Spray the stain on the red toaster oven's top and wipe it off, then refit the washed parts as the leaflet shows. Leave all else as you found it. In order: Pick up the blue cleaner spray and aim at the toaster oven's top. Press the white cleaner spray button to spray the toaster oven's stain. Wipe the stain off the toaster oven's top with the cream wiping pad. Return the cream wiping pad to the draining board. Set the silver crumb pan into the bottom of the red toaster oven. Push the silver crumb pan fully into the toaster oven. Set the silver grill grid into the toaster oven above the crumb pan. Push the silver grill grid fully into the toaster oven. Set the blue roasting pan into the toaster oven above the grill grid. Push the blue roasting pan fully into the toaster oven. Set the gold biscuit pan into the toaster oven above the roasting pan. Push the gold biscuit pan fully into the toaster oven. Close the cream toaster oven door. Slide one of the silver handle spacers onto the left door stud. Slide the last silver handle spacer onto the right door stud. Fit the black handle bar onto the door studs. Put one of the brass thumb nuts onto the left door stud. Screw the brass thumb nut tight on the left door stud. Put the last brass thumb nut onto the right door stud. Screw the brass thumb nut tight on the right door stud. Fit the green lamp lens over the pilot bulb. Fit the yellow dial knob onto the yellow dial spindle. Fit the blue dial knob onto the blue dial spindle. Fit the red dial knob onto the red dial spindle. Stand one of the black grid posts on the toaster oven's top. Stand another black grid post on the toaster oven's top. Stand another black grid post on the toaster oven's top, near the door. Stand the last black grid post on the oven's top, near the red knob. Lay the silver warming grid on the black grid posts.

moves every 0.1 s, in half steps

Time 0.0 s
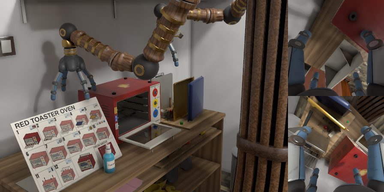C516 R529572673500600500426500433195t500390679i609500679m500609679r391500679e633510686 L418591592500600500574500567195t500610679i610500679m500390679r390500679e504554544

R502498498 L502498498i499500500m500501500r501500500
R502504498502500502500t500506500i494500500m500494500r506500500 L502488498504500504500t500494500i494500500m500506500r506500500
R502510498508500506500t500512500i489500500m500489500r511500500 L502470498510500508500t500488500i488500500m500512500r512500500
R502512496510500508500i489500500m500489500r511500500 L504458496515500513500t500489500i489500500m500512500r512500500
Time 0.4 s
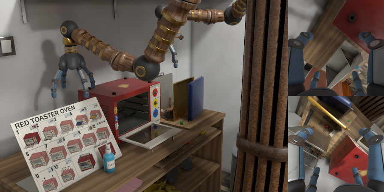C516 R529573674498600502426500433187t500396679i604500679m500604679r396500679e634510685 L418588592497600503574500567188t500604679i603500679m500397679r397500679e506555543

R504510494508500508500t500509500i489500500m500489500r511500500 L504454494517500515500t500491500i489500500m500511500r511500500
R504508496506500506500t500506500i489500500m500489500r511500500 L504460494515500515500t500494500i489500500m500511500r511500500
Rt500505500i489500500m500489500r511500500 L502470496511500511500t500495500i489500500m500511500r511500500
Rt500505500i489500500m500489500r511500500 L500482500t500495500i489500500m500511500r511500500
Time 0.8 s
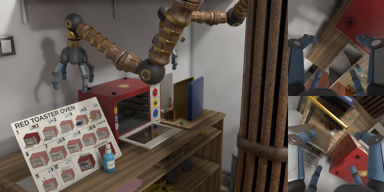C516 R530575673494600507426500433161t500407679i588500679m500588679r412500679e637512684 L418579592486598515574500567161t500593679i588500679m500412679r412500679e510559539

Rt500507500i490500500m500490500r510500500 L500492500502500502500t500493500i489500500m500511500r511500500
Rt500508500i496500500m500496500r504500500 Lt500492500i489500500m500511500r511500500
Rt500508500i496500500m500496500r504500500 Lt500491500i489500500m500511500r511500500
Rt500499500i499500500m500499500r501500500 Lt500491500i489500500m500511500r512500500
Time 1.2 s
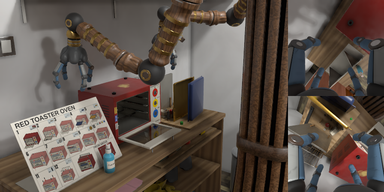C516 R529575673494600506426500433145t500416679i581500679m500581679r419500679e637512684 L418579592486598515574500567138t500583679i575500679m500425679r425500679e510559539

Rt500508500i480500499m500480499r520500499 Lt500491500i488500500m500512500r512500500
Rt500500499i499500500m500499500r501500500 Lt500491500i488500500m500512500r512500500
R502498496t500504500i497500500m500497500r503500500 L502500496t500491500i488500500m500512500r512500500
Rt500501500i509500500m500509500r491500500 Lt500491500i488500500m500512500r512500500
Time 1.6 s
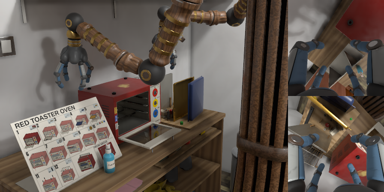C516 R529575673494600506426500433137t500418679i575500679m500575679r425500679e637512684 L418579592486598515574500567113t500572679i561500679m500439679r439500679e510559539

L502498496t500489500i488500500m500512500r512500500
R502498498 Lt500488500i487500500m500513500r513500500
Lt500488500i487500500m500513500r513500500
Lt500487500i494500500m500506500r506500500
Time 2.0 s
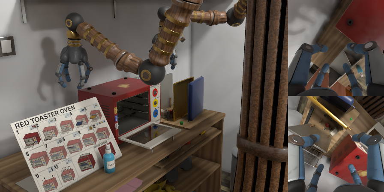C516 R530575673494600506426500433139t500420679i579500679m500579679r421500679e637512684 L418578592486598515574500567085t500558679i547500679m500454679r454500679e510559539

R502498498 Lt500487500i494500500m500505500r505500500
L500496500t500487500
L498494500502500500500t500494498i488500497m500512497r512500497e488496497
L498492500t500499500i499500500m500501500r501500500e484496491
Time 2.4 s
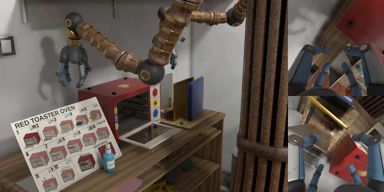C516 R530575673494600506426500433139t500420679i580500679m500580679r420500679e637512684 L418578592486598516574500567064t500544678i539500678m500460678r461500678e510559539

L496492500502500502500t500498500i501500500e485496489
L496492502m500496501e483496487
L496492502e479496483
L498492500e477496481
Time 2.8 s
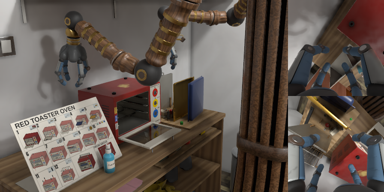C516 R530575673494600506426500433139t500420679i580500679m500580679r420500679e637512684 L417576593485598516574501567065t500543679i542500679m500458679r457500679e506558535

L498494500502500502500e479498479
Le481498477
L504500498500500500500e479496475
L504502496e479496475
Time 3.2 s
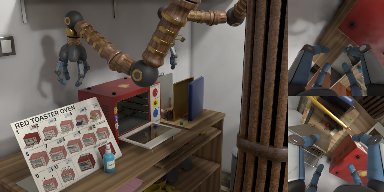C516 R530575673494600506426500433139t500420679i580500679m500580679r420500679e637512684 L417576593484597516574501567065t500543679i542500679m500458679r457500679e503558529

L506504494e483496477
L506504494500502498500e485496479
L506506494e485496483
L506506494500500498500e489498485
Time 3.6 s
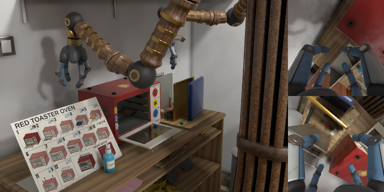C516 R530575673494600506426500433139t500420679i580500679m500580679r420500679e637512684 L418578592485598515574501567065t500543679i542500679m500458679r457500679e500558524

L506504494e491498490
L506502496500500498500e492496494
hold
hold
hold
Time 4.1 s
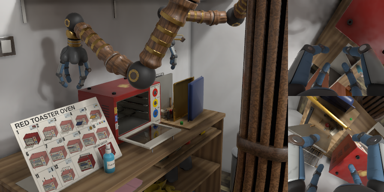C516 R530575673494600506426500433139t500420679i580500679m500580679r420500679e637512684 L418579592486598515574500567065t500543679i542500679m500458679r457500679e500558522

hold
Le483494487
Le475492477
Le473490475
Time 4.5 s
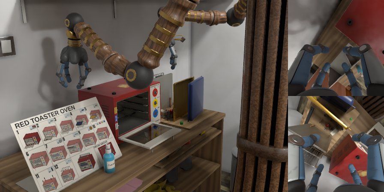C516 R530575673494600506426500433139t500420679i580500679m500580679r420500679e637512684 L418579592486598515574501567065t500543679i542500679m500458679r457500679e498558519

Le475488475
Le475488475
Le473488477
Le473486475
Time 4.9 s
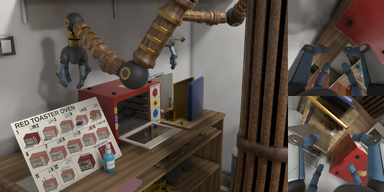C516 R530575673494600506426500433139t500420679i580500679m500580679r420500679e637512684 L418579592486598515574501567065t500543679i542500679m500458679r457500679e493556513

Le471484475
Le473484477
hold
hold
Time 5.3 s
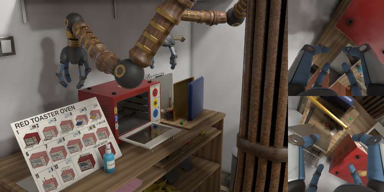C516 R529575673494600506426500433139t500420679i580500679m500580679r420500679e637512684 L418579592486598515574500567065t500543679i542500679m500458679r457500679e489554508

hold
R504498492498508510500 L508494498496520506500
R505498482493516520500 L516488499493542512500
R510500462488526531500 L532482496489560517500e497498478
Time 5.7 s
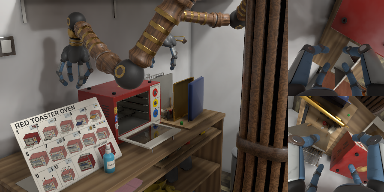C516 R529575670485599504421490440139t500420679i580500679m500580679r420500679e641516682 L420577592483597515586507550065t500543679i542500679m500458679r457500679e489554507

R515502443484532539500 L544480494483572525500e501500470
R517494431480534543500 L551480490479576527500e503502470
R518484427478532543500 L553484489475576527500e504502468
R516474427478530543500e590568414 L553490485473576525500e502498464
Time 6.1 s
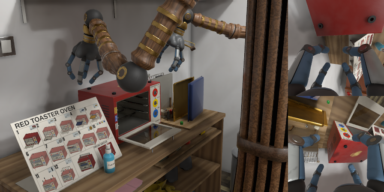C516 R532572655454589497417456465139t500420679i580500679m500580679r420500679e662535666 L431574590471595512595530492065t500543679i542500679m500458679r457500679e491555499

R514466427478528541500e591530438 L555494479469576524500e498494458
R513464433476524535500e579520444 L555498473465576522500e490488451
R513466445479518529500e559530435 L558502467461576520500e481480445
R508472460483514521500 L560510457459576516500e471470434
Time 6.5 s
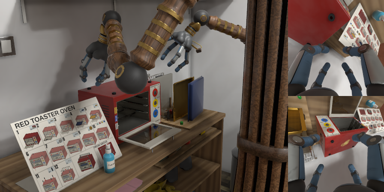C516 R533564642433574494427433487139t500420679i580500679m500580679r420500679e679543651 L443573584459591507566535434065t500543679i543500679m500458679r457500679e491553488

R501480472487510513500 L561518445457576512500e466460424
R499490484492504506500 L560532429460570504500e472454413
L556546415464562496500e485452403
R500500498 L549558404477538485500e513464401
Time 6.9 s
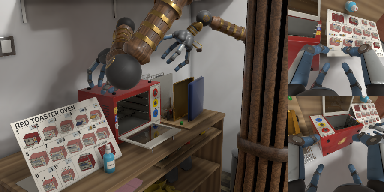C516 R533562639430571493430429493139t500420679i580500679m500580679r420500679e681546645 L456582567459591503523513404065t500543679i543500679m500458679r457500679e486544467

L541564400489514477500e539478402
L529570399495504472500e551484406
L519576401498502468500e552480412
L511580404498500466500
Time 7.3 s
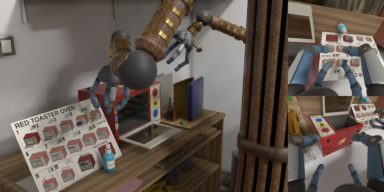C516 R533562639430571493430429493139t500420679i580500679m500580679r420500679e681546646 L462598546478598501521506402065t500543679i543500679m500458679r457500679e497539446

L504582410500500466500e519458433
L500576424499502472500e475430443
L495566438499502478500e444412459
L496552458499502484500e441426479
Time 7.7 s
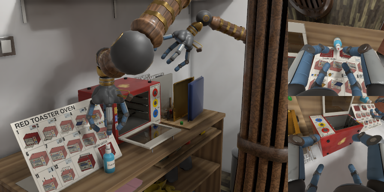C516 R533562639430571493429429493139t500420679i580500679m500580679r420500679e681546646 L463615530497600500520501402065t500543679i543500679m500458679r457500679e494526433

L497536476498500490500e454450494
L498518490e472474501
hold
hold
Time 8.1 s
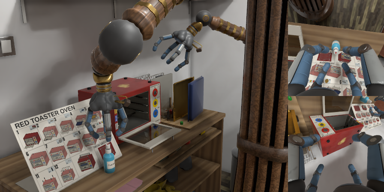C516 R533562639430571493429429493139t500420679i580500679m500580679r420500679e681546646 L462619529500600500520500402065t500543679i543500679m500458679r457500679e488519432

hold
hold
L502498500
L502498502
R504500502
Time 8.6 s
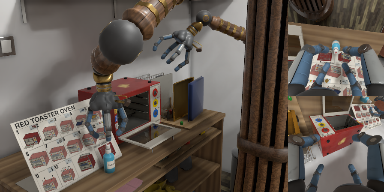C516 R533562639430571493429429493139t500420679i580500679m500580679r420500679e681546646 L462618529500600500520500402065t500543679i543500679m500458679r457500679e488519432

hold
hold
hold
L502520502500506500500e480488509
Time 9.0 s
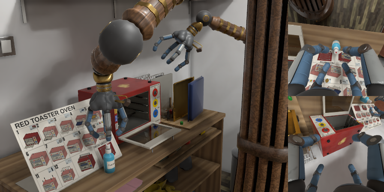C516 R533562640430571493429429493139t500420679i580500679m500580679r420500679e681546646 L462618529500600500520500402065t500543679i543500679m500458679r457500679e488519432

L500546502500510500500e463480518
L500564502500510500500e473496523
L500570502502508500500
R502498498 L502566500
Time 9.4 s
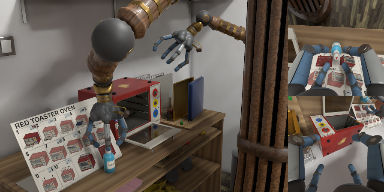C516 R533562640430571493429430493139t500420679i580500679m500580679r420500679e681546646 L462629529501600500514500401065t500543679i543500679m500458679r457500679e483519437

L502556498
L504544500500500502500
L504534500
L502526500
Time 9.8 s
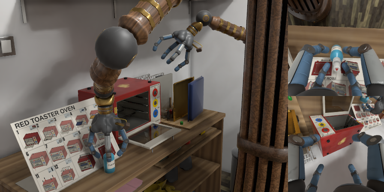C516 R533562639430571493429429493139t500420679i580500679m500580679r420500679e681546646 L462642529500600500513500401065t500543679i543500679m500458679r457500679e484524440

L502522498
L502512498
hold
L502498500
Lt500497500i497500500m500503500r503500500
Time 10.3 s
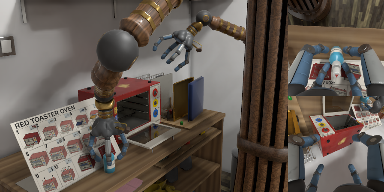C516 R533562639430571493429429493139t500420679i580500679m500580679r420500679e681546646 L462646529500600500513500401065t500543679i543500679m500458679r457500679e485525441

Lt500495500i495500500m500505500r506500500
Lt500495500m500505500
Lt500495500i495500500m500505500r506500500
Lt500495500i495500500m500505500r506500500
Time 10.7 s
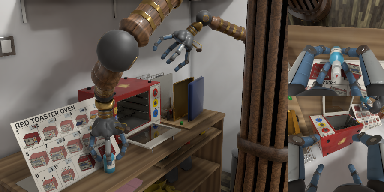C516 R533562639430571493429429493139t500420679i580500679m500580679r420500679e681546646 L462646529500600500513500401055t500537679i538500679m500462679r463500679e485525441

Lt500495500i495500500m500505500r506500500
Lt500495500i495500500m500505500r506500500
Lt500495500i495500500m500505500r506500500
Lt500497500i495500500m500505500r506500500
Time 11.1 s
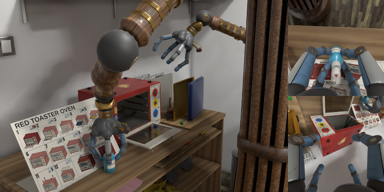C516 R533562639430571493429429493139t500420679i580500679m500580679r420500679e681546646 L462646529500600500513500401044t500531679i532500679m500468679r469500680e485525441

Lt500501500i495500500m500505500r500500499
Lt500494497i492500496m500508496r510500495
Lt500482491i476500487m500523487r525500486
Lt500472485i464500478m500535478r538500477
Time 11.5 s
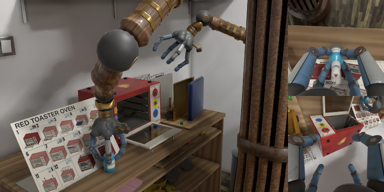C516 R533562639430571493429429493139t500420679i580500679m500580679r420500679e681546646 L462646529500600500513500401041t500531679i530500679m500471679r470500679e485525441

Lt500471484i462500475m500538476r540500474
Lt500471483i461500474m500539475r541500473
Lm500539474r541501473
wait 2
R504498500500502500500 L502474500
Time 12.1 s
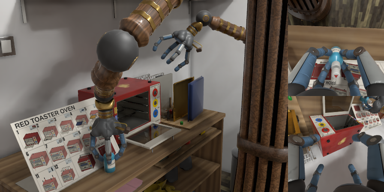C516 R533562639430571493429430493139t500420679i580500679m500580679r420500679e681546646 L462645529500600500513500401038t500529678i529500678m500471678r472500678e485525441

R504496498 L506450502
L521434513500500498500
L543428528500500496500
L556424547501500488500
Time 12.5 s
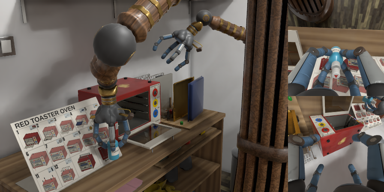C516 R533562639430571494429430494139t500420679i580500679m500580679r420500679e681546645 L466633532501600500513500401038t500529678i529500678m500471678r472500678e484521438

L563422561503500478500
L565424569503494474500
L562426575501490474500
L558428579499486472500
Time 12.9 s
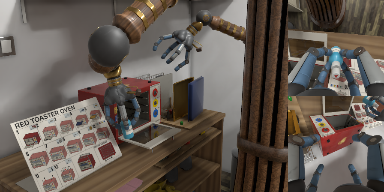C516 R533562639430571494429430494139t500420679i580500679m500580679r420500679e681546645 L481614549520598503518499402038t500529678i529500678m500471678r472500678e479522445

L556428583499484472500
L552430587497482472500
L550432589495482472500
L545434592495482472500
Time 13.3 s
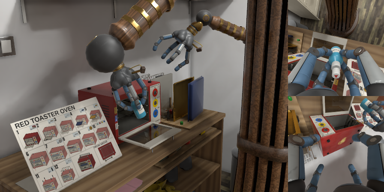C516 R533562639430571494429430494139t500420679i580500679m500580679r420500679e681546645 L493599568540592504530491405038t500529678i529500678m500471678r472500678e474529459

L543436594495480472500
L539438596493480472500
L537440598491480474500
L535442602489480473500e479510603
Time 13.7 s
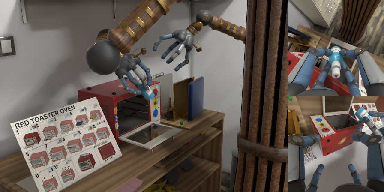C516 R533562639430571494429430494139t500420679i580500679m500580679r420500679e681546645 L501585590557582505541477412038t500529678i529500678m500471678r472500678e471534480

L531446604489482473500e479502603
L527448605489482473500e483498605
L523452607487480473500e487496605
L519458609485480473500e491492606
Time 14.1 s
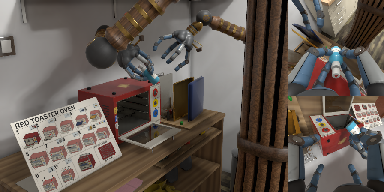C516 R533562639430571494429430494139t500420679i580500679m500580679r420500679e681546645 L507574613572569506546459421038t500529678i529500678m500471678r472500678e466534503

R502498498 L517466607487482475500e497488604
L511476597487484479500e501486594
L506488580489486483500e504486580
L501500560493490490500e503488560
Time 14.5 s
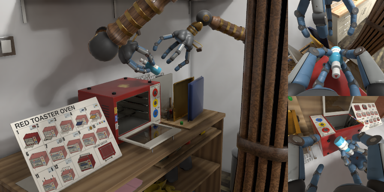C516 R533562640430571494429430494139t500420679i580500679m500580679r420500679e681546645 L510569634581558506546444431038t500529678i529500678m500471678r472500678e466531524

L498506538494492494500e502492540
L497504516
L498500502i461501474m499539474r540502473
hold
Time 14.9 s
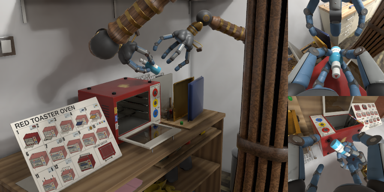C516 R533562640430571494429429494139t500420679i580500679m500580679r420500679e681546645 L509570637582557507546442433038t500529678i529500678m500471678r472500678e466530529

hold
hold
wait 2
R500498496 L500500496
hold
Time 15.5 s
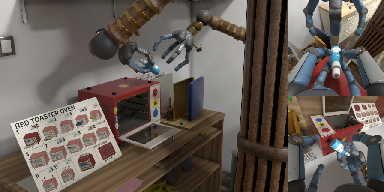C516 R533562640430571493429430494139t500420679i580500679m500580679r420500679e681546645 L509570637582557507547442433038t500529678i529500678m500471678r472500678e466530528

hold
hold
R474500495
R446500493
R430506491
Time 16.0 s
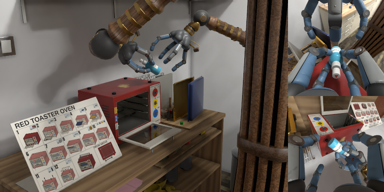C516 R527562639430571493429430494139t500420679i580500679m500580679r420500679e674548647 L509570637582557507547442433038t500529678i529500678m500471678r472500678e466530528

R428514490
R438524491
R452532494
R464534492
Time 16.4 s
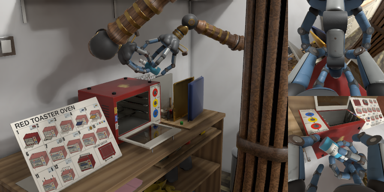C516 R513567637430571493429430494139t500420679i580500679m500580679r420500679e661552647 L509570637582557507547442433038t500529678i529500678m500471678r472500678e466530528

R474534495
R490528498
R506518500
R516512501
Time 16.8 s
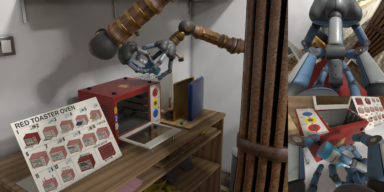C516 R510574637430571493429430494139t500420679i580500679m500580679r420500679e660553645 L509570637582557507547442433038t500529678i529500678m500471678r472500678e466530528

R520510501
R522512499
R522512501m500495500
R520512501m500491500
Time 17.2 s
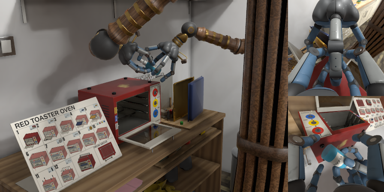C516 R514576637430571494430429494150t500420679i580500679m500590678r420500679e664553644 L510571637582557507546442433038t500529678i529500678m500471678r472500678e467530528

R518510501m500486501
R514508499m500482501
R510504498m500478501
Rm500475501
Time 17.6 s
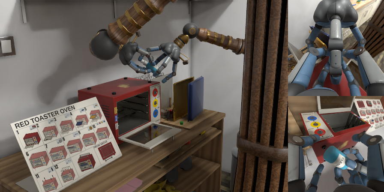C516 R515577637430571494429429494153t500421679i580500679m500594678r420500679e666553644 L510571637582557507546442433038t500529678i529500678m500472678r472500678e467530528

Rm500472501
Rm500470500
R504500500m500468500 Lt499471482i461502474m500538475r540502474
R490490500m500467499 L490492498
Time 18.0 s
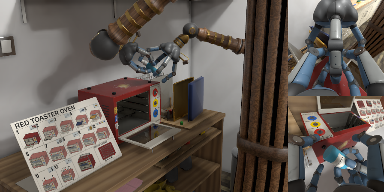C516 R515577637430571494429430494149t500421679i580500679m500590678r420500679e666553644 L511571637582557507546442433038t500529678i529500678m500472678r472500678e467530528

R478480497m500467499
R480472497m500470498
R494464498m500475498
R524450499m500481498
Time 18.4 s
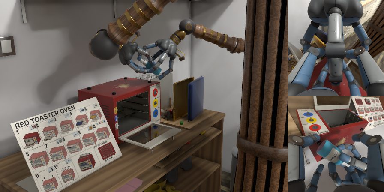C516 R511571637430571493429430494129t500420679i580500679m500569678r420500679e659553646 L510571637582557507546442433038t500529678i529500678m500472678r472500678e467530528

R556446503m499488499
R584456506m499500500
R595474513502496500500t500503500i497500500m500496501r503500500 L500496494500500502500
R595492529512484491500t500509500i491500500m500493501r509500500 L491490484499500512500
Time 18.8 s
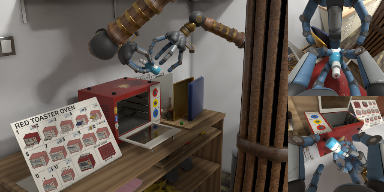C516 R523563638430571494429430493119t500420679i580500679m499559678r420500679e673548647 L509570637582557507547442433038t500529678i529500678m500472678r472500678e466530528

R584510550523470481500t500512500i488500500m501489501r512500500 L478488469497498524500
R556524577529456475500t500512500i488500500m500496501r512500500e523400595 L469494440496498538500
R531530596533446472500t500512500i488500500m500496501r512500500 L468502412496500548500
R511530599534442470500t500512500i488500500m500498500r512500500 L469508392494500550500e468468414
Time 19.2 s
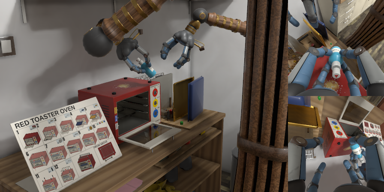C516 R540568655445583491427447457096t500435679i566500679m500551679r434500679e681528665 L503570625563577507562455435038t500529678i529500678m500472678r472500678e461525516

R497528594532442468500t500512500i488500500r512500500 L470512384494500548500e472468411
R486526583530444467500t500512500i488500500r512500500 L470514382494500544500e480470411
R476524571528444467500t500506500i494500500r506500500 L468514384494502540500e486472413
R467520558526446467500t500505500i494500500r506500500 L466514384496510536500e488468413
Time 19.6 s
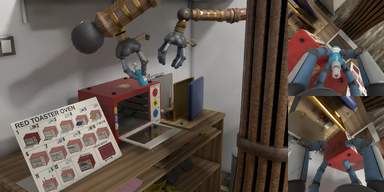C516 R538575674470595492445476420080t500449679i553500679m500549679r447500679e663505685 L495574600534594504574476437038t500529678i529500678m500472678r472500678e456519495

R464518546524450467500t500503499i496500499m500496499r504500499 L464514384498516534500e492466412
R464514530518456469500t500509498i488500497m500488497r512500497 L462512386501522530500e499462408
R471510517513464475500t500502499i497500499m500498499r503500499 L460510386499526528500e501456406
R482508507509474480500t500499501i500500501m500503501r500500501 L458510388499528524500e505448406
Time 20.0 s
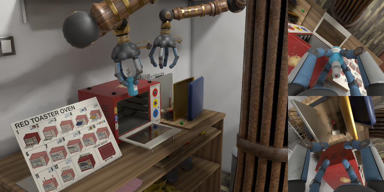C516 R531578682494600499473497404067t500455678i545500677m500542677r455500677e638493692 L485577576511599502567494426038t500529678i529500678m500472678r472500678e456511472

R494506502505482488500t500496501 L457508390497530520500
R500502500502492494500 L453508390497534514500
Ri501500500r499500500 L451508391498536508500
R504500500 L449506395500536502500
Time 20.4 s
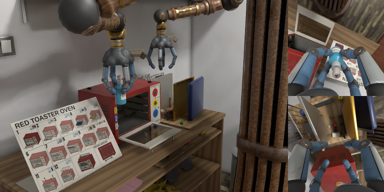C516 R530579682501600500481500402077t500452679i548500679m500548679r452500679e632491693 L474580552500600500546500411038t500529678i529500678m500472678r472500678e462499448

L451504401500536500500e534430414
L454504416498534500500
L463504432498532500500
L474504453500526500500
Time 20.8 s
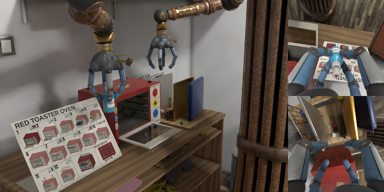C516 R530579682500600500481500402077t500452679i549500679m500548679r452500679e632491693 L464581533500600500522500402038t500529678i529500678m500472678r472500678e469485432

L485502471500520500500
L495500486
L500498496
hold
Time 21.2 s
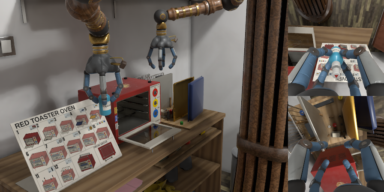C516 R530579682500600500481500402077t500452679i549500679m500548679r452500679e632491693 L461582529500600500513500401038t500529678i529500678m500472678r472500678e471482429

hold
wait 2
R506498500 L506496500
L506496502
hold
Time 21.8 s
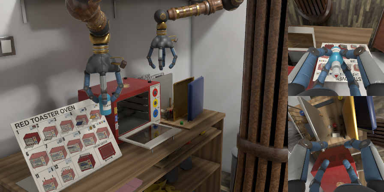C516 R530579682500600500481500402077t500452679i549500679m500548679r452500679e632491693 L462582529500600500513500401038t500529678i529500678m500472678r472500678e471482429

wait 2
Lt499471482m499537476r540503474
L504502500
R504498500e498508500 L504506500e494508506
Re498510502 L504510500e494512506
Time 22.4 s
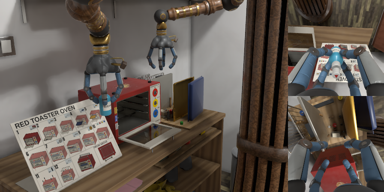C516 R530579682500600500481500402077t500452679i549500679m500548679r452500679e633491693 L462583529500600500513500401038t500529678i529500678m500472678r472500678e471483429

Re498510502 L504514500e496518504
R502496500e498510502 L502518500e496522504
R502496498e498514504 L502522498e496526504
Re498514504 L504526498e496530504
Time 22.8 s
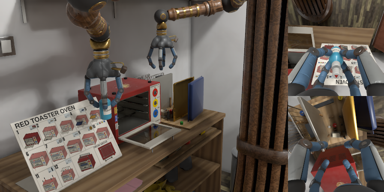C516 R530579682500600500481500402077t500452679i549500679m500548679r452500679e633494693 L462588529500600500513500401038t500529678i529500678m500472678r472500678e471488429

Re498516504 L504528500e496532506
Re498516504 L502530500e496534506
Re498520504 L502534500e496538506
Re498520504 L504536500e496542504
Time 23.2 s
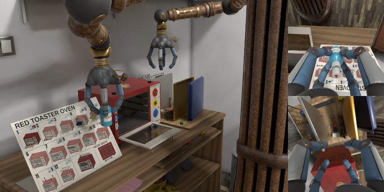C516 R530579682500600500481500402077t500452679i549500679m500548679r452500679e633497694 L462595529500600500513500401038t500529678i529500678m500472678r472500678e471495429

Re498520504 L504538500e496544504
Re498520504 L502540500e496544504
Re498520504 L502542498e496544506
Re498522504 L504542498e496544506
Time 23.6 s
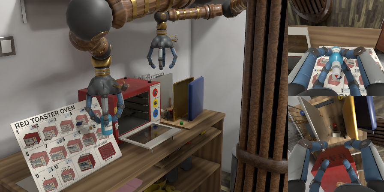C516 R530579682500600501481501402077t500452679i549500679m500548679r452500679e634501695 L462603529500600500513500401038t500529678i529500678m500472678r472500678e471504429

Re498522504 L504542500e496546506
R504498500e496522502 L504542500e496546506
Re496522502 L502540500e496544506
Re496522502 L502540500e496544506
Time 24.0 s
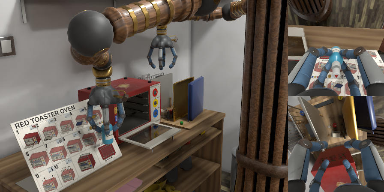C516 R530579682500600501481501402077t500452679i549500679m500548679r452500679e634506696 L462614529500600500513500401038t500529678i529500678m500472678r472500678e471514429

Re496522502 L504540500e496544504
Re496520502 L504538500e496542504
Re496520502 L502534500e496540504
Re496520502 L502532500e496538504
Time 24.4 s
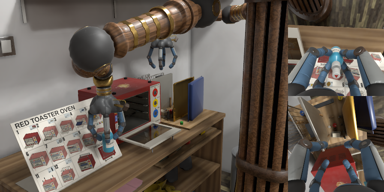C516 R530579682500600501481501402077t500452679i549500679m500548679r452500679e634510697 L462622529500600500513500401038t500529678i529500678m500472678r472500678e471523429

R502500500e496518502 L504530498e496534504
Re496514500 L502526498e496530504
Re496514500 L502522500e498528504
Re496512500 L502518500e496524506
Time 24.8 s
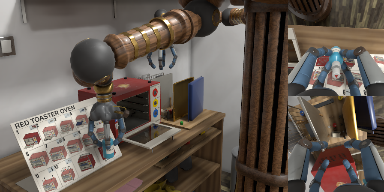C516 R530579682500600500481500402077t500452679i549500679m500548679r452500679e633513697 L462629529500600500513500401038t500529678i529500678m500472678r472500678e471530429

R504500500 L504516500e496520506
L504512500t499470482i461503475m500537477e496516508
L502508500e496510506
Le498510504
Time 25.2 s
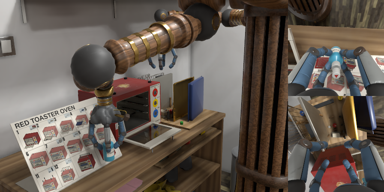C516 R530579683500600500481500402077t500452679i549500679m500548679r452500679e633514697 L462633529500600500513500401038t500529678i529500678m500472678r472500678e471533429

hold
hold
hold
L502524498500502500500
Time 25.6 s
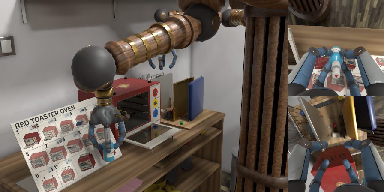C516 R530579682500600500481500402077t500452679i549500679m500548679r452500679e633515697 L462633529500600500513500401038t500529678i529500678m500472678r472500678e471533429

L502546498
L502548500
L502538500
L504528498
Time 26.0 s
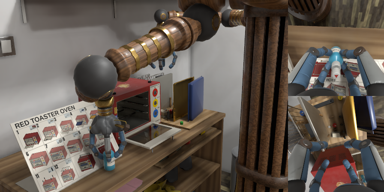C516 R530579683500600500481500402077t500452679i549500679m500548679r452500679e633515697 L462644529500600500512500401038t500529678i529500678m500472678r472500678e472539430

L504520498t499477487i470502482m500529484r532502482
L504510500t500492496i489501495m500510495r512501495
L502502500t500501500i501500500m500499500r499500500
Lt500501500r499500500
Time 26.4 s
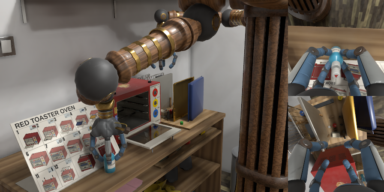C516 R530579683500600500481500402077t500452679i549500679m500548679r452500679e633515697 L462646529500600500512500401041t500530679i531500679m500470678r470500679e472541431

Lt500502500i501500500m500499500r499500500
Lt500502500i501500500m500499500r498500500
Lt500505500i505500500m500495500r494500500
Lt500510500i511500500m500488500r488500499
Li510500500m500490500r490500500
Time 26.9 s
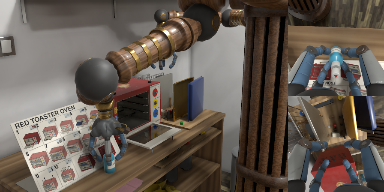C516 R530579682500600500481500402077t500452679i549500679m500548679r452500679e633515697 L462646529500600500512500401057t500538679i538500679m500462678r462500679e472541431

Li506500500r494500500
Lm500498500
hold
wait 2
R502524498498490504500 L502478500
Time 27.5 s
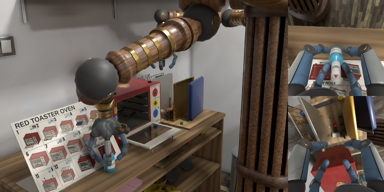C516 R530579683500600500482500402077t500452679i549500679m500548679r452500679e633515697 L462645529500600500512500401064t500542679i541500679m500458679r459500679e472541431

R500554496498480506500 L502456500t500503500i503500500m500497500r496500500
R502586494502476504500 L504444500t500509500i509500500m500491500r491500500
R504604490506476502500e498554494 L504438500500504500500t500514500i514500500m500486500r486500500
R507602486508478500500e492544494 L500428502500514500500t500517500i518500500m500483500r483500500
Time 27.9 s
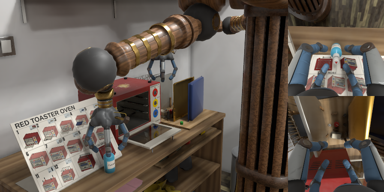C516 R530599681498600501499501400077t500452679i549500679m500548679r452500679e634525696 L462633529500600500510500400084t500553679i551500679m500449679r449500679e471535429

R507586488508482498500e492532496 L494414506500524500500t500517500i519500500m500481500r481500500
R504564492506488498500 L489404513500534500500t500518500i519500500m500481500r481500500
R504540496 L487396519504542500500t500518500i519500500m500481500r481500500e479416511
R504520498502498500500 L485394525508548498500t500514500i515500500m500485500r485500500
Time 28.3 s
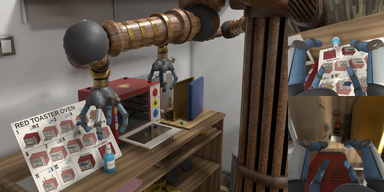C516 R530612680499600505507505400077t500452679i549500679m500548679r452500679e633531695 L459612532500600502483502402129t500575679i574500679m500427679r427500679e468518430

L485394529512550499500i509500500m500491500
L486394533514550501500t500503500
L486396535516548501500
L490396540518546501500e502464500
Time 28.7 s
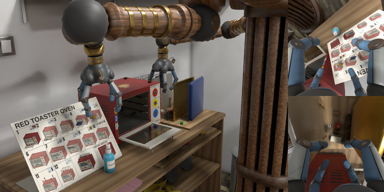C516 R531612680499600505507505400077t500452679i549500679m500548679r452500679e633531695 L456592539502599511452510413139t500580679i579500679m500421679r420500679e468506429

L492398542520544503500e502472502
L496398544520544503500e498480506
L498398544518542503500
L500400544518538505500
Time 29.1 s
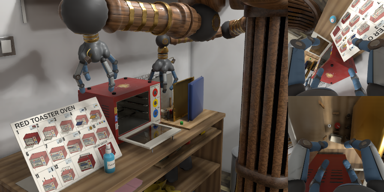C516 R531612680499600505507505400077t500452679i549500679m500548679r452500679e633531695 L454567550505597524424519438140t500580679i579500679m500421679r420500679e468500430

L504408542516532505500e485490519
L504420536512522503500e485482519
L505434530506510500500
L507450520504504500500
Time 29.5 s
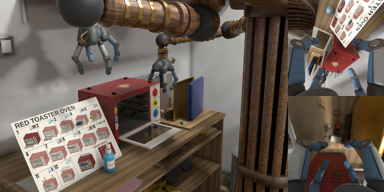C516 R530612680499600505507505400077t500452679i549500679m500548679r452500679e633531695 L455551557507595529416521450140t500580679i579500679m500421679r420500679e466496433

L505466512
L504482506
hold
hold
hold
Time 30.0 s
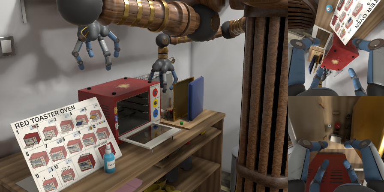C516 R530612680499600505507505400077t500452679i549500679m500548679r452500679e633531695 L455548559507595530416522451140t500580679i579500679m500421679r420500679e465495435

R504524504500508500500
R502550506498516502500
R502568506500512502500 L504498500
R502576504500506500500e493540490
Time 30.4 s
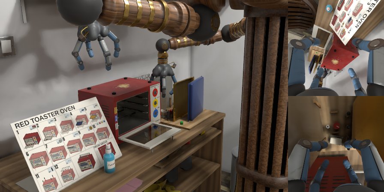C516 R530622681499600505500505400077t500452679i549500679m500548679r452500679e633537694 L455548559507595530416522451140t500580679i579500679m500421679r420500679e465495435

R502582500e491538490
R502580500
R502574504502500502500
R504564508
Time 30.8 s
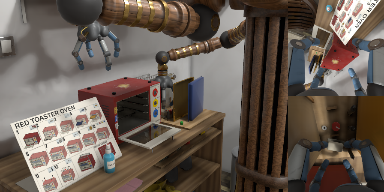C516 R530637681500600504499504400077t500452679i549500679m500548679r452500679e631546691 L455548558507595530416522451140t500580679i579500679m500421679r420500679e465495435

R504548506
R502534502
R502526498
R502520498
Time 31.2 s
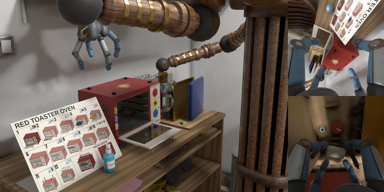C516 R530648682500600505499505400077t500452679i549500679m500548679r452500679e631551690 L455548559507595530416522451140t500580679i579500679m500421679r420500679e465495435

R502510500
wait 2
Rt500503500i497500500m500497500r503500500
Rt500505500i495500500m500495500r505500500
Rt500505500
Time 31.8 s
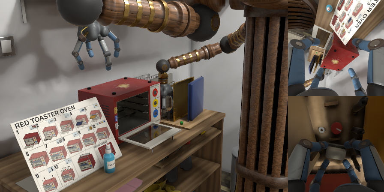C516 R530650682499600505499505400073t500454679i547500679m500546679r454500679e631552689 L455548559507595530416522451140t500580679i579500679m500421679r420500679e465495435

Rt500505500i495500500m500495500r505500500
Rt500499500i495500500m500500499r505500500
Rt500498500i495500500m500501500r505500500
Ri495500500r505500500
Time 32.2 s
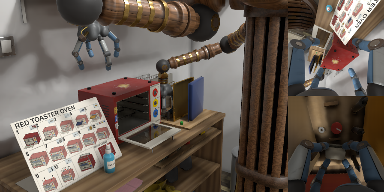C516 R530650682499600505499505400068t500456679i541500679m500544679r459500679e631552689 L455548559507595530416522451140t500580679i579500679m500421679r420500679e465495435

Ri495500500r505500500
Ri495500500r505500500
Ri495500500r505500500
Ri495500500r505500500
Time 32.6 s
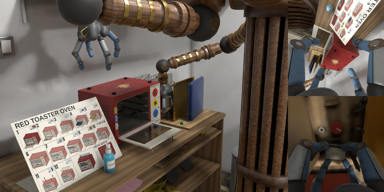C516 R530650682499600505499505400071t500454679i535500679m500545679r465500679e631552689 L455548559507595530416522451140t500580679i579500679m500421679r420500679e465495435

Ri495500500r505500500
Ri495500500r502500500
Rt500503499i497500498m500496499r504500498
Rt500507498i492500496m500490497r509500496
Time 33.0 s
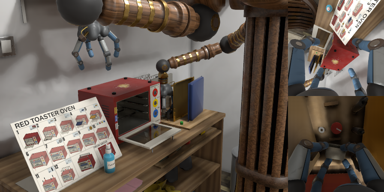C516 R530650682499600505499505400070t500454679i532500679m500545679r467500679e631552689 L455548559507595530416522451140t500580679i579500679m500421679r420500679e465495435

Rt500511496i487500493m500485495r515500493
Ri486500494m500486495r515500493
Ri487502494
Rt500506498i488503495r515499493
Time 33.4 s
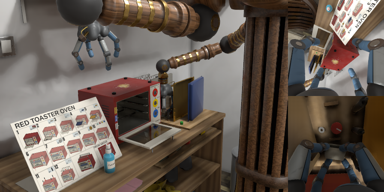C516 R530650682499600505499505400062t500459677i530498677m500541678r468501678e631552689 L455548559507595530416522451140t500580679i579500679m500421679r420500679e465495435

Ri488504495r515498493
hold
Rt500505498i491503496m500491497r511498495
Rt500502500i497501499m500497499r504500499
Rt500499500i501500500m500501500r499500500
Ri502500500m500501500r499500500
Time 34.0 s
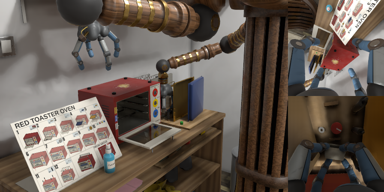C516 R530650682499600505499505400064t500458678i530498678m499542678r467501679e631552689 L455548559507595530416522451140t500580679i579500679m500421679r420500679e465495435

Rt500498500i502500500m500502500r499500500
Rt500497500i502501500m500502500r498500500
Rt500493500i508501500m500506500r493499499
Rt500492501i515502501m500506501r485499500
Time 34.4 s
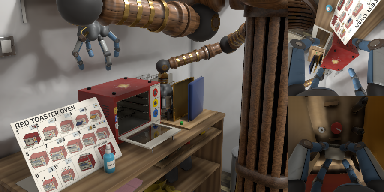C516 R530650682499600505499505400070t500455678i533498678m499545678r464501679e631552689 L455548559507595530416522451140t500580679i579500679m500421679r420500679e465495435

Ri515501501m501504501r487499500
Rt500499501i511501501
R504496500t500502500
R504478500i502501500e496484506
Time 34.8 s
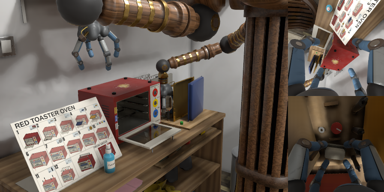C516 R530649682499600505499505400079t500450679i548499679m500549679r452501679e631552689 L455548559507595530416522451140t500580679i579500679m500421679r420500679e465495435

R502456500
R502442500
R502440498
R502436500
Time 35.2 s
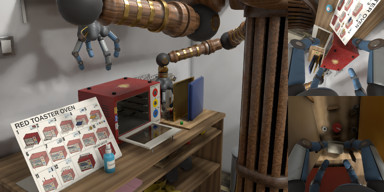C516 R530640682499600505499505400078t500451679i549500679m500549679r451500679e632546692 L455548559507595530416522451140t500580679i579500679m500421679r420500679e465495435

R502436502
R504448500
R502464500e496478506
R502482498
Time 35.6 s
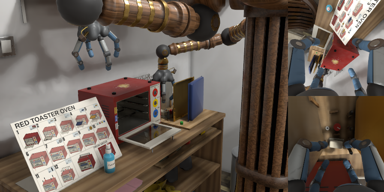C516 R530627682499600505499505400078t500451679i549500679m500549679r451500679e633540693 L455548559507595530416522451140t500580679i579500679m500421679r420500679e465495435

hold
R502498500
hold
hold
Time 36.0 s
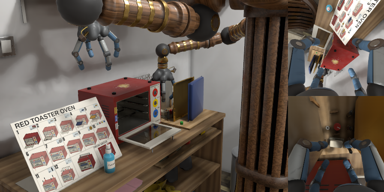C516 R530627682499600505499505400078t500451679i549500679m500549679r451500679e633539693 L455548559507595530416522451140t500580679i579500679m500421679r420500679e465495435

hold
R502528498498510504500
R502556498496516508500
R502574500498512506500
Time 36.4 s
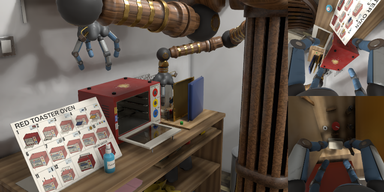C516 R530633682497600503492503400078t500451679i549500679m500549679r451500679e634544692 L455548558507595530416522451140t500580679i579500679m500421679r420500679e465495435

R502574504500506504500e495540486
R502562502
R502542502
R502530500500500500500
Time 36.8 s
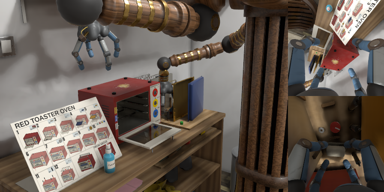C516 R530646682496600503490503401078t500451679i549500679m500549679r451500679e634551690 L455548559507595530416522451140t500580679i579500679m500421679r420500679e465495435

R504524500
hold
R502502500
hold
Rt500502500i498500500m500497500r502500500
Rt500504500i495500500m500495500r504500500
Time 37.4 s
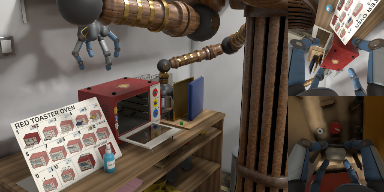C516 R530650682496600503490503401077t500452678i548500679m500549679r452500679e633553689 L455548559507595530416522451140t500580679i579500679m500421679r420500679e465495435

Rm500495500
Rt500504500i495500500m500495500r504500500
Rt500504500i495500500m500495500r504500500
Rt500504500i495500500m500495500r504500500
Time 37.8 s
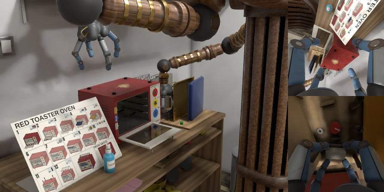C516 R530650682496600503490503401066t500457678i543500679m500543679r456500679e633553689 L455548559507595530416522451140t500580679i579500679m500421679r420500679e465495435

Rt500504500i495500500m500495500r504500500
Rt500504500i495500500m500495500r504500500
Rt500504500i495500500m500495500r504500500
Rt500504500i495500500m500494500r504500500
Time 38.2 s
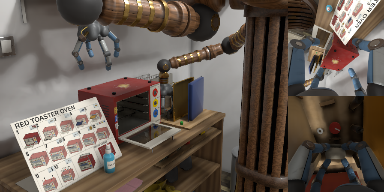C516 R530650682496600503490503401056t500462678i537500679m500538679r461500679e633553689 L455548559507595530416522451140t500580679i579500679m500421679r420500679e465495435

Rt500504500i501500500m500500499r504500500
Rt500499500r505500500
Rt500503499i494501498m500493497r505499498
Rt500506497i486501495m500486495r509499496
Rt500510496i482501493m500482494r513499494
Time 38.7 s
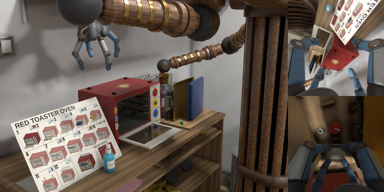C516 R530650682496600503490503401052t500463679i536499679m499535678r464501678e633553689 L455548559507595530416522451140t500580679i579500679m500421679r420500679e465495435

Rt500510496m502485495
Ri486503494m504487495r512498495
Ri487504495
Rr512497495
R502496500m505488495r512496495
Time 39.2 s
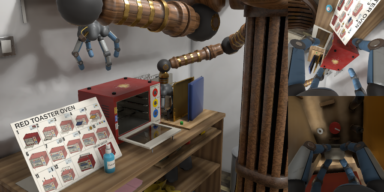C516 R530650682496600503490503401048t500465678i533497678m498533678r465502678e633553689 L455548559507595530416522451140t500580679i579500679m500421679r420500679e465495435

R504480500
R504462498
R504442492
R503428486e499462514
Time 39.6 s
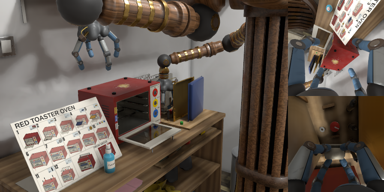C516 R530642682496600503490503401048t500465678i534497678m498533678r465502678e635550690 L455548559507595530416522451140t500580679i579500679m500421679r420500679e465495435

R498416490i487505495m506488495r512495496
R496414494
R496412498r511494496
R500410500e493454512
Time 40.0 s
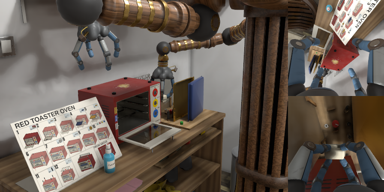C516 R529624680496600503490503401048t500465678i534497678m498533678r465501678e634541693 L455548558507595530416522451140t500580679i579500679m500421679r420500679e465495435

R504398498498506498500e495448512
R506386496498516498500i487506495m507488495r511493495e495440512
R506384492496538496500e488442509
R503388488496562494500
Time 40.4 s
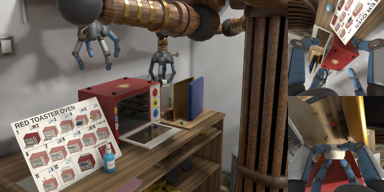C516 R530600679498600503475502403048t500465678i534497678m498533678r465501678e634528696 L455548559507595530416522451140t500580679i579500679m500421679r420500679e465495435

R497406484496578492500
R489426479496586492500e458466500
R481444477498588492500i486507494m508488495r511492495
R475454475500586494500
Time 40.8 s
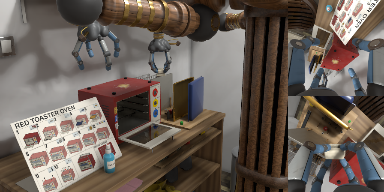C516 R526582674505600500419504442048t500465678i534498678m498533678r465501678e626520696 L455548559507595530416522451140t500580679i579500679m500421679r420500679e465495435

R469466472500586494500e442488491
R461472472502586494500e438486489
R454480468504586496500e435484487
R448486467504586498500e437490485
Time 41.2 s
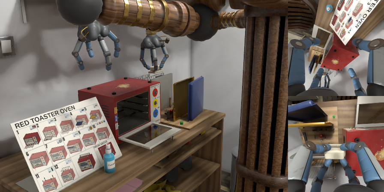C516 R517577668508600499400508504048t500465678i534498678m498533678r465501678e614517694 L455548559507595530416522451140t500580679i579500679m500421679r420500679e465494435

R442490465504588500500e431496481
R436492465506588502500e433498479
R428498462506586502500i486508494m509488495r510491496e425500472
R424500462506586504500e427500470
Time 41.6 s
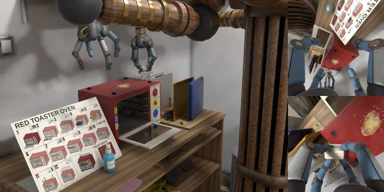C516 R503576661507600498419507558048t500465678i534498678m499533678r465501678e599516689 L455548559507595530416522451140t500580679i579500679m500421679r420500679e465494435

R422504462506584504500e426504466
R424510464504582506500e428512464
R433508469504572506500e443504469
R451508478502560504500
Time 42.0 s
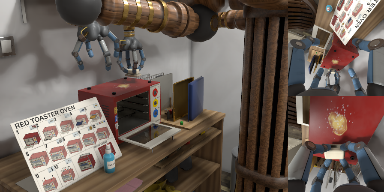C516 R485578653503600498472503596049t500465678i534498678m499533678r465501678e585517682 L455548558507595530416522451140t500580679i579500679m500421679r420500679e465494435

R471506487502544504500
R486506493500530504500
R498518498500514502500i487509494
R502528500
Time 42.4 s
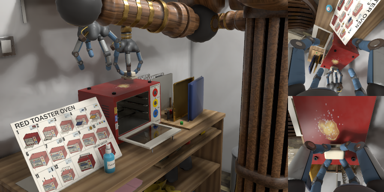C516 R481581651502600498491502600049t500465678i534498678m498533678r465501678e581519680 L455548559507595530416522451140t500580679i579500679m500421679r420500679e465495435

R502530498
R502524498500500502500
R504516500
R504512500
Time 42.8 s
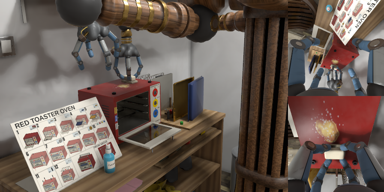C516 R481586651501600498491502600049t500465678i534498678m498533678r465501678e581522680 L455548558507595530416522451140t500580679i579500679m500421679r420500679e465495435

hold
hold
hold
R502502496
R489502479
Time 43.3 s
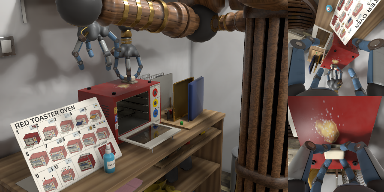C516 R481587651501600498491502600048t500465678i534498678m499533678r465501678e581523679 L455548558507595530416522451140t500580679i579500679m500421679r420500679e465495435

R472500461
R459500444
R453502438
R451502437i486510494
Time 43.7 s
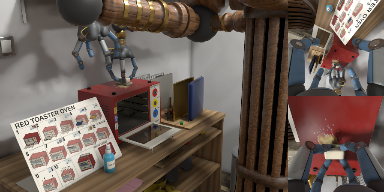C516 R472587641502600498491502600048t500465678i534498678m499533678r465501678e571523672 L455548558507595530416522451140t500580679i579500679m500421679r420500679e465495435

R453500438
R457500436
R469502434
R507502440
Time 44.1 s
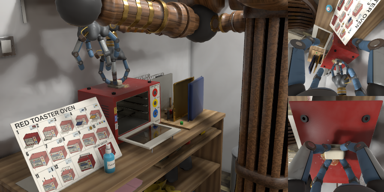C516 R463587627502600498491502600048t500465678i534498678m499533678r465501678e561524663 L455548559507595530416522451140t500580679i579500679m500421679r420500679e465495435

R542500454
R560500495
R564502533
R561502555
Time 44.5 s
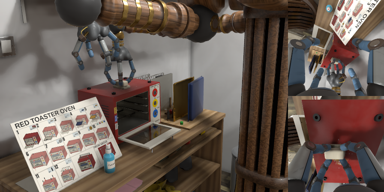C516 R473587625501600498491502600049t500465678i534498678m499533678r465501678e568527669 L455548558507595530416522451140t500580679i579500679m500421679r420500679e465495435

R555502561
R553502563
R551504563
R543504564
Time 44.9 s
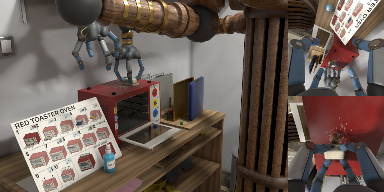C516 R483587636501600498491502600049t500465678i534498678m499533678r466501678e580529678 L455548559507595530416522451140t500580679i579500679m500421679r420500679e465495435

R529502562
R492504538
R456504506
R441502469
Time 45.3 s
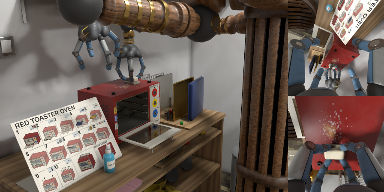C516 R484587646501600497491503600048t500465678i534498678m498533678r465501678e580529678 L456548559507595530416522451140t500580679i579500679m500421679r420500679e465495435

R445502445
R451502437
R453502438
R453502438
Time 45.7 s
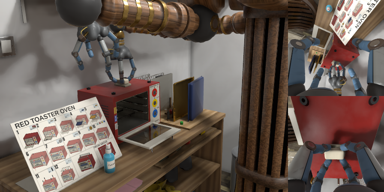C516 R471587634502600498491502600048t500465678i534498678m498533678r465501678e568529669 L455548558507595530416522451140t500580679i579500679m500421679r420500679e465495435

R461502440
R492502458
R525502481m510487494
R547502516
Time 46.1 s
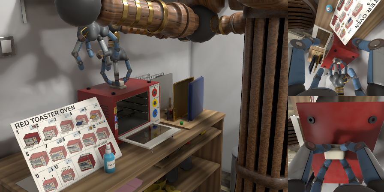C516 R467587625502600498491502600048t500465678i534498678m499533678r465501678e563530664 L455548558507595530416522451140t500580679i579500679m500421679r420500679e465495435

R556502547
R557502563
R555502563
R553502561
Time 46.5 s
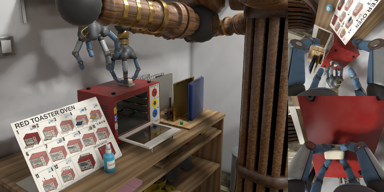C516 R479587636501600498491502600048t500465678i534498679m499533678r465501678e575533673 L455548559507595530416522451140t500580679i579500679m500421679r420500679e465495435

R551504559
R544502548
R532502536
R519504521
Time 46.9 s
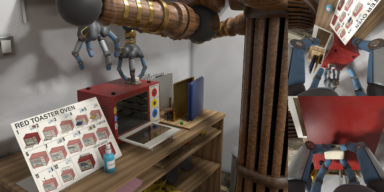C516 R487587646501600498491502600048t500465678i534498679m499533678r465501677e584535679 L455548558507595530416522451140t500580679i579500679m500421679r420500679e465495435

hold
hold
hold
R506478502502494500500e496472504
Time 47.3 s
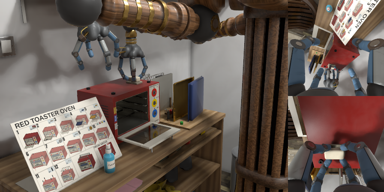C516 R487587647501600498491502600048t500465678i534498678m499533678r466501677e585535679 L455548558507595530416522451140t500580679i579500679m500421679r420500679e465495435

R512460505500484500500e501446512
R525462513498456498500e509452514
R539476522498428496500e521452519
R549486528496414494500e529448521
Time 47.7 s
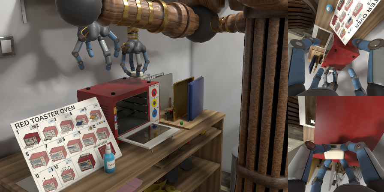C516 R492580650504600498460503592049t500465678i534498678m499533678r465501678e588524683 L455548559507595530416522451140t500580679i579500679m500421679r420500679e465495435

R552488533492412494500e533468520
R554492535490412492500e531490516
R554494537490410492500e529472515
R552494535490410492500e531456516
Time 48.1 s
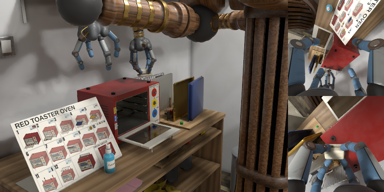C516 R503579658510599497412511546049t500465678i534498678m499533678r465501678e596518688 L455548559507595530416522451140t500580679i579500679m500421679r420500679e465495435

R552494533488414493500e529474513
R551496531486414493500e528498509
R548498532486414495500e526508509
R547498530486414497500e528506509
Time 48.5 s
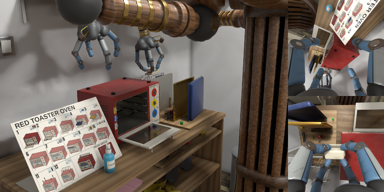C516 R514578665516599497403515481049t500465678i534498678m499533678r465501678e604515691 L455548558507595530416522451140t500580679i579500679m500421679r420500679e465494435

R547504528486414499500e530510509
R541500530486412501500e532502510
R543504530486412503500e536506510
R539508528488410507500e545480512
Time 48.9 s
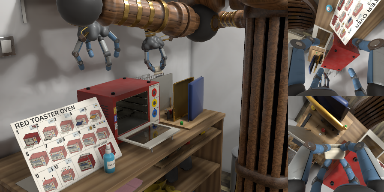C516 R523579671517598497436509424049t500465678i534498678m499533678r465501678e613516694 L455548559507595530416522451140t500580679i579500679m500421679r420500679e465495435

R537516526492412510500e551474513
R533542526497428516500e560512511
R525574527501450522500e572550510
R517602523505472522500e560572503
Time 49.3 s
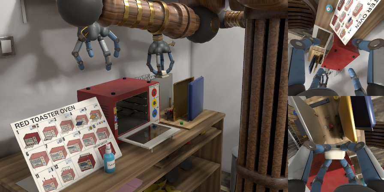C516 R529589677506600501484502401049t500465678i534498678m498533678r465501678e627518696 L455548558507595530416522451140t500580679i579500679m500421679r420500679e465495435

R507618514505488518500e544574498
R502614508503496512500
R502596506502500508500
R502572504e505560488
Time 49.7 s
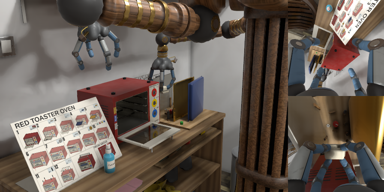C516 R529612680497600504490503401049t500465678i534498678m499533678r465501678e634532695 L455548559507595530416522451140t500580679i579500679m500421679r420500679e465495435

R502552502e502546490
R504548500e500534492
R504554500e496534492
R506566502
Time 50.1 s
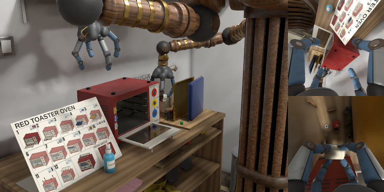C516 R529625681496600504489503401049t500465678i534498678m499533678r465501678e634541693 L455548558507595530416522451140t500580679i579500679m500421679r420500679e465495435

R510576502
R510578506
R505572512
R503558512
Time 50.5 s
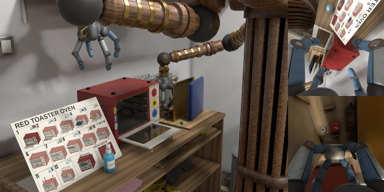C516 R530639682496600504489503401049t500465678i534498678m499533678r465501678e635550690 L455548559507595530416522451140t500580679i579500679m500421679r420500679e465495435

R502542504e492514494
R502528502e492508496
R502522500i487504494m504489495r509496496
R504514498t500504499i494504498m504495498r504497499
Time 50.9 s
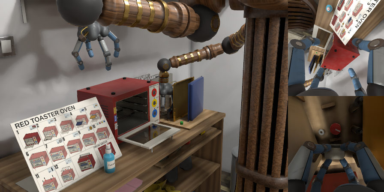C516 R530649683496600504489503401049t500465678i534498678m498533678r465501678e634553689 L455548558507595530416522451140t500580679i579500679m500421679r420500679e465495435

R502504500t500499500i501500500m501500500r500499500
Rm501501500r499500500
Rt500498500i502501500m501502500r498499500
Rt500498500i502501500m501502500r498499500
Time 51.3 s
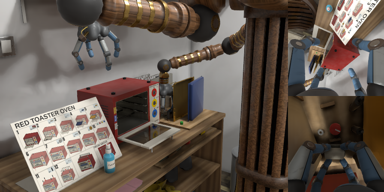C516 R530650683496600504489503401052t500463678i535497678m498535678r463502678e634554689 L455548558507595530416522451140t500580679i579500679m500421679r420500679e465495435

Rt500496500i504501500m501504500r496499500
R502500498500498500500t500489500i513502500m502513500r489498500
Rt500489500i514502500m502514500r488499500
R504498500t500493500i510502500m501510500r492499500
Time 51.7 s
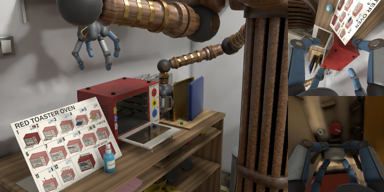C516 R530650683496600504490503401071t500453678i545499678m499545678r455500678e634554689 L455548559507595530416522451140t500580679i579500679m500421679r420500679e465495435

Ri504501500
hold
hold
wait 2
R502480498m500500501r500500501
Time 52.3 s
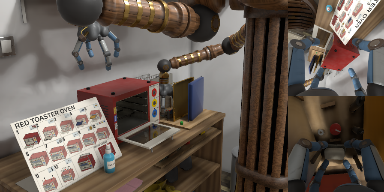C516 R530650683496600504490503401078t500451678i549500679m500549678r452500678e634554689 L455548559507595530416522451140t500580679i579500679m500421679r420500679e465495435

R502460498
R502440496
R502428494
R500416496e499458514
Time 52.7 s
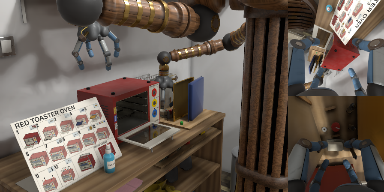C516 R530636682496600504490504401078t500451678i549500679m500549679r452500679e635548691 L455548559507595530416522451140t500580679i579500679m500421679r420500679e465495435

R500414496e497454514
R498414500e495452514
R498412500t500502501i498500501m500497500r504500500
R498404498t500507501i492500501m500491500r509500500
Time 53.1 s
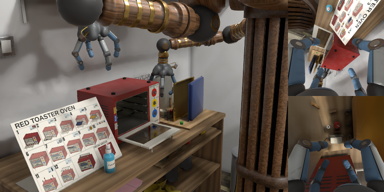C516 R529616682496600504490504401076t500452679i549500679m500548679r453500679e635538694 L455548559507595530416522451140t500580679i579500679m500421679r420500679e465495435

R494396496500498500500t500511500i488500500m500487500r513500500
R482392491498494498500t500513500i487500500m500487500r513500500e472442509
R469396488498490498500t500513499i486500499m500487499r513500499e456438506
R454416490498486498500t500502500i497500499m500497499r504500499
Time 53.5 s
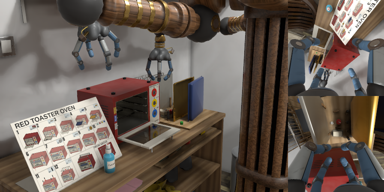C516 R525596680496600504494503400049t500465679i536500679m500534679r466500679e630526696 L455548559507595530416522451140t500580679i579500679m500421679r420500679e465495435

R448440491498486498500t500505498i492500497m500491497r509500497
R454464496498488498500t500504500i496500500m500496500r503500500
R468480498498492498500t500503499i496500499m500497499r503500499
R484490501t500505498i493500497m500494497r507500497
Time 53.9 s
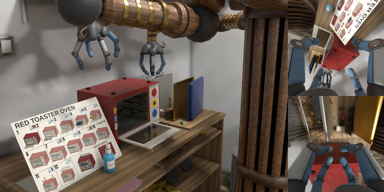C516 R514587679498600502503502400038t500470678i529500678m500528678r472500678e620521695 L455548559507595530416522451140t500580679i579500679m500421679r420500679e465495435

Rt500501501i499500501m500500501r500500501
Rt500502500i497500500m500497500r503500500
Rt500504499i494500498m500494498r506500498
Rt500499500i501500500m500501500r499500500 B500499500
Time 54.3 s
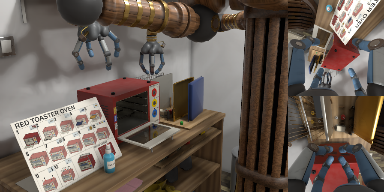C516 R514587679498600502503502400029t500474677i524500676m500523676r477500676e619521695 L455548559507595530416522451140t500580679i579500679m500421679r420500679e465495435

Rt500499501i503500502m500503502r496500502 B500493499
B501480497
B502466494
B503453492
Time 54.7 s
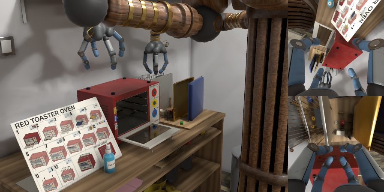C516 R520587685499600502502502400036t500472679i528500679m500528679r472500679e626521700 L460548564508595531415523452140t500580679i579500679m500421679r420500679e470495442

B504445491
B504440490
B504440490
B503443491
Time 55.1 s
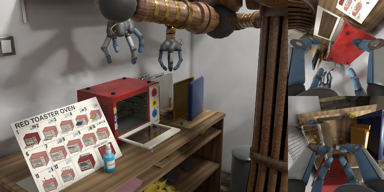C516 R544587707498600502499502400036t500472679i528500679m500528679r472500679e649521718 L481548589508595530414522454140t500580679i579500679m500421679r420500679e485495464

R498496492 B503451492
B502461493
B501473495
B501486497
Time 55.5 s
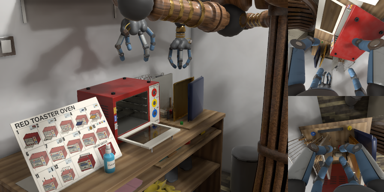C516 R562587721498600502497501400036t500472679i528500679m500528679r472500679e665521729 L496548605508595529413521456140t500580679i579500679m500421679r420500679e497495479

hold
hold
hold
hold
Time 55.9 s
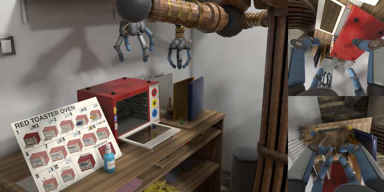C516 R560587720498600502497502400036t500472679i528500679m500528679r472500679e666521730 L494548603509595530413522456140t500580679i579500679m500421679r420500679e497495480

hold
R482494507498494500500 B500500500
R451488510498490500500
R431490513498488498500
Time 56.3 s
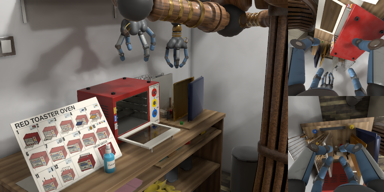C516 R554585722498600500502500400036t500472679i528500679m500528679r472500679e661520729 L495548604509595530413522456140t500580679i579500679m500421679r420500679e497495480

R431498519500488498500
R447504517500490498500
R469508514500492500500e459500488
R492504510e484496495
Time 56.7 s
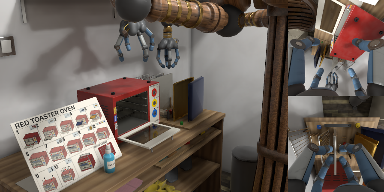C516 R542587726500600499509499400036t500472679i528500679m500528679r472500679e648520726 L494548604509595530413522456140t500580679i579500679m500421679r420500679e497495480

R504500504
hold
hold
hold
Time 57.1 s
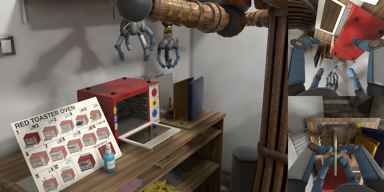C516 R543587726500600500509500400036t500472679i528500679m500528679r472500679e648519726 L494548604509595530413522456140t500580679i579500679m500421679r420500679e497495480

hold
R502498498
R502498500
hold
hold
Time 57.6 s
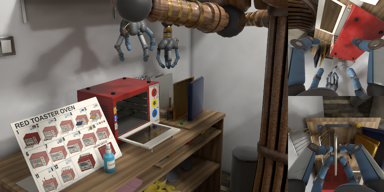C516 R543587726500600500509500400036t500472679i528500679m500528679r472500679e648519726 L494548604509595530413522456140t500580679i579500679m500421679r420500679e497495480

hold
R502524498
R500548498
R500556500
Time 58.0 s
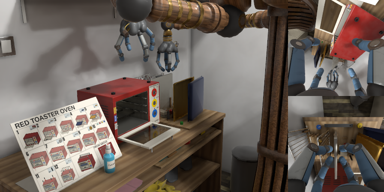C516 R542593726500600500509500400036t500472679i528500679m500528679r472500679e647522726 L494548604509595530413522456140t500580679i579500679m500421679r420500679e497495480

R502550500
R504548498e496520496
R504542498e494518496
R506536496
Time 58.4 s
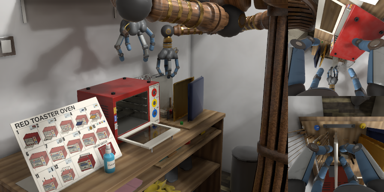C516 R542604726500600500509500400036t500472679i528500679m500528679r472500679e647527725 L494548604509595530413522456140t500580679i579500679m500421679r420500679e497495480

R508532494
R506518496
R504504498
hold
Rt500502500i497500500m500497500r503500500
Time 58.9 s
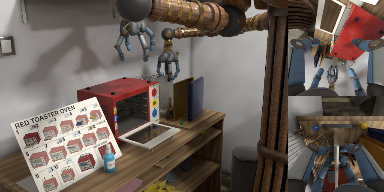C516 R543607725500600500509500400036t500472679i528500679m500528679r472500679e648530725 L494548604509595530413522456140t500580679i579500679m500421679r420500679e497495480

Rt500504500i495500500m500495500r505500500
Rt500504500i494500500m500495500r506500500
Rt500504501i494500500m500494500r506500500
Rt500504501i494500500m500494500r506500500
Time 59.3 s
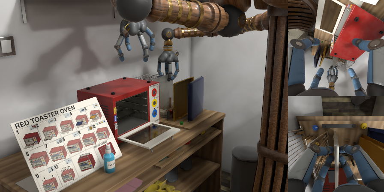C516 R543607725500600500509500400027t500476679i523500679m500524679r477499679e648530725 L494548604509595530413522456140t500580679i579500679m500421679r420500679e497495480

Rt500505500i494500499m500494499r506501499
Rt500506499i494500499m500499499r507501499
Rt500506499i494500499r506501499
Rt500505500i499500500r505501500
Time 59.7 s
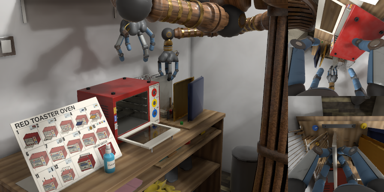C516 R543607725500600500509500400017t500484679i516500679m500520679r485500679e648530725 L494548604509595530413522456140t500580679i579500679m500421679r420500679e497495480

Rt500504500i501500500r505500500
Rt500505500r505500500
Rt500505500r506500500
Rt500505500r506500499
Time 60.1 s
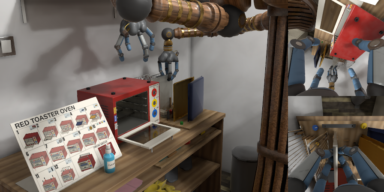C516 R543607725500600500509500400013t500488680i518500679m500521679r488500680e648530725 L494548604509595530413522456140t500580679i579500679m500421679r420500679e497495480

Rt500506500r501500499
Rt500508496i490499495m500491496r512500493
Rt500521485i469499480m500470481r533499476
Rt500533472i454499461m500455464r549499456
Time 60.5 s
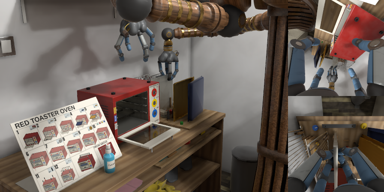C516 R543607725500600500509500400003t500491678i514503677m502515676r490502679e648530725 L494548604509595530413522456140t500580679i579500679m500421679r420500679e497495480

Rt500536468i452497456m498455460r552498448
Ri455496458m496459463
Rt500534470i456495459m496459464r551498449
Rm495460464
hold
hold
Ri456494460m494460465
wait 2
R504480498
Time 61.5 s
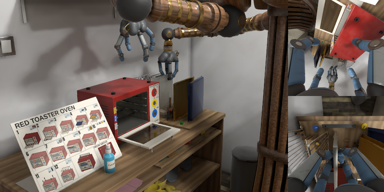C516 R543607725500600500509500400001t500492677i513503676m503513675r491501679e648530725 L494548604509595530413522456140t500580679i579500679m500421679r420500679e497495480

R504460498i457493460m493461466r551499448
R504442500
R504430500e490464502
R504414500t500535470i457492461m492461466r552499447e494450504
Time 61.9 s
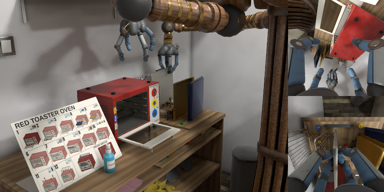C516 R543594725500600500509500400001t500492677i512503676m502513675r491501679e648525726 L494548604509595530413522456140t500580679i579500679m500421679r420500679e497495480

R510406500
R538416504500504498500
R568434507502510498500i458491462m492461467
R599464515504516498500e579480518
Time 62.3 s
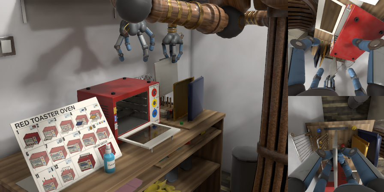C516 R552578726500600503504503400001t500492677i512503676m502513675r491501679e655516728 L494548604509595530413522456140t500580679i579500679m500421679r420500679e497495480

R615486522506522496500m491462467r552499446e595488519
R623500528506526496500e599494513
R619504532506526498500t501535469i458490462m490462468e602502509
R608496537510524500500e600496503 Le494502508
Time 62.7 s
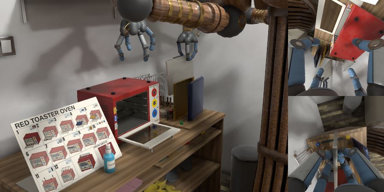C516 R578578733502600509485509402001t500492677i512503676m502513675r491501679e678513731 L495548604509595530413522456140t500580679i579500679m500421679r420500679e497495480

R600500539514522505500e598498497 L502500498
R578494534525518511500t501535469i458489463m489463469r552500445e592494495
R559494527533512516500e582498492
R543492522537506520500e573500490
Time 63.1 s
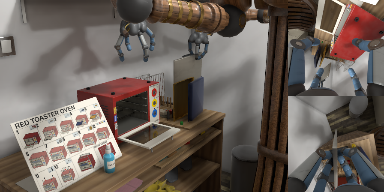C516 R592577740496597525473524407001t500492677i512503676m502513675r491502678e699512730 L494548604509595530413522456140t500580679i579500679m500421679r420500679e497496480

R535492520539504522500t501536469i459489464r553500445
R529492515539504522500t501536469i459488464m488463470r553500444
R523492515537502524500
R519492517537500526500
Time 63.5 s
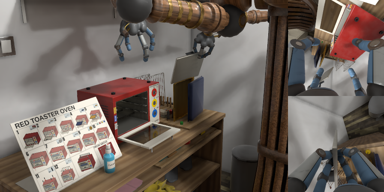C516 R598575746480581555464546419001t500492677i513503676m503514675r491502678e713514727 L494548604509595530413522456140t500580679i579500679m500421679r420500679e496496480

R519492517537500526500t501536469m487464471
R517490515537500526500t501536469i460487465
R513490513537500526500t501536468m486464471r553500443
R509490514537498528500t501536468
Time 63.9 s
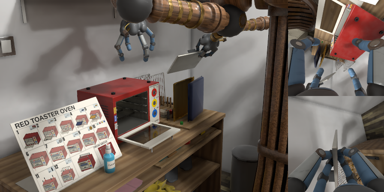C516 R600573750469562572456558431001t500492677i513503676m503514675r491502678e724522723 L494548604509595530413522456140t500580679i579500679m500421679r420500679e496496480

R505490514537496528500t501536468
R503488514537496530500t501536469i460486466
R499486514534496532500t502536468m485465472e529564471
R491484512532496532500t502536468e521566473
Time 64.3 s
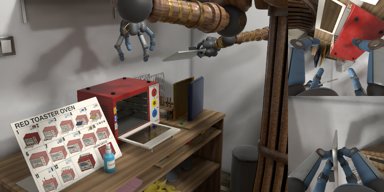C516 R600569754455530584443563447001t500492677i513503676m503514675r491502678e732534717 L494548604509595530413522456140t500580679i579500679m500421679r420500679e496496480

R480480507528494531500t502536468m484465472r553500442e509568476
R465484486515492523500t502536468i461485466e486550491
R454490464501492512500t502536468e462536506
R460496458498496506500t502536468i461485467m483466473e457524512
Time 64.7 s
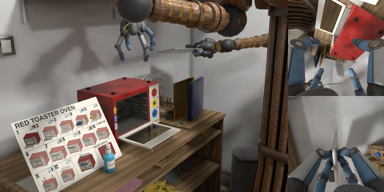C516 R591566750448517584437559449002t500492677i513502676m503514675r491502678e730545715 L494548604509595530413522456140t500580679i579500679m500421679r420500679e496496480

R478504465t502536468
R493502480t502536468
Rt502537467i461484467m482466473r554500441
Rt502537467m482467473
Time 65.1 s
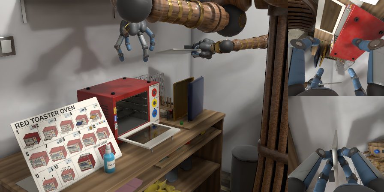C516 R589567746448517584437558449002t500492677i513502676m503514675r491502678e726547716 L494548604509595530413522456140t500580679i579500679m500421679r420500679e496496480

Rt502537467
R502498500502500502500t502537467i462484468m481467474
Rt502537467i462483468
Rt502537467 B497500503
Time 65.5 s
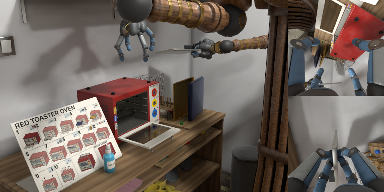C516 R589567747448517584437559449002t500492677i513502676m503514675r491502678e726548716 L494548604509595530413522456140t500580679i579500679m500421679r420500679e496496480

Rt502537467r554500440 B488500510
Rt502537467 B476501520
Rt502537467i462482468 B464501530
Rt502537467m481468474 B453500539
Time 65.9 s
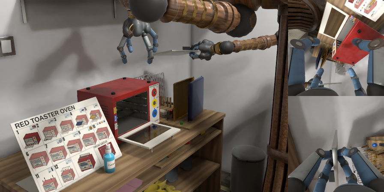C516 R583567733442517580441558444002t500492677i513502676m503514675r491502678e723547713 L499548584507595530416522450140t500580679i579500679m500421679r420500679e508495464

Rt502537467 B444500546
Rt502537467m481468475 B439500551
Rt502537467 B437500553
Rt502537467 B437499554
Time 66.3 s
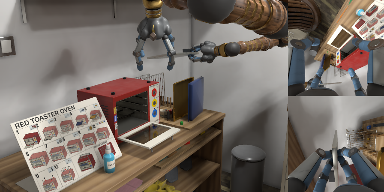C516 R576567700430517570450559436002t500492677i513502676m503514675r491502678e717548703 L516548540502595531425522438140t500580679i579500679m500421679r420500679e541496424

R502502504t502537467i463482469 B439499552
Rt502537467 B444499548
Rt502537467r554500439 B452500542
Rt502537467 B461500534
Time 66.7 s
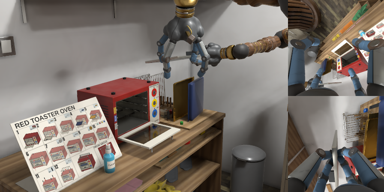C516 R573567671421516559459559430002t500492677i513502676m503514675r491502678e712548693 L536548504497595531434522428140t500580679i579500679m500421679r420500679e578496392

Rt502537467 B472500524
Rt502537467 B485501513
Rt502537467
Rt502537467
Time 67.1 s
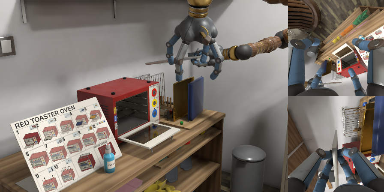C516 R573567664419517557462559429002t500492677i513502676m503514675r491502678e710548689 L541548496496595531437522426140t500580679i579500679m500421679r420500679e591496383

Rt502537467
Rt502537466
Rt502537466r554500438
Rt502537466
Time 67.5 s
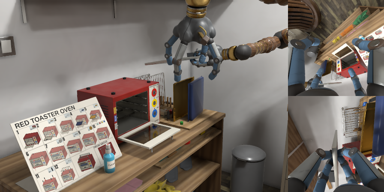C516 R572567665419517557462559428002t500492677i513502676m503514675r491502678e710548690 L541548497497595531437522426140t500580679i579500679m500421679r420500679e591496383

Rt503537466
Rt503537466
Rt503537466
Rt503537466
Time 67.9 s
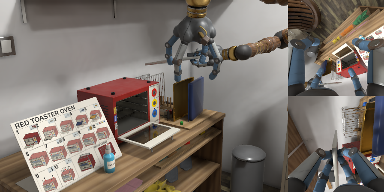C516 R573567664419517557462559428002t500492677i513502676m503514675r491502678e711548689 L541548496497595531437522426140t500580679i579500679m500421679r420500679e591496383

R505500488502500502500t503537467m480469476
R506506462506500506500t503537467
R503516432509500510500t503537467r555500438
R497530406515500513500t503537467
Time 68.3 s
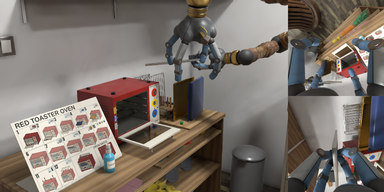C516 R573570654419510557459561432002t500492677i513502676m503514675r491502678e706553687 L541548496496595531437522426140t500580679i579500679m500421679r420500679e591496383

R491540389517500513500t503537466e408574459
R488546385515502513500t503537466r555500437
R486550387513502513500t503537466
R483556391511500511500t503537466i463482470
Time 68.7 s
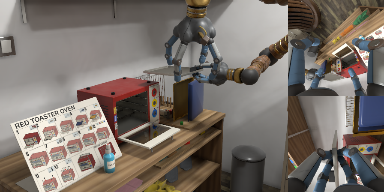C516 R570578632419498558454564438002t500492677i513502676m503514675r491502678e686570677 L541548496497595531437522426140t500580679i579500679m500421679r420500679e591495383

R483558393510500506500t503537466
R481562397506500504500t503537466
R479566399500498502500t503537466
R475568405496498500500t503537466
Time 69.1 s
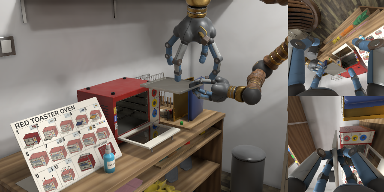C516 R564594607419494558453565441002t500492677i513502676m503514675r491502678e671586660 L541548496497595531437522426140t500580679i579500679m500421679r420500679e591495383

R473572409494498498500t503537466
R472576413490498494500t503537466
R470580418486498491500t503537466
R464582428483498489500t503537466r555500436e476542421
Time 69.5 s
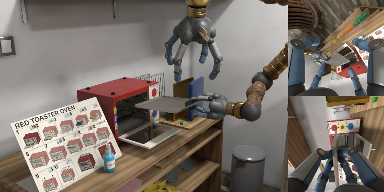C516 R558609590419501558456564437002t500492677i513502676m503514675r491502678e664598640 L541548496497595531437522426140t500580679i579500679m500421679r420500679e591495383

R461580442483498487500t503537466e481532431
R460572462483498489500t503537466e489522447
R463556484484498491500t503537466
R470534505t503537466
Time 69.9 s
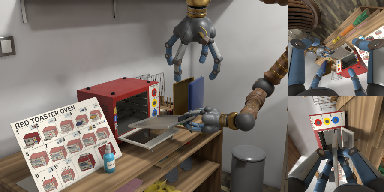C516 R548627580419515557461559429002t500492677i513502676m503514675r491502678e661604628 L541548496497595531437522426140t500580679i579500679m500421679r420500679e591495383

R479516513496498498500t503537466
R492504510t503537466
Rt503538466
Rt503538466
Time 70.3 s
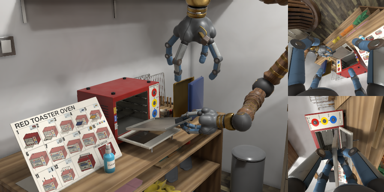C516 R546629582419516557462559429002t500492677i513502676m503514675r491502678e661604628 L541548496497595531437522426140t500580679i579500679m500421679r420500679e591495383

R502496502t503538466
Rt503538466
Rt503538466
R502496502t503538466r555499435
Rt503538466
Rt503538466i464482470m480470477
Rt503538466
Rt503538466
R502498502t503538466
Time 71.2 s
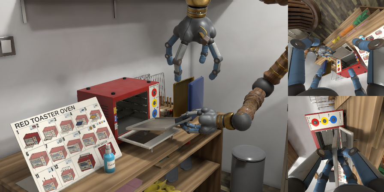C516 R546628582419516556462559429002t500492677i513502676m503514675r491502678e661603628 L541548496497595531437522426140t500580679i579500679m500421679r420500679e591495383

R498498508502496498500t503538466
R493500514506494496500t503538466
R489500517506492494500t503538466
R489500517506492494500t503538466
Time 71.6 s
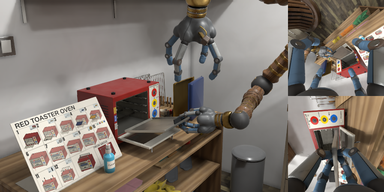C516 R544629584417517554467563429002t500492677i513502676m503514675r491502678e660602632 L541548496497595531437522426140t500580679i579500679m500421679r420500679e591495383

R487500521506494496500t503538466
R485502521t503538466
R483504523t503538466r555499434
R483502523t503538466
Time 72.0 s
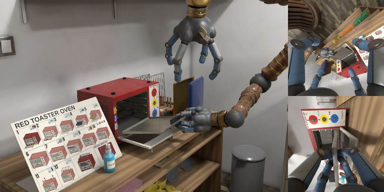C516 R540630589417518552470565430002t500492677i513502676m503514675r491502678e659599635 L541548496497595531437522426140t500580679i579500679m500421679r420500679e591495383

R483502525t503538466i464482471
R483502523t503538466
R483504519t503538466
R481502513500504502500t503538466
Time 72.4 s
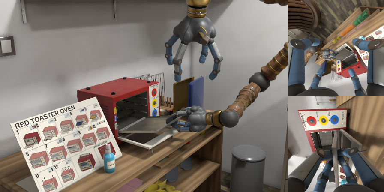C516 R535631594417518552470565430002t500492677i513502676m503514675r491502678e659598636 L541548496497595531437522426140t500580679i579500679m500421679r420500679e591495383

R478500507500506502500t503538465
R478500501498508500500t503538465
R488500497t503538465
R498498498500502502500t503538465
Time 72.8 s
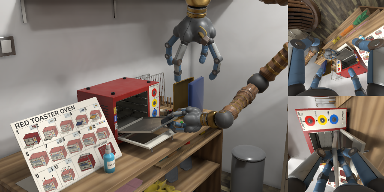C516 R531632594419519556467565431002t500492677i513502676m503514675r491502678e655598632 L541548496497595531437522426140t500580679i579500679m500421679r420500679e591495383

Rt503538465
Rt503538465
Rt503538465
Rt503538465
Rt503538465
Rt503538465
R504496498t504538465
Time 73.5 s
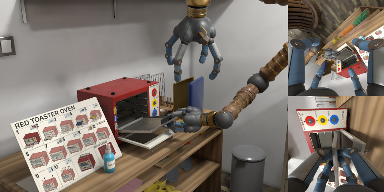C516 R531631594419518556467565432002t500492677i513502676m503514675r491502678e655598632 L541548496497595531437522426140t500580679i579500679m500421679r420500679e591495383

Rt504538465
R502498500t504538465
Rt504538465
R496498506t504538465
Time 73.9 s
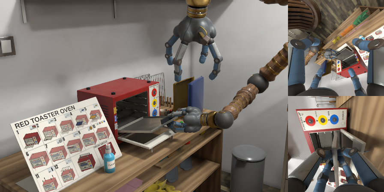C516 R531631594419518556467565432002t500492677i513502676m503514675r491502678e655598632 L541548496497595531437522426140t500580679i579500679m500421679r420500679e591495383

R479500517t504538465
R463500528500502502500t504538465
R456500534t504538465
R456502534500502500500t504538465
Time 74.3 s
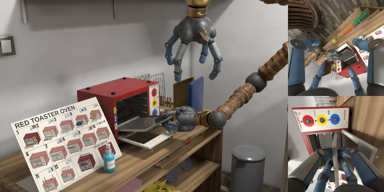C516 R524632599420518557466565432002t500492677i513502676m503514675r491502678e652597631 L541548496497595531437522426140t500580679i579500679m500421679r420500679e591495383

R456502536t504538465e470480499
R454500534t504538465
R454500536500502502500t504538465
R460502530t504538465
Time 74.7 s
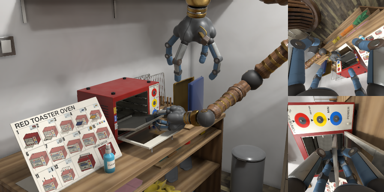C516 R513633607421518559465565433002t500492677i513502676m503514675r491502678e646593631 L541548496497595531437522426140t500580679i579500679m500421679r420500679e591495383

R469498526t504538465
R479498517496500496500t502524483i476493485m492480488r538499469
R492496508495502488500t500502499i498499499m499498499r504500498
R500494502493502484500t500499500i501500500m500501500r499500500
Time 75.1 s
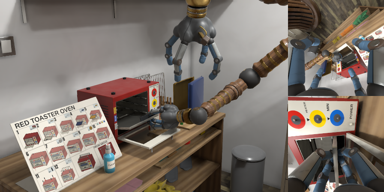C516 R508633611422522559467566432003t500491678i514503677m503514676r491502679e643591630 L541548496497595531437522426140t500580679i579500679m500421679r420500679e591495383

R502494500493502480500t500499500m500501500r499500500
R502496500491502480500t500499499i501499499m499501499r499500499
R500498502489502481500t500498499i501499499m499502499r499500499
R500502502487502481500t500490500i508498500m498510500r490500499
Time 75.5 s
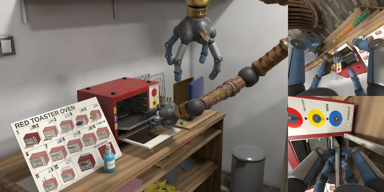C516 R507633611428537558476565428009t500488678i517503677m504517676r488501679e641589631 L541548496497595531437522426140t500580679i579500679m500421679r420500679e591495383

R502502502487500481500t500484501i517496501m496519502r482499500
R502504500485500483500t500480501i525496501m496528502r477499500
R504502502487500485500t500480501i530496500m497525502r478499501e488486505
R510500500489500487500t500481500i532497497m499520501r480499500
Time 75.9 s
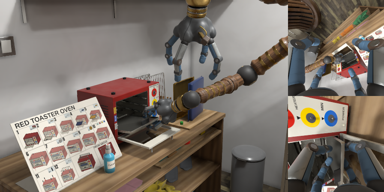C516 R508635611433552554483560422054t500468679i540500678m500542678r467500678e640587632 L541548496497595531437522426140t500580679i579500679m500421679r420500679e591495383

R520496501492500492500t500485500i527498497m500512501r485500500
R528496499496500494500i520499498m500508501r491500500
R530496499498500496500i513502500m500505500
R530496495i507503501
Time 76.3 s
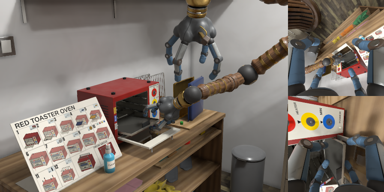C516 R512634610436557552487558420082t500453679i562496675m500555679r453500678e642587635 L541548496497595531437522426140t500580679i579500679m500421679r420500679e591495383

R529494489500500502500i502504502
R522492491i498504503m500499500
R512494495i494504503m500497500
R506498498i490502502m500495500
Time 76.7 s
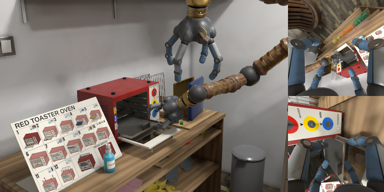C516 R516633609436556552487558420083t500453679i563500678m500556679r453500679e644589636 L541548496497595531437522426140t500580679i579500679m500421679r420500679e591495383

Ri488500501m500494500
Ri490499500m500494500
R500498500i492499500m500495500
R487498489i494499500
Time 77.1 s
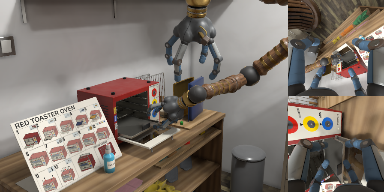C516 R516634608436556552486558420076t500453679i551500679m500549679r453500679e644589635 L541548496497595531437522426140t500580679i579500679m500421679r420500679e591495383

R469498474502500502500
R456498466i498500500
R452498462
R449496471500500502500
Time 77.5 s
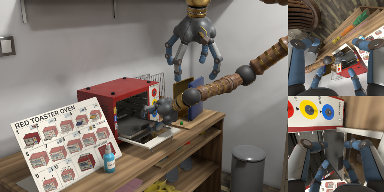C516 R507634602436556553486559421075t500453679i548500679m500547679r453500679e635586628 L541548496497595531437522426140t500580679i579500679m500421679r420500679e591495383

R451496484
R454496500500500502500
R457496510
R459498516
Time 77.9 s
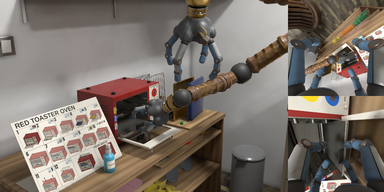C516 R496633601436555553485559421075t500453679i548500679m500547679r453500679e628581621 L541548496497595531437522426140t500580679i579500679m500421679r420500679e591495383

R461498516
R469496514
R479498511
R485498513e484484493
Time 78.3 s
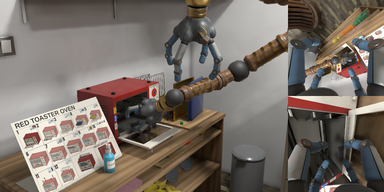C516 R489634603436555553485559421075t500453679i548500679m500547679r453500679e623578618 L541548496497595531437522426140t500580679i579500679m500421679r420500679e591495383

R485496513
R485496513
R489498511
R496498508
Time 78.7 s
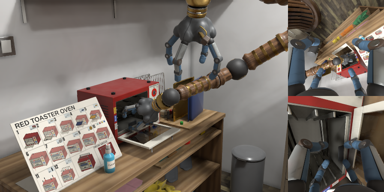C516 R485633606435555553485559421075t500453679i548500679m500547679r453500679e621575618 L541548496497595531437522426140t500580679i579500679m500421679r420500679e591495383

R500498504
hold
hold
R521498487
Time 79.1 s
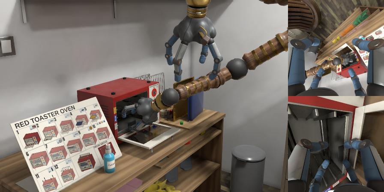C516 R485634606435555553485559421075t500453679i548500679m500547679r453500679e621575618 L541548496497595531437522426140t500580679i579500679m500421679r420500679e591495383

R542496470t500502500i498500500m500498500r502500500
R554496459t500508500i492500500m500492500r508500500
R560494455498500498500t500512500i488500500m500489500r511500500
R577482450492502496500t500512500i488500500m500488500r511500500e525522515
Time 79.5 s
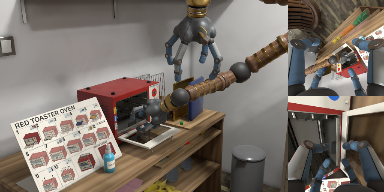C516 R497633597436556552486558420058t500462679i540500679m500540679r461500679e626580620 L541548496497595531437522426140t500580679i579500679m500421679r420500679e591495383

R593468449486504495500t500512500i488500500m500488500r512500500e533524524
R600448465480506495500t500503499i495500498m500495498r505500498
R599432485476506495500t500515493i477500490m500477490r523500490
R589420512472508495500t500503500i497500500m500497500r503500500
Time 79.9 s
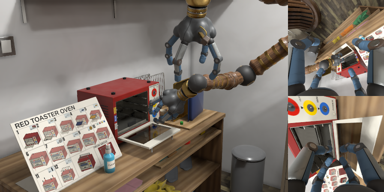C516 R518621590439566544485545412029t500475675i524500674m500524674r476500674e636586628 L541548496497595531437522426140t500580679i579500679m500421679r420500679e591495383

R582416534470508495500t500501502
R573416556470506495500t500496502i504500503m500504503r496500503
R565420571470506495500t500514492i479500489m500479489r521500489
R558424585472504493500t500500501i500500501m500500501r499500501e543494554
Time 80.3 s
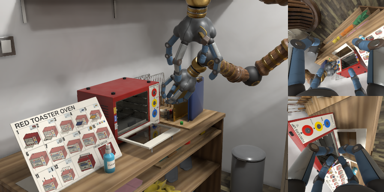C516 R533604602443576530482525405018t500480674i517500673m500517673r483500673e648590639 L541548496497595531437522426140t500580679i579500679m500421679r420500679e591495383

R551430595474502491500t500504499i494500498m500494498r505500498
R545438602477500489500t500491505i513500507m500513507r487500507
R541446606479498487500
R536450612481496485500
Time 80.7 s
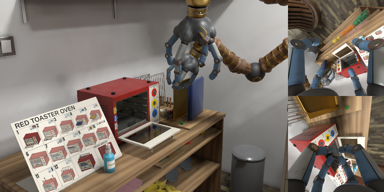C516 R542592624449585516485510402033t500473678i526500678m500526678r474500678e657587650 L541548496497595531437522426140t500580679i579500679m500421679r420500679e591495383

R534456616483496485500i503500501m500503501
R530464620485496483500r499500500
R528470620487494481500
R526474619489494479500
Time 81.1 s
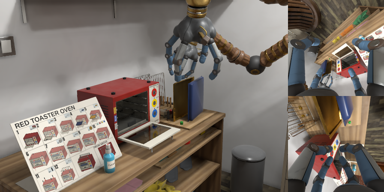C516 R548585649461592504490500401036t500472679i528500679m500528679r472500679e661579661 L541548496497595531437522426140t500580679i579500679m500421679r420500679e591496383

R524480621493494478500
R520486621495494478500
R520490621495494478500e492430542
R518496621495492476500e486424537
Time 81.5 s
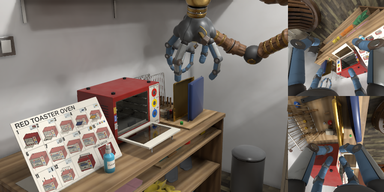C516 R553582675477597498495497400036t500472679i528500679m500528679r472500679e661566670 L541548496497595531437522426140t500580679i579500679m500421679r420500679e591496383

R518500621497492476500e478422531
R516506619499494476500
R512510613499494476500
R511512599501496478500e461414512
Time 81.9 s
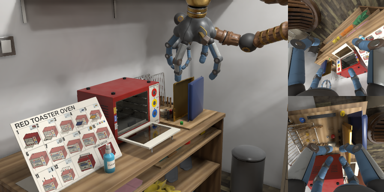C516 R556584698494600494499494400036t500472679i528500679m500528679r472500679e655549675 L541548496496595531437522426140t500580679i579500679m500421679r420500679e592495383

R508514580503496482500e466420506
R507512560504498490500
R506510538504498496500
R505508518
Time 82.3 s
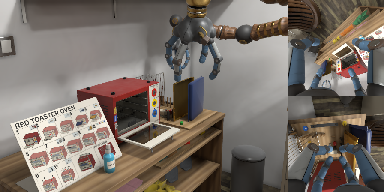C516 R557587712504600495501495400036t500472679i528500679m500528679r472500679e650537676 L541548496497595531437522426140t500580679i579500679m500421679r420500679e592495383

hold
hold
hold
hold
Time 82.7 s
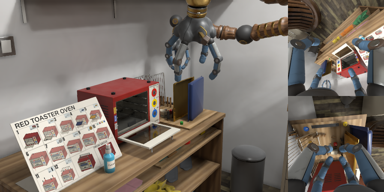C516 R557587713503600496501496400036t500472679i528500679m500528679r472500679e650537676 L541548496497595531437522426140t500580679i579500679m500421679r420500679e592496383

hold
hold
R502500498
hold
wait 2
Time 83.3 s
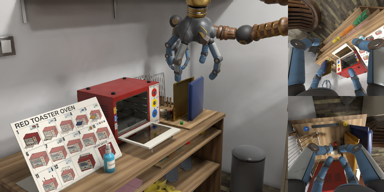C516 R557587712503600496501496400036t500472679i528500679m500528679r472500679e650537676 L541548496497595531437522426140t500580679i579500679m500421679r420500679e592496383

B502499501
B509497504
B519494507
B529491510
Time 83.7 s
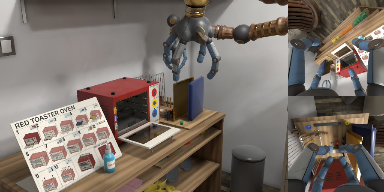C516 R553587713503600496502496400036t500472679i528500679m500528679r472500679e645537679 L539548497496595531438522425140t500580679i579500679m500421679r420500679e590496385

R498506506500500498500 B535489513
B539488514
B540488514
B538488514
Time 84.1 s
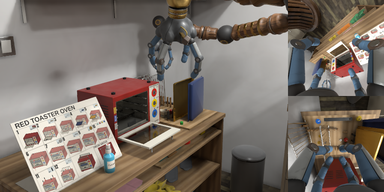C516 R530588721504600496507496400036t500472679i528500679m500528679r472500679e627537688 L525548505495595531441522422140t500580679i579500679m500421679r420500679e583496393

B533489513
B526492510
B517495507
B508498503
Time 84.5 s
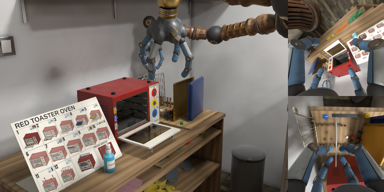C516 R517588724505600496509496401036t500472679i528500679m500528679r472500679e613537695 L519548508494595530443522420140t500580679i579500679m500421679r420500679e580495398

hold
hold
hold
hold
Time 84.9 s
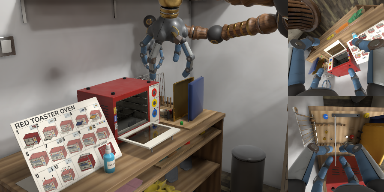C516 R518587723504600497509496401036t500472679i528500679m500528679r472500679e613537696 L520548507494595531443522421140t500580679i579500679m500421679r420500679e580495398

hold
hold
hold
hold
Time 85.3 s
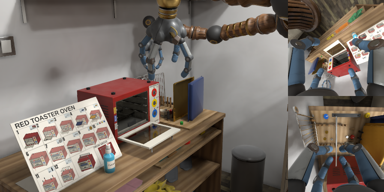C516 R517588724504600496509496401036t500472679i528500679m500528679r472500679e613537695 L519548507494595531443522421140t500580679i579500679m500421679r420500679e579496398

hold
R506522498
R508544498
R508552498
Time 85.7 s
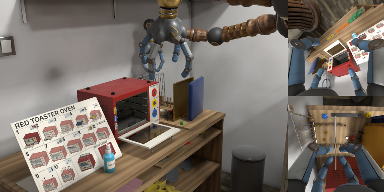C516 R518594723504600496509496401036t500472679i528500679m500528679r472500679e613540695 L519548507494595531443522421140t500580679i579500679m500421679r420500679e579496398

R506546500
R506544498
R506542498t500503500i497500500m500497500r502500500
R504540498502502502500t500505500i495500500m500495500r504500500
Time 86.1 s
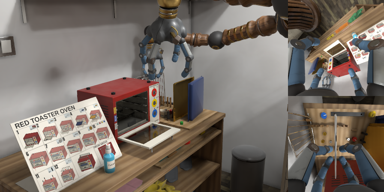C516 R518604723504600496509496401033t500473679i527500679m500527679r473500679e615545694 L519548507494595531443522421140t500580679i579500679m500421679r420500679e579496398

R504540498i495500500m500495500r505500500
R504538500500500500500t500505500i495500500m500495500r505500500
R506538500t500504500i496500500m500496500r505500500
R506538498t500502499i496500498m500496498r503500498
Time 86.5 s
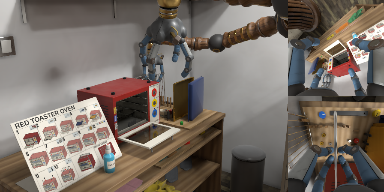C516 R519612723504600496509496400022t500479679i521500679m500521679r478500679e615550693 L519548507494595531443522421140t500580679i579500679m500421679r420500679e579496398

R504536498t500505497i491500496m500491496r508500496
R504532498t500501499i498500499m500498499r502500499
R504528498t500504499i494500498m500494498r505500498
R504518498t500506498i492500496m500492496r508500496
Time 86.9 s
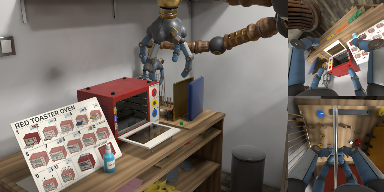C516 R519619723504600497509496400013t500483677i515500677m500515676r483500676e615553691 L519548507494595531443522421140t500580679i579500679m500421679r420500679e579496398

R502504500t500508496i489500494m500489494r511500494
Rt500496502i506500503m500506503r495500503
Rt500496503i505500504r491500505
Rt500498504i504500505
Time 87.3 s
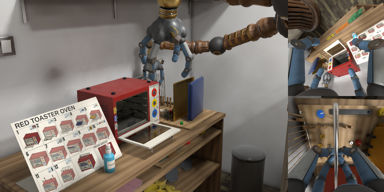C516 R519620723504600497509496400015t500482678i516500678m500517678r482500678e615553691 L519548507494595531443522421140t500580679i579500679m500421679r420500679e579496398

Rt500502501i499500502m500504502
Rt500505501i496500501
Rt500505500i494500500
Rt500505500i494500500
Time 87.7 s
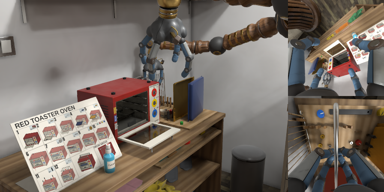C516 R519620723504600497509496400012t500487679i513500680m500519679r479500679e615553691 L519548507494595531443522421140t500580679i579500679m500421679r420500679e579496398

Rt500506499i494500499
Rt500506499i494500499
Rt500502499i496500498m500498499r502500499
Rt500503497i492500495m500493497r506500497
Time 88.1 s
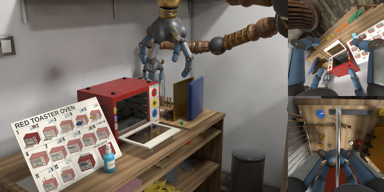C516 R519620723504600497509496400008t500492679i509501680m500519679r479500679e615553691 L519548507494595531443522421140t500580679i579500679m500421679r420500679e579496398

hold
Rt500503498i493500496r506500498
Ri495500497m500496498
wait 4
R504496500
hold
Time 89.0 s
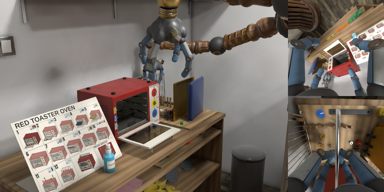C516 R519620723504600497509496400002t500492677i506500678m499515677r485500677e616554691 L519548507494595531443522421140t500580679i579500679m500421679r420500679e579496398

hold
hold
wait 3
R502480502
R504460502e496476508
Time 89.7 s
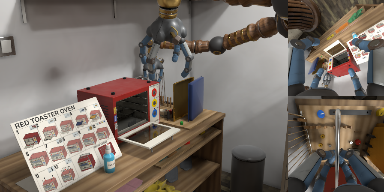C516 R519617723504600497509496400002t500492677i506500678m499515677r485500677e616553692 L519548507494595531443522421140t500580679i579500679m500421679r420500679e579496398

R504440500
R504430500t500503498i494501497m501496498
R502422500t500504498i493501496m501495497r504500498
R504422500t500505497i491501495m501493496r505500497
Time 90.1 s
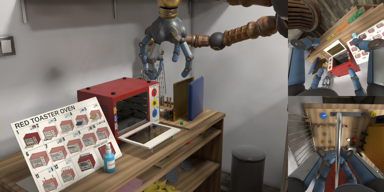C516 R519602723504600497509497400001t500493677i506500678m499514677r486500676e616547695 L519548507494595531443522421140t500580679i579500679m500421679r420500679e579496398

R504436498t500505497i490501494m501492496r506500496
R502456500t500506497i488499493m500493496r507500496
R502478500t500506496i487498492m499492496r508500495
hold
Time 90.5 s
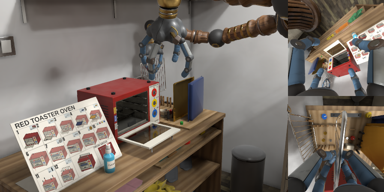C516 R519594723504600497509496400000t500495676i505501677m500512675r487500675e615543696 L519548507494595531443522421140t500580679i579500679m500421679r420500679e579496398

hold
Rt500506497
hold
hold
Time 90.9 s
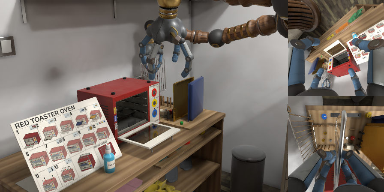C516 R519594723504600497509496400000t500494677i505501677m500512676r487500675e615543696 L519548507494595531443522421140t500580679i579500679m500421679r420500679e579496398

R504500500
hold
hold
hold
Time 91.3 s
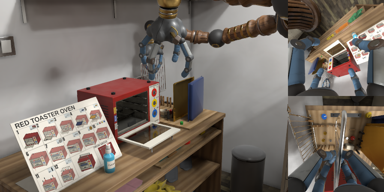C516 R519595723504600497509496400000t500494677i505501677m500512676r487500675e615543696 L519548507494595531443522421140t500580679i579500679m500421679r420500679e579496398

Ri488497492m498493496 B496502496
B486508483
B472516467
B461522455
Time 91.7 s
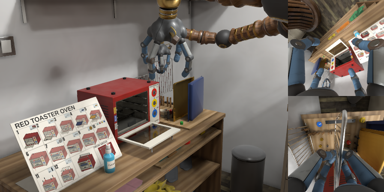C516 R537596726505600496502496400000t500494677i505500677m499512676r487500675e627543693 L522548511496595531438522425140t500580679i579500679m500421679r420500679e576496397

B456524451
B459523454
B469517465
B484509481
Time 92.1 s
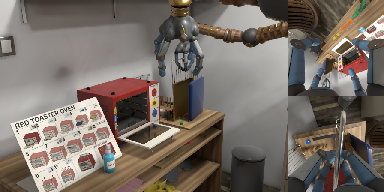C516 R573593725503600496490497401000t500494677i505500677m499512676r487500675e659543681 L532547512499595531429522433140t500580679i579500679m500421679r420500679e569495396

hold
hold
Ri488496492r508502495
hold
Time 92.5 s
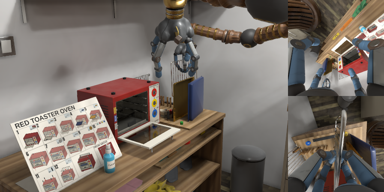C516 R571596727504600496489496401000t500494677i505500677m499512676r487500675e660543681 L529549516500595531429522433140t500580679i579500679m500421679r420500679e567496397

hold
hold
hold
hold
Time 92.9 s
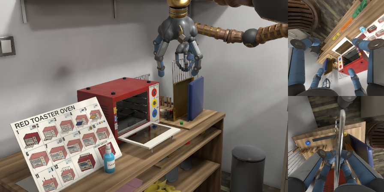C516 R572594726503600496490496401000t500494677i505500677m499512676r487500675e661543681 L530548514500595531429522433140t500580679i579500679m500421679r420500679e568496396

hold
R502494498502500502500
R505472486507500510500
R503450470515500521500
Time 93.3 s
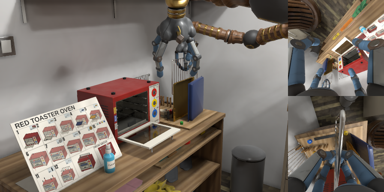C516 R571591724498600500490500401000t500494677i505500677m499512676r487500675e663545681 L530548515500595531429522433140t500580679i579500679m500421679r420500679e568496396

R500444454519500525500
R497448444521500527500
R493452434523500527500i488496492m497493496r508501496
R492454423525498529500
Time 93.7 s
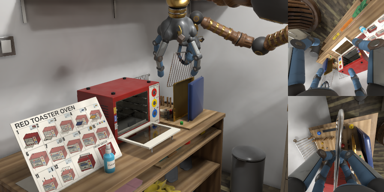C516 R570581714481597515488513402000t500494677i505500677m499512676r487500675e677555682 L530548514500595531429522433140t500580679i579500679m500421679r420500679e568496396

R488458411526496531500
R489462403528496533500
R489464399528494533500e529552477
R487472395528492533500e523550475
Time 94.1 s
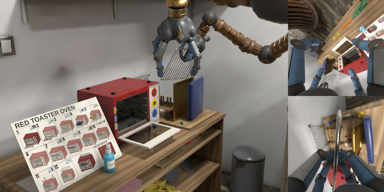C516 R565571691454581537486534407000t500494677i504500677m499512675r486500676e685567678 L530548514500595531429522433140t500580679i579500679m500421679r420500679e568496396

R483478393530492532500
R482486387530492532500
R482490385532492532500
R482498381532492532500
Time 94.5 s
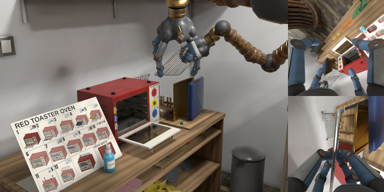C516 R561568670437561549481549415000t500494677i505500677m499512675r486500676e687579671 L530548514500595531429522433140t500580679i579500679m500421679r420500679e567496396

R480504377533490530500i487494492m498494497
R478512377531492530500i488499493
R476520379529492527500
R476526381529492525500i488499492
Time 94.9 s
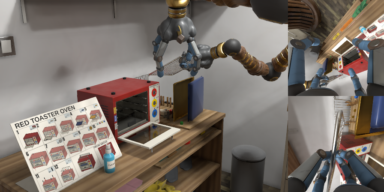C516 R554571640423531556474564428000t500494677i505502677m499512676r486499676e684590661 L530548514500595531429522433140t500580679i579500679m500421679r420500679e567495396

R476534383527494523500
R474540385523496521500
R474546387521496519500t500504497i492497495m498497498r505502497
R473552391519496519500t500503498i493497496m498498499
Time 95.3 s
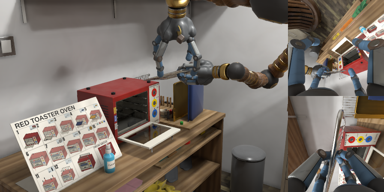C516 R548579614418509557466571439000t500494677i505502677m499512676r486500676e676597650 L530548514500595531429522433140t500580679i579500679m500421679r420500679e567495396

R473558395517496517500t500504497i492497495m498497498e451524443
R473564397513498513500t500505497i490497494m498495498r507502496e449522437
R471568402511498511500t500506496i489499493m498494497r508502495e451524429
R471576406507498510500t500507496i488498493r509502495e456524424
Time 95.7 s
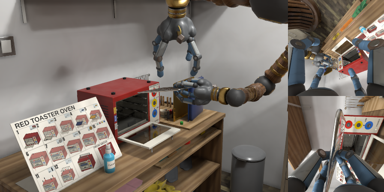C516 R541594592417495556459573446000t500494677i505502677m499512676r486500676e665603635 L530548514500595531429522433140t500580679i579500679m500421679r420500679e567495396

R470582412e458522422
R468584420496500500500e460518420
R465582432492500496500i488497492
R466576450490500494500
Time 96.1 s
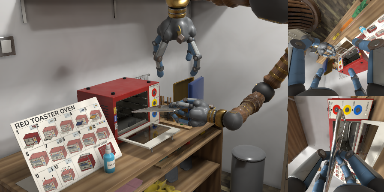C516 R533612575418497557459572444000t500494677i504502677m499512676r486500676e657607618 L530548514500595531429522433140t500580679i579500679m500421679r420500679e567495396

R469564472490500494500
R472542495492498496500
R480522509
R492506510498498498500i488496493
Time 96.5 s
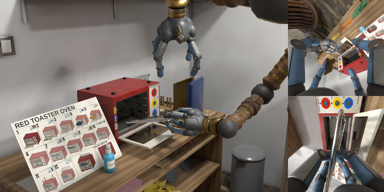C516 R528621573417501556460571441000t500494677i504502677m499512676r486500676e654608612 L530548514500595531429522433140t500580679i579500679m500421679r420500679e567495396

R500500504498500498500
hold
Ri488496492
R502496504502500500500
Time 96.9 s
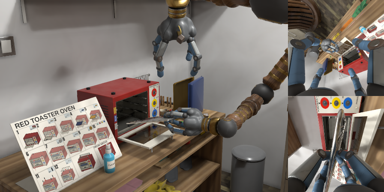C516 R527621573417502556461571441000t500494677i504502677m498512676r486500676e653607612 L530548514500595531429522433140t500580679i579500679m500421679r420500679e567495396

R498498510508500498500
R495498514514500497500
R495500514516500497500
R495500514514500499500i488495492
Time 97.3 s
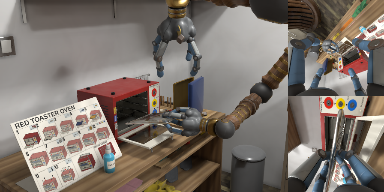C516 R526622576418498556463577448000t500494677i504502677m498512676r486500676e652606613 L530548514500595531429522433140t500580679i579500679m500421679r420500679e567495396

R495498514514500499500
R493498516514500499500
R489500519510500498500
R485502523m499495497
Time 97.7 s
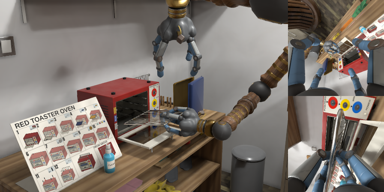C516 R523622579417495556464581455000t500494677i504502677m498512676r486500676e651605615 L530548514500595531429522433140t500580679i579500679m500421679r420500679e567495396

R483502525502500500500
R483502525
R483500523
R483502523
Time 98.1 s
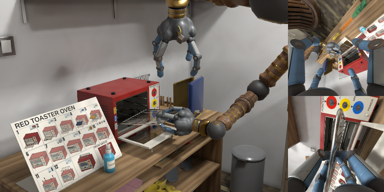C516 R518623585418494556464582455000t500494677i504502677m499512676r486500676e650604616 L530548514500595531429522433140t500580679i579500679m500421679r420500679e567495396

R481502519500502502500e476486499
R477504513502504502500e469486486
R476504507502506502500i488494492
R480504505502508502500m499495498
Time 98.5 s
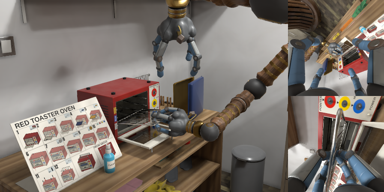C516 R513624588420492559461582458000t500494677i505502677m499512676r486500676e645601614 L530548514500595531429522433140t500580679i579500679m500421679r420500679e567495396

R492500502
Ri488498493
hold
hold
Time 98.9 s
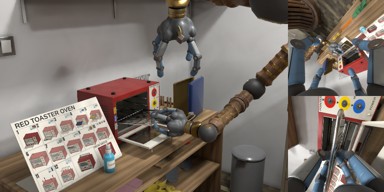C516 R512624588421492560460582459000t500494677i505502677m499512676r486500676e643601612 L530548514500595531429522433140t500580679i579500679m500421679r420500679e567495396

Rt499507496
R502498500t499507496
R490502509496500500500t499507496i488497492
R473506521490502500500t499507496r509502495
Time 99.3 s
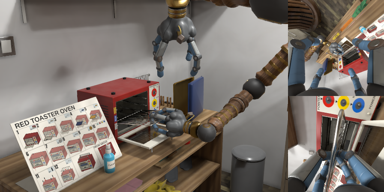C516 R511625588421493560461582458000t500495677i505503677m499513676r486500676e642600612 L530548514500595531429522433140t500580679i579500679m500421679r420500679e567495396

R462508530486502499500t499506496i488496492m499494497
R460510530484502497500
R460508532484502497500
R458508532484502497500r508502495
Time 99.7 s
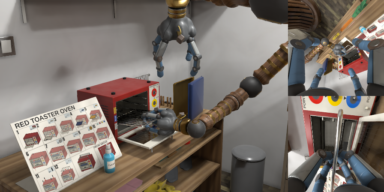C516 R501628596422502563461576449000t500495676i504501677m499513676r486500676e638598611 L530548514500595531429522433140t500580679i579500679m500421679r420500679e567495396

R458510532484502497500
R460510532484502497500
R467508526486500497500i488498492r508501496
R475506521488500497500t500504497i490498493m498495497r507501496
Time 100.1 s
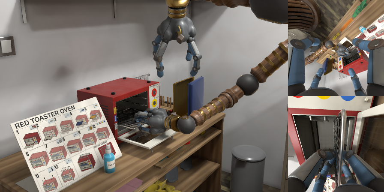C516 R492631602423510563461571442000t500495676i504501677m499513676r487501675e633594609 L530548514500595531429522433140t500580679i579500679m500421679r420500679e567495396

R487502513492500498500t500502499i496499498m499498499r503500499
Rt500499500i501500500m500501500r499500500
R502498502t500499500
Rt500498500i501500500m500502500r498501500
Rt500498500i502500500m500503500r497501500
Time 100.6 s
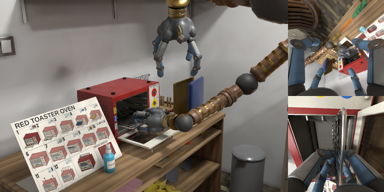C516 R491631603423512563462570440001t500493677i507501678m500514677r485500676e632593609 L530548514500595531429522433140t500580679i579500679m500421679r420500679e567495396

Rt500494500i505501500m500505500r495500500
R504498500t500483501i518501500m500512501r488500502
Rt500480501i518501501m500510502r489499502
Rt500481501i514500501m500507502r492499502
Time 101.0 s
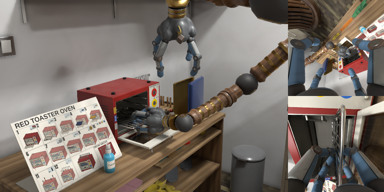C516 R491631603423512563462570440025t500479677i519502677m499523677r476501677e632593609 L530548514500595531429522433140t500580679i579500679m500421679r420500679e567495396

Rt500494501i506500501m500501501r498499501
R517498489t500502501i501499501m500499501r501500501
R533498476t500505501r503500501
R546498466e518514501
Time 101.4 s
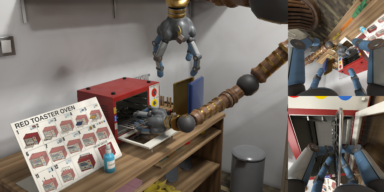C516 R494631601423512563462570440031t500474679i525501679m499525679r474500679e634595609 L530548514500595531429522433140t500580679i579500679m500421679r420500679e567495396

R550498462t500502500i499499500e518516501
R550498462
R550500460
R544498466
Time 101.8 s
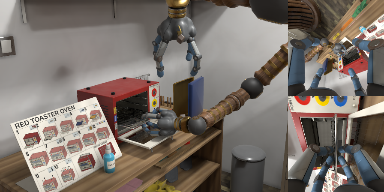C516 R503632593423513563462570439028t500476679i524500679m499524679r476500679e640599610 L530548514500595531429522433140t500580679i579500679m500421679r420500679e567495396

R537498472t500501500i498500500m501498500r501500500
R527498481t500504500i495500500m501495500r505500500
R517498489
R512498493t500504500i495500500m500494500r505500500
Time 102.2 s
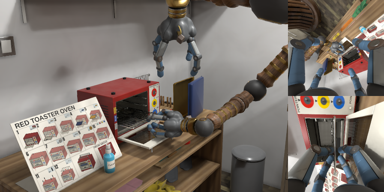C516 R510631588423512563462570440022t500479679i521500679m500521679r479500679e643602609 L530548514500595531429522433140t500580679i579500679m500421679r420500679e567495396

R510498495t500504500i495500500m500494500r505500500
Rt500504500i495500500m500494500r505500500
R504496500t500504501i494500500m500494500r505500500
Rt500504500i494500499m500494499r506500499
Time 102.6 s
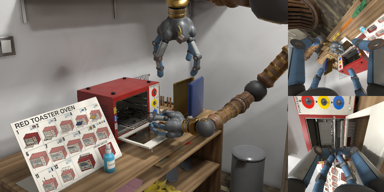C516 R511631587423512563462570440011t500484679i515500679m500515679r484500679e643602609 L530548514500595531429522433140t500580679i579500679m500421679r420500679e567495396

Rt500505500i494500500m500494500r506500500
Rt500506500i494500500m500494500r505500500
R498498504t500505500i494500500m500494500r506500500
R486498509t500506499i494500499m500494498r507500499
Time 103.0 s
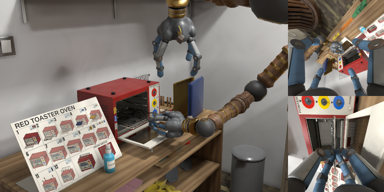C516 R511631587423512563462570440004t500487680i512500681m500512681r488500680e643602609 L530548514500595531429522433140t500580679i579500679m500421679r420500679e567495396

R473498517t500505498i493500496m500492496r506500497
R467498524t500507497i490500495m500489495r509500495
R464498530i490500495m500490495r509500495
R464498534m500490495
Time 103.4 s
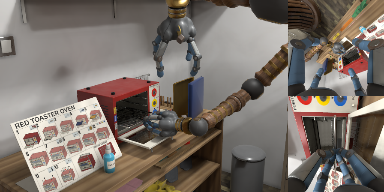C516 R503631592423512563462570440002t500489681i511500681m500511681r489500681e639599609 L530548514500595531429522433140t500580679i579500679m500421679r420500679e567495396

R464498532
R464496532
R466496530m499491495
R471498529e474476501
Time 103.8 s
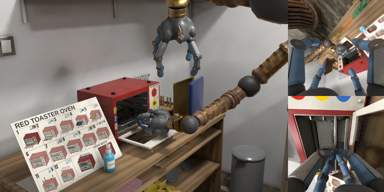C516 R496631598423512563462570440002t500489681i511500681m500510681r489500681e634595609 L530548514500595531429522433140t500580679i579500679m500421679r420500679e567495396

R475498523i491499495r508499496
R481498517t500506496r508499495
R487496513 L504498500
R489498513i492500495m500492495
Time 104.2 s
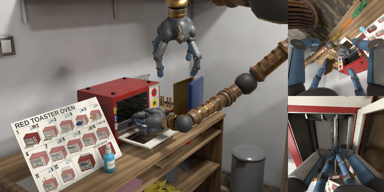C516 R490631603423512563462570440002t500488680i511499681m500510681r489499680e630592609 L530548514500595531429522433140t500580679i579500679m500421679r420500679e567495396

R491498512t500506497
Rt500505497
Rr507499497
hold
Rm499492496
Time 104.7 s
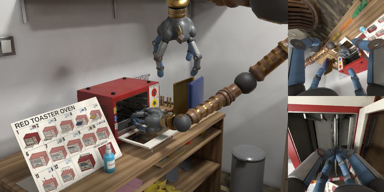C516 R488631604423512563462570440002t500488680i511499680m500510681r489499680e630591609 L530548514500595531429522433140t500580679i579500679m500421679r420500679e567495396

R506498498i492500496r506500496
R523498485m499493496
R543492476t500503497i494499496m499495496r505500496
R557482481498496502500t500493499i506499499m499506499r494500499
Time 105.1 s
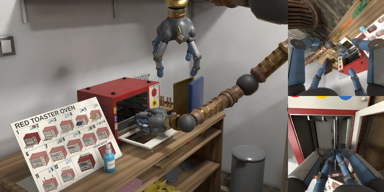C516 R494631600423513562463570439003t500488679i511499680m500511680r488499680e633594610 L530548514500595531429522433140t500580679i579500679m500421679r420500679e567495396

R558470497498492506500t500479500i522500500m499522500r479499500
R555460521496488506500t500479498i529500499m499529499r472500499e572534550
R550452537496486506500t500479500i524500500m500524500e577532554
R548448542496486506500t500489500r487500500e575524556
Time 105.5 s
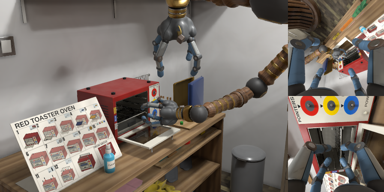C516 R505622605417512555466567434052t500464678i537499679m499536679r463499678e649602621 L530548514500595531429522433140t500580679i579500679m500421679r420500679e567495396

R548448542494486500500i505500500m501505500e571516556
R548446544490486496500t500499500e569508558
R550442549488486491500i500501500m501500500r500501500e565498559
R555436557489486487500i499501500e563486569
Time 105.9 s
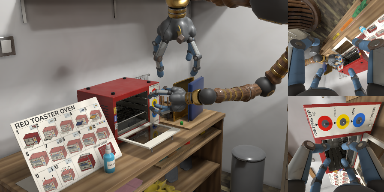C516 R515611614413521544477563426058t500461679i539499679m500539679r461499679e665604634 L530548514500595531429522433140t500580679i579500679m500421679r420500679e567495396

R561432563487486483500m500499500e558472581
R565428569487486477500t500501500r501500500e551454595
R568424573487484473500i499500500r501500500e543436602
R570422576486486469500e537420606
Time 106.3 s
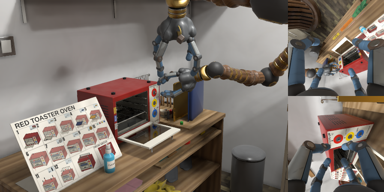C516 R529596629414539532496558418056t500462679i538500679m500538679r462500679e678595653 L530548514500595531429522433140t500580679i579500679m500421679r420500679e567496396

R572424576486488467500e527406603
R570426576488492463500e519396597
R570428580490494461500
R570430580488496457500
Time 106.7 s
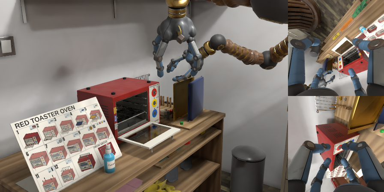C516 R545582645426563523514549414056t500462679i538500679m500538679r462500679e684575673 L530548514500595531429522433140t500580679i579500679m500421679r420500679e568495396

R572436582488498453500
R574440582486502451500
R574446586487506449500
R574458584485508447500
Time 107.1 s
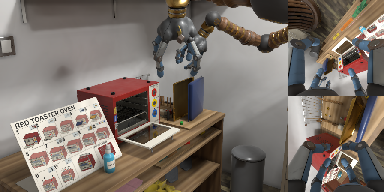C516 R561572663453587517527533409056t500462679i538500679m500538679r462500679e685552685 L530548514500595531429522433140t500580679i579500679m500421679r420500679e568496396

R572474580483510447500
R569500571481512447500e487408523
R565526563481512449500e499390526
R554546547484512459500e497416516
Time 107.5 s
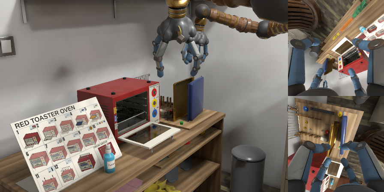C516 R576575677489599506527509404056t500462679i538500679m500538679r462500679e684532691 L530548514500595531429522433140t500580679i579500679m500421679r420500679e568496396

R539560526487508473500e494472504
R524556509491504484500e492508498
R514542503495502490500e490518496
R508522500e490512496
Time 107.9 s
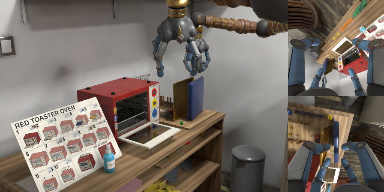C516 R581586679501600500525500403056t500462679i538500679m500538679r462500679e683531691 L530548514500595531429522433140t500580679i579500679m500421679r420500679e568496396

Re496506498
R504500498500500500500
hold
R502500500
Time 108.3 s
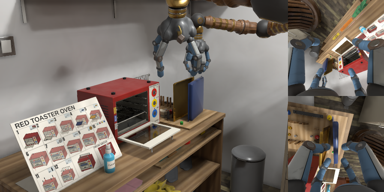C516 R581586679501600500525500403056t500462679i538500679m500538679r462500679e683531691 L530548514500595531429522433140t500580679i579500679m500421679r420500679e568496396

R504516500
R506538500
R506546502
R506540502500500502500
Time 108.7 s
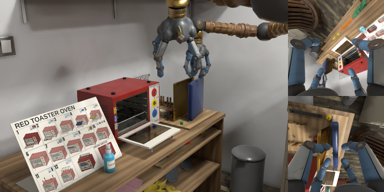C516 R582594679501600500525500403056t500462679i538500679m500538679r462500679e684535690 L530548514500595531429522433140t500580679i579500679m500421679r420500679e568496396

R506532500e504512498
R504526498
R506522498502500502500
R510522495502500504500
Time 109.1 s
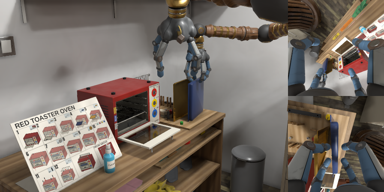C516 R582600679500600501525501403056t500462679i538500679m500538679r462500679e686538690 L530548514500595531429522433140t500580679i579500679m500421679r420500679e568496396

R514522493504500506500
R516520493504500508500
R516522493504500508500
R514526493504500506500
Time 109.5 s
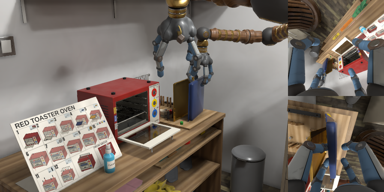C516 R585606677494600503525505403056t500462679i538500679m500538679r462500679e692543689 L530548514500595531429522433140t500580679i579500679m500421679r420500679e568496396

R514532493502500504500
R514534493502500504500
R510536495502500504500
R506538496
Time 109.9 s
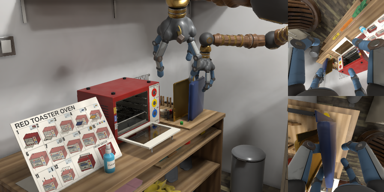C516 R587613676492600505524507403056t500462679i538500679m500538679r462500679e696548688 L530548514500595531429522433140t500580679i579500679m500421679r420500679e568496396

R506534498
R504530500
R502520498
R502506498502500502500
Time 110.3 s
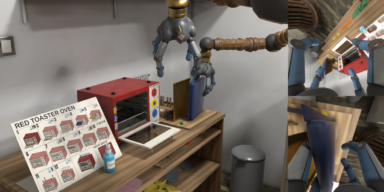C516 R587619675492600505525507403056t500462679i538500679m500538679r462500679e697552687 L530548514500595531429522433140t500580679i579500679m500421679r420500679e568496396

hold
R504498500500500500500t500501500i498500500m500498500r501500500
Rt500504500i495500500m500495500r505500500
Ri495500500m500495500
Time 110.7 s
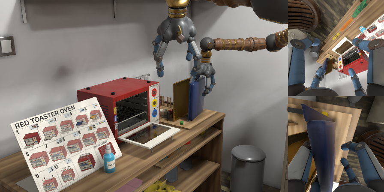C516 R587619675491599505525507403051t500465679i535500679m500536679r464500679e697552687 L530548514500595531429522433140t500580679i579500679m500421679r420500679e568496396

Rt500504500i495500500m500495500r505500500
Rt500504500i494500500m500495500r505500500
Rt500504500i495500500m500495500r505500500
Rt500504500i494500500m500494500r505500500
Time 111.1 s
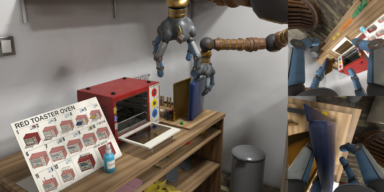C516 R587619675491599505525507403040t500469679i529500679m500530679r470500679e697552687 L530548514500595531429522433140t500580679i579500679m500421679r420500679e568496396

Rt500504500i494500500m500494500r505500500
Rt500504500i494500500m500494500r505500500
Rt500504500i494500500m500494500r505500500
Rt500504500i494500499m500494499r505500500
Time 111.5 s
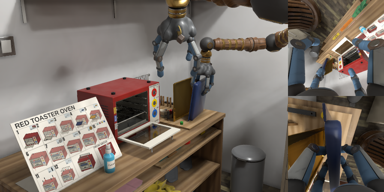C516 R587619675491599505525507403029t500474679i523500680m500523679r475500679e697552687 L530548514500595531429522433140t500580679i579500679m500421679r420500679e568496396

Rt500504500i494500499m500494499r505500500
Rt500504501i500500499m500500499r505500500
Rt500505500m500502500r506500500
Rt500505500r506500500
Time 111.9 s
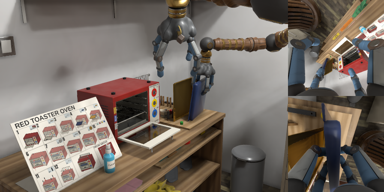C516 R587619676491599505525507403022t500480679i521500678m500522678r481500679e697552687 L530548514500595531429522433140t500580679i579500679m500421679r420500679e568496396

Rt500506500r506500500
Rt500505500r506500499
Rt500505500r506500499
Rt500506499r506500499
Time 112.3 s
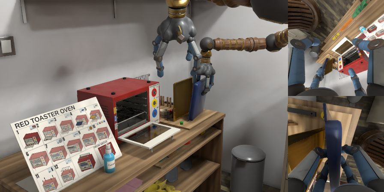C516 R587619675491599505525507403017t500486679i522500678m500522679r488500679e697552687 L530548514500595531429522433140t500580679i579500679m500421679r420500679e568496396

Rt500505500r505500500
Rt500505500r505500500
Rt500506499i501500500r505499499
Rt500503498i499500499m500498499r504499497
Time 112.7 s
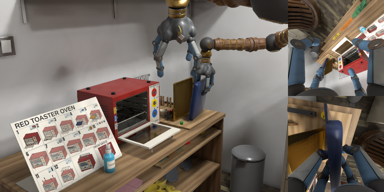C516 R587619675491599505525507403013t500490680i522500678m500522679r490502680e697552687 L530548514500595531429522433140t500580679i579500679m500421679r420500679e568496396

Rt500504497i496500498m500495498r506499496
Rt500503497r506498496
Rt500504498i495500499m500495498r507498497
Rt500515491i481499490m500481489r522498486
Rt500528480i463499474m500463473r541498467
Rt500538469i453499458m499453458r552498448
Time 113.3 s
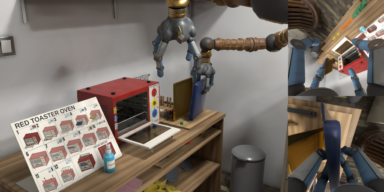C516 R587619676491599505525507403005t500491678i516502676m502516676r491502679e697552687 L530548514500595531429522433140t500580679i579500679m500421679r420500679e568496396

Rt500536469i457497462m496458463r552498447
Ri459497463m494460465r551498449
Rt500535470
hold
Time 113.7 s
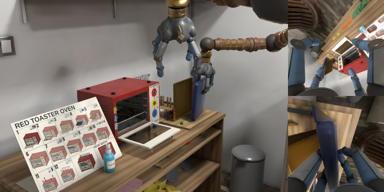C516 R587619676491599505524507403001t500493677i514503675m504513674r492502679e697552687 L530548514500595531429522433140t500580679i579500679m500421679r420500679e568496396

Ri459496464m492460466
Rr551497448
R502498500
hold
Rt500536469m491461466
hold
Ri460495465m490461467r552497447
R502496500
R502484500e492488504
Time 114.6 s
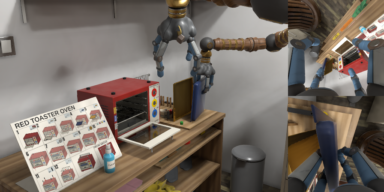C516 R587619676491600505525507403001t500493677i514502675m504513674r492502679e697552687 L530548514500595531429522433140t500580679i579500679m500421679r420500679e568496396

R502466500m489462468e494478508
R502446500e494470510
R502430498t501537468i460494466m488462468r552497446
R506416498
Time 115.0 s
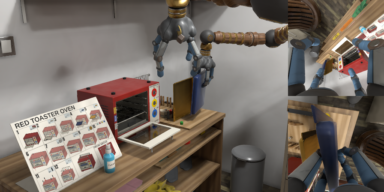C516 R587607676491599505525507403001t500493677i514502675m504513674r492502679e696546689 L530548514500595531429522433140t500580679i579500679m500421679r420500679e568496396

R510412495
R529422483t501537468i461494467m487462469
R550442468
R545468446504500504500t501537467m486463469e530494503
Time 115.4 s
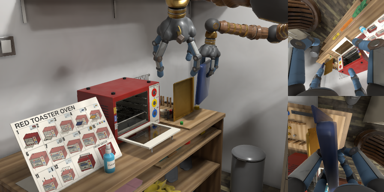C516 R594592671491599506524508403001t500493677i514502675m504513674r492502679e700539691 L530548514500595531429522433140t500580679i579500679m500421679r420500679e568496396

R524494423507500510500e512510499
R497516404511498519500e492532492
R473530395515498527500t501537467i462493468m485463470r552498445e477544487
R459536392518498531500t501537467
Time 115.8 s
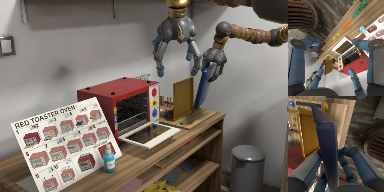C516 R591596650475595516523522405001t500493677i514502675m504513674r492502679e700545690 L530548514500595531429522433140t500580679i579500679m500421679r420500679e568496396

R455536392518500533500t501537467i462493469m484464470
R453534392518500533500t502538466r553498444
R451532393518500533500t502538466i463493469
R447532395518500533500t502538466m483464470
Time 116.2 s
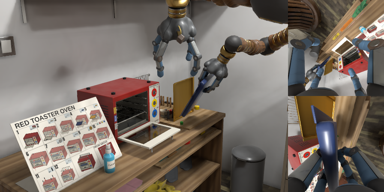C516 R579604627453583529515540410001t500493677i514502675m504513675r492502679e685556684 L530548514500595531429522433140t500580679i579500679m500421679r420500679e567495396

R443532397518500533500t502538466m483464471
R441532399518500533500t502538466i463492470m482464471
R439532401518500533500t502538466
R437530403518502535500t502538465m482465471
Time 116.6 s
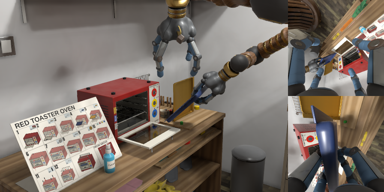C516 R565610606435565540503554416001t500493677i514502675m504513675r492502679e663567671 L530548514500595531429522433140t500580679i579500679m500421679r420500679e567495396

R435530405520502535500t502538465i464492470m481465471r553498443
R431528406520502535500t502538465
R426528408520504535500t502538465i464491471m480465472
R424528412522504535500t502538465
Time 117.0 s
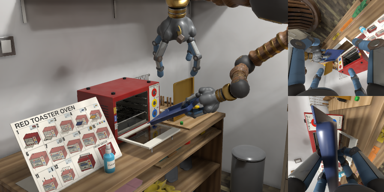C516 R548616586423540550486565425001t500493677i514502675m504513675r492502679e643576650 L530548514500595531429522433140t500580679i579500679m500421679r420500679e567495396

R424526418524504535500t502538465
R427520434522502535500t502538465i465491472m479466472
R436518453520500531500t502538465
R451512476517500525500t502538465r553498442
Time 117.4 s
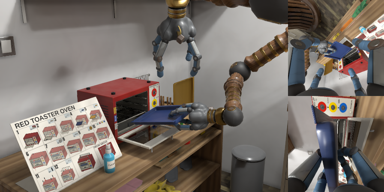C516 R532620573418513556468570436001t500493677i514503675m504513675r492502679e629581628 L530548514500595531429522433140t500580679i579500679m500421679r420500679e567495396

R466508494511500517500t502538465
R482502505505500510500t502538464i465490472
Rt502539464
Rt502539465
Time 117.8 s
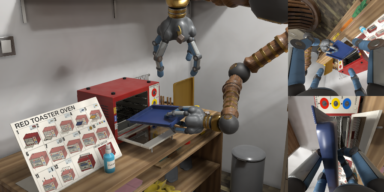C516 R529620573417506556464570439001t500493677i514503675m504513675r492502679e627581623 L530548514500595531429522433140t500580679i579500679m500421679r420500679e567495396

R502498502502500500500t502539465i465490473m479466473
Rt502539465
Rt503539464
R496496508498500504500t503539464
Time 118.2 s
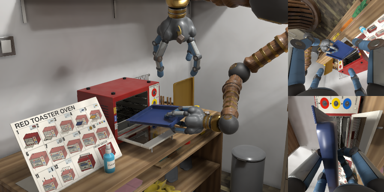C516 R529620573417506556464571439001t500493677i514503675m504513675r492503679e626581623 L530548514500595531429522433140t500580679i579500679m500421679r420500679e567495396

R489494517498498506500t503539464i466489473r554497441
R487494523498498506500t503539464
R485496523496498506500t503539464e498490510
R485498521t503539464
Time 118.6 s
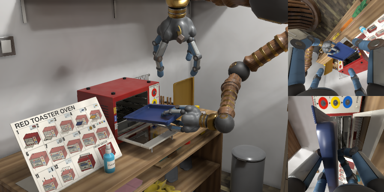C516 R525620577417504555462567437001t500493677i514502675m504513675r492502679e627580626 L530548514500595531429522433140t500580679i579500679m500421679r420500679e567495396

R483498523500500502500t503539464
R483500523t503539464
R485500523t503539464i466488474
R485500523500500502500t503539464
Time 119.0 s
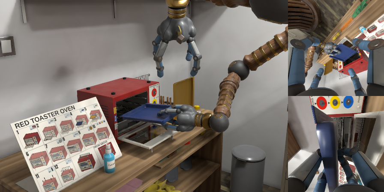C516 R520621582417504555461567437001t500493677i514502675m504513675r492502679e627579627 L530548514500595531429522433140t500580679i579500679m500421679r420500679e567495396

R483500523t503539464m479467474
R481502519502502502500t503539463
R479502513502504502500t503539463
R478500509500506502500t503539463r554498440
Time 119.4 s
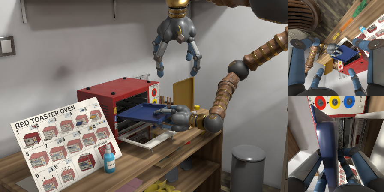C516 R515621586418503557459567438001t500493677i514502675m504513675r492502679e626579627 L530548514500595531429522433140t500580679i579500679m500421679r420500679e567495396

R478498507500506500500t503539463i467488474
R488498501500504500500t503539463
Rt503539463
Rt503539463i467487475
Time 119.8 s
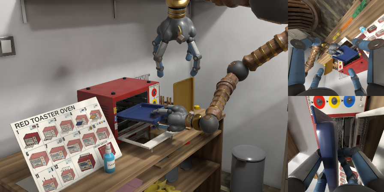C516 R513622587419503559458567439001t500493677i514502675m504513675r492503679e625579624 L530548514500595531429522433140t500580679i579500679m500421679r420500679e567495396

Rt503539463
R500498502t503540463
R487500511t503540463
R471502523502502502500t503540463
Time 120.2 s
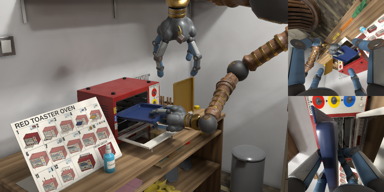C516 R510622588420503559457567439001t500493677i514502675m504513675r492503679e624579624 L530548514500595531429522433140t500580679i579500679m500421679r420500679e567495396

R460502532t503540462e483488487
R456502534502502502500t503540462
R454502538t503540462i467486475r554497439
R454504536502502502500t503540462
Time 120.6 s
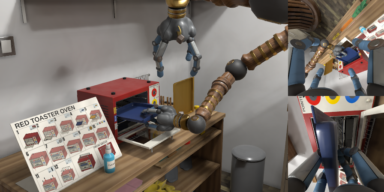C516 R500623596421501561455567441001t500493677i514502675m504513675r492502679e621577621 L530548514500595531429522433140t500580679i579500679m500421679r420500679e567495396

R456504536t503540462m479468475
R456504534500502502500t503540462i468486476
R462502530t503540462
R473502523t503535469i471488480m486469478r550498450
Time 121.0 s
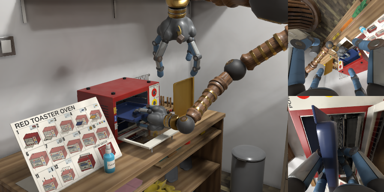C516 R490625603422500562454567442001t500493677i514502675m504513675r492502679e619576616 L530548514500595531429522433140t500580679i579500679m500421679r420500679e567495396

R485500513t501516489i487496493m496487493r525499483
Rt500499500i499500500m500500501r500500501
R502496502502500500500t500499500i501500500m500501500r499500500
Rt500499499i501500499m499502499r499500499
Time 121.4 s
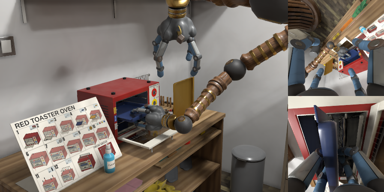C516 R489625604422499562454567442006t500490678i517503677m505516676r489502680e618575615 L530548514500595531429522433140t500580679i579500679m500421679r420500679e567495396

Rt500499499i501499499m499501499r499500499
Rt500496499i503499499m499504499r496500499
Rt500487500i513497501m497514501r486499499
Rt500482501i522496502m495523503r481498500
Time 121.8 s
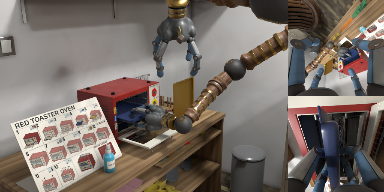C516 R489625604422499562454567442022t500482677i524502676m504524676r482502678e618575615 L530548514500595531429522433140t500580679i579500679m500421679r420500679e567495396

Rt500480502i529496502m494530503r479498501
Ri516499502m497516502
Ri504500501m499504501r492499500
R504500500t500495500i497501501r495499500
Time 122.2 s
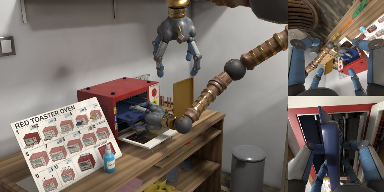C516 R489625604422499562454567442058t500466679i543500679m499543679r465500679e618575615 L530548514500595531429522433140t500580679i579500679m500421679r420500679e567495396

R517498489t500493499i500501500m501500500r494500499
R531496478500500498500t500494500i500501500m501500500r494500500e502500504
R542496468500502496500i499500500m500499500r496500500e502502504
R548494464e504506502
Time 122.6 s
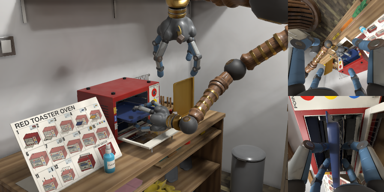C516 R495625599422501562455568443063t500459679i542500679m500542679r460500679e619575617 L530548514500595531429522433140t500580679i579500679m500421679r420500679e567495396

R550496460500502498500
R548494462502502496500m500499500
R548496462
R548496464502502498500
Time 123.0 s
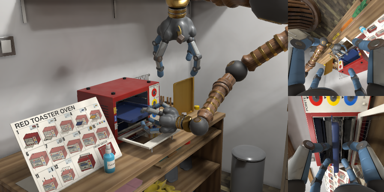C516 R505624590422502563456570443062t500459679i541500679m500541679r460500679e621578618 L530548514500595531429522433140t500580679i579500679m500421679r420500679e567495396

R540498470
R529498477500502498500
R517498487
R508496496
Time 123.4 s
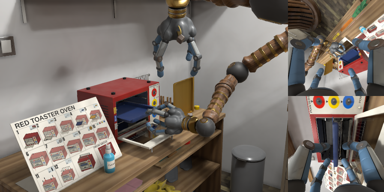C516 R510624586423504564457571444062t500459679i541500679m500541679r460500679e622579618 L530548514500595531429522433140t500580679i579500679m500421679r420500679e567495396

hold
hold
R502508500492500492500
R500520500485498483500
R498524504483500479500e501494512
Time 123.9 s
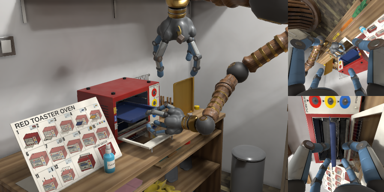C516 R510626586423509563460570441062t500459679i540500679m500541679r460500679e623580619 L530548514500595531429522433140t500580679i579500679m500421679r420500679e567495396

R496524508483500477500
R483514517487500485500
R469504526
R462498532
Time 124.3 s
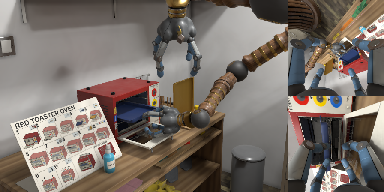C516 R506631590425525562469568434062t500459679i540500679m500541679r460500679e623578621 L530548514500595531429522433140t500580679i579500679m500421679r420500679e567495396

R462496532
R464496532
R466498532
R468498530
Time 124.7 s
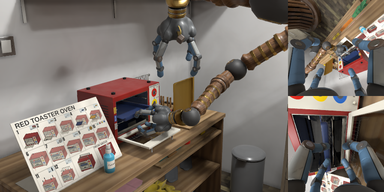C516 R497631597425525562469569434061t500459679i540500679m500541679r460500679e621576621 L530548514500595531429522433140t500580679i579500679m500421679r420500679e567495396

R473496527
R479496521
R485496515e488486495
R487498513e490488494
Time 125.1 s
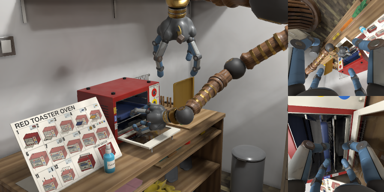C516 R492631601425525562469568434062t500459679i540500679m500541679r460500679e619574620 L530548514500595531429522433140t500580679i579500679m500421679r420500679e567495396

R487498511
R496500508500500498500
hold
hold
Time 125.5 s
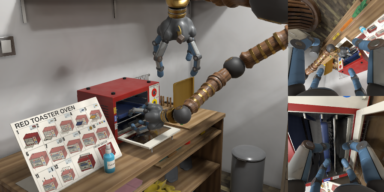C516 R490631603426526562469569434061t500459679i540500679m500541679r460500679e618573620 L530548514500595531429522433140t500580679i579500679m500421679r420500679e567495396

R502496500
hold
hold
hold
R502496500
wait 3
R521498485t500500499
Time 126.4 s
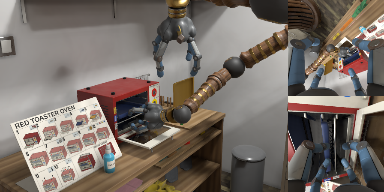C516 R490631603426526562469569434061t500459679i540500679m500541679r460500679e618573620 L530548514500595531429522433140t500580679i579500679m500421679r420500679e567495396

R539496472t500503500i497500500m500498500r502500500
R553486477498498498500t500505500i495500500m500496500r505500500
R558472493496496496500i495500500m500496500
R563454517491494488500t500505500i495500500m500495500r505500500e532486578
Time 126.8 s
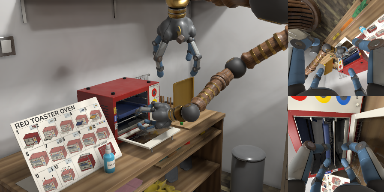C516 R500628598425528560472568433054t500463679i537500679m500538679r463500679e623575626 L530548514500595531429522433140t500580679i579500679m500421679r420500679e567495396

R566436539485494479500t500505500i495500500m500495500r505500500e541470600
R569426556481492475500m500495500e551462609
R573422562479492473500t500509496i486500494m500487494r514500494e559458607
R575422568480492469500t500501500i499500500m500498500r501500500
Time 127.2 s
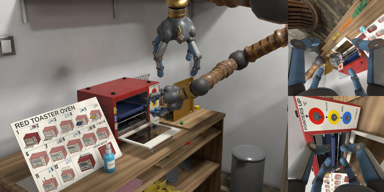C516 R513616606427545552485563424045t500468679i532500679m500533679r467500679e634568650 L530548514500595531429522433140t500580679i579500679m500421679r420500679e567495396

R574424574480492469500r499500501
R572428578480494467500t500496502
R570430580480494465500
R570434584480496465500
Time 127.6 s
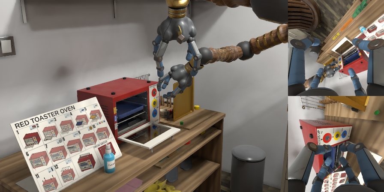C516 R529602621438568539504552415042t500469679i531500679m500531678r469500679e649558668 L530548514500595531429522433140t500580679i579500679m500421679r420500679e568495396

R568438587478498463500e547440556
R566444591478500461500
R563448597476502461500
R561454601474506459500
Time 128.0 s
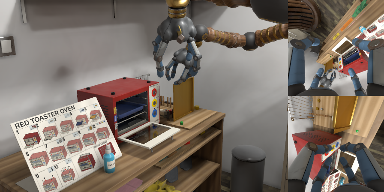C516 R545589642462589524518533407043t500468679i532500679m500531679r469500679e659546679 L530548514500595531429522433140t500580679i579500679m500421679r420500679e568496396

R559460605474508459500
R553472609474510461500
R546484612474512461500e499438516
R537494602480514469500e501434516
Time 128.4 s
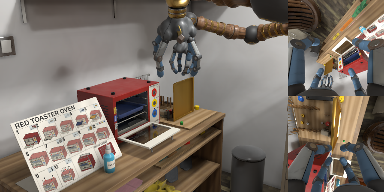C516 R557584664491599507518508402043t500468679i532500679m500531679r469500679e663536684 L530548514500595531429522433140t500580679i579500679m500421679r420500679e568496396

R528500587487514483500e505462510
R519510563494510492500
R514514543498508496500
R507510522
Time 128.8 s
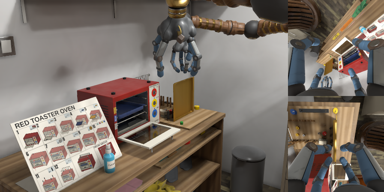C516 R562585679500600500510500400043t500468679i532500679m500531679r469500679e665532685 L530548514500595531429522433140t500580679i579500679m500421679r420500679e568496396

R503504510
hold
hold
R502522500
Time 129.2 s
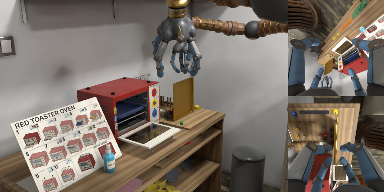C516 R562586680500600500509500400043t500468679i532500679m500531679r469500679e665532685 L530548514500595531429522433140t500580679i579500679m500421679r420500679e568496396

R502546502
R502554502
R504550502
R504548500500500502500
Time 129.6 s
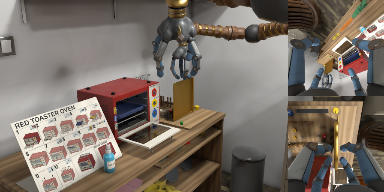C516 R561597680500600500509500400043t500468679i532500679m500531679r469500679e665538684 L530548514500595531429522433140t500580679i579500679m500421679r420500679e568496396

R504544500t500503500i497500500m500498500r503500500e498522494
R502542502t500508500i492500500m500492500r508500500e496512496
R500540504i494500500m500494500r506500500e494516494
R500540502t500510495i485500493m500485493r515500493e492520492
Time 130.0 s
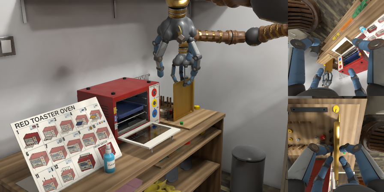C516 R561607681500600500509500400032t500474679i526500679m500527679r474500679e666542683 L530548514500595531429522433140t500580679i579500679m500421679r420500679e568496396

R498538502t500502500i498500500m500498500r502500500
R500534504t500503501i497500501m500497501r503500501
R500530504t500499502m500502503
R502518502t500503501i498500501m500498501r502500501
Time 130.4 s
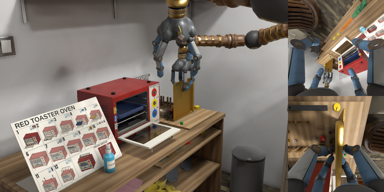C516 R560615682500600500509500400024t500478679i522500679m500522679r478500679e665546682 L530548514500595531429522433140t500580679i579500679m500421679r420500679e568496396

Rt500512494i482500490m500483491r518500490
Rt500501500i499500500m500499500r501500500
Rt500505497i490500495m500491496r510500495
Rt500514491i479499487m500480487r522501486
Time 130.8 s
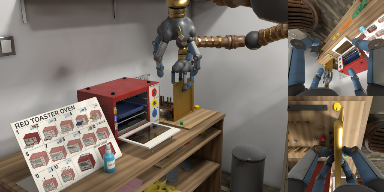C516 R560616681500600500509500400012t500484677i515501676m500515676r485499676e665546682 L530548514500595531429522433140t500580679i579500679m500421679r420500679e568496396

R502498500t500528479i461499467m500461468r540501467
Rt500530476i458499461m499459462r542501461
Rt500528478i459499462m499460464r540502463
Rt500527479
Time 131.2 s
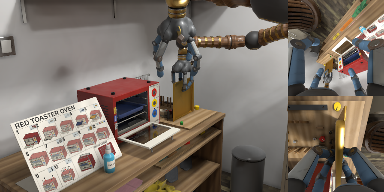C516 R560616681500600500509500400003t500488674i511501674m501511674r490498674e665547682 L530548514500595531429522433140t500580679i579500679m500421679r420500679e568496396

Ri460498463m499461464r539503464
hold
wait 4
R504478500
R504458500
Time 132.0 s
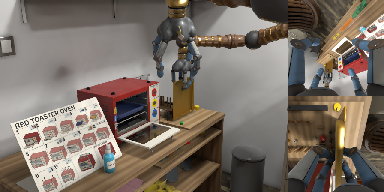C516 R560613681500600500509500400003t500488674i511501674m501511674r490498674e665546682 L530548514500595531429522433140t500580679i579500679m500421679r420500679e568496396

R502438500
R502424496
R505412480m498461464r539504463e488458507
R508416454500496502500e494462508
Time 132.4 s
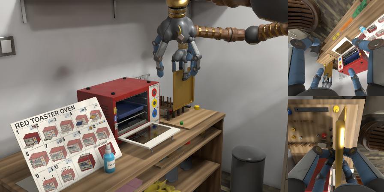C516 R560596678499600501509501400003t500488674i511501674m501511674r490498674e665539684 L530548514500595531429522433140t500580679i579500679m500421679r420500679e568496396

R510436420505494510500e506484506
R511460390511496519500e518508505
R512476382513510527500e520526501
R510484386510524533500e516536497
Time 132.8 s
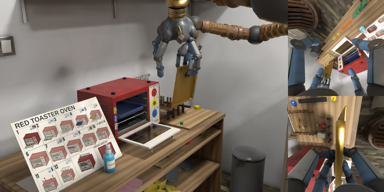C516 R562588656483598510505511401003t500488674i511502674m501511674r490498674e669539685 L530548514500595531429522433140t500580679i579500679m500421679r420500679e568496396

R507490394508534538500t500526480i460497462r539505464
R505494400504538540500
R503498404500540540500
R503500408496540540500
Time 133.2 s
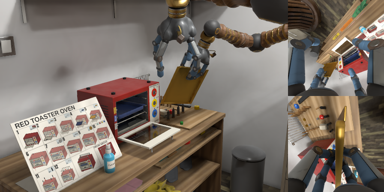C516 R561587634459589521473511404003t500488674i511501674m501511674r490498674e670550682 L530548514500595531429522433140t500580679i579500679m500421679r420500679e568496396

R502502412492540542500
R500504416490540544500
R498506420488540543500
R498508422486540545500t501526480i459496462r539506463
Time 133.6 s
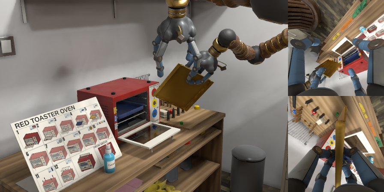C516 R560588616441575530445490417003t500488674i511501674m501511674r490498674e665567672 L530548514500595531429522433140t500580679i579500679m500421679r420500679e568496396

R498510424484538545500
R496510426482536547500
R493512430478534549500
R493512432476532549500e500572428
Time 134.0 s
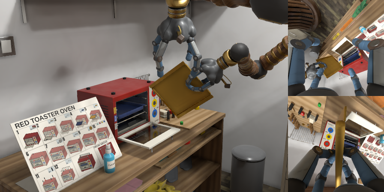C516 R557590601427557538434456438003t500488674i511501674m501511674r490498674e663585657 L530548514500595531429522433140t500580679i579500679m500421679r420500679e567496396

R491514433476530549500e502566428
R489516435473528551500e508564424
R487518439471526551500t501526480r539507463e514562425
R487518443469524551500e516558423
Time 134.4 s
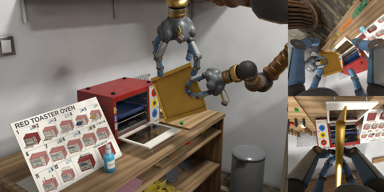C516 R554593587419537545446424465003t500488674i511501674m501511674r490498674e664599640 L530548514500595531429522433140t500580679i579500679m500421679r420500679e567495396

R485518443467522552500e516552425
R483518447467520552500e516544425
R480522451465518552500e516538429
R478524453463516554500e511534430
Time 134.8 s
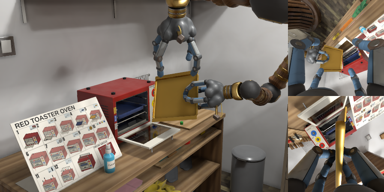C516 R549597575415518551477403495003t500488674i511501674m501511674r490498674e668610623 L530548514500595531429522433140t500580679i579500679m500421679r420500679e567495396

R474524459459514554500t501525480r539508463e507528434
R470526464457510552500e501522436
R463528472451508550500e495516442
R457528482446508545500e485508447
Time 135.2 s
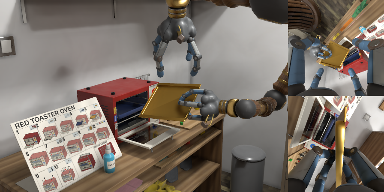C516 R542603567416504555515406530003t500488674i511501674m501511674r490498674e668615608 L530548514500595531429522433140t500580679i579500679m500421679r420500679e567495396

R452524500446506539500t501525481m497461464r539509463e478500465
R453522514450504536500e477494481
R461514524463502526500
R471506527475502517500
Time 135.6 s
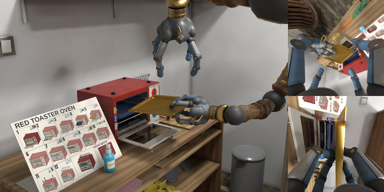C516 R533607569418504556535425556003t500488674i511501674m501511674r490498674e665615603 L530548514500595531429522433140t500580679i579500679m500421679r420500679e567495396

R485500519488500509500
R496498508t501525481i459495461
R502498504
hold
hold
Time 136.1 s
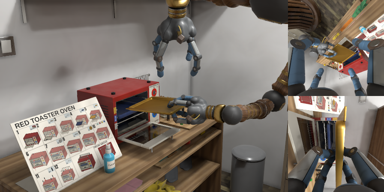C516 R531608571417504556538429560003t500488674i511501674m501511674r490498674e665615603 L530548514500595531429522433140t500580679i579500679m500421679r420500679e567495396

hold
R492498510
R483498519t501525481m497460463r539510463
R479500523t501525481
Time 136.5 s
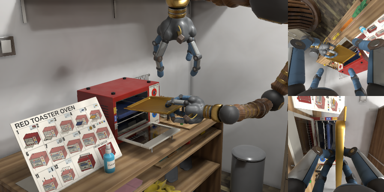C516 R528608574417504556538429560003t500488674i511501674m501511674r490498674e663614604 L530548514500595531429522433140t500580679i579500679m500421679r420500679e567495396

R481502523t501525481i459494461
R481500525t501525482r539511463e485490515
R481500527t501525482e485490517
R481502527t501525482e487492513
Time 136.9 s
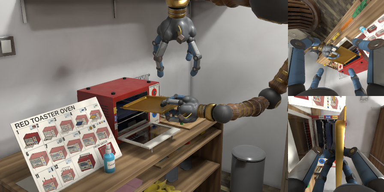C516 R524609578417504556538429560003t500489674i511501674m501511674r490498674e661612607 L530548514500595531429522433140t500580679i579500679m500421679r420500679e567495396

R481504525t501525481e487492511
R479502523500500502500t501525481e480488509
R477500519500504502500t501525481
R475500511500506502500t501524481i459494460
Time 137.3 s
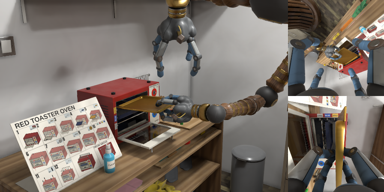C516 R518610583418503557539430560003t500489674i511501674m501511674r490499674e657610608 L530548514500595531429522433140t500580679i579500679m500421679r420500679e567495396

R476500505500508500500t502524481m496460462
R486498503t502524481
Rt502524481r540512462
Rt502524481
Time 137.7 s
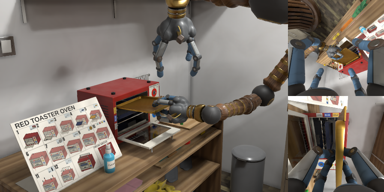C516 R514610584420504560541430558003t500489674i511501674m501511674r490499674e652608607 L530548514500595531429522433140t500580679i579500679m500421679r420500679e567495396

Rt502524481
Rt502524481
Rt502524482
R502498500t502524482i459493460
Rt502524482
R504498500t502524482
Rt502524482
Rt502524482
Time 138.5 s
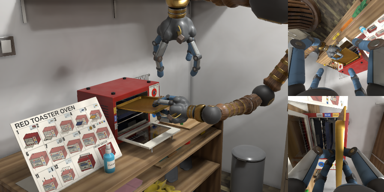C516 R515610584420504560541430558003t500489674i511501674m501511674r490499674e653608607 L530548514500595531429522433140t500580679i579500679m500421679r420500679e567495396

Rt502524482r540513462
R494500508502502502500t502524482
R475502521t502524482
R460502530502502502500t502524482
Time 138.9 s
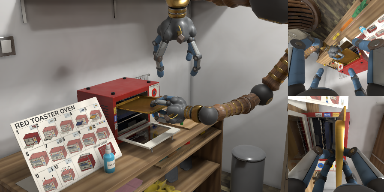C516 R511611587421503561542429557003t500489674i511501674m501511674r490499674e650607607 L530548514500595531429522433140t500580679i579500679m500421679r420500679e567495396

R456504536t502524482
R456506536502502502500t502524482e462474508
R456504538t502524482e460472508
R454502538t502524482e462472502
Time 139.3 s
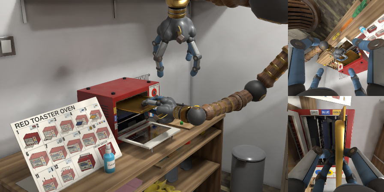C516 R500613594422501562543429556003t500489674i511501674m501511674r490499674e643602608 L530548514500595531429522433140t500580679i579500679m500421679r420500679e567495396

R454504536500502502500t502524482m495459461e462472498
R460504532t502524482r540514462e462474496
R469502526502500502500t502524482
R481500517500500500500t501513492i476497482m497477483r524507482
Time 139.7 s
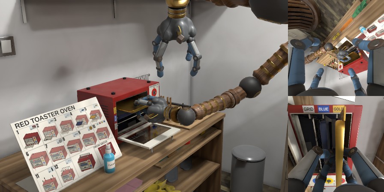C516 R491614601423499563545429555003t500489674i511501674m501511674r490499674e636597608 L530548514500595531429522433140t500580679i579500679m500421679r420500679e567495396

R494498508500500500500t500499500i499500500m500499500r501500500
Ri501500500m500501500r499500500
R504498500t500499500i501500500m500501500r499500500
Rt500499499i501500499m500501499r499501499
Rt500498499i501500499m500502499r498501499
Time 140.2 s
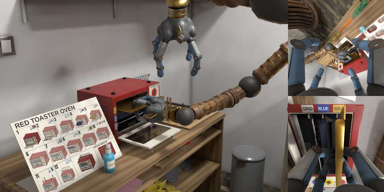C516 R491614601423500563545429555009t500485675i514502675m501514675r487498675e635596608 L530548514500595531429522433140t500580679i579500679m500421679r420500679e567495396

Rt500489501i510499501m499509501r488502501
Rt500485503i512499503m499511503r483502503
Rt500484504i512499504m499511504r481503505
Rt500493503i508499503m499508503r490501504
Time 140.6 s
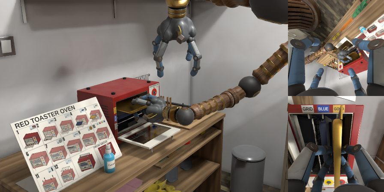C516 R491614601422500563545429555033t500471677i524501677m501524677r473500677e635596608 L530548514500595531429522433140t500580679i579500679m500421679r420500679e567495396

R512498493t500495501i510499502m499510502r493500502
R531496478498500498500t500497500m500508501
R546496466t500497500
R554496461i503500500m500503500
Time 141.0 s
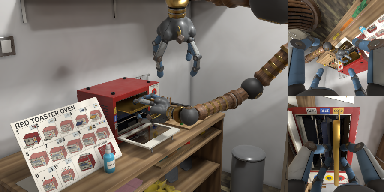C516 R496614597422501563544429556047t500466679i533500679m500533679r466500679e639600608 L530548514500595531429522433140t500580679i579500679m500421679r420500679e567495396

R556496459500502498500r499500500e522518491
R554496457498502498500m500501500e520516491
R546496462e518514491
R537498472
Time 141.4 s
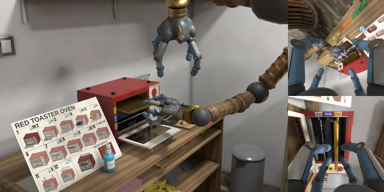C516 R507613588422503563543429556049t500465679i534500679m500534679r465500679e645604606 L530548514500595531429522433140t500580679i579500679m500421679r420500679e567495396

R525496483500500500500
hold
hold
hold
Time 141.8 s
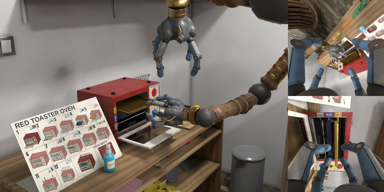C516 R510613586422504563543429556049t500465679i535500679m500534679r465500679e647606605 L530548514500595531429522433140t500580679i579500679m500421679r420500679e567495396

hold
R502514504492500492500
R498530508487500485500
R485526517489500487500
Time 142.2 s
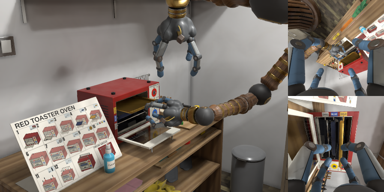C516 R509618587423512563538430561049t500465679i535500679m500534679r465500679e647606605 L530548514500595531429522433140t500580679i579500679m500421679r420500679e567495396

R473514529494500492500
R464504534
R462500534e469476510
R462498534e467474510
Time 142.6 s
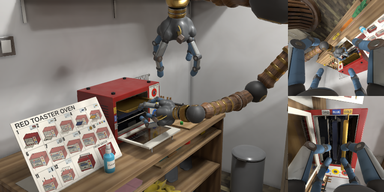C516 R500619594424515563537430561049t500465679i534500679m500534679r465500679e643602606 L530548514500595531429522433140t500580679i579500679m500421679r420500679e567495396

R462496534
R466498530
R471498527
R477496523
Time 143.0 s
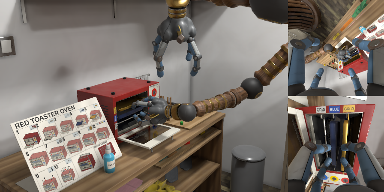C516 R493619600424515563537430561049t500465679i534500679m500534679r465500679e638598608 L530548514500595531429522433140t500580679i579500679m500421679r420500679e567495396

R483496517
R487498513
R489498511
R494496508
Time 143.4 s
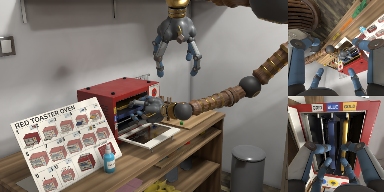C516 R489619603424515563536430561049t500465679i534500679m500534679r465500679e635596608 L530548514500595531429522433140t500580679i579500679m500421679r420500679e567495396

hold
hold
hold
R521498487
R537498472t500503500i498500500m500498500r503500500e514514499
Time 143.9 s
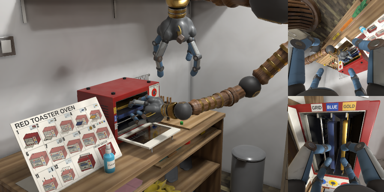C516 R490619602423515563536430561049t500465679i534500679m500534679r465500679e636597608 L530548514500595531429522433140t500580679i579500679m500421679r420500679e567495396

R550498462t500503499i495500498m500495498r506500498e520518495
R556498457t500514494i480500491m500481491r520500491e526522491
R569500445t500501500i499500500m500499500r502500500e533528484
R581504436500502500500t500509496i488500495m500488495r512500494e539534478
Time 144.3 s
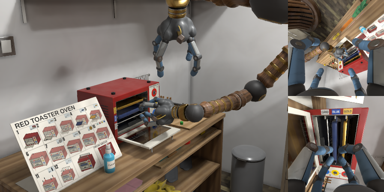C516 R502619592423516562536430562028t500474675i522500674m500523674r478500674e643603607 L530548514500595531429522433140t500580679i579500679m500421679r420500679e567495396

R589508432498504500500t500495504i508500505m500508505r491500505e543534472
R592514430498504500500t500502499i496500499m500497499r504500499e544532470
R590526430496504502500t500494503i508500504m500508504r491500504e542528466
R585540434496504502500e538526464
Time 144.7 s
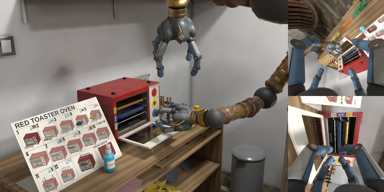C516 R521623577424518563536432563033t500473677i525500676m500525676r476500676e654611601 L530548514500595531429522433140t500580679i579500679m500421679r420500679e567495396

R571560447496504500500
R552578461498504498500
R529580477500500496500r499500501
R510572491502496496500
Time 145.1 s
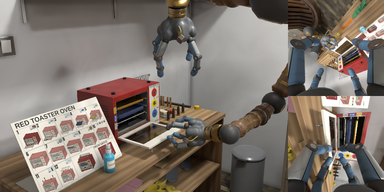C516 R533638568425520564536432564041t500469679i530500678m500530678r469500678e661615594 L530548514500595531429522433140t500580679i579500679m500421679r420500679e567495396

R500552502500496496500e494498500
R496534506500496496500
R485516513500498498500
R479504519
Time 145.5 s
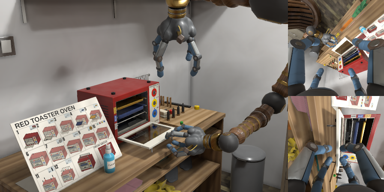C516 R531647569424520562534431564041t500469679i530500678m500530678r469500679e660614595 L530548514500595531429522433140t500580679i579500679m500421679r420500679e567495396

R475496521
R477496523
R479498521
R483498517
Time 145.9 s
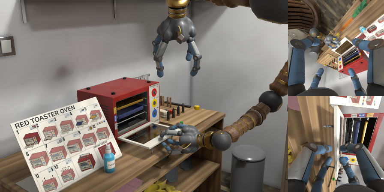C516 R526647573424521562534431564041t500469679i530500678m500530678r469500679e657613596 L530548514500595531429522433140t500580679i579500679m500421679r420500679e567495396

R492498510
hold
hold
hold
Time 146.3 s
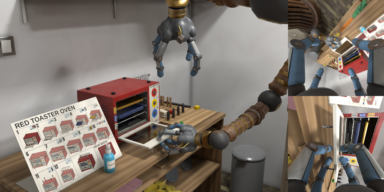C516 R524647575424521562533431564041t500469679i530500678m500530678r469500679e656612596 L530548514500595531429522433140t500580679i579500679m500421679r420500679e567495396

R502488500
R502478498
R504470500
R504464500
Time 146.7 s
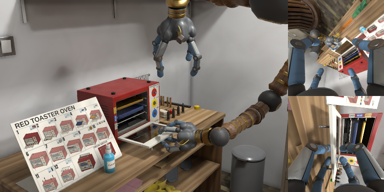C516 R524644575424521562533431564042t500468679i530500678m500530678r469499679e657613597 L530548514500595531429522433140t500580679i579500679m500421679r420500679e567495396

R500450502t500501500e489494511
R498438504e487492513
R494426508t500502499r501502499e485490513
R487422513e479486515
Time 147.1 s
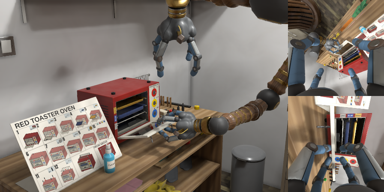C516 R522629576424521562533431564043t500468679i530500678m500530678r468499679e656612600 L530548514500595531429522433140t500580679i579500679m500421679r420500679e567495396

R479418519t500503499r502502499e471482517
R473418525e467478518
R466422530e463476520
R462428534r503502499e461472520
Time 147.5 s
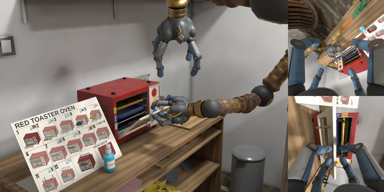C516 R515613582424521562533431564041t500470679i530500678m500530678r468499679e650608604 L530548514500595531429522433140t500580679i579500679m500421679r420500679e567495396

R458436538t500502499e461470520
R458444538t500501500e461470520
R458454538t500499500
R462464534r503502499
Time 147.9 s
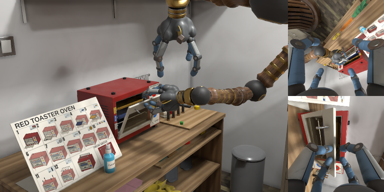C516 R507603589425521562533431564040t500471679i530500678m500530678r469500679e642602608 L530548514500595531429522433140t500580679i579500679m500421679r420500679e567495396

R468474530
R473480525
R475484523
R477486521
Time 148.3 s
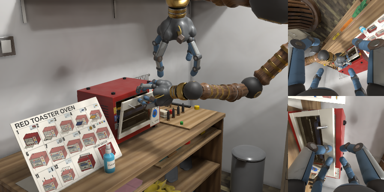C516 R499598595425521562534431564041t500469679i530500678m500530678r471501678e638598610 L530548514500595531429522433140t500580679i579500679m500421679r420500679e567495396

R481492519r501500500
R485492517r499499500e486484509
R487492515
R487494515r498499500
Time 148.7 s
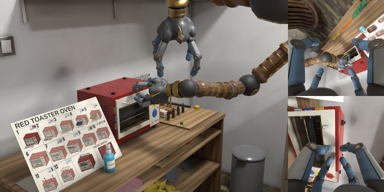C516 R495596598424521562534431564041t500469679i530500678m500530678r471501678e635595611 L530548514500595531429522433140t500580679i579500679m500421679r420500679e567495396

R487496513
R487494511
hold
R502496502
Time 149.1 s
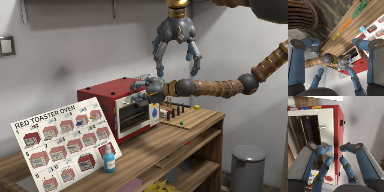C516 R492596601424521562533431564041t500469679i530500678m500530678r470500678e634594612 L530548514500595531429522433140t500580679i579500679m500421679r420500679e567495396

hold
hold
R523498483
R544498466t500502500i498500500m500498500r501500500
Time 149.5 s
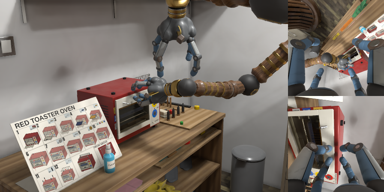C516 R494596599424521562533431564041t500469679i530500678m500530678r470500678e635595612 L530548514500595531429522433140t500580679i579500679m500421679r420500679e567495396

R562498455504498492500t500504500i496500500m500496500r503500500e520520493
R572498458511496481500t500504500e520516501
R577500482522490459500t500504500i496500500m500496500r504500500e523512517
R578504510529482439500t500504500i496500500m500496500r504500500e522504533
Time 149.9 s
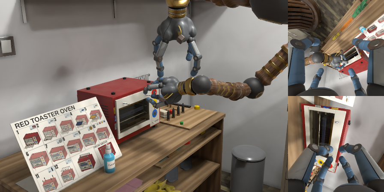C516 R510597592426530560512418556032t500474679i526500679m500526679r473500678e641599612 L530548514500595531429522433140t500580679i579500679m500421679r420500679e567495396

R572504540531476431500e521494553
R565506559531472431500t500501500i499500500m500499500r500499500e521486565
R558510575531468431500t500505497i492500496m500492496r508500496e520480573
R554512585529462433500t500501500i499500500m500499500r501500500e522474581
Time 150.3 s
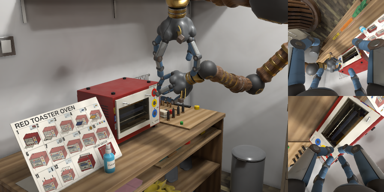C516 R524600604433552553459415532023t500478677i521500677m500521677r477500677e647598626 L530548514500595531429522433140t500580679i579500679m500421679r420500679e567495396

R551512593527458435500t500503499i496500498m500496498r504500499e524466587
R549512597525456435500t500506497i491500495m500491495r509500496e523456591
R545516600521452437500t500513493i481500490m500482490r518500490e527448593
R543518604519448441500t500497502i504500503m500504503r497500503e531440594
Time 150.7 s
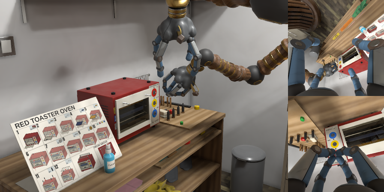C516 R533603622443569545423436500009t500485674i513500673m500513673r486500673e654590645 L530548514500595531429522433140t500580679i579500679m500421679r420500679e567495396

R541518608517444443500e533436592
R539520610515440445500t500491505r489500506e532430588
R537522608511438446500i506500502e532426582
R535522608508436450500
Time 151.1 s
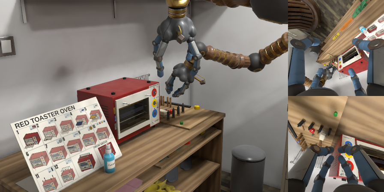C516 R542610647460586531416478451025t500477679i523500679m500522679r477500679e663576665 L530548514500595531429522433140t500580679i579500679m500421679r420500679e568496396

R533524610506434454500
R531528608504434456500
R527530601500434460500
R523530595498434464500
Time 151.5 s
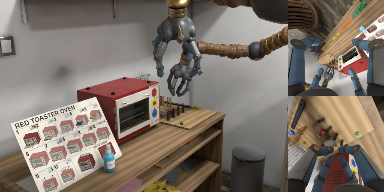C516 R549617669477596517447502415026t500477679i523500679m500523679r477500679e667561676 L530548514500595531429522433140t500580679i579500679m500421679r420500679e568496396

R522530589496436468500e485434525
R520532583494436470500e475442515
R518534575491440474500e466458502
R515538561491446480500
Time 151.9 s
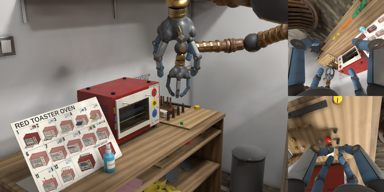C516 R553625686494600504491503400026t500477679i523500679m500523679r477500679e663550679 L530548514500595531429522433140t500580679i579500679m500421679r420500679e568496396

R510536547493458486500
R509534528495474490500
R507522514498488494500
R504508504
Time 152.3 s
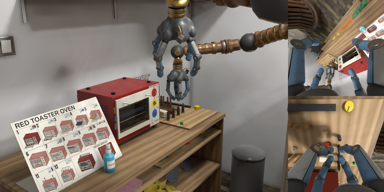C516 R554631692500600499509499400026t500477679i523500679m500523679r477500679e657549677 L530548514500595531429522433140t500580679i579500679m500421679r420500679e568496396

R502500500
hold
hold
B502500500
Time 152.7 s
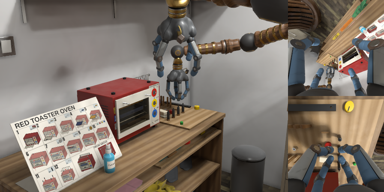C516 R554631692500600500509500400026t500477679i523500679m500523679r477500679e657549677 L530548514500595531429522433140t500580679i579500679m500421679r420500679e568496396

B510500500
B522501500
B531501500
B536501499
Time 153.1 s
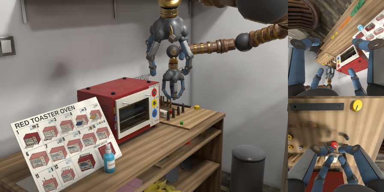C516 R546631697500600500509500400026t500477679i523500679m500523679r477500679e650549681 L522548520500595531429522433140t500580679i579500679m500421679r420500679e560496401

B536501499
B530501499
B521501500
R512490497 B509501500
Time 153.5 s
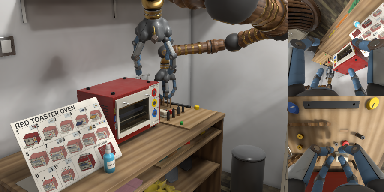C516 R535632704501600500508500400026t500477679i523500679m500523679r477500679e640549689 L511548527500595531429522433140t500580679i579500679m500421679r420500679e550496408

hold
hold
hold
hold
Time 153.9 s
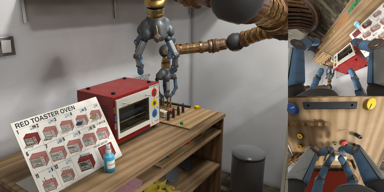C516 R537631703500600500508500400026t500477679i523500679m500523679r477500679e640549689 L513548525500595531429522433140t500580679i579500679m500421679r420500679e550496407

hold
hold
hold
hold
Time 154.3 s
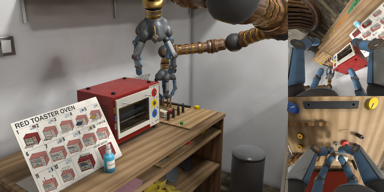C516 R536632704500600500508500400026t500477679i523500679m500523679r477500679e639549689 L511548527500595531429522433140t500580679i579500679m500421679r420500679e549496408

hold
R502526498
R502556498
R502574498
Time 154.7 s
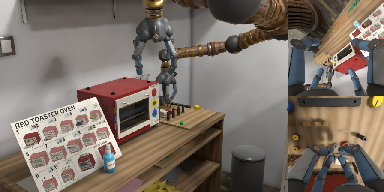C516 R536637703500600500508500400026t500477679i523500679m500523679r477500679e638552687 L512548526500595531429522433140t500580679i579500679m500421679r420500679e549496408

R502572502
R504560500
R504542498
R504530500e491508490
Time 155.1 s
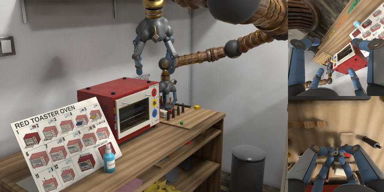C516 R536651703501600500508500400026t500477679i523500679m500523679r477500679e637558683 L512548526500595531429522433140t500580679i579500679m500421679r420500679e549496408

R502522500
R502510502
hold
hold
R502498498t500503500i498500500m500497500r502500500
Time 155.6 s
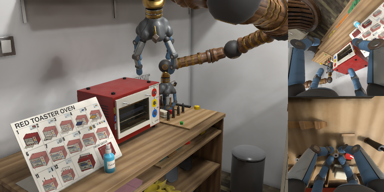C516 R536654704500600500508500400026t500477679i523500679m500523679r477500679e636559683 L512548526500595531429522433140t500580679i579500679m500421679r420500679e549496408

Rt500505500i495500500m500495500r505500500
Rt500506500m500495500
Rt500506500i495500500m500495500r505500500
Rt500506500i495500500m500495500r505500500
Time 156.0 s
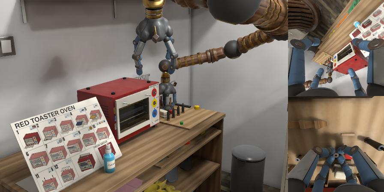C516 R536654703500600500508500400017t500482679i519500679m500519679r480500679e636559683 L512548526500595531429522433140t500580679i579500679m500421679r420500679e549496408

Rt500501500i495500500m500499500r505500500
Rt500500499i495500500r503500500
Rt500505497i495500497m500493496r505500497
Rt500512494i488500492m500484492r513500492
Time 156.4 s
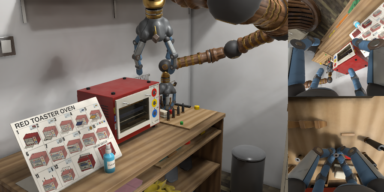C516 R536654703500600500508500400014t500484679i516500680m500518680r483500680e636559683 L512548526500595531429522433140t500580679i579500679m500421679r420500679e549496408

Rt500517492i480500487m500477487r521500487
Rt500516491i478500486m500476486r522501486
Ri479499487
R504498500m501476486
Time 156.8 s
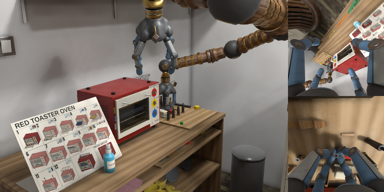C516 R536654703500600500508500400010t500486679i515501678m499517679r484500678e636559683 L512548526500595531429522433140t500580679i579500679m500421679r420500679e549496408

Rm501477486
hold
R502496500
R502480500
R502460500
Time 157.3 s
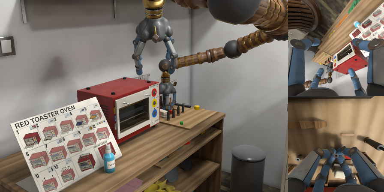C516 R536653703500600500508500400010t500486679i515501678m499517679r484500678e636558683 L512548526500595531429522433140t500580679i579500679m500421679r420500679e549496408

R502436500500500502500
R502416498
R500398490504500506500e519456529
R495386478509502512500
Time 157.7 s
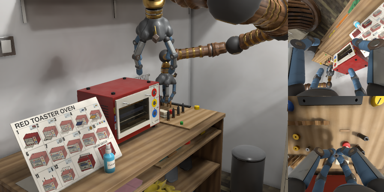C516 R536635703497600502508502400010t500486679i515501678m499517679r484500678e641552689 L512548526500595531429522433140t500580679i579500679m500421679r420500679e549496408

R490382465511506517500
R486384455511514519500
R483388445511524523500
R479396435511534527500i480497487m502476486r521502487e506480508
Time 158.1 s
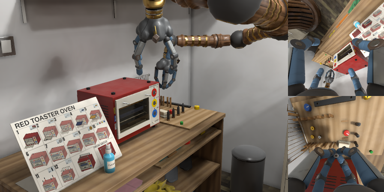C516 R532610693484598512497512401010t500486679i515501678m499517679r484500678e648545694 L512548526500595531429522433140t500580679i579500679m500421679r420500679e549496408

R476404425506540530500e496488502
R474410417504544532500e484498495
R473422409502546536500
R469430402502548540500
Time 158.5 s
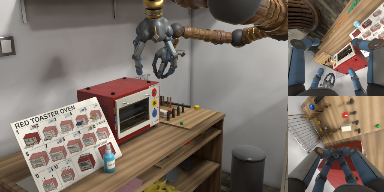C516 R526592679469592524467513407010t500486679i515500678m500516679r484500678e646545693 L512548526500595531429522433140t500580679i579500679m500421679r420500679e549496408

R467444394498550542500
R468456388496550546500
R466468384494548550500
R466480380491548552500e433554435
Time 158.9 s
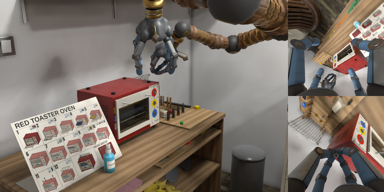C516 R517579653449577539431490428010t500486679i515500678m500516679r484500678e635553684 L512548526500595531429522433140t500580679i579500679m500421679r420500679e549496408

R466494378489546554500e432560423
R466504376487542555500e434568413
R466516378485538557500e443572405
R466524380485534559500e449570399
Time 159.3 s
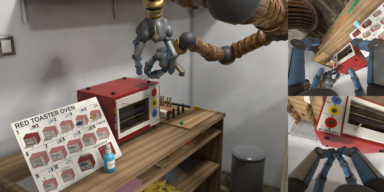C516 R509579627436558550423454456010t500486679i515500678m500516679r484500678e621567666 L512548526500595531429522433140t500580679i579500679m500421679r420500679e549495408

R468534380483530559500e457568396
R468542380483528559500e463564392
R468550386483524559500e471560390
R470558388483518559500e479554391
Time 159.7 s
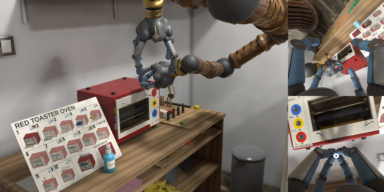C516 R501586603428536559444420480010t500486679i515500678m500516679r484500678e612580644 L512548526500595531429522433140t500580679i579500679m500421679r420500679e549495408

R469564392481514559500e483548391
R469566398481512559500e485540391
R472564415483508553500e487530403
R477556433488504547500e490518419
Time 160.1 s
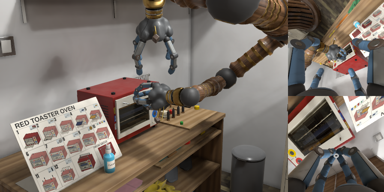C516 R493598581424512563481402497010t500486679i515500678m500516679r484500678e609589621 L512548526500595531429522433140t500580679i579500679m500421679r420500679e549495408

R482542459492500536500
R485528479499498522500
R492514494502498510500
hold
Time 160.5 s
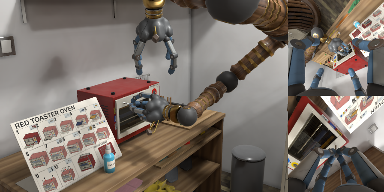C516 R489604575423499564501400500010t500486679i515500678m500516679r484500678e608590612 L512548526500595531429522433140t500580679i579500679m500421679r420500679e549495408

hold
hold
hold
hold
R502500502
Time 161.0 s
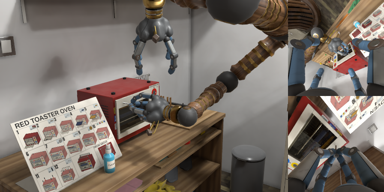C516 R489605575423500563500400500010t500486679i515500678m500516679r484500678e608590612 L512548526500595531429522433140t500580679i579500679m500421679r420500679e549495408

hold
R502498502
hold
hold
R498498504
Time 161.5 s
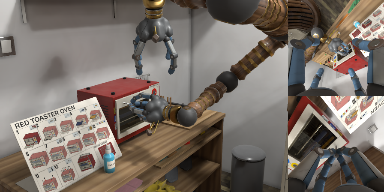C516 R489605576423500563500400500010t500486679i515500678m500516679r484500678e608590612 L512548526500595531429522433140t500580679i579500679m500421679r420500679e549495408

R492496510
R492496510498500500500
R494498510
R494498508
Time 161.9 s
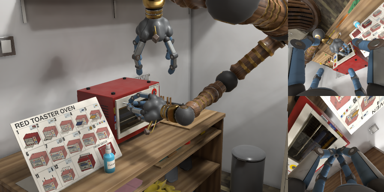C516 R487605577423500563500400501010t500486679i515500678m500516679r484500678e607589613 L512548526500595531429522433140t500580679i579500679m500421679r420500679e549495408

R496496508
R498496506
hold
Rt500515492i480499488m500476485
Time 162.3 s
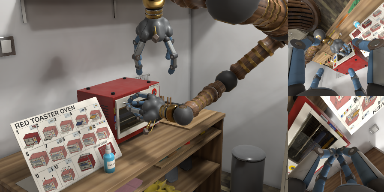C516 R486605578423500563500400501010t500486679i515500678m500516679r485500678e607589613 L512548526500595531429522433140t500580679i579500679m500421679r420500679e549495408

hold
R502496502
R494496510
R483496517
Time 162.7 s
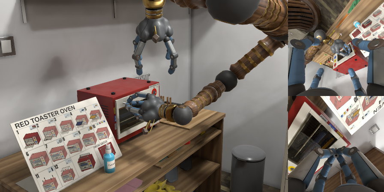C516 R485605579423500563500400501010t500486679i515500678m500516679r485500678e607589613 L512548526500595531429522433140t500580679i579500679m500421679r420500679e549495408

R479496521
R481498519
R485498515
R491496512t500512494i485499491m501482490r516502491
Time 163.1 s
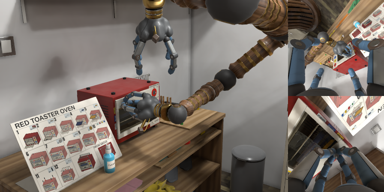C516 R480605583423500564500400501010t500486679i515500678m500516679r484500678e606587613 L512548526500595531429522433140t500580679i579500679m500421679r420500679e549495408

Rt500504498i495500497m500494497r506501497
Rt500499500i501500500m500501500r499500500
Rt500499500i501500500m500501500r499500500
R502498502t500498500i501500500m500502500r498500500
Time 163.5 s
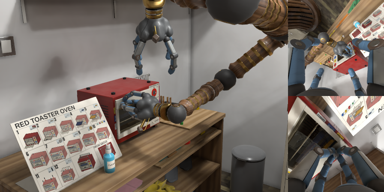C516 R479605583423500563500400501014t500483680i517500679m500517679r483499679e605587613 L512548526500595531429522433140t500580679i579500679m500421679r420500679e549495408

Rt500498499i502500499m500502499r498500499
Rt500494499i505500500m500506500r494500500
Rt500492499i508500500m500506500r494500500
Rt500495499i505500500m500504500r496501500
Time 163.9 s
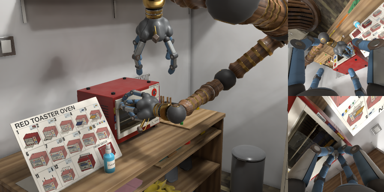C516 R479605584423500563500400501026t500477679i523500679m500523679r478499678e605587613 L512548526500595531429522433140t500580679i579500679m500421679r420500679e549495408

Ri502500500r498501500
Rt500501500
hold
hold
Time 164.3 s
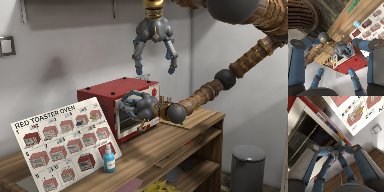C516 R479605584423500563500400500026t500477679i523500678m500523679r477500678e605587613 L512548526500595531429522433140t500580679i579500679m500421679r420500679e549495408

R523498485e500500496
R546496468e506506496
R564494463496500496500
R573492474493500490500
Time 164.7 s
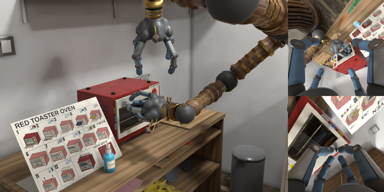C516 R489604577422504563497400503026t500477679i523500678m500523679r477500678e608589614 L512548526500595531429522433140t500580679i579500679m500421679r420500679e549495408

R582484510491500480500
R586478548492500470500e547524564
R584476576494500466500e561528571
R580478590498498464500e569526569
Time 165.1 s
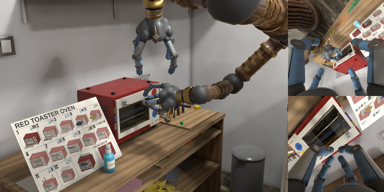C516 R505601585424522561478403508026t500477679i523500678m500523679r477500678e620596627 L512548526500595531429522433140t500580679i579500679m500421679r420500679e549495408

R575480598498496464500e566516573
R571480604498494466500e562506575
R569484610500494466500e562500575
R564486613500492464500e562494575
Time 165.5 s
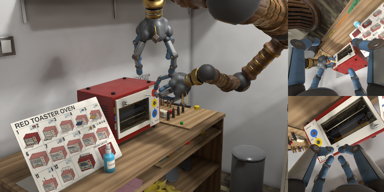C516 R522598610430544556450414506026t500477679i523500678m500523679r477500678e635599644 L512548526500595531429522433140t500580679i579500679m500421679r420500679e549495408

R562488617498490464500e562488575
R560492619498488464500e562482573
R558494621498488464500e563476571
R556496623498486464500e563470569
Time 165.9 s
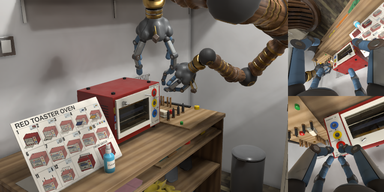C516 R535598635439563548429430501026t500477679i523500678m500523679r477500678e650595660 L512548526500595531429522433140t500580679i579500679m500421679r420500679e549495408

R554500623496484464500e563466569
R552502623496484466500e559462567
R550506623496482466500e557458561
R546510624494480466500e553454557
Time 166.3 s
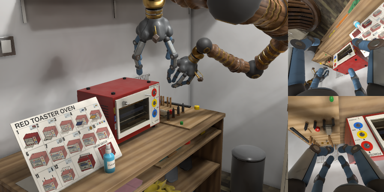C516 R546600661451578539414450491026t500477679i523500678m500523679r477500678e665588674 L512548526500595531429522433140t500580679i579500679m500421679r420500679e549496408

R544514622494478466500e547448554
R540518622494476466500
R538520622492474468500
R536526622490474467500
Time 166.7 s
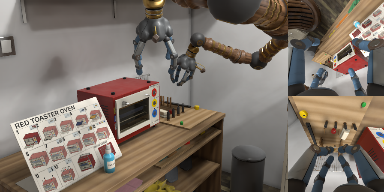C516 R554605687466591526407472476026t500477679i523500678m500523679r477500678e675577685 L512548526500595531429522433140t500580679i579500679m500421679r420500679e549496408

R532534620490472467500
R528540618490470469500e494442536
R524548615490470469500e480442531
R521556611487468471500e463448522
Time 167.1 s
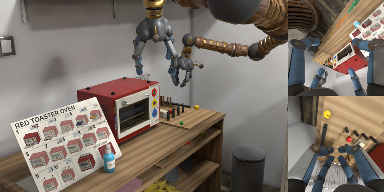C516 R560615713485598512410492456026t500477679i523500678m500523679r477500678e675565692 L512548526500595531429522433140t500580679i579500679m500421679r420500679e549496408

R513562595487468475500
R508566573491472480500
R504560546497478486500
R501546524500484494500
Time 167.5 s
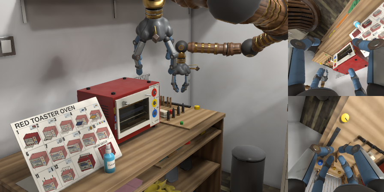C516 R562629727497600503420499440026t500477679i523500678m500523679r477500678e665559694 L512548526500595531429522433140t500580679i579500679m500421679r420500679e549496408

R500530508502490500500
hold
R502502498
hold
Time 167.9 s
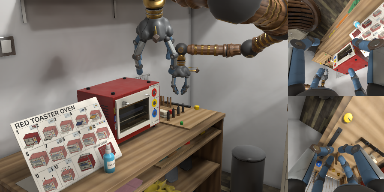C516 R562632727497600503422499438026t500477679i523500678m500523679r477500678e664560693 L512548526500595531429522433140t500580679i579500679m500421679r420500679e549496408

hold
hold
hold
B505498506
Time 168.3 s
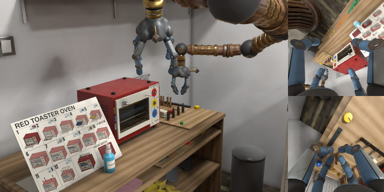C516 R561632727497600504422500438026t500477679i523500678m500523679r477500678e664560693 L512548526500595531429522433140t500580679i579500679m500421679r420500679e549496408

B514494518
B525488533
B534485543
B538483548
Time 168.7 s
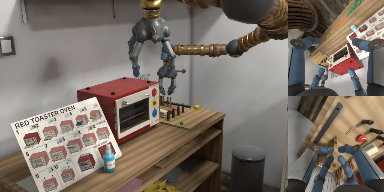C516 R535632725496600503429499430026t500477679i523500678m500523679r477500678e644560701 L507548521497595531437522426140t500580679i579500679m500421679r420500679e555496407

B537484546
B530487539
B519492526
hold
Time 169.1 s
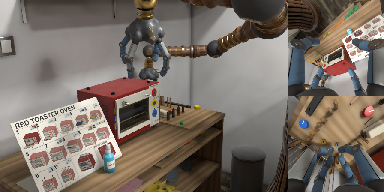C516 R509632722496600503436500423026t500477679i523500678m500523679r477500678e617560709 L501548516494595530444522420140t500580679i579500679m500421679r420500679e563496406

hold
hold
hold
hold
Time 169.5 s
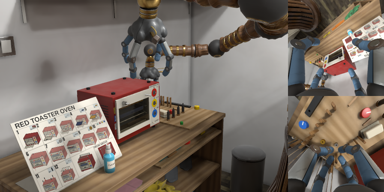C516 R510631721496600503436500423026t500477679i523500678m500523679r477500678e617560709 L503548514493595531444522420140t500580679i579500679m500421679r420500679e564496406

hold
hold
hold
hold
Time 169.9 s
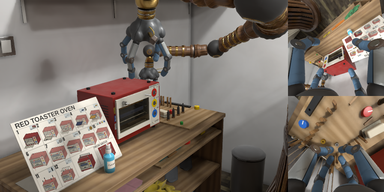C516 R510632722496600503436500423026t500477679i523500678m500523679r477500678e617560709 L502548515494595530444522420140t500580679i579500679m500421679r420500679e563496406

hold
hold
R500524502496490496500
R500550502494482492500
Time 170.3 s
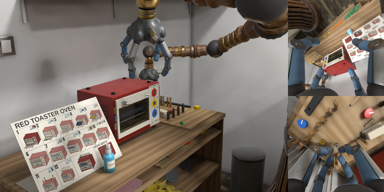C516 R510635722498600501440500420026t500477679i523500678m500523679r477500678e616560708 L502548515494595530444522420140t500580679i579500679m500421679r420500679e563496406

R496568498496486494500
R492572494
R494562494
R500544500
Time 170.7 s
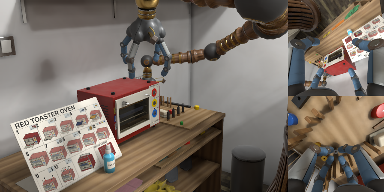C516 R508649721500600500443500418026t500477679i523500678m500523679r477500678e611564703 L502548515494595530444522420140t500580679i579500679m500421679r420500679e563496406

R502530502
R502524500
R502512500
hold
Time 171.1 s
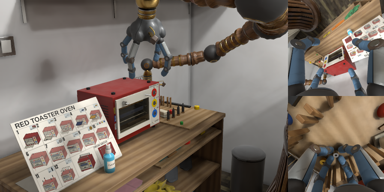C516 R508654721500600500443500418026t500477679i523500678m500523679r477500678e610566701 L502548515494595530444522420140t500580679i579500679m500421679r420500679e563496406

hold
Rt500505500i496500500m500495500r504500500
hold
Rt500505500i496500500r504500500
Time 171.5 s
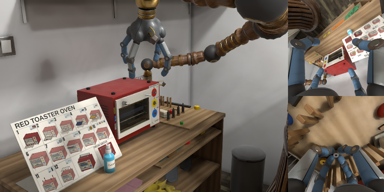C516 R508654721500600500443500418018t500481679i520500679m500520679r480500679e610566701 L502548515494595530444522420140t500580679i579500679m500421679r420500679e563496406

Rt500505500i495500500m500495500r505500500
Rt500505500m500495500
Rt500505500i495500500m500495500r505500500
Rt500500499i495500500m500500499r505500500
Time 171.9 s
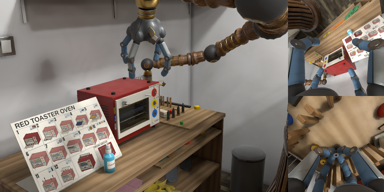C516 R508654721500600500443500418013t500484680i517500679m500517680r483500679e610566701 L502548515494595530444522420140t500580679i579500679m500421679r420500679e563496406

Rt500504498i496500498m500494497r504500498
Rt500510494i489500493m500486492r512500493
Rt500515491i481500487m500478487r519500487
R502500500t500516490i479500486m500476485r522500486
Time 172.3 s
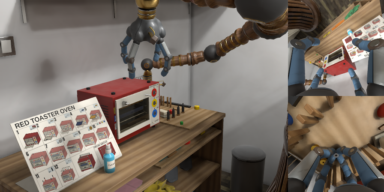C516 R508654721500600500443500418011t500486679i515500678m500516679r484500679e610566701 L502548515494595530444522420140t500580679i579500679m500421679r420500679e563496406

Rt500516491m500477486r521500487
hold
Rt500515492i480500488
hold
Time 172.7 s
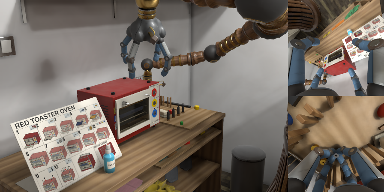C516 R508654721500600500443500418010t500486679i515500678m500516679r485500678e610566701 L502548515494595530444522420140t500580679i579500679m500421679r420500679e563496406

R502494500e492490502
R504476500
R504456500
R508434502
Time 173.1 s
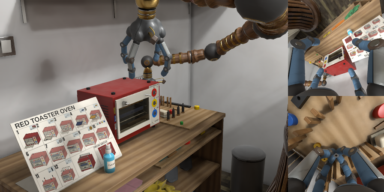C516 R509648721500600500443500418010t500486679i515500678m500516679r485500678e611564703 L502548515494595530444522420140t500580679i579500679m500421679r420500679e563496406

R510420500
R512418491506500506500
R513428479509500512500e539490526
R513452471511500513500
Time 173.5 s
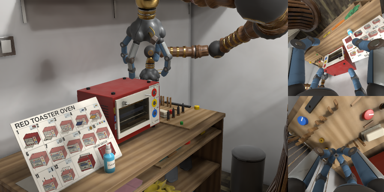C516 R510633719495600504443501418010t500486679i515500678m500516679r485500678e619561709 L502548515494595531444522420140t500580679i579500679m500421679r420500679e563496406

R511474473509500510500
R507492482504500506500
hold
hold
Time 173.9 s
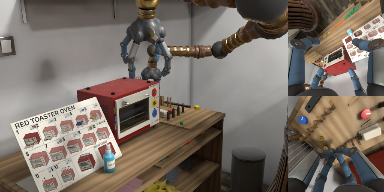C516 R511629715490599509443501418010t500486679i515500678m500516679r485500678e623562710 L502548515494595530444522420140t500580679i579500679m500421679r420500679e563496406

hold
R502498500
B493501498
B479503494
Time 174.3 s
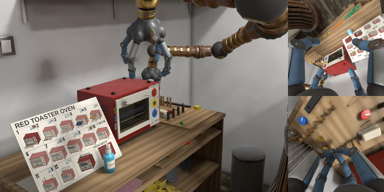C516 R513630715490599508443501418010t500486679i515500678m500516679r485500678e624562710 L503548515494595530444522420140t500580679i579500679m500421679r420500679e564496406

B463506489
B454508487
B453508487
B462506489
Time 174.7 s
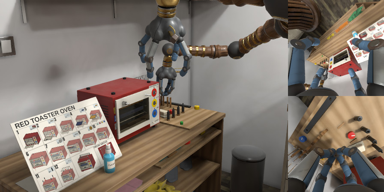C516 R538628709489599509440501420010t500486679i515500678m500516679r485500678e646562701 L521547508494595531441522422140t500580679i579500679m500421679r420500679e575495399

R494506502500500500500 B477504493
hold
hold
hold
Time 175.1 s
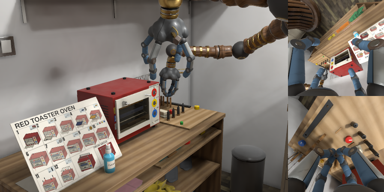C516 R539630709490599509439501421010t500486679i515500678m500516679r485500678e652563697 L520549509495595531440522423140t500580679i579500679m500421679r420500679e576496398

hold
hold
hold
R504498500
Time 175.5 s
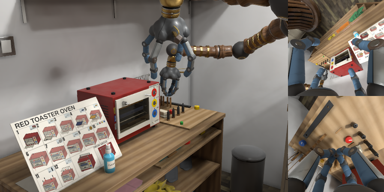C516 R541629708489599509439501421010t500486679i515500678m500516679r485500678e652563698 L522548508495595531440522423140t500580679i579500679m500421679r420500679e577495397

hold
hold
hold
R509494472510500508500
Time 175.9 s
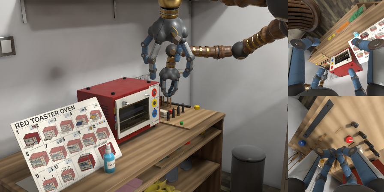C516 R540630709489599510439502421010t500486679i515500678m500516679r485500678e652562698 L521548509495595531440522423140t500580679i579500679m500421679r420500679e576496397

R515488441519500519500
R516488411525500527500
R515492393528498531500
R510494378530498534500
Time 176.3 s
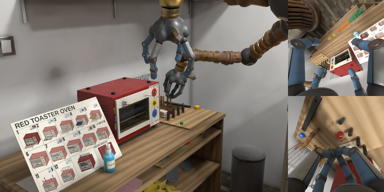C516 R543627689469591529439504421010t500486679i515500678m500516679r485500678e664572695 L521548508495595531440522423140t500580679i579500679m500421679r420500679e577496397

R504494372530498536500e522554467
R502490370528500533500e504550464
R500488370526500533500e486548457
R494484372524498533500
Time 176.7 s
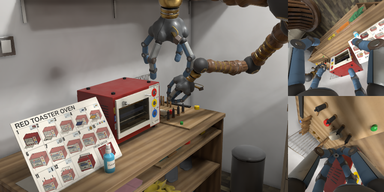C516 R542624661448572545438505421010t500486679i515500678m500516679r485500678e666584687 L521548509495595531440522423140t500580679i579500679m500421679r420500679e576496397

R490482373524498533500
R486480375524500533500
R482476377524500533500
R476472379524500533500
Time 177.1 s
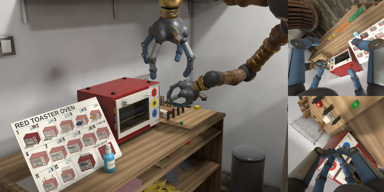C516 R537618634432548556438503422010t500486679i515500678m500516679r485500678e655592675 L521548508495595531440522423140t500580679i579500679m500421679r420500679e576495397

R472468382524500533500e411524430
R462464388524500535500e424532414
R449460397526500537500e458556388
R442466425524500535500e469544400
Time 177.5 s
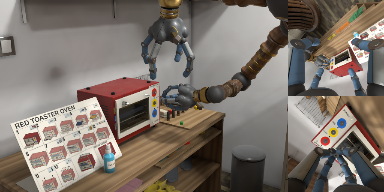C516 R527609611424519562437500423010t500486679i515500678m500516679r485500678e640601656 L521548508495595531440522423140t500580679i579500679m500421679r420500679e576495398

R440472457523500529500
R445480487519500523500
R457492510511498515500
R477498515506498506500
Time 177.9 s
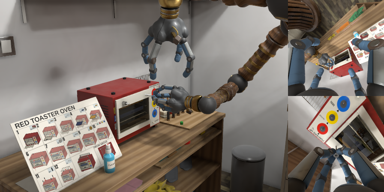C516 R516605609423501564436500423010t500486679i515500678m500516679r485500678e633601648 L521548509495595531440522423140t500580679i579500679m500421679r420500679e576495398

R494498510
hold
hold
hold
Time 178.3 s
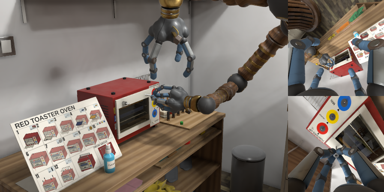C516 R516605609423500563437500423010t500486679i515500678m500516679r485500678e632601648 L521548508495595531440522423140t500580679i579500679m500421679r420500679e576495398

hold
R496500506
R489500511
R487500511
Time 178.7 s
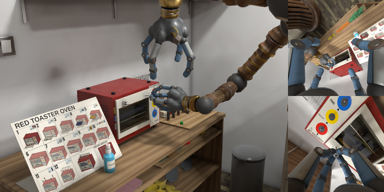C516 R514605610423500563437500423010t500486679i515500678m500516679r485500678e632601648 L521548509495595531440522423140t500580679i579500679m500421679r420500679e576495398

R492500510
hold
R502498502
hold
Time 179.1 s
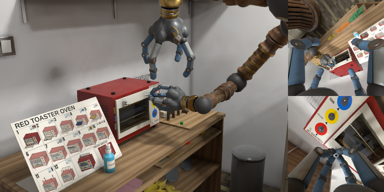C516 R513605611423500563437500423010t500486679i515500678m500516679r485500678e632600649 L521548508495595531440522423140t500580679i579500679m500421679r420500679e576495398

hold
hold
hold
R504498500
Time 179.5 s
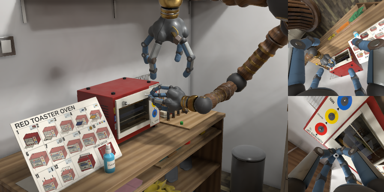C516 R513605611423500563437500423010t500486679i515500678m500516679r485500678e632600649 L521548508495595531440522423140t500580679i579500679m500421679r420500679e576495398

hold
hold
hold
R492498510
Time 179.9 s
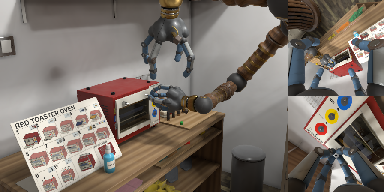C516 R513605611423500563437500423010t500486679i515500678m500516679r485500678e632600649 L521548508495595531440522423140t500580679i579500679m500421679r420500679e576495398

R483498517
R479498521
R481498519
R485498515
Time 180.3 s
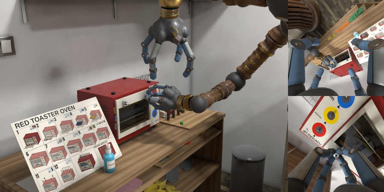C516 R508605615423500563437500423010t500486679i515500678m500516679r485500678e630599650 L521548509495595531440522423140t500580679i579500679m500421679r420500679e576495398

R492498510t500512493i485500491m500483490r516500490
R498498506t500504498i495500497m500494497r506500497
Rt500499500i501500500m500501500r499500500
Rt500499500i501500500m500501500r499500500
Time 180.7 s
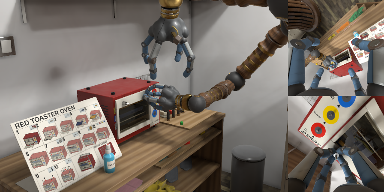C516 R507605616423500563437500423013t500485679i517500679m500518679r483501679e630599650 L521548508495595531440522423140t500580679i579500679m500421679r420500679e576495398

R502498500t500498500i501500500m500501500r498500500
Rt500498499i502500499m500502499r498500499
Rt500493499i506500499m500505499r494500499
Rt500493500i507500500m500506500r494500500
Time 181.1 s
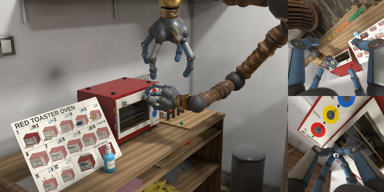C516 R507605616423500563437500423021t500480678i520500678m500521678r480501678e630599650 L521548508495595531440522423140t500580679i579500679m500421679r420500679e576495398

Ri505500501m500504500r496500501
Ri502500501
hold
hold
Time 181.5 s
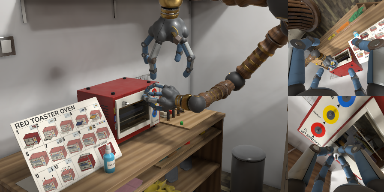C516 R507605616423500563437500423027t500476679i524500679m500523679r477501679e630599650 L521548508495595531440522423140t500580679i579500679m500421679r420500679e576495398

R521498487
R542498470t500497500i503500500m500503500r497499500e506508494
R556498463498500498500t500492500i508500500m500508500r491499500
R563500473492500492500
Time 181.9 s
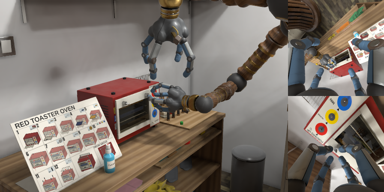C516 R515605610422503563437500422036t500471679i527500678m500527678r473500679e632600649 L521548508495595531440522423140t500580679i579500679m500421679r420500679e576495398

R574508510477502483500
R580512550463506476500r497500500e570516534
R578516578453508476500e555484571
R569518594451508480500e535448606
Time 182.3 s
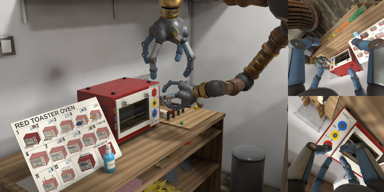C516 R532609621427532560434489426043t500468679i531500679m500531679r468500679e645602658 L521548508495595531440522423140t500580679i579500679m500421679r420500679e576495398

R561520603453510482500e547450600
R555520607455514482500e577478566
R551518609455516482500e592498539
R546516612455516482500e591500529
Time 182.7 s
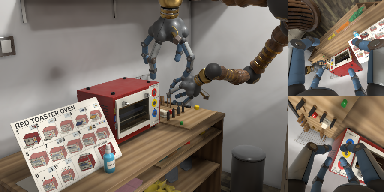C516 R542614640436557552427476436043t500468679i531500679m500531679r468500679e661596674 L521548509495595531440522423140t500580679i579500679m500421679r420500679e576496397

R542516614457516482500
R538518616461516482500
R534518618463516480500
R530518620463516480500
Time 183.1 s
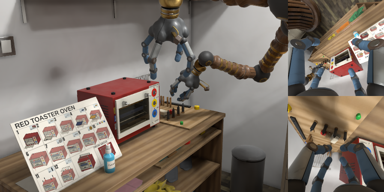C516 R551620668453581536415470457043t500468679i531500679m500531679r468500679e676595678 L521548509495595531440522423140t500580679i579500679m500421679r420500679e576496397

R528516620465518480500e513478525
R524516617469518478500e496470532
R522516619471518477500e484462535
R518516621473518477500e474456537
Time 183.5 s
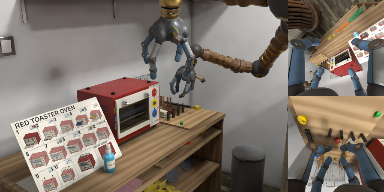C516 R557624694472594520406477475043t500468679i531500679m500531679r468500679e677589684 L521548509495595531440522423140t500580679i579500679m500421679r420500679e576496397

R514516621475516477500e462450540
R510516619475516477500e452444540
R508514615479514477500e442438539
R505512610483512477500
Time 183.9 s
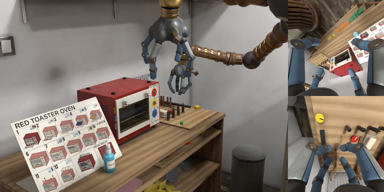C516 R559628719491599504401491489043t500468679i531500679m500531679r468500679e668577693 L521548509495595531440522423140t500580679i579500679m500421679r420500679e576495397

R503512600489506481500
R502510584495502486500
R501510562498500492500
R500510542
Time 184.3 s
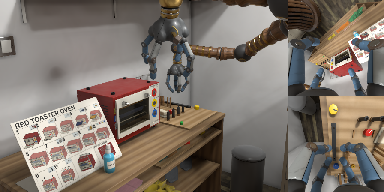C516 R559631735500600498400500491043t500468679i531500679m500531679r468500679e656566697 L521548509495595531440522423140t500580679i579500679m500421679r420500679e577495397

R503506524
hold
R502500500
hold
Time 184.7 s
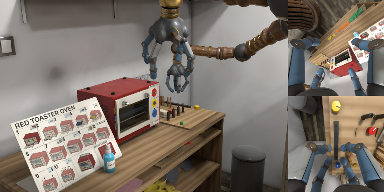C516 R559631738500600499400500491043t500468679i531500679m500531679r468500679e655566697 L521548509495595531440522423140t500580679i579500679m500421679r420500679e577496397

hold
hold
hold
R502498498
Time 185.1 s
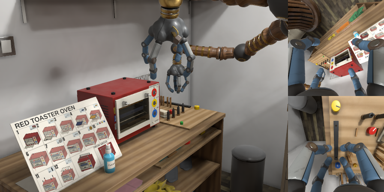C516 R559631738500600500400500491043t500468679i531500679m500531679r468500679e655566697 L521548509495595531440522423140t500580679i579500679m500421679r420500679e577496397

hold
hold
R502500498
R502504498
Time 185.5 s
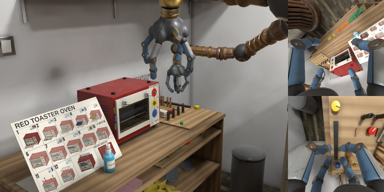C516 R558632737500600500400500491043t500468679i531500679m500531679r468500679e655566697 L521548509495595531440522423140t500580679i579500679m500421679r420500679e577496397

R502526500
R500552502
R500570500e487516487
R502572500
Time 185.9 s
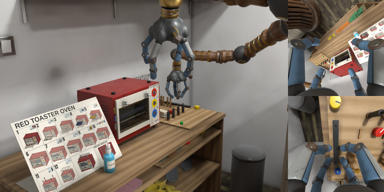C516 R558642737500600499400500491043t500468679i531500679m500531679r468500679e653569695 L521548509495595531440522423140t500580679i579500679m500421679r420500679e577496397

R504558500
R504542498
R502530500
R502522500
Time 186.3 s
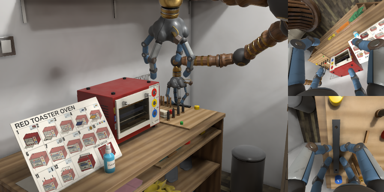C516 R558653738500600500400500491043t500468679i531500679m500531679r468500679e652572692 L521548509495595531440522423140t500580679i579500679m500421679r420500679e577496397

R502512498
hold
R502498500
R502498500t500503500i497500500m500498500r503500500
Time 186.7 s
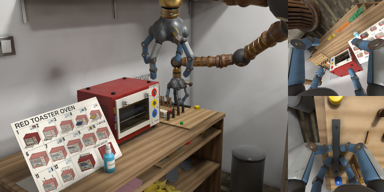C516 R558654738500600500400500491043t500468679i531500679m500531679r468500679e652573692 L521548509495595531440522423140t500580679i579500679m500421679r420500679e577496397

Rt500505500i495500500m500496500r505500500
Rt500505500m500496500
Rt500505500i495500500m500495500r505500500
Rt500501500i499500500m500495500r505500500
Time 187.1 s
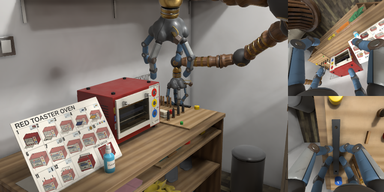C516 R558654738500600500400500491035t500473680i528500679m500528679r473500679e652573692 L521548509495595531440522423140t500580679i579500679m500421679r420500679e577496397

Rm500500499r505500500
Rt500506497i493500497m500494497r506500497
Rt500511495i486500493m499488493r511501493
Rt500514493i480499490m499482491r517501490
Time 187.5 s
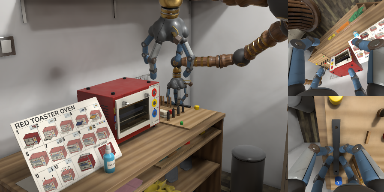C516 R558654738500600500400500491030t500476678i525502678m501525677r477499677e652573692 L521548509495595531440522423140t500580679i579500679m500421679r420500679e577496397

Rt500512494i482498491r514502492
Rt500510495i488496494m497489495r509503496
Ri489497494m497490495r509503495
Ri488496494m497489495r510503495
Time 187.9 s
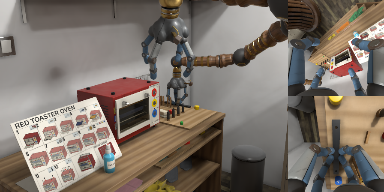C516 R558654738500600500400500491022t500480676i521504676m503522676r480497676e652572692 L521548509495595531440522423140t500580679i579500679m500421679r420500679e577496397

Rm497488494r511503494
R502494500
R502476500
R502452498502500502500
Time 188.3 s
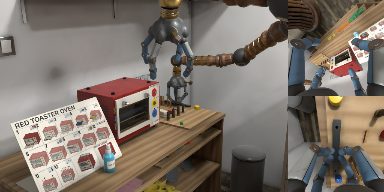C516 R558650738500600500400500491019t500480676i519505676m504519675r480495676e652572692 L521548509495595531440522423140t500580679i579500679m500421679r420500679e576496397

R504428496504500504500
R507422484506500508500e537492516
R512430463509496514500
R515440447513494519500
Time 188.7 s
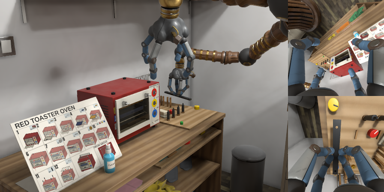C516 R559635732491599507401492489019t500480676i519505676m504519675r480495676e662572695 L521548509495595531440522423140t500580679i579500679m500421679r420500679e577496397

R515448433515492521500
R516456419517486523500
R517462403519482523500
R515464391523480523500e568550461
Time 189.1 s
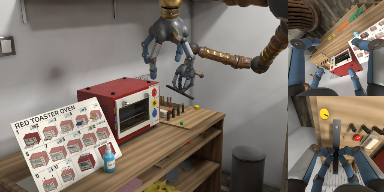C516 R562625714473594519405478476019t500480676i519505676m504519675r480495676e679584689 L521548509495595531440522423140t500580679i579500679m500421679r420500679e576496397

R512468382527480523500e562546457
R508472376529478521500e550546452
R504476374529478521500e540542454
R498478376531478520500
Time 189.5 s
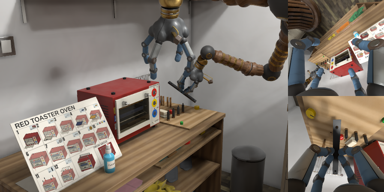C516 R563619688454582534415470456019t500480676i519505676m504519675r480495676e692594679 L521548509495595531440522423140t500580679i579500679m500421679r420500679e576496397

R494480378535480518500
R490482377537480516500
R484484377539480516500
R478484379543482514500
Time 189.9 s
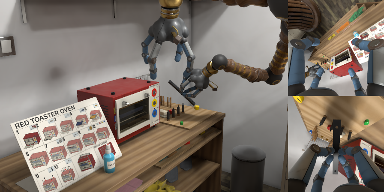C516 R560615664440566545426475438019t500480676i519505676m504519675r480495676e692598674 L521548508495595531440522423140t500580679i579500679m500421679r420500679e576496398

R472486380545484512500
R466486384548484510500
R459488390550486508500e406520467
R453488400550488506500e425544428
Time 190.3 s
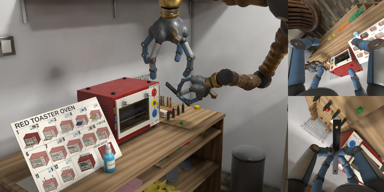C516 R550611636429539558436499423019t500480676i519505676m504519675r480495676e675602669 L521548509495595531440522423140t500580679i579500679m500421679r420500679e576495398

R451490405550488502500e442554409
R450490413548490500500e438536423
R446492425546492500500
R441492433546494500500
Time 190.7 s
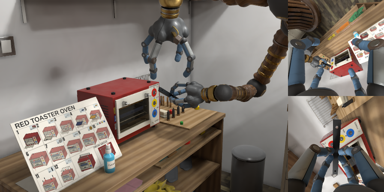C516 R538608618425518564441527424019t500480676i519505676m504519675r480495676e660610652 L521548508495595531440522423140t500580679i579500679m500421679r420500679e576495398

R435492439546494496500e452520428
R431492442546494494500e479536401
R432492451545494490500e489532401
R436494463537494486500e471510434
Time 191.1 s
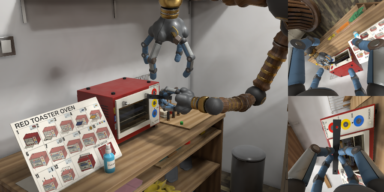C516 R523606605424501565446555436019t500480676i519505676m504519675r480495676e653616633 L521548508495595531440522423140t500580679i579500679m500421679r420500679e576495398

R441496475529496481500e449490471
R451496484523498483500e451488486
R462496492519498485500e462488492
R482496499510498491500
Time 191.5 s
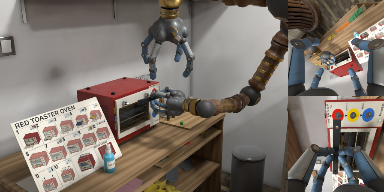C516 R513606601423500564455571446019t500480676i519505676m504519675r480495676e644614627 L521548509495595531440522423140t500580679i579500679m500421679r420500679e576495398

hold
R502496504
hold
hold
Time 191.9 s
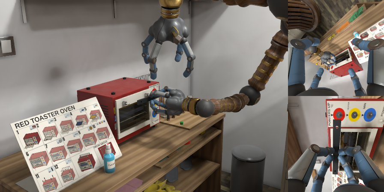C516 R513605601423500563455571446019t500480676i519505676m504519675r480495676e643614628 L521548508495595531440522423140t500580679i579500679m500421679r420500679e576495398

hold
R487498487
R471498471502502498500
R464498460
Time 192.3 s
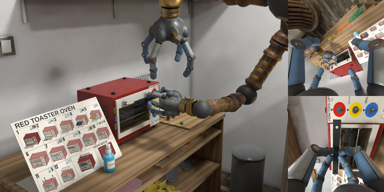C516 R508605597423500564455572447019t500480676i519505676m504519675r480495676e638612626 L521548509495595531440522423140t500580679i579500679m500421679r420500679e576495398

R462496460502502498500
R469496474502502498500
R478496491
R488498503
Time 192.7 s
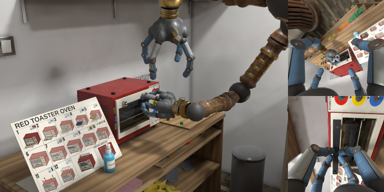C516 R501605592424500565455573448019t500480676i519505676m504519675r480495676e627607622 L521548508495595531440522423140t500580679i579500679m500421679r420500679e576495398

R492498510
R494498510
R494498508
R498498506
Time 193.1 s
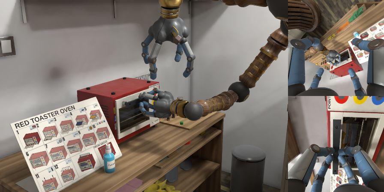C516 R499605594424500565455573448019t500480676i519505676m504519675r480495676e626607622 L521548509495595531440522423140t500580679i579500679m500421679r420500679e576495398

hold
hold
hold
R502498500
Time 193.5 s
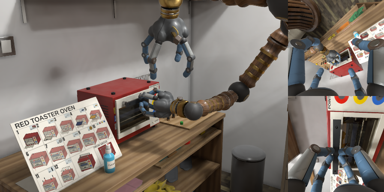C516 R499605594424500565455573448019t500480676i519505676m504519675r480495676e626607622 L521548508495595531440522423140t500580679i579500679m500421679r420500679e576495398

hold
R502498502
R496498506
R489498511
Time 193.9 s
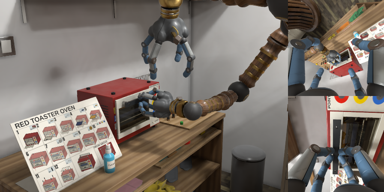C516 R498605595424500565455573448019t500480676i519505676m504519675r480495676e626606622 L521548508495595531440522423140t500580679i579500679m500421679r420500679e576495398

R489496513
R492498510i490496494m496491495r510504494
R496498506t500503498i495496497m496496498r505504497
Rt500495501i504496501m496505502r496504501
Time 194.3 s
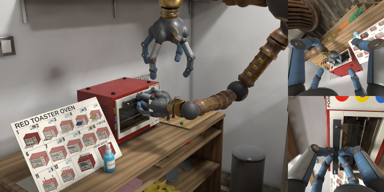C516 R496605596424500565455573448019t500480676i519505676m504519675r480495675e625606623 L521548509495595531440522423140t500580679i579500679m500421679r420500679e576495398

Rt500490502i511496503m496512503r489504503
Rt500489503i513496504m496513504r488504504
Rt500492502i511497503m498510503r490503503
Rt500497501i505498501m499504501r496501501
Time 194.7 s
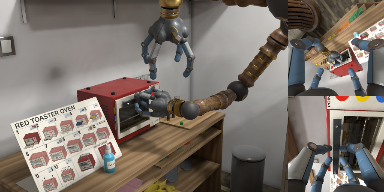C516 R496605596424500565455573448043t500469679i532500679m500531679r469500679e625606623 L521548508495595531440522423140t500580679i579500679m500421679r420500679e576495398

Ri501499500r499501500
hold
hold
hold
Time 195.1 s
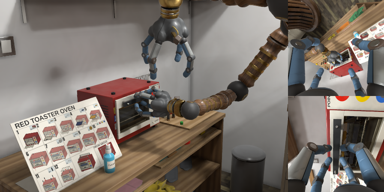C516 R496605596424500565455573448043t500468679i532500679m500532679r468500679e625606623 L521548508495595531440522423140t500580679i579500679m500421679r420500679e576495398

hold
R506498502
hold
hold
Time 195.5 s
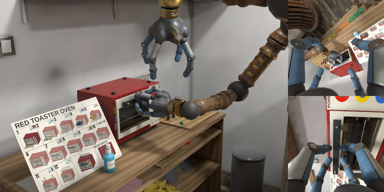C516 R497605596424500565455573448043t500468679i532500679m500532679r468500679e625606623 L521548508495595531440522423140t500580679i579500679m500421679r420500679e576495398

hold
R502498502
R504498500
R519498489
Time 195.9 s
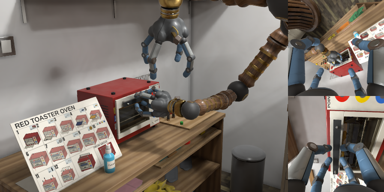C516 R497605596424500565455573448043t500468679i532500679m500532679r468500679e625606623 L521548508495595531440522423140t500580679i579500679m500421679r420500679e576495398

R535498474t500503500i498500500m500499500r502500500
R552496463t500506500i494500500m500495500r505500500e513510487
R564496455e519514485
R584492462500500502500t500502499i497500499m500498499r502500499e539524488
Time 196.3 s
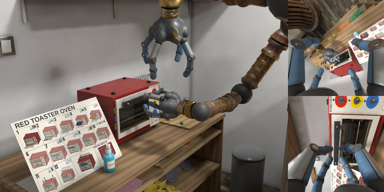C516 R509604587424500565456573448034t500474679i527500679m500528679r472500679e630609621 L521548508495595531440522423140t500580679i579500679m500421679r420500679e576495398

R601488475500500504500t500501500i498500500m500498500r502500500
R586486502500500504500e580538494
R557488531500500504500e576532500
R540488544500500506500e559518515
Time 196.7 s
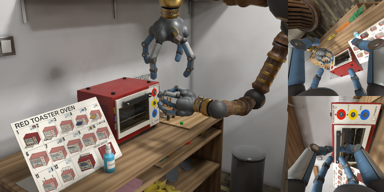C516 R524602589423499564455571447033t500474679i526500679m500527679r474500679e647617620 L521548508495595531440522423140t500580679i579500679m500421679r420500679e576495398

R536488546500500506500e532502540
R533490554498500504500e506484574
R531492570498500504500e497474596
R528494581500500504500e511474593
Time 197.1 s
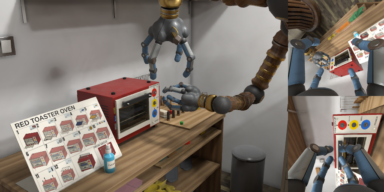C516 R531600602422497563453569445033t500474679i526500679m500527679r474500679e651614635 L521548508495595531440522423140t500580679i579500679m500421679r420500679e576495398

R525494593500500504500e528476587
R525494603498500504500e536472590
R524498611498500504500
R522502617498500504500
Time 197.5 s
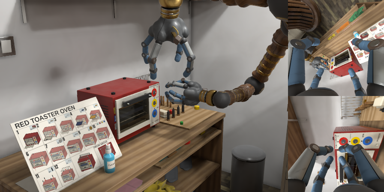C516 R536600624421495561452567444033t500474679i526500679m500527679r474500679e659608656 L521548508495595531440522423140t500580679i579500679m500421679r420500679e576495398

R520504621496500502500
R520506621494500496500
R520508619491502490500
R518510619485502483500
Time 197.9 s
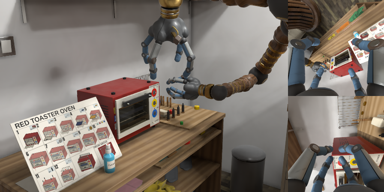C516 R540602651421502562455566440032t500474679i526500679m500527679r474500679e672597675 L521548509495595531440522423140t500580679i579500679m500421679r420500679e576496397

R518512619479502479500
R518514619477502477500
R518516619475502473500
R518518619474502469500
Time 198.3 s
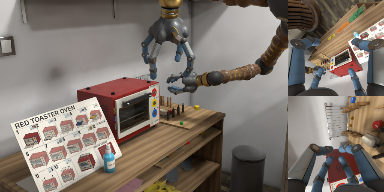C516 R543607677425527560466562429032t500474679i526500679m500527679r474500679e684586687 L521548509495595531440522423140t500580679i579500679m500421679r420500679e576496397

R518520617472502467500
R518522617470502462500
R516524615470504460500e508440540
R517526611468504460500e501470518
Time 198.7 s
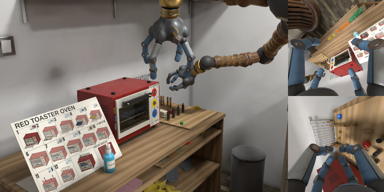C516 R547613702438559553480553418032t500474679i526500679m500526679r474500679e689571698 L521548509495595531440522423140t500580679i579500679m500421679r420500679e576496397

R519532605466504460500e485460523
R517532601466504460500e464434538
R516528591468506462500
R512522575472506467500
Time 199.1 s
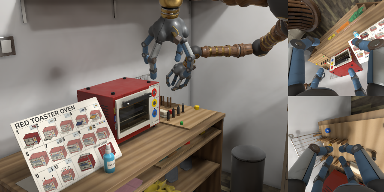C516 R551621723460584537490536407032t500474679i526500679m500526679r474500679e684560704 L521548509495595531440522423140t500580679i579500679m500421679r420500679e576496397

R511518555477504473500
R508512536485502481500
R507508522491502488500
hold
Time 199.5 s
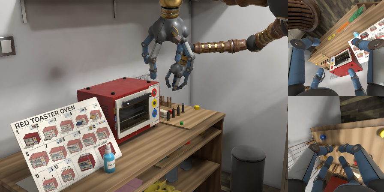C516 R552624730472592528492527404032t500474679i526500679m500526679r474500679e677554707 L521548509495595531440522423140t500580679i579500679m500421679r420500679e576496397

hold
hold
hold
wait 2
R500500498
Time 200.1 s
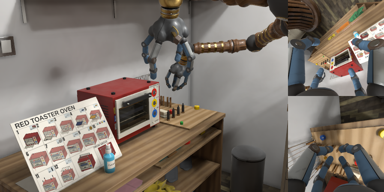C516 R552624730473592528492527404032t500474679i526500679m500526679r474500679e676554707 L521548509495595531440522423140t500580679i579500679m500421679r420500679e576496397

hold
hold
hold
B502499503
B511495513
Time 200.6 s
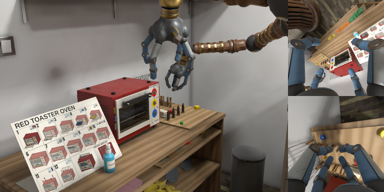C516 R552624730472592528492527404032t500474679i526500679m500526679r474500679e675554707 L521548508495595531440522423140t500580679i579500679m500421679r420500679e577496397

B523490526
B533487536
B537485540
B535486538
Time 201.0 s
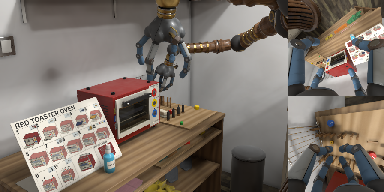C516 R524625727470592525502527404032t500474679i526500679m500526679r474500679e649554716 L515548504492595530448522417140t500580679i579500679m500421679r420500679e581496399

B527489531
B515494518
hold
hold
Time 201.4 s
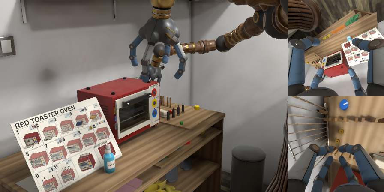C516 R507625724469592524508527404032t500474679i526500679m500526679r474500679e634553721 L512548501490595529453522414140t500580679i579500679m500421679r420500679e586496399

hold
hold
hold
hold
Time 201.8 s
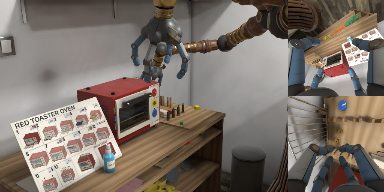C516 R508624723468592524508527404032t500474679i526500679m500526679r474500679e634554720 L513548500490595530453522414140t500580679i579500679m500421679r420500679e585496399

hold
hold
hold
hold
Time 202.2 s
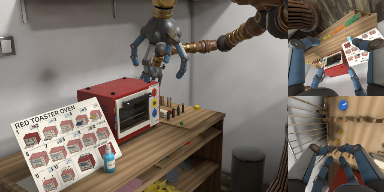C516 R508624724468592524508527404032t500474679i526500679m500526679r474500679e634554720 L513548500490595530453522414140t500580679i579500679m500421679r420500679e585496399

R501506516494502492500
R500514532489502481500
R500520544485502473500
R502522550482504467500
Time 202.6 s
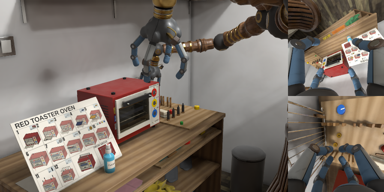C516 R508627729480596517509519402032t500474679i526500679m500526679r474500679e626551719 L513548500490595530453522414140t500580679i579500679m500421679r420500679e585496399

R502518542482504469500
R503514528485502473500
R503508516489502481500
R504504508493502488500
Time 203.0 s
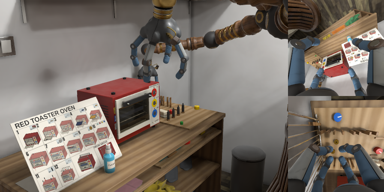C516 R509631736500600505509505401032t500474679i526500679m500526679r474500679e611547715 L513548500490595529453522414140t500580679i579500679m500421679r420500679e585496399

hold
R502498500500500498500
R502498500
hold
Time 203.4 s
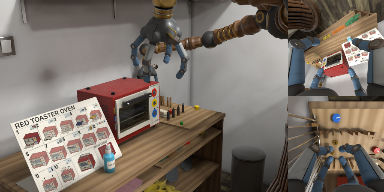C516 R509631736503600504509503400032t500474679i526500679m500526679r474500679e609546714 L513548500490595530453522414140t500580679i579500679m500421679r420500679e585496399

hold
hold
R504526498502490504500
R508554498504482506500
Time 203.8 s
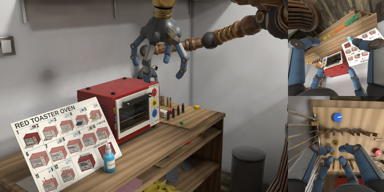C516 R509635736501600505514504401032t500474679i526500679m500526679r474500679e609547714 L513548500490595530453522414140t500580679i579500679m500421679r420500679e585496399

R510572504502488506500e504532490
R507572510
R506562508
R504544506
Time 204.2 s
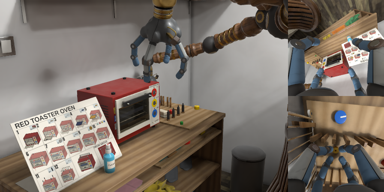C516 R510649738500600505517505402032t500474679i526500679m500526679r474500679e610554711 L513548500490595530453522414140t500580679i579500679m500421679r420500679e585496399

R502530504
R502520502502498500500
R504512500
Rt500499500
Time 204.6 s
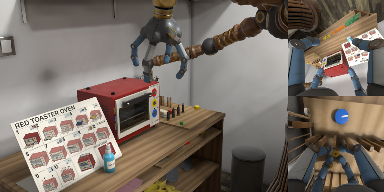C516 R510654738500600506518506402032t500475679i526500679m500526679r474500679e608556709 L513548500490595530453522414140t500580679i579500679m500421679r420500679e585496399

hold
R502500502t500503500i496500500m500498500r503500500
Rt500505500i494500500m500495500r505500500
Rt500505500r505500500
Rt500505500i494500500m500494500r506500500
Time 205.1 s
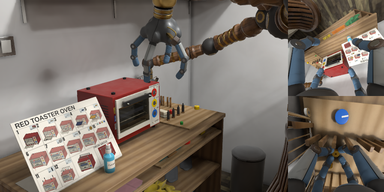C516 R510654738500600506518506402025t500479679i522500679m500524679r477500679e608556709 L513548500490595530453522414140t500580679i579500679m500421679r420500679e585496399

Rt500505500i494500500m500494500r506500500
Rt500500499i496500500m500494500r506500500
Rt500499499i499500498m500494499r501500499
Rt500506497i491500495m500493496r508500495
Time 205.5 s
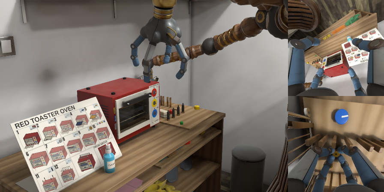C516 R510654738500600505518505402021t500480679i520500681m500521680r480500680e608556709 L513548500490595530453522414140t500580679i579500679m500421679r420500679e585496399

Rt500511495i484500491m500487492r514500491
Rt500515494i479500489m500482489r520500489
hold
Rt500512494
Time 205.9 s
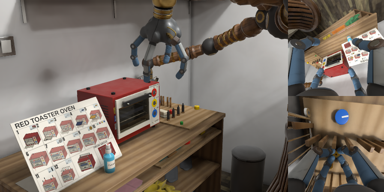C516 R510654739500600506518506402017t500483679i518500679m500520679r481501679e608556709 L513548500490595530453522414140t500580679i579500679m500421679r420500679e585496399

Rt500512493
hold
hold
R502482500
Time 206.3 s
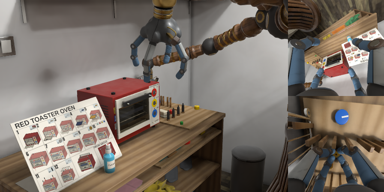C516 R510654739500600506518506402017t500483679i518500679m500520679r481501679e608557709 L513548500490595530453522414140t500580679i579500679m500421679r420500679e585496399

R502460498
R500436498e505468516
R500416494500498500500e507460520
R501398482502490502500e515458525
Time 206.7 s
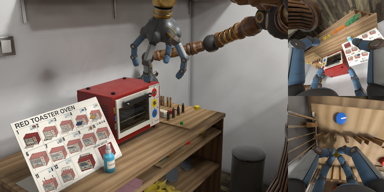C516 R510644738499600506518506402017t500483679i518500679m500520679r481501679e611551713 L513548500490595530453522414140t500580679i579500679m500421679r420500679e585496399

R500388466504480504500i480501489e521454527
R498388450510472506500e527454527
R495394434516466509500e525454525
R492406418517464511500
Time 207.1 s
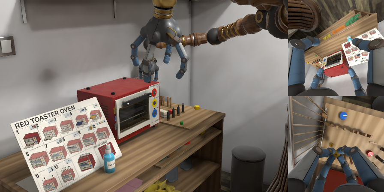C516 R509618728492599513537515408017t500483679i518500679m500520679r481501679e619541720 L513548500490595530453522414140t500580679i579500679m500421679r420500679e585496399

R491416407519462511500
R489428399524460509500
R487438399526462509500
R487450407522466507500e474466497
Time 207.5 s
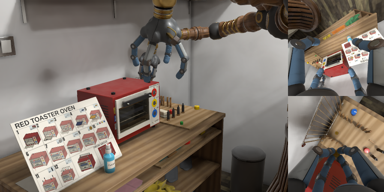C516 R506602707479594527559534427017t500483679i518500679m500520679r481501679e620533722 L513548500490595530453522414140t500580679i579500679m500421679r420500679e585496399

R488462421518470505500e470466495
R491476441514478505500
R494484462510486502500
R499492482
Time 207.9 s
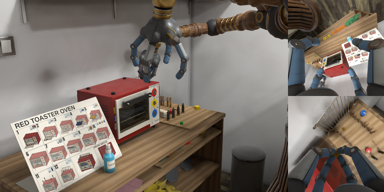C516 R503596694471590533569544442017t500483679i518500679m500520679r481501679e615528721 L513548500490595530453522414140t500580679i579500679m500421679r420500679e585496399

R502496494500498500500t500513493m499483491
hold
Rr518500491
R502500502
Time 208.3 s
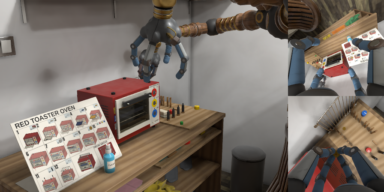C516 R503596693470590533570544443017t500483679i518501679m499520679r481501679e615528721 L513548500490595530453522414140t500580679i579500679m500421679r420500679e585496399

hold
B497502499
Rr519500489 B488506497
B474512494
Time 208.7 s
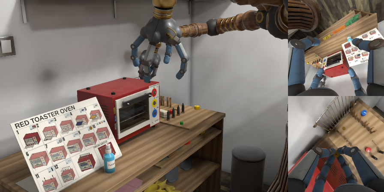C516 R504597693471590533569544443017t500483678i518501679m499520679r481501680e617528720 L513548500491595529453522414140t500580679i579500679m500421679r420500679e586496398

R508492496502500502500 B461518491
R512488493 B453522488
B448525487
B448525488
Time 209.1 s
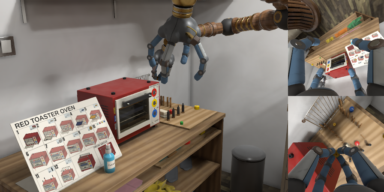C516 R526595683471589535567545441017t500483678i518501679m499520679r481501679e639528707 L529547489491595530450522416140t500580679i579500679m500421679r420500679e598495386

Ri480501489m500483491r518501490 B452523489
B460519490
B470514492
B483508495
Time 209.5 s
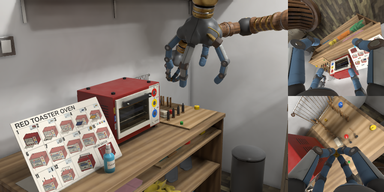C516 R544595672472589536565545439017t500484678i518501680m500520679r481501679e657528693 L541548479492595531448522418140t500580679i579500679m500421679r420500679e606496375

hold
hold
hold
hold
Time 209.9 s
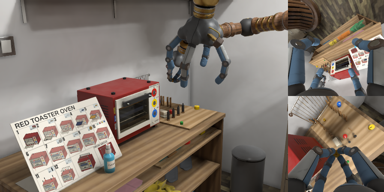C516 R545597673473589535565544439017t500484678i518501680m500520679r481501679e659528693 L541548480493595530447522418140t500580679i579500679m500421679r420500679e606496374

hold
hold
hold
hold
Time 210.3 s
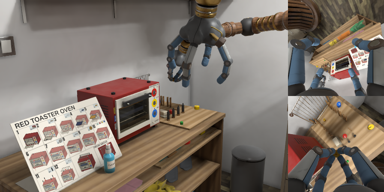C516 R546595672472589536565545439017t500484678i518501680m500520679r481501679e659528693 L542548479492595530447522418140t500580679i579500679m500421679r420500679e607496373

hold
hold
R495490474508490500500
R487480441518480503500
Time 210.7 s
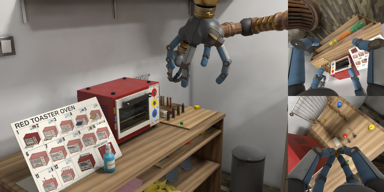C516 R545595671471589537567546441017t500484678i518501680m500520679r481501679e658527692 L542548480493595530447522418140t500580679i579500679m500421679r420500679e607496373

R477474409528470503500
R465474390534464502500
R460478380538460502500
R458484380540460502500
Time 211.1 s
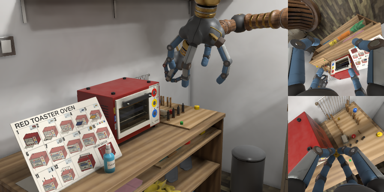C516 R537590649459578548577558473017t500484678i518501680m500520679r481501679e641521686 L542548479492595530447522418140t500580679i579500679m500421679r420500679e607495373

R456492382542462500500
R454498382542464500500
R452504383544466500500t499513492i480502488m500484491
R450508387544468498500
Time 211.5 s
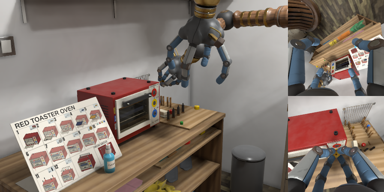C516 R527589626446563556579560510017t500484678i518501680m500520679r481501679e617516668 L542548479492595530447522418140t500580679i579500679m500421679r420500679e607495374

R446514387546470498500
R443520391548472500500
R439526395548476500500t499512493i481501489m500482490
R437532399548478498500
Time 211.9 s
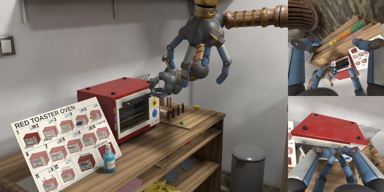C516 R512593599432539563573547550017t500485678i518502679m499521680r481502679e596516640 L542548479492595530447522418140t500580679i579500679m500421679r420500679e607495374

R435540403550480498500
R432544411550484502500
R435542429546488504500
R445538447540492506500e484552375
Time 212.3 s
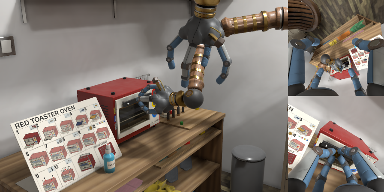C516 R496601580425514564566524572017t500485678i518502679m499521679r481502679e585526608 L542548479492595530447522418140t500580679i579500679m500421679r420500679e607495374

R457528472528494509500e496550414
R470518491513496511500e504552456
R486512505504498506500e506536490
hold
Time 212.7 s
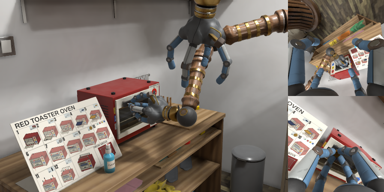C516 R488605575423500564563517576017t500485678i518502679m499521679r481502679e585535596 L542548479492595530447522418140t500580679i579500679m500421679r420500679e607495374

hold
Rt499512493r518501490
hold
hold
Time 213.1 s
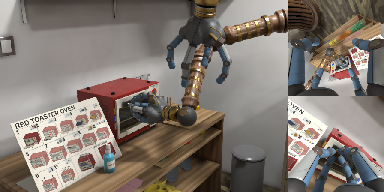C516 R488605575422500563562517576017t500485678i518502679m499521679r481502679e585535596 L542548479492595530447522418140t500580679i579500679m500421679r420500679e607495374

R502498504
R504498506
hold
hold
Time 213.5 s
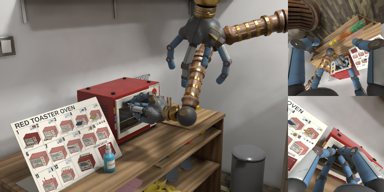C516 R488605576422500563562517576017t500485678i518502679m499521679r481502679e585535597 L542548479492595530447522418140t500580679i579500679m500421679r420500679e607495374

hold
R496496508
R491494512t499511493e502514504
R489496513e504520508
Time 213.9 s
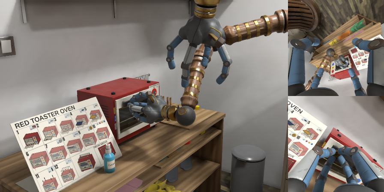C516 R487604577423500563562517576017t500485678i518502679m500521679r481502679e586536598 L542548479492595530447522418140t500580679i579500679m500421679r420500679e607495374

R493498512e504520506
R498498508e504514504
Rt499511494m500481489r518501490
hold
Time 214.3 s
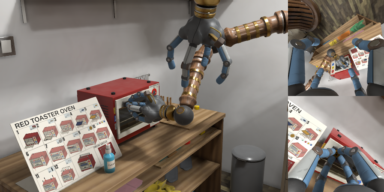C516 R486605578423500563562517576017t500484677i518502679m500521679r481502679e586538600 L542548479492595530447522418140t500580679i579500679m500421679r420500679e607495374

hold
R500498506
R498498510
hold
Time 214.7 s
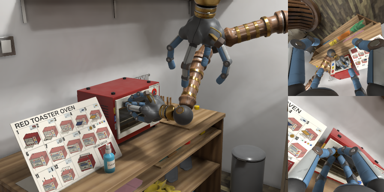C516 R485605578422500563562517576017t500484678i518502679m500521679r481502679e586538600 L542548479492595530447522418140t500580679i579500679m500421679r420500679e607495374

hold
R502498502
hold
Rt499511494m500482491
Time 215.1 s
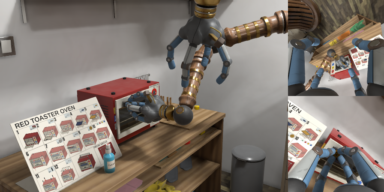C516 R485605578422500563562517576017t500484678i518502679m500521679r481502679e586538600 L542548479492595530447522418140t500580679i579500679m500421679r420500679e607495374

hold
R504498502t499511494m500481490
Rt499511494m500480489
R502498502
hold
Rt499511494m500481490
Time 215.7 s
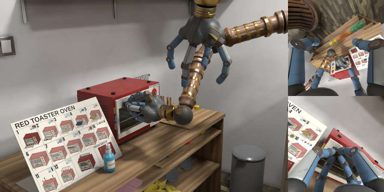C516 R485605578422500563562518576017t500484678i518502679m500521679r481502679e586538600 L542548479492595530447522418140t500580679i579500679m500421679r420500679e607495374

R504498502
hold
Rt499511494m500480489
R504498502496500504500t499509496i484501492m500484492r515501492
R502498504467502528500t500503498i494500497m500494497r506500497
R502498506433502557500t500501500i499500500m500499500r501500500
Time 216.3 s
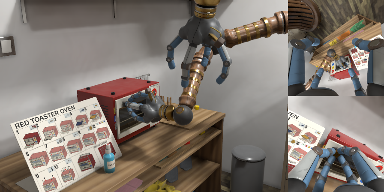C516 R485604578423500564559539571018t500484678i519502680m500522680r481503680e587539601 L542548479492595530447522418140t500580679i579500679m500421679r420500679e607495374

R502498508416500570500
R502498508412500574500m499499500r501500500
R502500506412500574500t500502499i498501499e521552519
R502500506412500574500m499498499
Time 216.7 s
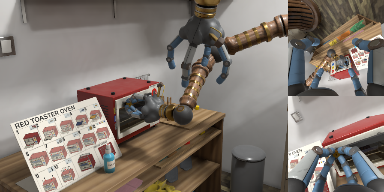C516 R485604579423500564520595524020t500482679i520501680m500522680r480503680e591550607 L542548479492595530447522418140t500580679i579500679m500421679r420500679e607495374

R502500504412500574500i497501499
R502500504412500576500r503499499
R502500504412500576500t500503498m499497499e528554503
R502500504412500574500t500504498i496501498
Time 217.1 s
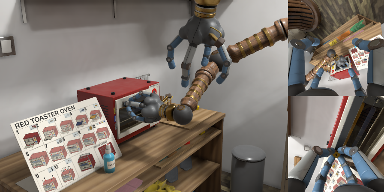C516 R485604579423501564467585459019t500483678i520502680m500522680r480502680e597562611 L542548479492595530447522418140t500580679i579500679m500421679r420500679e607495374

R502500502414500574500i496502498r504499498
R502500502416500572500t500504498e528548495
R502500502416498572500t500505498i495501498
R502498502416498572500t500505497i495501497m499496498r504500498
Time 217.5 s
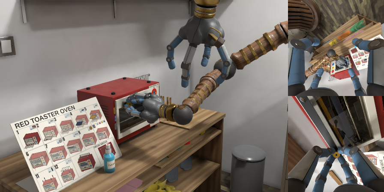C516 R485605579423501564437518424019t500483678i519502680m500522680r480502680e604573611 L542548479492595530447522418140t500580679i579500679m500421679r420500679e607495374

R502498502416500572500r505500498e525540487
R502498500416500570500t500505497i494501497
R502496500418500570500
R502496502421500568500t500506497m499495497r505499497e521530483
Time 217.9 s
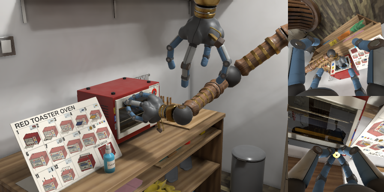C516 R485605579423501564445449434019t500483678i520502680m500522680r481503680e610582609 L542548479493595530447522418140t500580679i579500679m500421679r420500679e607495374

R502496502423500568500i493501497m499495498
R502494502421500568500
R504494502421498568500i492501497m499495498r505499498e519524483
R504494502423500568500t500507497
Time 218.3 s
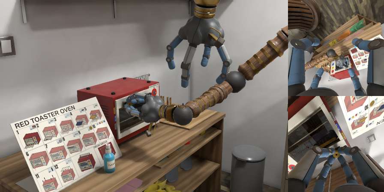C516 R485605579423500563490401489019t500483678i520501680m500521680r481502680e615588605 L542548479492595530447522418140t500580679i579500679m500421679r420500679e607495374

R504494502423500568500i491502496m499494498
R504496504423500566500e513518485
R506494504425500564500t500507496i492502496m499496498r505500497
R506494504446500545500t500501496i499502495m499502497r498500497
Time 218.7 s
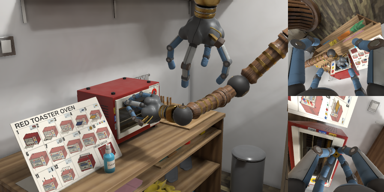C516 R485605579423500563535417543019t500482679i519501680m500521680r480501680e619593602 L542548479492595530448522418140t500580679i579500679m500421679r420500679e607495374

R506496504477500521500t500498497i501502495m499504497r496499497
R506496504t500497497i502501495m499505497r496499497
Rt500497498i502500497m500504500r496499499
Rt500498499i501499499m501502502r497499502
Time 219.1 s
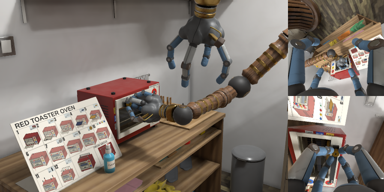C516 R485604579423500563539421547028t500477676i523502675m499525677r477500676e620594602 L542548479492595530447522418140t500580679i579500679m500421679r420500679e607495374

Rt500499500i502498500m501501501r499499501
Rt500503500i497498500m501495498r505500499
Rt500503500r506500497
hold
R504498498
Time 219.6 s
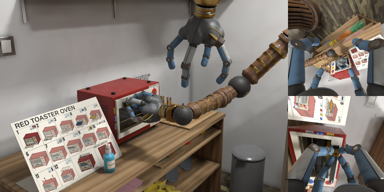C516 R485605579423500563539421547023t500478677i522500676m500521676r480500676e620594602 L542548479492595530447522418140t500580679i579500679m500421679r420500679e607495374

hold
Rt500502500i497500499
R502498502
hold
R502498502510500493500i499500500r500500501
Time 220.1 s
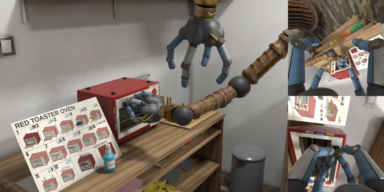C516 R485605579423500563538420546022t500479677i520501676m500521676r481500675e620594601 L542548479492595530447522418140t500580679i579500679m500421679r420500679e607495374

R504498502538500468500
R504498502565500447500i498499500m500499500r501500500e479478511
R502498502575500438500
R502496504575502436500i499499500m500500501r501500500
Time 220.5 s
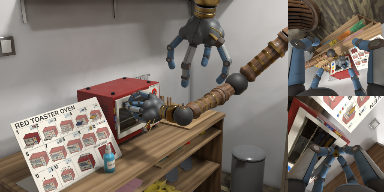C516 R485605579422500563502400502021t500479677i520501676m500520676r480500676e617591604 L542548479492595530447522418140t500580679i579500679m500421679r420500679e607495374

R502496502575502436500i500499500m500501501r500500501e475472511
R500496502577500436500t500499500i501498500m500502501r499500501
R502498504579500434500t500499501i502498501m500503501r498501501
R502498504579500434500r498500501e472466509
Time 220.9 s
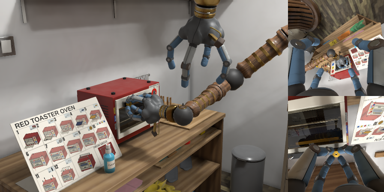C516 R485605579422500563457427447024t500478677i522499677m500523677r479500677e613586607 L542548479492595530447522418140t500580679i579500679m500421679r420500679e607495374

R502496502579500434500t500496502i504501502m500503502r495500502
R502496500579502434500
R504498500571502439500e472464501
R502496500542500466500
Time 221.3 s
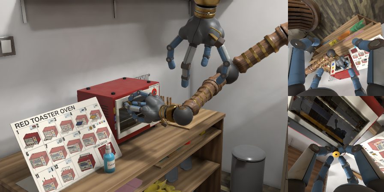C516 R485604579423499563437489423030t500475679i525500678m500525679r475500679e607578610 L542548479492595530447522418140t500580679i579500679m500421679r420500679e607495374

R502496502
hold
hold
R504498500533500472500
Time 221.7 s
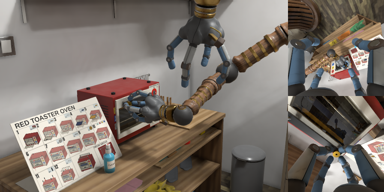C516 R485605579423499563437491423030t500475679i525500679m500525679r475500679e607577610 L542548479492595530447522418140t500580679i579500679m500421679r420500679e607495374

R502498500569500443500
R502496502581500436500e468454498
R502498502579502434500
R502498502579502434500
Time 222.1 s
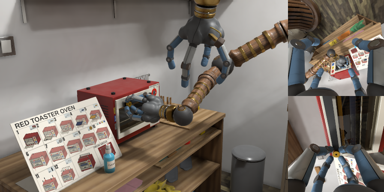C516 R485605579422499563453567443030t500475679i525500679m500525679r475500679e601569611 L542548479492595530447522418140t500580679i579500679m500421679r420500679e607495374

R504498500579502434500
R504498500579502434500e473452489
R502496500579502434500
R502496500579502434500
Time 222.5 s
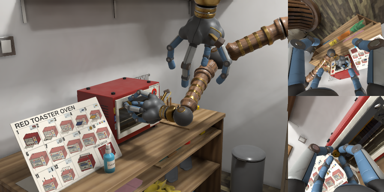C516 R485605579423498563496600498030t500475679i525500679m500525679r475500679e595559610 L542548479492595530447522418140t500580679i579500679m500421679r420500679e607495374

R502498500579502434500
R502498500579500434500e475450477
R502498500577502434500
R502496500577502434500
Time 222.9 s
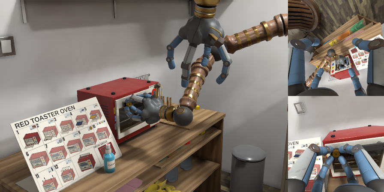C516 R485605579422499563542574553030t500475679i525500679m500525679r475500679e590548606 L542548479492595530447522418140t500580679i579500679m500421679r420500679e607495374

R504498500579502434500
R504498502579502434500
R504498500573502438500t500503500i498500500m500498500r503500500e484460463
R502496500546502460500t500505500i496500500m500495500r505500500
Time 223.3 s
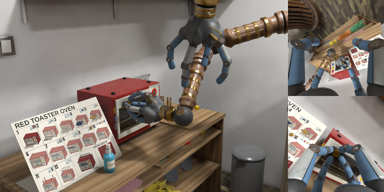C516 R485605579422499563563510577028t500476679i524500679m500524679r476500679e587539600 L542548479492595530447522418140t500580679i579500679m500421679r420500679e607495374

Rt500505500r505500500
Rt500505500i495500500m500495500r506500500
R504498502492500506500t500501500i498500500m500498500r501500500
R504498502462498530500t500504497i495500497m500494496r507500496
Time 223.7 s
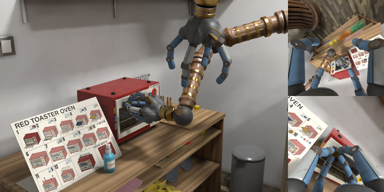C516 R485605579423499563563513577021t500480679i521500679m500521679r480500680e586538599 L542548479492595530447522418140t500580679i579500679m500421679r420500679e607495374

R502498502429498559500t500508495i490500494m500488493r512500493
R502498502412500572500t500510494i486500492m499485491r516500491
R504498500410500574500t500511494i485500492m499484491r516499491
R504498500410498576500e521552517
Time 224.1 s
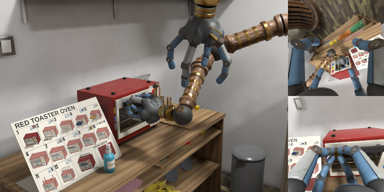C516 R485605579423500564536582544017t500482678i519500677m501519678r482500678e590548606 L542548479492595530447522418140t500580679i579500679m500421679r420500679e607495374

R504498500412498576500
R504498500412500574500m498485492
R504498500412500574500
R504498500414498574500
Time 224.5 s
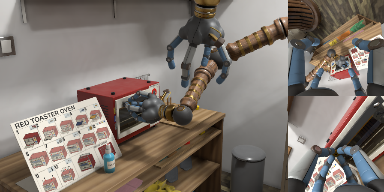C516 R485605579423500564483596479017t500482678i519500677m501519678r482500678e596559610 L542548479492595530447522418140t500580679i579500679m500421679r420500679e607495374

R504500500416498572500e526548503
R504500500416498572500
R504498500416498572500
R504498500416498570500e526544493
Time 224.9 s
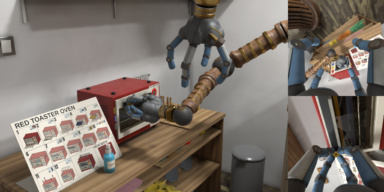C516 R485605579423499563446554435017t500482678i519500677m500519678r481500678e602570611 L542548479492595530447522418140t500580679i579500679m500421679r420500679e607495374

R504498500416498570500
R504498500416500570500
R504498500419500568500e525538485
R504498500419498568500
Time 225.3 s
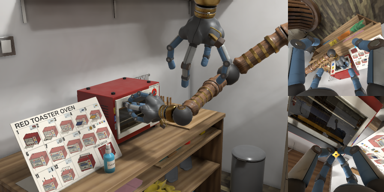C516 R485605579423500564440466427017t500482678i519500677m500519678r481500678e608579609 L542548479492595530447522418140t500580679i579500679m500421679r420500679e607495374

R504498502421498568500i487501493r516499491e521532487
R504498500421498568500
R504498500421498568500
R504498500419498566500e519524481
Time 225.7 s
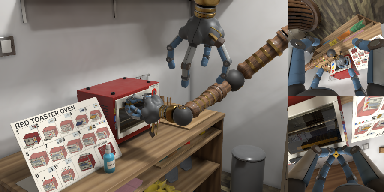C516 R485605579423499563469413461017t500482678i519500677m500519678r482500678e613587606 L542548479492595530447522418140t500580679i579500679m500421679r420500679e607495374

R504498502421500566500
R504498502423500564500
R504498500423498564500e513518485
R506498502423498564500
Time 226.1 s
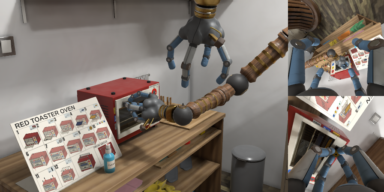C516 R485605579422500563522406526017t500482678i519500677m500519678r482500678e618592603 L542548479492595530447522418140t500580679i579500679m500421679r420500679e607495374

R504498502425500564500
R504498502423500564500
R506498500433500557500t500507497i491501496m499490495r510499495e507510484
R506498502462500532500t500502499i498500499m500498499r503500499
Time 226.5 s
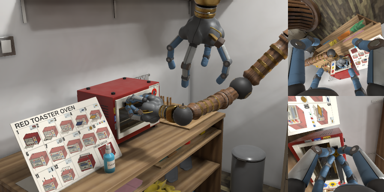C516 R485605579422499563554447566018t500481678i519500678m500519678r481500678e621595600 L542548479492595530447522418140t500580679i579500679m500421679r420500679e607495374

R504498502487500511500t500499500i501500500m500501500r499500500
Ri501500500m500502500r499500500
Rt500498499i502501499m500502499r498500499
Rt500498499i502501499m500503499r498500499
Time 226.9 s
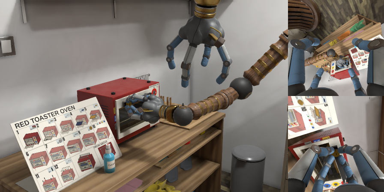C516 R485605579422499563555450567022t500479678i522500678m501521677r480500678e621596600 L542548479492595530447522418140t500580679i579500679m500421679r420500679e607495374

Rt500498499i502501499m500502500r497500499
Ri502500500r498500500
R504498500502500498500i501500501m500501501r498500501
R504498500523500481500t500498501i501500501m499502501r498500501
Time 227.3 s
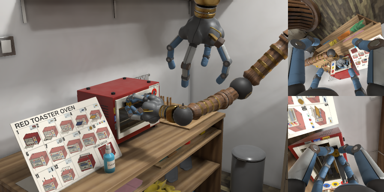C516 R485605579422499563554447566026t500477677i524500678m501523678r477500678e621596600 L542548479492595530447522418140t500580679i579500679m500421679r420500679e607495374

R502498500554500457500i501500501r498500501
R502496502571500441500i501500501e479478511
R502496502575502438500
R502496502575502438500r499500500
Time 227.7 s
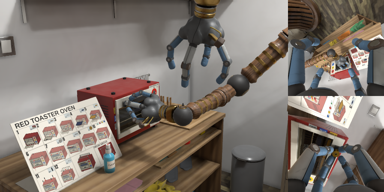C516 R485605579423499563521405524029t500476678i525500679m500524678r476500679e618592602 L542548479492595530447522418140t500580679i579500679m500421679r420500679e607495374

R504500500577500436500e477478513
R502496502577500436500
R502496502579502436500
R502496500579502434500e474470509
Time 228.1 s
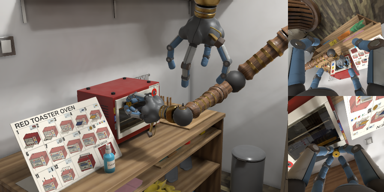C516 R485605579422499563474410466029t500475678i525500679m500524678r475500679e615588606 L542548479492595530447522418140t500580679i579500679m500421679r420500679e607495374

R504498500579502434500
R502498502577500434500
R502498502579502434500e472460509
R502496502581502434500
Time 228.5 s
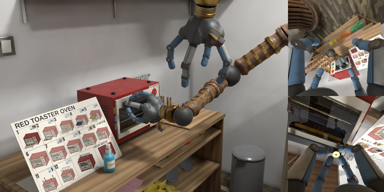C516 R485605579422498563441467426029t500475678i525500679m500524678r475500679e609581609 L542548479492595530447522418140t500580679i579500679m500421679r420500679e607495374

R502496500581502432500
R502498500582502430500
R504496500581502432500e470456501
R504496500581500432500
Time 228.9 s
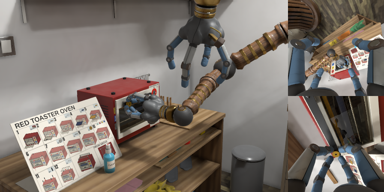C516 R485605579422499563444546432029t500475678i525500679m500524678r475500679e603573611 L542548479492595530447522418140t500580679i579500679m500421679r420500679e607495374

R502496500584502430500
R502498502584502430500e469450488
R502498502586502430500
R502496500586502428500
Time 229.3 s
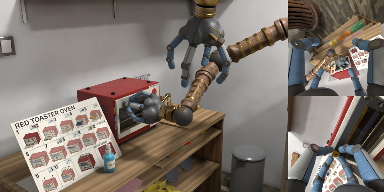C516 R485605579422498563484597482029t500475678i525500679m500524678r475500679e597562610 L542548479492595530447522418140t500580679i579500679m500421679r420500679e607495374

R504498498586502426500
R502496500586502428500e471446477
R502498500586500428500
R502496502586502428500
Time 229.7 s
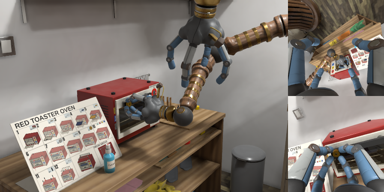C516 R485605579422499563535582545029t500475678i525500679m500524678r475500679e591550607 L542548479492595530447522418140t500580679i579500679m500421679r420500679e607495374

R504498500586502428500
R504498500588502428500
R502496500575502436500t500503500i496500500m500497500r503500500e484456465
R502496502542502464500t500504500i495500500m500496500r504500500
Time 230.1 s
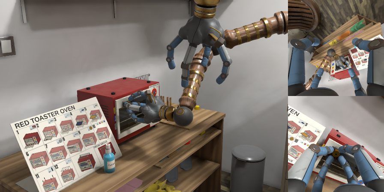C516 R485605579422499563562519576027t500477679i523500679m500524679r476500679e587540601 L542548479492595530447522418140t500580679i579500679m500421679r420500679e607495374

Rt500504500i495500500r504500500
Rt500504500i495500499m500496500r505500500
R504498502488500509500t500501500i498500499m500499500r501500500
R504498500454500536500t500503498i493500496m500494497r505500497
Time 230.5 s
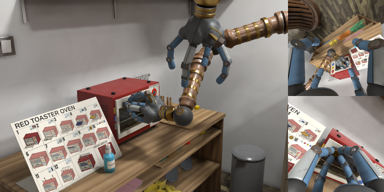C516 R485605579423499563561527575021t500480679i520500679m500521679r479500679e587540601 L542548479492595530447522418140t500580679i579500679m500421679r420500679e607495374

R502498502423498562500t500506496i489500494m500490494r510500494
R502498502412498574500t500508495i487501493m499487493r512500493
R504498502410500574500i486501492m499487492r513500493e521554519
R504498500410500574500t500509495i484501491m499486492r514500492
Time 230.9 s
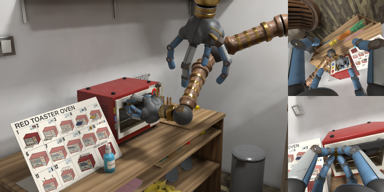C516 R485605579423500564528590534017t500481677i518500678m500519677r481500677e591550607 L542548479492595530447522418140t500580679i579500679m500421679r420500679e607495374

R504498500410498576500m500486492
R504498500412498576500e526556509
R502498500412500576500
R502498500414500574500
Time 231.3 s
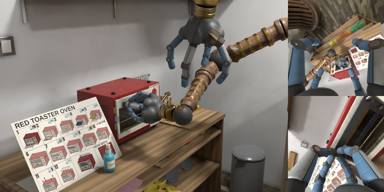C516 R485605579423500564474591468017t500482677i518500678m500519677r481500677e597562610 L542548479492595530447522418140t500580679i579500679m500421679r420500679e607495374

R504498500416498572500e526548499
R504498502416498572500
R504498502416498572500
R504498502416498570500e526544491
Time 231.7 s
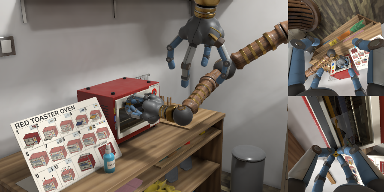C516 R485605579423500563442541429017t500482677i518500678m500519677r481500677e603573611 L542548479492595530447522418140t500580679i579500679m500421679r420500679e607495374

R504498502416498570500
R504498500416500570500
R504498500419500568500e521534483
R504498502421498568500
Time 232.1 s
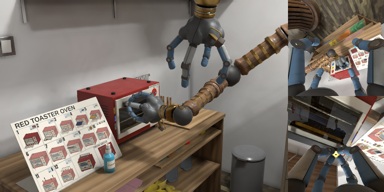C516 R485605579423500564441461429017t500482677i518500678m500519677r481500677e609581609 L542548479492595530447522418140t500580679i579500679m500421679r420500679e607495374

R504498502421498568500i485502492r514499493
R504498502421500566500e519526481
R504498502421500566500
R504498502423500564500
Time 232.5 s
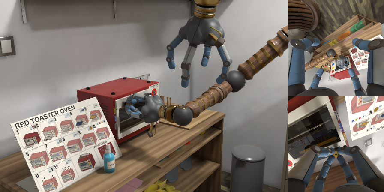C516 R485605579423500563482404478017t500482677i518500678m500519677r481500677e614588605 L542548479492595530447522418140t500580679i579500679m500421679r420500679e607495374

R504498502423498564500e515520483
R504498502423498564500
R504498502423500564500
R504498502423500564500e511514481
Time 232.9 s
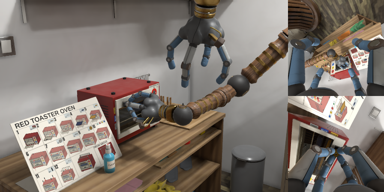C516 R485605579423500563529411535017t500482677i518500678m500519677r482499677e619593602 L542548479492595530447522418140t500580679i579500679m500421679r420500679e607495374

R504498502425500564500
R504498502425500564500
R504498502435500555500t500505497i490501495m500491495r508500495
R504498502464500530500t500501499i498500499m500499499r502500499
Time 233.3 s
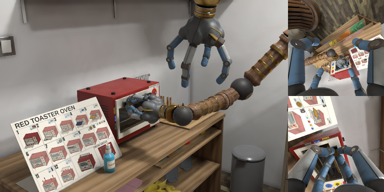C516 R485605579423499563558457570017t500481677i519500678m500518677r481499677e622596599 L542548479492595530447522418140t500580679i579500679m500421679r420500679e607495374

R504498502490500509500t500499500i501500500m500501500r499500500
Rt500499500i502501500m500502500r499500500
Rt500499500i502501500m500502500r498500500
Rt500499500m500503500r498500500
Rt500499499i501501499m500502500
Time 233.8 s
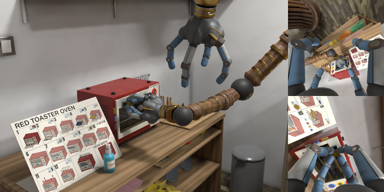C516 R485605579423499563558460571022t500479678i521499678m500521677r479499678e622597598 L542548479492595530447522418140t500580679i579500679m500421679r420500679e607495374

Rt500499499
hold
hold
R504496502
Ri501500501r499500500
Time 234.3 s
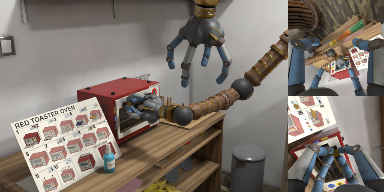C516 R485605579423499563558459570025t500477677i522500677m500522677r478499678e622597598 L542548479492595530447522418140t500580679i579500679m500421679r420500679e607495374

Rt500500501i502500501m500501501
Rt500500501
R502498500502500498500
R502498500525500479500e486488507
R502498502556500453500
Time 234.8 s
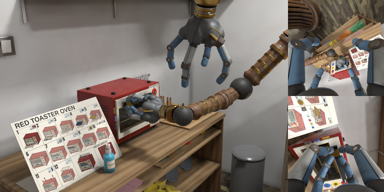C516 R485605579422499563553444564026t500477678i524500678m500523678r477499678e621596599 L542548479492595530447522418140t500580679i579500679m500421679r420500679e607495374

R502498504573500440500t500499500i501500500m500501500r499501500
R504498502577500438500t500498501r498501501e481480511
R504496500577500436500
R502496502577502436500m500501501
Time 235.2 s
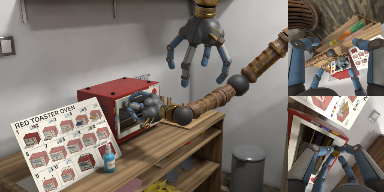C516 R485605579422499563514402516028t500476679i525500678m500524678r476500679e618592603 L542548479492595530447522418140t500580679i579500679m500421679r420500679e607495374

R502498502577502438500t500499500e475474511
R502498500575500438500r499500500
R502498500575502436500m500501500
R502498500577502436500e474470509
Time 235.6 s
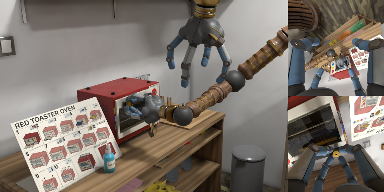C516 R485605579422499563468415459030t500475679i525500678m500525679r475500679e614588606 L542548479492595530447522418140t500580679i579500679m500421679r420500679e607495374

R502496502579502434500
R502496502579502434500
R504496500579500434500e472462507
R504496500581500434500
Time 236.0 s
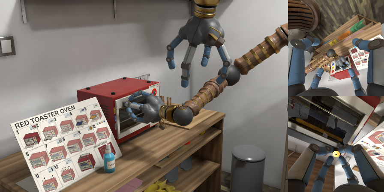C516 R485604579422499563439477424031t500475679i525500678m500525679r475500679e609581609 L542548479492595530447522418140t500580679i579500679m500421679r420500679e607495374

R502498502581502432500
R502500500584502430500e468458498
R502496500584502430500
R502496502584502430500
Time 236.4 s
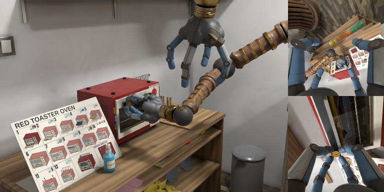C516 R485605579422499563447556436031t500475679i525500678m500526679r475500679e603572611 L542548479492595530447522418140t500580679i579500679m500421679r420500679e607495374

R502498500584502430500e470452495
R504496500584502430500
R504496502586502430500
R502498500586502428500e471448483
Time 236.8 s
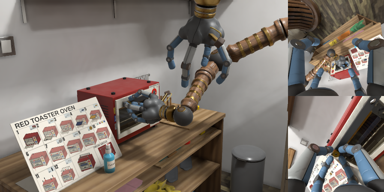C516 R485605579422498563491599491031t500475679i525500678m500526679r475500679e597561611 L542548479492595530447522418140t500580679i579500679m500421679r420500679e607495374

R502498500588502426500
R502496500588502426500
R504498500588502426500
R504498502588502426500e476446469
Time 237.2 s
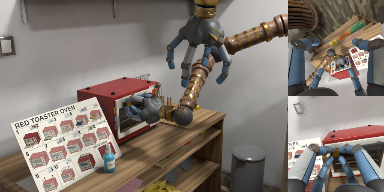C516 R485605579422499563542574553031t500475679i525500678m500526679r475500679e591550607 L542548479492595530447522418140t500580679i579500679m500421679r420500679e607495374

R502498500588502426500
R502496500582502430500t500502500i499500500m500498500r502500500
R504498500552502455500t500504500i496500500m500495500r505500500
Rt500504500
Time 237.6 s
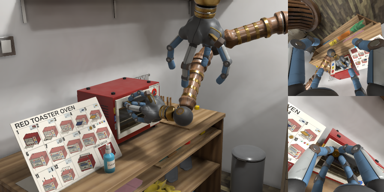C516 R485605579423499563562518576026t500477679i523500679m500523679r477500679e587540601 L542548479492595530447522418140t500580679i579500679m500421679r420500679e607495374

R502498502502500498500t500504500i496500500m500495500r505500500
R502496502496500504500t500504500i496500500m500496500r504500500
R504498500465500528500t500503499i496500498m500495498r505500498
R504498502429500557500t500505497i492500496m500490495r509500495
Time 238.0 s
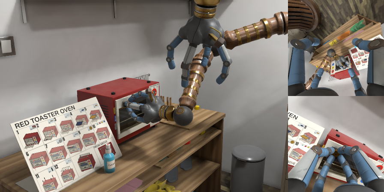C516 R485605579423499563560532574020t500480679i520500679m501520680r480500679e588542602 L542548479492595530447522418140t500580679i579500679m500421679r420500679e607495374

R502498502414498570500t500508495i488500493m499486492r514499492e519548523
R502498502412498574500t500509494i487500492m499485491r515499491
R504498502412500576500t500510495i485501492m499484491r516499491
R504496500410500576500t500509495i486501492
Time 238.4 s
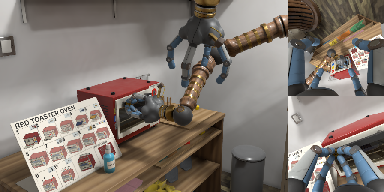C516 R485605579423500564524592530017t500481677i518500677m501518678r481500678e593553608 L542548479492595530447522418140t500580679i579500679m500421679r420500679e607495374

R504496502412498574500e523552511
R504498502412498574500m498485491
R504498502414498574500
R504496502416500572500e526548497
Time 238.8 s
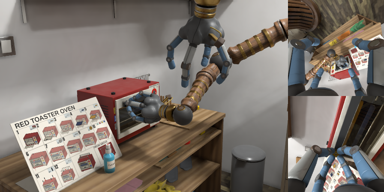C516 R485605579423500563465584458017t500482677i518500677m500519678r481500678e599565611 L542548479492595530447522418140t500580679i579500679m500421679r420500679e607495374

R504498502416500572500
R504498502416498572500
R504496502416498570500e524542491
R504496502419500568500
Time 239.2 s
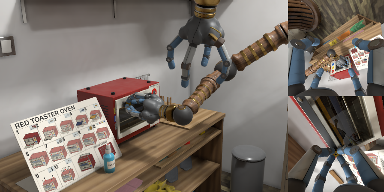C516 R485605579423500563437516424017t500482677i518500677m501519678r482500678e605574611 L542548479492595530447522418140t500580679i579500679m500421679r420500679e607495374

R504498502421500568500
R504498502421498568500e523536485
R504496502421498568500
R504498502421498566500
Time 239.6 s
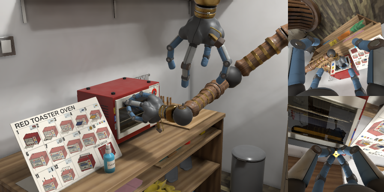C516 R485605579423500563449441437017t500482677i518500677m501519678r482500678e611583608 L542548479492595530447522418140t500580679i579500679m500421679r420500679e607495374

R504498502421500566500e517526483
R504498502421500566500
R504498502423500566500
R504498502423498564500i487502493r515498491e517520481
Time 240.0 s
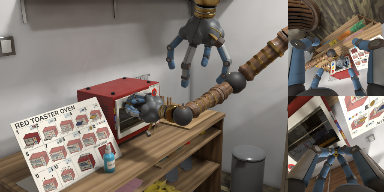C516 R485605579423499563490401487017t500482677i518500677m501519678r482500678e615589605 L542548479492595530447522418140t500580679i579500679m500421679r420500679e607495374

R504498502423498564500
R504498502423500564500
R504498502423500564500e509514480
R504498502423500564500
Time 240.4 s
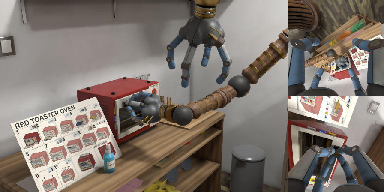C516 R485605579423500563531413537017t500481678i519500677m501518677r482500678e619594602 L542548479492595530447522418140t500580679i579500679m500421679r420500679e607495374

R504498502423500564500
R504498502427500562500t500508496i489502495m498489494r512499494
R504498502452500542500t500503499i496501498m499496498r505500498e502502490
Rt500500499i501500500m500501500r500501500
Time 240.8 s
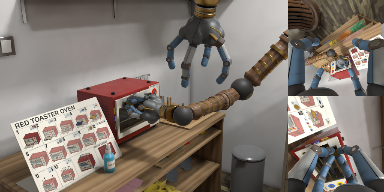C516 R485605579423499563558461571017t500480678i519499678m500517677r481499678e622597599 L542548479492595530447522418140t500580679i579500679m500421679r420500679e607495374

R502498502498500502500t500499500i501500500m500502501r499500500
R502498502t500499499i502501499m500503500r498500499
Rt500498499i502501499m500503500r498500499
Rm500503500r498500500
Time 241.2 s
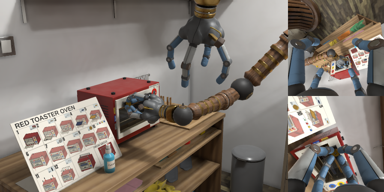C516 R485605579423499563559461571023t500477678i522499677m501520677r480499677e622596599 L542548479492595530447522418140t500580679i579500679m500421679r420500679e607495374

R502498500504500496500i502501500
R502498498529500475500
R502496498559500451500
R502496500573500440500i499500500r499500500e481482513
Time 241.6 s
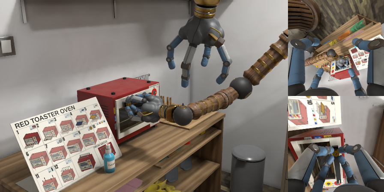C516 R485605579423499563545429555025t500477677i523500677m501522678r479499678e621595600 L542548479492595530447522418140t500580679i579500679m500421679r420500679e607495374

R504498502575500438500t500499501i500500501m500502500r498501500
R504498502575500438500i501500501r497501500
R502496500575500438500m500502501e477476511
R502498500577502438500r498500501
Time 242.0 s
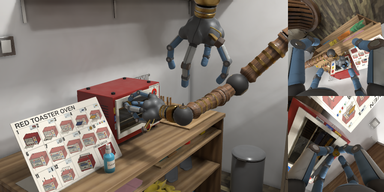C516 R485604579422499563503400502028t500476678i524500678m501524678r476500678e618592604 L542548479492595530447522418140t500580679i579500679m500421679r420500679e607495374

R502498502577502436500t500499501i501500501m499501501
R504498500577500436500e475472513
R502496500577500436500m499501500
R502496502579502434500i501500500m500501500
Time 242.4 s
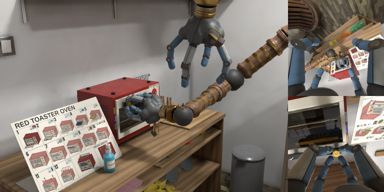C516 R485605579422499563458426447030t500475679i525500679m500525679r475500679e613586607 L542548479492595530447522418140t500580679i579500679m500421679r420500679e607495374

R502498502579502434500e472466507
R502496502579502436500
R502496500579502434500
R504498500579502432500e470460505
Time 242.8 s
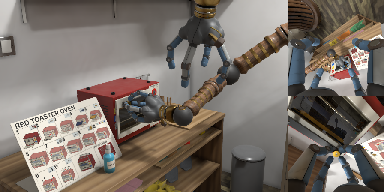C516 R485605579423499563438486423030t500475679i525500679m500525679r475500679e608579609 L542548479492595530447522418140t500580679i579500679m500421679r420500679e607495374

R504498500581500432500
R502496502581502432500
R502496500581502432500e468454494
R502496500583502432500
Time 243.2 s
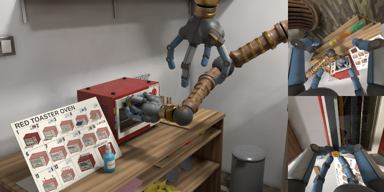C516 R485605579422499563454570445030t500475679i525500679m500525679r475500679e602570611 L542548479492595530447522418140t500580679i579500679m500421679r420500679e607495374

R502498500584502430500
R502498500584502428500
R502496500586500428500e471446489
R504496500586500428500
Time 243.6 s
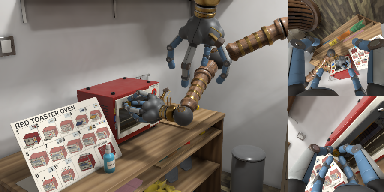C516 R485605579422499563502600505030t500475679i526500679m500525679r475500679e596559610 L542548479492595530447522418140t500580679i579500679m500421679r420500679e607495374

R504496502586502428500
R502498500586502428500
R502498500588502428500e474448465
R502498502588502428500
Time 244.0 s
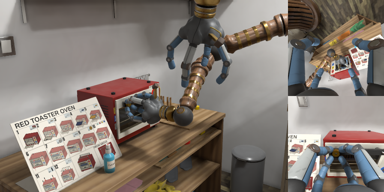C516 R485605579422498563549561562030t500475679i525500679m500525679r475500679e590548606 L542548479492595530447522418140t500580679i579500679m500421679r420500679e607495374

R502496500577502436500t500504500i497500500m500497500r503500500
R504496500544502462500t500506500i495500500m500495500r505500500
R504496502513502487500i495500500r505500500
Rt500504500i495500500m500495500r505500500
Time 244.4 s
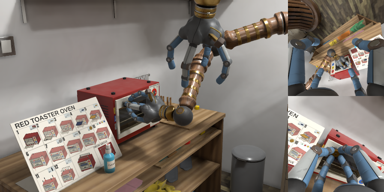C516 R485605579423499563561528574021t500480679i521500679m500521679r479500679e588542602 L542548479492595530447522418140t500580679i579500679m500421679r420500679e607495374

R502498502490500507500t500503498i496500498m500496498r504500498
R502498502460498534500t500506496i492500495m500492495r509500495
R504498502429500559500t500508495i489500494m500489494r512500493
R504498502414500570500t500508496m499488494r512499493
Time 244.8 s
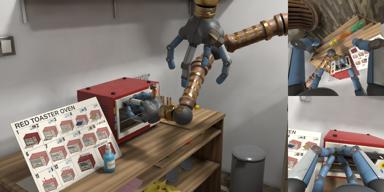C516 R485605579423500564546569556017t500482678i518500677m501519678r481501678e590546605 L542548479492595530447522418140t500580679i579500679m500421679r420500679e607495374

R504498500414498572500t500509495i489501494m499488493r514499492e521550515
R504498500416498572500t500510495i488501493m499486493r515499492
R504498502414498572500m499487493
R500498506414500572500t500503499i495500498m499495498r505500498
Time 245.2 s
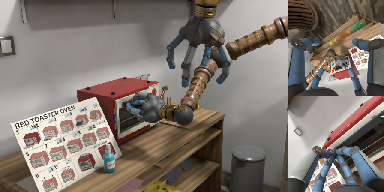C516 R486605578422500563498600497006t500488675i515500676m500515676r486499676e595558610 L542548479492595530447522418140t500580679i579500679m500421679r420500679e607495374

R500498506414500572500i495500497m500495497r505501497e524550501
R500498506414500572500t500501500i494500497m500494497r506501497
R500498506414500572500t500502499i492500496m500493496r507501496
R500498506416500572500i491500495m500492495r509501495
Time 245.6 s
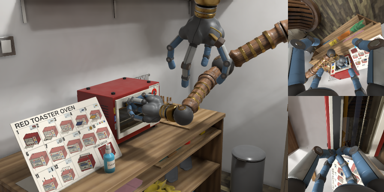C516 R486605578423500563455571446006t500488675i515500676m500515676r486499676e601569611 L542548479492595530447522418140t500580679i579500679m500421679r420500679e607495374

R500498506416498572500t500503498i490500494m500491494r510501494e524542493
R500498506416498570500t500504498i489500494m500490494r511501494
R500498506417500568500
R500498506419500568500e523534485
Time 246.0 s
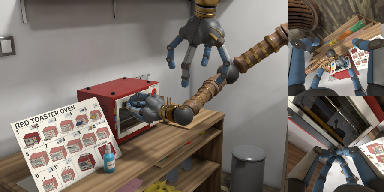C516 R486605578423500563437496423006t500488675i515500676m500515676r486499676e607579610 L542548479492595530447522418140t500580679i579500679m500421679r420500679e607495374

R500498506419500568500
R498498506421498568500
R498498506423498566500e519526485
R500498506423498564500
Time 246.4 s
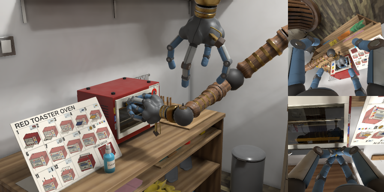C516 R486605578423499563462420453006t500489675i515500676m500515676r486499676e613586607 L542548479492595530447522418140t500580679i579500679m500421679r420500679e607495374

R498496508421500564500
R498496506423500566500e515520481
R500498508423500566500
R500498508423498566500
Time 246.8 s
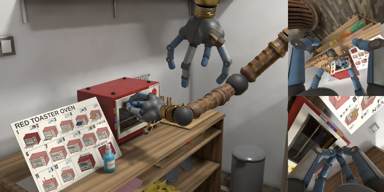C516 R486605578423500563508401509006t500488675i515500676m500515676r486499676e617591603 L542548479492595530447522418140t500580679i579500679m500421679r420500679e607495374

R500496508423498566500e511512483
R498496506423500564500e507508484
R498496506423500564500
R498496508427500562500
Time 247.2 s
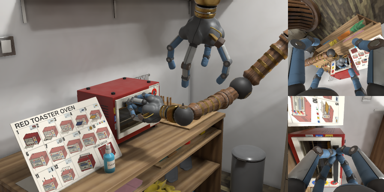C516 R486605578422500563548436559008t500488676i516497676m503515676r486502676e621596600 L542548479492595530447522418140t500580679i579500679m500421679r420500679e607495374

R498496508450500542500
R498496508479500517500
hold
hold
R502498502500500500500
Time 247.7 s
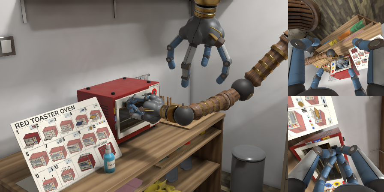C516 R486605578422500563555452569008t500487676i516495677m504515676r486504676e623597599 L542548479492595530447522418140t500580679i579500679m500421679r420500679e606495374

hold
hold
hold
R504498502
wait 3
R500496504i488504493
R498496506500502502500t500502498i492504495m497494496r506496496
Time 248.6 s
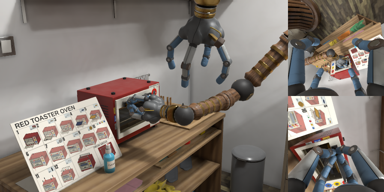C516 R486605578422500563555453569007t500487676i516495677m503515676r486504676e623597599 L542548479492595530447522418140t500580679i579500679m500421679r420500679e607495374

Rt500494501i501504499m497503500r497496500
R498496506502502500500t500488503i508504502m497509503r490496503
Rt500487504i510504503m497511504r488497503
R502498502500500500500t500487505i511505504r488498504
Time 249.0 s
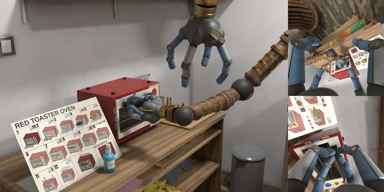C516 R486605579423499563556453568015t500484675i519498676m501519677r482501677e623597599 L542548479492595530447522418140t500580679i579500679m500421679r420500679e607495374

R517498487t500486506i505502502r495500502
R537494474502500498500t500491502m500502500r498500500
R561478485513498489500t500499500
R572458512527498477500t500503499
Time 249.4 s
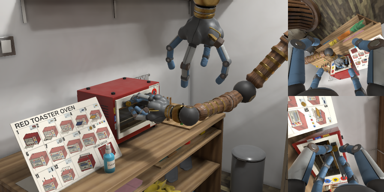C516 R493603576422500563554448567036t500470680i526500679m500525679r474500679e627601600 L541548479493595530447522418140t500580679i579500679m500421679r420500679e607495374

R566444545540496466500t500504499e549524559
R553438571550496458500e547516570
R544440586554496457500e544510572
R540446588556494455500e544506572
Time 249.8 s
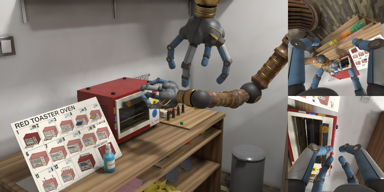C516 R505591588420502560532417545032t500473679i526500679m500526679r474500679e639606614 L542548479492595530447522418140t500580679i579500679m500421679r420500679e607495374

R537448592556492453500e540498576
R535452592553490451500e534488580
R531456594551490446500e526476585
R529462594551486440500e517462597
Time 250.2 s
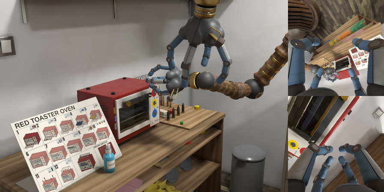C516 R511582605418508556500401513032t500473679i526500679m500526679r474500679e648604631 L542548479492595530447522418140t500580679i579500679m500421679r420500679e607495374

R529470596549482436500e513446609
R527478593545478436500e510430613
R524484585543476440500e507420610
R520490571537476448500e505420596
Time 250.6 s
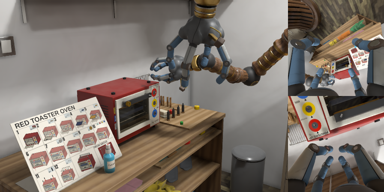C516 R517577627418528549453417470032t500473679i526500679m500526679r474500679e652591655 L542548479492595530447522418140t500580679i579500679m500421679r420500679e607496374

R515494559528478455500
R510498543520484467500
R509498526513490479500
R505498512
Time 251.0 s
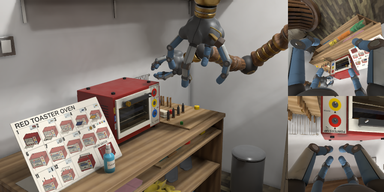C516 R520577636420541545440437450032t500473679i526500679m500526679r474500679e653579668 L542548479492595530447522418140t500580679i579500679m500421679r420500679e607496373

R504498506
R502500502500500500500
hold
hold
B505500498
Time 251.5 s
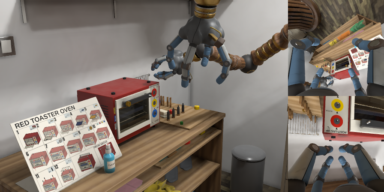C516 R520578637421541545439438450032t500473679i526500679m500526679r474500679e653578668 L542548479492595530447522418140t500580679i579500679m500421679r420500679e607496374

B512500494
B521499491
B528499488
B535499485
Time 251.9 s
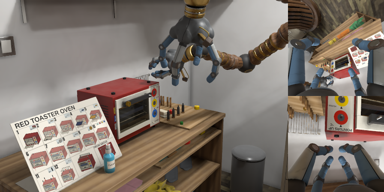C516 R515577644422541547438438451032t500473679i526500679m500526679r474500679e649578672 L533548486493595531445522419140t500580679i579500679m500421679r420500679e595496379

B540499483
B544498481
R506496500 B546498479
B548498478
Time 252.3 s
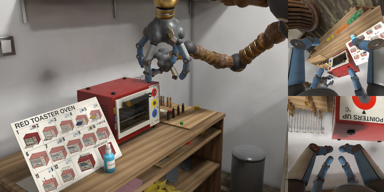C516 R505578662425541551435438455032t500473679i526500679m500526679r474500679e641578682 L514548503495595531441522422140t500580679i579500679m500421679r420500679e570496392

B549498478
B548498479
B546498480
B542498481
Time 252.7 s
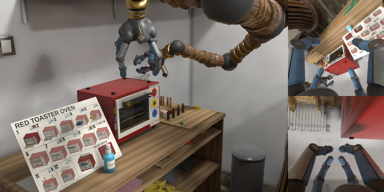C516 R495578682428542556433438459032t500473679i526500679m500526679r474500679e632578693 L494548523497595531436522426140t500580679i579500679m500421679r420500679e543495409

R506496498500500500500 B537499483
B531499486
B525499489
B517499493
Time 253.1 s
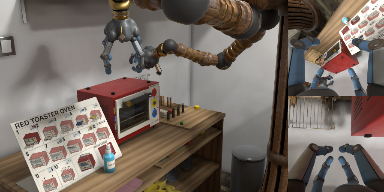C516 R489578696431542559431439462032t500473679i526500679m500526679r474500679e627578702 L481548537499595531433522429140t500580679i579500679m500421679r420500679e525495421

R504498500 B509500496
hold
hold
hold
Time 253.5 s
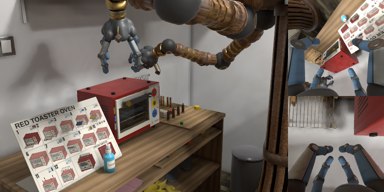C516 R489577698431542559431438463032t500473679i526500679m500526679r474500679e626578703 L479548539499595531432522430140t500580679i579500679m500421679r420500679e522495423

hold
hold
hold
hold
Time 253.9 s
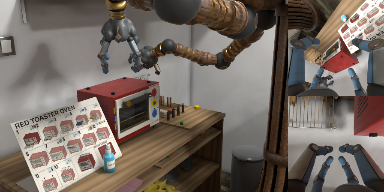C516 R488578698431542559430439463032t500473679i526500679m500526679r474500679e626578703 L479548540499595531432522430140t500580679i579500679m500421679r420500679e522496423

hold
hold
hold
R509502514505492488500
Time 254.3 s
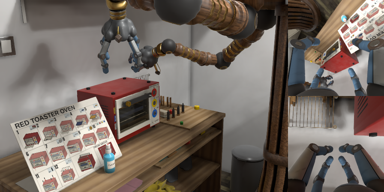C516 R489577698431542560431438463032t500473679i526500679m500526679r474500679e626578703 L479548540499595531432522430140t500580679i579500679m500421679r420500679e522496423

R514506531511484473500
R522510547516474459500
R527516555519464449500
R529524560517458445500
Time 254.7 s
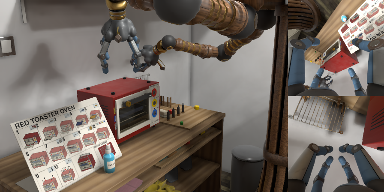C516 R492580705434552554425460447032t500473679i526500679m500526679r474500679e631564713 L479548540499595531432522430140t500580679i579500679m500421679r420500679e522496423

R527530557515456445500e525386555
R523538553513454445500e516392545
R520544549511450448500e508404532
R518556547508448450500e499420522
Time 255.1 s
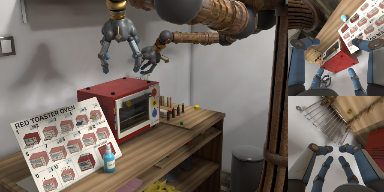C516 R497590718445574539443500418032t500473679i526500679m500526679r474500679e636542723 L479548540499595531432522430140t500580679i579500679m500421679r420500679e522496423

R516562545504446454500
R512570539500444458500
R512578535496444460500
R509588528490448463500
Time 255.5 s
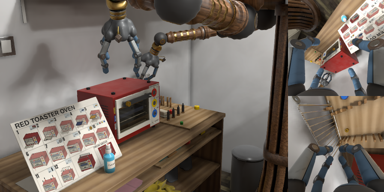C516 R500607727459589520484514402032t500473679i526500679m500526679r474500679e632531725 L479548540498595531432522430140t500580679i579500679m500421679r420500679e522496423

R505592524486456469500
R501586516481472475500
R502574510479486479500
R502554504483494485500e447526479
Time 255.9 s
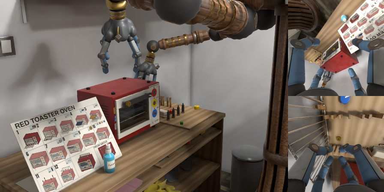C516 R501626730476597499508501400032t500473679i526500679m500526679r474500679e620537721 L479548540498595531432522430140t500580679i579500679m500421679r420500679e522495423

R502534502488498491500e461516484
R502514500494500496500
hold
hold
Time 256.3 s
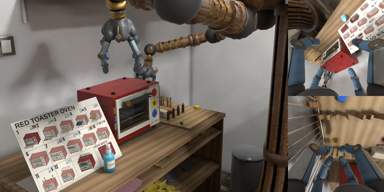C516 R501631730480598492509494401032t500473679i526500679m500526679r474500679e616539719 L479548540499595531432522430140t500580679i579500679m500421679r420500679e522495423

hold
hold
hold
R502524502
R500550506
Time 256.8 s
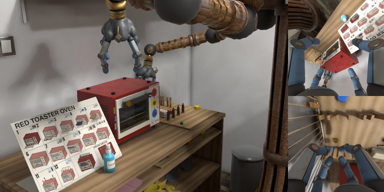C516 R501631730480598493509495401032t500473679i526500679m500526679r474500679e616540718 L479548540499595531432522430140t500580679i579500679m500421679r420500679e522495423

R494568508
R492570508e465532478
R494560502e469526480
R498542500
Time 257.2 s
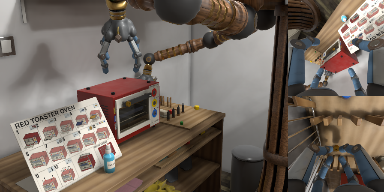C516 R499646732481598492509494401032t500473679i526500679m500526679r474500679e610548714 L479548540499595531432522430140t500580679i579500679m500421679r420500679e522496423

R500530498
R504524500502500500500
R508516502502500494500
R512508503505500488500
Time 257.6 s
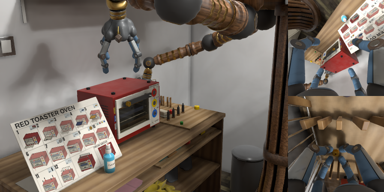C516 R499652732481598493509495401032t500473679i526500679m500526679r474500679e608551712 L479548540498595531432522430140t500580679i579500679m500421679r420500679e522496423

R516504505507500484500
R520502505507500482500i501500500
R518502505507500484500r501500500
R514504505505500486500
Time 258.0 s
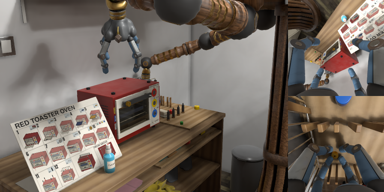C516 R502653733493600498509499400032t500473679i526500679m500526679r472500679e603548711 L479548539499595531432522430140t500580679i579500679m500421679r420500679e522496423

R508506502502500490500r503499500
R500506498
Rt500505500i494500500m500496501r502499500
R504506498m500496500r501500499
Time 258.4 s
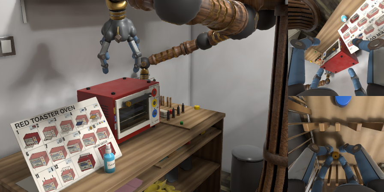C516 R502653733497600499509499400032t500474679i526500679m500526679r472499679e600548709 L479548540499595531432522430140t500580679i579500679m500421679r420500679e522496423

Rt500505500m500498500
Rt500505500i493500499m500501499
Rt500505500i494500500
Rt500505500i494500500
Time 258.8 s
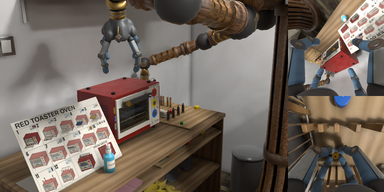C516 R502654733498600499509499400024t500481679i519500679m500525679r472499679e600548709 L479548540499595531432522430140t500580679i579500679m500421679r420500679e522496423

Rt500506500i494500500
Rt500505500i493500499
Rt500506500i492500499
Rt500506499i493500499
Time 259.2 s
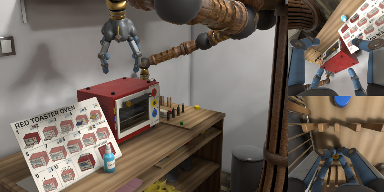C516 R502654733498600499509499400018t500487679i513500680m500526679r472500679e600548709 L479548540499595531432522430140t500580679i579500679m500421679r420500679e522496423

Rt500501499i494500499
Rt500503498i495499497m500496499r503500499
Rt500508495i489499493m500489495r510500496
Rt500512493i483499489m500484492r516500493
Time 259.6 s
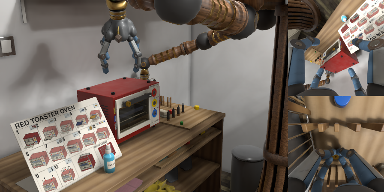C516 R502654733498600499509499400016t500489679i511501679m500525679r474499678e599548709 L479548540499595531432522430140t500580679i579500679m500421679r420500679e522496423

Rt500513493i481499488m500483491r516501492
Rt500512493
hold
Ri484500490
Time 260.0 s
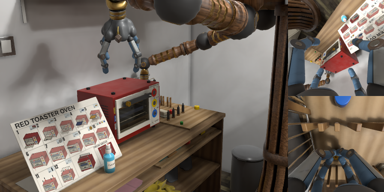C516 R502654733497600499509499400013t500491678i509500678m500524678r475499678e600548709 L479548540499595531432522430140t500580679i579500679m500421679r420500679e522496423

Rr515501492
hold
hold
R504500500
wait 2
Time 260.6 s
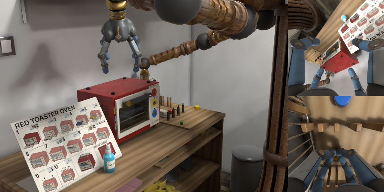C516 R502654733497600499509499400013t500491678i509501678m500524678r475499678e600548709 L479548540499595531432522430140t500580679i579500679m500421679r420500679e522496423

Rt500508496i488500493m499487494r512501495
Rt500503498i496500497m500496498r504500498
Rt500499500i501500500m500501500r499500500
Rt500499500i501500500m500501500r499500500
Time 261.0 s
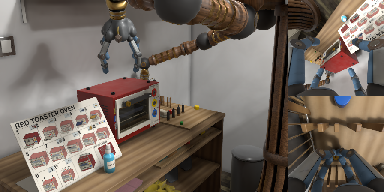C516 R502654733497600499509499400015t500490678i510501678m500525678r474499678e600548709 L479548540499595531432522430140t500580679i579500679m500421679r420500679e522496423

Rt500498500i501500500m500502500r498500500
Rt500498500i502500500m500502500r498500500
Rt500493500i507500500m500506500r494500500
Rt500487500i514499500m500509500r491501500
Rt500487500i515499500m500507500
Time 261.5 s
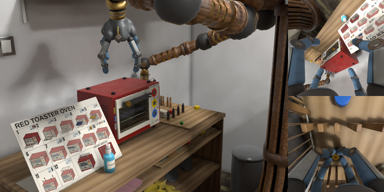C516 R502654733498600499509499400028t500483678i516501678m500531678r468499678e600548709 L479548540499595531432522430140t500580679i579500679m500421679r420500679e522496423

Rt500490501i511499501m500503501r497501501
R502494500t500494501i505500501m500498501r501500501
R502476500t500498501m500496501r504500501
R504456500m500494500r505500500
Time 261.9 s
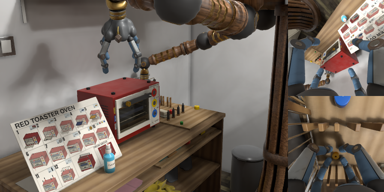C516 R502652733498600499509499400040t500472679i526500679m500532679r466500679e600547710 L479548540499595531432522430140t500580679i579500679m500421679r420500679e522496423

R504442500t500501500m500494500r505500500e505468514
R506438500r506500500e505464514
R508436494t500501499i499500499m500498499r502500499e509466514
R512436491t500501500i500500499r504500500
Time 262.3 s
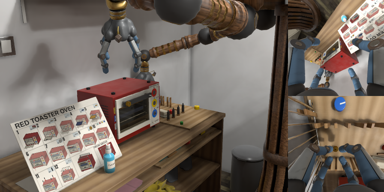C516 R503639732497600499509500400034t500473679i526500679m500527679r471500679e604539714 L479548540499595531432522430140t500580679i579500679m500421679r420500679e522496423

R512448493i501500500m500499500
R510464495i501500500
R506480498i500500501
hold
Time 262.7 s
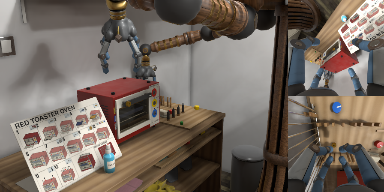C516 R505631731497600499509500400032t500474679i526500678m500526679r474500679e607535717 L479548540499595531432522430140t500580679i579500679m500421679r420500679e522496423

hold
hold
R492522496498500506500
R484546495495500512500
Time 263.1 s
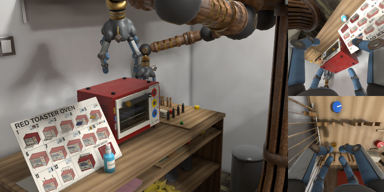C516 R504633731496600498509499400032t500474679i526500679m500526679r474500679e607537716 L479548540499595531432522430140t500580679i579500679m500421679r420500679e522496423

R488566499495500512500e491540486
R494570506498500508500e487540481
R498560506e485540479
R502546502e487530483
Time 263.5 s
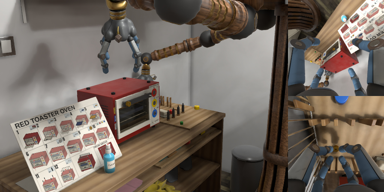C516 R501647731491599496509497400032t500474679i526500679m500526679r474500679e606546713 L479548540499595531432522430140t500580679i579500679m500421679r420500679e522496423

R504534500
R504526498
R508516500502500498500
R512508503504500492500
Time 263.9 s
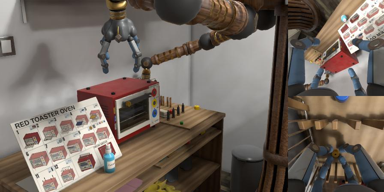C516 R502653731491600496509497400032t500474679i526500679m500526679r474500679e605549711 L479548540499595531432522430140t500580679i579500679m500421679r420500679e522496423

R516504505504500490500
R516502505502500490500
R506502502502500494500
R496500498t500499500
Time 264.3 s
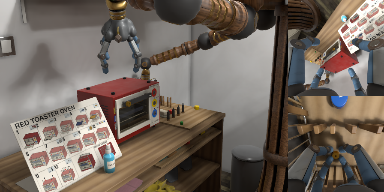C516 R504654732497600499509499400032t500475679i525500679m500526679r474500679e602548710 L479548540499595531432522430140t500580679i579500679m500421679r420500679e522496423

Ri501500500
hold
hold
Rt500505500i495500500m500494500r506500500
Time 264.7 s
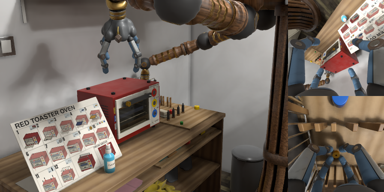C516 R503654732498600499509499400032t500474679i527500679m500526679r474500679e601548710 L479548540499595531432522430140t500580679i579500679m500421679r420500679e522496423

hold
Rt500506500m500494500r506500500
Rt500506500i494500499m500499499r501500499
Rt500505500i494500500
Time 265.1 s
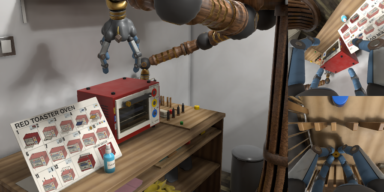C516 R503654732498600499509499400022t500480680i521500679m501522680r478500679e601548710 L479548540499595531432522430140t500580679i579500679m500421679r420500679e522496423

Rt500500499
Rt500503498i497500498m499494497r505500498
Rt500507496i492500495m500486494r512500495
Rt500512494i485500490m500481491r518500491
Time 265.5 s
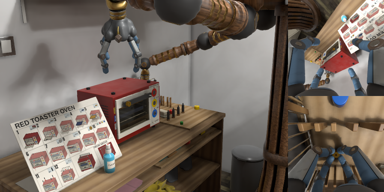C516 R503654732498600499509499400020t500482678i519500679m501522679r479500679e601548710 L479548540499595531432522430140t500580679i579500679m500421679r420500679e522496423

Rt500512494i484501490m499481490r519500490
hold
Rt500510495i488501494m498484492r515501492
Rt500507496i491501495m498486493r513501493
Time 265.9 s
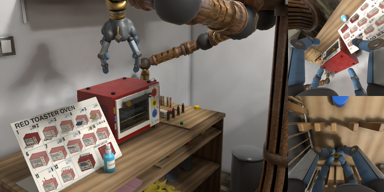C516 R503654732498600499509499400018t500483678i517499677m501521679r479499679e601548710 L479548540499595531432522430140t500580679i579500679m500421679r420500679e522496423

hold
Rt500508496i491502495
R502488500r513501494
R502470500
R502446498500500502500e505468514
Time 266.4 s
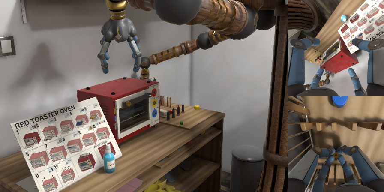C516 R503653732498600499509499400019t500483678i518499678m501521679r479500679e602547711 L479548540499595531432522430140t500580679i579500679m500421679r420500679e522496423

R502424492502500504500
R503416482508492508500m498485492r514501492
R503424470513476517500
R504444466515470519500t500510495i489502494m498483491r516501491
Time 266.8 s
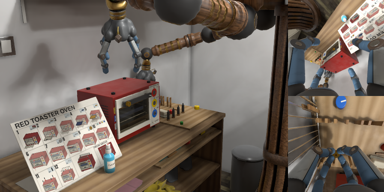C516 R503635728490599505517507402019t500483678i518499678m501521679r479500679e611537718 L479548540499595531432522430140t500580679i579500679m500421679r420500679e522496423

R503466470511476513500t500511494i487502493m498481490r518501490
R501484480508484508500t500512494i486502493
R502496492
Ri487501493m498480489r519501490
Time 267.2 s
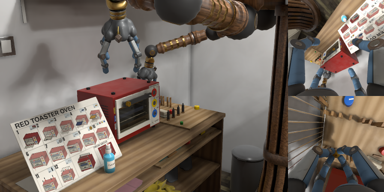C516 R503631724482598510529515405018t500483678i518500678m501521679r480500679e617535720 L479548540499595531432522430140t500580679i579500679m500421679r420500679e522496423

Rt500507496i492501496m498485493r514501493
R502498498
Rm498485492
Ri492502496
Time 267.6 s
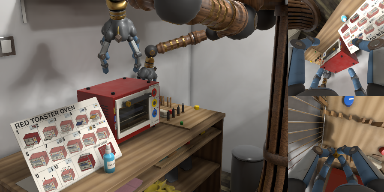C516 R503631724482598510528514405019t500483678i518500678m501522679r479500679e617535720 L479548540499595531432522430140t500580679i579500679m500421679r420500679e522496423

hold
R502498500
hold
hold
B497500500
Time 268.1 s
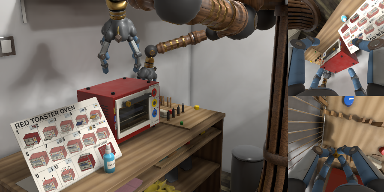C516 R503631724482598510528514405019t500483678i518500678m501521679r479500679e617535720 L479548540499595531432522430140t500580679i579500679m500421679r420500679e522496423

B488498499
B474497497
B461495496
B451494496
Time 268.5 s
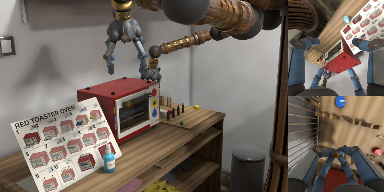C516 R512631721483598509528514405019t500483678i518500678m501521679r479500679e627535716 L487548537499595531432522430140t500580679i579500679m500421679r420500679e531496419

Rt501508496i493502497 B444493495
B439493494
B439492494
B443493495
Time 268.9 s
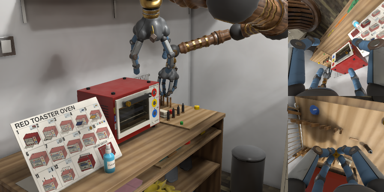C516 R540630711482598510526514405019t500483679i519500679m501521679r480500679e653535705 L512548527499595531431522431140t500580679i579500679m500421679r420500679e552496410

B449494495
B457495496
R498500500t501509495i492502495m497484491r515502492 B468495497
B481497498
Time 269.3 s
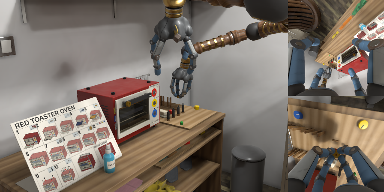C516 R559630704482598510525515404019t500483678i518500679m501521679r480500679e672535696 L529548521499595531430522432140t500580679i579500679m500421679r420500679e567496403

Rt501509495m497483491
Rt501509495i491502496m497482491
Rt501510495m497482490r516502491
Rt501510495
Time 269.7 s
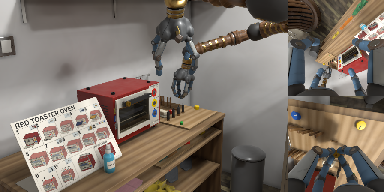C516 R559631704483598510525514404019t500483678i518500678m501522679r480500679e673535696 L529549521500595531430522432140t500580679i579500679m500421679r420500679e568496403

Rt501510495i491502495m497481490r517502491
Rt501510495i490502495
Rt501510494
Rt501510494m497480489r518501490
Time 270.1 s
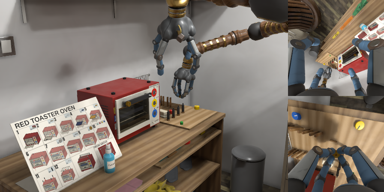C516 R561630704483598510525515404018t500483678i518500678m501522679r480500679e674535696 L530548520500595531430522432140t500580679i579500679m500421679r420500679e569496402

Rt501511494
Rt501511494
R502496494502496502500t501511494i489502494m497479488
R503488478510484506500t501511494
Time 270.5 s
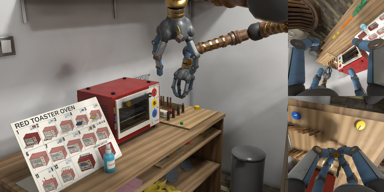C516 R560631703482598510526515405018t500483678i518500678m501522679r480500679e674535696 L530548521500595531430522432140t500580679i579500679m500421679r420500679e569496403

R498482460519470511500t501511494
R493478438529458515500t501511494r519502489
R486478419537448518500t501511494
R483484407543444518500t501511494
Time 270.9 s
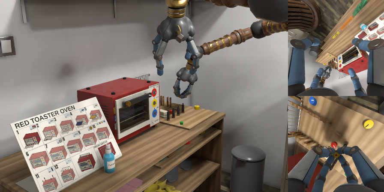C516 R558626691467592523550537422018t500483678i518500678m501522679r480500678e678532698 L530548521500595531430522432140t500580679i579500679m500421679r420500679e569496403

R477486401545446514500t501511494m497478488
R473484399549450512500t501511494
R469484396554452511500t501511493
R465484392556454507500t501511493
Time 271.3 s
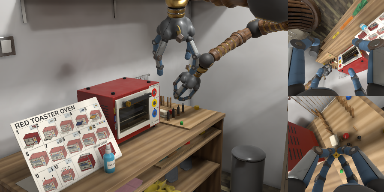C516 R551623670447576538568564466018t500483678i518500678m501522679r480500678e670531695 L530548521500595531430522432140t500580679i579500679m500421679r420500679e569496403

R461482390560458505500t501511493
R459480390562462503500t501511494
R455478390564466501500t502511494e370506425
R453474392566470499500t502511494e392544421
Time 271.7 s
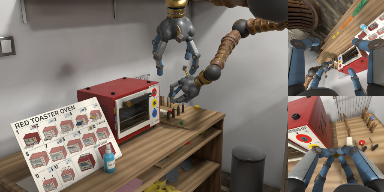C516 R541618646432554550570569519018t500483678i518500678m501522679r480500678e644530683 L530548521500595531430522432140t500580679i579500679m500421679r420500679e568495403

R451472393566476497500t502511494e416584416
R451472395568480495500t502511494m496478487e430598410
R449472399570482493500t502509495r519504489e437592403
R447472407570488493500t502508496i493502496m492478487r520506489e433566397
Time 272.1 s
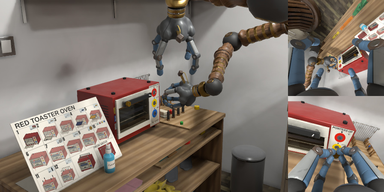C516 R529611623425529559565545561016t500486677i516500677m504522679r480498678e628548664 L530548521500595531430522432140t500580679i579500679m500421679r420500679e568495403

R446472419568492493500t502508496e421522394
R453476438560494493500t502508496r520507489
R462480460548496494500t502507496m491477487
R475486483534498496500t502507495r520507488
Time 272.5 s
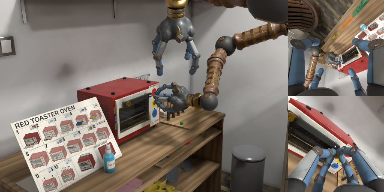C516 R518605609422505563563509577016t500486677i516500677m503522679r480498679e613549644 L530548520500595531430522432140t500580679i579500679m500421679r420500679e568495403

R486494497522500495500t502507496r520508488
Rt502507496i493501497
Rt502507497m491477487
Rt502507497r521509488
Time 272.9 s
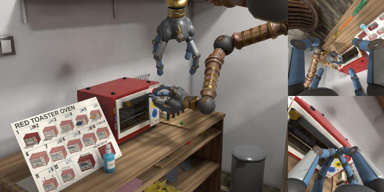C516 R516604608423500563563500577016t500486677i515500677m503522679r480498679e610547641 L530548521500595531430522432140t500580679i579500679m500421679r420500679e568495403

Rt502507496
R500498502t502507496i493501496m490477487
R494496508500500500500t502507496
R489496511t502506496
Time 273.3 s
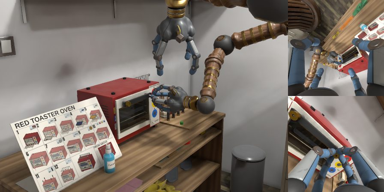C516 R515604608423500563563500577016t500486677i515500677m503522679r480498679e610547641 L530548521500595531430522432140t500580679i579500679m500421679r420500679e568495403

R491498512t502506496
R494498508t502506496
Rt502506497
R502498502t502506497
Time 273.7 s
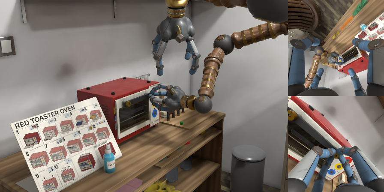C516 R512604610423500563563500577016t500486677i515500677m503522679r479498679e610547641 L530548521500595531430522432140t500580679i579500679m500421679r420500679e568495403

Rt502506497
Rt502506497m490478487
Rt502506497
Rt502506497
R504498502t502506497
R506498502t502506497
Rt502506497
Rt502506497
Rt502506496
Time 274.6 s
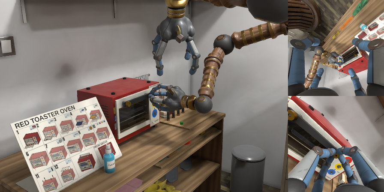C516 R513604610422500563563500578016t500485677i515500677m503522679r479498679e611547642 L530548521500595531430522432140t500580679i579500679m500421679r420500679e568495403

Rt502506496
R502498506t502506496
R498498508t502506497
R498498508t502506497
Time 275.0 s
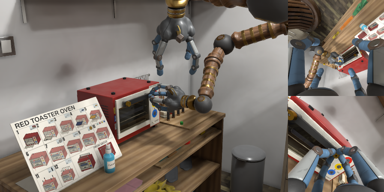C516 R512604611422500563563500578016t500486677i515499677m503522679r479498679e611546642 L530548521500595531430522432140t500580679i579500679m500421679r420500679e568495403

Rt502505497
Rt502506497
Rt502506497
R504498500t502507497
Rt502507497
Rt502506497m490479488
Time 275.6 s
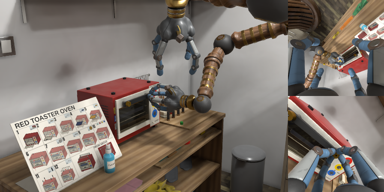C516 R512604611422500563563500578016t500485677i516499677m503521679r480498679e610546642 L530548521500595531430522432140t500580679i579500679m500421679r420500679e568495403

R504498502t502506496i493503496
Rt502506496
R504498500t502506496
Rt502506497
Rt502506497
Rt502506497
R504498502487500511500t502506497m489479488
R506498502454500540500t502506497
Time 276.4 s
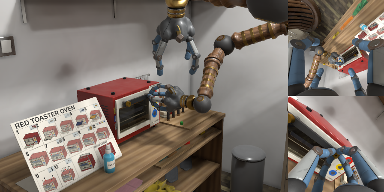C516 R512604611423500563563511577016t500485677i516499677m503521679r480498679e611547642 L530548521500595531430522432140t500580679i579500679m500421679r420500679e568495403

R506500504425500562500t502506497
R506500504414500570500t502506497
R504502502414500572500t503506497
R504502502414500574500t503506497
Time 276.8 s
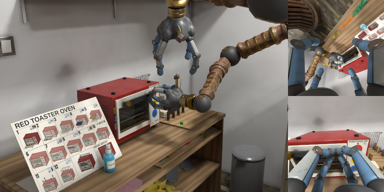C516 R512604612423500564538580545017t500485678i516499677m503521679r480498678e621563646 L530548521500595531430522432140t500580679i579500679m500421679r420500679e568495403

R504502500414498574500t503506496r520509488
R502502500414498574500t502506496
R502502500414498572500t502506496e545568484
R500502498414498572500t502506497i492503496
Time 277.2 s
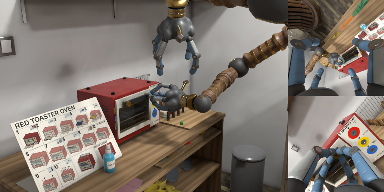C516 R512604612423501564487598484017t500485677i516499677m503521679r480498678e632579645 L530548521500595531430522432140t500580679i579500679m500421679r420500679e568496403

R500502498412500574500t502506497
R500500496412500574500t502506497e540558468
R500498496416498574500t503507497
R500498496418498572500t503507497
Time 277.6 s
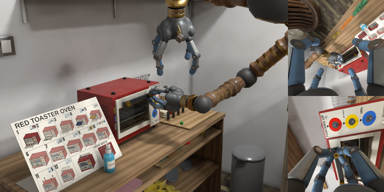C516 R513605612423500564445549433017t500484678i516499677m503521679r480498678e642592639 L530548521500595531430522432140t500580679i579500679m500421679r420500679e568496403

R500496498418498570500t503507496e532544466
R500494498418498570500t503507496
R500494498418500570500t502506496r519509489e526534463
R500492498418500570500t503506496
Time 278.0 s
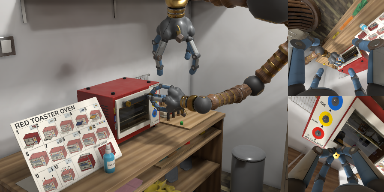C516 R512605612423501564437481424017t500484677i517499678m503521679r480498678e649601631 L530548521500595531430522432140t500580679i579500679m500421679r420500679e568495403

R500492498421500568500t503507496e520526467
R502490500423500568500t503507496e517522471
R504490502423500566500t503507496e517520471
R504490502423500566500t503507496e517518471
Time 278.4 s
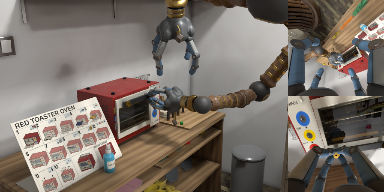C516 R512606611422501563469412463017t500484678i517498678m504520678r480498678e654607624 L530548520500595531430522432140t500580679i579500679m500421679r420500679e568495403

R506492504423500566500t503507496e513516473
R506492504425500566500t503508496i491505495e511514475
R508492506425502564500t503508496e509512474
R508494506425502564500t503508496e509510476
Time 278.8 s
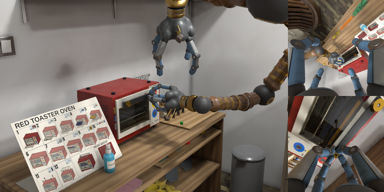C516 R511605611422501563515403520017t500483678i517498678m504520678r480497678e658611618 L530548520500595531430522432140t500580679i579500679m500421679r420500679e568495403

R508494506425502564500t503508496e509510478
R510496508429502561500t502506497i493504496m494483491r516504491e507510482
R510498508454502538500t501502499i497502499m496494497r506503497
R510498508483502515500t500500499i501500500m500501500r500501500
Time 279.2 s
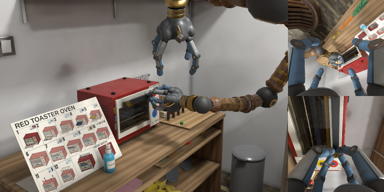C516 R512605611422500563545430556018t500482678i517497678m505520678r480496678e660613614 L530548520500595531430522432140t500580679i579500679m500421679r420500679e568495403

Rt500499500m499502500r499501500
Rt500499499i501502500m499503500r498501500
Rt500500499i501502499m499503500r497501500
Rt500499499i502503499m500504501r496501500
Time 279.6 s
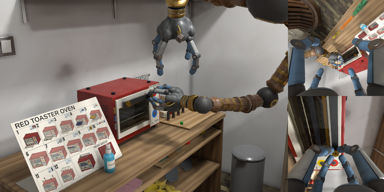C516 R512604612422499563546431556025t500478679i521497679m504523678r478497678e661613614 L530548521500595531430522432140t500580679i579500679m500421679r420500679e568495403

Rt500500498m500502500r497500500
R504500504513500489500t500500498i501502499r499500500
R504500502542500464500i501501499
R502500502567500445500
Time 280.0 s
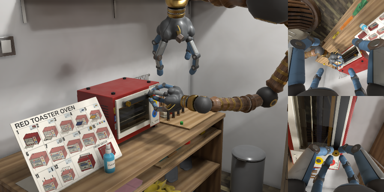C516 R513605612422500563533414540028t500477678i524500678m504524678r476497678e660613615 L530548521500595531430522432140t500580679i579500679m500421679r420500679e568495403

R502500500575500438500t500502499e481484525
R502498500575500438500t500501500i498498499
R502498500575500438500
R504498500575502438500t500500501e479480527
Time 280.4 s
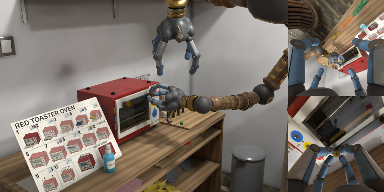C516 R512605612422500563487402484026t500478677i524498677m504524678r476497678e658610620 L530548521500595531430522432140t500580679i579500679m500421679r420500679e568495403

R504498500575502438500
R502496502577500436500e474476531
R502498500577500434500i499500500
R502498502577500436500t500499500i500500501m499500500r500501500e472472533
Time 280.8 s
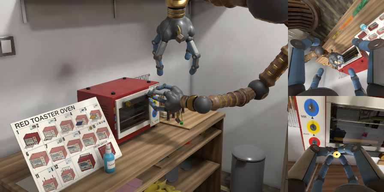C516 R512605612422500563448444436026t500478678i523498677m504524678r476497678e654606626 L530548521500595531430522432140t500580679i579500679m500421679r420500679e568495403

R502498500577500436500
R502496500579500436500t500498500i501501501m498501500e466466532
R504496500579500434500t500498501i502502501r499501501
R502498502579502434500m498501501e462458532
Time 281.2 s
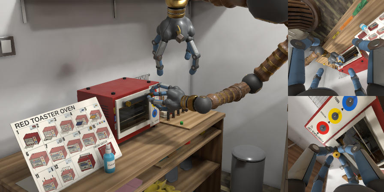C516 R512605612422500563438518424029t500476678i524499678m502525678r475499679e648599634 L530548521500595531430522432140t500580679i579500679m500421679r420500679e568495403

R502498500581502434500
R502496500581500432500r500501500
R502496500581500432500m499500500e457448528
R502496500584500430500
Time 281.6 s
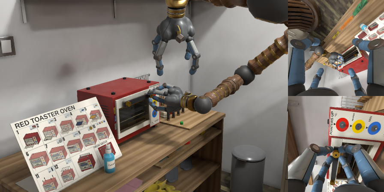C516 R512605612422500563460578451030t500475679i525500679m501526679r475500679e640589641 L530548521500595531430522432140t500580679i579500679m500421679r420500679e568495403

R502498500586502430500
R502498498586502428500e449436515
R502498500586500428500
R502496500586500428500
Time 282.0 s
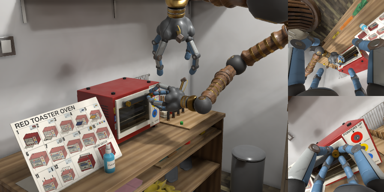C516 R512605612422499563517596522030t500475679i525500679m500525679r475500679e629575646 L530548521500595531430522432140t500580679i579500679m500421679r420500679e568495403

R504498500586502428500e446426501
R502498500586502428500
R502496500586502428500t500501500m500499500r501500500
R502496500563502447500t500505500i495500500m500494500r506500500
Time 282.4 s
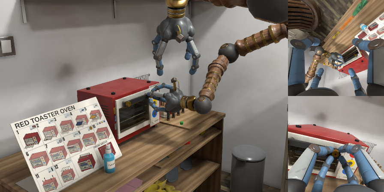C516 R512605612422499563556544570030t500476679i525500679m500525679r475500679e618559646 L530548521500595531430522432140t500580679i579500679m500421679r420500679e568495403

R502496500525500475500
R504498500t500505500i495500500m500494500r506500500
Rt500501499i498500499m500498499r503500499
R504498502477500521500t500504497i494500496m500494496r508500495
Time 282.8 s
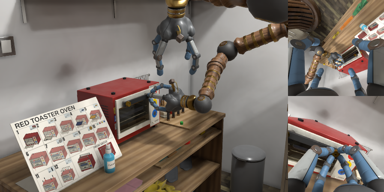C516 R512605612422500563558540571021t500479679i520500679m500520679r479500680e616555645 L530548521500595531430522432140t500580679i579500679m500421679r420500679e568495403

R504498502441500549500t500508495i490500494m500489493r512500492
R504498502417500568500t500509495i489500494m500488493r514500492
R504498500410500576500t500510495i488501494m500488493r515500492
R506498500410500576500t500510494i487501493m500486492r516500491
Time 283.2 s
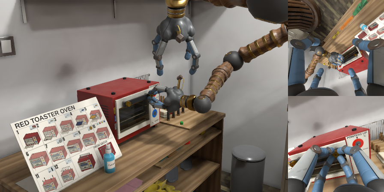C516 R512605612423501563530588536018t500480678i519500677m500519678r480500678e625569646 L530548521500595531430522432140t500580679i579500679m500421679r420500679e568495403

R506498500410500576500t500511495i486500493m500485492r517499491e549572486
R506498500410500576500i487500493
R506498500410500576500t500510495i487499493
R506498500412500576500e543562472
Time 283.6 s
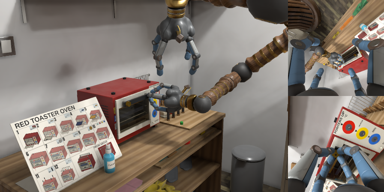C516 R512605612423501563471588463018t500481678i518501677m500519678r480500678e636585643 L530548521500595531430522432140t500580679i579500679m500421679r420500679e568495403

R506498500414500574500
R506498502416500572500
R506498502416500570500e536546466
R506496502418500570500
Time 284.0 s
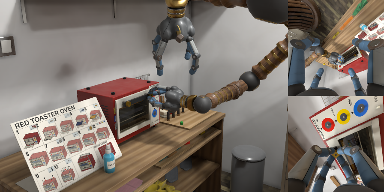C516 R512605612422501563439525425018t500481678i518501677m500519678r481500678e645596636 L530548520500595531430522432140t500580679i579500679m500421679r420500679e568495403

R506496502418500570500
R506498502419500568500e526532463
R508498502421500566500
R508498502423502566500
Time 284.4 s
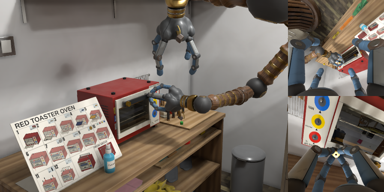C516 R512605612422500563446449433018t500482678i519500678m501519678r481501678e652604628 L530548520500595531430522432140t500580679i579500679m500421679r420500679e568495403

R506498502421502566500m498484491e518524467
R508498502421500566500
R508498502423500566500
R508498502423500564500e513516475
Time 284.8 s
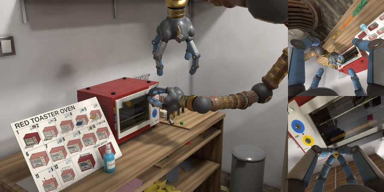C516 R512605612422500563483404479018t500481678i519500678m501519678r481500678e656609621 L530548521500595531430522432140t500580679i579500679m500421679r420500679e568495403

R508498502423500564500e509512478
R508498502421502566500e509512474
R508498502421502566500e509510474
R508498502423500564500e509510478
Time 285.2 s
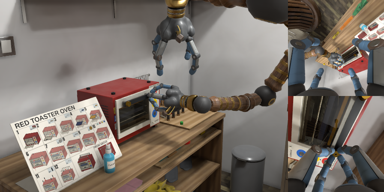C516 R512605612422500563529412536018t500481678i519500678m501518678r482500678e659612616 L530548521500595531430522432140t500580679i579500679m500421679r420500679e568495403

R508500502425500562500e509510478
R508500502425502562500e505508480
R508500502425502562500e505506482
R508500502433500557500t500508496i489500495m498490495r511500494
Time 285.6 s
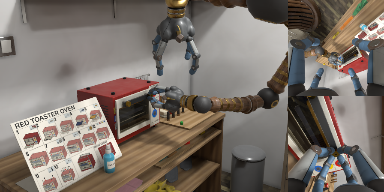C516 R512605612422500563559464573018t500480678i519499678m501518677r482499678e661614612 L530548521500595531430522432140t500580679i579500679m500421679r420500679e568495403

R508500502460500534500t500503499i497500499m500497499r503500499
R506498502485502513500t500500499i501500500m500501500r500501500
Rt500499500i501501500m500502500r499501500
Rt500499499i502501499m500503499r498500499
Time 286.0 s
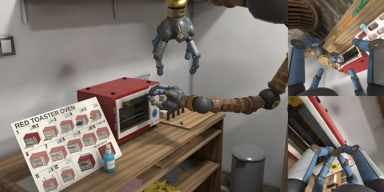C516 R512605612423500563562480576022t500477679i522498679m501519678r480499679e662614611 L530548521500595531430522432140t500580679i579500679m500421679r420500679e568495403

R504498502500500500500t500499499i502501499m500503500r498500499
Rt500499499i502501499m500503500r497500499
R504498500506500494500r498500500
R504498500533500472500
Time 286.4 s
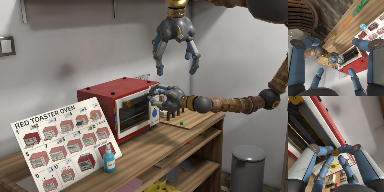C516 R512605612423500563561473574027t500476678i523499677m501522678r478499678e662614611 L530548521500595531430522432140t500580679i579500679m500421679r420500679e568495403

R504498500563500449500
R502498500573500440500e487488521
R502498500573500440500
R502498500573500440500i499500500
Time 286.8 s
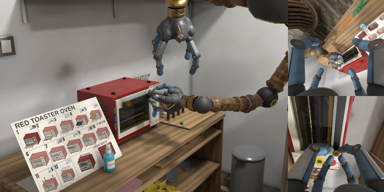C516 R512605612423500563535417543027t500476678i524500678m501522678r477499678e660613614 L530548521500595531430522432140t500580679i579500679m500421679r420500679e568495403

R504498500575500438500e485488525
R502496502577500436500
R502498502577500436500
R502498500577500436500i499499500e481482527
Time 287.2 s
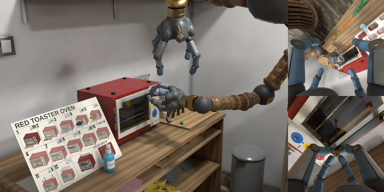C516 R512605612422500563496400494027t500476678i524500678m501522678r477499678e658611619 L530548521500595531430522432140t500580679i579500679m500421679r420500679e568495403

R504498500577500436500
R502496502575500438500e476478531
R502498500575500438500r499500500
R502498502577502436500e472472531
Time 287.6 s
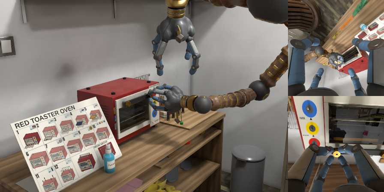C516 R512605612422500563450440438027t500476678i523499678m501523678r477499678e654607625 L530548521500595531430522432140t500580679i579500679m500421679r420500679e568495403

R502498500577502436500
R502498500579500436500e468468532
R504498500579500434500
R504496502579500434500e464462532
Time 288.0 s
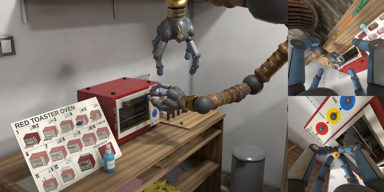C516 R512605612422500563438514423028t500476678i523499678m501523678r476499678e649600633 L530548521500595531430522432140t500580679i579500679m500421679r420500679e568495403

R502498500579500434500
R502498500581502432500
R502498500584502430500e455448528
R502496500584500430500
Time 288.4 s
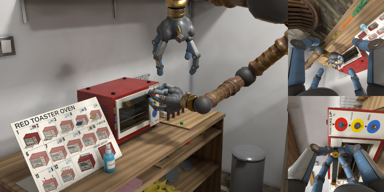C516 R512605612422499563463582456027t500476678i523499678m501523678r476499678e641590640 L530548521500595531430522432140t500580679i579500679m500421679r420500679e568495403

R502496500584500430500
R502498500586500430500i501500500m500501500r499500500e451438520
R502498500586502428500m499501501
R502496500588502426500t500499501i502501501m499502501r499501501
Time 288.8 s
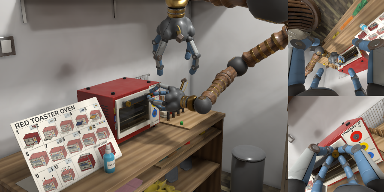C516 R512605612423499563514597518028t500476678i524499678m501524678r476499678e631577645 L530548521500595531430522432140t500580679i579500679m500421679r420500679e568495403

R502498498588500426500
R504498500588500426500e444422499
R504498500588502426500
R502496502567502443500t500506500i495500500m500496500r505500500
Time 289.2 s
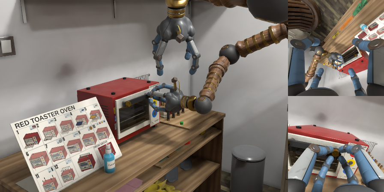C516 R512605612422499563556546569030t500475679i525500679m500525679r475500679e620560646 L530548521500595531430522432140t500580679i579500679m500421679r420500679e568495403

R502496500531502474500
Rt500506500i495500500m500495500r506500500
R504498500498500500500t500501500i498500500m500498500r502500500
R504498502477500517500t500505497i495500497m500495497r507500496
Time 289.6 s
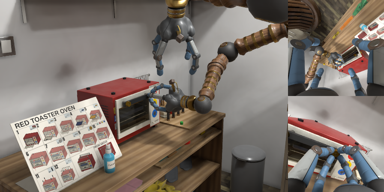C516 R512605612422500563558540571021t500479680i520500679m500520679r479500680e617557645 L530548521500595531430522432140t500580679i579500679m500421679r420500679e568495403

R502498502444500545500t500508495i490500494m500491494r511500493
R502498502419500566500t500510494i488500493m500489493r513499492
R504498502410500574500t500510494i488500493m500488493r514499492
R506498500410500576500t500511494i487500492m500487493r515498491
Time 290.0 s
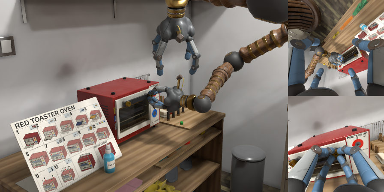C516 R512605612423501563526592529018t500481678i518500677m500519677r480501678e626570646 L530548521500595531430522432140t500580679i579500679m500421679r420500679e568495403

R506498500410500578500i486500492r516498491
R506498502412500576500e545566480
R506498502414500574500
R506498502414500572500
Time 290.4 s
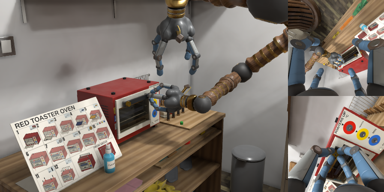C516 R512605612423501563473590465017t500481678i518501677m500519677r481501678e637585643 L530548520500595531430522432140t500580679i579500679m500421679r420500679e568495403

R506498502414500572500e540556468
R506498502416500572500
R506498502418500572500
R506498502418502570500e530540463
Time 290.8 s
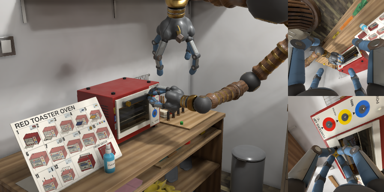C516 R512605612422500563442538428017t500482678i518501677m500519677r481501678e646597636 L530548521500595531430522432140t500580679i579500679m500421679r420500679e568495403

R506498502419502568500
R506498502419500568500i487499493m499485492r516497491
R506498502421500568500e526530467
R506498502423500566500
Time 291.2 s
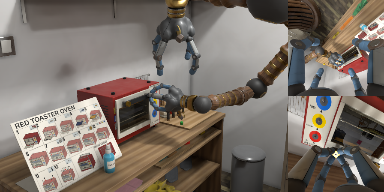C516 R512605612422500563444453432017t500482678i518501677m500519677r481501678e652604628 L530548520500595531430522432140t500580679i579500679m500421679r420500679e568495403

R506498502423500566500
R508498504421502566500e516520469
R508498504421502564500e513516473
R506498504423500564500e513514473
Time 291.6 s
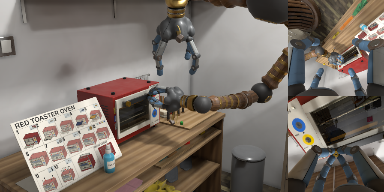C516 R512605612422501563480405476017t500482678i519500678m501519677r482501677e656609621 L530548520500595531430522432140t500580679i579500679m500421679r420500679e568495403

R506498504423500566500i485499492r514496492
R508498504423502566500
R508498504421502564500e507510478
R506498504423500564500e507508482
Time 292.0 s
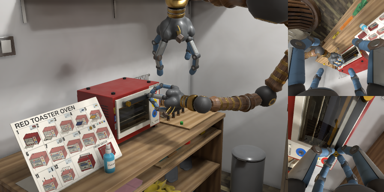C516 R512605612422500563521406527017t500481678i519500678m501518677r482500677e659612616 L530548520500595531430522432140t500580679i579500679m500421679r420500679e568495403

R506500504425500564500m498488493r514498492
R506500504425502562500
R506500504425502562500e503506484
R506500504429500561500t500510495i487501493m498491495r511499494
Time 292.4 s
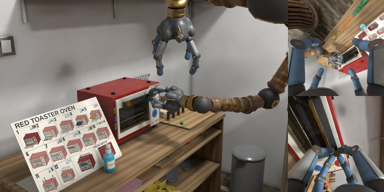C516 R512605612423500563556454569017t500480679i519499678m501517676r482500677e661614611 L530548521500595531430522432140t500580679i579500679m500421679r420500679e568495403

R506500504454500540500t500504498i495500498m499497499r504500498
R506498504481500515500t500499500i501500500m500501500r499500500
Rm500502500r499500500
Rt500499499i502501499m500503500r499500499
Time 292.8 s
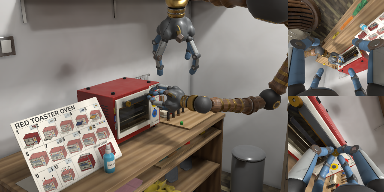C516 R512605612422500563561480576021t500478679i521498678m501518676r480499678e662615610 L530548521500595531430522432140t500580679i579500679m500421679r420500679e568495403

R504500502t500499499i502501499m500503500r498500499
Rt500499499i503501500r497500500
R504498500504502498500t500499499r498500500
R504498500527500477500
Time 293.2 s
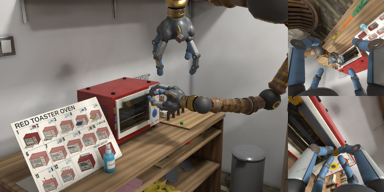C516 R512605612423500563561475575025t500476678i523499678m501521676r478499677e662615610 L530548521500595531430522432140t500580679i579500679m500421679r420500679e568495403

R502498500556500453500i499500500e487490517
R502498500571500441500i499500500
R502498502573500440500
R502498500573500438500i500499500m500501501r499500501e485490521
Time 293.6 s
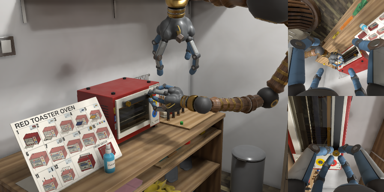C516 R512605612423500563537419546025t500476678i524500678m501521676r478499677e661613613 L530548521500595531430522432140t500580679i579500679m500421679r420500679e568495403

R504498500575500438500i500499500
R504496502577500438500e483486525
R502498500577500436500
R502498502577500436500
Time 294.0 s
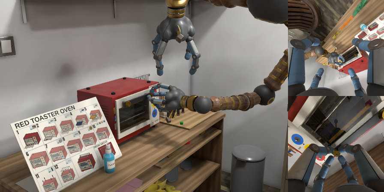C516 R512605612422500563492401490026t500476678i524499678m501522677r477499678e658611618 L530548521500595531430522432140t500580679i579500679m500421679r420500679e568495403

R502498500577500438500e479480527
R502498500575500438500
R502496502575502436500
R504498500577500436500e472476531
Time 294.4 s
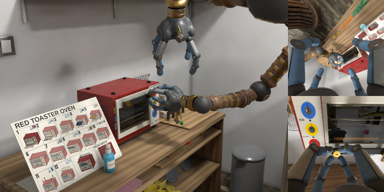C516 R512605612423500563451437440027t500476678i524499678m500523678r477499678e655607624 L530548521500595531430522432140t500580679i579500679m500421679r420500679e568495403

R504498500577500436500m501498499
R502498502577500436500
R502498500579500434500e466466532
R502498500581500434500
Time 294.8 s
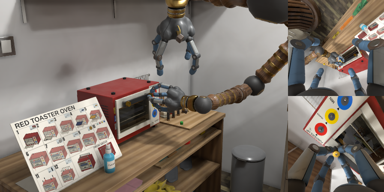C516 R512605612422500563437510423027t500476678i524499678m501522677r477499678e650601632 L530548521500595531430522432140t500580679i579500679m500421679r420500679e568495403

R502496502579502434500m501498499e462458532
R502498502581502434500
R502496500583500432500
R502498500584500430500e456448530
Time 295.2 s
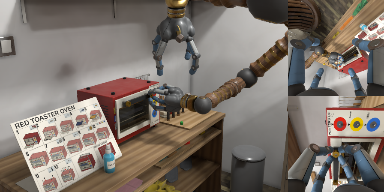C516 R512605612422499563461579452026t500476678i524499678m501521677r477499678e642592639 L530548521500595531430522432140t500580679i579500679m500421679r420500679e568495403

R502496500584502430500
R502496500584502430500t500500501m500500501
R502498500586500428500e449434519
R502498500588500426500m500501500
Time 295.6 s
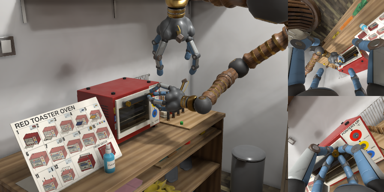C516 R512605612422499563511598515026t500476679i524499678m501522678r477499678e632579645 L530548521500595531430522432140t500580679i579500679m500421679r420500679e568495403

R502496500588500426500
R502498500588502426500i500501500
R502498500588502426500t500499500m499502501r499500500
R504496500573502440500t500505500i497501501m499499502r499501501
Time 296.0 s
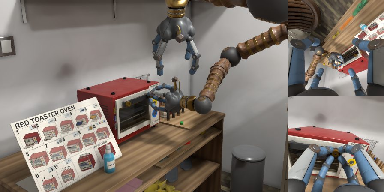C516 R512605612422499563551558563027t500476679i524500678m501522677r477499678e621564646 L530548521500595531430522432140t500580679i579500679m500421679r420500679e568495403

R504496500538500468500i496500501
Rt500505500m500497501
R502498500t500501499i498500499m500499499r502500499
R502498500485502511500t500505497i494500496m500494497r507500497
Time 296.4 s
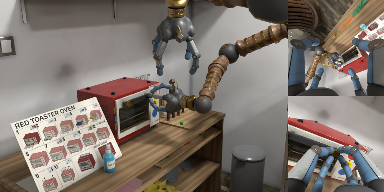C516 R512605612422500563558540571022t500479679i520500679m500521679r476500679e619559646 L530548521500595531430522432140t500580679i579500679m500421679r420500679e568495403

R502498500452500540500t500509495i489500493m500489493r513500493e522538499
R504498502423500564500t500512493i484500491m500484491r517500491
R504498502412500572500i486500492r514499492
R504498502410500574500r513499493
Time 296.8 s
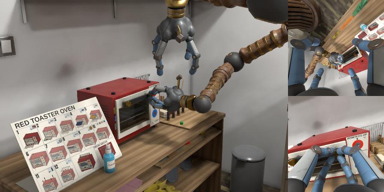C516 R512605612423501564527591532016t500482677i517500676m501518677r481501677e626571646 L530548521500595531430522432140t500580679i579500679m500421679r420500679e568495403

R504498502410500576500t500509495
R504498502412500576500i488501493m499486492e547566480
R504498502414500574500
R504498502416500572500
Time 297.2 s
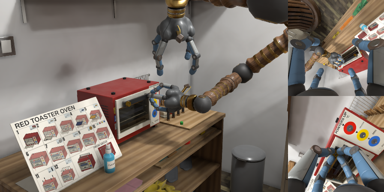C516 R512605612423501563474591467016t500482677i517500676m501518677r481501677e637586642 L530548521500595531430522432140t500580679i579500679m500421679r420500679e568495403

R504498502416500572500e538552470
R504498502416500572500
R504498502418500570500t500507496i491500495m499488494r510499495
R504496502421500568500t500506497i493500497m499490495r508499496e530538465
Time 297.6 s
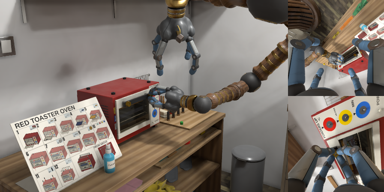C516 R512605612422501563440531426017t500482677i517500676m501519677r481501677e646597635 L530548521500595531430522432140t500580679i579500679m500421679r420500679e568495403

R506496502421500568500t500502499i499500500m499496498r502499499
R504496502421500568500
R504498504421500566500i497500499m498494497e520526467
R504498504421500566500i496500498
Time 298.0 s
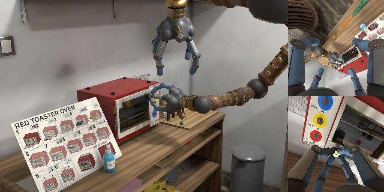C516 R512605612422500563444454431017t500482677i518500677m502520678r481501677e653605628 L530548520500595531430522432140t500580679i579500679m500421679r420500679e568495403

R504496504423500566500
R504496504423502564500t500501500m497493497e513518471
R504498504423502564500
R504498504425500564500
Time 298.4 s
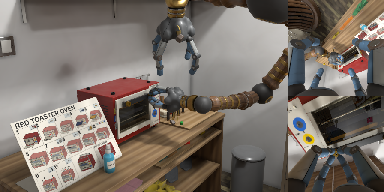C516 R512605611423500563479406475017t500482677i519500678m501519678r482500676e657609620 L530548520500595531430522432140t500580679i579500679m500421679r420500679e568495403

R504498506425500564500i495501497r501500500e509512478
R504498506423500564500m497495497r502500499
R502498506425500562500
R502498506427502560500e503504482
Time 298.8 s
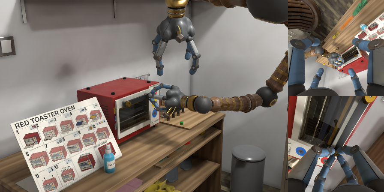C516 R512605611422500563525408531016t500482678i519500677m500518677r483500676e660613615 L530548521500595531430522432140t500580679i579500679m500421679r420500679e568495403

R504498506425502560500i495502498
R502498506425500562500m499497499
R502498506427500562500m499498499e501504488
R504498506427502560500
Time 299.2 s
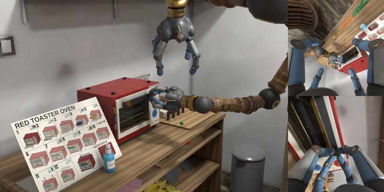C516 R512605611422500563557458571015t500481678i518499677m499517676r483500675e662614611 L530548521500595531430522432140t500580679i579500679m500421679r420500679e568495403

R502498506446502545500t500501499i498501499m500499500
R502498506475502521500t500501500i501500500m500501500
R502498506494500506500t500499500i502500500r499500500
Rt500499500i503500500m500503500r498500500
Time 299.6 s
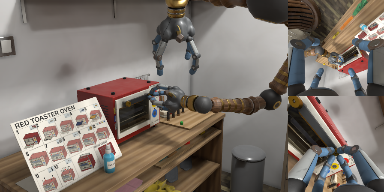C516 R513605612422500563562481576017t500479679i520498677m499517676r483500675e663615609 L530548521500595531430522432140t500580679i579500679m500421679r420500679e568495403

Rt500498499i503501500m500504500r496500500
Rm500502500r498500500
Ri502501500
R502498502521500483500t500499500r501500500
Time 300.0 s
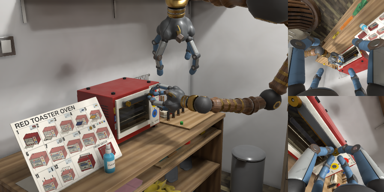C516 R513605612422500563562479576022t500477678i522499677m499519676r481500675e663615610 L530548521500595531430522432140t500580679i579500679m500421679r420500679e568495403

R502498500552500459500
R502496500571500443500e483488521
R502496500573502440500t500501500
R502498500573502438500i499500500
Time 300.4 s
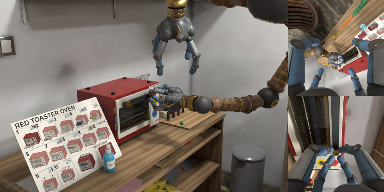C516 R512605612423500563541423549023t500477678i523500677m499519676r481500675e661613613 L530548521500595531430522432140t500580679i579500679m500421679r420500679e568495403

R502498500573500438500i499499500e485488521
R502498500573498440500
R502496502575500440500i498499500
R502498500575500438500e481484525
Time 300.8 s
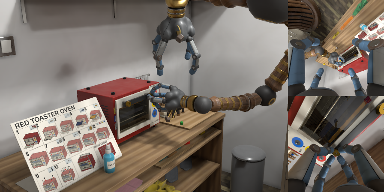C516 R512605612422500563498400497022t500477678i523500678m499520676r481500675e659612617 L530548521500595531430522432140t500580679i579500679m500421679r420500679e568495403

R502498500577500436500
R502498502577500436500i498499499m501500500
R502500502577502436500e477480529
R504498500577502438500
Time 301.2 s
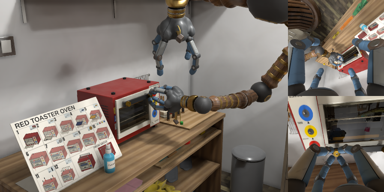C516 R512605612422499563455431444023t500477678i522499678m498520676r481500675e656608623 L530548521500595531430522432140t500580679i579500679m500421679r420500679e568495403

R502498500577500436500e472474533
R502498502577500436500m502499500
R502496504577502434500i501501500m502499500e468468532
R502498500579502434500
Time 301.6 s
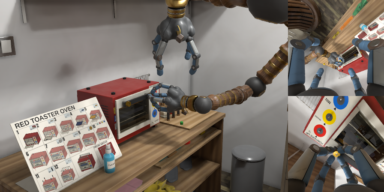C516 R513605612422500563437491423023t500477678i521499677m498521677r481500675e651603630 L530548521500595531430522432140t500580679i579500679m500421679r420500679e568495403

R500498500581500434500m503498499e464460532
R500498502581500432500
R502496502581502432500e458454532
R502498502584502430500
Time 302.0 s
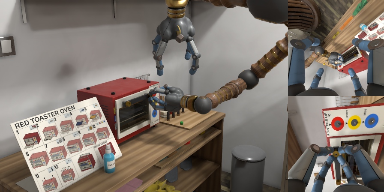C516 R513605612422499563456573447023t500477678i522500677m500520676r481499675e644594638 L530548521500595531430522432140t500580679i579500679m500421679r420500679e568495403

R502496502584500430500m501498500
R502496502584500430500e453440526
R500498502586502428500r501503500
R500498500588502426500
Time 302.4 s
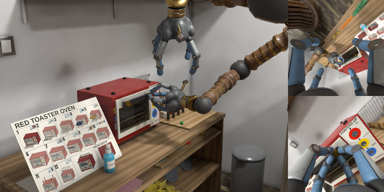C516 R513605612422499563505600508021t500477678i522500677m501519676r481498675e634582644 L530548521500595531430522432140t500580679i579500679m500421679r420500679e568495403

R500498502588502426500m500499499r501504500
R500498502584500430500t500501501i501500502m499502503r494502504e446428507
R502496502554500455500t500504501i498500502m499505503
R502496500519502483500t500499500r494500502
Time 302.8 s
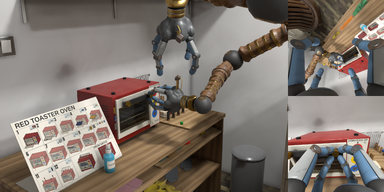C516 R512605612422499563541575552023t500478679i523500679m500521678r477501678e625568647 L530548521500595531430522432140t500580679i579500679m500421679r420500679e568495403

Ri495500500
R502498500494500504500t500505497i495500497m500494497r506499497
R502498500467500526500t500511496i490500494m500487494r513500495
R504498500433500555500t500513495i487500492m500484492r516500493
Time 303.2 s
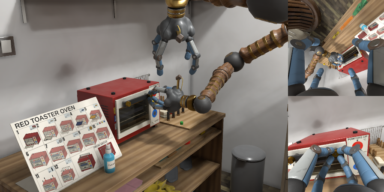C516 R512605612423500564532587538019t500480678i518499677m501519677r479501677e626571646 L530548521500595531430522432140t500580679i579500679m500421679r420500679e568495403

R504498500414500570500t500511495i486501492m500485492r515499493
R504498500412500574500t500511494m498485492r515499492
R502498502412500576500t500507496i494501496m497491495r508498496e543562476
R500498506412500576500t500501499m498494497r505499497
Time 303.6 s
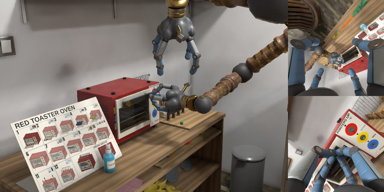C516 R513605611423501563479594474007t500488674i513499675m502514675r484501675e637586642 L530548520500595531430522432140t500580679i579500679m500421679r420500679e568495403

R500496506414500574500t500501500i495501497m498493497r506499497
R500496506416500572500t500502499i494501497m498492496r508499496
R500496506416500570500t500503499i493501496m498491495e532540468
R502496506416500570500t500503498i492501495m498490494r510499495
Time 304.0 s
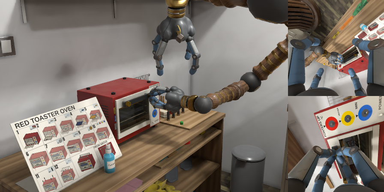C516 R513605611422501563442539428007t500488675i514500675m502514675r484501675e646597635 L530548520500595531430522432140t500580679i579500679m500421679r420500679e568495403

R502496508418502570500t500504498
R502496508421502568500i491500495e522530465
R502496508421500566500e519524471
R502496508421500566500e520524469
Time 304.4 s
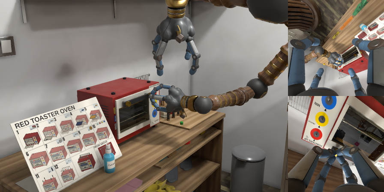C516 R512605611422500563442462428006t500488675i514500675m502515675r484501675e652604628 L530548520500595531430522432140t500580679i579500679m500421679r420500679e568495403

R502496508421502566500e516522467
R502496508421502566500e514518469
R502498510423500564500e513516473
R503498510425500564500e511514475
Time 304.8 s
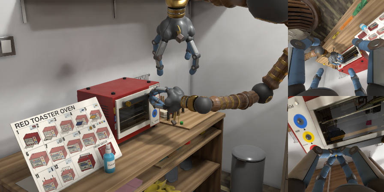C516 R512605611422500563469413462006t500488675i514500675m502514675r484501675e657609621 L530548520500595531430522432140t500580679i579500679m500421679r420500679e568495403

R503498510423502562500e509512476
R502498510423502562500t500503498e507510476
R503498510423502564500e507510478
R503500510423502564500e505508480
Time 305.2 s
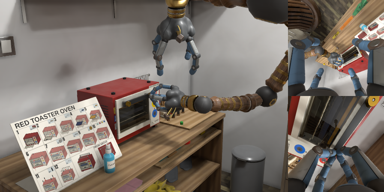C516 R512605611422500563521406526006t500488675i514499675m502514675r485501675e660612615 L530548520500595531430522432140t500580679i579500679m500421679r420500679e568495403

R502500510423502562500e503506482
R502500510425502562500e503504482
R502502510425502564500e503504484
R502502508425502562500e501504486
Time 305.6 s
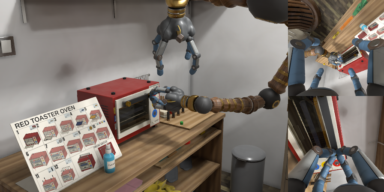C516 R513604611422499563556453568006t500487675i514499675m502514675r485500675e662614611 L530548521500595531430522432140t500580679i579500679m500421679r420500679e568495403

R502500508448502541500e498502492
R502500508479502517500
hold
hold
R504498500500500500500
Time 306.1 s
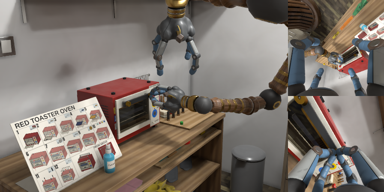C516 R513605611422499563561472574007t500487675i514498675m502513675r485500675e662615610 L530548521500595531430522432140t500580679i579500679m500421679r420500679e568495403

hold
hold
hold
R504498500500500500500
hold
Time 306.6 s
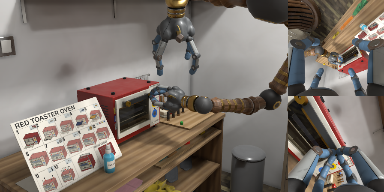C516 R513605611422499563560471575007t500487675i514498675m502513675r485500675e663615610 L530548521500595531430522432140t500580679i579500679m500421679r420500679e568495403

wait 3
R502498504t500503498i492502495m498492495r508500495
R500500506498502500500t500498501i499502499m498499499r501500499
Rt500491503i507502502m498508502r493500502
Rt500488504i511502504m498512504r490500504
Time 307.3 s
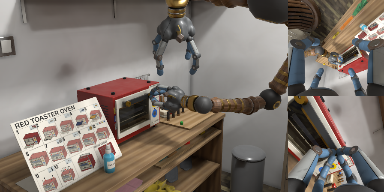C516 R513605611422500563561472574011t500485675i517500676m501516675r483500676e662615610 L530548520500595531430522432140t500580679i579500679m500421679r420500679e568495403

R502500506t500486505i511501504m499512504r490500504
Rt500488504
Rt500496501i502500501m500503501
Rt500501500r499500500
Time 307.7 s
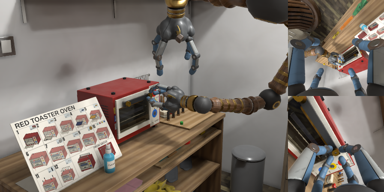C516 R512605612423500563561472574034t500472680i525500679m500525679r475500679e662615610 L530548521500595531430522432140t500580679i579500679m500421679r420500679e568495403

hold
hold
R502498500529500475500
R502498500563500449500
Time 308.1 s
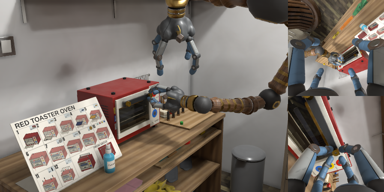C516 R512605612423500563556453568031t500474679i525500679m500526679r475500679e662615610 L530548521500595531430522432140t500580679i579500679m500421679r420500679e568495403

R502498502575500440500e487490519
R502498500575500438500
R502496502573500438500
R504498500573500440500e485488521
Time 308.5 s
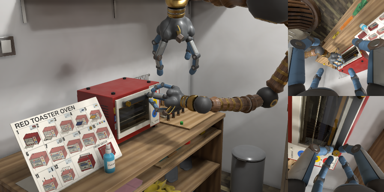C516 R512605612422500563527409533031t500474679i525500679m500526679r475500679e660613614 L530548521500595531430522432140t500580679i579500679m500421679r420500679e568495403

R504496500575500440500
R502496500575500438500
R502498500573500438500e479484525
R502498500575500438500
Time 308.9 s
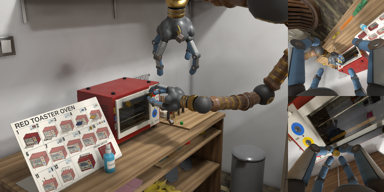C516 R512605612422500563476408470031t500474679i525500679m500526679r475500679e658611619 L530548521500595531430522432140t500580679i579500679m500421679r420500679e568495403

R502498500577500438500
R502496500577500436500e475478529
R502496500577502436500
R502496500577500436500e470472533
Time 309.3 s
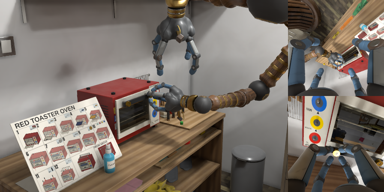C516 R512605611422500563442460429031t500474679i525500679m500526679r475500679e654607625 L530548521500595531430522432140t500580679i579500679m500421679r420500679e568495403

R502498500577500436500
R502498500569500445500t500505500i495500500m500496500r504500500
R502498500538500468500t500506500i494500500m500495500r505500500
Rt500506500m500495500r505500500
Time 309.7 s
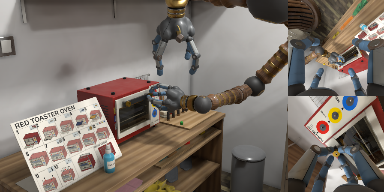C516 R512605612422500563437510423023t500479679i521500680m500522679r478500679e650602631 L530548521500595531430522432140t500580679i579500679m500421679r420500679e568495403

R504498500500500500500t500504500i496500500m500495500r505500500
R504498500490500509500t500503498i495500497m500496498r504500498
R504498500460500534500t500506496i490500494m500492495r508500495e505510484
R504498500433500555500t500506495i489500493m500491494r508499494
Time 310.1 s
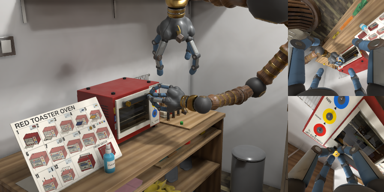C516 R512605612422500563438484423019t500482678i520499679m501520678r481501678e651603629 L530548521500595531430522432140t500580679i579500679m500421679r420500679e568495403

R504498500423500564500t500506496i488502493m498490494r509499495
R502496500423500564500t500503498i492503496m498494497r504499498e514520467
R502498504423502564500i497501499m499499500r501500500
R502498506421500566500i496502499m500499500r502499499
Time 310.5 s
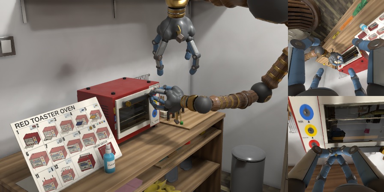C516 R512605611423501563462420454010t500486675i515497676m500515676r484502676e656609622 L530548520500595531430522432140t500580679i579500679m500421679r420500679e568495403

R502498506423500566500t500501500i495503498m500497499r504499498e511512477
R500498506425500564500i494504497m500496498r505497497
R500496506425500562500t500503499i494503497m499495497r505499497
R502498506425500562500i492504496m499494496r507498496e505508482
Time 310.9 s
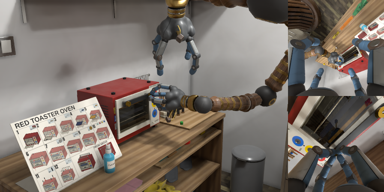C516 R512605611422500563500400501009t500486675i515495676m502515676r484502676e659612616 L530548521500595531430522432140t500580679i579500679m500421679r420500679e568495403

R502498506425500562500t500503498i491505495m498492495r509498495
R500498506425500562500t500504498i490504494m498492495r510498495
R500498506425502562500i489504494m498491495
R500500506425502562500t500504498i489504494r511497494e499502488
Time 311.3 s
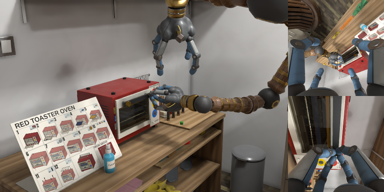C516 R513604611423500563547433558008t500487675i514495676m504514675r485505676e661614611 L530548521500595531430522432140t500580679i579500679m500421679r420500679e568495403

R500500506425500562500m497491495
R500500506439500551500i488505493
R500500506469500526500t500505497
hold
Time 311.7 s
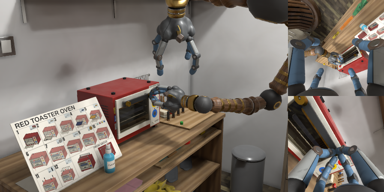C516 R513604611422500563560473575007t500487675i515495676m507514675r485508675e663615609 L530548521500595531430522432140t500580679i579500679m500421679r420500679e568495403

hold
R502498500500500500500
hold
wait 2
R504498500
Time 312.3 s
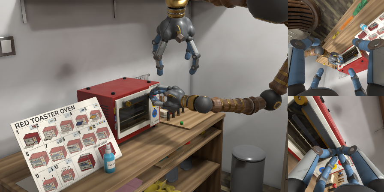C516 R513604611422500563560472575007t500487675i514495676m507514675r485508675e663615609 L530548521500595531430522432140t500580679i579500679m500421679r420500679e568495403

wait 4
R500498502t500504498i490504495m496493496r508496495
R500500504498502502500t500498500i498504498m496500499r501496498
Rt500491503i508504502m496508503r493496502
Rt500488503i511504503m496511504r490496503
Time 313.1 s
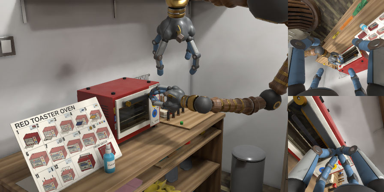C516 R513604611422500563561473575010t500485675i515497675m505515675r484507675e662615609 L530548520500595531430522432140t500580679i579500679m500421679r420500679e568495403

R500500504t500487504i512504503m495511504r489495504
R504498500t500494502i508502503r494495503
R523496485t500499501i503501501m497503501
R539498472498500498500t500503500i498500500m499498500r502498500
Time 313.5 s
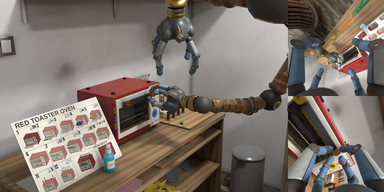C516 R514605610423500563561473575032t500474679i526501679m500525679r474500679e663615608 L530548521500595531430522432140t500580679i579500679m500421679r420500679e568495403

R538504470489500487500t500504498i495499498m500495498r505500498
R527510475479498475500t500502500i497499500m500498500r502500500
R521516485490492457500t500503499i496500498m500496498r505500498
R518520493507484442500t500507497i491500495m500492496r509500495
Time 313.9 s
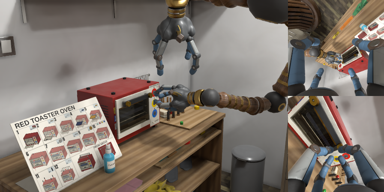C516 R520608605423520560553469579025t500477679i523500678m500522678r478500678e667617605 L530548520500595531430522432140t500580679i579500679m500421679r420500679e568495403

R518518503517478437500t500500501i501500501m500501501r499500501e483490525
R520514509523472437500t500498501i503500502r496500502e478486535
R523514515525468437500r494500503
R523514519527464437500
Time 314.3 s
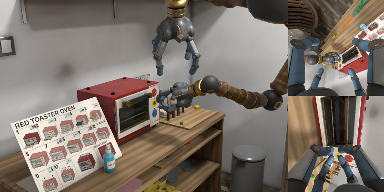C516 R523612605427544552521441578024t500478679i522500678m500522678r478500678e664615611 L530548521500595531430522432140t500580679i579500679m500421679r420500679e568495403

R525514525527458439500t500499500
R525512529525456441500e477476555
R526512533525452443500e475472561
R528512539525450445500e475468563
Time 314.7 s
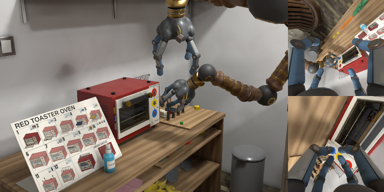C516 R529617611437567540462429559026t500477679i523500679m500523679r477500679e661611621 L530548521500595531430522432140t500580679i579500679m500421679r420500679e568495403

R530512542523448445500
R530510546521444447500
R532510548518440451500
R531510552516440453500
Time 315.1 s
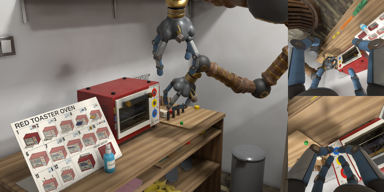C516 R536620619452582529419445521026t500477679i523500679m500523679r477500679e659605635 L530548521500595531430522432140t500580679i579500679m500421679r420500679e568496403

R533510556512438453500e484450575
R535512558510436454500e486446577
R535512562508436456500
R535512562504434458500
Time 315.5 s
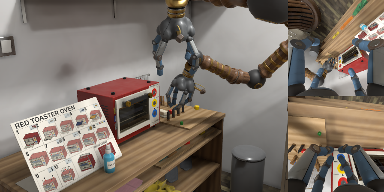C516 R544624631470594518407475474026t500477679i523500679m500523679r477500679e657595650 L530548521500595531430522432140t500580679i579500679m500421679r420500679e568496403

R535514564500434462500
R535516562496436464500
R531516554492444470500
R524516541491454476500
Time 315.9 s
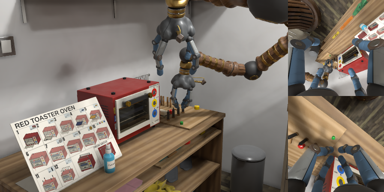C516 R552628643490599506426497433026t500477679i523500679m500523679r477500679e657586661 L530548521500595531430522432140t500580679i579500679m500421679r420500679e569496403

R517518529491470482500
R509516516491486486500
R506510508
hold
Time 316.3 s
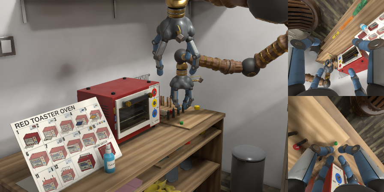C516 R554631647500600499436500423026t500477679i523500679m500523679r477500679e655582663 L530548521500595531430522432140t500580679i579500679m500421679r420500679e569496403

hold
hold
R502526500
R502554502e504510492
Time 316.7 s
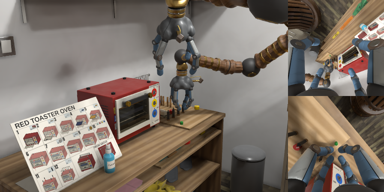C516 R554633647500600500436500423026t500477679i523500679m500523679r477500679e656583663 L530548521500595531430522432140t500580679i579500679m500421679r420500679e569496403

R504570500
R504570502
R504558500
R502540500
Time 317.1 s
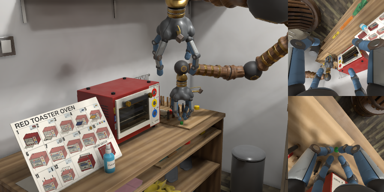C516 R554648647500600500436500423026t500477679i523500679m500523679r477500679e657587660 L530548521500595531430522432140t500580679i579500679m500421679r420500679e569496403

R502530498
R502522500
R502512502
hold
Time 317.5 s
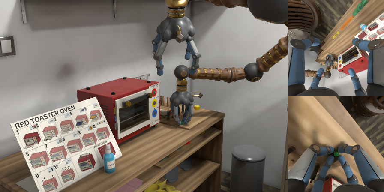C516 R554653647500600500436500423026t500477679i523500679m500523679r477500679e658589658 L530548521500595531430522432140t500580679i579500679m500421679r420500679e569496403

hold
Rt500503500i498500500m500497500r503500500
Rt500505500i495500500m500495500r505500500
Rm500495500
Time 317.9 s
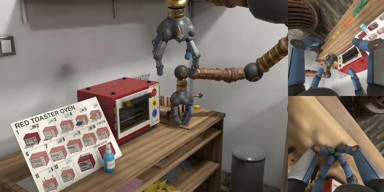C516 R554653647500600500436500423020t500480679i521500679m500520679r480500679e658589658 L530548521500595531430522432140t500580679i579500679m500421679r420500679e569496403

Rt500505500i495500500m500494500r505500500
Rt500505500i495500500m500494500r505500500
Rt500505500i495500500m500494500r505500500
Rt500501499i498500499m500497498r502500499
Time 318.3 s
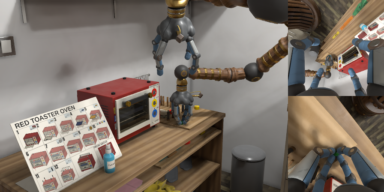C516 R554653647500600500436500423014t500483680i517500680m500517681r483500680e658589658 L530548521500595531430522432140t500580679i579500679m500421679r420500679e569496403

Rt500505496i492500495m500491494r508500495
Rt500510494i485500491m500484490r515500491
Rt500513493i482500489m500481489r518500489
Rr517500490
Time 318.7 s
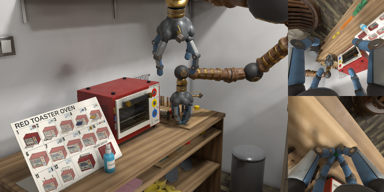C516 R554654647500600500436500423012t500484679i516500678m500516679r484500678e658589658 L530548521500595531430522432140t500580679i579500679m500421679r420500679e568496403

hold
hold
R504484500
R504470500
R502460500
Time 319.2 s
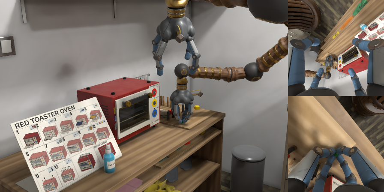C516 R554651647500600500436500423012t500484679i516500678m500516679r484500678e658588659 L530548521500595531430522432140t500580679i579500679m500421679r420500679e569496403

R502456500
R502462500
R502472500
R502484500
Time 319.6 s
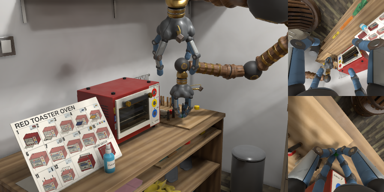C516 R554643647499600500436500423012t500484679i516500678m500516679r484500678e657586660 L530548521500595531430522432140t500580679i579500679m500421679r420500679e569496403

hold
hold
hold
hold
B502504496
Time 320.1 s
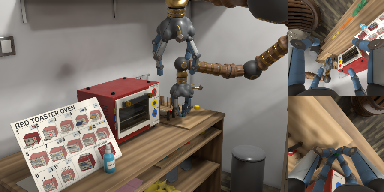C516 R554642647500600500436500423012t500484679i516500678m500516679r484500678e657586661 L530548521500595531430522432140t500580679i579500679m500421679r420500679e569496403

B506514485
B510526473
B513534466
B513532468
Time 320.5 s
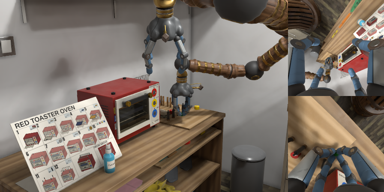C516 R554642651500600500430500429012t500484679i516500678m500516679r484500678e657586657 L519548527502595531424522438140t500580679i579500679m500421679r420500679e551496406

B509522478
hold
hold
hold
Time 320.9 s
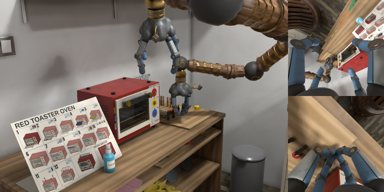C516 R554642652500600500428500431012t500484679i516500678m500516679r484500678e658586654 L517548529503595531423522441140t500580679i579500679m500421679r420500679e541495408

hold
hold
hold
hold
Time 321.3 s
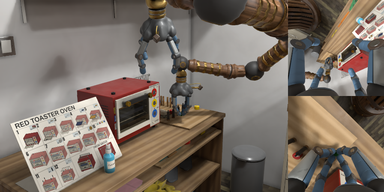C516 R553642652500600500428500431012t500484679i516500678m500516679r484500678e658586654 L516548529503595531423522440140t500580679i579500679m500421679r420500679e542496408

hold
hold
hold
R498496494508500508500 L501510526496498500500t500495500i496500500m500504500r504500500
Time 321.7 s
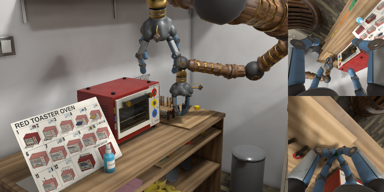C516 R554642652499600501428500431012t500484679i516500678m500516679r484500678e658586654 L516548530503595531423522440140t500580679i579500679m500421679r420500679e542495408

R491492486517498519500 L495526554490496500500t500489500i490500500m500510500r510500500
R479496475527490527500 L490538584488486497500t500488500i488500500m500512500r512500500e425472594
R472500467534482534500 L487544605488476495500t500489500i488500500m500512500r512500500e418472618
R466502458540478534500 L488546614488470495500t500489500i488500500m500512500r512500500e419480632
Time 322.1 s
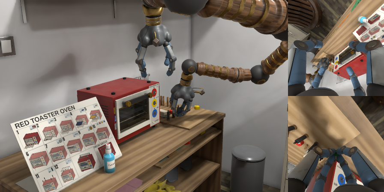C516 R548642647477595521435501424012t500484679i516500678m500516679r484500678e664591652 L513558549503597522432519429114t500566679i567500679m500433679r433500679e527491426

R464504456544476534500 L488542618488470497500t500489500i488500500m500512500r512500500e427484637
R464508456546474532500 L486538617490470498500t500488500i488500500m500512500r512500500e437492641
R464510456547474530500 L484536619492470498500t500488500i488500500m500512500r512500500e449496640
R464512458549476526500 L482532619492468498500t500488500i488500500m500512500r512500500
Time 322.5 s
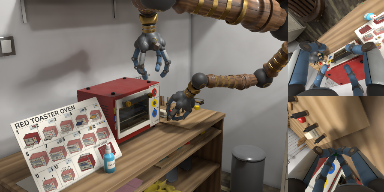C516 R539643639454579541447513416012t500484679i516500678m500516679r484500678e668595649 L510565571503599516448515416089t500553679i555500679m500445679r445500679e514488456

R464514462551478527500 L482528621492468500500t500489500i488500500m500512500r512500500
R466516464551478525500 L482528623494470500500t500493498i489500497m500511497r511500497e477514643
R468518468553478523500 L482528623494470500500t500498500i498500500m500502500r502500500e487516644
R467518472555480521500 L480524621494470500500t500497499i496500499m500504499r504500499e497518644
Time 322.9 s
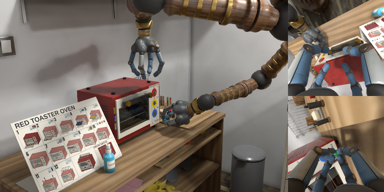C516 R529646631433546558457540419012t500484679i516500678m500516679r484500678e665597646 L505573601502600509472509405067t500543678i543500678m500457678r457500678e508490487

R469518474555484519500 L480522621494470502500t500487496i483500494m500517494r517500494e507522645
R475516481549486514500 L480520621494470502500t500500501i499500501m500500501r501500501e517524645
R479514487544488508500 L480518617494470502500t500496499i493500498m500506498r507500498e527526644
R482508497534492500500 L483516605494470502500t500507503i509500504m500491504r491500504e534528630
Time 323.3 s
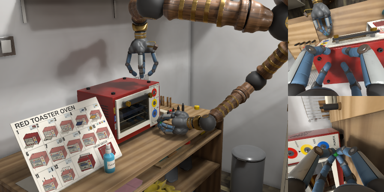C516 R523649628424519562461563433012t500484679i516500678m500516679r484500678e656597641 L500578627501600503494503400055t500538677i536500677m500463677r464500677e512494518

R486506499522494491500 L486514587496472502500t500504501i506500502e534528612
R494502500512496493500 L491508562498478504500
L494508536498482504500
L497504516498488502500
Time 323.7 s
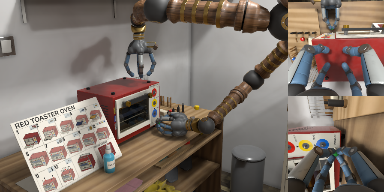C516 R522649628423517562465570438012t500484679i516500678m500516679r484500678e653595640 L497580639500600500510500400065t500543679i542500679m500458679r458500679e518498536

L500500504500496502500
R500498500 L502498498
hold
Ri484501490m500483490r516499490
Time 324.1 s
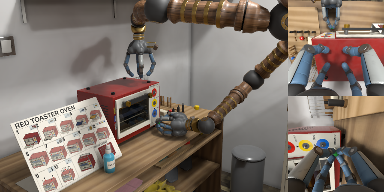C516 R521649628423517562465570438012t500484679i516500678m500516679r484500678e653595640 L497580639500600500510500401065t500543679i542500679m500458679r458500679e518499537

hold
L502498498
R500498500
hold
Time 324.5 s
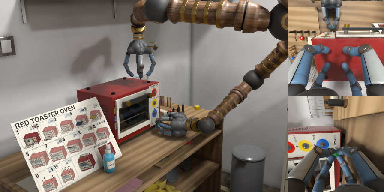C516 R521649628423517562465570437012t500484679i516500678m500516679r484500678e652595640 L497580639500600500510500401065t500543679i542500679m500458679r458500679e518499537

L502498498
hold
hold
R496500506 L502516500
R487500511 L502534500
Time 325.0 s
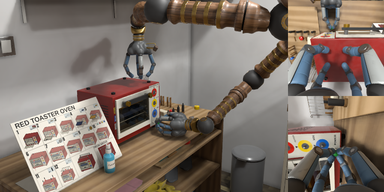C516 R520649629423517562465570438012t500484679i516500678m500516679r484500678e652595640 L497583639500600500510500401065t500543679i542500679m500458679r458500679e518499537

R485502513 L502542500
R487500511498500498500 L502538500e505522516
R489498511t500512492i484500491r516499491 L502530500
R494498510500500500500 L504522500
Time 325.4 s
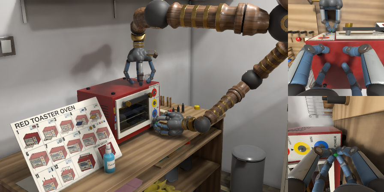C516 R517649631424518562465569437012t500484678i516500678m500516679r484500678e650595641 L496591639500600500510500400065t500543679i542500679m500458679r458500679e518504538

R498498506 L504516498
L502520498
R500500500 L502520498
hold
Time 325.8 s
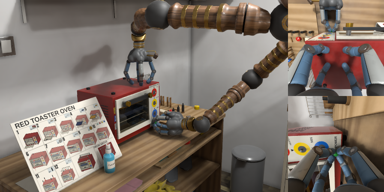C516 R517649632424518562465570437012t500484678i516500678m500516679r484500678e650594640 L497591639499600500510500401065t500542678i542500678m500458679r457500679e518505538

Li501499501m501499500
hold
Li502499501m501498501
R498500504
R494500506t500509496i488500494m500487493r512499494
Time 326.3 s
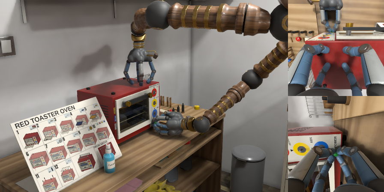C516 R516650632424518562465569437012t500484678i516500678m500516679r484500678e650595640 L497591639500600500510500401065t500543678i542500678m500458678r457500679e519505538

Rt500503499i496500498m500495498r504500498 Lt500501501
Rt500499500i501500500m500501500r499500500
Rt500499500m500501500r498500500 Li502499502m501498501
Rt500498499i501500499m500502499
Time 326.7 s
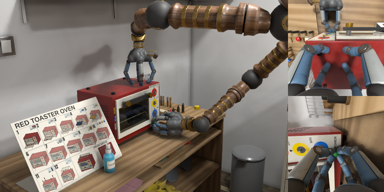C516 R516650632424518562465569437015t500483678i518500679m500518679r483500678e649594640 L497591639500600500510500401065t500542679i542500678m500458678r457500679e519505538

Rt500497500i502500500r497500500 Li503498502
Ri502500500m500502500 Lm501497502
Rt500498500i502500500
Rm500501500 L502520498500500500500
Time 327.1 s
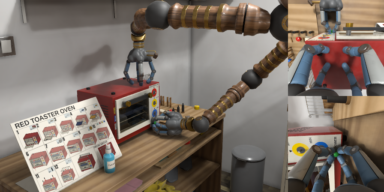C516 R516650633424518562465569437019t500481678i520500679m500519679r481500678e649594640 L497591639500600500510500401065t500542679i542500679m500458679r457500679e519505538

R506498496
R514498491
R517498487m500502500r499500500 Lm501496501
R512498491t500499501 Li504498502
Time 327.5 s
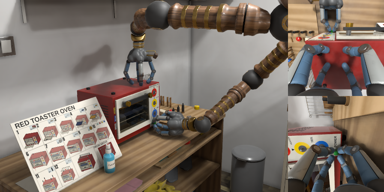C516 R518649631424518562465569437020t500480678i521500678m500520679r480500678e651595640 L497591639500600500510500401065t500542679i542501679m500458679r457500679e519505538

R508498494i501500500
hold
Rr499500500 Lm501496502r499500501
Rt500502500i498500500m500497500r501500500 Li504497502
Rt500505500i496500500m500495500r504500500 Lt500502501
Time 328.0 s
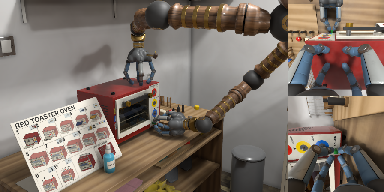C516 R519649630424518562465570437022t500479679i521500678m500521679r479500678e651595640 L496591639500600500510500401065t500542679i542500679m500458679r458500679e519505538

hold
Rt500505500i496500500m500495500 Lm501495502
Rt500504500i496500500m500495500r504500500
Ri496500500r504500500 Li505497502
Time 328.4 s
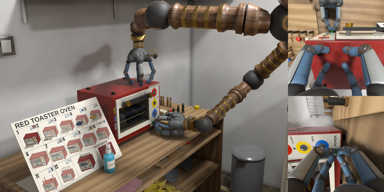C516 R519649630424518562465569437011t500485679i517500679m500516679r483500678e651595640 L496591639500600500510500401065t500542679i542500679m500458679r458500679e519505538

Rt500503498i495500498m500495497r505500498
Rt500501500i498500500m500499499r501500500
R500500502t500502499i497500498m500496498r503500498 L504522498
R496500506t500506497i491500495m500490495r508500495 L504526496m500495502
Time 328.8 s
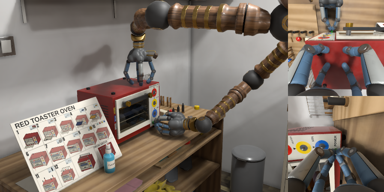C516 R519649630424518562465569437006t500487678i514500678m500513678r486500678e651595640 L496591639500600500510500401065t500542679i542500679m500458679r458500679e519505538

R490500507t500510494i485500491m500484491r515500491 L506532496r498500501
R488500509t500499501i501500501m500501501r499500501 L506536496t500503501i505497502m500495502
R489500513t500502499i496500498m500497498r503500499 L506540496
R485498517m500496498
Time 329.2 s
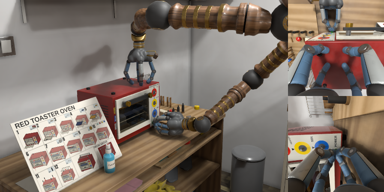C516 R517649631424518562465569437002t500489677i513500678m500511678r487500677e650595640 L497591639500600501510501400065t500542678i542499678m500457679r457499679e518505538

R483500517 Lm501495502
R485500517r504500498 Li506498503r499502502
Lt500504502i507498503
hold
Lr499502501
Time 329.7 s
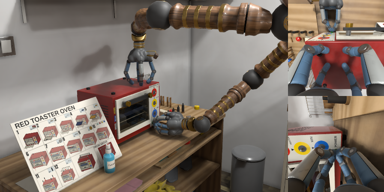C516 R517649631424518562465569437002t500489677i513500677m500511677r488500677e650595640 L497591639499600500510501400065t500542679i542499678m499457679r457499679e519506538

Lt500505502m502496502
R494498510t500499500i498500499m500499499r501500499e492490500 Li508499503
R500498504t500495501i503500500m500504500r496500500e496494500
R506500500t500492502i507500502m500508502r493500502e502500500 L504528496r499502501
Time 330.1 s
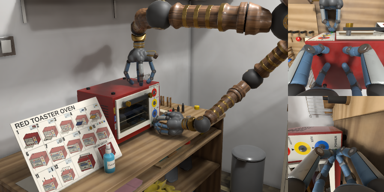C516 R517649631424518562465569437004t500488677i513500677m501512677r487500677e650594640 L497591639500600500510500401065t500542679i542500678m500458679r457500679e519505539

R512498495t500494502i505500502m499506502r495500502e506504502 L502516496i508498503m502495502r499502501
R525490481498500498500t500491501i509500501m500510501r491500501 L502502498
R541482474496500494500t500488500i512500500m500512500r488500500 L504488498i508498503
R558472497491500480500t500488500i513500500m500513500r487500500 L506470496
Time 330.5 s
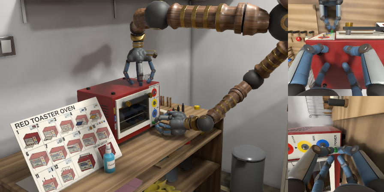C516 R522648628424521562467569436025t500477679i522500678m500522678r478500678e654595642 L496590639500600500510500401072t500546680i547499681m501454680r457502680e518504538

R571464530484498465500e555466571 L506452496t500498499i500500499m499500500r500499500
R575462560480496457500e562444591 L504450498t500497499i495501498m499503499
R576464582480496455500e561432595 L504462500i494501497m499504498r501499499
R574468592480494457500e562422591 L502480500t500498499r501499499
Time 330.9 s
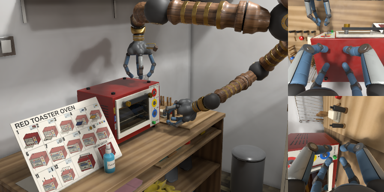C516 R538642639433549556488567427042t500469679i531500679m500531679r469500679e667585660 L497581639500600500510500401069t500544680i546499680m501455680r457501679e518500537

R569470596480492459500e560412585 Li497501499
R567470597482492461500e556408577
R567470599482492463500e553402571
R567472599482492465500
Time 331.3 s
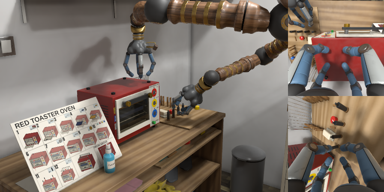C516 R551637657445570545509558419042t500469679i532500679m500531679r469500679e681566677 L497580639500600500510500401066t500543679i543500679m500457679r458500679e518499537

R565474601482492465500
R563476601482490465500
R561476603480490467500
R563476603480490469500
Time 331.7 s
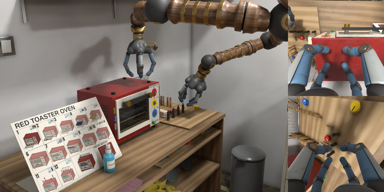C516 R568632681465589529529540413042t500469679i532500679m500531679r469500679e691545687 L497580639500600500510500401066t500543679i543500679m500457679r458500679e518499537

R563478603480490469500
R561482601480490469500
R557486597478490469500
R550492585479492471500
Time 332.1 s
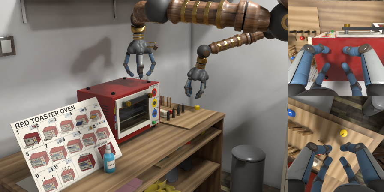C516 R582629702485598512543518412042t500469679i532500679m500531679r469500679e694532690 L497580639500600500510500401066t500543679i543500679m500457679r458500679e518499537

R539498566481494475500
R526506541485498481500
R515510523491500486500
R506506508496500492500
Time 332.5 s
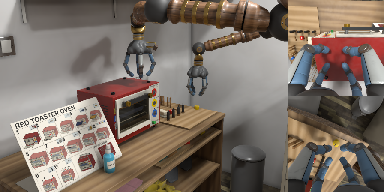C516 R588630713498600500547501412042t500469679i532500679m500531679r469500679e688531690 L497581639500600500510500401066t500543679i543500679m500457679r458500679e518499537

hold
hold
hold
hold
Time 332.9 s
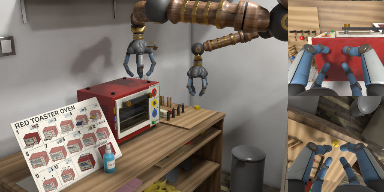C516 R589631713500600500547500412042t500469679i532500679m500531679r469500679e687531689 L497580639500600500510500401066t500543679i543500679m500457679r458500679e518499537

hold
R498498496 L500500496
R498498494 L498500494
hold
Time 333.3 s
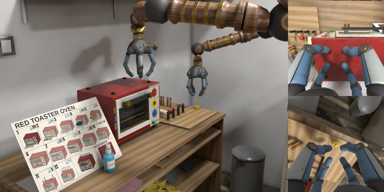C516 R588631713500600500547500412042t500469679i532500679m500531679r469500679e687532689 L496581639500600500510500401066t500543679i543500679m500457679r458500679e518499537

R500496496
hold
hold
R500526498e482514495
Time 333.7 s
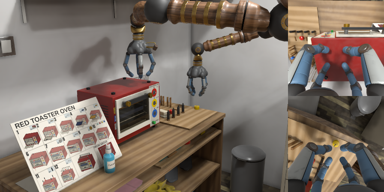C516 R588631713500600500547500412042t500469679i532500679m500531679r469500679e687531689 L497581639500600500510500401066t500543679i543500679m500457679r458500679e518499536

R500554498e478532491
R500572498e475542489
R500572496
R500558496
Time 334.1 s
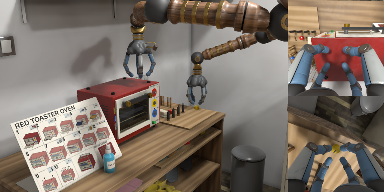C516 R588647713500600499547499412042t500469679i532500679m500531679r469500679e683539688 L496581639500600500510500401066t500543679i543500679m500457679r458500679e518499536

R502540498
R500528496
R500520496
R500510496
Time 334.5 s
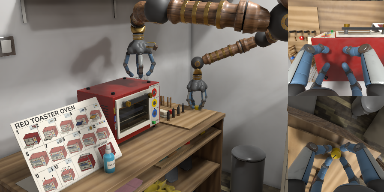C516 R588653713500600499547499412042t500469679i532500679m500531679r469500679e682544686 L496581639500600500510500401066t500543679i543500679m500457679r458500679e518499536

R500502498
hold
Rt500503500i497500500m500497500r502500500
Rt500505500i495500500m500495500r504500500
Rt500505500i495500500m500495500r504500500
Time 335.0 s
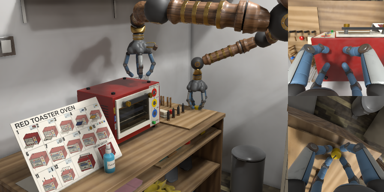C516 R588653713500600500547500412038t500472679i530500679m500529679r470500679e682544686 L497581639500600500510500401066t500543679i543500679m500457679r458500679e518499536

Rt500505500i494500500m500495500r504500500
Rt500505500i494500500m500495500r505500500
Rt500505500i494500500m500494500
Rt500500499i499500499m500499499r505500500
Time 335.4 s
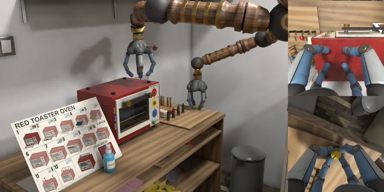C516 R588653713500600500547500412030t500476680i525500680m500526680r474500679e682544686 L496581639500600500510500401066t500543679i543500679m500457679r458500679e518499536

Rt500505497i493500496m500492496r506500497
Rt500512493i483500490m500483490r515500491
Rt500517491i476500486m500476486r522500487
Rt500513494i481500490m500480490r517500491
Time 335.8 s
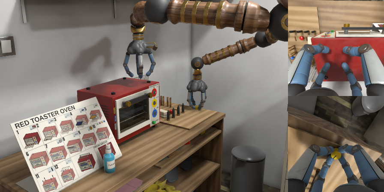C516 R588653713500600500547500412028t500477678i524500678m500524678r476500678e682544686 L496581639500600500510500401066t500543679i543500679m500457679r458500679e518499536

Rt500513494
Rm500481491
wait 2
R500480498
R500460496
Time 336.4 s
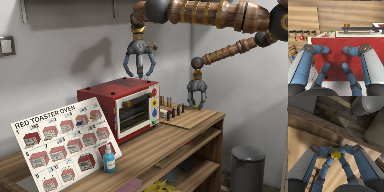C516 R588652713500600500547500412027t500477679i523500678m500524679r476500678e682543686 L496581639500600500510500401066t500543679i543500679m500457679r458500679e518499536

R500438494e502470508
R495428486502504502500e503460510
R478436459511518515500t500514493i480500490m500479489r518499491e524486507
R460452428519532527500t500514492i479500489m500478488r519499489e542524498
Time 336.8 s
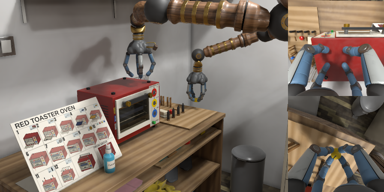C516 R586639710496600504541505409027t500477679i523500678m500524679r476500678e688537689 L496581639500600500510500401066t500543679i543500679m500457679r458500679e518499536

R449464407520538535500t500516491i477500487m500476486r522499488e538542492
R443470401520540539500t500518490i474500485m500473485r524499486
R441478397518538541500
R437482395516538545500
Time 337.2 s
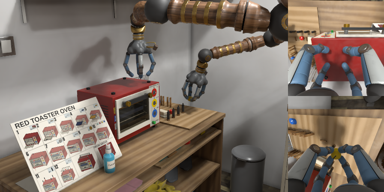C516 R573632690472593523509527404027t500477678i523500678m500524679r476500678e695546686 L497581639500600500510500401066t500543679i543500679m500457679r458500679e518499537

R437484395514538547500m500474485
R437486395511536551500
R435488397509532553500
R435488397507530554500
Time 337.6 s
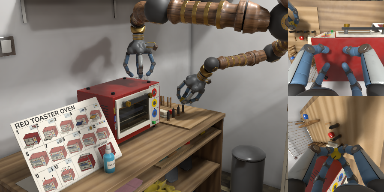C516 R561629671452579539477531408027t500477678i523500678m500524679r476500678e691568676 L496581639500600500510500401066t500543679i543500679m500457679r458500679e518499537

R435492397507528556500
R435494401507526558500
R435496405507524558500
R436496411505520560500
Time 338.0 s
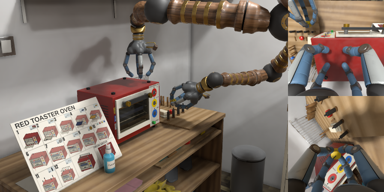C516 R543625649433549555445516418027t500477678i523500678m500524679r476500678e684593656 L496581639500600500510500401066t500543679i543500679m500457679r458500679e518499537

R438498417505514560500e465576400
R440500427507510558500e460558410
R447504443510506551500e460540428
R456504462514502541500
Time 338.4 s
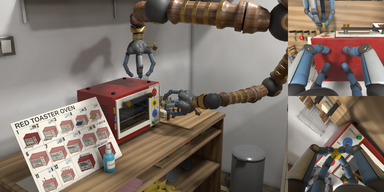C516 R530623634424517563435493424027t500477678i523500678m500524679r476500678e676606637 L496581639500600500510500401066t500543679i543500679m500457679r458500679e518499537

R469504482515500527500
R480504493513498517500
R490504500508498508500
R498502500
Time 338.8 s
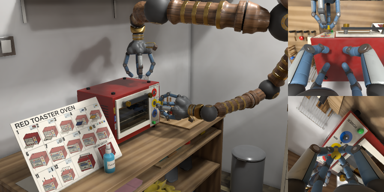C516 R524623632423501563437490423027t500477678i523500678m500524679r476500678e671608633 L496581639500600500510500401066t500543679i543500679m500457679r458500679e518499537

hold
hold
hold
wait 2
R504500502
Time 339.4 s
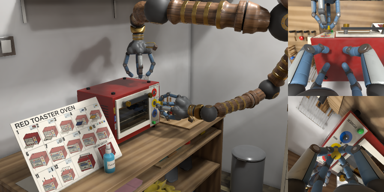C516 R524623632423501563437490423027t500477678i523500678m500524679r476500678e671608633 L496581639500600500510500401066t500543679i543500679m500457679r458500679e518499537

hold
hold
hold
R496498504 L504518498e504512508
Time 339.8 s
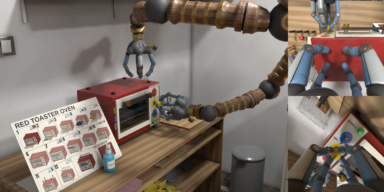C516 R524623632423501563437490423027t500477678i523500678m500524679r476500678e672608633 L496581639500600500510500401066t500543679i543500679m500457679r458500679e518499537

R490496509502500502500 L504538498e503520510
R490498509 L502544498
R492498506 L502538498
R494498506 L502530498
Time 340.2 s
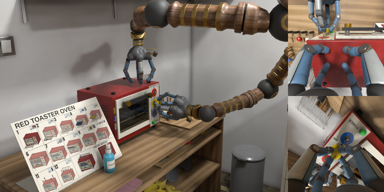C516 R522623634423500563437491423027t500477678i523500678m500524679r476500678e670607633 L496590639500600500510500401066t500543679i543500679m500457679r458500679e518503537

R496498506i475500486m501474485r524500486 L504522498
L504518496
R500498502 L502526496
L502526498m500500501
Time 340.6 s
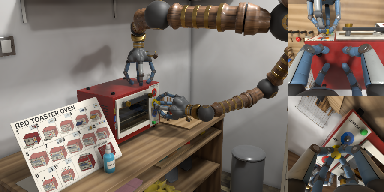C516 R521623635422499563437491423027t500477678i523500679m501524679r476501678e669606634 L496591639500600500510500401066t500542678i542500678m500457678r457500678e518505537

L502526498t500499500i497500500m500503500r503500500
Lt500494499i491500498m500509498r509500498
Lt500490497i485500495m500515495r515500495
Lt500489497i486500495m500515495r515500495
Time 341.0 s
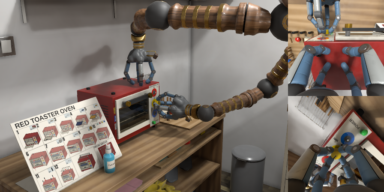C516 R521623635422499563437491423027t500477678i523500679m501524679r476501678e669606634 L497592638500600499510499401056t500540677i535500676m500464676r464500676e518506538

R496498504 Lt500493499i493500498m500507498r507500498
R492498506t500514493i481500490m500480489r518499491 Lt500500501i502500501m500498501r498500501
Rt500505498i493500497m500493497r506500497 Lt500504503i507500503m500494503r493500503
R498498502t500499500i501500500m500501500r499500500 Lt500505503i508500503m500492504r492500503
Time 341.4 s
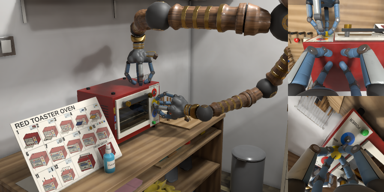C516 R520623636423500563437491423028t500477679i524500679m501524679r476501678e668606634 L496592638500600498510498401044t500534675i529500674m500471674r471500674e519506539

Rt500499500i501500500m500501500r499500500 Lt500505503i509500503m500491504r491500503
Rt500498500i501500500m500502500r498500500 Lt500505503i508500503m500491503r492500503
Rt500498499i501500499m500502499r498500499 Lt500505503i508500503m500491503r492500503
Ri501500499 Lt500505503
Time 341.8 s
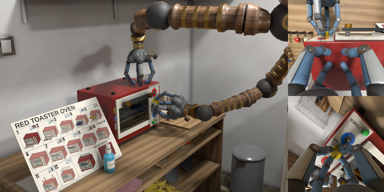C516 R520623636423499563437491423033t500474679i526500679m501527679r474501678e668606634 L496592638500600499510499401049t500536676i534500675m500467675r466500675e519506538

Ri501500499m500501500r499500500 Li507500503m500492503r493500503
R504500500r501500500 Lt500506503
R510500495
R517500487i501500500r501500500
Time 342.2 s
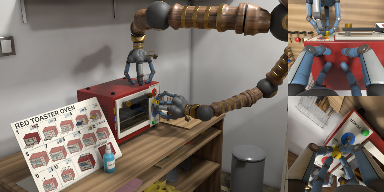C516 R521623635423499563437491423035t500473678i527500678m501528679r474501678e669606634 L496592639500600499510499401052t500536676i535500676m500465676r465501676e518506538

R517502485t500499500
R515502487m499500500r499500501
R510500493t500499501r498500501 Lm500494503
hold
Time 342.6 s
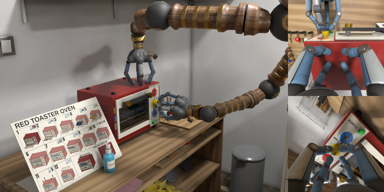C516 R524623633423500563437491423036t500473678i528500678m500528679r473501678e671608633 L496592639500600499510499401052t500536676i535501676m500465676r465501676e518506538

hold
Rt500503500i498500500m500497500r502499500
Rt500505500i496500500m500495500r504499500 Li506499503
Rt500505500m500495500
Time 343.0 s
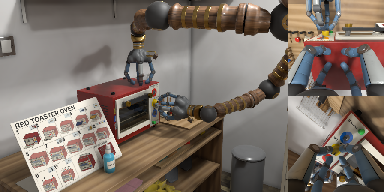C516 R524623633423499563437491423030t500476679i526500679m500525679r475500679e671608633 L496592639500600499510499401052t500536676i535501676m500465676r465501676e518506538

Rt500505500i496500500m500494500r504500500
Rt500505500i496500500m500494500r504500500 Lr494499502
Rt500505500i496500500m500494500r504500500
Rt500505500i495500500m500494500r505500500
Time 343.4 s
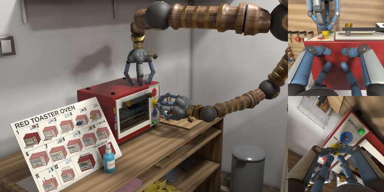C516 R524623633423499563437491423017t500482679i522500679m500519679r479500679e671608633 L496592639500600499510499401052t500536676i535501676m500465676r464500676e518506538

Rt500506499i495500500m500494499r505500500
Rt500506499i495500500m500494499r505500500
Rt500505500i495500500m500494500r505500500
Rt500504500i495500500m500495500r505500500
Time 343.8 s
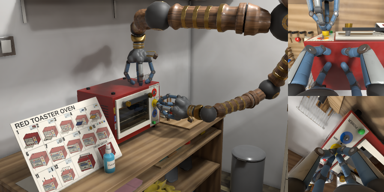C516 R524623633423499563437491423004t500488679i516500679m500513679r484500679e671608633 L496592639500600499510500401052t500536676i535501676m500465676r464500676e518506538

Rt500504500i495500500m500495500r505500500
Rt500505500i494500500m500494500r506500500
Rt500505500i494500499m500495499r506500499
R500500502i493500499r508500499 L504524498
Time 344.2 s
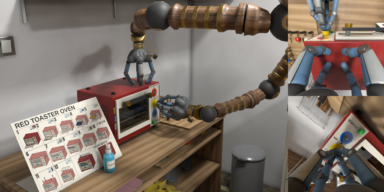C516 R524623633423499563437491423000t500490680i514500681m500510681r487500681e671608633 L496592639500600500510500401052t500536676i535501676m500465676r464500676e518506538

R496500506t500504498i494500497m500494497r506500497 L504530498
R492500508t500506496i491500495m500491495r509500495 L506536496
R488500509t500507496i491500495r509500495 L506538496
R485500515
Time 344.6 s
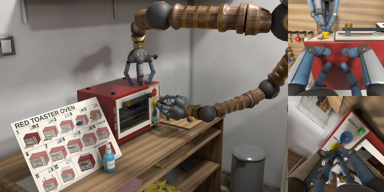C516 R523623633422499563437490423000t500491680i512499680m500509680r488499680e670607633 L497592638499600500510500401053t500536676i535500676m499464676r463500676e518506538

R483500519m500492496
R479502523t500510495i487501493m500488493r513501493 L504538498500500498500
Rt500516491i478501487m500478487r523501487
Rt500522486i469501480m500470479r531501479
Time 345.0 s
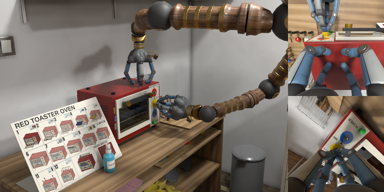C516 R523623633422499563437490423000t500492680i512499680m500508680r488499680e669607632 L497592638499600500510500400053t500536676i534500676m499464676r462499676e519507538

hold
hold
R489500515i471501481m500472480r529500480
R496500510t500513491i479501486m500481486r521500486 L504536498
R500500504t500499497i495501495m500498495r505500495 L502524498
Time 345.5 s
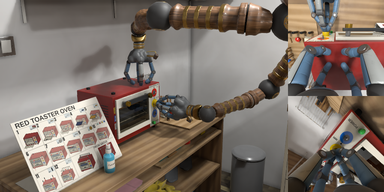C516 R523623633422499563437490423000t500492680i511499680m500508679r489500680e670607632 L497592638500600500510500401053t500536676i535500676m499464676r462500676e519506538

R508500498t500499499i498501499m500501499r502500499 L502512498e498502496
R525498487496500496500t500493500i504501500m500507500r496500500 L500498498e500490498
R543490480492500494500t500489501i509501500m500512501r491500500 L502484498e500492498
R554474507477500487500t500484500i513500499m500516500r487500499e547500518 L504468496e500490498
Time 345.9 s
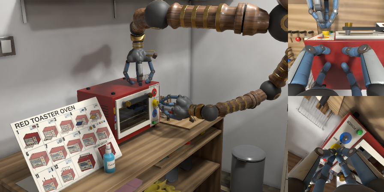C516 R527624631422504563437490423009t500485679i515500679m500514679r485500679e674609633 L496591639500600499510499401061t500541678i540500678m500460678r460500678e518504538

R556458547461502482500t500484500i516500500m500518501r484500500e556484539 L506454496t500502501i503500501m500497501r498500501e502480500
R558452579453502482500m500513500e558476551 L504454496t500501500i502500500
R548462576461502486500 L504466500t500501500
R524482543480502493500t500498500i503500500 L502486500
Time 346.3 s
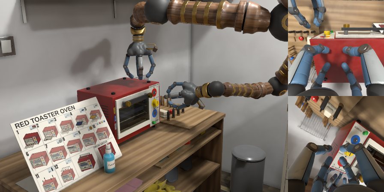C516 R538616644425531558434476429041t500470679i530500679m500530679r470500679e687605642 L497582638500600500510500401065t500542679i542500679m500458679r458500679e518499536

R505496512m500501500
hold
hold
hold
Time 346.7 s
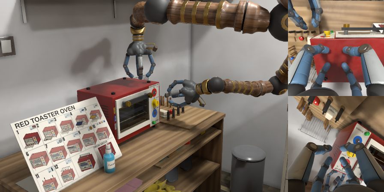C516 R539615646426533558434475430042t500469679i531500679m500531679r469500679e687605642 L496582638500600500510500401065t500543679i542500679m500458679r458500679e518499536

hold
R509492512494500498500 L504494500
R520486533484502493500 L504490500
R537478568472506491500 L504490500
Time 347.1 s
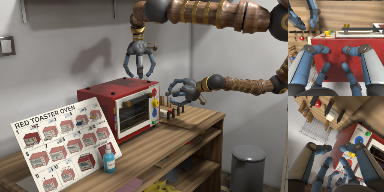C516 R541614649427538557432473432042t500469679i531500679m500531679r469500679e689604644 L497581639500600500510500401065t500543679i542500679m500458679r458500679e518499537

R551474597463508486500
R560472613457512484500e531456556
R562478613457514484500e525452555
R565484611459516482500e519454551
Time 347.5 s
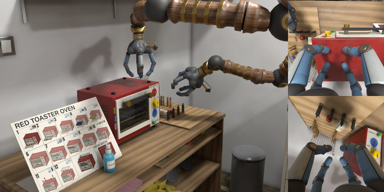C516 R553610672437561548424462448042t500469679i531500679m500531679r469500679e696596654 L497580639500600500510500401065t500543679i542500679m500458679r458500679e518499537

R565490609461516482500e514456549
R565494609463518482500e508454546
R565500609463520480500
R565506607463520478500
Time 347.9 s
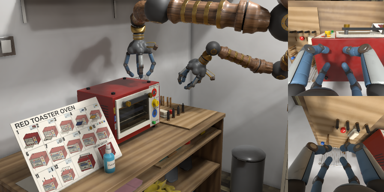C516 R568610696452581535413461470042t500469679i531500679m500531679r469500679e700587664 L497580639500600500510500401065t500543679i542500679m500458679r458500679e518499536

R567512605465522478500
R567518605467524478500e486448539
R567524603467524478500e478444541
R565532599469524476500e466444538
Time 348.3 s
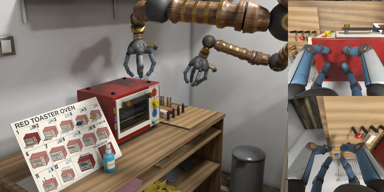C516 R583615719471594518404471495042t500469679i531500679m500531679r469500679e698576672 L497580639500600500510500401065t500543679i542500679m500458679r458500679e518499536

R562542591469524474500
R552548575473522475500
R539552556479520477500
R524546533487514481500
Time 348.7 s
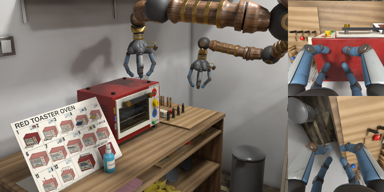C516 R595626736490599500402490516042t500469679i531500679m500531679r469500679e688567677 L497581639500600500510500401065t500543679i542500679m500458679r458500679e518499536

R513534515493508488500
R506518502498504494500
R502504498
hold
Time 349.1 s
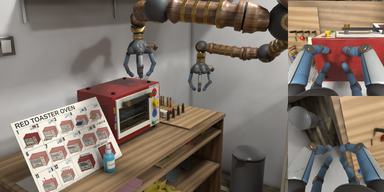C516 R597631738495600496402496520042t500469679i531500679m500531679r469500679e684565678 L497580639500600500510500401065t500543679i542500679m500458679r458500679e518499536

hold
hold
hold
hold
R498498494
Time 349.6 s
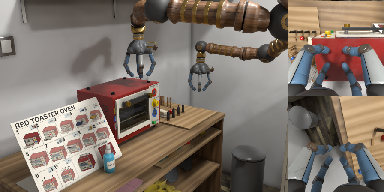C516 R597631738496600497402496520042t500469679i531500679m500531679r469500679e684565678 L497581639500600500510500401065t500543679i542500679m500458679r458500679e518499536

hold
R500496496
hold
hold
B502499501
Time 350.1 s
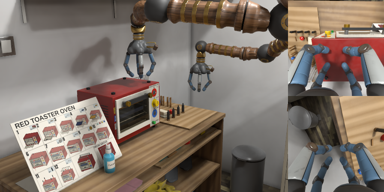C516 R596631738496600497402496520042t500469679i531500679m500531679r469500679e684565678 L497581639500600500510500401065t500543679i542500679m500458679r458500679e518499536

B506497504
B513494509
B520491514
B527487517
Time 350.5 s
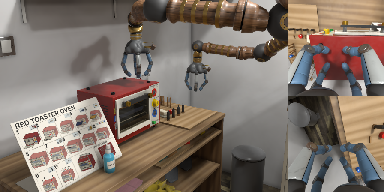C516 R589630741495600497402496517042t500469679i531500679m500531679r469500679e677565683 L492580639500600500512500401065t500543679i542500679m500458679r458500679e516499538

B532485520
B535484523
B537483525
B538483525
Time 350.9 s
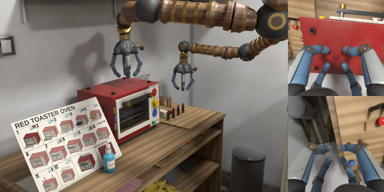C516 R567631750496600496401496511042t500469679i531500679m500531679r469500679e659565698 L477581642500600500519500402065t500543679i542500679m500458679r458500679e508499542

B538483525
B536484524
B532485522
B528487519
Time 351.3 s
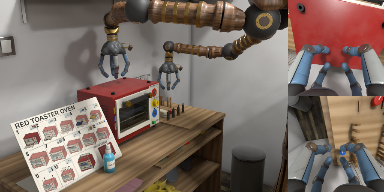C516 R543631757496600496400497503042t500469679i531500679m500531679r469500679e639565712 L461581643500600500526500404065t500543679i542500679m500458679r458500679e499499545

B523489515
B517492511
B510495507
hold
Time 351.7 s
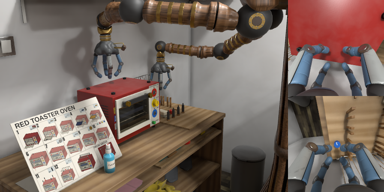C516 R531631760497600496400497500042t500469679i531500679m500531679r469500679e629565718 L453581643500600500530500405065t500543679i542500679m500458679r458500679e495498546

hold
hold
hold
hold
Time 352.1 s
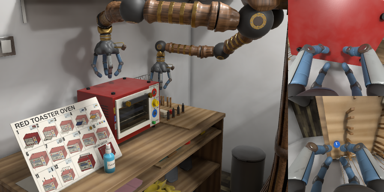C516 R531630760496600496400496500042t500469679i531500679m500531679r469500679e629565718 L454580643500600500530500405065t500543679i542500679m500458679r458500679e495498547

hold
hold
hold
hold
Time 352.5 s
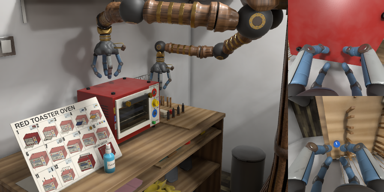C516 R531631760496600496400496500042t500469679i531500679m500531679r469500679e629565718 L453581643500600500530500405065t500543679i542500679m500458679r458500679e495499547

hold
R498524498
R494554498
R494572496
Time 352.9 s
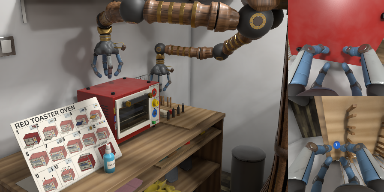C516 R530636760496600495400496500042t500469679i531500679m500531679r469500679e627567717 L453580643500600500530500405065t500543679i542500679m500458679r458500679e495499547

R496570496
R496556494502500500500
R498540492
R500528494
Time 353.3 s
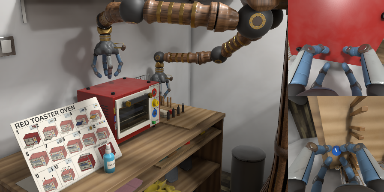C516 R529650760497600496400497500042t500469679i531500679m500531679r469500679e624570713 L453581643500600500530500405065t500543679i542500679m500458679r458500679e495499547

R500520496
R500510496
hold
hold
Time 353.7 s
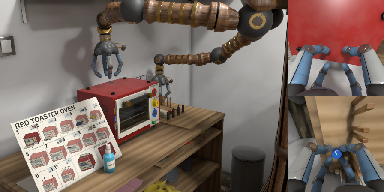C516 R529653759497600496400497500042t500469679i531500679m500531679r469500679e623571712 L453581643500600500530500405065t500543679i542500679m500458679r458500679e495499547

Rt500503500i497500500m500498500r504500499
Rt500505500i495500500m500496500r506500499
Rt500505500i495500500m500496500
Rt500505500i495500500m500495500r505500500
Rt500505500i494500500m500495500r504500500
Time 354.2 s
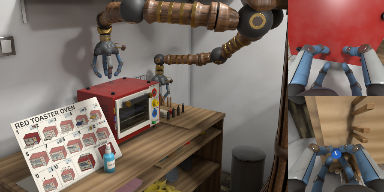C516 R529653759497600496400497500033t500474679i527500679m500528679r475500679e624571712 L453581643500600500530500405065t500543679i542500679m500458679r458500679e495499547

Rt500505500i494500500m500495500r504500500
Rt500501499i497500498m500498499r502500499
Rt500507496i488500493m500489494r511500494
Rt500514492i479500487m500479488r521500488
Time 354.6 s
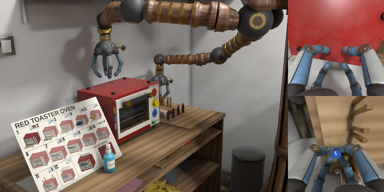C516 R529653760497600496400497500029t500476679i525500679m500526679r476499679e624571712 L453580643500600500530500405065t500543679i542500679m500458679r458500679e495499547

Rt500518490i474500485m500474485r526501485
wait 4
R502496496
hold
hold
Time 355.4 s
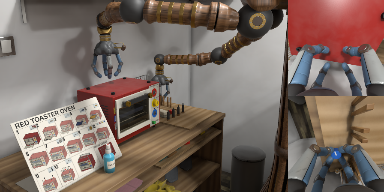C516 R529653759497600496400497500027t500478678i524500678m500525678r477500678e624572712 L453581643500600500530500405065t500543679i542500679m500458679r458500679e495499547

hold
R502478498
R502458498e497480512
R504434498502494502500
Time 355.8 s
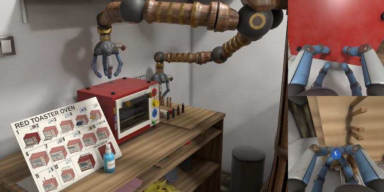C516 R529647759496600496400496499027t500478678i524500678m500525678r477500678e625570714 L453581643500600500530500405065t500543679i542500679m500458679r458500679e495499547

R506422494504486506500 L502498496
R511426481511470511500
R516440465517456517500
R517452449521448519500e578526502
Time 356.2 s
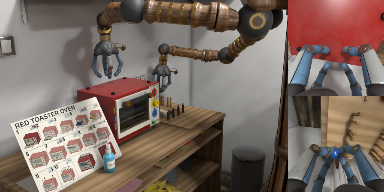C516 R531634756489599503403489478027t500478678i524500678m500525678r477500678e637572717 L453581643500600500530500405065t500543679i542500679m500458679r458500679e495499547

R517460435527442517500e580528498
R518468423531440518500e581532490
R516476413535438516500
R515482405539436514500
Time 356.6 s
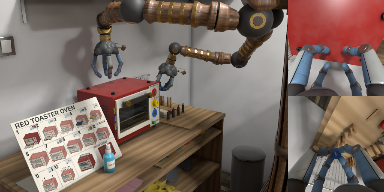C516 R534626738469593520429491431027t500478678i524500678m500525678r477500678e657579715 L453580643500600500530500405065t500543679i542500679m500458679r458500679e495499547

R511490396543438512500
R507494394546442508500e555512489
R503498392548444506500e540500498
R501500396548448504500
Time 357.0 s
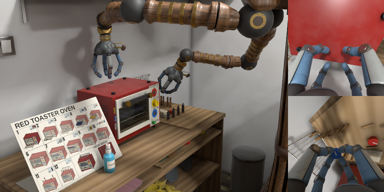C516 R535625716451581533465517408027t500478678i524500678m500525678r477500678e670583712 L453581643500600500530500405065t500543679i542500679m500458679r458500679e495499547

R499504408544456502500
R496504424536466502500
R497504444526476499500
R498502464518484499500
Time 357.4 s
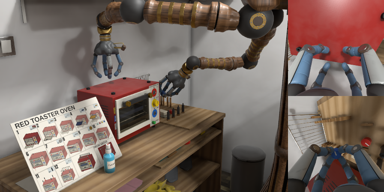C516 R534626702442571540487541410027t500478678i524500678m500525678r477500678e671581713 L453581643500600500530500405065t500543679i542500679m500458679r458500679e495499547

R499500482
hold
hold
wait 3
R500500498
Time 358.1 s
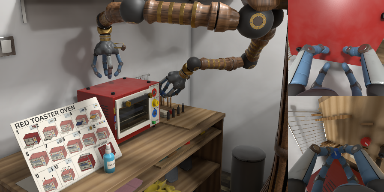C516 R534626701442570540488542410027t500478678i524500678m500525678r477500678e671581713 L453581643500600500530500405065t500543679i542500679m500458679r458500679e495499547

hold
Ri476500486m501476486r525501485
hold
hold
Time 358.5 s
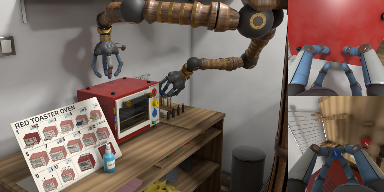C516 R534626701442570540488542410027t500478678i524500678m500525678r477500678e670581713 L453581643500600500530500405065t500543679i542500679m500458679r458500679e495499547

B498501499
B488504496
B474508491
R506492494502500502500 B462512487
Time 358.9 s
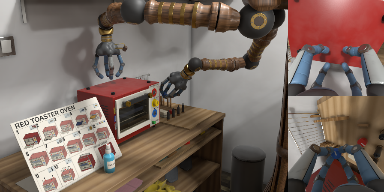C516 R536627700442571541488542410027t500478678i524500678m500525678r477500678e676581709 L455582643501600499529499404065t500543679i542500679m500458679r458500679e498499545

B459514486
B464512489
B478507493
hold
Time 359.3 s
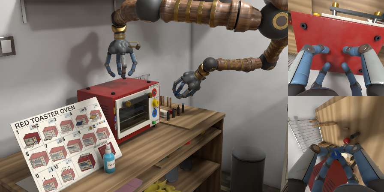C516 R555625689443569544484543411027t500478678i524500678m500525678r477500678e692581696 L472579635500600500525501403065t500543679i542500679m500458679r458500679e509499539

Lr499500500
hold
hold
hold
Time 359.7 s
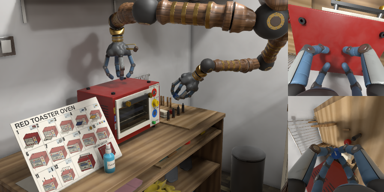C516 R553627692444570543484542411027t500478678i524500678m500525678r477500678e691581697 L470582638501600499525499403065t500543679i542500679m500458679r457500679e508499540

hold
hold
hold
hold
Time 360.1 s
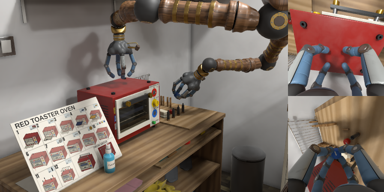C516 R554626690443570543484542411027t500478678i524500678m500525678r477500678e692581696 L472580636500600500525500403065t500543679i542500679m500458679r457500679e508499539

hold
R497500470514490499500 L524496497500504500500
R493504440532478498500 L548496498500508500500
R484510409548468494500 L570498501502512500500
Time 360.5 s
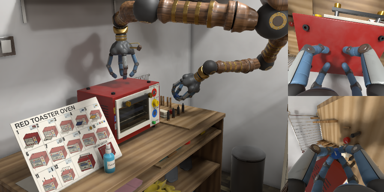C516 R553627685440565546491552415027t500478678i524500678m500525678r477500678e689581697 L476581637500600500522500403065t500543679i542500679m500458679r457500679e508498538

R475516391560464493500 L580500502502514500500e498492494
R468520382567464491500e390514489 L574500502500514500500e502490500
R466522386569468489500e404548457 L564500503500512500500e502496506
R462522388569472489500e432586417 L548500502500508498500
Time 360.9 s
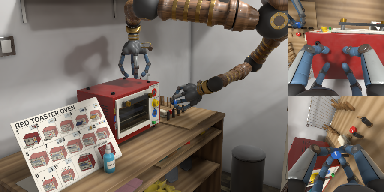C516 R546630662430545556515585450027t500478678i524500678m500525678r477500678e669585694 L492581639499600500512500401065t500543679i542500679m500458679r457500679e508496535

R457524390569476489500e455602392 L536498500500506498500
R455524398567482487500e466596382 L520496499
R450524409565486489500e468578388 L508498498
R450524425561488491500e473562397 L502498498
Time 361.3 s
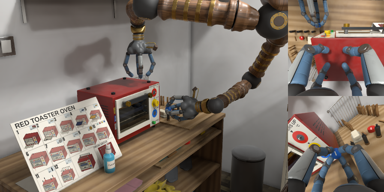C516 R536635640425522562528596500027t500478678i524500678m500525678r477500678e661605670 L496581639500600500510500400065t500543679i542500679m500458679r457500679e508495536

R451524443557492491500e468542416
R456518466544496496500e461522444
R463512486526498505500
R476506501512498509500
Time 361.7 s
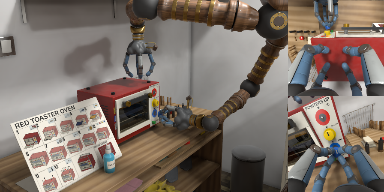C516 R526638631423503564530590532021t500481677i522500677m501522677r481501676e653611655 L496581639500600500510500400065t500543679i542500679m500458679r457500679e508495536

R490500505504498504500i476500486m499478487r520499489
hold
Rr519499489
Rt500513493
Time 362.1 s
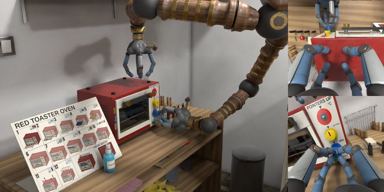C516 R524638632423500563528590534021t500481677i521500678m501522677r481501676e652611655 L496581639500600500510500400065t500543679i542500679m500458679r457500679e508495536

hold
hold
R502500502 L504498500
hold
L504498500
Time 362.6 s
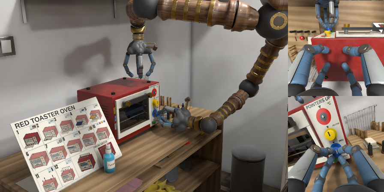C516 R524638632423500563528590534021t500481677i521500678m501522677r481501676e652611656 L497581639500600500510500400065t500543679i542500679m500458679r457500679e508495536

hold
hold
R517498489
R531496480498500498500
R541494486491500488500
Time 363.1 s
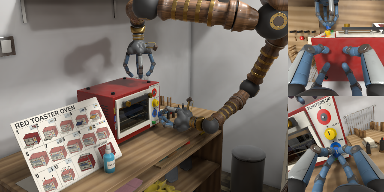C516 R526638631423501563528590534021t500481677i521500678m501522677r481501676e654611656 L496581639500600500510500400065t500543679i542500679m500458679r457500679e508495536

R546490504481500477500i476500484m499477486r519499489
R551488525473500471500
R552488541472498467500
R552490549472496465500
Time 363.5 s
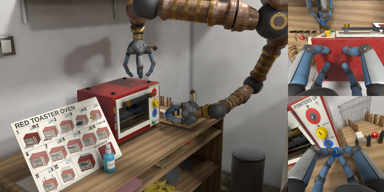C516 R536638633424524561544588520021t500481677i521500678m501522677r481501676e663608666 L497581639500600500510500400065t500543679i542500679m500458679r457500679e508495536

R552490551472496463500e549470557
R550492551472498463500e548472546
R548494550472498463500e540472542
R544496548472498463500e532472538
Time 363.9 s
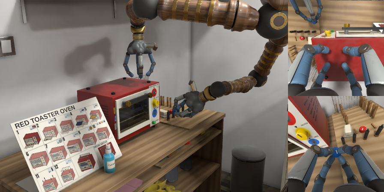C516 R549637645435559549568573503021t500481677i521500678m501522677r481501676e673601678 L497581639500600500510500400065t500543679i542500679m500458679r457500679e508495536

R542498546472498463500e524474531
R538500542472498461500e513478527
R536504540472498461500e503482522
R532506536474498463500e493484518
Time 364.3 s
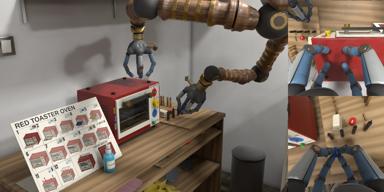C516 R557639653452580535584553493021t500481677i521500678m501522677r481501676e677596684 L497581639500600500510500400065t500543679i542500679m500458679r457500679e508495536

R530508532474500463500e483486515
R527510525472500461500e471478523
R523512523474500463500e458454542
R515514517476500465500t500512493i475501484r518500490e449434556
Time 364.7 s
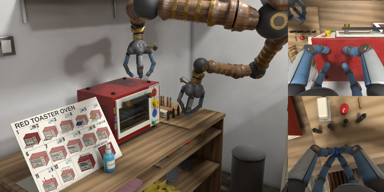C516 R565642659480597515596522485021t500481677i521500678m501522677r481501676e673590690 L497581639500600500510500400065t500543679i542500679m500458679r457500679e508495536

R511514513478500469500e450444544
R506510506481500475500e461464526
R504508502487500483500e469474518
R502516500e479474517
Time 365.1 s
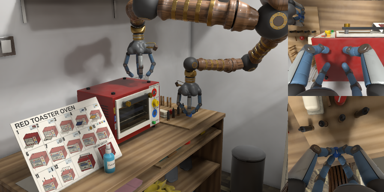C516 R567645661499600501599501484021t500481677i521500678m501522677r481501676e665581697 L497581639500600500510500400065t500543679i542500679m500458679r457500679e508495536

R500526500498500498500e490488507
R500526498e496502498
R502520498
R502516498
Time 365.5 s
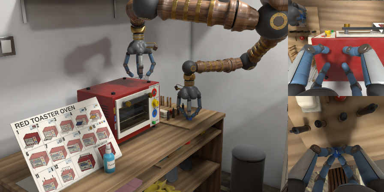C516 R567650661500600500599500484021t500481677i521500677m500522677r481501676e664579698 L497581639500600500510500400065t500543679i542500679m500458679r457500679e508495536

R500514498t500509495i481500489m501482490r514500493
R500516498t500503498i494500497m501494497r506500497
Rt500499500i501500501m501501500r501500500
Rt500499500i502500501m502502500r500501499
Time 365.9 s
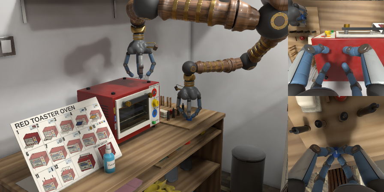C516 R567651661500600500599500484023t500479677i520500676m499522677r478500678e664579698 L497581639500600500510500400065t500543679i542500679m500458679r457500679e508495536

Rt500499500i504500502m502503501r500501499
Rt500498500i505501501m501504501r500501498
Rt500493500i508500501m500507501r495500500
Rt500491501i508500500m500509501r492500501
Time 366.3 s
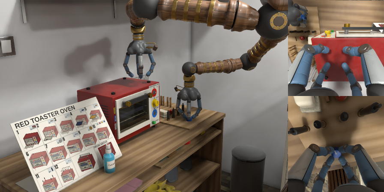C516 R567652661500600500599500484028t500478677i525500678m501525677r478501676e664580697 L497581639500600500510500400065t500543679i542500679m500458679r457500679e508495536

Rt500490502i508500501m500509502r490499503
Rt500495501i504500501m500503501r494499502
Rt500499501i501500501m500499501
hold
hold
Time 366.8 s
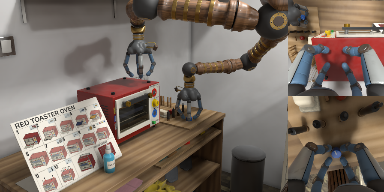C516 R567652661500600500599500484043t500469679i532500679m500531679r469500679e665580697 L497581639500600500510500400065t500543679i542500679m500458679r457500679e508495536

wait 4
R502498496
R502498494
hold
R500498498
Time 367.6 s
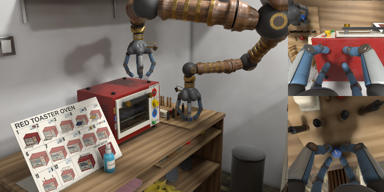C516 R567652660500600500599500484042t500469679i532500679m500531679r469500679e665580697 L497581639500600500510500400065t500543679i542500679m500458679r457500679e508495536

hold
hold
R500504502
R502508504t500503500i497500500m500497500r502500500
Rt500505500i495500500m500495500r504500500
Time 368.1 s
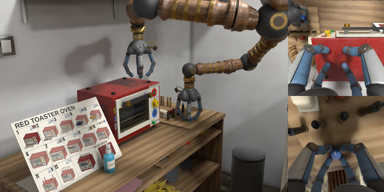C516 R567654661500600500599500484040t500470679i531500679m500530679r469500679e665580697 L497581639500600500510500400065t500543679i542500679m500458679r457500679e508495536

Rt500505500i494500500m500495500
R500498498t500505500i494500500m500494500r505500500
Rt500505500i494500500m500494500r505500500
Rt500505500i494500500m500494500r505500500
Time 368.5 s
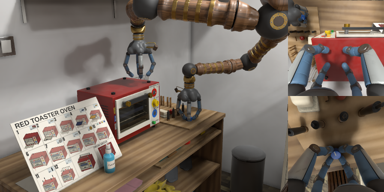C516 R567654661500600500599500484030t500475680i525500680m500525680r474500679e665580697 L497581639500600500510500400065t500543679i542500679m500458679r457500679e508495536

Rt500500499i499500499m500500499r502500500
Rt500508496i489500494m500488494r509500495
Rt500514492i480500488m500478488r519500489
Rt500520489i473500484m500472483r526500484
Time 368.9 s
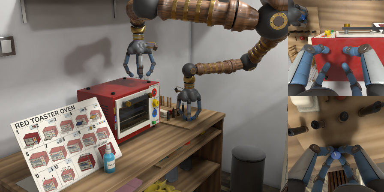C516 R567654661500600500599500484028t500476679i523500679m500524679r475500678e665580697 L497581639500600500510500400065t500543679i542500679m500458679r457500679e508495536

Rr525500486
Rt500518490m500473484r524500486
hold
hold
R500478498
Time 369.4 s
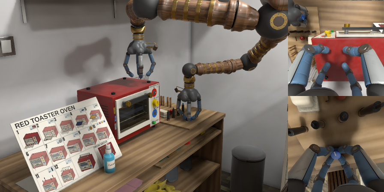C516 R567653661500600500599500484027t500477679i523500678m500523679r476500678e665580697 L497581639500600500510500400065t500543679i542500679m500458679r457500679e508495536

R500458498
R498444494506500506500
R493442488511500513500
R471452471523500525500
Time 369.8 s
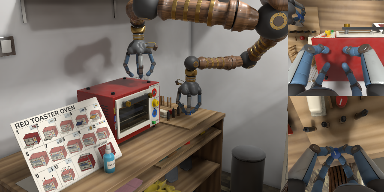C516 R565642660492600506598508484027t500477679i523500678m500523679r476500678e665577699 L497581639500600500510500400065t500543679i542500679m500458679r457500679e508495536

R448468451532502538500
R437478437536502542500e453520476
R433484435536502544500e444526467
R433490437536502546500e440528461
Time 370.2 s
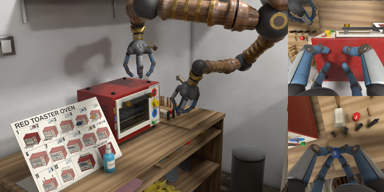C516 R550637648463588531590542489027t500477679i523500678m500523679r476500678e656580695 L497581639500600500510500400065t500543679i542500679m500458679r457500679e508495536

R435494439538502548500
R439496443538502548500i475499486
R445502447536502548500
R450506453534502548500
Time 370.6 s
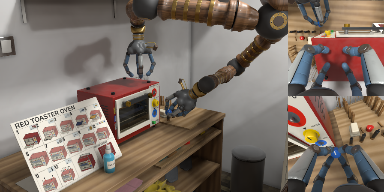C516 R537636639441564550573568500027t500477679i522500678m500523679r476500678e642586686 L497581639500600500510500400065t500543679i542500679m500458679r457500679e508495536

R456510462536502548500
R462514468536500548500
R467516474534500546500
R477516483530498542500e481532447
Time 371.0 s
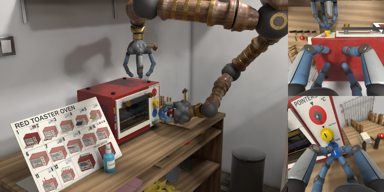C516 R527637632425521563543588522027t500477679i522500678m500523679r476500678e632591674 L497581639500600500510500400065t500543679i542500679m500458679r457500679e508495536

R484514491524498535500e510544450
R492510500519500527500e518538461
R496506502513500517500e513524475
R500504500508498508500
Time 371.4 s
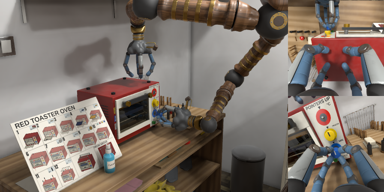C516 R524638632423500564528590533027t500477679i522500678m500523679r476500678e634598666 L497581639500600500510500400065t500543679i542500679m500458679r457500679e508495536

hold
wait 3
R502498500
R502498502
hold
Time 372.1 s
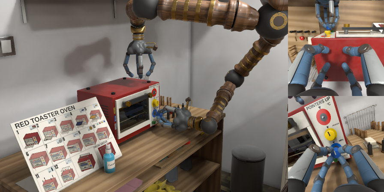C516 R525638632423500563527590533027t500477679i522500678m500523679r476500678e634598666 L497581639500600500510500400065t500543679i542500679m500458679r457500679e508495536

hold
hold
R496498506 L502518500
R492498510 L504538500
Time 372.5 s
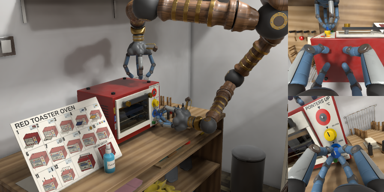C516 R524638632423500563527590533027t500477679i522500678m500523679r476500678e634598666 L497582639500600500510500400065t500543679i542500679m500458679r457500679e508496536

R489498511 L504544498
R490498507 L502540498
R492498506 L502530498e500520510
R494498506 L502522500e501514512
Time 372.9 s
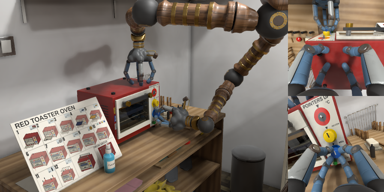C516 R521638635423500563527590533027t500477679i522500678m500523679r476500678e633597666 L497591639500600500510500400065t500543679i542500679m500458679r457500679e507501536

R498498504 L502520498e502512510
L502526498
Rt500519489i476500486r523499487 L502528498
Li501501501m499499501r500500501
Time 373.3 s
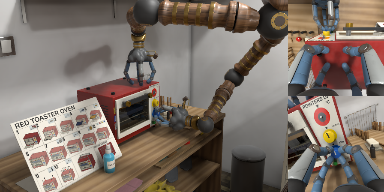C516 R521638635422500563527590533027t500477679i522500678m500523679r476500678e633597666 L497591639500600500510500400065t500543678i542500678m500458678r457500678e507501537

hold
Lt500500501m499498501
hold
L502528498
R500498502 Lt500500501
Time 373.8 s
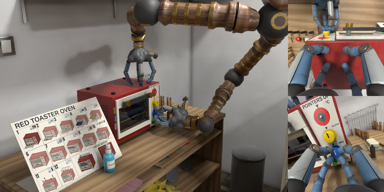C516 R521638635422500563527590533027t500477679i522500678m500523679r476500678e633597666 L497591639500600500510500400065t500543679i542500678m500458678r457500678e507501538

R498500502 Li501501502
hold
Lt500500501i502501502m499497502
hold
Lr499499502
R498498502 Lm499496502
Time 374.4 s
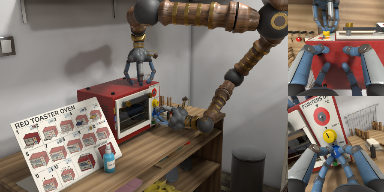C516 R521638635423500563527590533027t500477679i522500678m500523679r476500678e633597666 L497591639500600500510500400065t500543679i542500679m500458679r457500679e507501538

R494498506 L502528498500500500500
R494500508t500510495i488500494m500486493r512500494
R496500506t500499500i499500500m500499500r501500500
R496500506500502500500i501500500m500501500r499500500 Lm499495502r499499501
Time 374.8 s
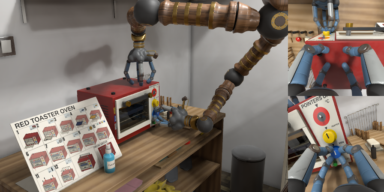C516 R520638635422500563527590533028t500476679i523500679m501524679r476500678e633597667 L497591639500600500510500400065t500543679i542500679m500458679r458500679e508501538

Rt500499500i501500500m500502500r498500500 Li503501502
Rt500499500i501500500m500502500r498500500 Lm498495502
Rt500498500i502500500m500502500r498500500
Ri501500499 Lm498494502
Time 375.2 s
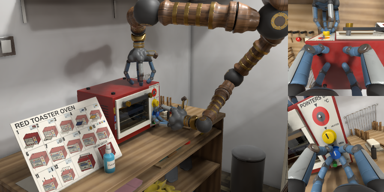C516 R520638636423500564527590533033t500473679i526500679m501527679r473500678e633597666 L497591639500600500510500400065t500543679i542500679m500458679r458500679e508501538

R500498500i501500499
R504498496i501500500m500501500 Lr498499501
R512500491i502500501 Lm498494502
R517502485
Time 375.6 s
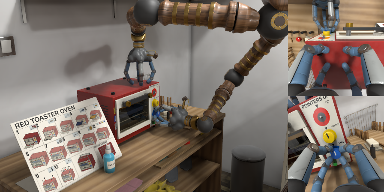C516 R521638635423500564527590533035t500473679i527500678m501527679r472500678e633598666 L497591639500600500510500400065t500543679i542500679m500458679r458500679e507501538

R519502485t500499500 Li504501502m498494502
R512502491r500500501
R506502496 Lm498494502r498498501
Rm499501500
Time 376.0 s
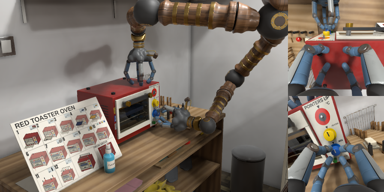C516 R524639633423500564527590533036t500472679i527500679m501528679r472500679e634599665 L497591639500600500510500400066t500543679i542500679m500457679r458500679e507501538

hold
Rt500505500i495500500m500494500r506500500 Lm499494502
Rm500494500
Rt500505500i494500500r506500500 Li505501502
Rt500505500i494500500m500494500r506500500 Lm499494502
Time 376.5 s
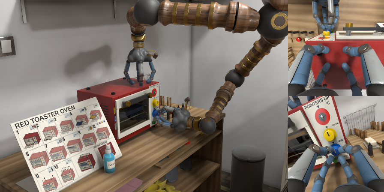C516 R524639633423500564527590533027t500477679i523500679m500523679r477500679e634599665 L497591639500600500510500400066t500543679i542500679m500457679r458500679e507501538

Rt500505500i494500500m500494500r506500500 Lt500499500
Rt500505500i494500500m500494500r506500500
Rt500505499i494500499m500493499r507500499
Rt500505499i494500499m500493499r507500499 Lr497498501
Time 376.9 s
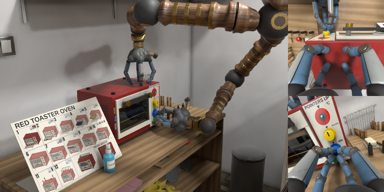C516 R524639633423500564527590533014t500482679i517500679m500517679r484500680e634599665 L497591639500600500510500401066t500543679i542500679m500457679r458500679e507501538

Rt500505500i494500499m500494499r506500499
Ri500499500m500494500r506500500
Rt500504501i501500500m500495500r505500500 Li506501502
Rt500505500m500494500r506500500
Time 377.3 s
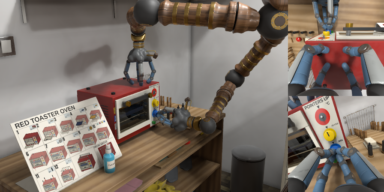C516 R524639633423500564527590533005t500487679i514500679m500512680r488500680e634599665 L497591639500600500510500400066t500543679i542500679m500457679r457500679e507501538

Rt500506500 Lt500500499
Rt500503498i497500499m499495497r505500497
R498500502t500506497i492500497m499490495r510500495 L502530498r497498502
R492500508 L504534496m499494503
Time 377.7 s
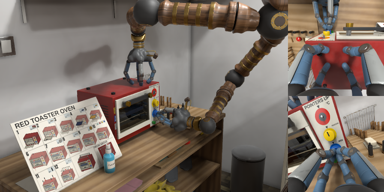C516 R523639633423500564527590533002t500489680i514500679m501510680r489500681e634599665 L497591639500600501510501401066t500543678i542500678m500457678r457500678e507501537

R488500509t500506497 L504536496t500500501
R485498513r509501495 L504536496
R483498519500500500500
R479498523t500512494i485501492m499483490r517501490 Li507501503
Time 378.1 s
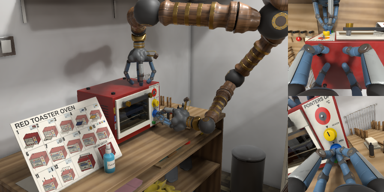C516 R523639633423500564527590533001t500489680i514499679m502509680r490500680e633598665 L497591639499600501510501400066t500542678i542500678m500457679r457500679e507502537

R477498523t500519489i475501485m498473483r527500483
Rt500521487i472501482m498469479r531500479 Lt500501502m500495503
Rm498470479 Lt500502502i507502504
Li508502504
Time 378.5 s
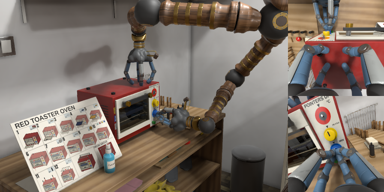C516 R522639633423500563527590533000t500490680i512498679m502508680r491500680e633598665 L497591639499600501510501400065t500541679i542499678m499456679r457499679e507502537

Lr497499502
R483498521t500517489i477502484m498474482r526500482 Lt500503501m501495502
R491498516t500507494i489502492m498488491r512500491 Li508502503
R498498510t500495498i503502498m498505497r495500497 L504532498t500503501m501495502
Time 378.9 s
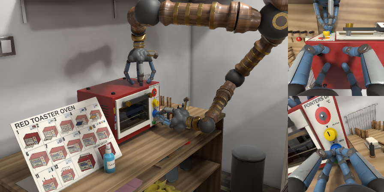C516 R522639633423500563527590533000t500490679i512498678m502508680r491500680e633598665 L497591639500600501510501401065t500542679i542500679m499457679r457500679e507502537

R502498504t500490499i508502500m498511499r489500499 L502520498t500503501m501495502
R514498495t500496500i502501501m498506500r495500500 L502508498i508502503
R533498480496500502500t500493502i506501502m499508502r492500502 L502494498i508501503
R549492488484498499500t500491501i509500501m500511501r490500501e523494523 L504478496
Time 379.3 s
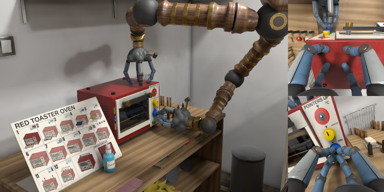C516 R525639632423501563527591532014t500483679i517500679m500516678r483500679e635599666 L496591639500600500510500401070t500544680i546502681m501455680r456499680e507501537

R557486523468498490500t500486500i514500500m500515500r485500500e543474562 L506462496t500499499m500498500r498500500
R557480553457498484500m500512500r488500500 L506454498i496499498m500503498r502501498
R555480569453498480500 L506460500i494498497m499504498e504482504
R552480579451500476500 L502472500t500499500i494498497r502501499e504486504
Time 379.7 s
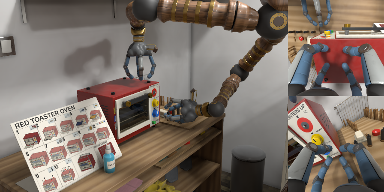C516 R537636640423527558537593506041t500469679i530500679m500530679r470500679e648592682 L497582639500600500510500400069t500543679i547501680m500455679r456499679e508496536

R548480584451502474500 L500486500e503494510
R542480584451506472500 Li498500500m500501500e502506508
R534480582453510472500 Li499500500
R528480577455514470500
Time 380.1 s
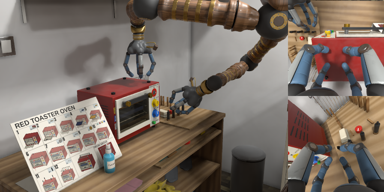C516 R546634658434560545554580472042t500469679i531500679m500531679r469500679e667580698 L497581639500600500510500400067t500543679i543500679m500457679r457500679e508495536

R524480577458516468500
R518480577458520468500
R510482575460524468500
R505484570462528466500
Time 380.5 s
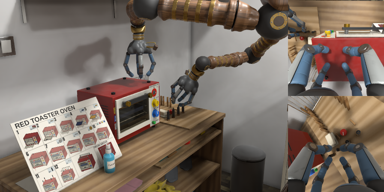C516 R551631675457585530563552442042t500469679i531500679m500531679r469500679e672570705 L497581639500600500510500400066t500543679i543500679m500457679r457500679e508495536

R499486566462532464500
R493488562464534464500
R487492557468536466500e427464508
R481494553471538471500
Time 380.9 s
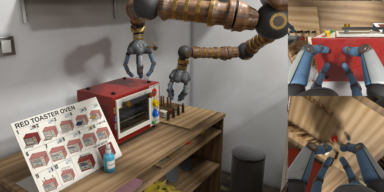C516 R551629689486598511554517417042t500469679i531500679m500531679r469500679e661564707 L497581639500600500510500400066t500543679i543500679m500457679r457500679e508495536

R476496547477540477500
R476504537485538485500
R481512523494532494500
R489514511500524498500
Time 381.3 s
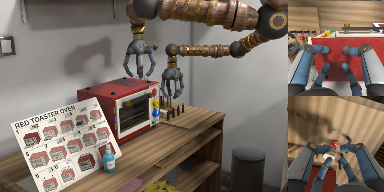C516 R546630697500600499530499404042t500469679i531500679m500531679r469500679e650562706 L497581639500600500510500400066t500543679i543500679m500457679r457500679e508495536

R496508504502512500500
hold
hold
hold
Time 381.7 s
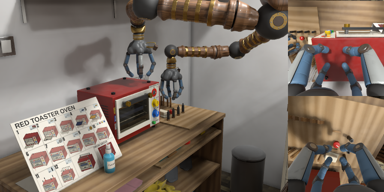C516 R545631698500600500524500403042t500469679i531500679m500531679r469500679e649563705 L497581639500600500510500400066t500543679i543500679m500457679r457500679e508495536

hold
hold
R502498494 L500500494
hold
R500498496
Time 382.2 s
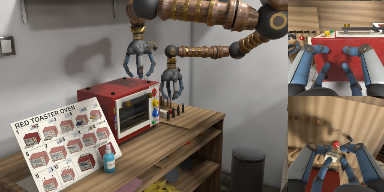C516 R545631697500600500525500403042t500469679i531500679m500531679r469500679e650563705 L497581639500600500510500400066t500543679i543500679m500457679r457500679e508495536

L502498498
hold
R502506498
R500526498
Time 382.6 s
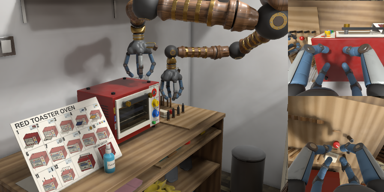C516 R545632697500600500525500403042t500469679i531500679m500531679r469500679e650563705 L497581639500600500510500400066t500543679i543500679m500457679r457500679e508495536

R500548498
R500564498
R502568496e493524484
R502556496e495518488
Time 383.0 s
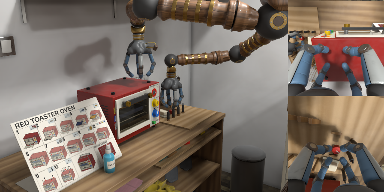C516 R545646697501600500525500403042t500469679i531500679m500531679r469500679e649568702 L497581639500600500510500400066t500543679i543500679m500457679r457500679e508495536

R504540498e497514490
R504530496
R502522496i499500500m500499500r501500500
R498514494t500505498i492500497m500492497r509500497
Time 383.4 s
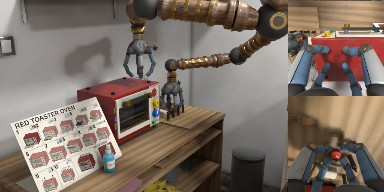C516 R545653697500600500525500403042t500469679i531500679m500531679r469500679e650571700 L497581639500600500510500400066t500543679i543500679m500457679r457500679e508495536

R498506494t500501500i499500500m500499500r501500500
R498502494t500506498i491500496m500491496r510500496
Rt500511495i485500492m500484492r516500492
Rt500499501i503500501m500503501r497500501
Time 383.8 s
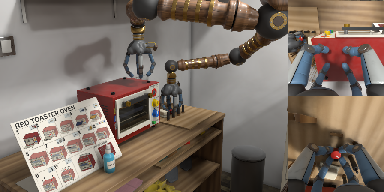C516 R545654697500600500525500403029t500475677i524500676m500524676r476500677e649572699 L497581639500600500510500400066t500543679i543500679m500457679r457500679e508495536

R502496498i503500502m500504502r498500501
Rt500503499i493501498m500494498r508500497
Rt500513494i481500491m500481491r519500491
Rt500517491i477500487m500477487r523500487
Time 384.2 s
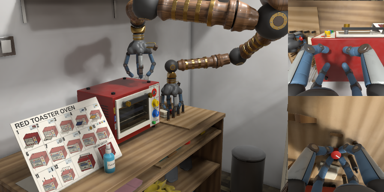C516 R545654697500600500525500403028t500475677i524500677m500523676r477500677e649572700 L497581639500600500510500400066t500543679i543500679m500457679r457500679e508495536

Rt500514493
Rm500480489
Rm500481489
hold
Ri479501488
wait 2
R502480498
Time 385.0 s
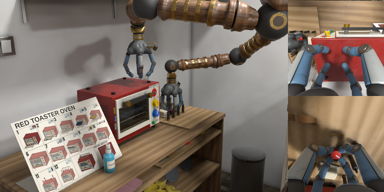C516 R545654697500600500525500403027t500475677i524500677m500523676r477500676e649572700 L497581639500600500510500400066t500543679i543500679m500457679r457500679e508495536

R502458498
R500436498500504500500
R500420494500512502500
R505406478506530508500e509484512
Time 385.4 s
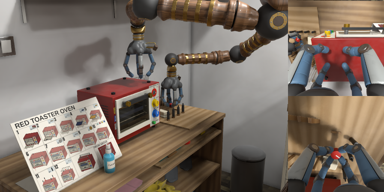C516 R545641696499600500521500402027t500475677i524500677m500523676r477500676e650568702 L497581639500600500510500400066t500543679i543500679m500457679r457500679e508495536

R508402460509550514500e520496507
R509418444513560523500
R507438432514564531500
R508456424514564537500
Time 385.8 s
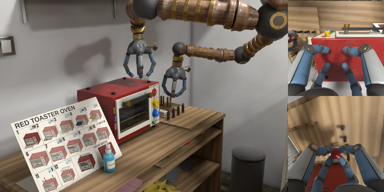C516 R546623686484598513478509403027t500475677i524500677m500523676r477500676e657572701 L497581639500600500510500400066t500543679i543500679m500457679r457500679e508495536

R506468424514562539500
R504476422510560541500
R502482420508558544500
R500486418508554548500
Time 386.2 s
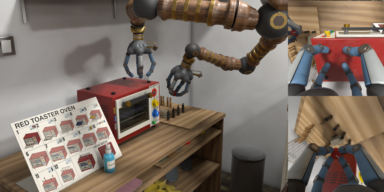C516 R546617673467590529440504420027t500475677i524500677m500523676r477500676e660587690 L497581639500600500510500400066t500543679i543500679m500457679r457500679e508495536

R498486418506552550500
R496488420501550554500
R494492420499546556500e504566418
R492492422497542560500e506560420
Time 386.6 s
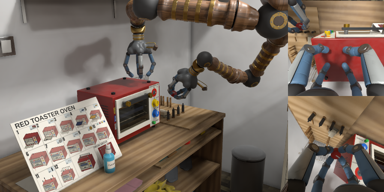C516 R545614655449571549417472452027t500475677i524500677m500523676r477500676e662603673 L497581639500600500510500400066t500543679i543500679m500457679r457500679e508495536

R488492423495538562500e510554420
R486494427493532564500e514546425
R481494431491528566500e515536433
R477494437489522570500e513528445
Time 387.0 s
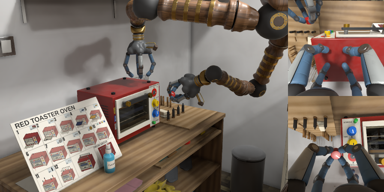C516 R541611641436549559427437474027t500476677i524500677m500523676r477500676e664613657 L497581639500600500510500400066t500543679i543500679m500457679r457500679e508496536

R473494443487518569500e510522454
R466494454483512569500
R462496468483506567500i479502488m499481490
R459498486485502559500
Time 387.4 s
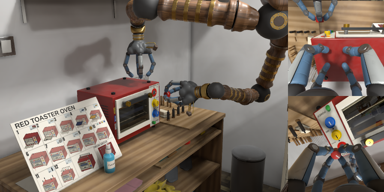C516 R533609630425517564471404493027t500476677i524500677m500523676r477500676e666617648 L497581639500600500510500400066t500543679i543500679m500457679r457500679e508496536

R460498500486500549500
R465498510488500535500
R473500513493498524500
R488502509497498512500
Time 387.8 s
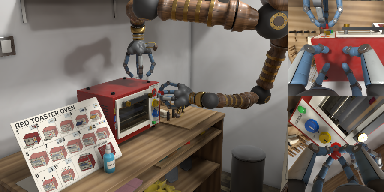C516 R525608631423501564500400502027t500476677i524500677m500523676r477500676e664618644 L497581639500600500510500400066t500543679i543500679m500457679r457500679e508496536

R498500506
hold
hold
hold
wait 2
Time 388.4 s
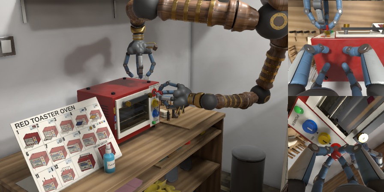C516 R524608632423500564501400502027t500476677i524500677m500523676r477500676e664618645 L497581639500600500510500400066t500543679i543500679m500457679r457500679e508496536

R504500502
hold
hold
hold
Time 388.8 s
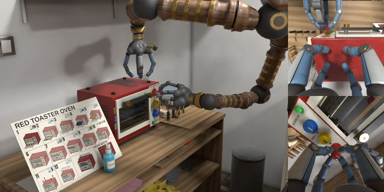C516 R525608632423500564501400502027t500476677i524500677m500523676r477500676e665618645 L497581639500600500510500400066t500543679i543500679m500457679r457500679e508496536

R496498506496500506500 L502516498
R490498509492500510500 L502536498
R490500509492500506500 L502542500e500524508
R492500508496500504500 L502538500e500522506
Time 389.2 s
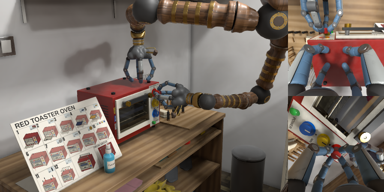C516 R522608634423500564505400507027t500476677i524500677m500523676r477500676e664618644 L496588639500600500510500400066t500543679i543500679m500457679r457500679e507499537

R494498508 L502528500e500520504
R496498506 L504522498e500518504
R498498504500498500500 L502518498e502512506
L502524498
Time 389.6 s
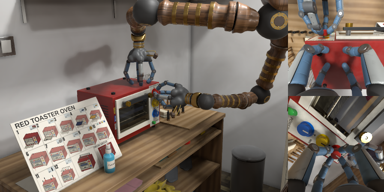C516 R521608635423500563506400507027t500476677i524500677m500523676r477500676e664618644 L497591639500600500510500400066t500542679i543500679m500457679r457500679e507501537

L502524498
hold
Lm500501500
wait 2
R496498504
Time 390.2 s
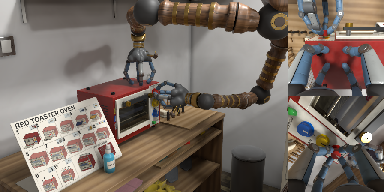C516 R521608635422500563506400507027t500476677i524500677m500523676r477500676e664618645 L497591639500600500510500400066t500543679i543500678m500457678r457500679e508501538

R494498508t500510495i484500492m500485493r516501492
R496500506t500503499i494500498m500495498r506500498 Lm500500501r501500501
Rt500499500i501500500m500501500r499500500 Li499500501
Rt500499500
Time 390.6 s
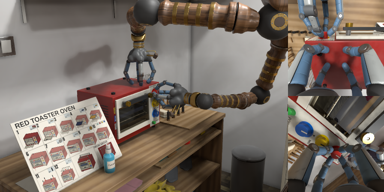C516 R520608636423500563506400507030t500474678i526500677m500525677r476500677e663618644 L496591639500600500510500400066t500543679i543500678m500457679r457500679e508501538

Rt500498499i501500499m500502499r498500499 Lt500500501
Rt500498499i502500499m500502499r498500499
hold
Rt500499500 Li499500501r501499500
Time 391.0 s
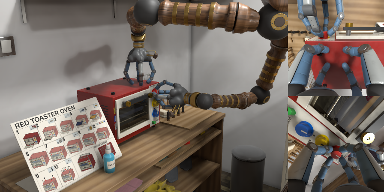C516 R520608636423500563506400507034t500472677i528500676m500526676r474500676e663618644 L497591639500600500510500400066t500543679i543500679m500457679r457500679e508501538

hold
R508500492 Lm501500501
R517500487m500501501r499500501
R519500485t500498501i502500501m500503501r497500501
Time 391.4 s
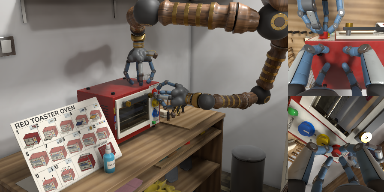C516 R522608634423500563506400507035t500472677i528500676m500527676r473500676e664618645 L497591639500600500510500400066t500543679i543500679m500457679r457500679e508501538

R515500487t500497502i503500502m500504502r496500502
R508500492t500497502i503500502m500504502r496500502 Li500500501
R504500498t500498501i503500501 Lt500501500
Ri502500501m500502501r498500501
Rt500502500i498500500m500498500r502500500
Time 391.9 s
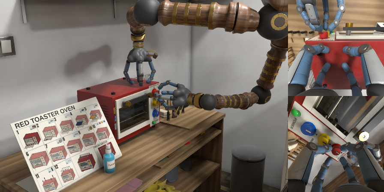C516 R524608633423500563506400507043t500469679i532500678m500531678r469500679e665618645 L496591639500600500510500400066t500543679i543500679m500458679r458500679e507501537

R500500500t500505500i496500500m500496500r504500500 Lr500499501
Lm501499501
Rt500505500i496500500m500496500r504500500
Rt500504500i496500500m500496500r504500500
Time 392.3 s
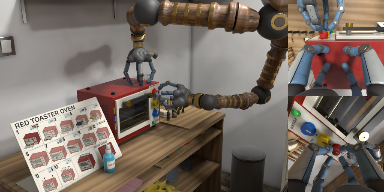C516 R524608633423500563506400507034t500474679i528500678m500528679r473500679e665618645 L496591639500600500510500400066t500543679i543500679m500458679r458500679e507501537

Rt500504500i496500500m500496500r504500500 Lt500499500
Rt500504500i496500500m500496500r505500500 Li500499501
Rt500504500i496500500m500495500r505500500 Lr499499501
Rt500504500i496500500m500495500r505500500
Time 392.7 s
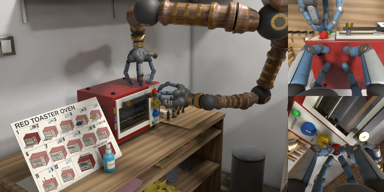C516 R524608633423500563506400507026t500478679i524500679m500524679r477500679e665618645 L497591639500600500510500400066t500543679i543500679m500458679r458500679e507501537

Rt500505500i496500500m500495500r505500500 Lm502498501
Rt500505500i495500500m500495500r505500500
Rt500505500i495500500m500495500r505500500
Rt500505500i495500500m500495500r505500500
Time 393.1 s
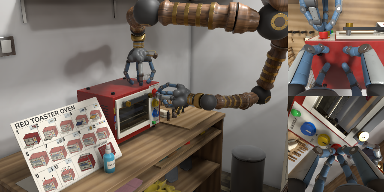C516 R524608633423500563506400507013t500485679i518500679m500517679r483500679e665618645 L497591639500600500510500400066t500543679i543500679m500458679r458500679e507501537

Rt500505500i495500500m500495500r505500500
Rt500505500i495500500m500494500r506500500
Rt500505500i495500500m500494500r506500500 Lr498499501
Rt500505500i494500500m500494500r507500500
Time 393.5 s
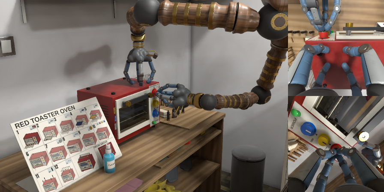C516 R524608633423500563506400507003t500489680i514500680m500512680r487500680e665618645 L497591639500600500510500400066t500543679i543500679m500458679r458500679e507501537

Rt500505499i494500499m500493499r507500498
Ri492500499r507500498 L502526496t500500501
R496500504t500507497i492500496m500491496r510500495 L504532496
R492500510m500491495r511500495 L504538494
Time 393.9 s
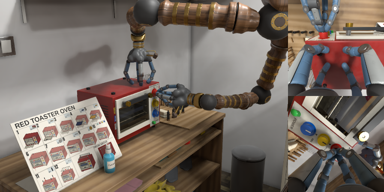C516 R524608633423500563506400507001t500490681i513500682m500511682r488500682e664618645 L497591639500600500510500400066t500543679i543500679m500457679r458500679e507501537

R487500513r509500496 Li501499501
R483500517t500506497m500492496r509500496 L504538496
R479500521 Lr498501501
R477502523t500508495i490500494m500489494r511500493 Lt500502501
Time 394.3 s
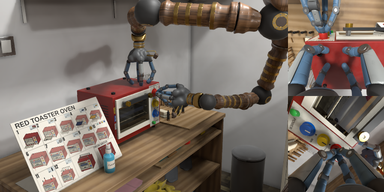C516 R523608633423500564506400507000t500490681i512500681m501510681r489500681e664619644 L497591639500600500510501400065t500541679i542499679m499456679r457499679e508502537

R477502523t500513492i482500490m499482489r519500489
Rt500519488i473500483m499473482r528500482 Lt500503501i502501501m504500500
Rt500522486i469500480m499469479r532500479 Li503501501r499502501
Ri470500480
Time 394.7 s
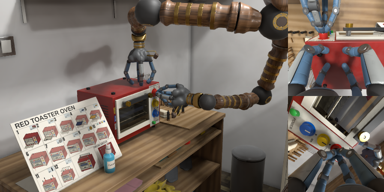C516 R523608633423500564506400507000t500492680i511500680m501509680r490500680e664619643 L497591639499600500510500400065t500541678i542499678m500457678r456499679e508502538

Rt500521487i471500480m499471480 Lt500504502i503501502m503499501
R483502515t500513491i479500486m499480486r522500485 L502538496500500498500m503499501
R492502510t500499496i496500494m499497494r505500494 L502536496i504502503r500503502
R496500504t500489499i507500498m499509498r492499498 L502526496t500504502
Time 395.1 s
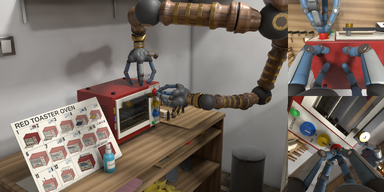C516 R523608633423500564506400507000t500491679i512500679m501510679r489501680e664619644 L497591639499600500510500400064t500542678i542499678m501458678r456499679e508502538

R504500498t500498500i499500499m499501499r500499499 L500514496t500504502m502499502
R523500483498500498500t500495501i503500501m499505501r495499501 L500502496t500504501
R541498474498500492500t500493501i507500501m500508501r492500501 L502488496t500503501m499498501
R551500489499498474500t500491500i509500500m500509500r491500500 L504468494m498498501e500484496
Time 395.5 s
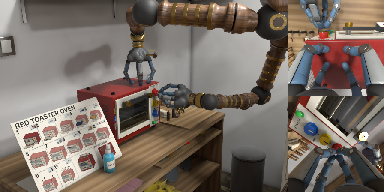C516 R525609632423502564504400508008t500486679i514500679m500514679r486500679e666619645 L496591639500600500510500400068t500545680i544501680m503458680r458501680e507501537

R553504513502496454500 L504452496t500498499i500499499m498499499r499499499e502474500
R552510533507494440500 L504454500t500497499i498499499m498501500e504476502
R546516544511490434500 L504464496500502500500t500498499i499499498m498499499r499498499
R537516552511484434500 L505474476500510500500t500505499i505500499m499494499r493499499
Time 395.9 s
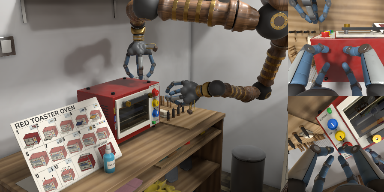C516 R537612636426530560464407502025t500477679i522500679m500522678r478500679e670614656 L497581639500600500509500400067t500544679i544500680m500457679r457501679e508495535

R533516554511480436500 L505482448504520500500t500512499i511500499m500488499r488499499
R529516552511476436500 L506484416508526500500t500515500i515500500m500485500r485500500
R524514549509472436500 L509480392510526500500e486484381
R518512547507468438500 L508478380510526500500i507500500e493484365
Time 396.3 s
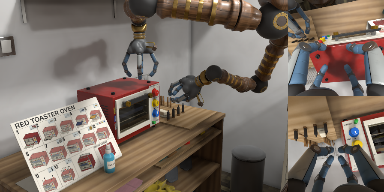C516 R544617648437558552426434484025t500477679i523500679m500522679r477500679e669607669 L498577623499600505492505400095t500558679i557500679m500443679r443500679e505492515

R514512547505466440500 L506476378510526500500e501492362
R510514547503462444500 L504476380510524502500e509498362
R504514544501458446500 L504472384510522502500e519498363
R500510540499456448500 L502470384510522502500e529500367
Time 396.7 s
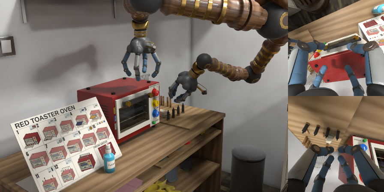C516 R546620656451578540414466462025t500477679i523500679m500522679r477500679e664595683 L499573600498599513475512404099t500559679i560500679m500441679r441500679e507489484

R496510534494454450500 L500468382510522502500e539504368
R491510530492452454500 L500466384510522502500e547508370
R487510527488450455500 L500464384510522502500e554512377
R483508523486450457500 L498460386510522504500e562514383
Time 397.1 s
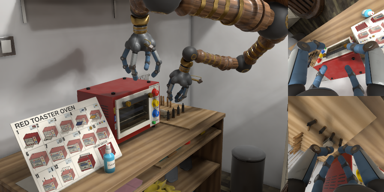C516 R545624664475595521429496430025t500477679i523500679m500522679r477500679e654580694 L498564572498597522457519412099t500559679i560500679m500441679r441500679e518490454

R479506517484450461500 L496458388510522504500e567516391
R477506511484458469500 L497458392508520504500e571518397
R478506507483468477500 L495456398508520504500e568518415
R482508503487480483500 L494458412506518504500e559516433
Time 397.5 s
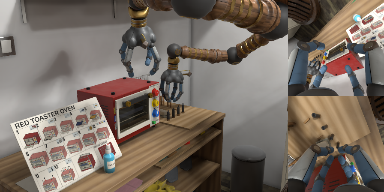C516 R540625666495600504454501411025t500477679i523500679m500522679r477500679e641570698 L497555548498595530443523421099t500559679i560500679m500441679r441500679e535494430

R486508501491490490500 L496464428502516504500e544510454
R492506502496498496500 L498470452500514504500e527504473
R500502502 L499478472500512504500
L501488486
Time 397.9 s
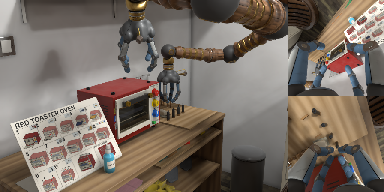C516 R538627666500600500458500409025t500477679i523500679m500522679r477500679e637568697 L496549536498595532433522429099t500559679i560500679m500441679r441500679e543495421

hold
hold
hold
hold
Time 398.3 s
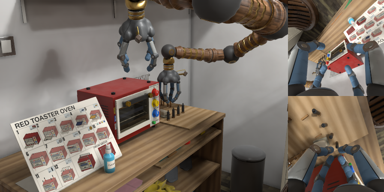C516 R538627666500600500458500409025t500477679i523500679m500522679r477500679e637568697 L496548536498595531433522429099t500559679i560500679m500441679r441500679e544495421

L504496502
L506496504
hold
hold
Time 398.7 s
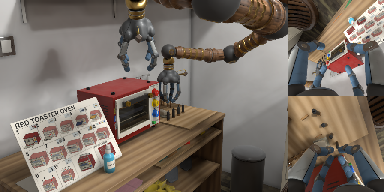C516 R538627666500600500458500409025t500477679i523500679m500522679r477500679e637568697 L496548536498595531433522429099t500559679i560500679m500441679r441500679e543495421

L504498502
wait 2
R502508500500486500500
R502520498500472500500
R498540494500474500500
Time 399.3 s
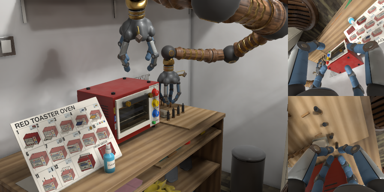C516 R538629666500600500468500405025t500477679i523500679m500522679r477500679e637568697 L496548536498595531433522429099t500559679i560500679m500441679r441500679e543495421

R494560492500484500500
R496566492
R500558496
R502544500500500502500
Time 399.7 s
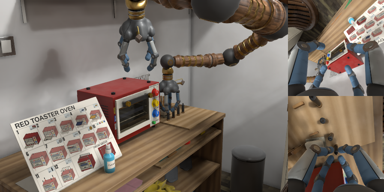C516 R536642664501600500474500403025t500477679i523500679m500522679r477500679e637573694 L496548536498595531433522429099t500559679i560500679m500441679r441500679e543495421

R504532500
R504524502
R502520500
R502512500
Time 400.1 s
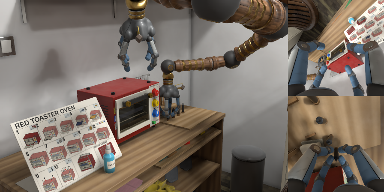C516 R537648664500600500475500403025t500477679i523500679m500522679r477500679e637575692 L496548536498595531433522429099t500559679i560500679m500441679r441500679e543495421

hold
hold
Rt500502500i499500500m500499500r502500500
Rt500505500i496500500m500496500r505500500
Rt500505500
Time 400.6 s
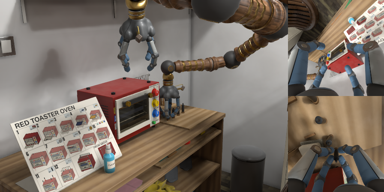C516 R537649664500600500474500403020t500480679i521500679m500521679r480500679e638576692 L496548536498595531433522429099t500559679i560500679m500441679r441500679e543495421

Rt500505500i495500500m500495500r505500500
Rt500505500i495500500m500495500r506500500
Rt500505500i495500500m500495500r505500500
Ri495500500m500498500r506500500
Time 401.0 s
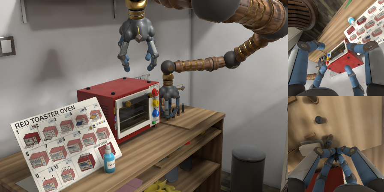C516 R536649664500600500474500403013t500485680i517500679m500517679r484500680e638576692 L496548536498595531433522429099t500559679i560500679m500441679r441500679e543495421

Rt500503498i497500498m500496498r505500497
Rt500508495i488500493m500487493r513500492
Rt500514491i481500487m500479487r520500486
Rt500516490i478500486m500477485r523500485
Rt500515491m500478486r522500486
hold
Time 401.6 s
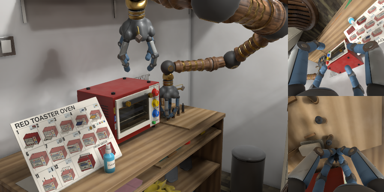C516 R536649664500600500474500403009t500486678i515500678m500516678r486500679e638576692 L496548536498595531433522429099t500559679i560500679m500441679r441500679e543495421

hold
R502480500
R502458500t500510494i486500492m500485491r515500491
R502436506
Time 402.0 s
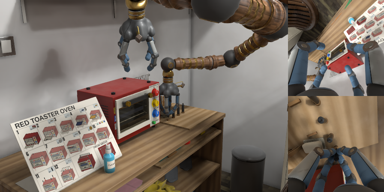C516 R536643664500600500474500403010t500486679i515500678m500516679r486500679e637574693 L496548536498595531433522429099t500559679i560500679m500441679r441500679e543495421

R497420514498496500500e489460521
R484404531498480504500t500511494i485500491m500483490r517500490e485442529
R474396545496464506500t500512493i482500490m500481489r519500489e480434531
R466390546496458506500t500514492i480500488m500479487r521500487e473430527
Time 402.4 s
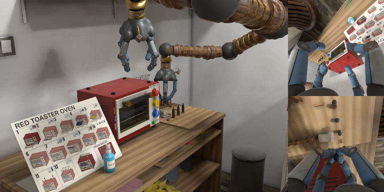C516 R532622672497600498493498400010t500486678i515500678m500516678r486500679e635563699 L496548536498595531433522429099t500559679i560500679m500441679r441500679e543495421

R458390540498458506500i479500487r522500486e463426520
R450388530500462504500e451424510
R447390519500470502500e440420501
R441392509500482500500
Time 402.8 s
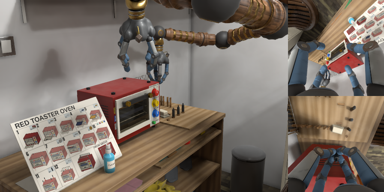C516 R520598677496600496518497402009t500486678i515500678m500516678r486500679e626546702 L496548536498595531433522429099t500559679i560500679m500441679r441500679e543495421

R440398501502492498500
R442412493504496498500
R448432489504498498500
R461454488504498498500
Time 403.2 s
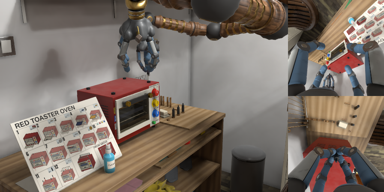C516 R507581676498600498521498402009t500486678i515500678m500516678r486500679e611532697 L496548536498595531433522429099t500559679i560500679m500441679r441500679e543495421

R475470489
R488486493502500500500
R500496500
hold
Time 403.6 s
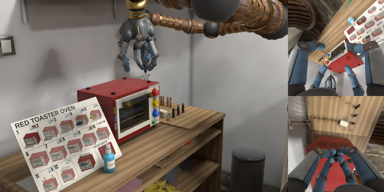C516 R505578674499600499522499402009t500486678i515500678m500516678r486500679e607529694 L496548536498595531433522429099t500559679i560500679m500441679r441500679e543495421

hold
hold
hold
B501503501
B506510503
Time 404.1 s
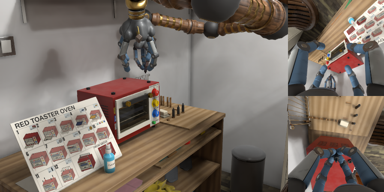C516 R504578674498600499522500402009t500486678i515500678m500516678r486500679e606529694 L496548536498595531433522429099t500559679i560500679m500441679r441500679e543495421

B514520507
B521530510
R492502494 B527539513
B532546516
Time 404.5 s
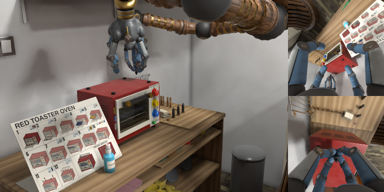C516 R492578666498600499524499403009t500486678i515500678m500516678r486500679e589529686 L486548528497595531435522427099t500559679i560500679m500441679r441500679e533495412

B535550518
B535552518
B534551517
R508496502500500500500 B533549517
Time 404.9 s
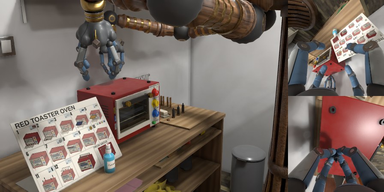C516 R456579642499600499530500405009t500486678i515500678m500516678r486500679e557529670 L459549504496595531439522424099t500559679i560500679m500441679r441500679e516495394

B530544516
B525537513
B519528509
R508496504m499478487r521500487 B513518506
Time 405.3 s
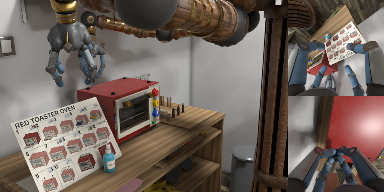C516 R434579626499600499534500406009t500486678i515500678m500516678r486500679e534529658 L442549487495595531442523421099t500559679i560500679m500441679r441500679e504495380

B506507503
hold
hold
hold
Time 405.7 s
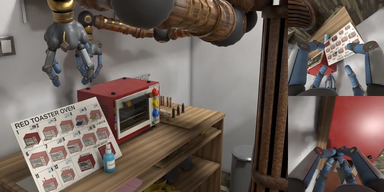C516 R433578625499600499534500406009t500486678i515500678m500515678r486500679e532529657 L442548486494595531443522421099t500559679i560500679m500441679r441500679e503495378

hold
hold
hold
hold
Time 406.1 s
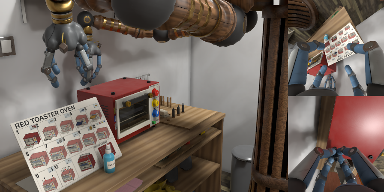C516 R432579624499600499534500406009t500486678i515500678m500515678r486500679e531529656 L441548486494595531443522421099t500559679i560500679m500441679r441500679e503495378

hold
hold
R494498494
R483500485502498498500
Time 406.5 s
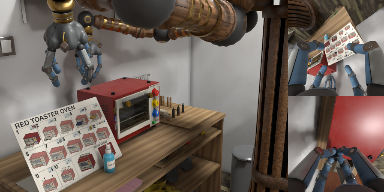C516 R432578624499600499534499406009t500486678i515500678m500515678r486500679e530529656 L441548486494595531443522421099t500559679i560500679m500441679r441500679e503495378

R487508485
R496514494
R502510500
hold
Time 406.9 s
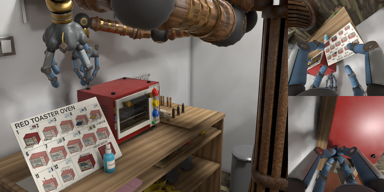C516 R429581622500600500535500406009t500486678i515500678m500515678r486500679e528529653 L441548486494595531443522421099t500559679i560500679m500441679r441500679e503495378

hold
R504498502
R504500500
R502508500
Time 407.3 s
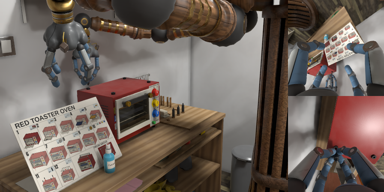C516 R429581622500600500535500406009t500486678i515500678m500515678r486500679e528529653 L441548486494595531443522421099t500559679i560500679m500441679r441500679e503495378

R502514502
R502514502
R504512502
R504510500500498500500
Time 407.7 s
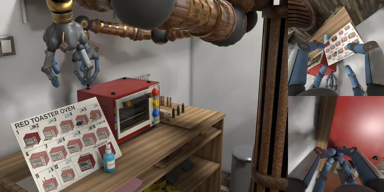C516 R429584622500600500535500406009t500486678i515500678m500515678r486500679e528531653 L441548486494595531443522421099t500559679i560500679m500441679r441500679e503495378

R504510500
hold
hold
hold
hold
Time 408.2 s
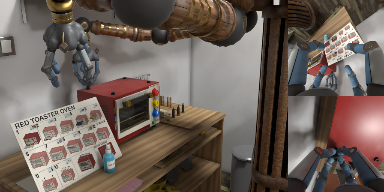C516 R429586622500600500536500407009t500486678i515500678m500515678r486500679e528532653 L441548486494595531443522421099t500559679i560500679m500441679r441500679e503495378

R502504502t500518489i474500483m500473482r527501483
R502510502t500529479i460500467m500459466r541501467
R504514500t500535472i452500456m500451454r549501455
R504518500t500535471i452500455m500451453r549501454
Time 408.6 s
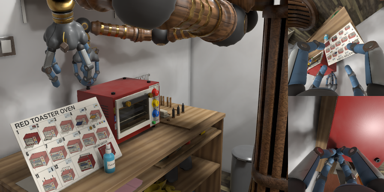C516 R429586622499600500536500407008t500487678i514500677m500515678r486500678e528532652 L441548486494595531443522421099t500559679i560500679m500441679r441500679e503495378

R504522502t500535472m500451454
R504526502t500535472m500451455r549500454
R504528500
hold
hold
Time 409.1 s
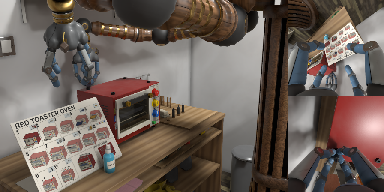C516 R429586622499600500536500407008t500487677i514500677m500515677r486500678e528533652 L441548486494595531443522421099t500559679i560500679m500441679r441500679e502495378

R504516502
R504508502
R504502502
R504496500t500527480i461500469m500460469r540500468
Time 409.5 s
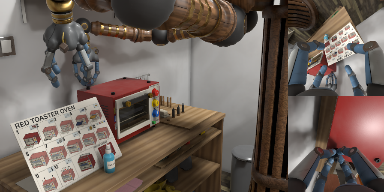C516 R429586622500600500536500407008t500487677i514500677m500515678r486500678e528533652 L441548486494595531443522421099t500559679i560500679m500441679r441500679e502495378

Rt500510494i485500491m500485491r515500491
Rt500499500i500501500m500501500r499500500
Rt500499500i501500500
Rt500499499i501500499m500501499r499500499
Rt500499499i501500499m500501499r499500499
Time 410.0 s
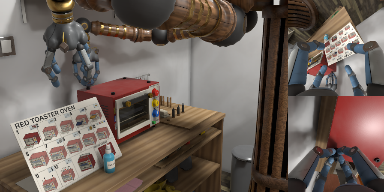C516 R429586622500600500536500407013t500484678i517500678m500518678r484500679e528532652 L441548486494595531443522421099t500559679i560500679m500441679r441500679e503495378

Rt500495499i505500499m500505499r495500499
Rt500493500i507500500m500506500r493500500
Rt500494501i506500501m500505501r494500501
Ri503500501m500502501r497500501
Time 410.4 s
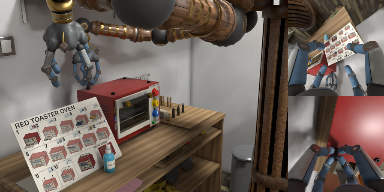C516 R429586622500600500536500407025t500478678i522500677m500523678r478500678e528532652 L441548486494595531443522421099t500559679i560500679m500441679r441500679e503495378

R504494502i500500501m500500501
R504472502e492478498
R504448502
R510436508500498502500
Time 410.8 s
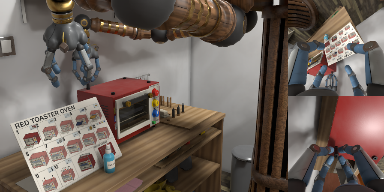C516 R429580622500600500536500407026t500477678i523500678m500523679r477500679e528529653 L441548486494595531443522421099t500559679i560500679m500441679r441500679e503495378

R523442519502496504500
R554470547506490508500
R585500572509484514500e590524583
R602516585509482516500e614530592
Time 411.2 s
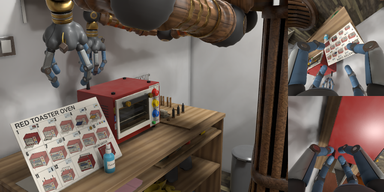C516 R439574631493600505542507410026t500477678i523500678m500523679r477500679e540529665 L441548486494595531443522421099t500559679i560500679m500441679r441500679e503495378

R608518581507482514500
R608516573505484510500
R611514568506488508500
R613514564506492506500e624528548
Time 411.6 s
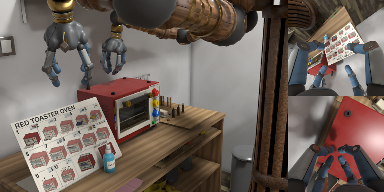C516 R462577648482598509551517416026t500477678i523500678m500523679r477500679e568537681 L441548486494595531443522421099t500559679i560500679m500441679r441500679e503495378

R615512560502494504500
R617512558500498500500e619508532
R619514556e623482530
R620514552498504494500e619484522
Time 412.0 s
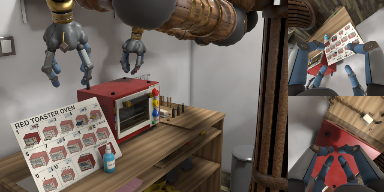C516 R487580660479597510553520417026t500477678i523500678m500523679r477500679e596538689 L441548486494595531443522421099t500559679i560500679m500441679r441500679e503495378

R622516546494508492500e610508507
R620522540493510490500e606518499
R618526538493512488500e606492499
R618536534493514486500e604474497
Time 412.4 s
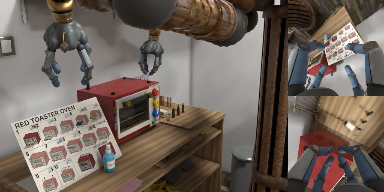C516 R513585669485599507548513413026t500477678i523500678m500523679r477500679e622539690 L441548486494595531443522421099t500559679i560500679m500441679r441500679e503495378

R617546528493516486500e595494487
R607564521491516486500e583520478
R593580517491514486500
R574598512495512488500
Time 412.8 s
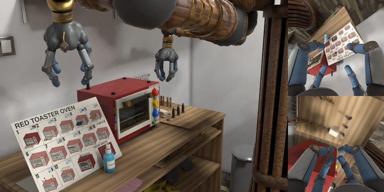C516 R537599674495600502539504408026t500477678i523500678m500523679r477500679e643542685 L441548486494595531443522421099t500559679i560500679m500441679r441500679e503495378

R554608507496508492500
R534602502498504496500
R518588499498502498500
R510564498500502498500
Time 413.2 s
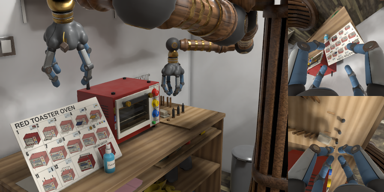C516 R545619675499600500535500406026t500477678i523500678m500523679r477500679e650553679 L441548486494595531443522421099t500559679i560500679m500441679r441500679e502495378

R504542498
R502520500
hold
hold
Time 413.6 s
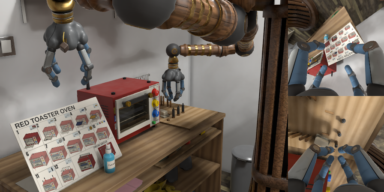C516 R545627675500600500534500406026t500477678i523500678m500523679r477500679e650555678 L441548486494595531443522421099t500559679i560500679m500441679r441500679e502495378

hold
hold
hold
R500498498
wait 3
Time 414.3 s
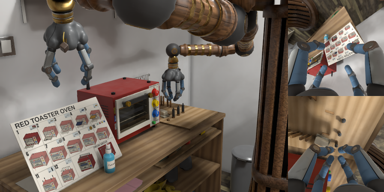C516 R545627675500600500534500406026t500477678i523500678m500523679r477500679e650555678 L441548486494595531443522421099t500559679i560500679m500441679r441500679e502495378

R502526498
R502556496
R502572496
R502572500
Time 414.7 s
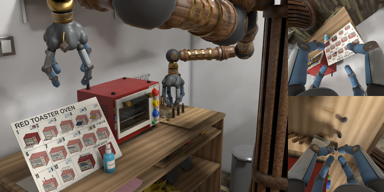C516 R545637675500600500534500406026t500477678i523500678m500523679r477500679e649560676 L441548486494595531443522421099t500559679i560500679m500441679r441500679e502495378

R502560500
R502542500
R502530498
R502522498
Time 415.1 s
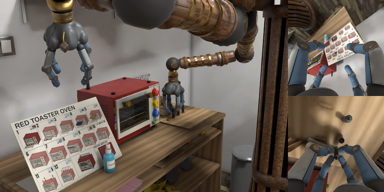C516 R545648675500600500534500406026t500477678i523500678m500523679r477500679e649565674 L441548486494595531443522421099t500559679i560500679m500441679r441500679e502495378

R502512500
hold
hold
R502498498t500502500i498500500m500498500r502500500
Rt500504500i496500500m500495500r504500500
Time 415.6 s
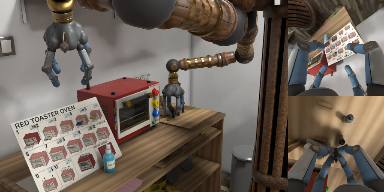C516 R545649675500600500534500406025t500477678i522500679m500522679r477500679e649565673 L441548486494595531443522421099t500559679i560500679m500441679r441500679e502495378

Rt500504500r505500500
Rt500504500i496500500m500495500r505500500
Rt500504500i495500500m500495500r505500500
Rt500504500m500495500r505500500
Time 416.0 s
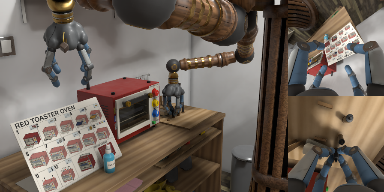C516 R545649675500600500534500406015t500482679i518500679m500517679r483500679e649565673 L441548486494595531443522421099t500559679i560500679m500441679r441500679e502495378

Rt500504500i495500500m500494500r505500500
Rt500502499i496500498m500495498r504500498
Rt500507495i488500493m500487492r512500492
Rt500513492i480500487m500480486r520500487
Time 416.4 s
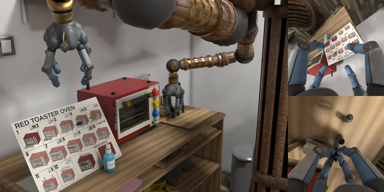C516 R545649675500600500534500406011t500484679i516500679m500515680r485500679e649565673 L441548486494595531443522421099t500559679i560500679m500441679r441500679e502495378

Rt500515491i479500486m500478485r522500486
Rt500514492i480500487m501479487r521501487
Rm501480487
hold
hold
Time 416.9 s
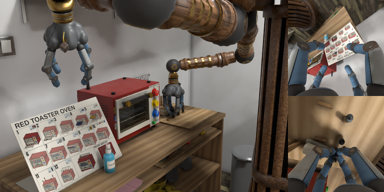C516 R545649675500600500534500406010t500485678i515500678m499514678r485500678e649565673 L441548486494595531443522421099t500559679i560500679m500441679r441500679e502495378

R502480500
R500460500
R498442504500496500500
R492428510500492500500
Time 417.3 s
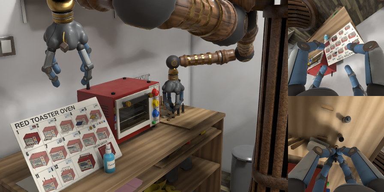C516 R545642675500600500535500406010t500485678i515500678m499514678r485500678e649562675 L441548486494595531443522421099t500559679i560500679m500441679r441500679e502495378

R473416527498482500500
R452412544498472500500
R437412549498470500500
R432412545498470502500
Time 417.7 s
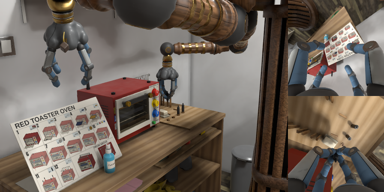C516 R535623683500600499551499414009t500485678i515500678m499514678r485500678e640550683 L441548486494595531443522421099t500559679i560500679m500441679r441500679e502495378

R428412538498470502500
R426412532500470502500
R423412524500470502500e417436528
R419414516500468502500
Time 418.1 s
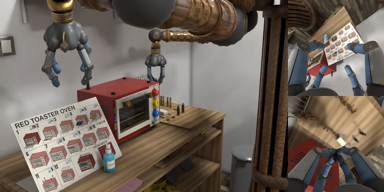C516 R521607690499600498568499426009t500485678i515500678m499514678r485500678e624537690 L441548486494595531443522421099t500559679i560500679m500441679r441500679e502495378

R416416508502466502500
R412420500502466502500
R409426487502466502500
R407432473502464500500e396450497
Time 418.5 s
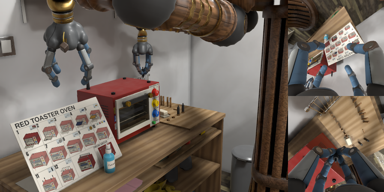C516 R499587691499600498586500449009t500485678i515500678m499514678r485500678e604526692 L441548486494595531443522421099t500559679i560500679m500441679r441500679e503495378

R408442461502462500500e396458489
R410454451502462500500e401468483
R424478448502466500500e415478482
R440498451502472502500
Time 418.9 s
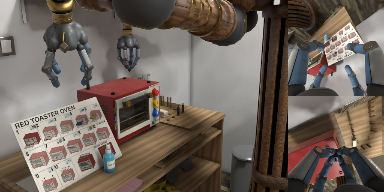C516 R479578681501600499597499475009t500485678i515500678m499514678r485500678e583518689 L441548486494595531443522421099t500559679i560500679m500441679r441500679e503495378

R464510466502482502500
R483520481502490502500
R496516494i481499488
hold
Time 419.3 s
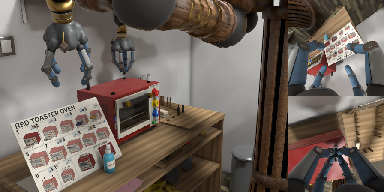C516 R473581676500600500599500484009t500485678i515500678m499514678r485500678e577520687 L441548486494595531443522421099t500559679i560500679m500441679r441500679e503496378

hold
hold
R502506498
R504514498
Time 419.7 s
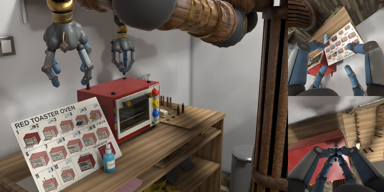C516 R473581676500600500599500484009t500485678i515500678m500514678r485500678e577520688 L441548486494595531443522421099t500559679i560500679m500441679r441500679e503496378

R504516500e496500498
R502512500e490502496
R504510500e494506498
R504512498
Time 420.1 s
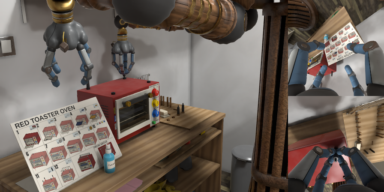C516 R474585676500600500599500484009t500485678i515500678m500514678r485500678e578521687 L441548486494595531443522421099t500559679i560500679m500441679r441500679e503495378

hold
R502498500500500500500
hold
hold
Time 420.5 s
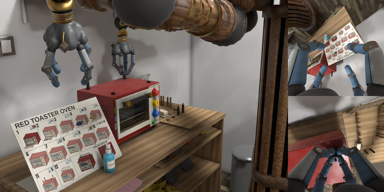C516 R474586676500600500599500484009t500485678i515500678m500514678r485500678e578521687 L441548486494595531443522421099t500559679i560500679m500441679r441500679e503495378

R502504500t500518489i476499484m501475484r526501483
R502510500t500529479i461499469m501460468r540501467
R502512500t500535472i453499457m501452456r548501455
R502516500t500535472i453499456m501452455r548500455
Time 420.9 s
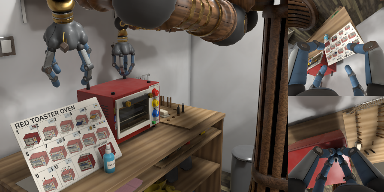C516 R474586676500600500599500484008t500486677i514500677m500514678r486500677e578522687 L441548486494595531443522421099t500559679i560500679m500441679r441500679e503495378

R502520500
R502524500
Rt500533473i453500456m500452454
hold
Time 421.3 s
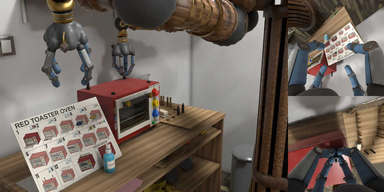C516 R474587676500600500599500484008t500486677i514501677m500514678r486500677e577523687 L441548486494595531443522421099t500559679i560500679m500441679r441500679e502495378

hold
R502514500
R502508500
R502502500
R502496498t500526481i462499469m500460468r539500469
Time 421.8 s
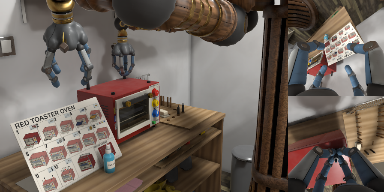C516 R474587676500600500599500484008t500486677i514501677m500514678r486500677e577523687 L441548486494595531443522421099t500559679i560500679m500441679r441500679e502495378

Rt500509495i485500492m500485492r515500492
Rt500499500i500501500m500501500r499500500
Rt500499500i501500500
Rt500499499i501500499m500501499r499500499
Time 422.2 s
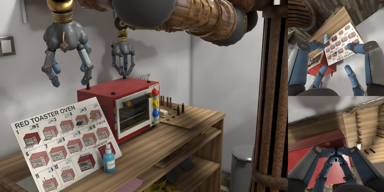C516 R474586676500600500599500484013t500484678i516501678m500516679r484500678e577522687 L441548486494595531443522421099t500559679i560500679m500441679r441500679e503495378

Rt500499499i501500499m500501499r499500499
Rt500497499i502500499m500502499r497500499
Ri502500499m500502499
Rt500499500r498500500
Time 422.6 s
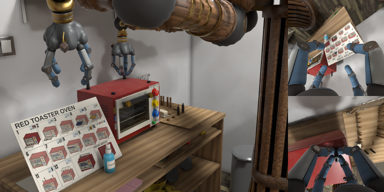C516 R473586675500600500599500484017t500481676i519501677m500518677r482500677e577522687 L441548486494595531443522421099t500559679i560500679m500441679r441500679e503495378

hold
R504494500t500500501m500502501r498500501
R504474500t500498501i502499501m500503501r497500501
R504452502t500497501
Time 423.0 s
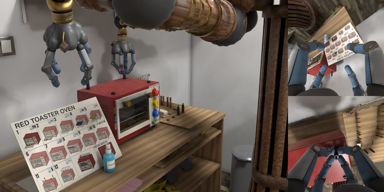C516 R474583676500600500599500484020t500480677i520500677m500521678r480500678e578521687 L441548486494595531443522421099t500559679i560500679m500441679r441500679e503495378

R506438502500502500500t500497501i503499502r497500501e492464500
R512438507500510500500t500498501m500502501e500460502
R537462524498538500500
R566494541494566500500t500499501
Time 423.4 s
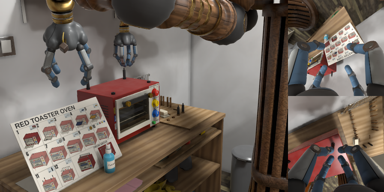C516 R479573679500600499593500465025t500478678i522500679m500522679r478500678e581515689 L441548486494595531443522421099t500559679i560500679m500441679r441500679e503495378

R584516552492582502500e577528518
R590528553492586500500e587526516
R592536549492586498500
R592540543494586496500
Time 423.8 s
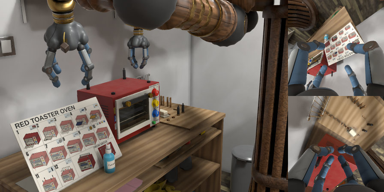C516 R498580690498600494553496415025t500477679i522500679m500523679r478500678e601522692 L441548486494595531443522421099t500559679i560500679m500441679r441500679e503495378

R588542534494586496500
R587548530494586496500e578536496
R587550524494586494500e577534492
R585550518494586492500e573538488
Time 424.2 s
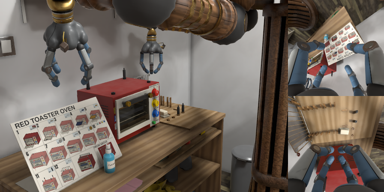C516 R517590696497600492490491401026t500477679i522500679m500523679r478500678e620530692 L441548486494595531443522421099t500559679i560500679m500441679r441500679e503495378

R581552514496586492500e571544484
R580554508498586492500e567542481
R576556500498586492500e565544477
R572554494498586492500e559544475
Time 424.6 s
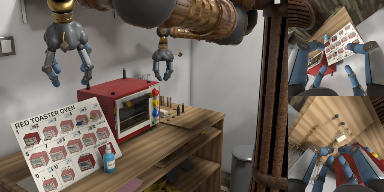C516 R532601697497600492437492423026t500477679i522500679m500523679r478500678e637540687 L441548486494595531443522421099t500559679i560500679m500441679r441500679e503495378

R569556487500586492500e556546471
R565560481502586492500e552552467
R561560473502586492500e548552464
R556558467504582492500
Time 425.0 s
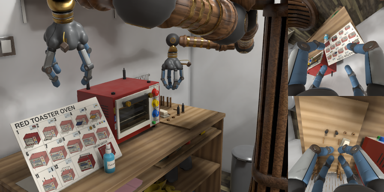C516 R547616693498600496401497485026t500477679i522500679m500523679r478500678e650551679 L441548486494595531443522421099t500559679i560500679m500441679r441500679e502495378

R546552464504568494500
R534548464504552496500
R524538469504530496500
R515528477
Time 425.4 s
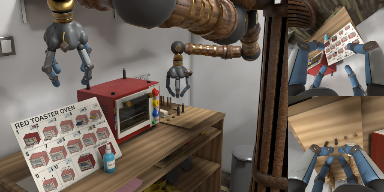C516 R554625686500600500402500517026t500477679i522500679m500523679r478500678e657561672 L441548486494595531443522421099t500559679i560500679m500441679r441500679e502495378

R507514488
R502504496500500500500
hold
hold
R504526500
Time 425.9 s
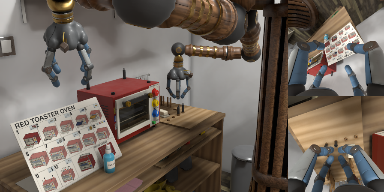C516 R554627685500600500402500518026t500477679i522500679m500523679r478500678e657563671 L441548486494595531443522421099t500559679i560500679m500441679r441500679e502495378

R504554500
R502570500
R502572500e495524488
R502558498
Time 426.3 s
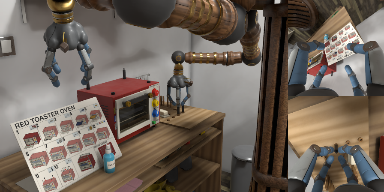C516 R554641685500600499402500517026t500477679i522500679m500523679r478500678e657568667 L441548486494595531443522421099t500559679i560500679m500441679r441500679e502495378

R502540498
R502530500502500500500
R502522498
R500512498
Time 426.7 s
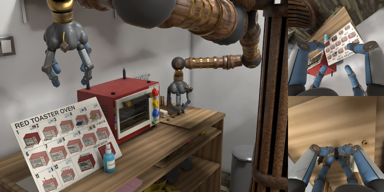C516 R555649685500600500402500517026t500477679i522500679m500523679r478500678e657571666 L441548486494595531443522421099t500559679i560500679m500441679r441500679e502495378

hold
hold
Rt500503500i497500500m500497500r502500500
Rt500505500i495500500m500495500r504500500
Rt500505500m500494500
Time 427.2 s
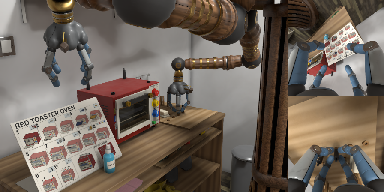C516 R554649685500600500402500517023t500479679i521500679m500522679r478500679e656571666 L441548486494595531443522421099t500559679i560500679m500441679r441500679e502495378

Rt500505500i495500500m500494500r505500501
Rt500505500i495500500m500494500r505500501
Rt500505500i495500500m500494500r505500500
Rt500501499i499500499m500499499r507500499
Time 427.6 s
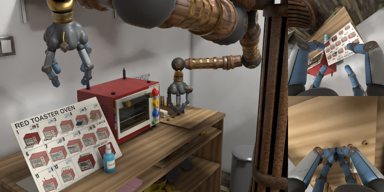C516 R554649685500600500402500517012t500484680i516500680m500516680r483500680e656571666 L441548486494595531443522421099t500559679i560500679m500441679r441500679e502495378

Rt500504498i494500497m500493497r506500497
Rt500510494i486500492m500485491r514500492
Rt500513493i482500490m500481489r517500490
hold
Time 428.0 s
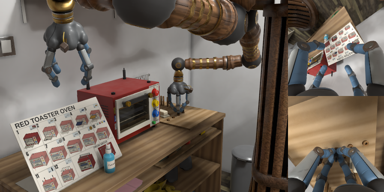C516 R554649685500600500402500517010t500485679i515500679m500515680r485500679e656571666 L441548486494595531443522421099t500559679i560500679m500441679r441500679e502495378

hold
R502482500
R502460498
R502438496500496500500
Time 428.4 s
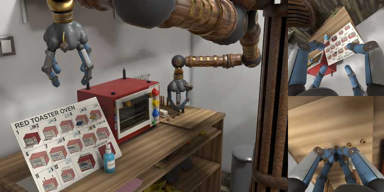C516 R554645685500600500402500517010t500485679i515500679m500515680r485500679e657570666 L441548486494595531443522421099t500559679i560500679m500441679r441500679e502495378

R502424494500488500500
R503408476500474502500t500512493i482501490m500481489r517499490e507450526
R502398456500462502500t500514492i480501488m500479487r519499488
R495396440500458502500t500515491i478501487m500477486r521499487
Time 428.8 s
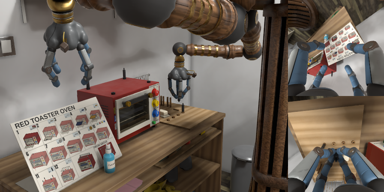C516 R554623679499600501400499495010t500485679i515500679m500515679r486500679e659560671 L441548486494595531443522421099t500559679i560500679m500441679r441500679e502495378

R485400431500458502500t500516491i477500486m500476485r522499486
R476408427502458500500
R468414422502458500500
R460420420500460500500e434458543
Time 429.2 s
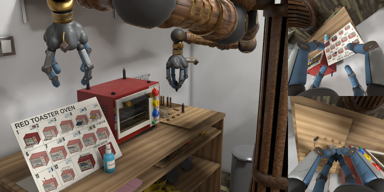C516 R549605665498600502405499468009t500486679i515500679m500515679r486500679e653551678 L441548486494595531443522421099t500559679i560500679m500441679r441500679e502495378

R452424418500460502500e418458544
R444432417500460500500e398464543
R436438417498460500500e382466538
R428446416498460500500e370466532
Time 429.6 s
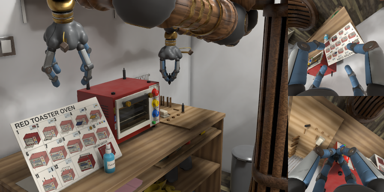C516 R537590647497600502419499442009t500486679i515500679m500515679r486500679e632542687 L441548486494595531443522421099t500559679i560500679m500441679r441500679e502495378

R422454418500462500500e361468523
R418460420500462500500e357468513
R416464420500462500500
R414470424500464500500
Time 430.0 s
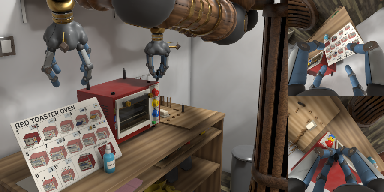C516 R517580627497600502442500419009t500486679i515500679m500515679r486500679e601534691 L441548486494595531443522421099t500559679i560500679m500441679r441500679e502495378

R410478425498466500500
R407482427498468500500
R405488431500468500500e376478464
R403492433500468500500e384478458
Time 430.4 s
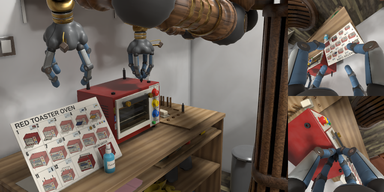C516 R496577612499600501464501407009t500486679i515500679m500515679r486500679e572529684 L441548486494595531443522421099t500559679i560500679m500441679r441500679e503495378

R403496435498470500500e392478453
R403504439498474500500e402452453
R405508445500478500500e408456449
R416508454500486502500e424484450
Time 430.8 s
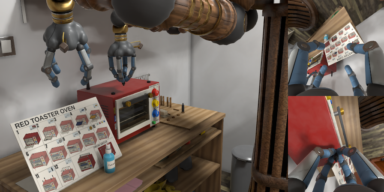C516 R474578598501600501482501402009t500486679i515500679m500515679r486500679e549521673 L441548486494595531443522421099t500559679i560500679m500441679r441500679e503494378

R432512465498494502500e438502453
R451512478e462506468
R469512488e473506477
R486506497
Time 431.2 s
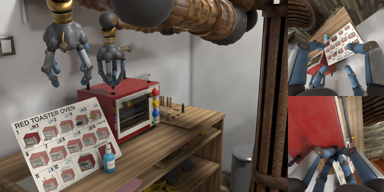C516 R464581593501600500483500401009t500486679i515500679m500515679r486500679e539521665 L441548486494595531443522421099t500559679i560500679m500441679r441500679e503494378

R498502502500500502500t501513492i480501488m500479488r518499489
Rt501511494i483501491m500483490r515499491
Rt501511494
R504498500t501511494
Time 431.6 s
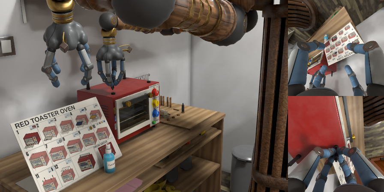C516 R464581593500600500483500401010t500485679i515500679m500515680r485500679e538521665 L441548486494595531443522421099t500559679i560500679m500441679r441500679e503495378

Rt501511494
R506498502
hold
hold
hold
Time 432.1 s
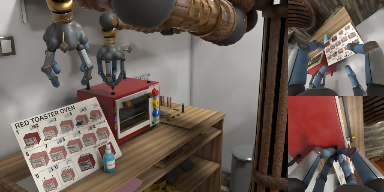C516 R464581593500600500483500401010t500485679i515500679m500515680r485500679e539521665 L441548486494595531443522421099t500559679i560500679m500441679r441500679e503495378

R504506500
R504514500
R504516502
R504512502
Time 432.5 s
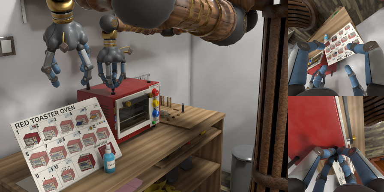C516 R464583593500600500483500401010t500485679i515500679m500515680r485500679e539522665 L441548486494595531443522421099t500559679i560500679m500441679r441500679e503495378

R504510502
R502510500
hold
hold
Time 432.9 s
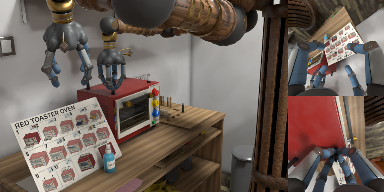C516 R464585593500600500483500401010t500485679i515500679m500515680r485500679e539524665 L441548486494595531443522421099t500559679i560500679m500441679r441500679e503495378

R504498502
hold
hold
hold
R502504500t501518488i473500482m501473482r525500483
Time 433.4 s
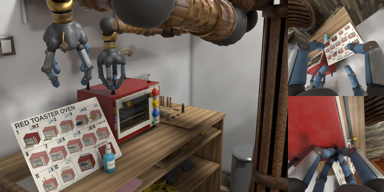C516 R464585593500600500483500401010t500485679i515500679m500515680r485500679e539524665 L441548486494595531443522421099t500559679i560500679m500441679r441500679e503495378

R502510500t501527481i462500470m501461470r537500472
R504514500t501528481i460500469m501460469r538500471
R504518500t501531477i457500463m501456463r542499465
R504522500t501534474i453500458m501452457r546499459
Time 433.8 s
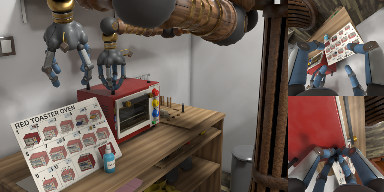C516 R464586593500600500483500401008t500486678i514500678m500514679r486501678e539525665 L441548486494595531443522421099t500559679i560500679m500441679r441500679e503495378

R504526502t500537470i450500452m500449451r550499452
Ri450500453r550499453
Rt500536471m500449452
hold
R504524500
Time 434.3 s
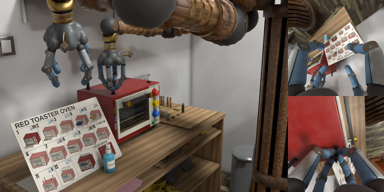C516 R464586593500600500483500401008t500487678i514500678m500514678r486501678e539525665 L441548486494595531443522421099t500559679i560500679m500441679r441500679e502495378

hold
R504516500
R504508500
R504502500
R504496500t500529479i459500467m500458466r540500467
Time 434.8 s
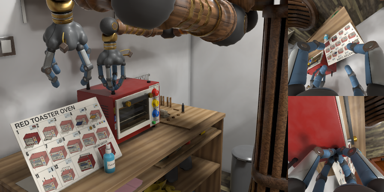C516 R464586593500600500483500401008t500487678i514500678m500514679r486501678e539525665 L441548486494595531443522421099t500559679i560500679m500441679r441500679e502495378

Rt500510494i484500491m500484491r516500491e498494498
R504496500t500499500i501500500m500501500r499500500
Rt500499500
Rt500499499i501500499m500501499r499500499
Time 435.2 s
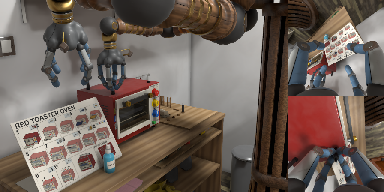C516 R464586593500600500483500401013t500484679i517500679m500517679r483500679e539524665 L441548486494595531443522421099t500559679i560500679m500441679r441500679e503494378

Rt500499499i501500499m500501499r499500499
Rt500495499i505500499m500506499r495500499
Rt500493500i507500500m500507500r494500500
Ri506500500m500506500
Rt500498501i503500501m500502501
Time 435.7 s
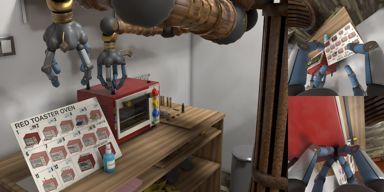C516 R464586593500600500483500401024t500478678i521500678m500522678r479500678e539524665 L441548486494595531443522421099t500559679i560500679m500441679r441500679e503494378

R504494502
R504474502
R504450502
R510438504
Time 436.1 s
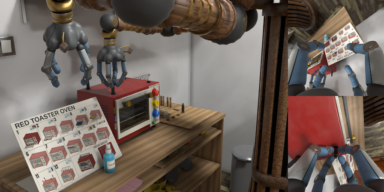C516 R464580593500600500483500401025t500477679i523500679m500523679r477500679e539521665 L441548486494595531443522421099t500559679i560500679m500441679r441500679e503494378

R519442513498498498500e506468508
R548478538498496496500e535488530
R573516564498492494500e566518549
R575536570498492494500e570528548
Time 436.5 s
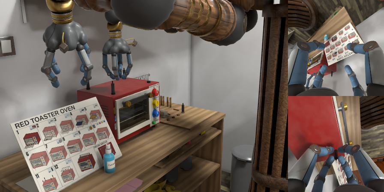C516 R473575601502600500487500401025t500478679i523500679m500523679r477500679e547519672 L441548486494595531443522421099t500559679i560500679m500441679r441500679e503495378

R561538561498494494500e560526537
R544530542500494496500e543520524
R529520525500496498500e529512515
R513510513500498498500e510506504
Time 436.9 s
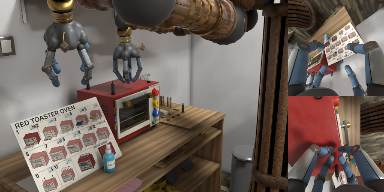C516 R483582611505600499491499400025t500478679i523500679m500523679r477500679e559523679 L441548486494595531443522421099t500559679i560500679m500441679r441500679e503495378

R506502504
hold
hold
hold
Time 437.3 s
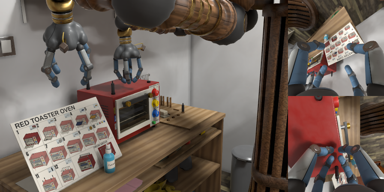C516 R484582611505600499491499400025t500478679i523500679m500523679r477500679e559524679 L441548486494595531443522421099t500559679i560500679m500441679r441500679e503495378

hold
R504500502
hold
hold
hold
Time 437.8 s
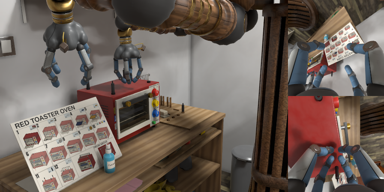C516 R484582611506600499491499400025t500478679i523500679m500523679r477500679e559524679 L441548486494595531443522421099t500559679i560500679m500441679r441500679e503495378

B498498500
B492491500
B483481499
B474471498
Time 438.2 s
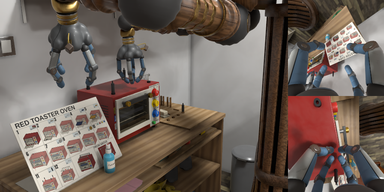C516 R489583614506600499491500400025t500478679i523500679m500523679r477500679e564524681 L446549489495595531443523421099t500559679i560500679m500441679r441500679e507494380

B467463497
B462457497
R502500502 B459454497
B459454497
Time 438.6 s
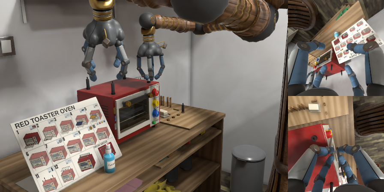C516 R515582626505600499490499401025t500478679i523500679m500523679r477500679e588524692 L471548501494595531442522422099t500559679i560500679m500441679r441500679e528494391

B461456497
B464459498
B469465498
B475473498
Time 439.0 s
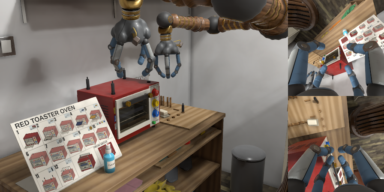C516 R536583636505600499489499401025t500478679i523500679m500523679r477500679e610524701 L492548512495595531441522422099t500559679i560500679m500441679r441500679e549495401

B483482498
B492491499
hold
hold
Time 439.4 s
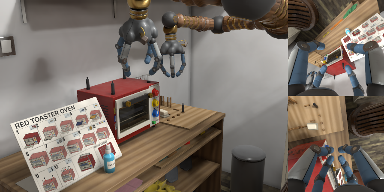C516 R540583638505600499489499401025t500478679i523500679m500523679r477500679e617524704 L495548514495595531441522422099t500559679i560500679m500441679r441500679e554495404

hold
hold
hold
hold
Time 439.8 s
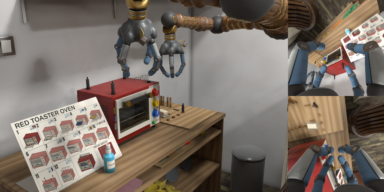C516 R540583637506600499489499401025t500478679i523500679m500523679r477500679e617524704 L495548513495595531441522422099t500559679i560500679m500441679r441500679e555495404

hold
hold
hold
R519514521500498500500
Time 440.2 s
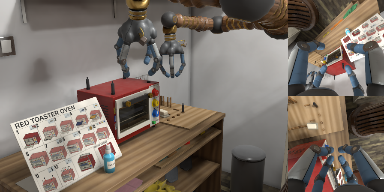C516 R540583638506600499489499401025t500478679i523500679m500523679r477500679e617524704 L495548513495595531441522422099t500559679i560500679m500441679r441500679e555495404

R538530544500494498500
R553546569498490498500
R558558585498486498500e587530530
R559568593498484500500e593528527
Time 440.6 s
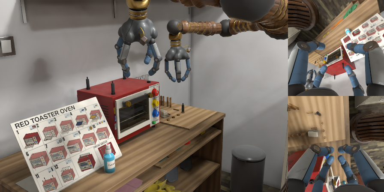C516 R552594654507600498498498400025t500478679i523500679m500523679r477500679e632530709 L496548513495595531441522422099t500559679i560500679m500441679r441500679e555495404

R553570595500484502500e591528521
R547570596500482502500e583526514
R539572598500478504500e580524510
R531572600502476506500
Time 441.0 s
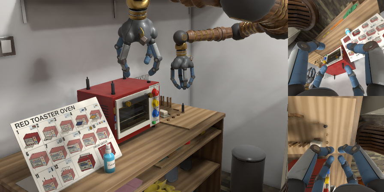C516 R561611675505600498513497401025t500478679i523500679m500523679r477500679e652535713 L495548513495595531441522422099t500559679i560500679m500441679r441500679e555495404

R525570599502476506500
R518564589502478506500
R510554575504480506500
R503540552504482506500
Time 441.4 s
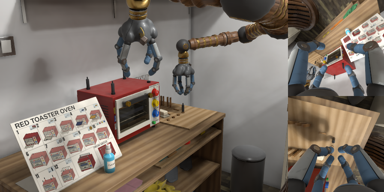C516 R564623692502600499528499404025t500478679i523500679m500523679r477500679e664540713 L496548514495595531441522422099t500559679i560500679m500441679r441500679e555495404

R499528530502486504500
R497514514
R500502502502498502500
hold
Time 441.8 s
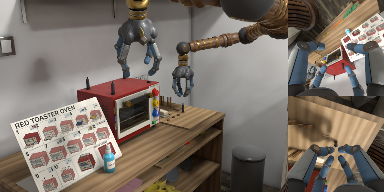C516 R563627696500600500534500406025t500478679i523500679m500523679r477500679e665542713 L495548513495595531441522422099t500559679i560500679m500441679r441500679e555495404

hold
R502498500
hold
R502514500e492502500
R500540500e490516496
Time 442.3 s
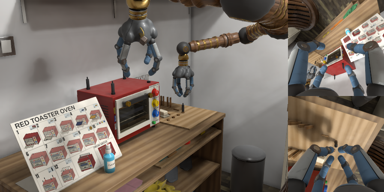C516 R563628696500600500534500406025t500478679i523500679m500523679r477500679e665542713 L496548513495595531441522422099t500559679i560500679m500441679r441500679e555495404

R500562500e489532489
R502572500e489538487
R502568500
R502552500
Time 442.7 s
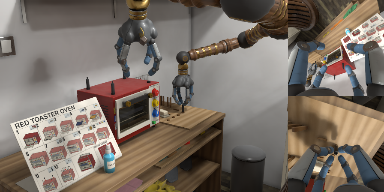C516 R563643696500600500534500406025t500478679i523500679m500523679r477500679e664549710 L495548514495595531441522422099t500559679i560500679m500441679r441500679e555495404

R502534498
R502526498
R502518500
hold
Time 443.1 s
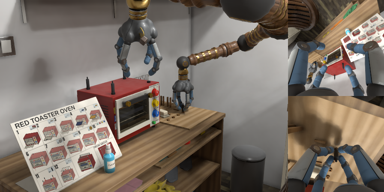C516 R563649696500600500534500406025t500478679i523500679m500523679r477500679e663553709 L496548513495595531441522422099t500559679i560500679m500441679r441500679e555495404

hold
R502498498t500503500i497500500m500496500r503500500
Rt500505500i495500500m500494500r505500500
Rt500505500i495500500
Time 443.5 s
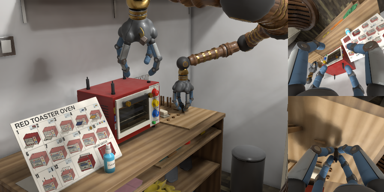C516 R563649696500600500534500406022t500479679i522500679m500521679r478500679e663553709 L495548513495595531441522422099t500559679i560500679m500441679r441500679e555495404

Rt500505500i494500500m500494499r505500500
Rt500505500i494500500m500494499r505500500
Rt500505500i494500500m500494500r505500500
Rt500500499i499500499m500499499
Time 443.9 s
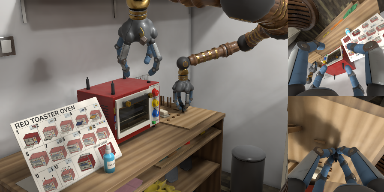C516 R563649696500600500534500406012t500484680i516500680m500516680r483500680e663553709 L496548513495595531441522422099t500559679i560500679m500441679r441500679e555495404

R502500500t500506496i491500494m500490494r509500495
Rt500512492i483500489m500482488r517500489
Rt500517490i477500485m500477485r522500485
Rt500516491i478501486
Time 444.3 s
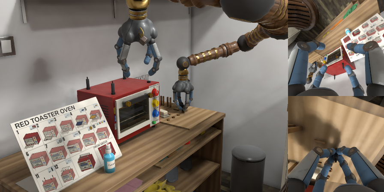C516 R563650696500600500534500406010t500485678i515499678m500515679r485500678e663553709 L495548513495595531441522422099t500559679i560500679m500441679r441500679e555495404

Rr520500487
Ri479500487
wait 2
R502480500
R502456500
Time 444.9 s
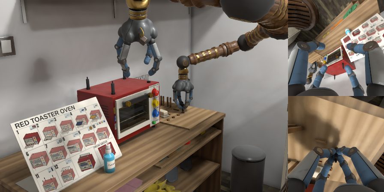C516 R563647696500600500534500406009t500485678i515500678m500515679r485501678e664552709 L495548514495595531441522422099t500559679i560500679m500441679r441500679e555495404

R498432498
R490416492500498500500e485456513
R473402481500492500500e465446514
R453394470500484498500e443446511
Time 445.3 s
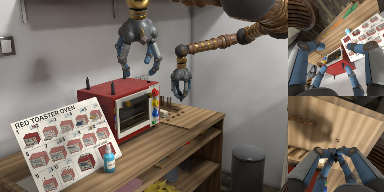C516 R559628693499600501538501408009t500485678i515500678m500515679r485501678e662543712 L496548514495595531441522422099t500559679i560500679m500441679r441500679e555495404

R442394459498476498500e430448507
R438396455498472500500e426444502
R436398451500470500500e422442498
R437402447500468500500e416446492
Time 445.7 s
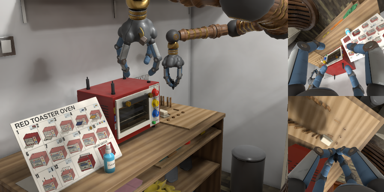C516 R544605683500600500557500418009t500485678i515500678m500515679r485501678e647530713 L495548513495595531441522422099t500559679i560500679m500441679r441500679e555495404

R435408445498466500500e415450486
R431412440498464500500
R429418434500462500500
R427424430500458500500
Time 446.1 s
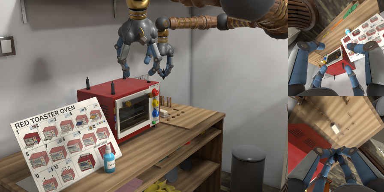C516 R529587669500600500578500437009t500485678i515500678m500515679r485501678e628520709 L495548513495595531441522422099t500559679i560500679m500441679r441500679e555495404

R424436426500454500500e402464457
R426450420500450502500e402466451
R434470425500452502500e416484452
R447492433500456502500e428498454
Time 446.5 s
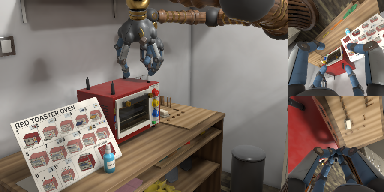C516 R513578653501600500595499469009t500485678i515500678m500515679r485501678e608513699 L495548513495595531441522422099t500559679i560500679m500441679r441500679e555495404

R464510454500466502500e454508468
R481518473500476502500e471514479
R495512490e487510489
Re494504496
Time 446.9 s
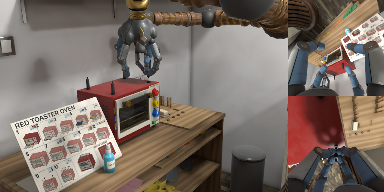C516 R508580647500600500599500484009t500485678i515500678m500515679r485501678e602514694 L495548513495595531441522422099t500559679i560500679m500441679r441500679e555494404

R506500500
hold
R502498500
R502508500498498500500
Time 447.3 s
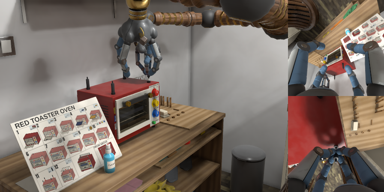C516 R508581647500600500599500483009t500485678i515500678m500515679r485501678e602514695 L495548513495595531441522422099t500559679i560500679m500441679r441500679e555495404

R504516500
R504516502
R504512502
R504510500
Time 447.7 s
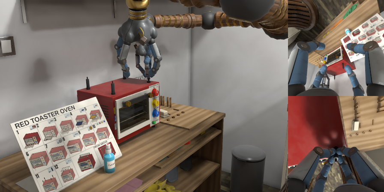C516 R509584647500600499599500484009t500485678i515500678m500515678r485501678e602517695 L495548513495595531441522422099t500559679i560500679m500441679r441500679e555495404

R502510500
hold
hold
hold
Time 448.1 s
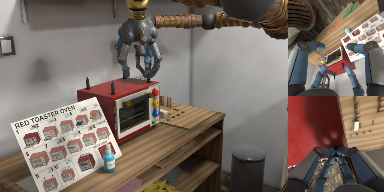C516 R509585647500600500599500484009t500485678i515500678m500514678r485500678e602517695 L496548513495595531441522422099t500559679i560500679m500441679r441500679e555495404

R504502500
R504496502
hold
R504498504
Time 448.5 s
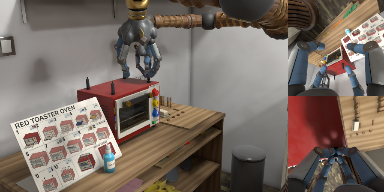C516 R508584647500600500599500484009t500485678i515500678m500515678r485500678e602517695 L495548513495595531441522422099t500559679i560500679m500441679r441500679e555495404

R504502502
R504506502
R504506502
hold
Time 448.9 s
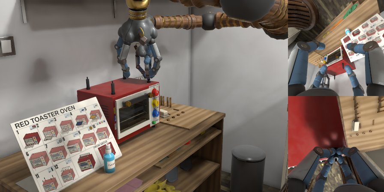C516 R508586647500600500599500484009t500485678i515500678m500514678r485500678e602518695 L495548513495595531441522422099t500559679i560500679m500441679r441500679e555495404

hold
hold
R504504500t501519488i474500483m500473482r526499482
R504510500t501530478i460500468m500459466r540499467e494500496
R504512500t501536471i452500456m500451454r548499455
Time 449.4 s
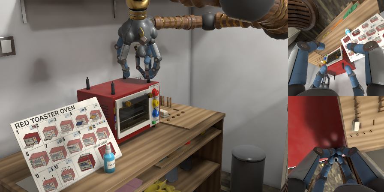C516 R508586647500600499599500484009t500486678i514500678m500514678r486500678e602518695 L495548513495595531441522422099t500559679i560500679m500441679r441500679e555494404

R504516498t501536471i451500456
R504520498t501536471m500451454
R504524498i452500456
R504524498i451500454r548499455
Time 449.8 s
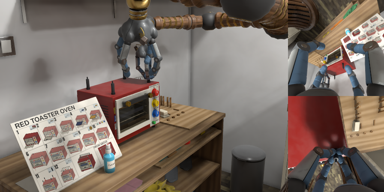C516 R508587647499600500599501484008t500487677i514500678m500514678r486501677e602518695 L496548513495595531441522422099t500559679i560500679m500441679r441500679e555494404

hold
hold
R504516500
R504508500
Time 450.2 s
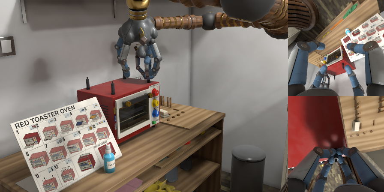C516 R508587647500600500599500484008t500487677i514500678m500514678r486501677e602518695 L495548513495595531441522422099t500559679i560500679m500441679r441500679e555495404

R504502500
R502496500t500528480i460500468m500460468r539499469
Rt500510494i485500491m500484491r515500491
Rt500499500i500499500m500499500r500499500
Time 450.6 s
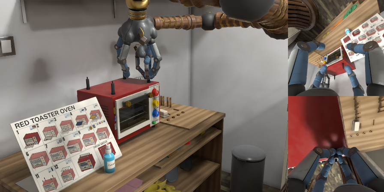C516 R508587647500600500599500484009t500486678i515500678m500515678r485501678e602518695 L495548513495595531441522422099t500559679i560500679m500441679r441500679e555495404

Rt500499500i501500500m500501500r499500500
Rt500499499i501500499m500501499r499500499
R502498500t500499499i501500499m500501499r499500499
Rt500495499i505500499m500505499r496500499
Rt500494501i506500500m500506500r494499501
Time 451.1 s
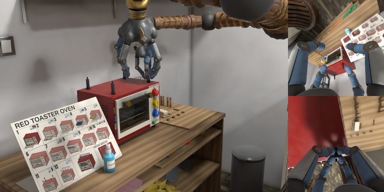C516 R508586647500600500599500484016t500483677i518500678m500518678r483501677e602518694 L495548513495595531441522422099t500559679i560500679m500441679r441500679e555495404

R504498500
Ri503500501m500503501
R504496502
R504476502
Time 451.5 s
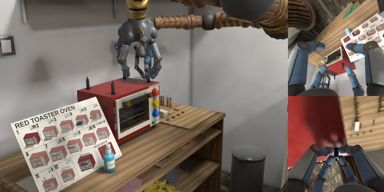C516 R508586647500600500599500484025t500478679i523500678m500523679r478500679e602518695 L495548513495595531441522422099t500559679i560500679m500441679r441500679e555494404

R504452500
R508436498502500502500e498464500
R518436499506506504500e506460504
R536458500511530513500e525470517 Le492504506
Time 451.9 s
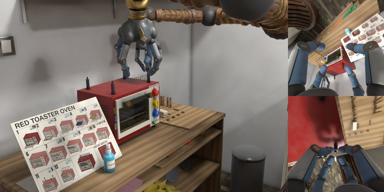C516 R510574647498600502598502482026t500478679i523500679m500523679r478500679e603511696 L495548513495595531441522422099t500559679i560500679m500441679r441500679e555495404

R550482504515556519500e539480526
R551496515513570525500e541490526
R543504526511576527500e539502524
R530506540505578528500e537512522
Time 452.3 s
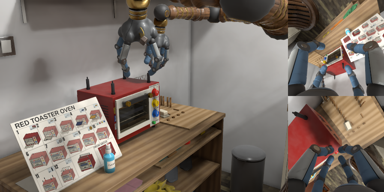C516 R518572649487598514581519445026t500478679i523500679m500523679r478500679e613508702 L496548513495595531441522422099t500559679i560500679m500441679r441500679e555495404

R520508549501578528500e535516520
R509510563495578528500
R498514574491580530500
R486512587487580529500
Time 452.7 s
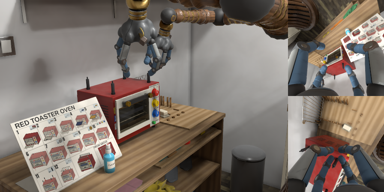C516 R520574664476594525523530408026t500478679i523500679m500523679r478500679e622514707 L495548513495595531441522422099t500559679i560500679m500441679r441500679e555495404

R477514597481580527500e531548512
R467516604477578527500e522550505
R457518608475576525500e508548498
R451522608475572519500e494544492
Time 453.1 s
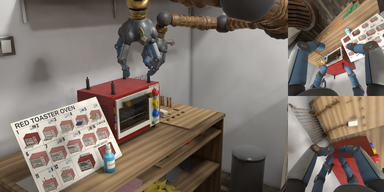C516 R512578686473593524462513408026t500478679i523500679m500523679r478500679e627524708 L495548513495595531441522422099t500559679i560500679m500441679r441500679e555495404

R449522602475564517500e483538487
R454520588479554513500
R460516572483544511500
R471512551488532509500
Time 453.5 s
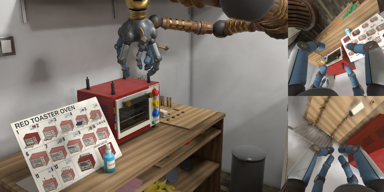C516 R502583705474595519427494432026t500478679i523500679m500523679r478500679e623531705 L495548513495595531441522422099t500559679i560500679m500441679r441500679e555495404

R482510533492522506500
R491502516
hold
R502498500502500502500
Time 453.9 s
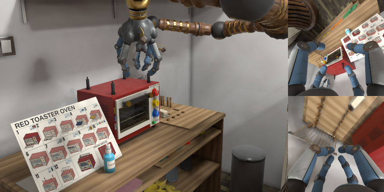C516 R499584710474595518421489440026t500478679i523500679m500523679r478500679e621532704 L495548513495595531441522422099t500559679i560500679m500441679r441500679e555495404

hold
hold
B506504495
B515510486
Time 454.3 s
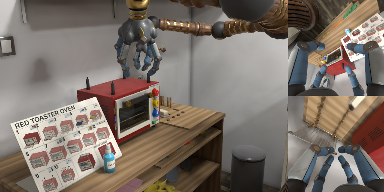C516 R499584710473595518420489441026t500478679i523500679m500523679r478500679e621532704 L495548514495595531441522422099t500559679i560500679m500441679r441500679e553495404

B526516477
B534521471
B538524468
B538524467
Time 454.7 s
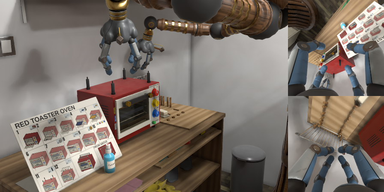C516 R497585722475595520416489447026t500478679i523500679m500523679r478500679e618532705 L476548527498595531435522428099t500559679i560500679m500441679r441500679e526495413

B535522470
B528518475
B518512483
B508505492
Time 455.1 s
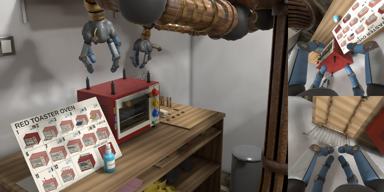C516 R496585732477595522412489454026t500478679i523500679m500523679r478500679e617532707 L461549539500595531429522433099t500559679i560500679m500441679r441500679e502495421

R508496498
hold
hold
hold
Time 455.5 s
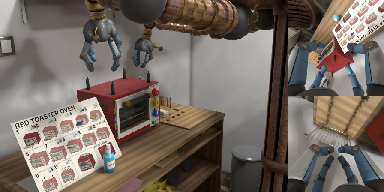C516 R498584732476595522412489454026t500478679i523500679m500523679r478500679e617532707 L462548539500595531429522433099t500559679i560500679m500441679r441500679e502495421

hold
hold
hold
hold
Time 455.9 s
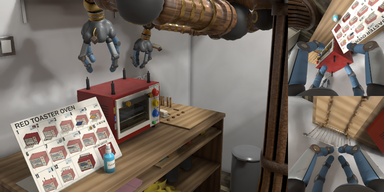C516 R496585732477595522412489454026t500478679i523500679m500523679r478500679e617532707 L461548539500595531429522433099t500559679i560500679m500441679r441500679e501495421

hold
R495506522496512504500
R486518543490526505500
R481530553488536507500
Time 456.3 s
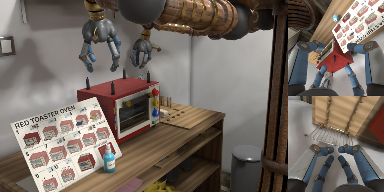C516 R496585736477595522409487460026t500478679i523500679m500523679r478500679e614533706 L461548539500595531429522433099t500559679i560500679m500441679r441500679e501495421

R481534551488538509500
R490532538492532510500
R499524522496524508500
R502512508498514504500
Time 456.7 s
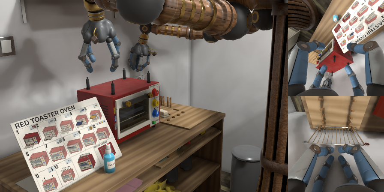C516 R492593746476595519403479487026t500478679i523500679m500523679r478500679e609537703 L461548539500595531429522433099t500559679i560500679m500441679r441500679e502495421

hold
hold
hold
R500520500502500502500
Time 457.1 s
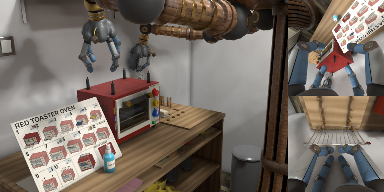C516 R492594746477595520403478489026t500478679i523500679m500523679r478500679e609537703 L461548539500595531429522433099t500559679i560500679m500441679r441500679e502495421

R500540502504500504500e502522494
R500548502504500504500e502522494
R500540502504500504500
R500536502
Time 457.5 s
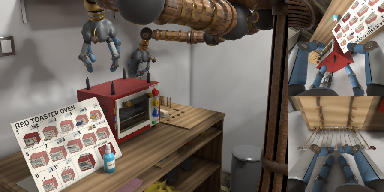C516 R491603746474594522404476489026t500478679i523500679m500523679r478500679e610542702 L461548539500595531429522433099t500559679i560500679m500441679r441500679e502495421

R500530502t500502500i498500500m500497500r502500500
R500530502t500504500i496500500m500495500r504500500
R500532502t500504500i496500500m500495500r505500500
R502530500t500504500i495500500m500494500r505500500
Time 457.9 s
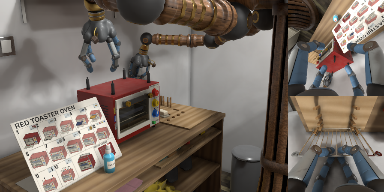C516 R490610747474594522404476488019t500481679i520500679m500520679r480500679e609546701 L461548539500595531429522433099t500559679i560500679m500441679r441500679e502495421

R502528500t500501500i499500500m500499499r501500500
R502530500498500500500t500503498i495500497m500494497r505500497
R502534500498500498500t500502500i498500500m500499500r502500500
R502534500498500496500t500502499i496500498m500496498r504500498
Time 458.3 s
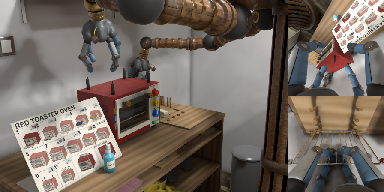C516 R490616747474594521404476489012t500484678i517500677m500516678r484500678e608549699 L461548539500595531429522433099t500559679i560500679m500441679r441500679e502495421

R502534500496500496500t500505498i493500497m500492497r507500497e475500489
R502534500496500496500t500508495i487500492m500486492r513500492
R502532502496500496500i489500494r511500494
R502532500496500496500t500503499i495500498m499494497r506500497
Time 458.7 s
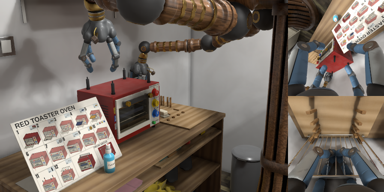C516 R490625747478596519403479489000t500489675i509501674m500509675r490500675e604549697 L461548539500595531429522433099t500559679i560500679m500441679r441500679e502495421

R504532500496500496500t500502499i496499498m500494497r506500497
R504526500t500503499i495498498m500493496r508499496
R504512502t500504498
hold
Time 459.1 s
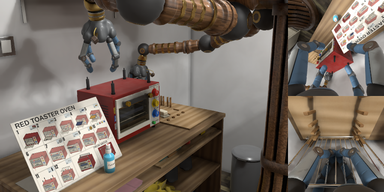C516 R490628747479596517402481489000t500489675i509501674m500509675r490501675e601550695 L461548539500595531429522433099t500559679i560500679m500441679r441500679e501495422

hold
R506488500
R506468500
R504442500
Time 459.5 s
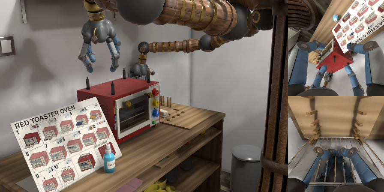C516 R490625747480596517402481490000t500489676i510501675m501508675r490500675e602549696 L461548539500595531429522433099t500559679i560500679m500441679r441500679e501495422

R502422498t500501499i498498499m500498499r503500498e495462514
R502408496t500503498i497498498m500497498r505500497e495452516
R502406490500498500500t500502498r504500497
R499414474502490498500t500504498i496499498m500496498r506500496
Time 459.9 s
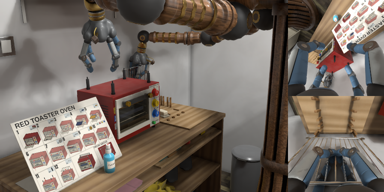C516 R490608746479596517402481489001t500488676i510500675m501508675r490500675e604541700 L461548539500595531429522433099t500559679i560500679m500441679r441500679e502495421

R498426460504482498500t500505497i494499497m500495497r507500495
R498448458506478496500i494499496r508500495
R497466470506478496500i493499496
R499484484502486498500r507499496
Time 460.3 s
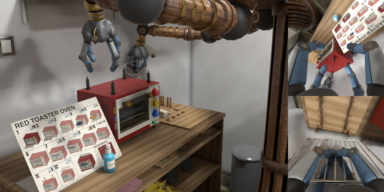C516 R489596738479596519405484474000t500488676i510500675m501508675r491500675e606537702 L461548539500595531429522433099t500559679i560500679m500441679r441500679e502495421

R502494494
hold
hold
hold
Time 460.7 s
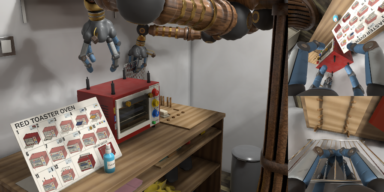C516 R489595738479596518405484472000t500488676i510500675m501508675r491500675e606537702 L461548539500595531429522433099t500559679i560500679m500441679r441500679e502495421

B494504496
B484510489
B472518482
B462524476
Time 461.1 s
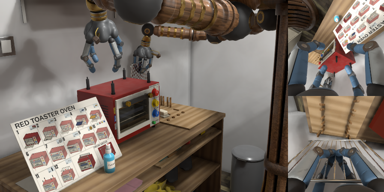C516 R500596735480596518404484476000t500488676i510500675m501508675r491500675e614537696 L465548538501595531427522436099t500559679i560500679m500441679r441500679e501495418

Rt500505497 B454529471
Ri493498496 B450533468
B449534466
B450533466
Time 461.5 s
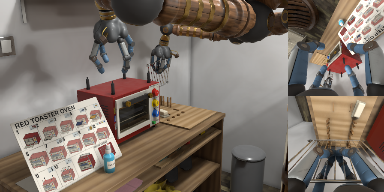C516 R526595722481596520403484484000t500488676i510500675m501508675r491500675e638537673 L474548529504595531421522442099t500559679i560500679m500441679r441500679e499495407

Rr507499496 B454531469
Rm500496498 B460527473
B468521479
B477513485
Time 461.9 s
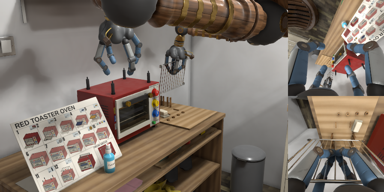C516 R549595710483596522402484492000t500488676i510500675m501508675r491500675e656537651 L480548522507595531417522449099t500559679i560500679m500441679r441500679e495495399

B489506493
hold
hold
hold
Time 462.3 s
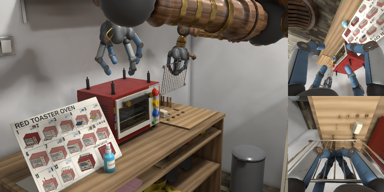C516 R552596709483596522401484493000t500488676i510500675m501508675r491500675e658537648 L481549522507595530416522450099t500559679i560500679m500441679r441500679e495495398

hold
hold
hold
hold
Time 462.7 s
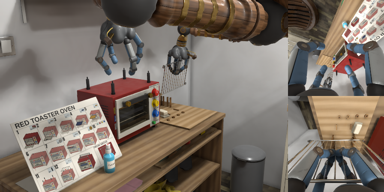C516 R552595708483596522401484493000t500488676i510500675m501508675r491500675e659537648 L482548521507595531416522450099t500559679i560500679m500441679r441500679e496495397

hold
hold
R495482482504484496500
R486460459508464494500
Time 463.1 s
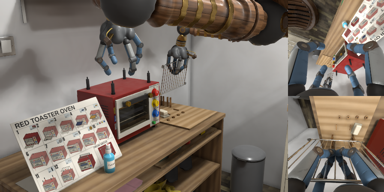C516 R551593706483596522402486485000t500488676i510500675m501508675r491500675e659536648 L482548522507595530416522450099t500559679i560500679m500441679r441500679e495495397

R475444441514448493500
R467440430520436491500e502468506
R462440428526432493500e504464508
R461446430528434493500
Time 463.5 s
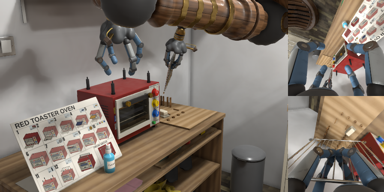C516 R543581691476593530420499440000t500488676i510500675m501508675r491499675e661530650 L482548521507595531416522450099t500559679i560500679m500441679r441500679e495495397

R461452434530436494500
R457454436532436494500
R457456436532438494500t500506497m500497499r507498496
R457458436536440492500e486464501
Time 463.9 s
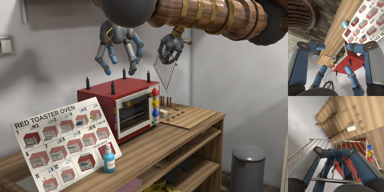C516 R533571678466586538457522413000t500488676i510500675m501508675r490499675e661524651 L482548521507595531416522450099t500559679i560500679m500441679r441500679e495495397

R455462440539442490500e484456501
R453464442541444490500m500497498
R453468444543446488500
R451468443543446488500
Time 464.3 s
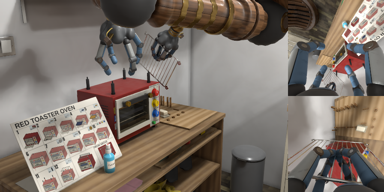C516 R521564665455576547498552415000t500488676i510500675m501508675r490499675e657514651 L482548521507595531416522450099t500559679i560500679m500441679r441500679e495495397

R451472445545450486500
R449474447549452486500
R447478447551452485500e449454485
R444480449551456485500e447456483
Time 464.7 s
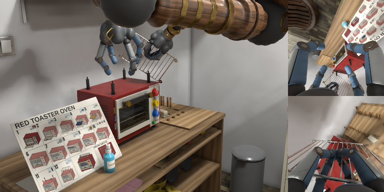C516 R508559654444563555533577445000t500489676i510500675m501508675r490499675e648505649 L482548521507595531416522450099t500559679i560500679m500441679r441500679e495495397

R442484451551458485500e441460479
R442490453553460483500e437464475
R442494455557464483500e427470468
R440498455557466485500e424476464
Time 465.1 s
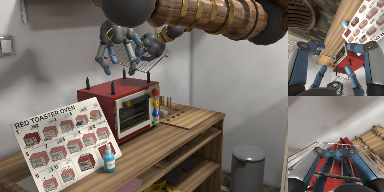C516 R494557644435547560554584493000t500489676i510500675m501508675r490499675e634496643 L482548521507595531416522450099t500559679i560500679m500441679r441500679e495495398

R438506457559470485500
R436514461559474485500
R434530461555478491500
R436546467548484498500
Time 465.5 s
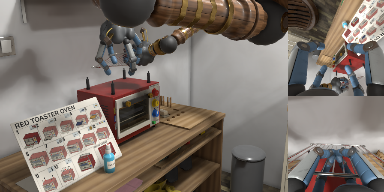C516 R479561636427527563559572537000t500489676i510500675m501508675r490499675e617495634 L482548521507595531416522450099t500559679i560500679m500441679r441500679e495494398

R451562476536492508500
R469566484521496515500
R486558493509498514500
R498540498503500510500
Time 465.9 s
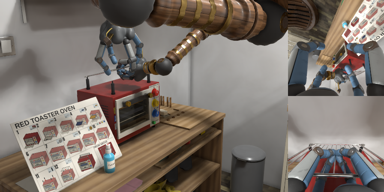C516 R471573633424512563552570549000t500489676i510500675m501508675r490499675e606510628 L481548521507595531416522450099t500559679i560500679m500441679r441500679e495494398

R504520500502500506500
hold
Ri493497495r508500495
hold
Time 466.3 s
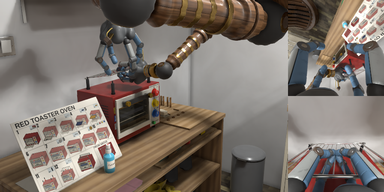C516 R471575632423510563551570550000t500489676i509499675m501508675r491499675e606513627 L482548521507595531416522450099t500559679i560500679m500441679r441500679e495494398

hold
R504496500502500506500
R506496500503500512500
R506498498503500514500
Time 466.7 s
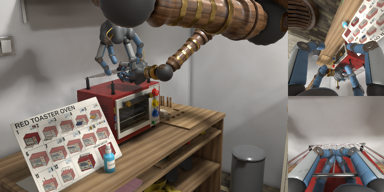C516 R472575633423505563547572551000t500489676i510499674m501508675r491500675e606515627 L482548521507595531416522450099t500559679i560500679m500441679r441500679e495495398

R506496498503498514500
R510496495504494508500
R516496493502492504500
hold
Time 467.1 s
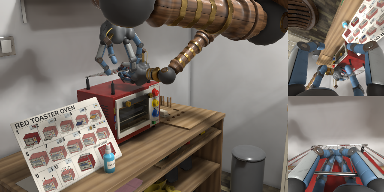C516 R473575631420500560541574554000t500489676i510499674m501508675r491500675e607517628 L482548521507595531416522450099t500559679i560500679m500441679r441500679e495495398

R508498500t500506496i493499496r507498496
hold
hold
hold
hold
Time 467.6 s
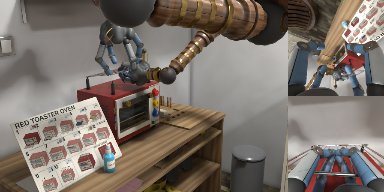C516 R473575631420500560541574554000t500489676i510499675m501508675r491499675e608517629 L481548521507595531416522450099t500559679i560500679m500441679r441500679e495495398

R504496498
R504494500
hold
R502496500
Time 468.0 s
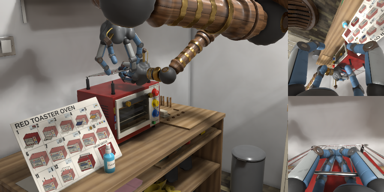C516 R473574632420500560541574554000t500489676i510499675m501508675r491499675e608517629 L482548521507595531416522450099t500559679i560500679m500441679r441500679e495495398

hold
hold
R504490500
R504480500
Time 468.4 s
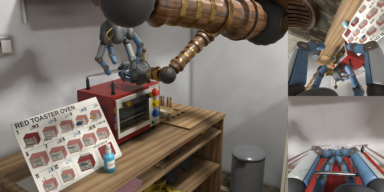C516 R473573631420500560541574554000t500489676i510499675m501508675r491499675e608516629 L482548521507595531416522450099t500559679i560500679m500441679r441500679e495495398

R504478500
R504480498
R504486498
hold
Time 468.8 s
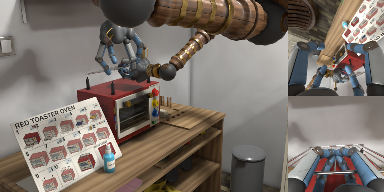C516 R473570631420500560541574554000t500489676i510500675m501508675r491499675e608514629 L482548521507595531416522450099t500559679i560500679m500441679r441500679e495495398

hold
R502504500504502504500
R502512498504504508500
R500514496504504508500e481528483
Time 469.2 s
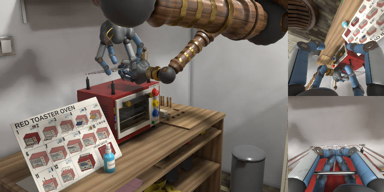C516 R473572631421497562539574554000t500489676i510500675m501508675r491499675e607517628 L482548521507595531416522450099t500559679i560500679m500441679r441500679e495495398

R502510498504504506500e481520483
R502506498
hold
hold
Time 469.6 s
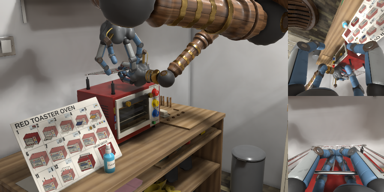C516 R473574631422494563539574555000t500489676i510500675m501508675r491499675e605519627 L482548521507595531416522450099t500559679i560500679m500441679r441500679e495494398

hold
R504496500
hold
hold
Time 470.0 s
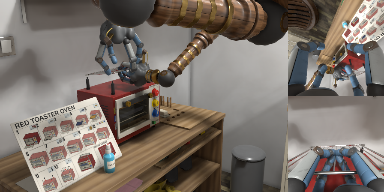C516 R473573631422494563539574555000t500489676i510500675m501508675r491499675e605519627 L482548521507595531416522450099t500559679i560500679m500441679r441500679e495495398

hold
hold
hold
hold
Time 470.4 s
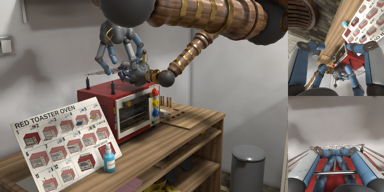C516 R473573631422494563539574555000t500489676i510500675m501508675r491499675e605519627 L482548521507595531416522450099t500559679i560500679m500441679r441500679e495495398

hold
hold
hold
Ri493500496m500497499r507500496
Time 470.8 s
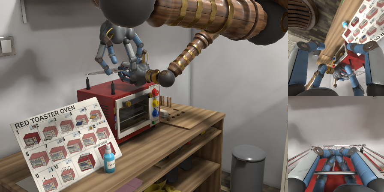C516 R473573631422494563539574555000t500489676i510500675m501508675r491499675e605519627 L482548521507595531416522450099t500559679i560500679m500441679r441500679e495495398

R504498500500498502500
hold
Rm500497498r507499496
R502498500500498500500m500496497
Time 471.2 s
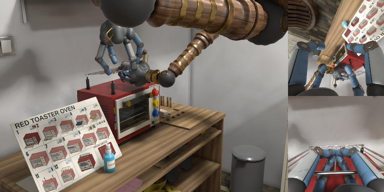C516 R473574631422494562538575555000t500489676i510500675m501509676r491500675e606519627 L482548521507595531416522450099t500559679i560500679m500441679r441500679e495495398

R504500500500496500500
hold
R504498500
hold
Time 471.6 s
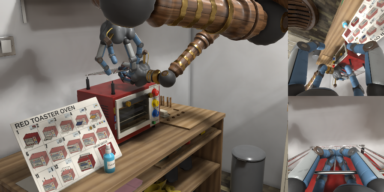C516 R473574631421494561537575555000t500489676i510500675m501509675r491500675e606519627 L482548521507595531416522450099t500559679i560500679m500441679r441500679e495495398

hold
hold
R502500500
R502504500502500500500
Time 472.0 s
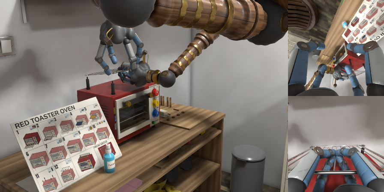C516 R473574631421494561537575555000t500489675i510500675m501509675r491500675e606519627 L482548521507595531416522450099t500559679i560500679m500441679r441500679e495495398

R504506498
R504506498
R504506498
R504506500
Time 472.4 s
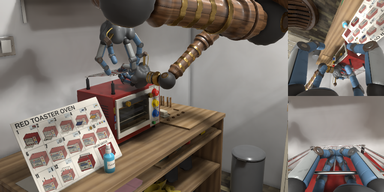C516 R473576631421494561537574556000t500489675i510500675m501509675r491500675e606520627 L482548521507595531416522450099t500559679i560500679m500441679r441500679e495495398

R504506500
R502504500
hold
R504498498
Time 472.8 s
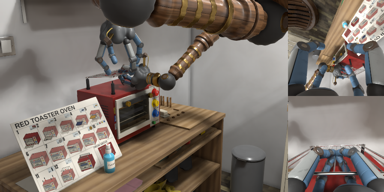C516 R473577631421494561537574556000t500489675i510500675m501509675r491500675e606522627 L482548521507595531416522450099t500559679i560500679m500441679r441500679e495495398

hold
hold
R502500500496500496500
R504504500494500494500
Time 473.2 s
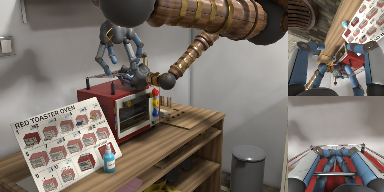C516 R473578631421497561539574555000t500489675i510500675m501509675r491500675e606521627 L482548521507595531416522450099t500559679i560500679m500441679r441500679e495495398

R504506500494500494500
R504508500492498492500
R504506500492500492500
R504504500494500492500
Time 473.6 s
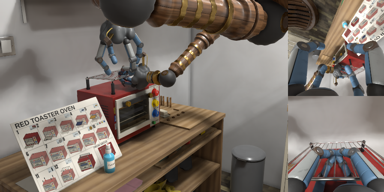C516 R473580631420503561542575551000t500489675i510500675m501509675r491500675e607520628 L482548521507595531416522450099t500559679i560500679m500441679r441500679e495495398

R502506500494500492500
R504504500494500494500
hold
R504498500498500498500
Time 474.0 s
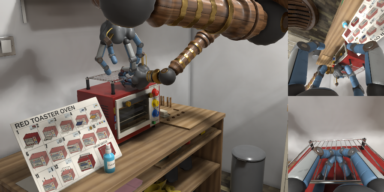C516 R473582631421509560546574549000t500489675i510500675m501509675r491500675e607518628 L482548521507595531416522450099t500559679i560500679m500441679r441500679e495495398

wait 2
R502498500t500504498i494499497m500497499r505499497
Rt500501499i498500499m500499499r502500499
Rt500499500i501500500m500501500r499500500
Rt500499500i501500500m500501500r499500500
Rt500498500i502500500m500502500r498500500
Rt500497500i503500500m500503500r497500500
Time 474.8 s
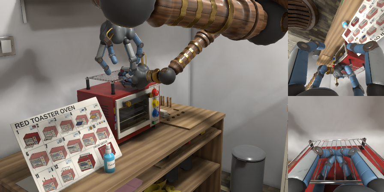C516 R473582631421510560546574549003t500488676i511501675m501511676r489500675e607518628 L482548521507595531416522450099t500559679i560500679m500441679r441500679e495495398

Rt500497500i504500500m500503500r497500500
Rt500496501i504500501m500505501r495500501
Rt500495502i505500502m500507502r494500502
Rt500495503i506499503m499507503r494500503
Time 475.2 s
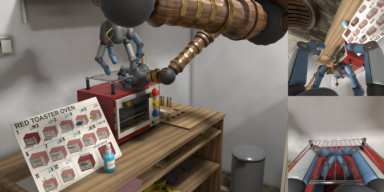C516 R473582631421510560546574549012t500483676i516501676m501516676r484500676e607518628 L482548521507595531416522450099t500559679i560500679m500441679r441500679e495495398

R506498498t500496502r495500502
R519496489502502496500t500497501i504500502m499503501
R531494476504506490500m500502501r498500501
R542494466504504492500i502500501
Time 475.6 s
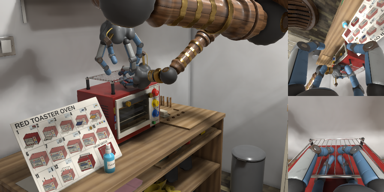C516 R476581629422512562550572549022t500479678i521500678m500521678r479500678e607516629 L482548521507595531416522450099t500559679i560500679m500441679r441500679e495495398

R546496460502502496500r499500501e502490502
R552498461e502492502
R554496459
R554496457
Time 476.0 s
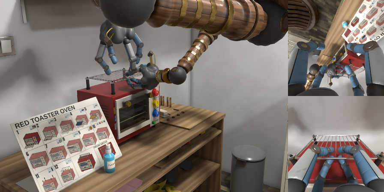C516 R485581621423513562551570549023t500479678i521500679m500521679r478500679e609514630 L482548521507595531416522450099t500559679i560500679m500441679r441500679e495495398

R554498457t500497501i503500500m500503500r497500500
R558488455498502498500t500491501i509500500m500509500r491500500
R566476453494502494500t500487500i513500500m500513500r487500500
R577458446491500488500
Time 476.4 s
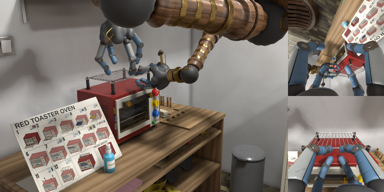C516 R499579610423516562553570548037t500471679i528500678m500528679r472500679e612512632 L481548521507595531416522450099t500559679i560500679m500441679r441500679e495495398

R583446440487500483500
R575446440487502483500
R561456445487502485500
R544472458491500490500e502474498
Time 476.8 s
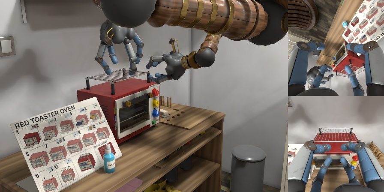C516 R515569598426531560561567541049t500465679i535500679m500534679r465500679e617503635 L482548521507595531416522450099t500559679i560500679m500441679r441500679e495495398

R529482471496500494500
R515490485
hold
hold
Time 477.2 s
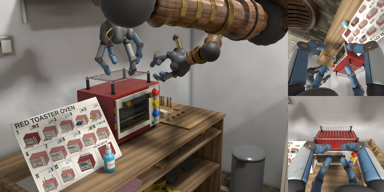C516 R519567594427534559563566540049t500465679i535500679m500535679r465500679e617500635 L482548521507595531416522450099t500559679i560500679m500441679r441500679e495495398

hold
R504498498
hold
hold
hold
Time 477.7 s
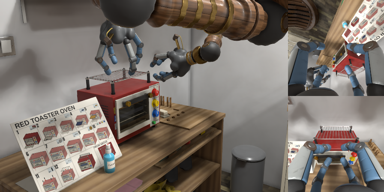C516 R519567594427534559563566540049t500465679i535500679m500535679r465500679e616500634 L482548521507595531416522450099t500559679i560500679m500441679r441500679e495495398

hold
hold
hold
hold
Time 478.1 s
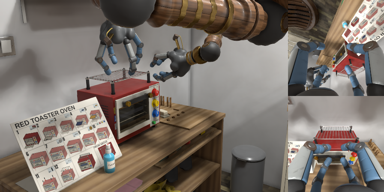C516 R519567594427534559563566540049t500465679i535500679m500535679r465500679e616500634 L482548521507595531416522450099t500559679i560500679m500441679r441500679e495495398

hold
hold
hold
hold
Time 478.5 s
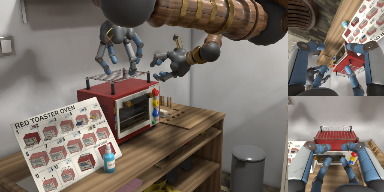C516 R519567594427534559563566540049t500465679i535500679m500535679r465500679e616500634 L482548521507595531416522450099t500559679i560500679m500441679r441500679e495495398

done
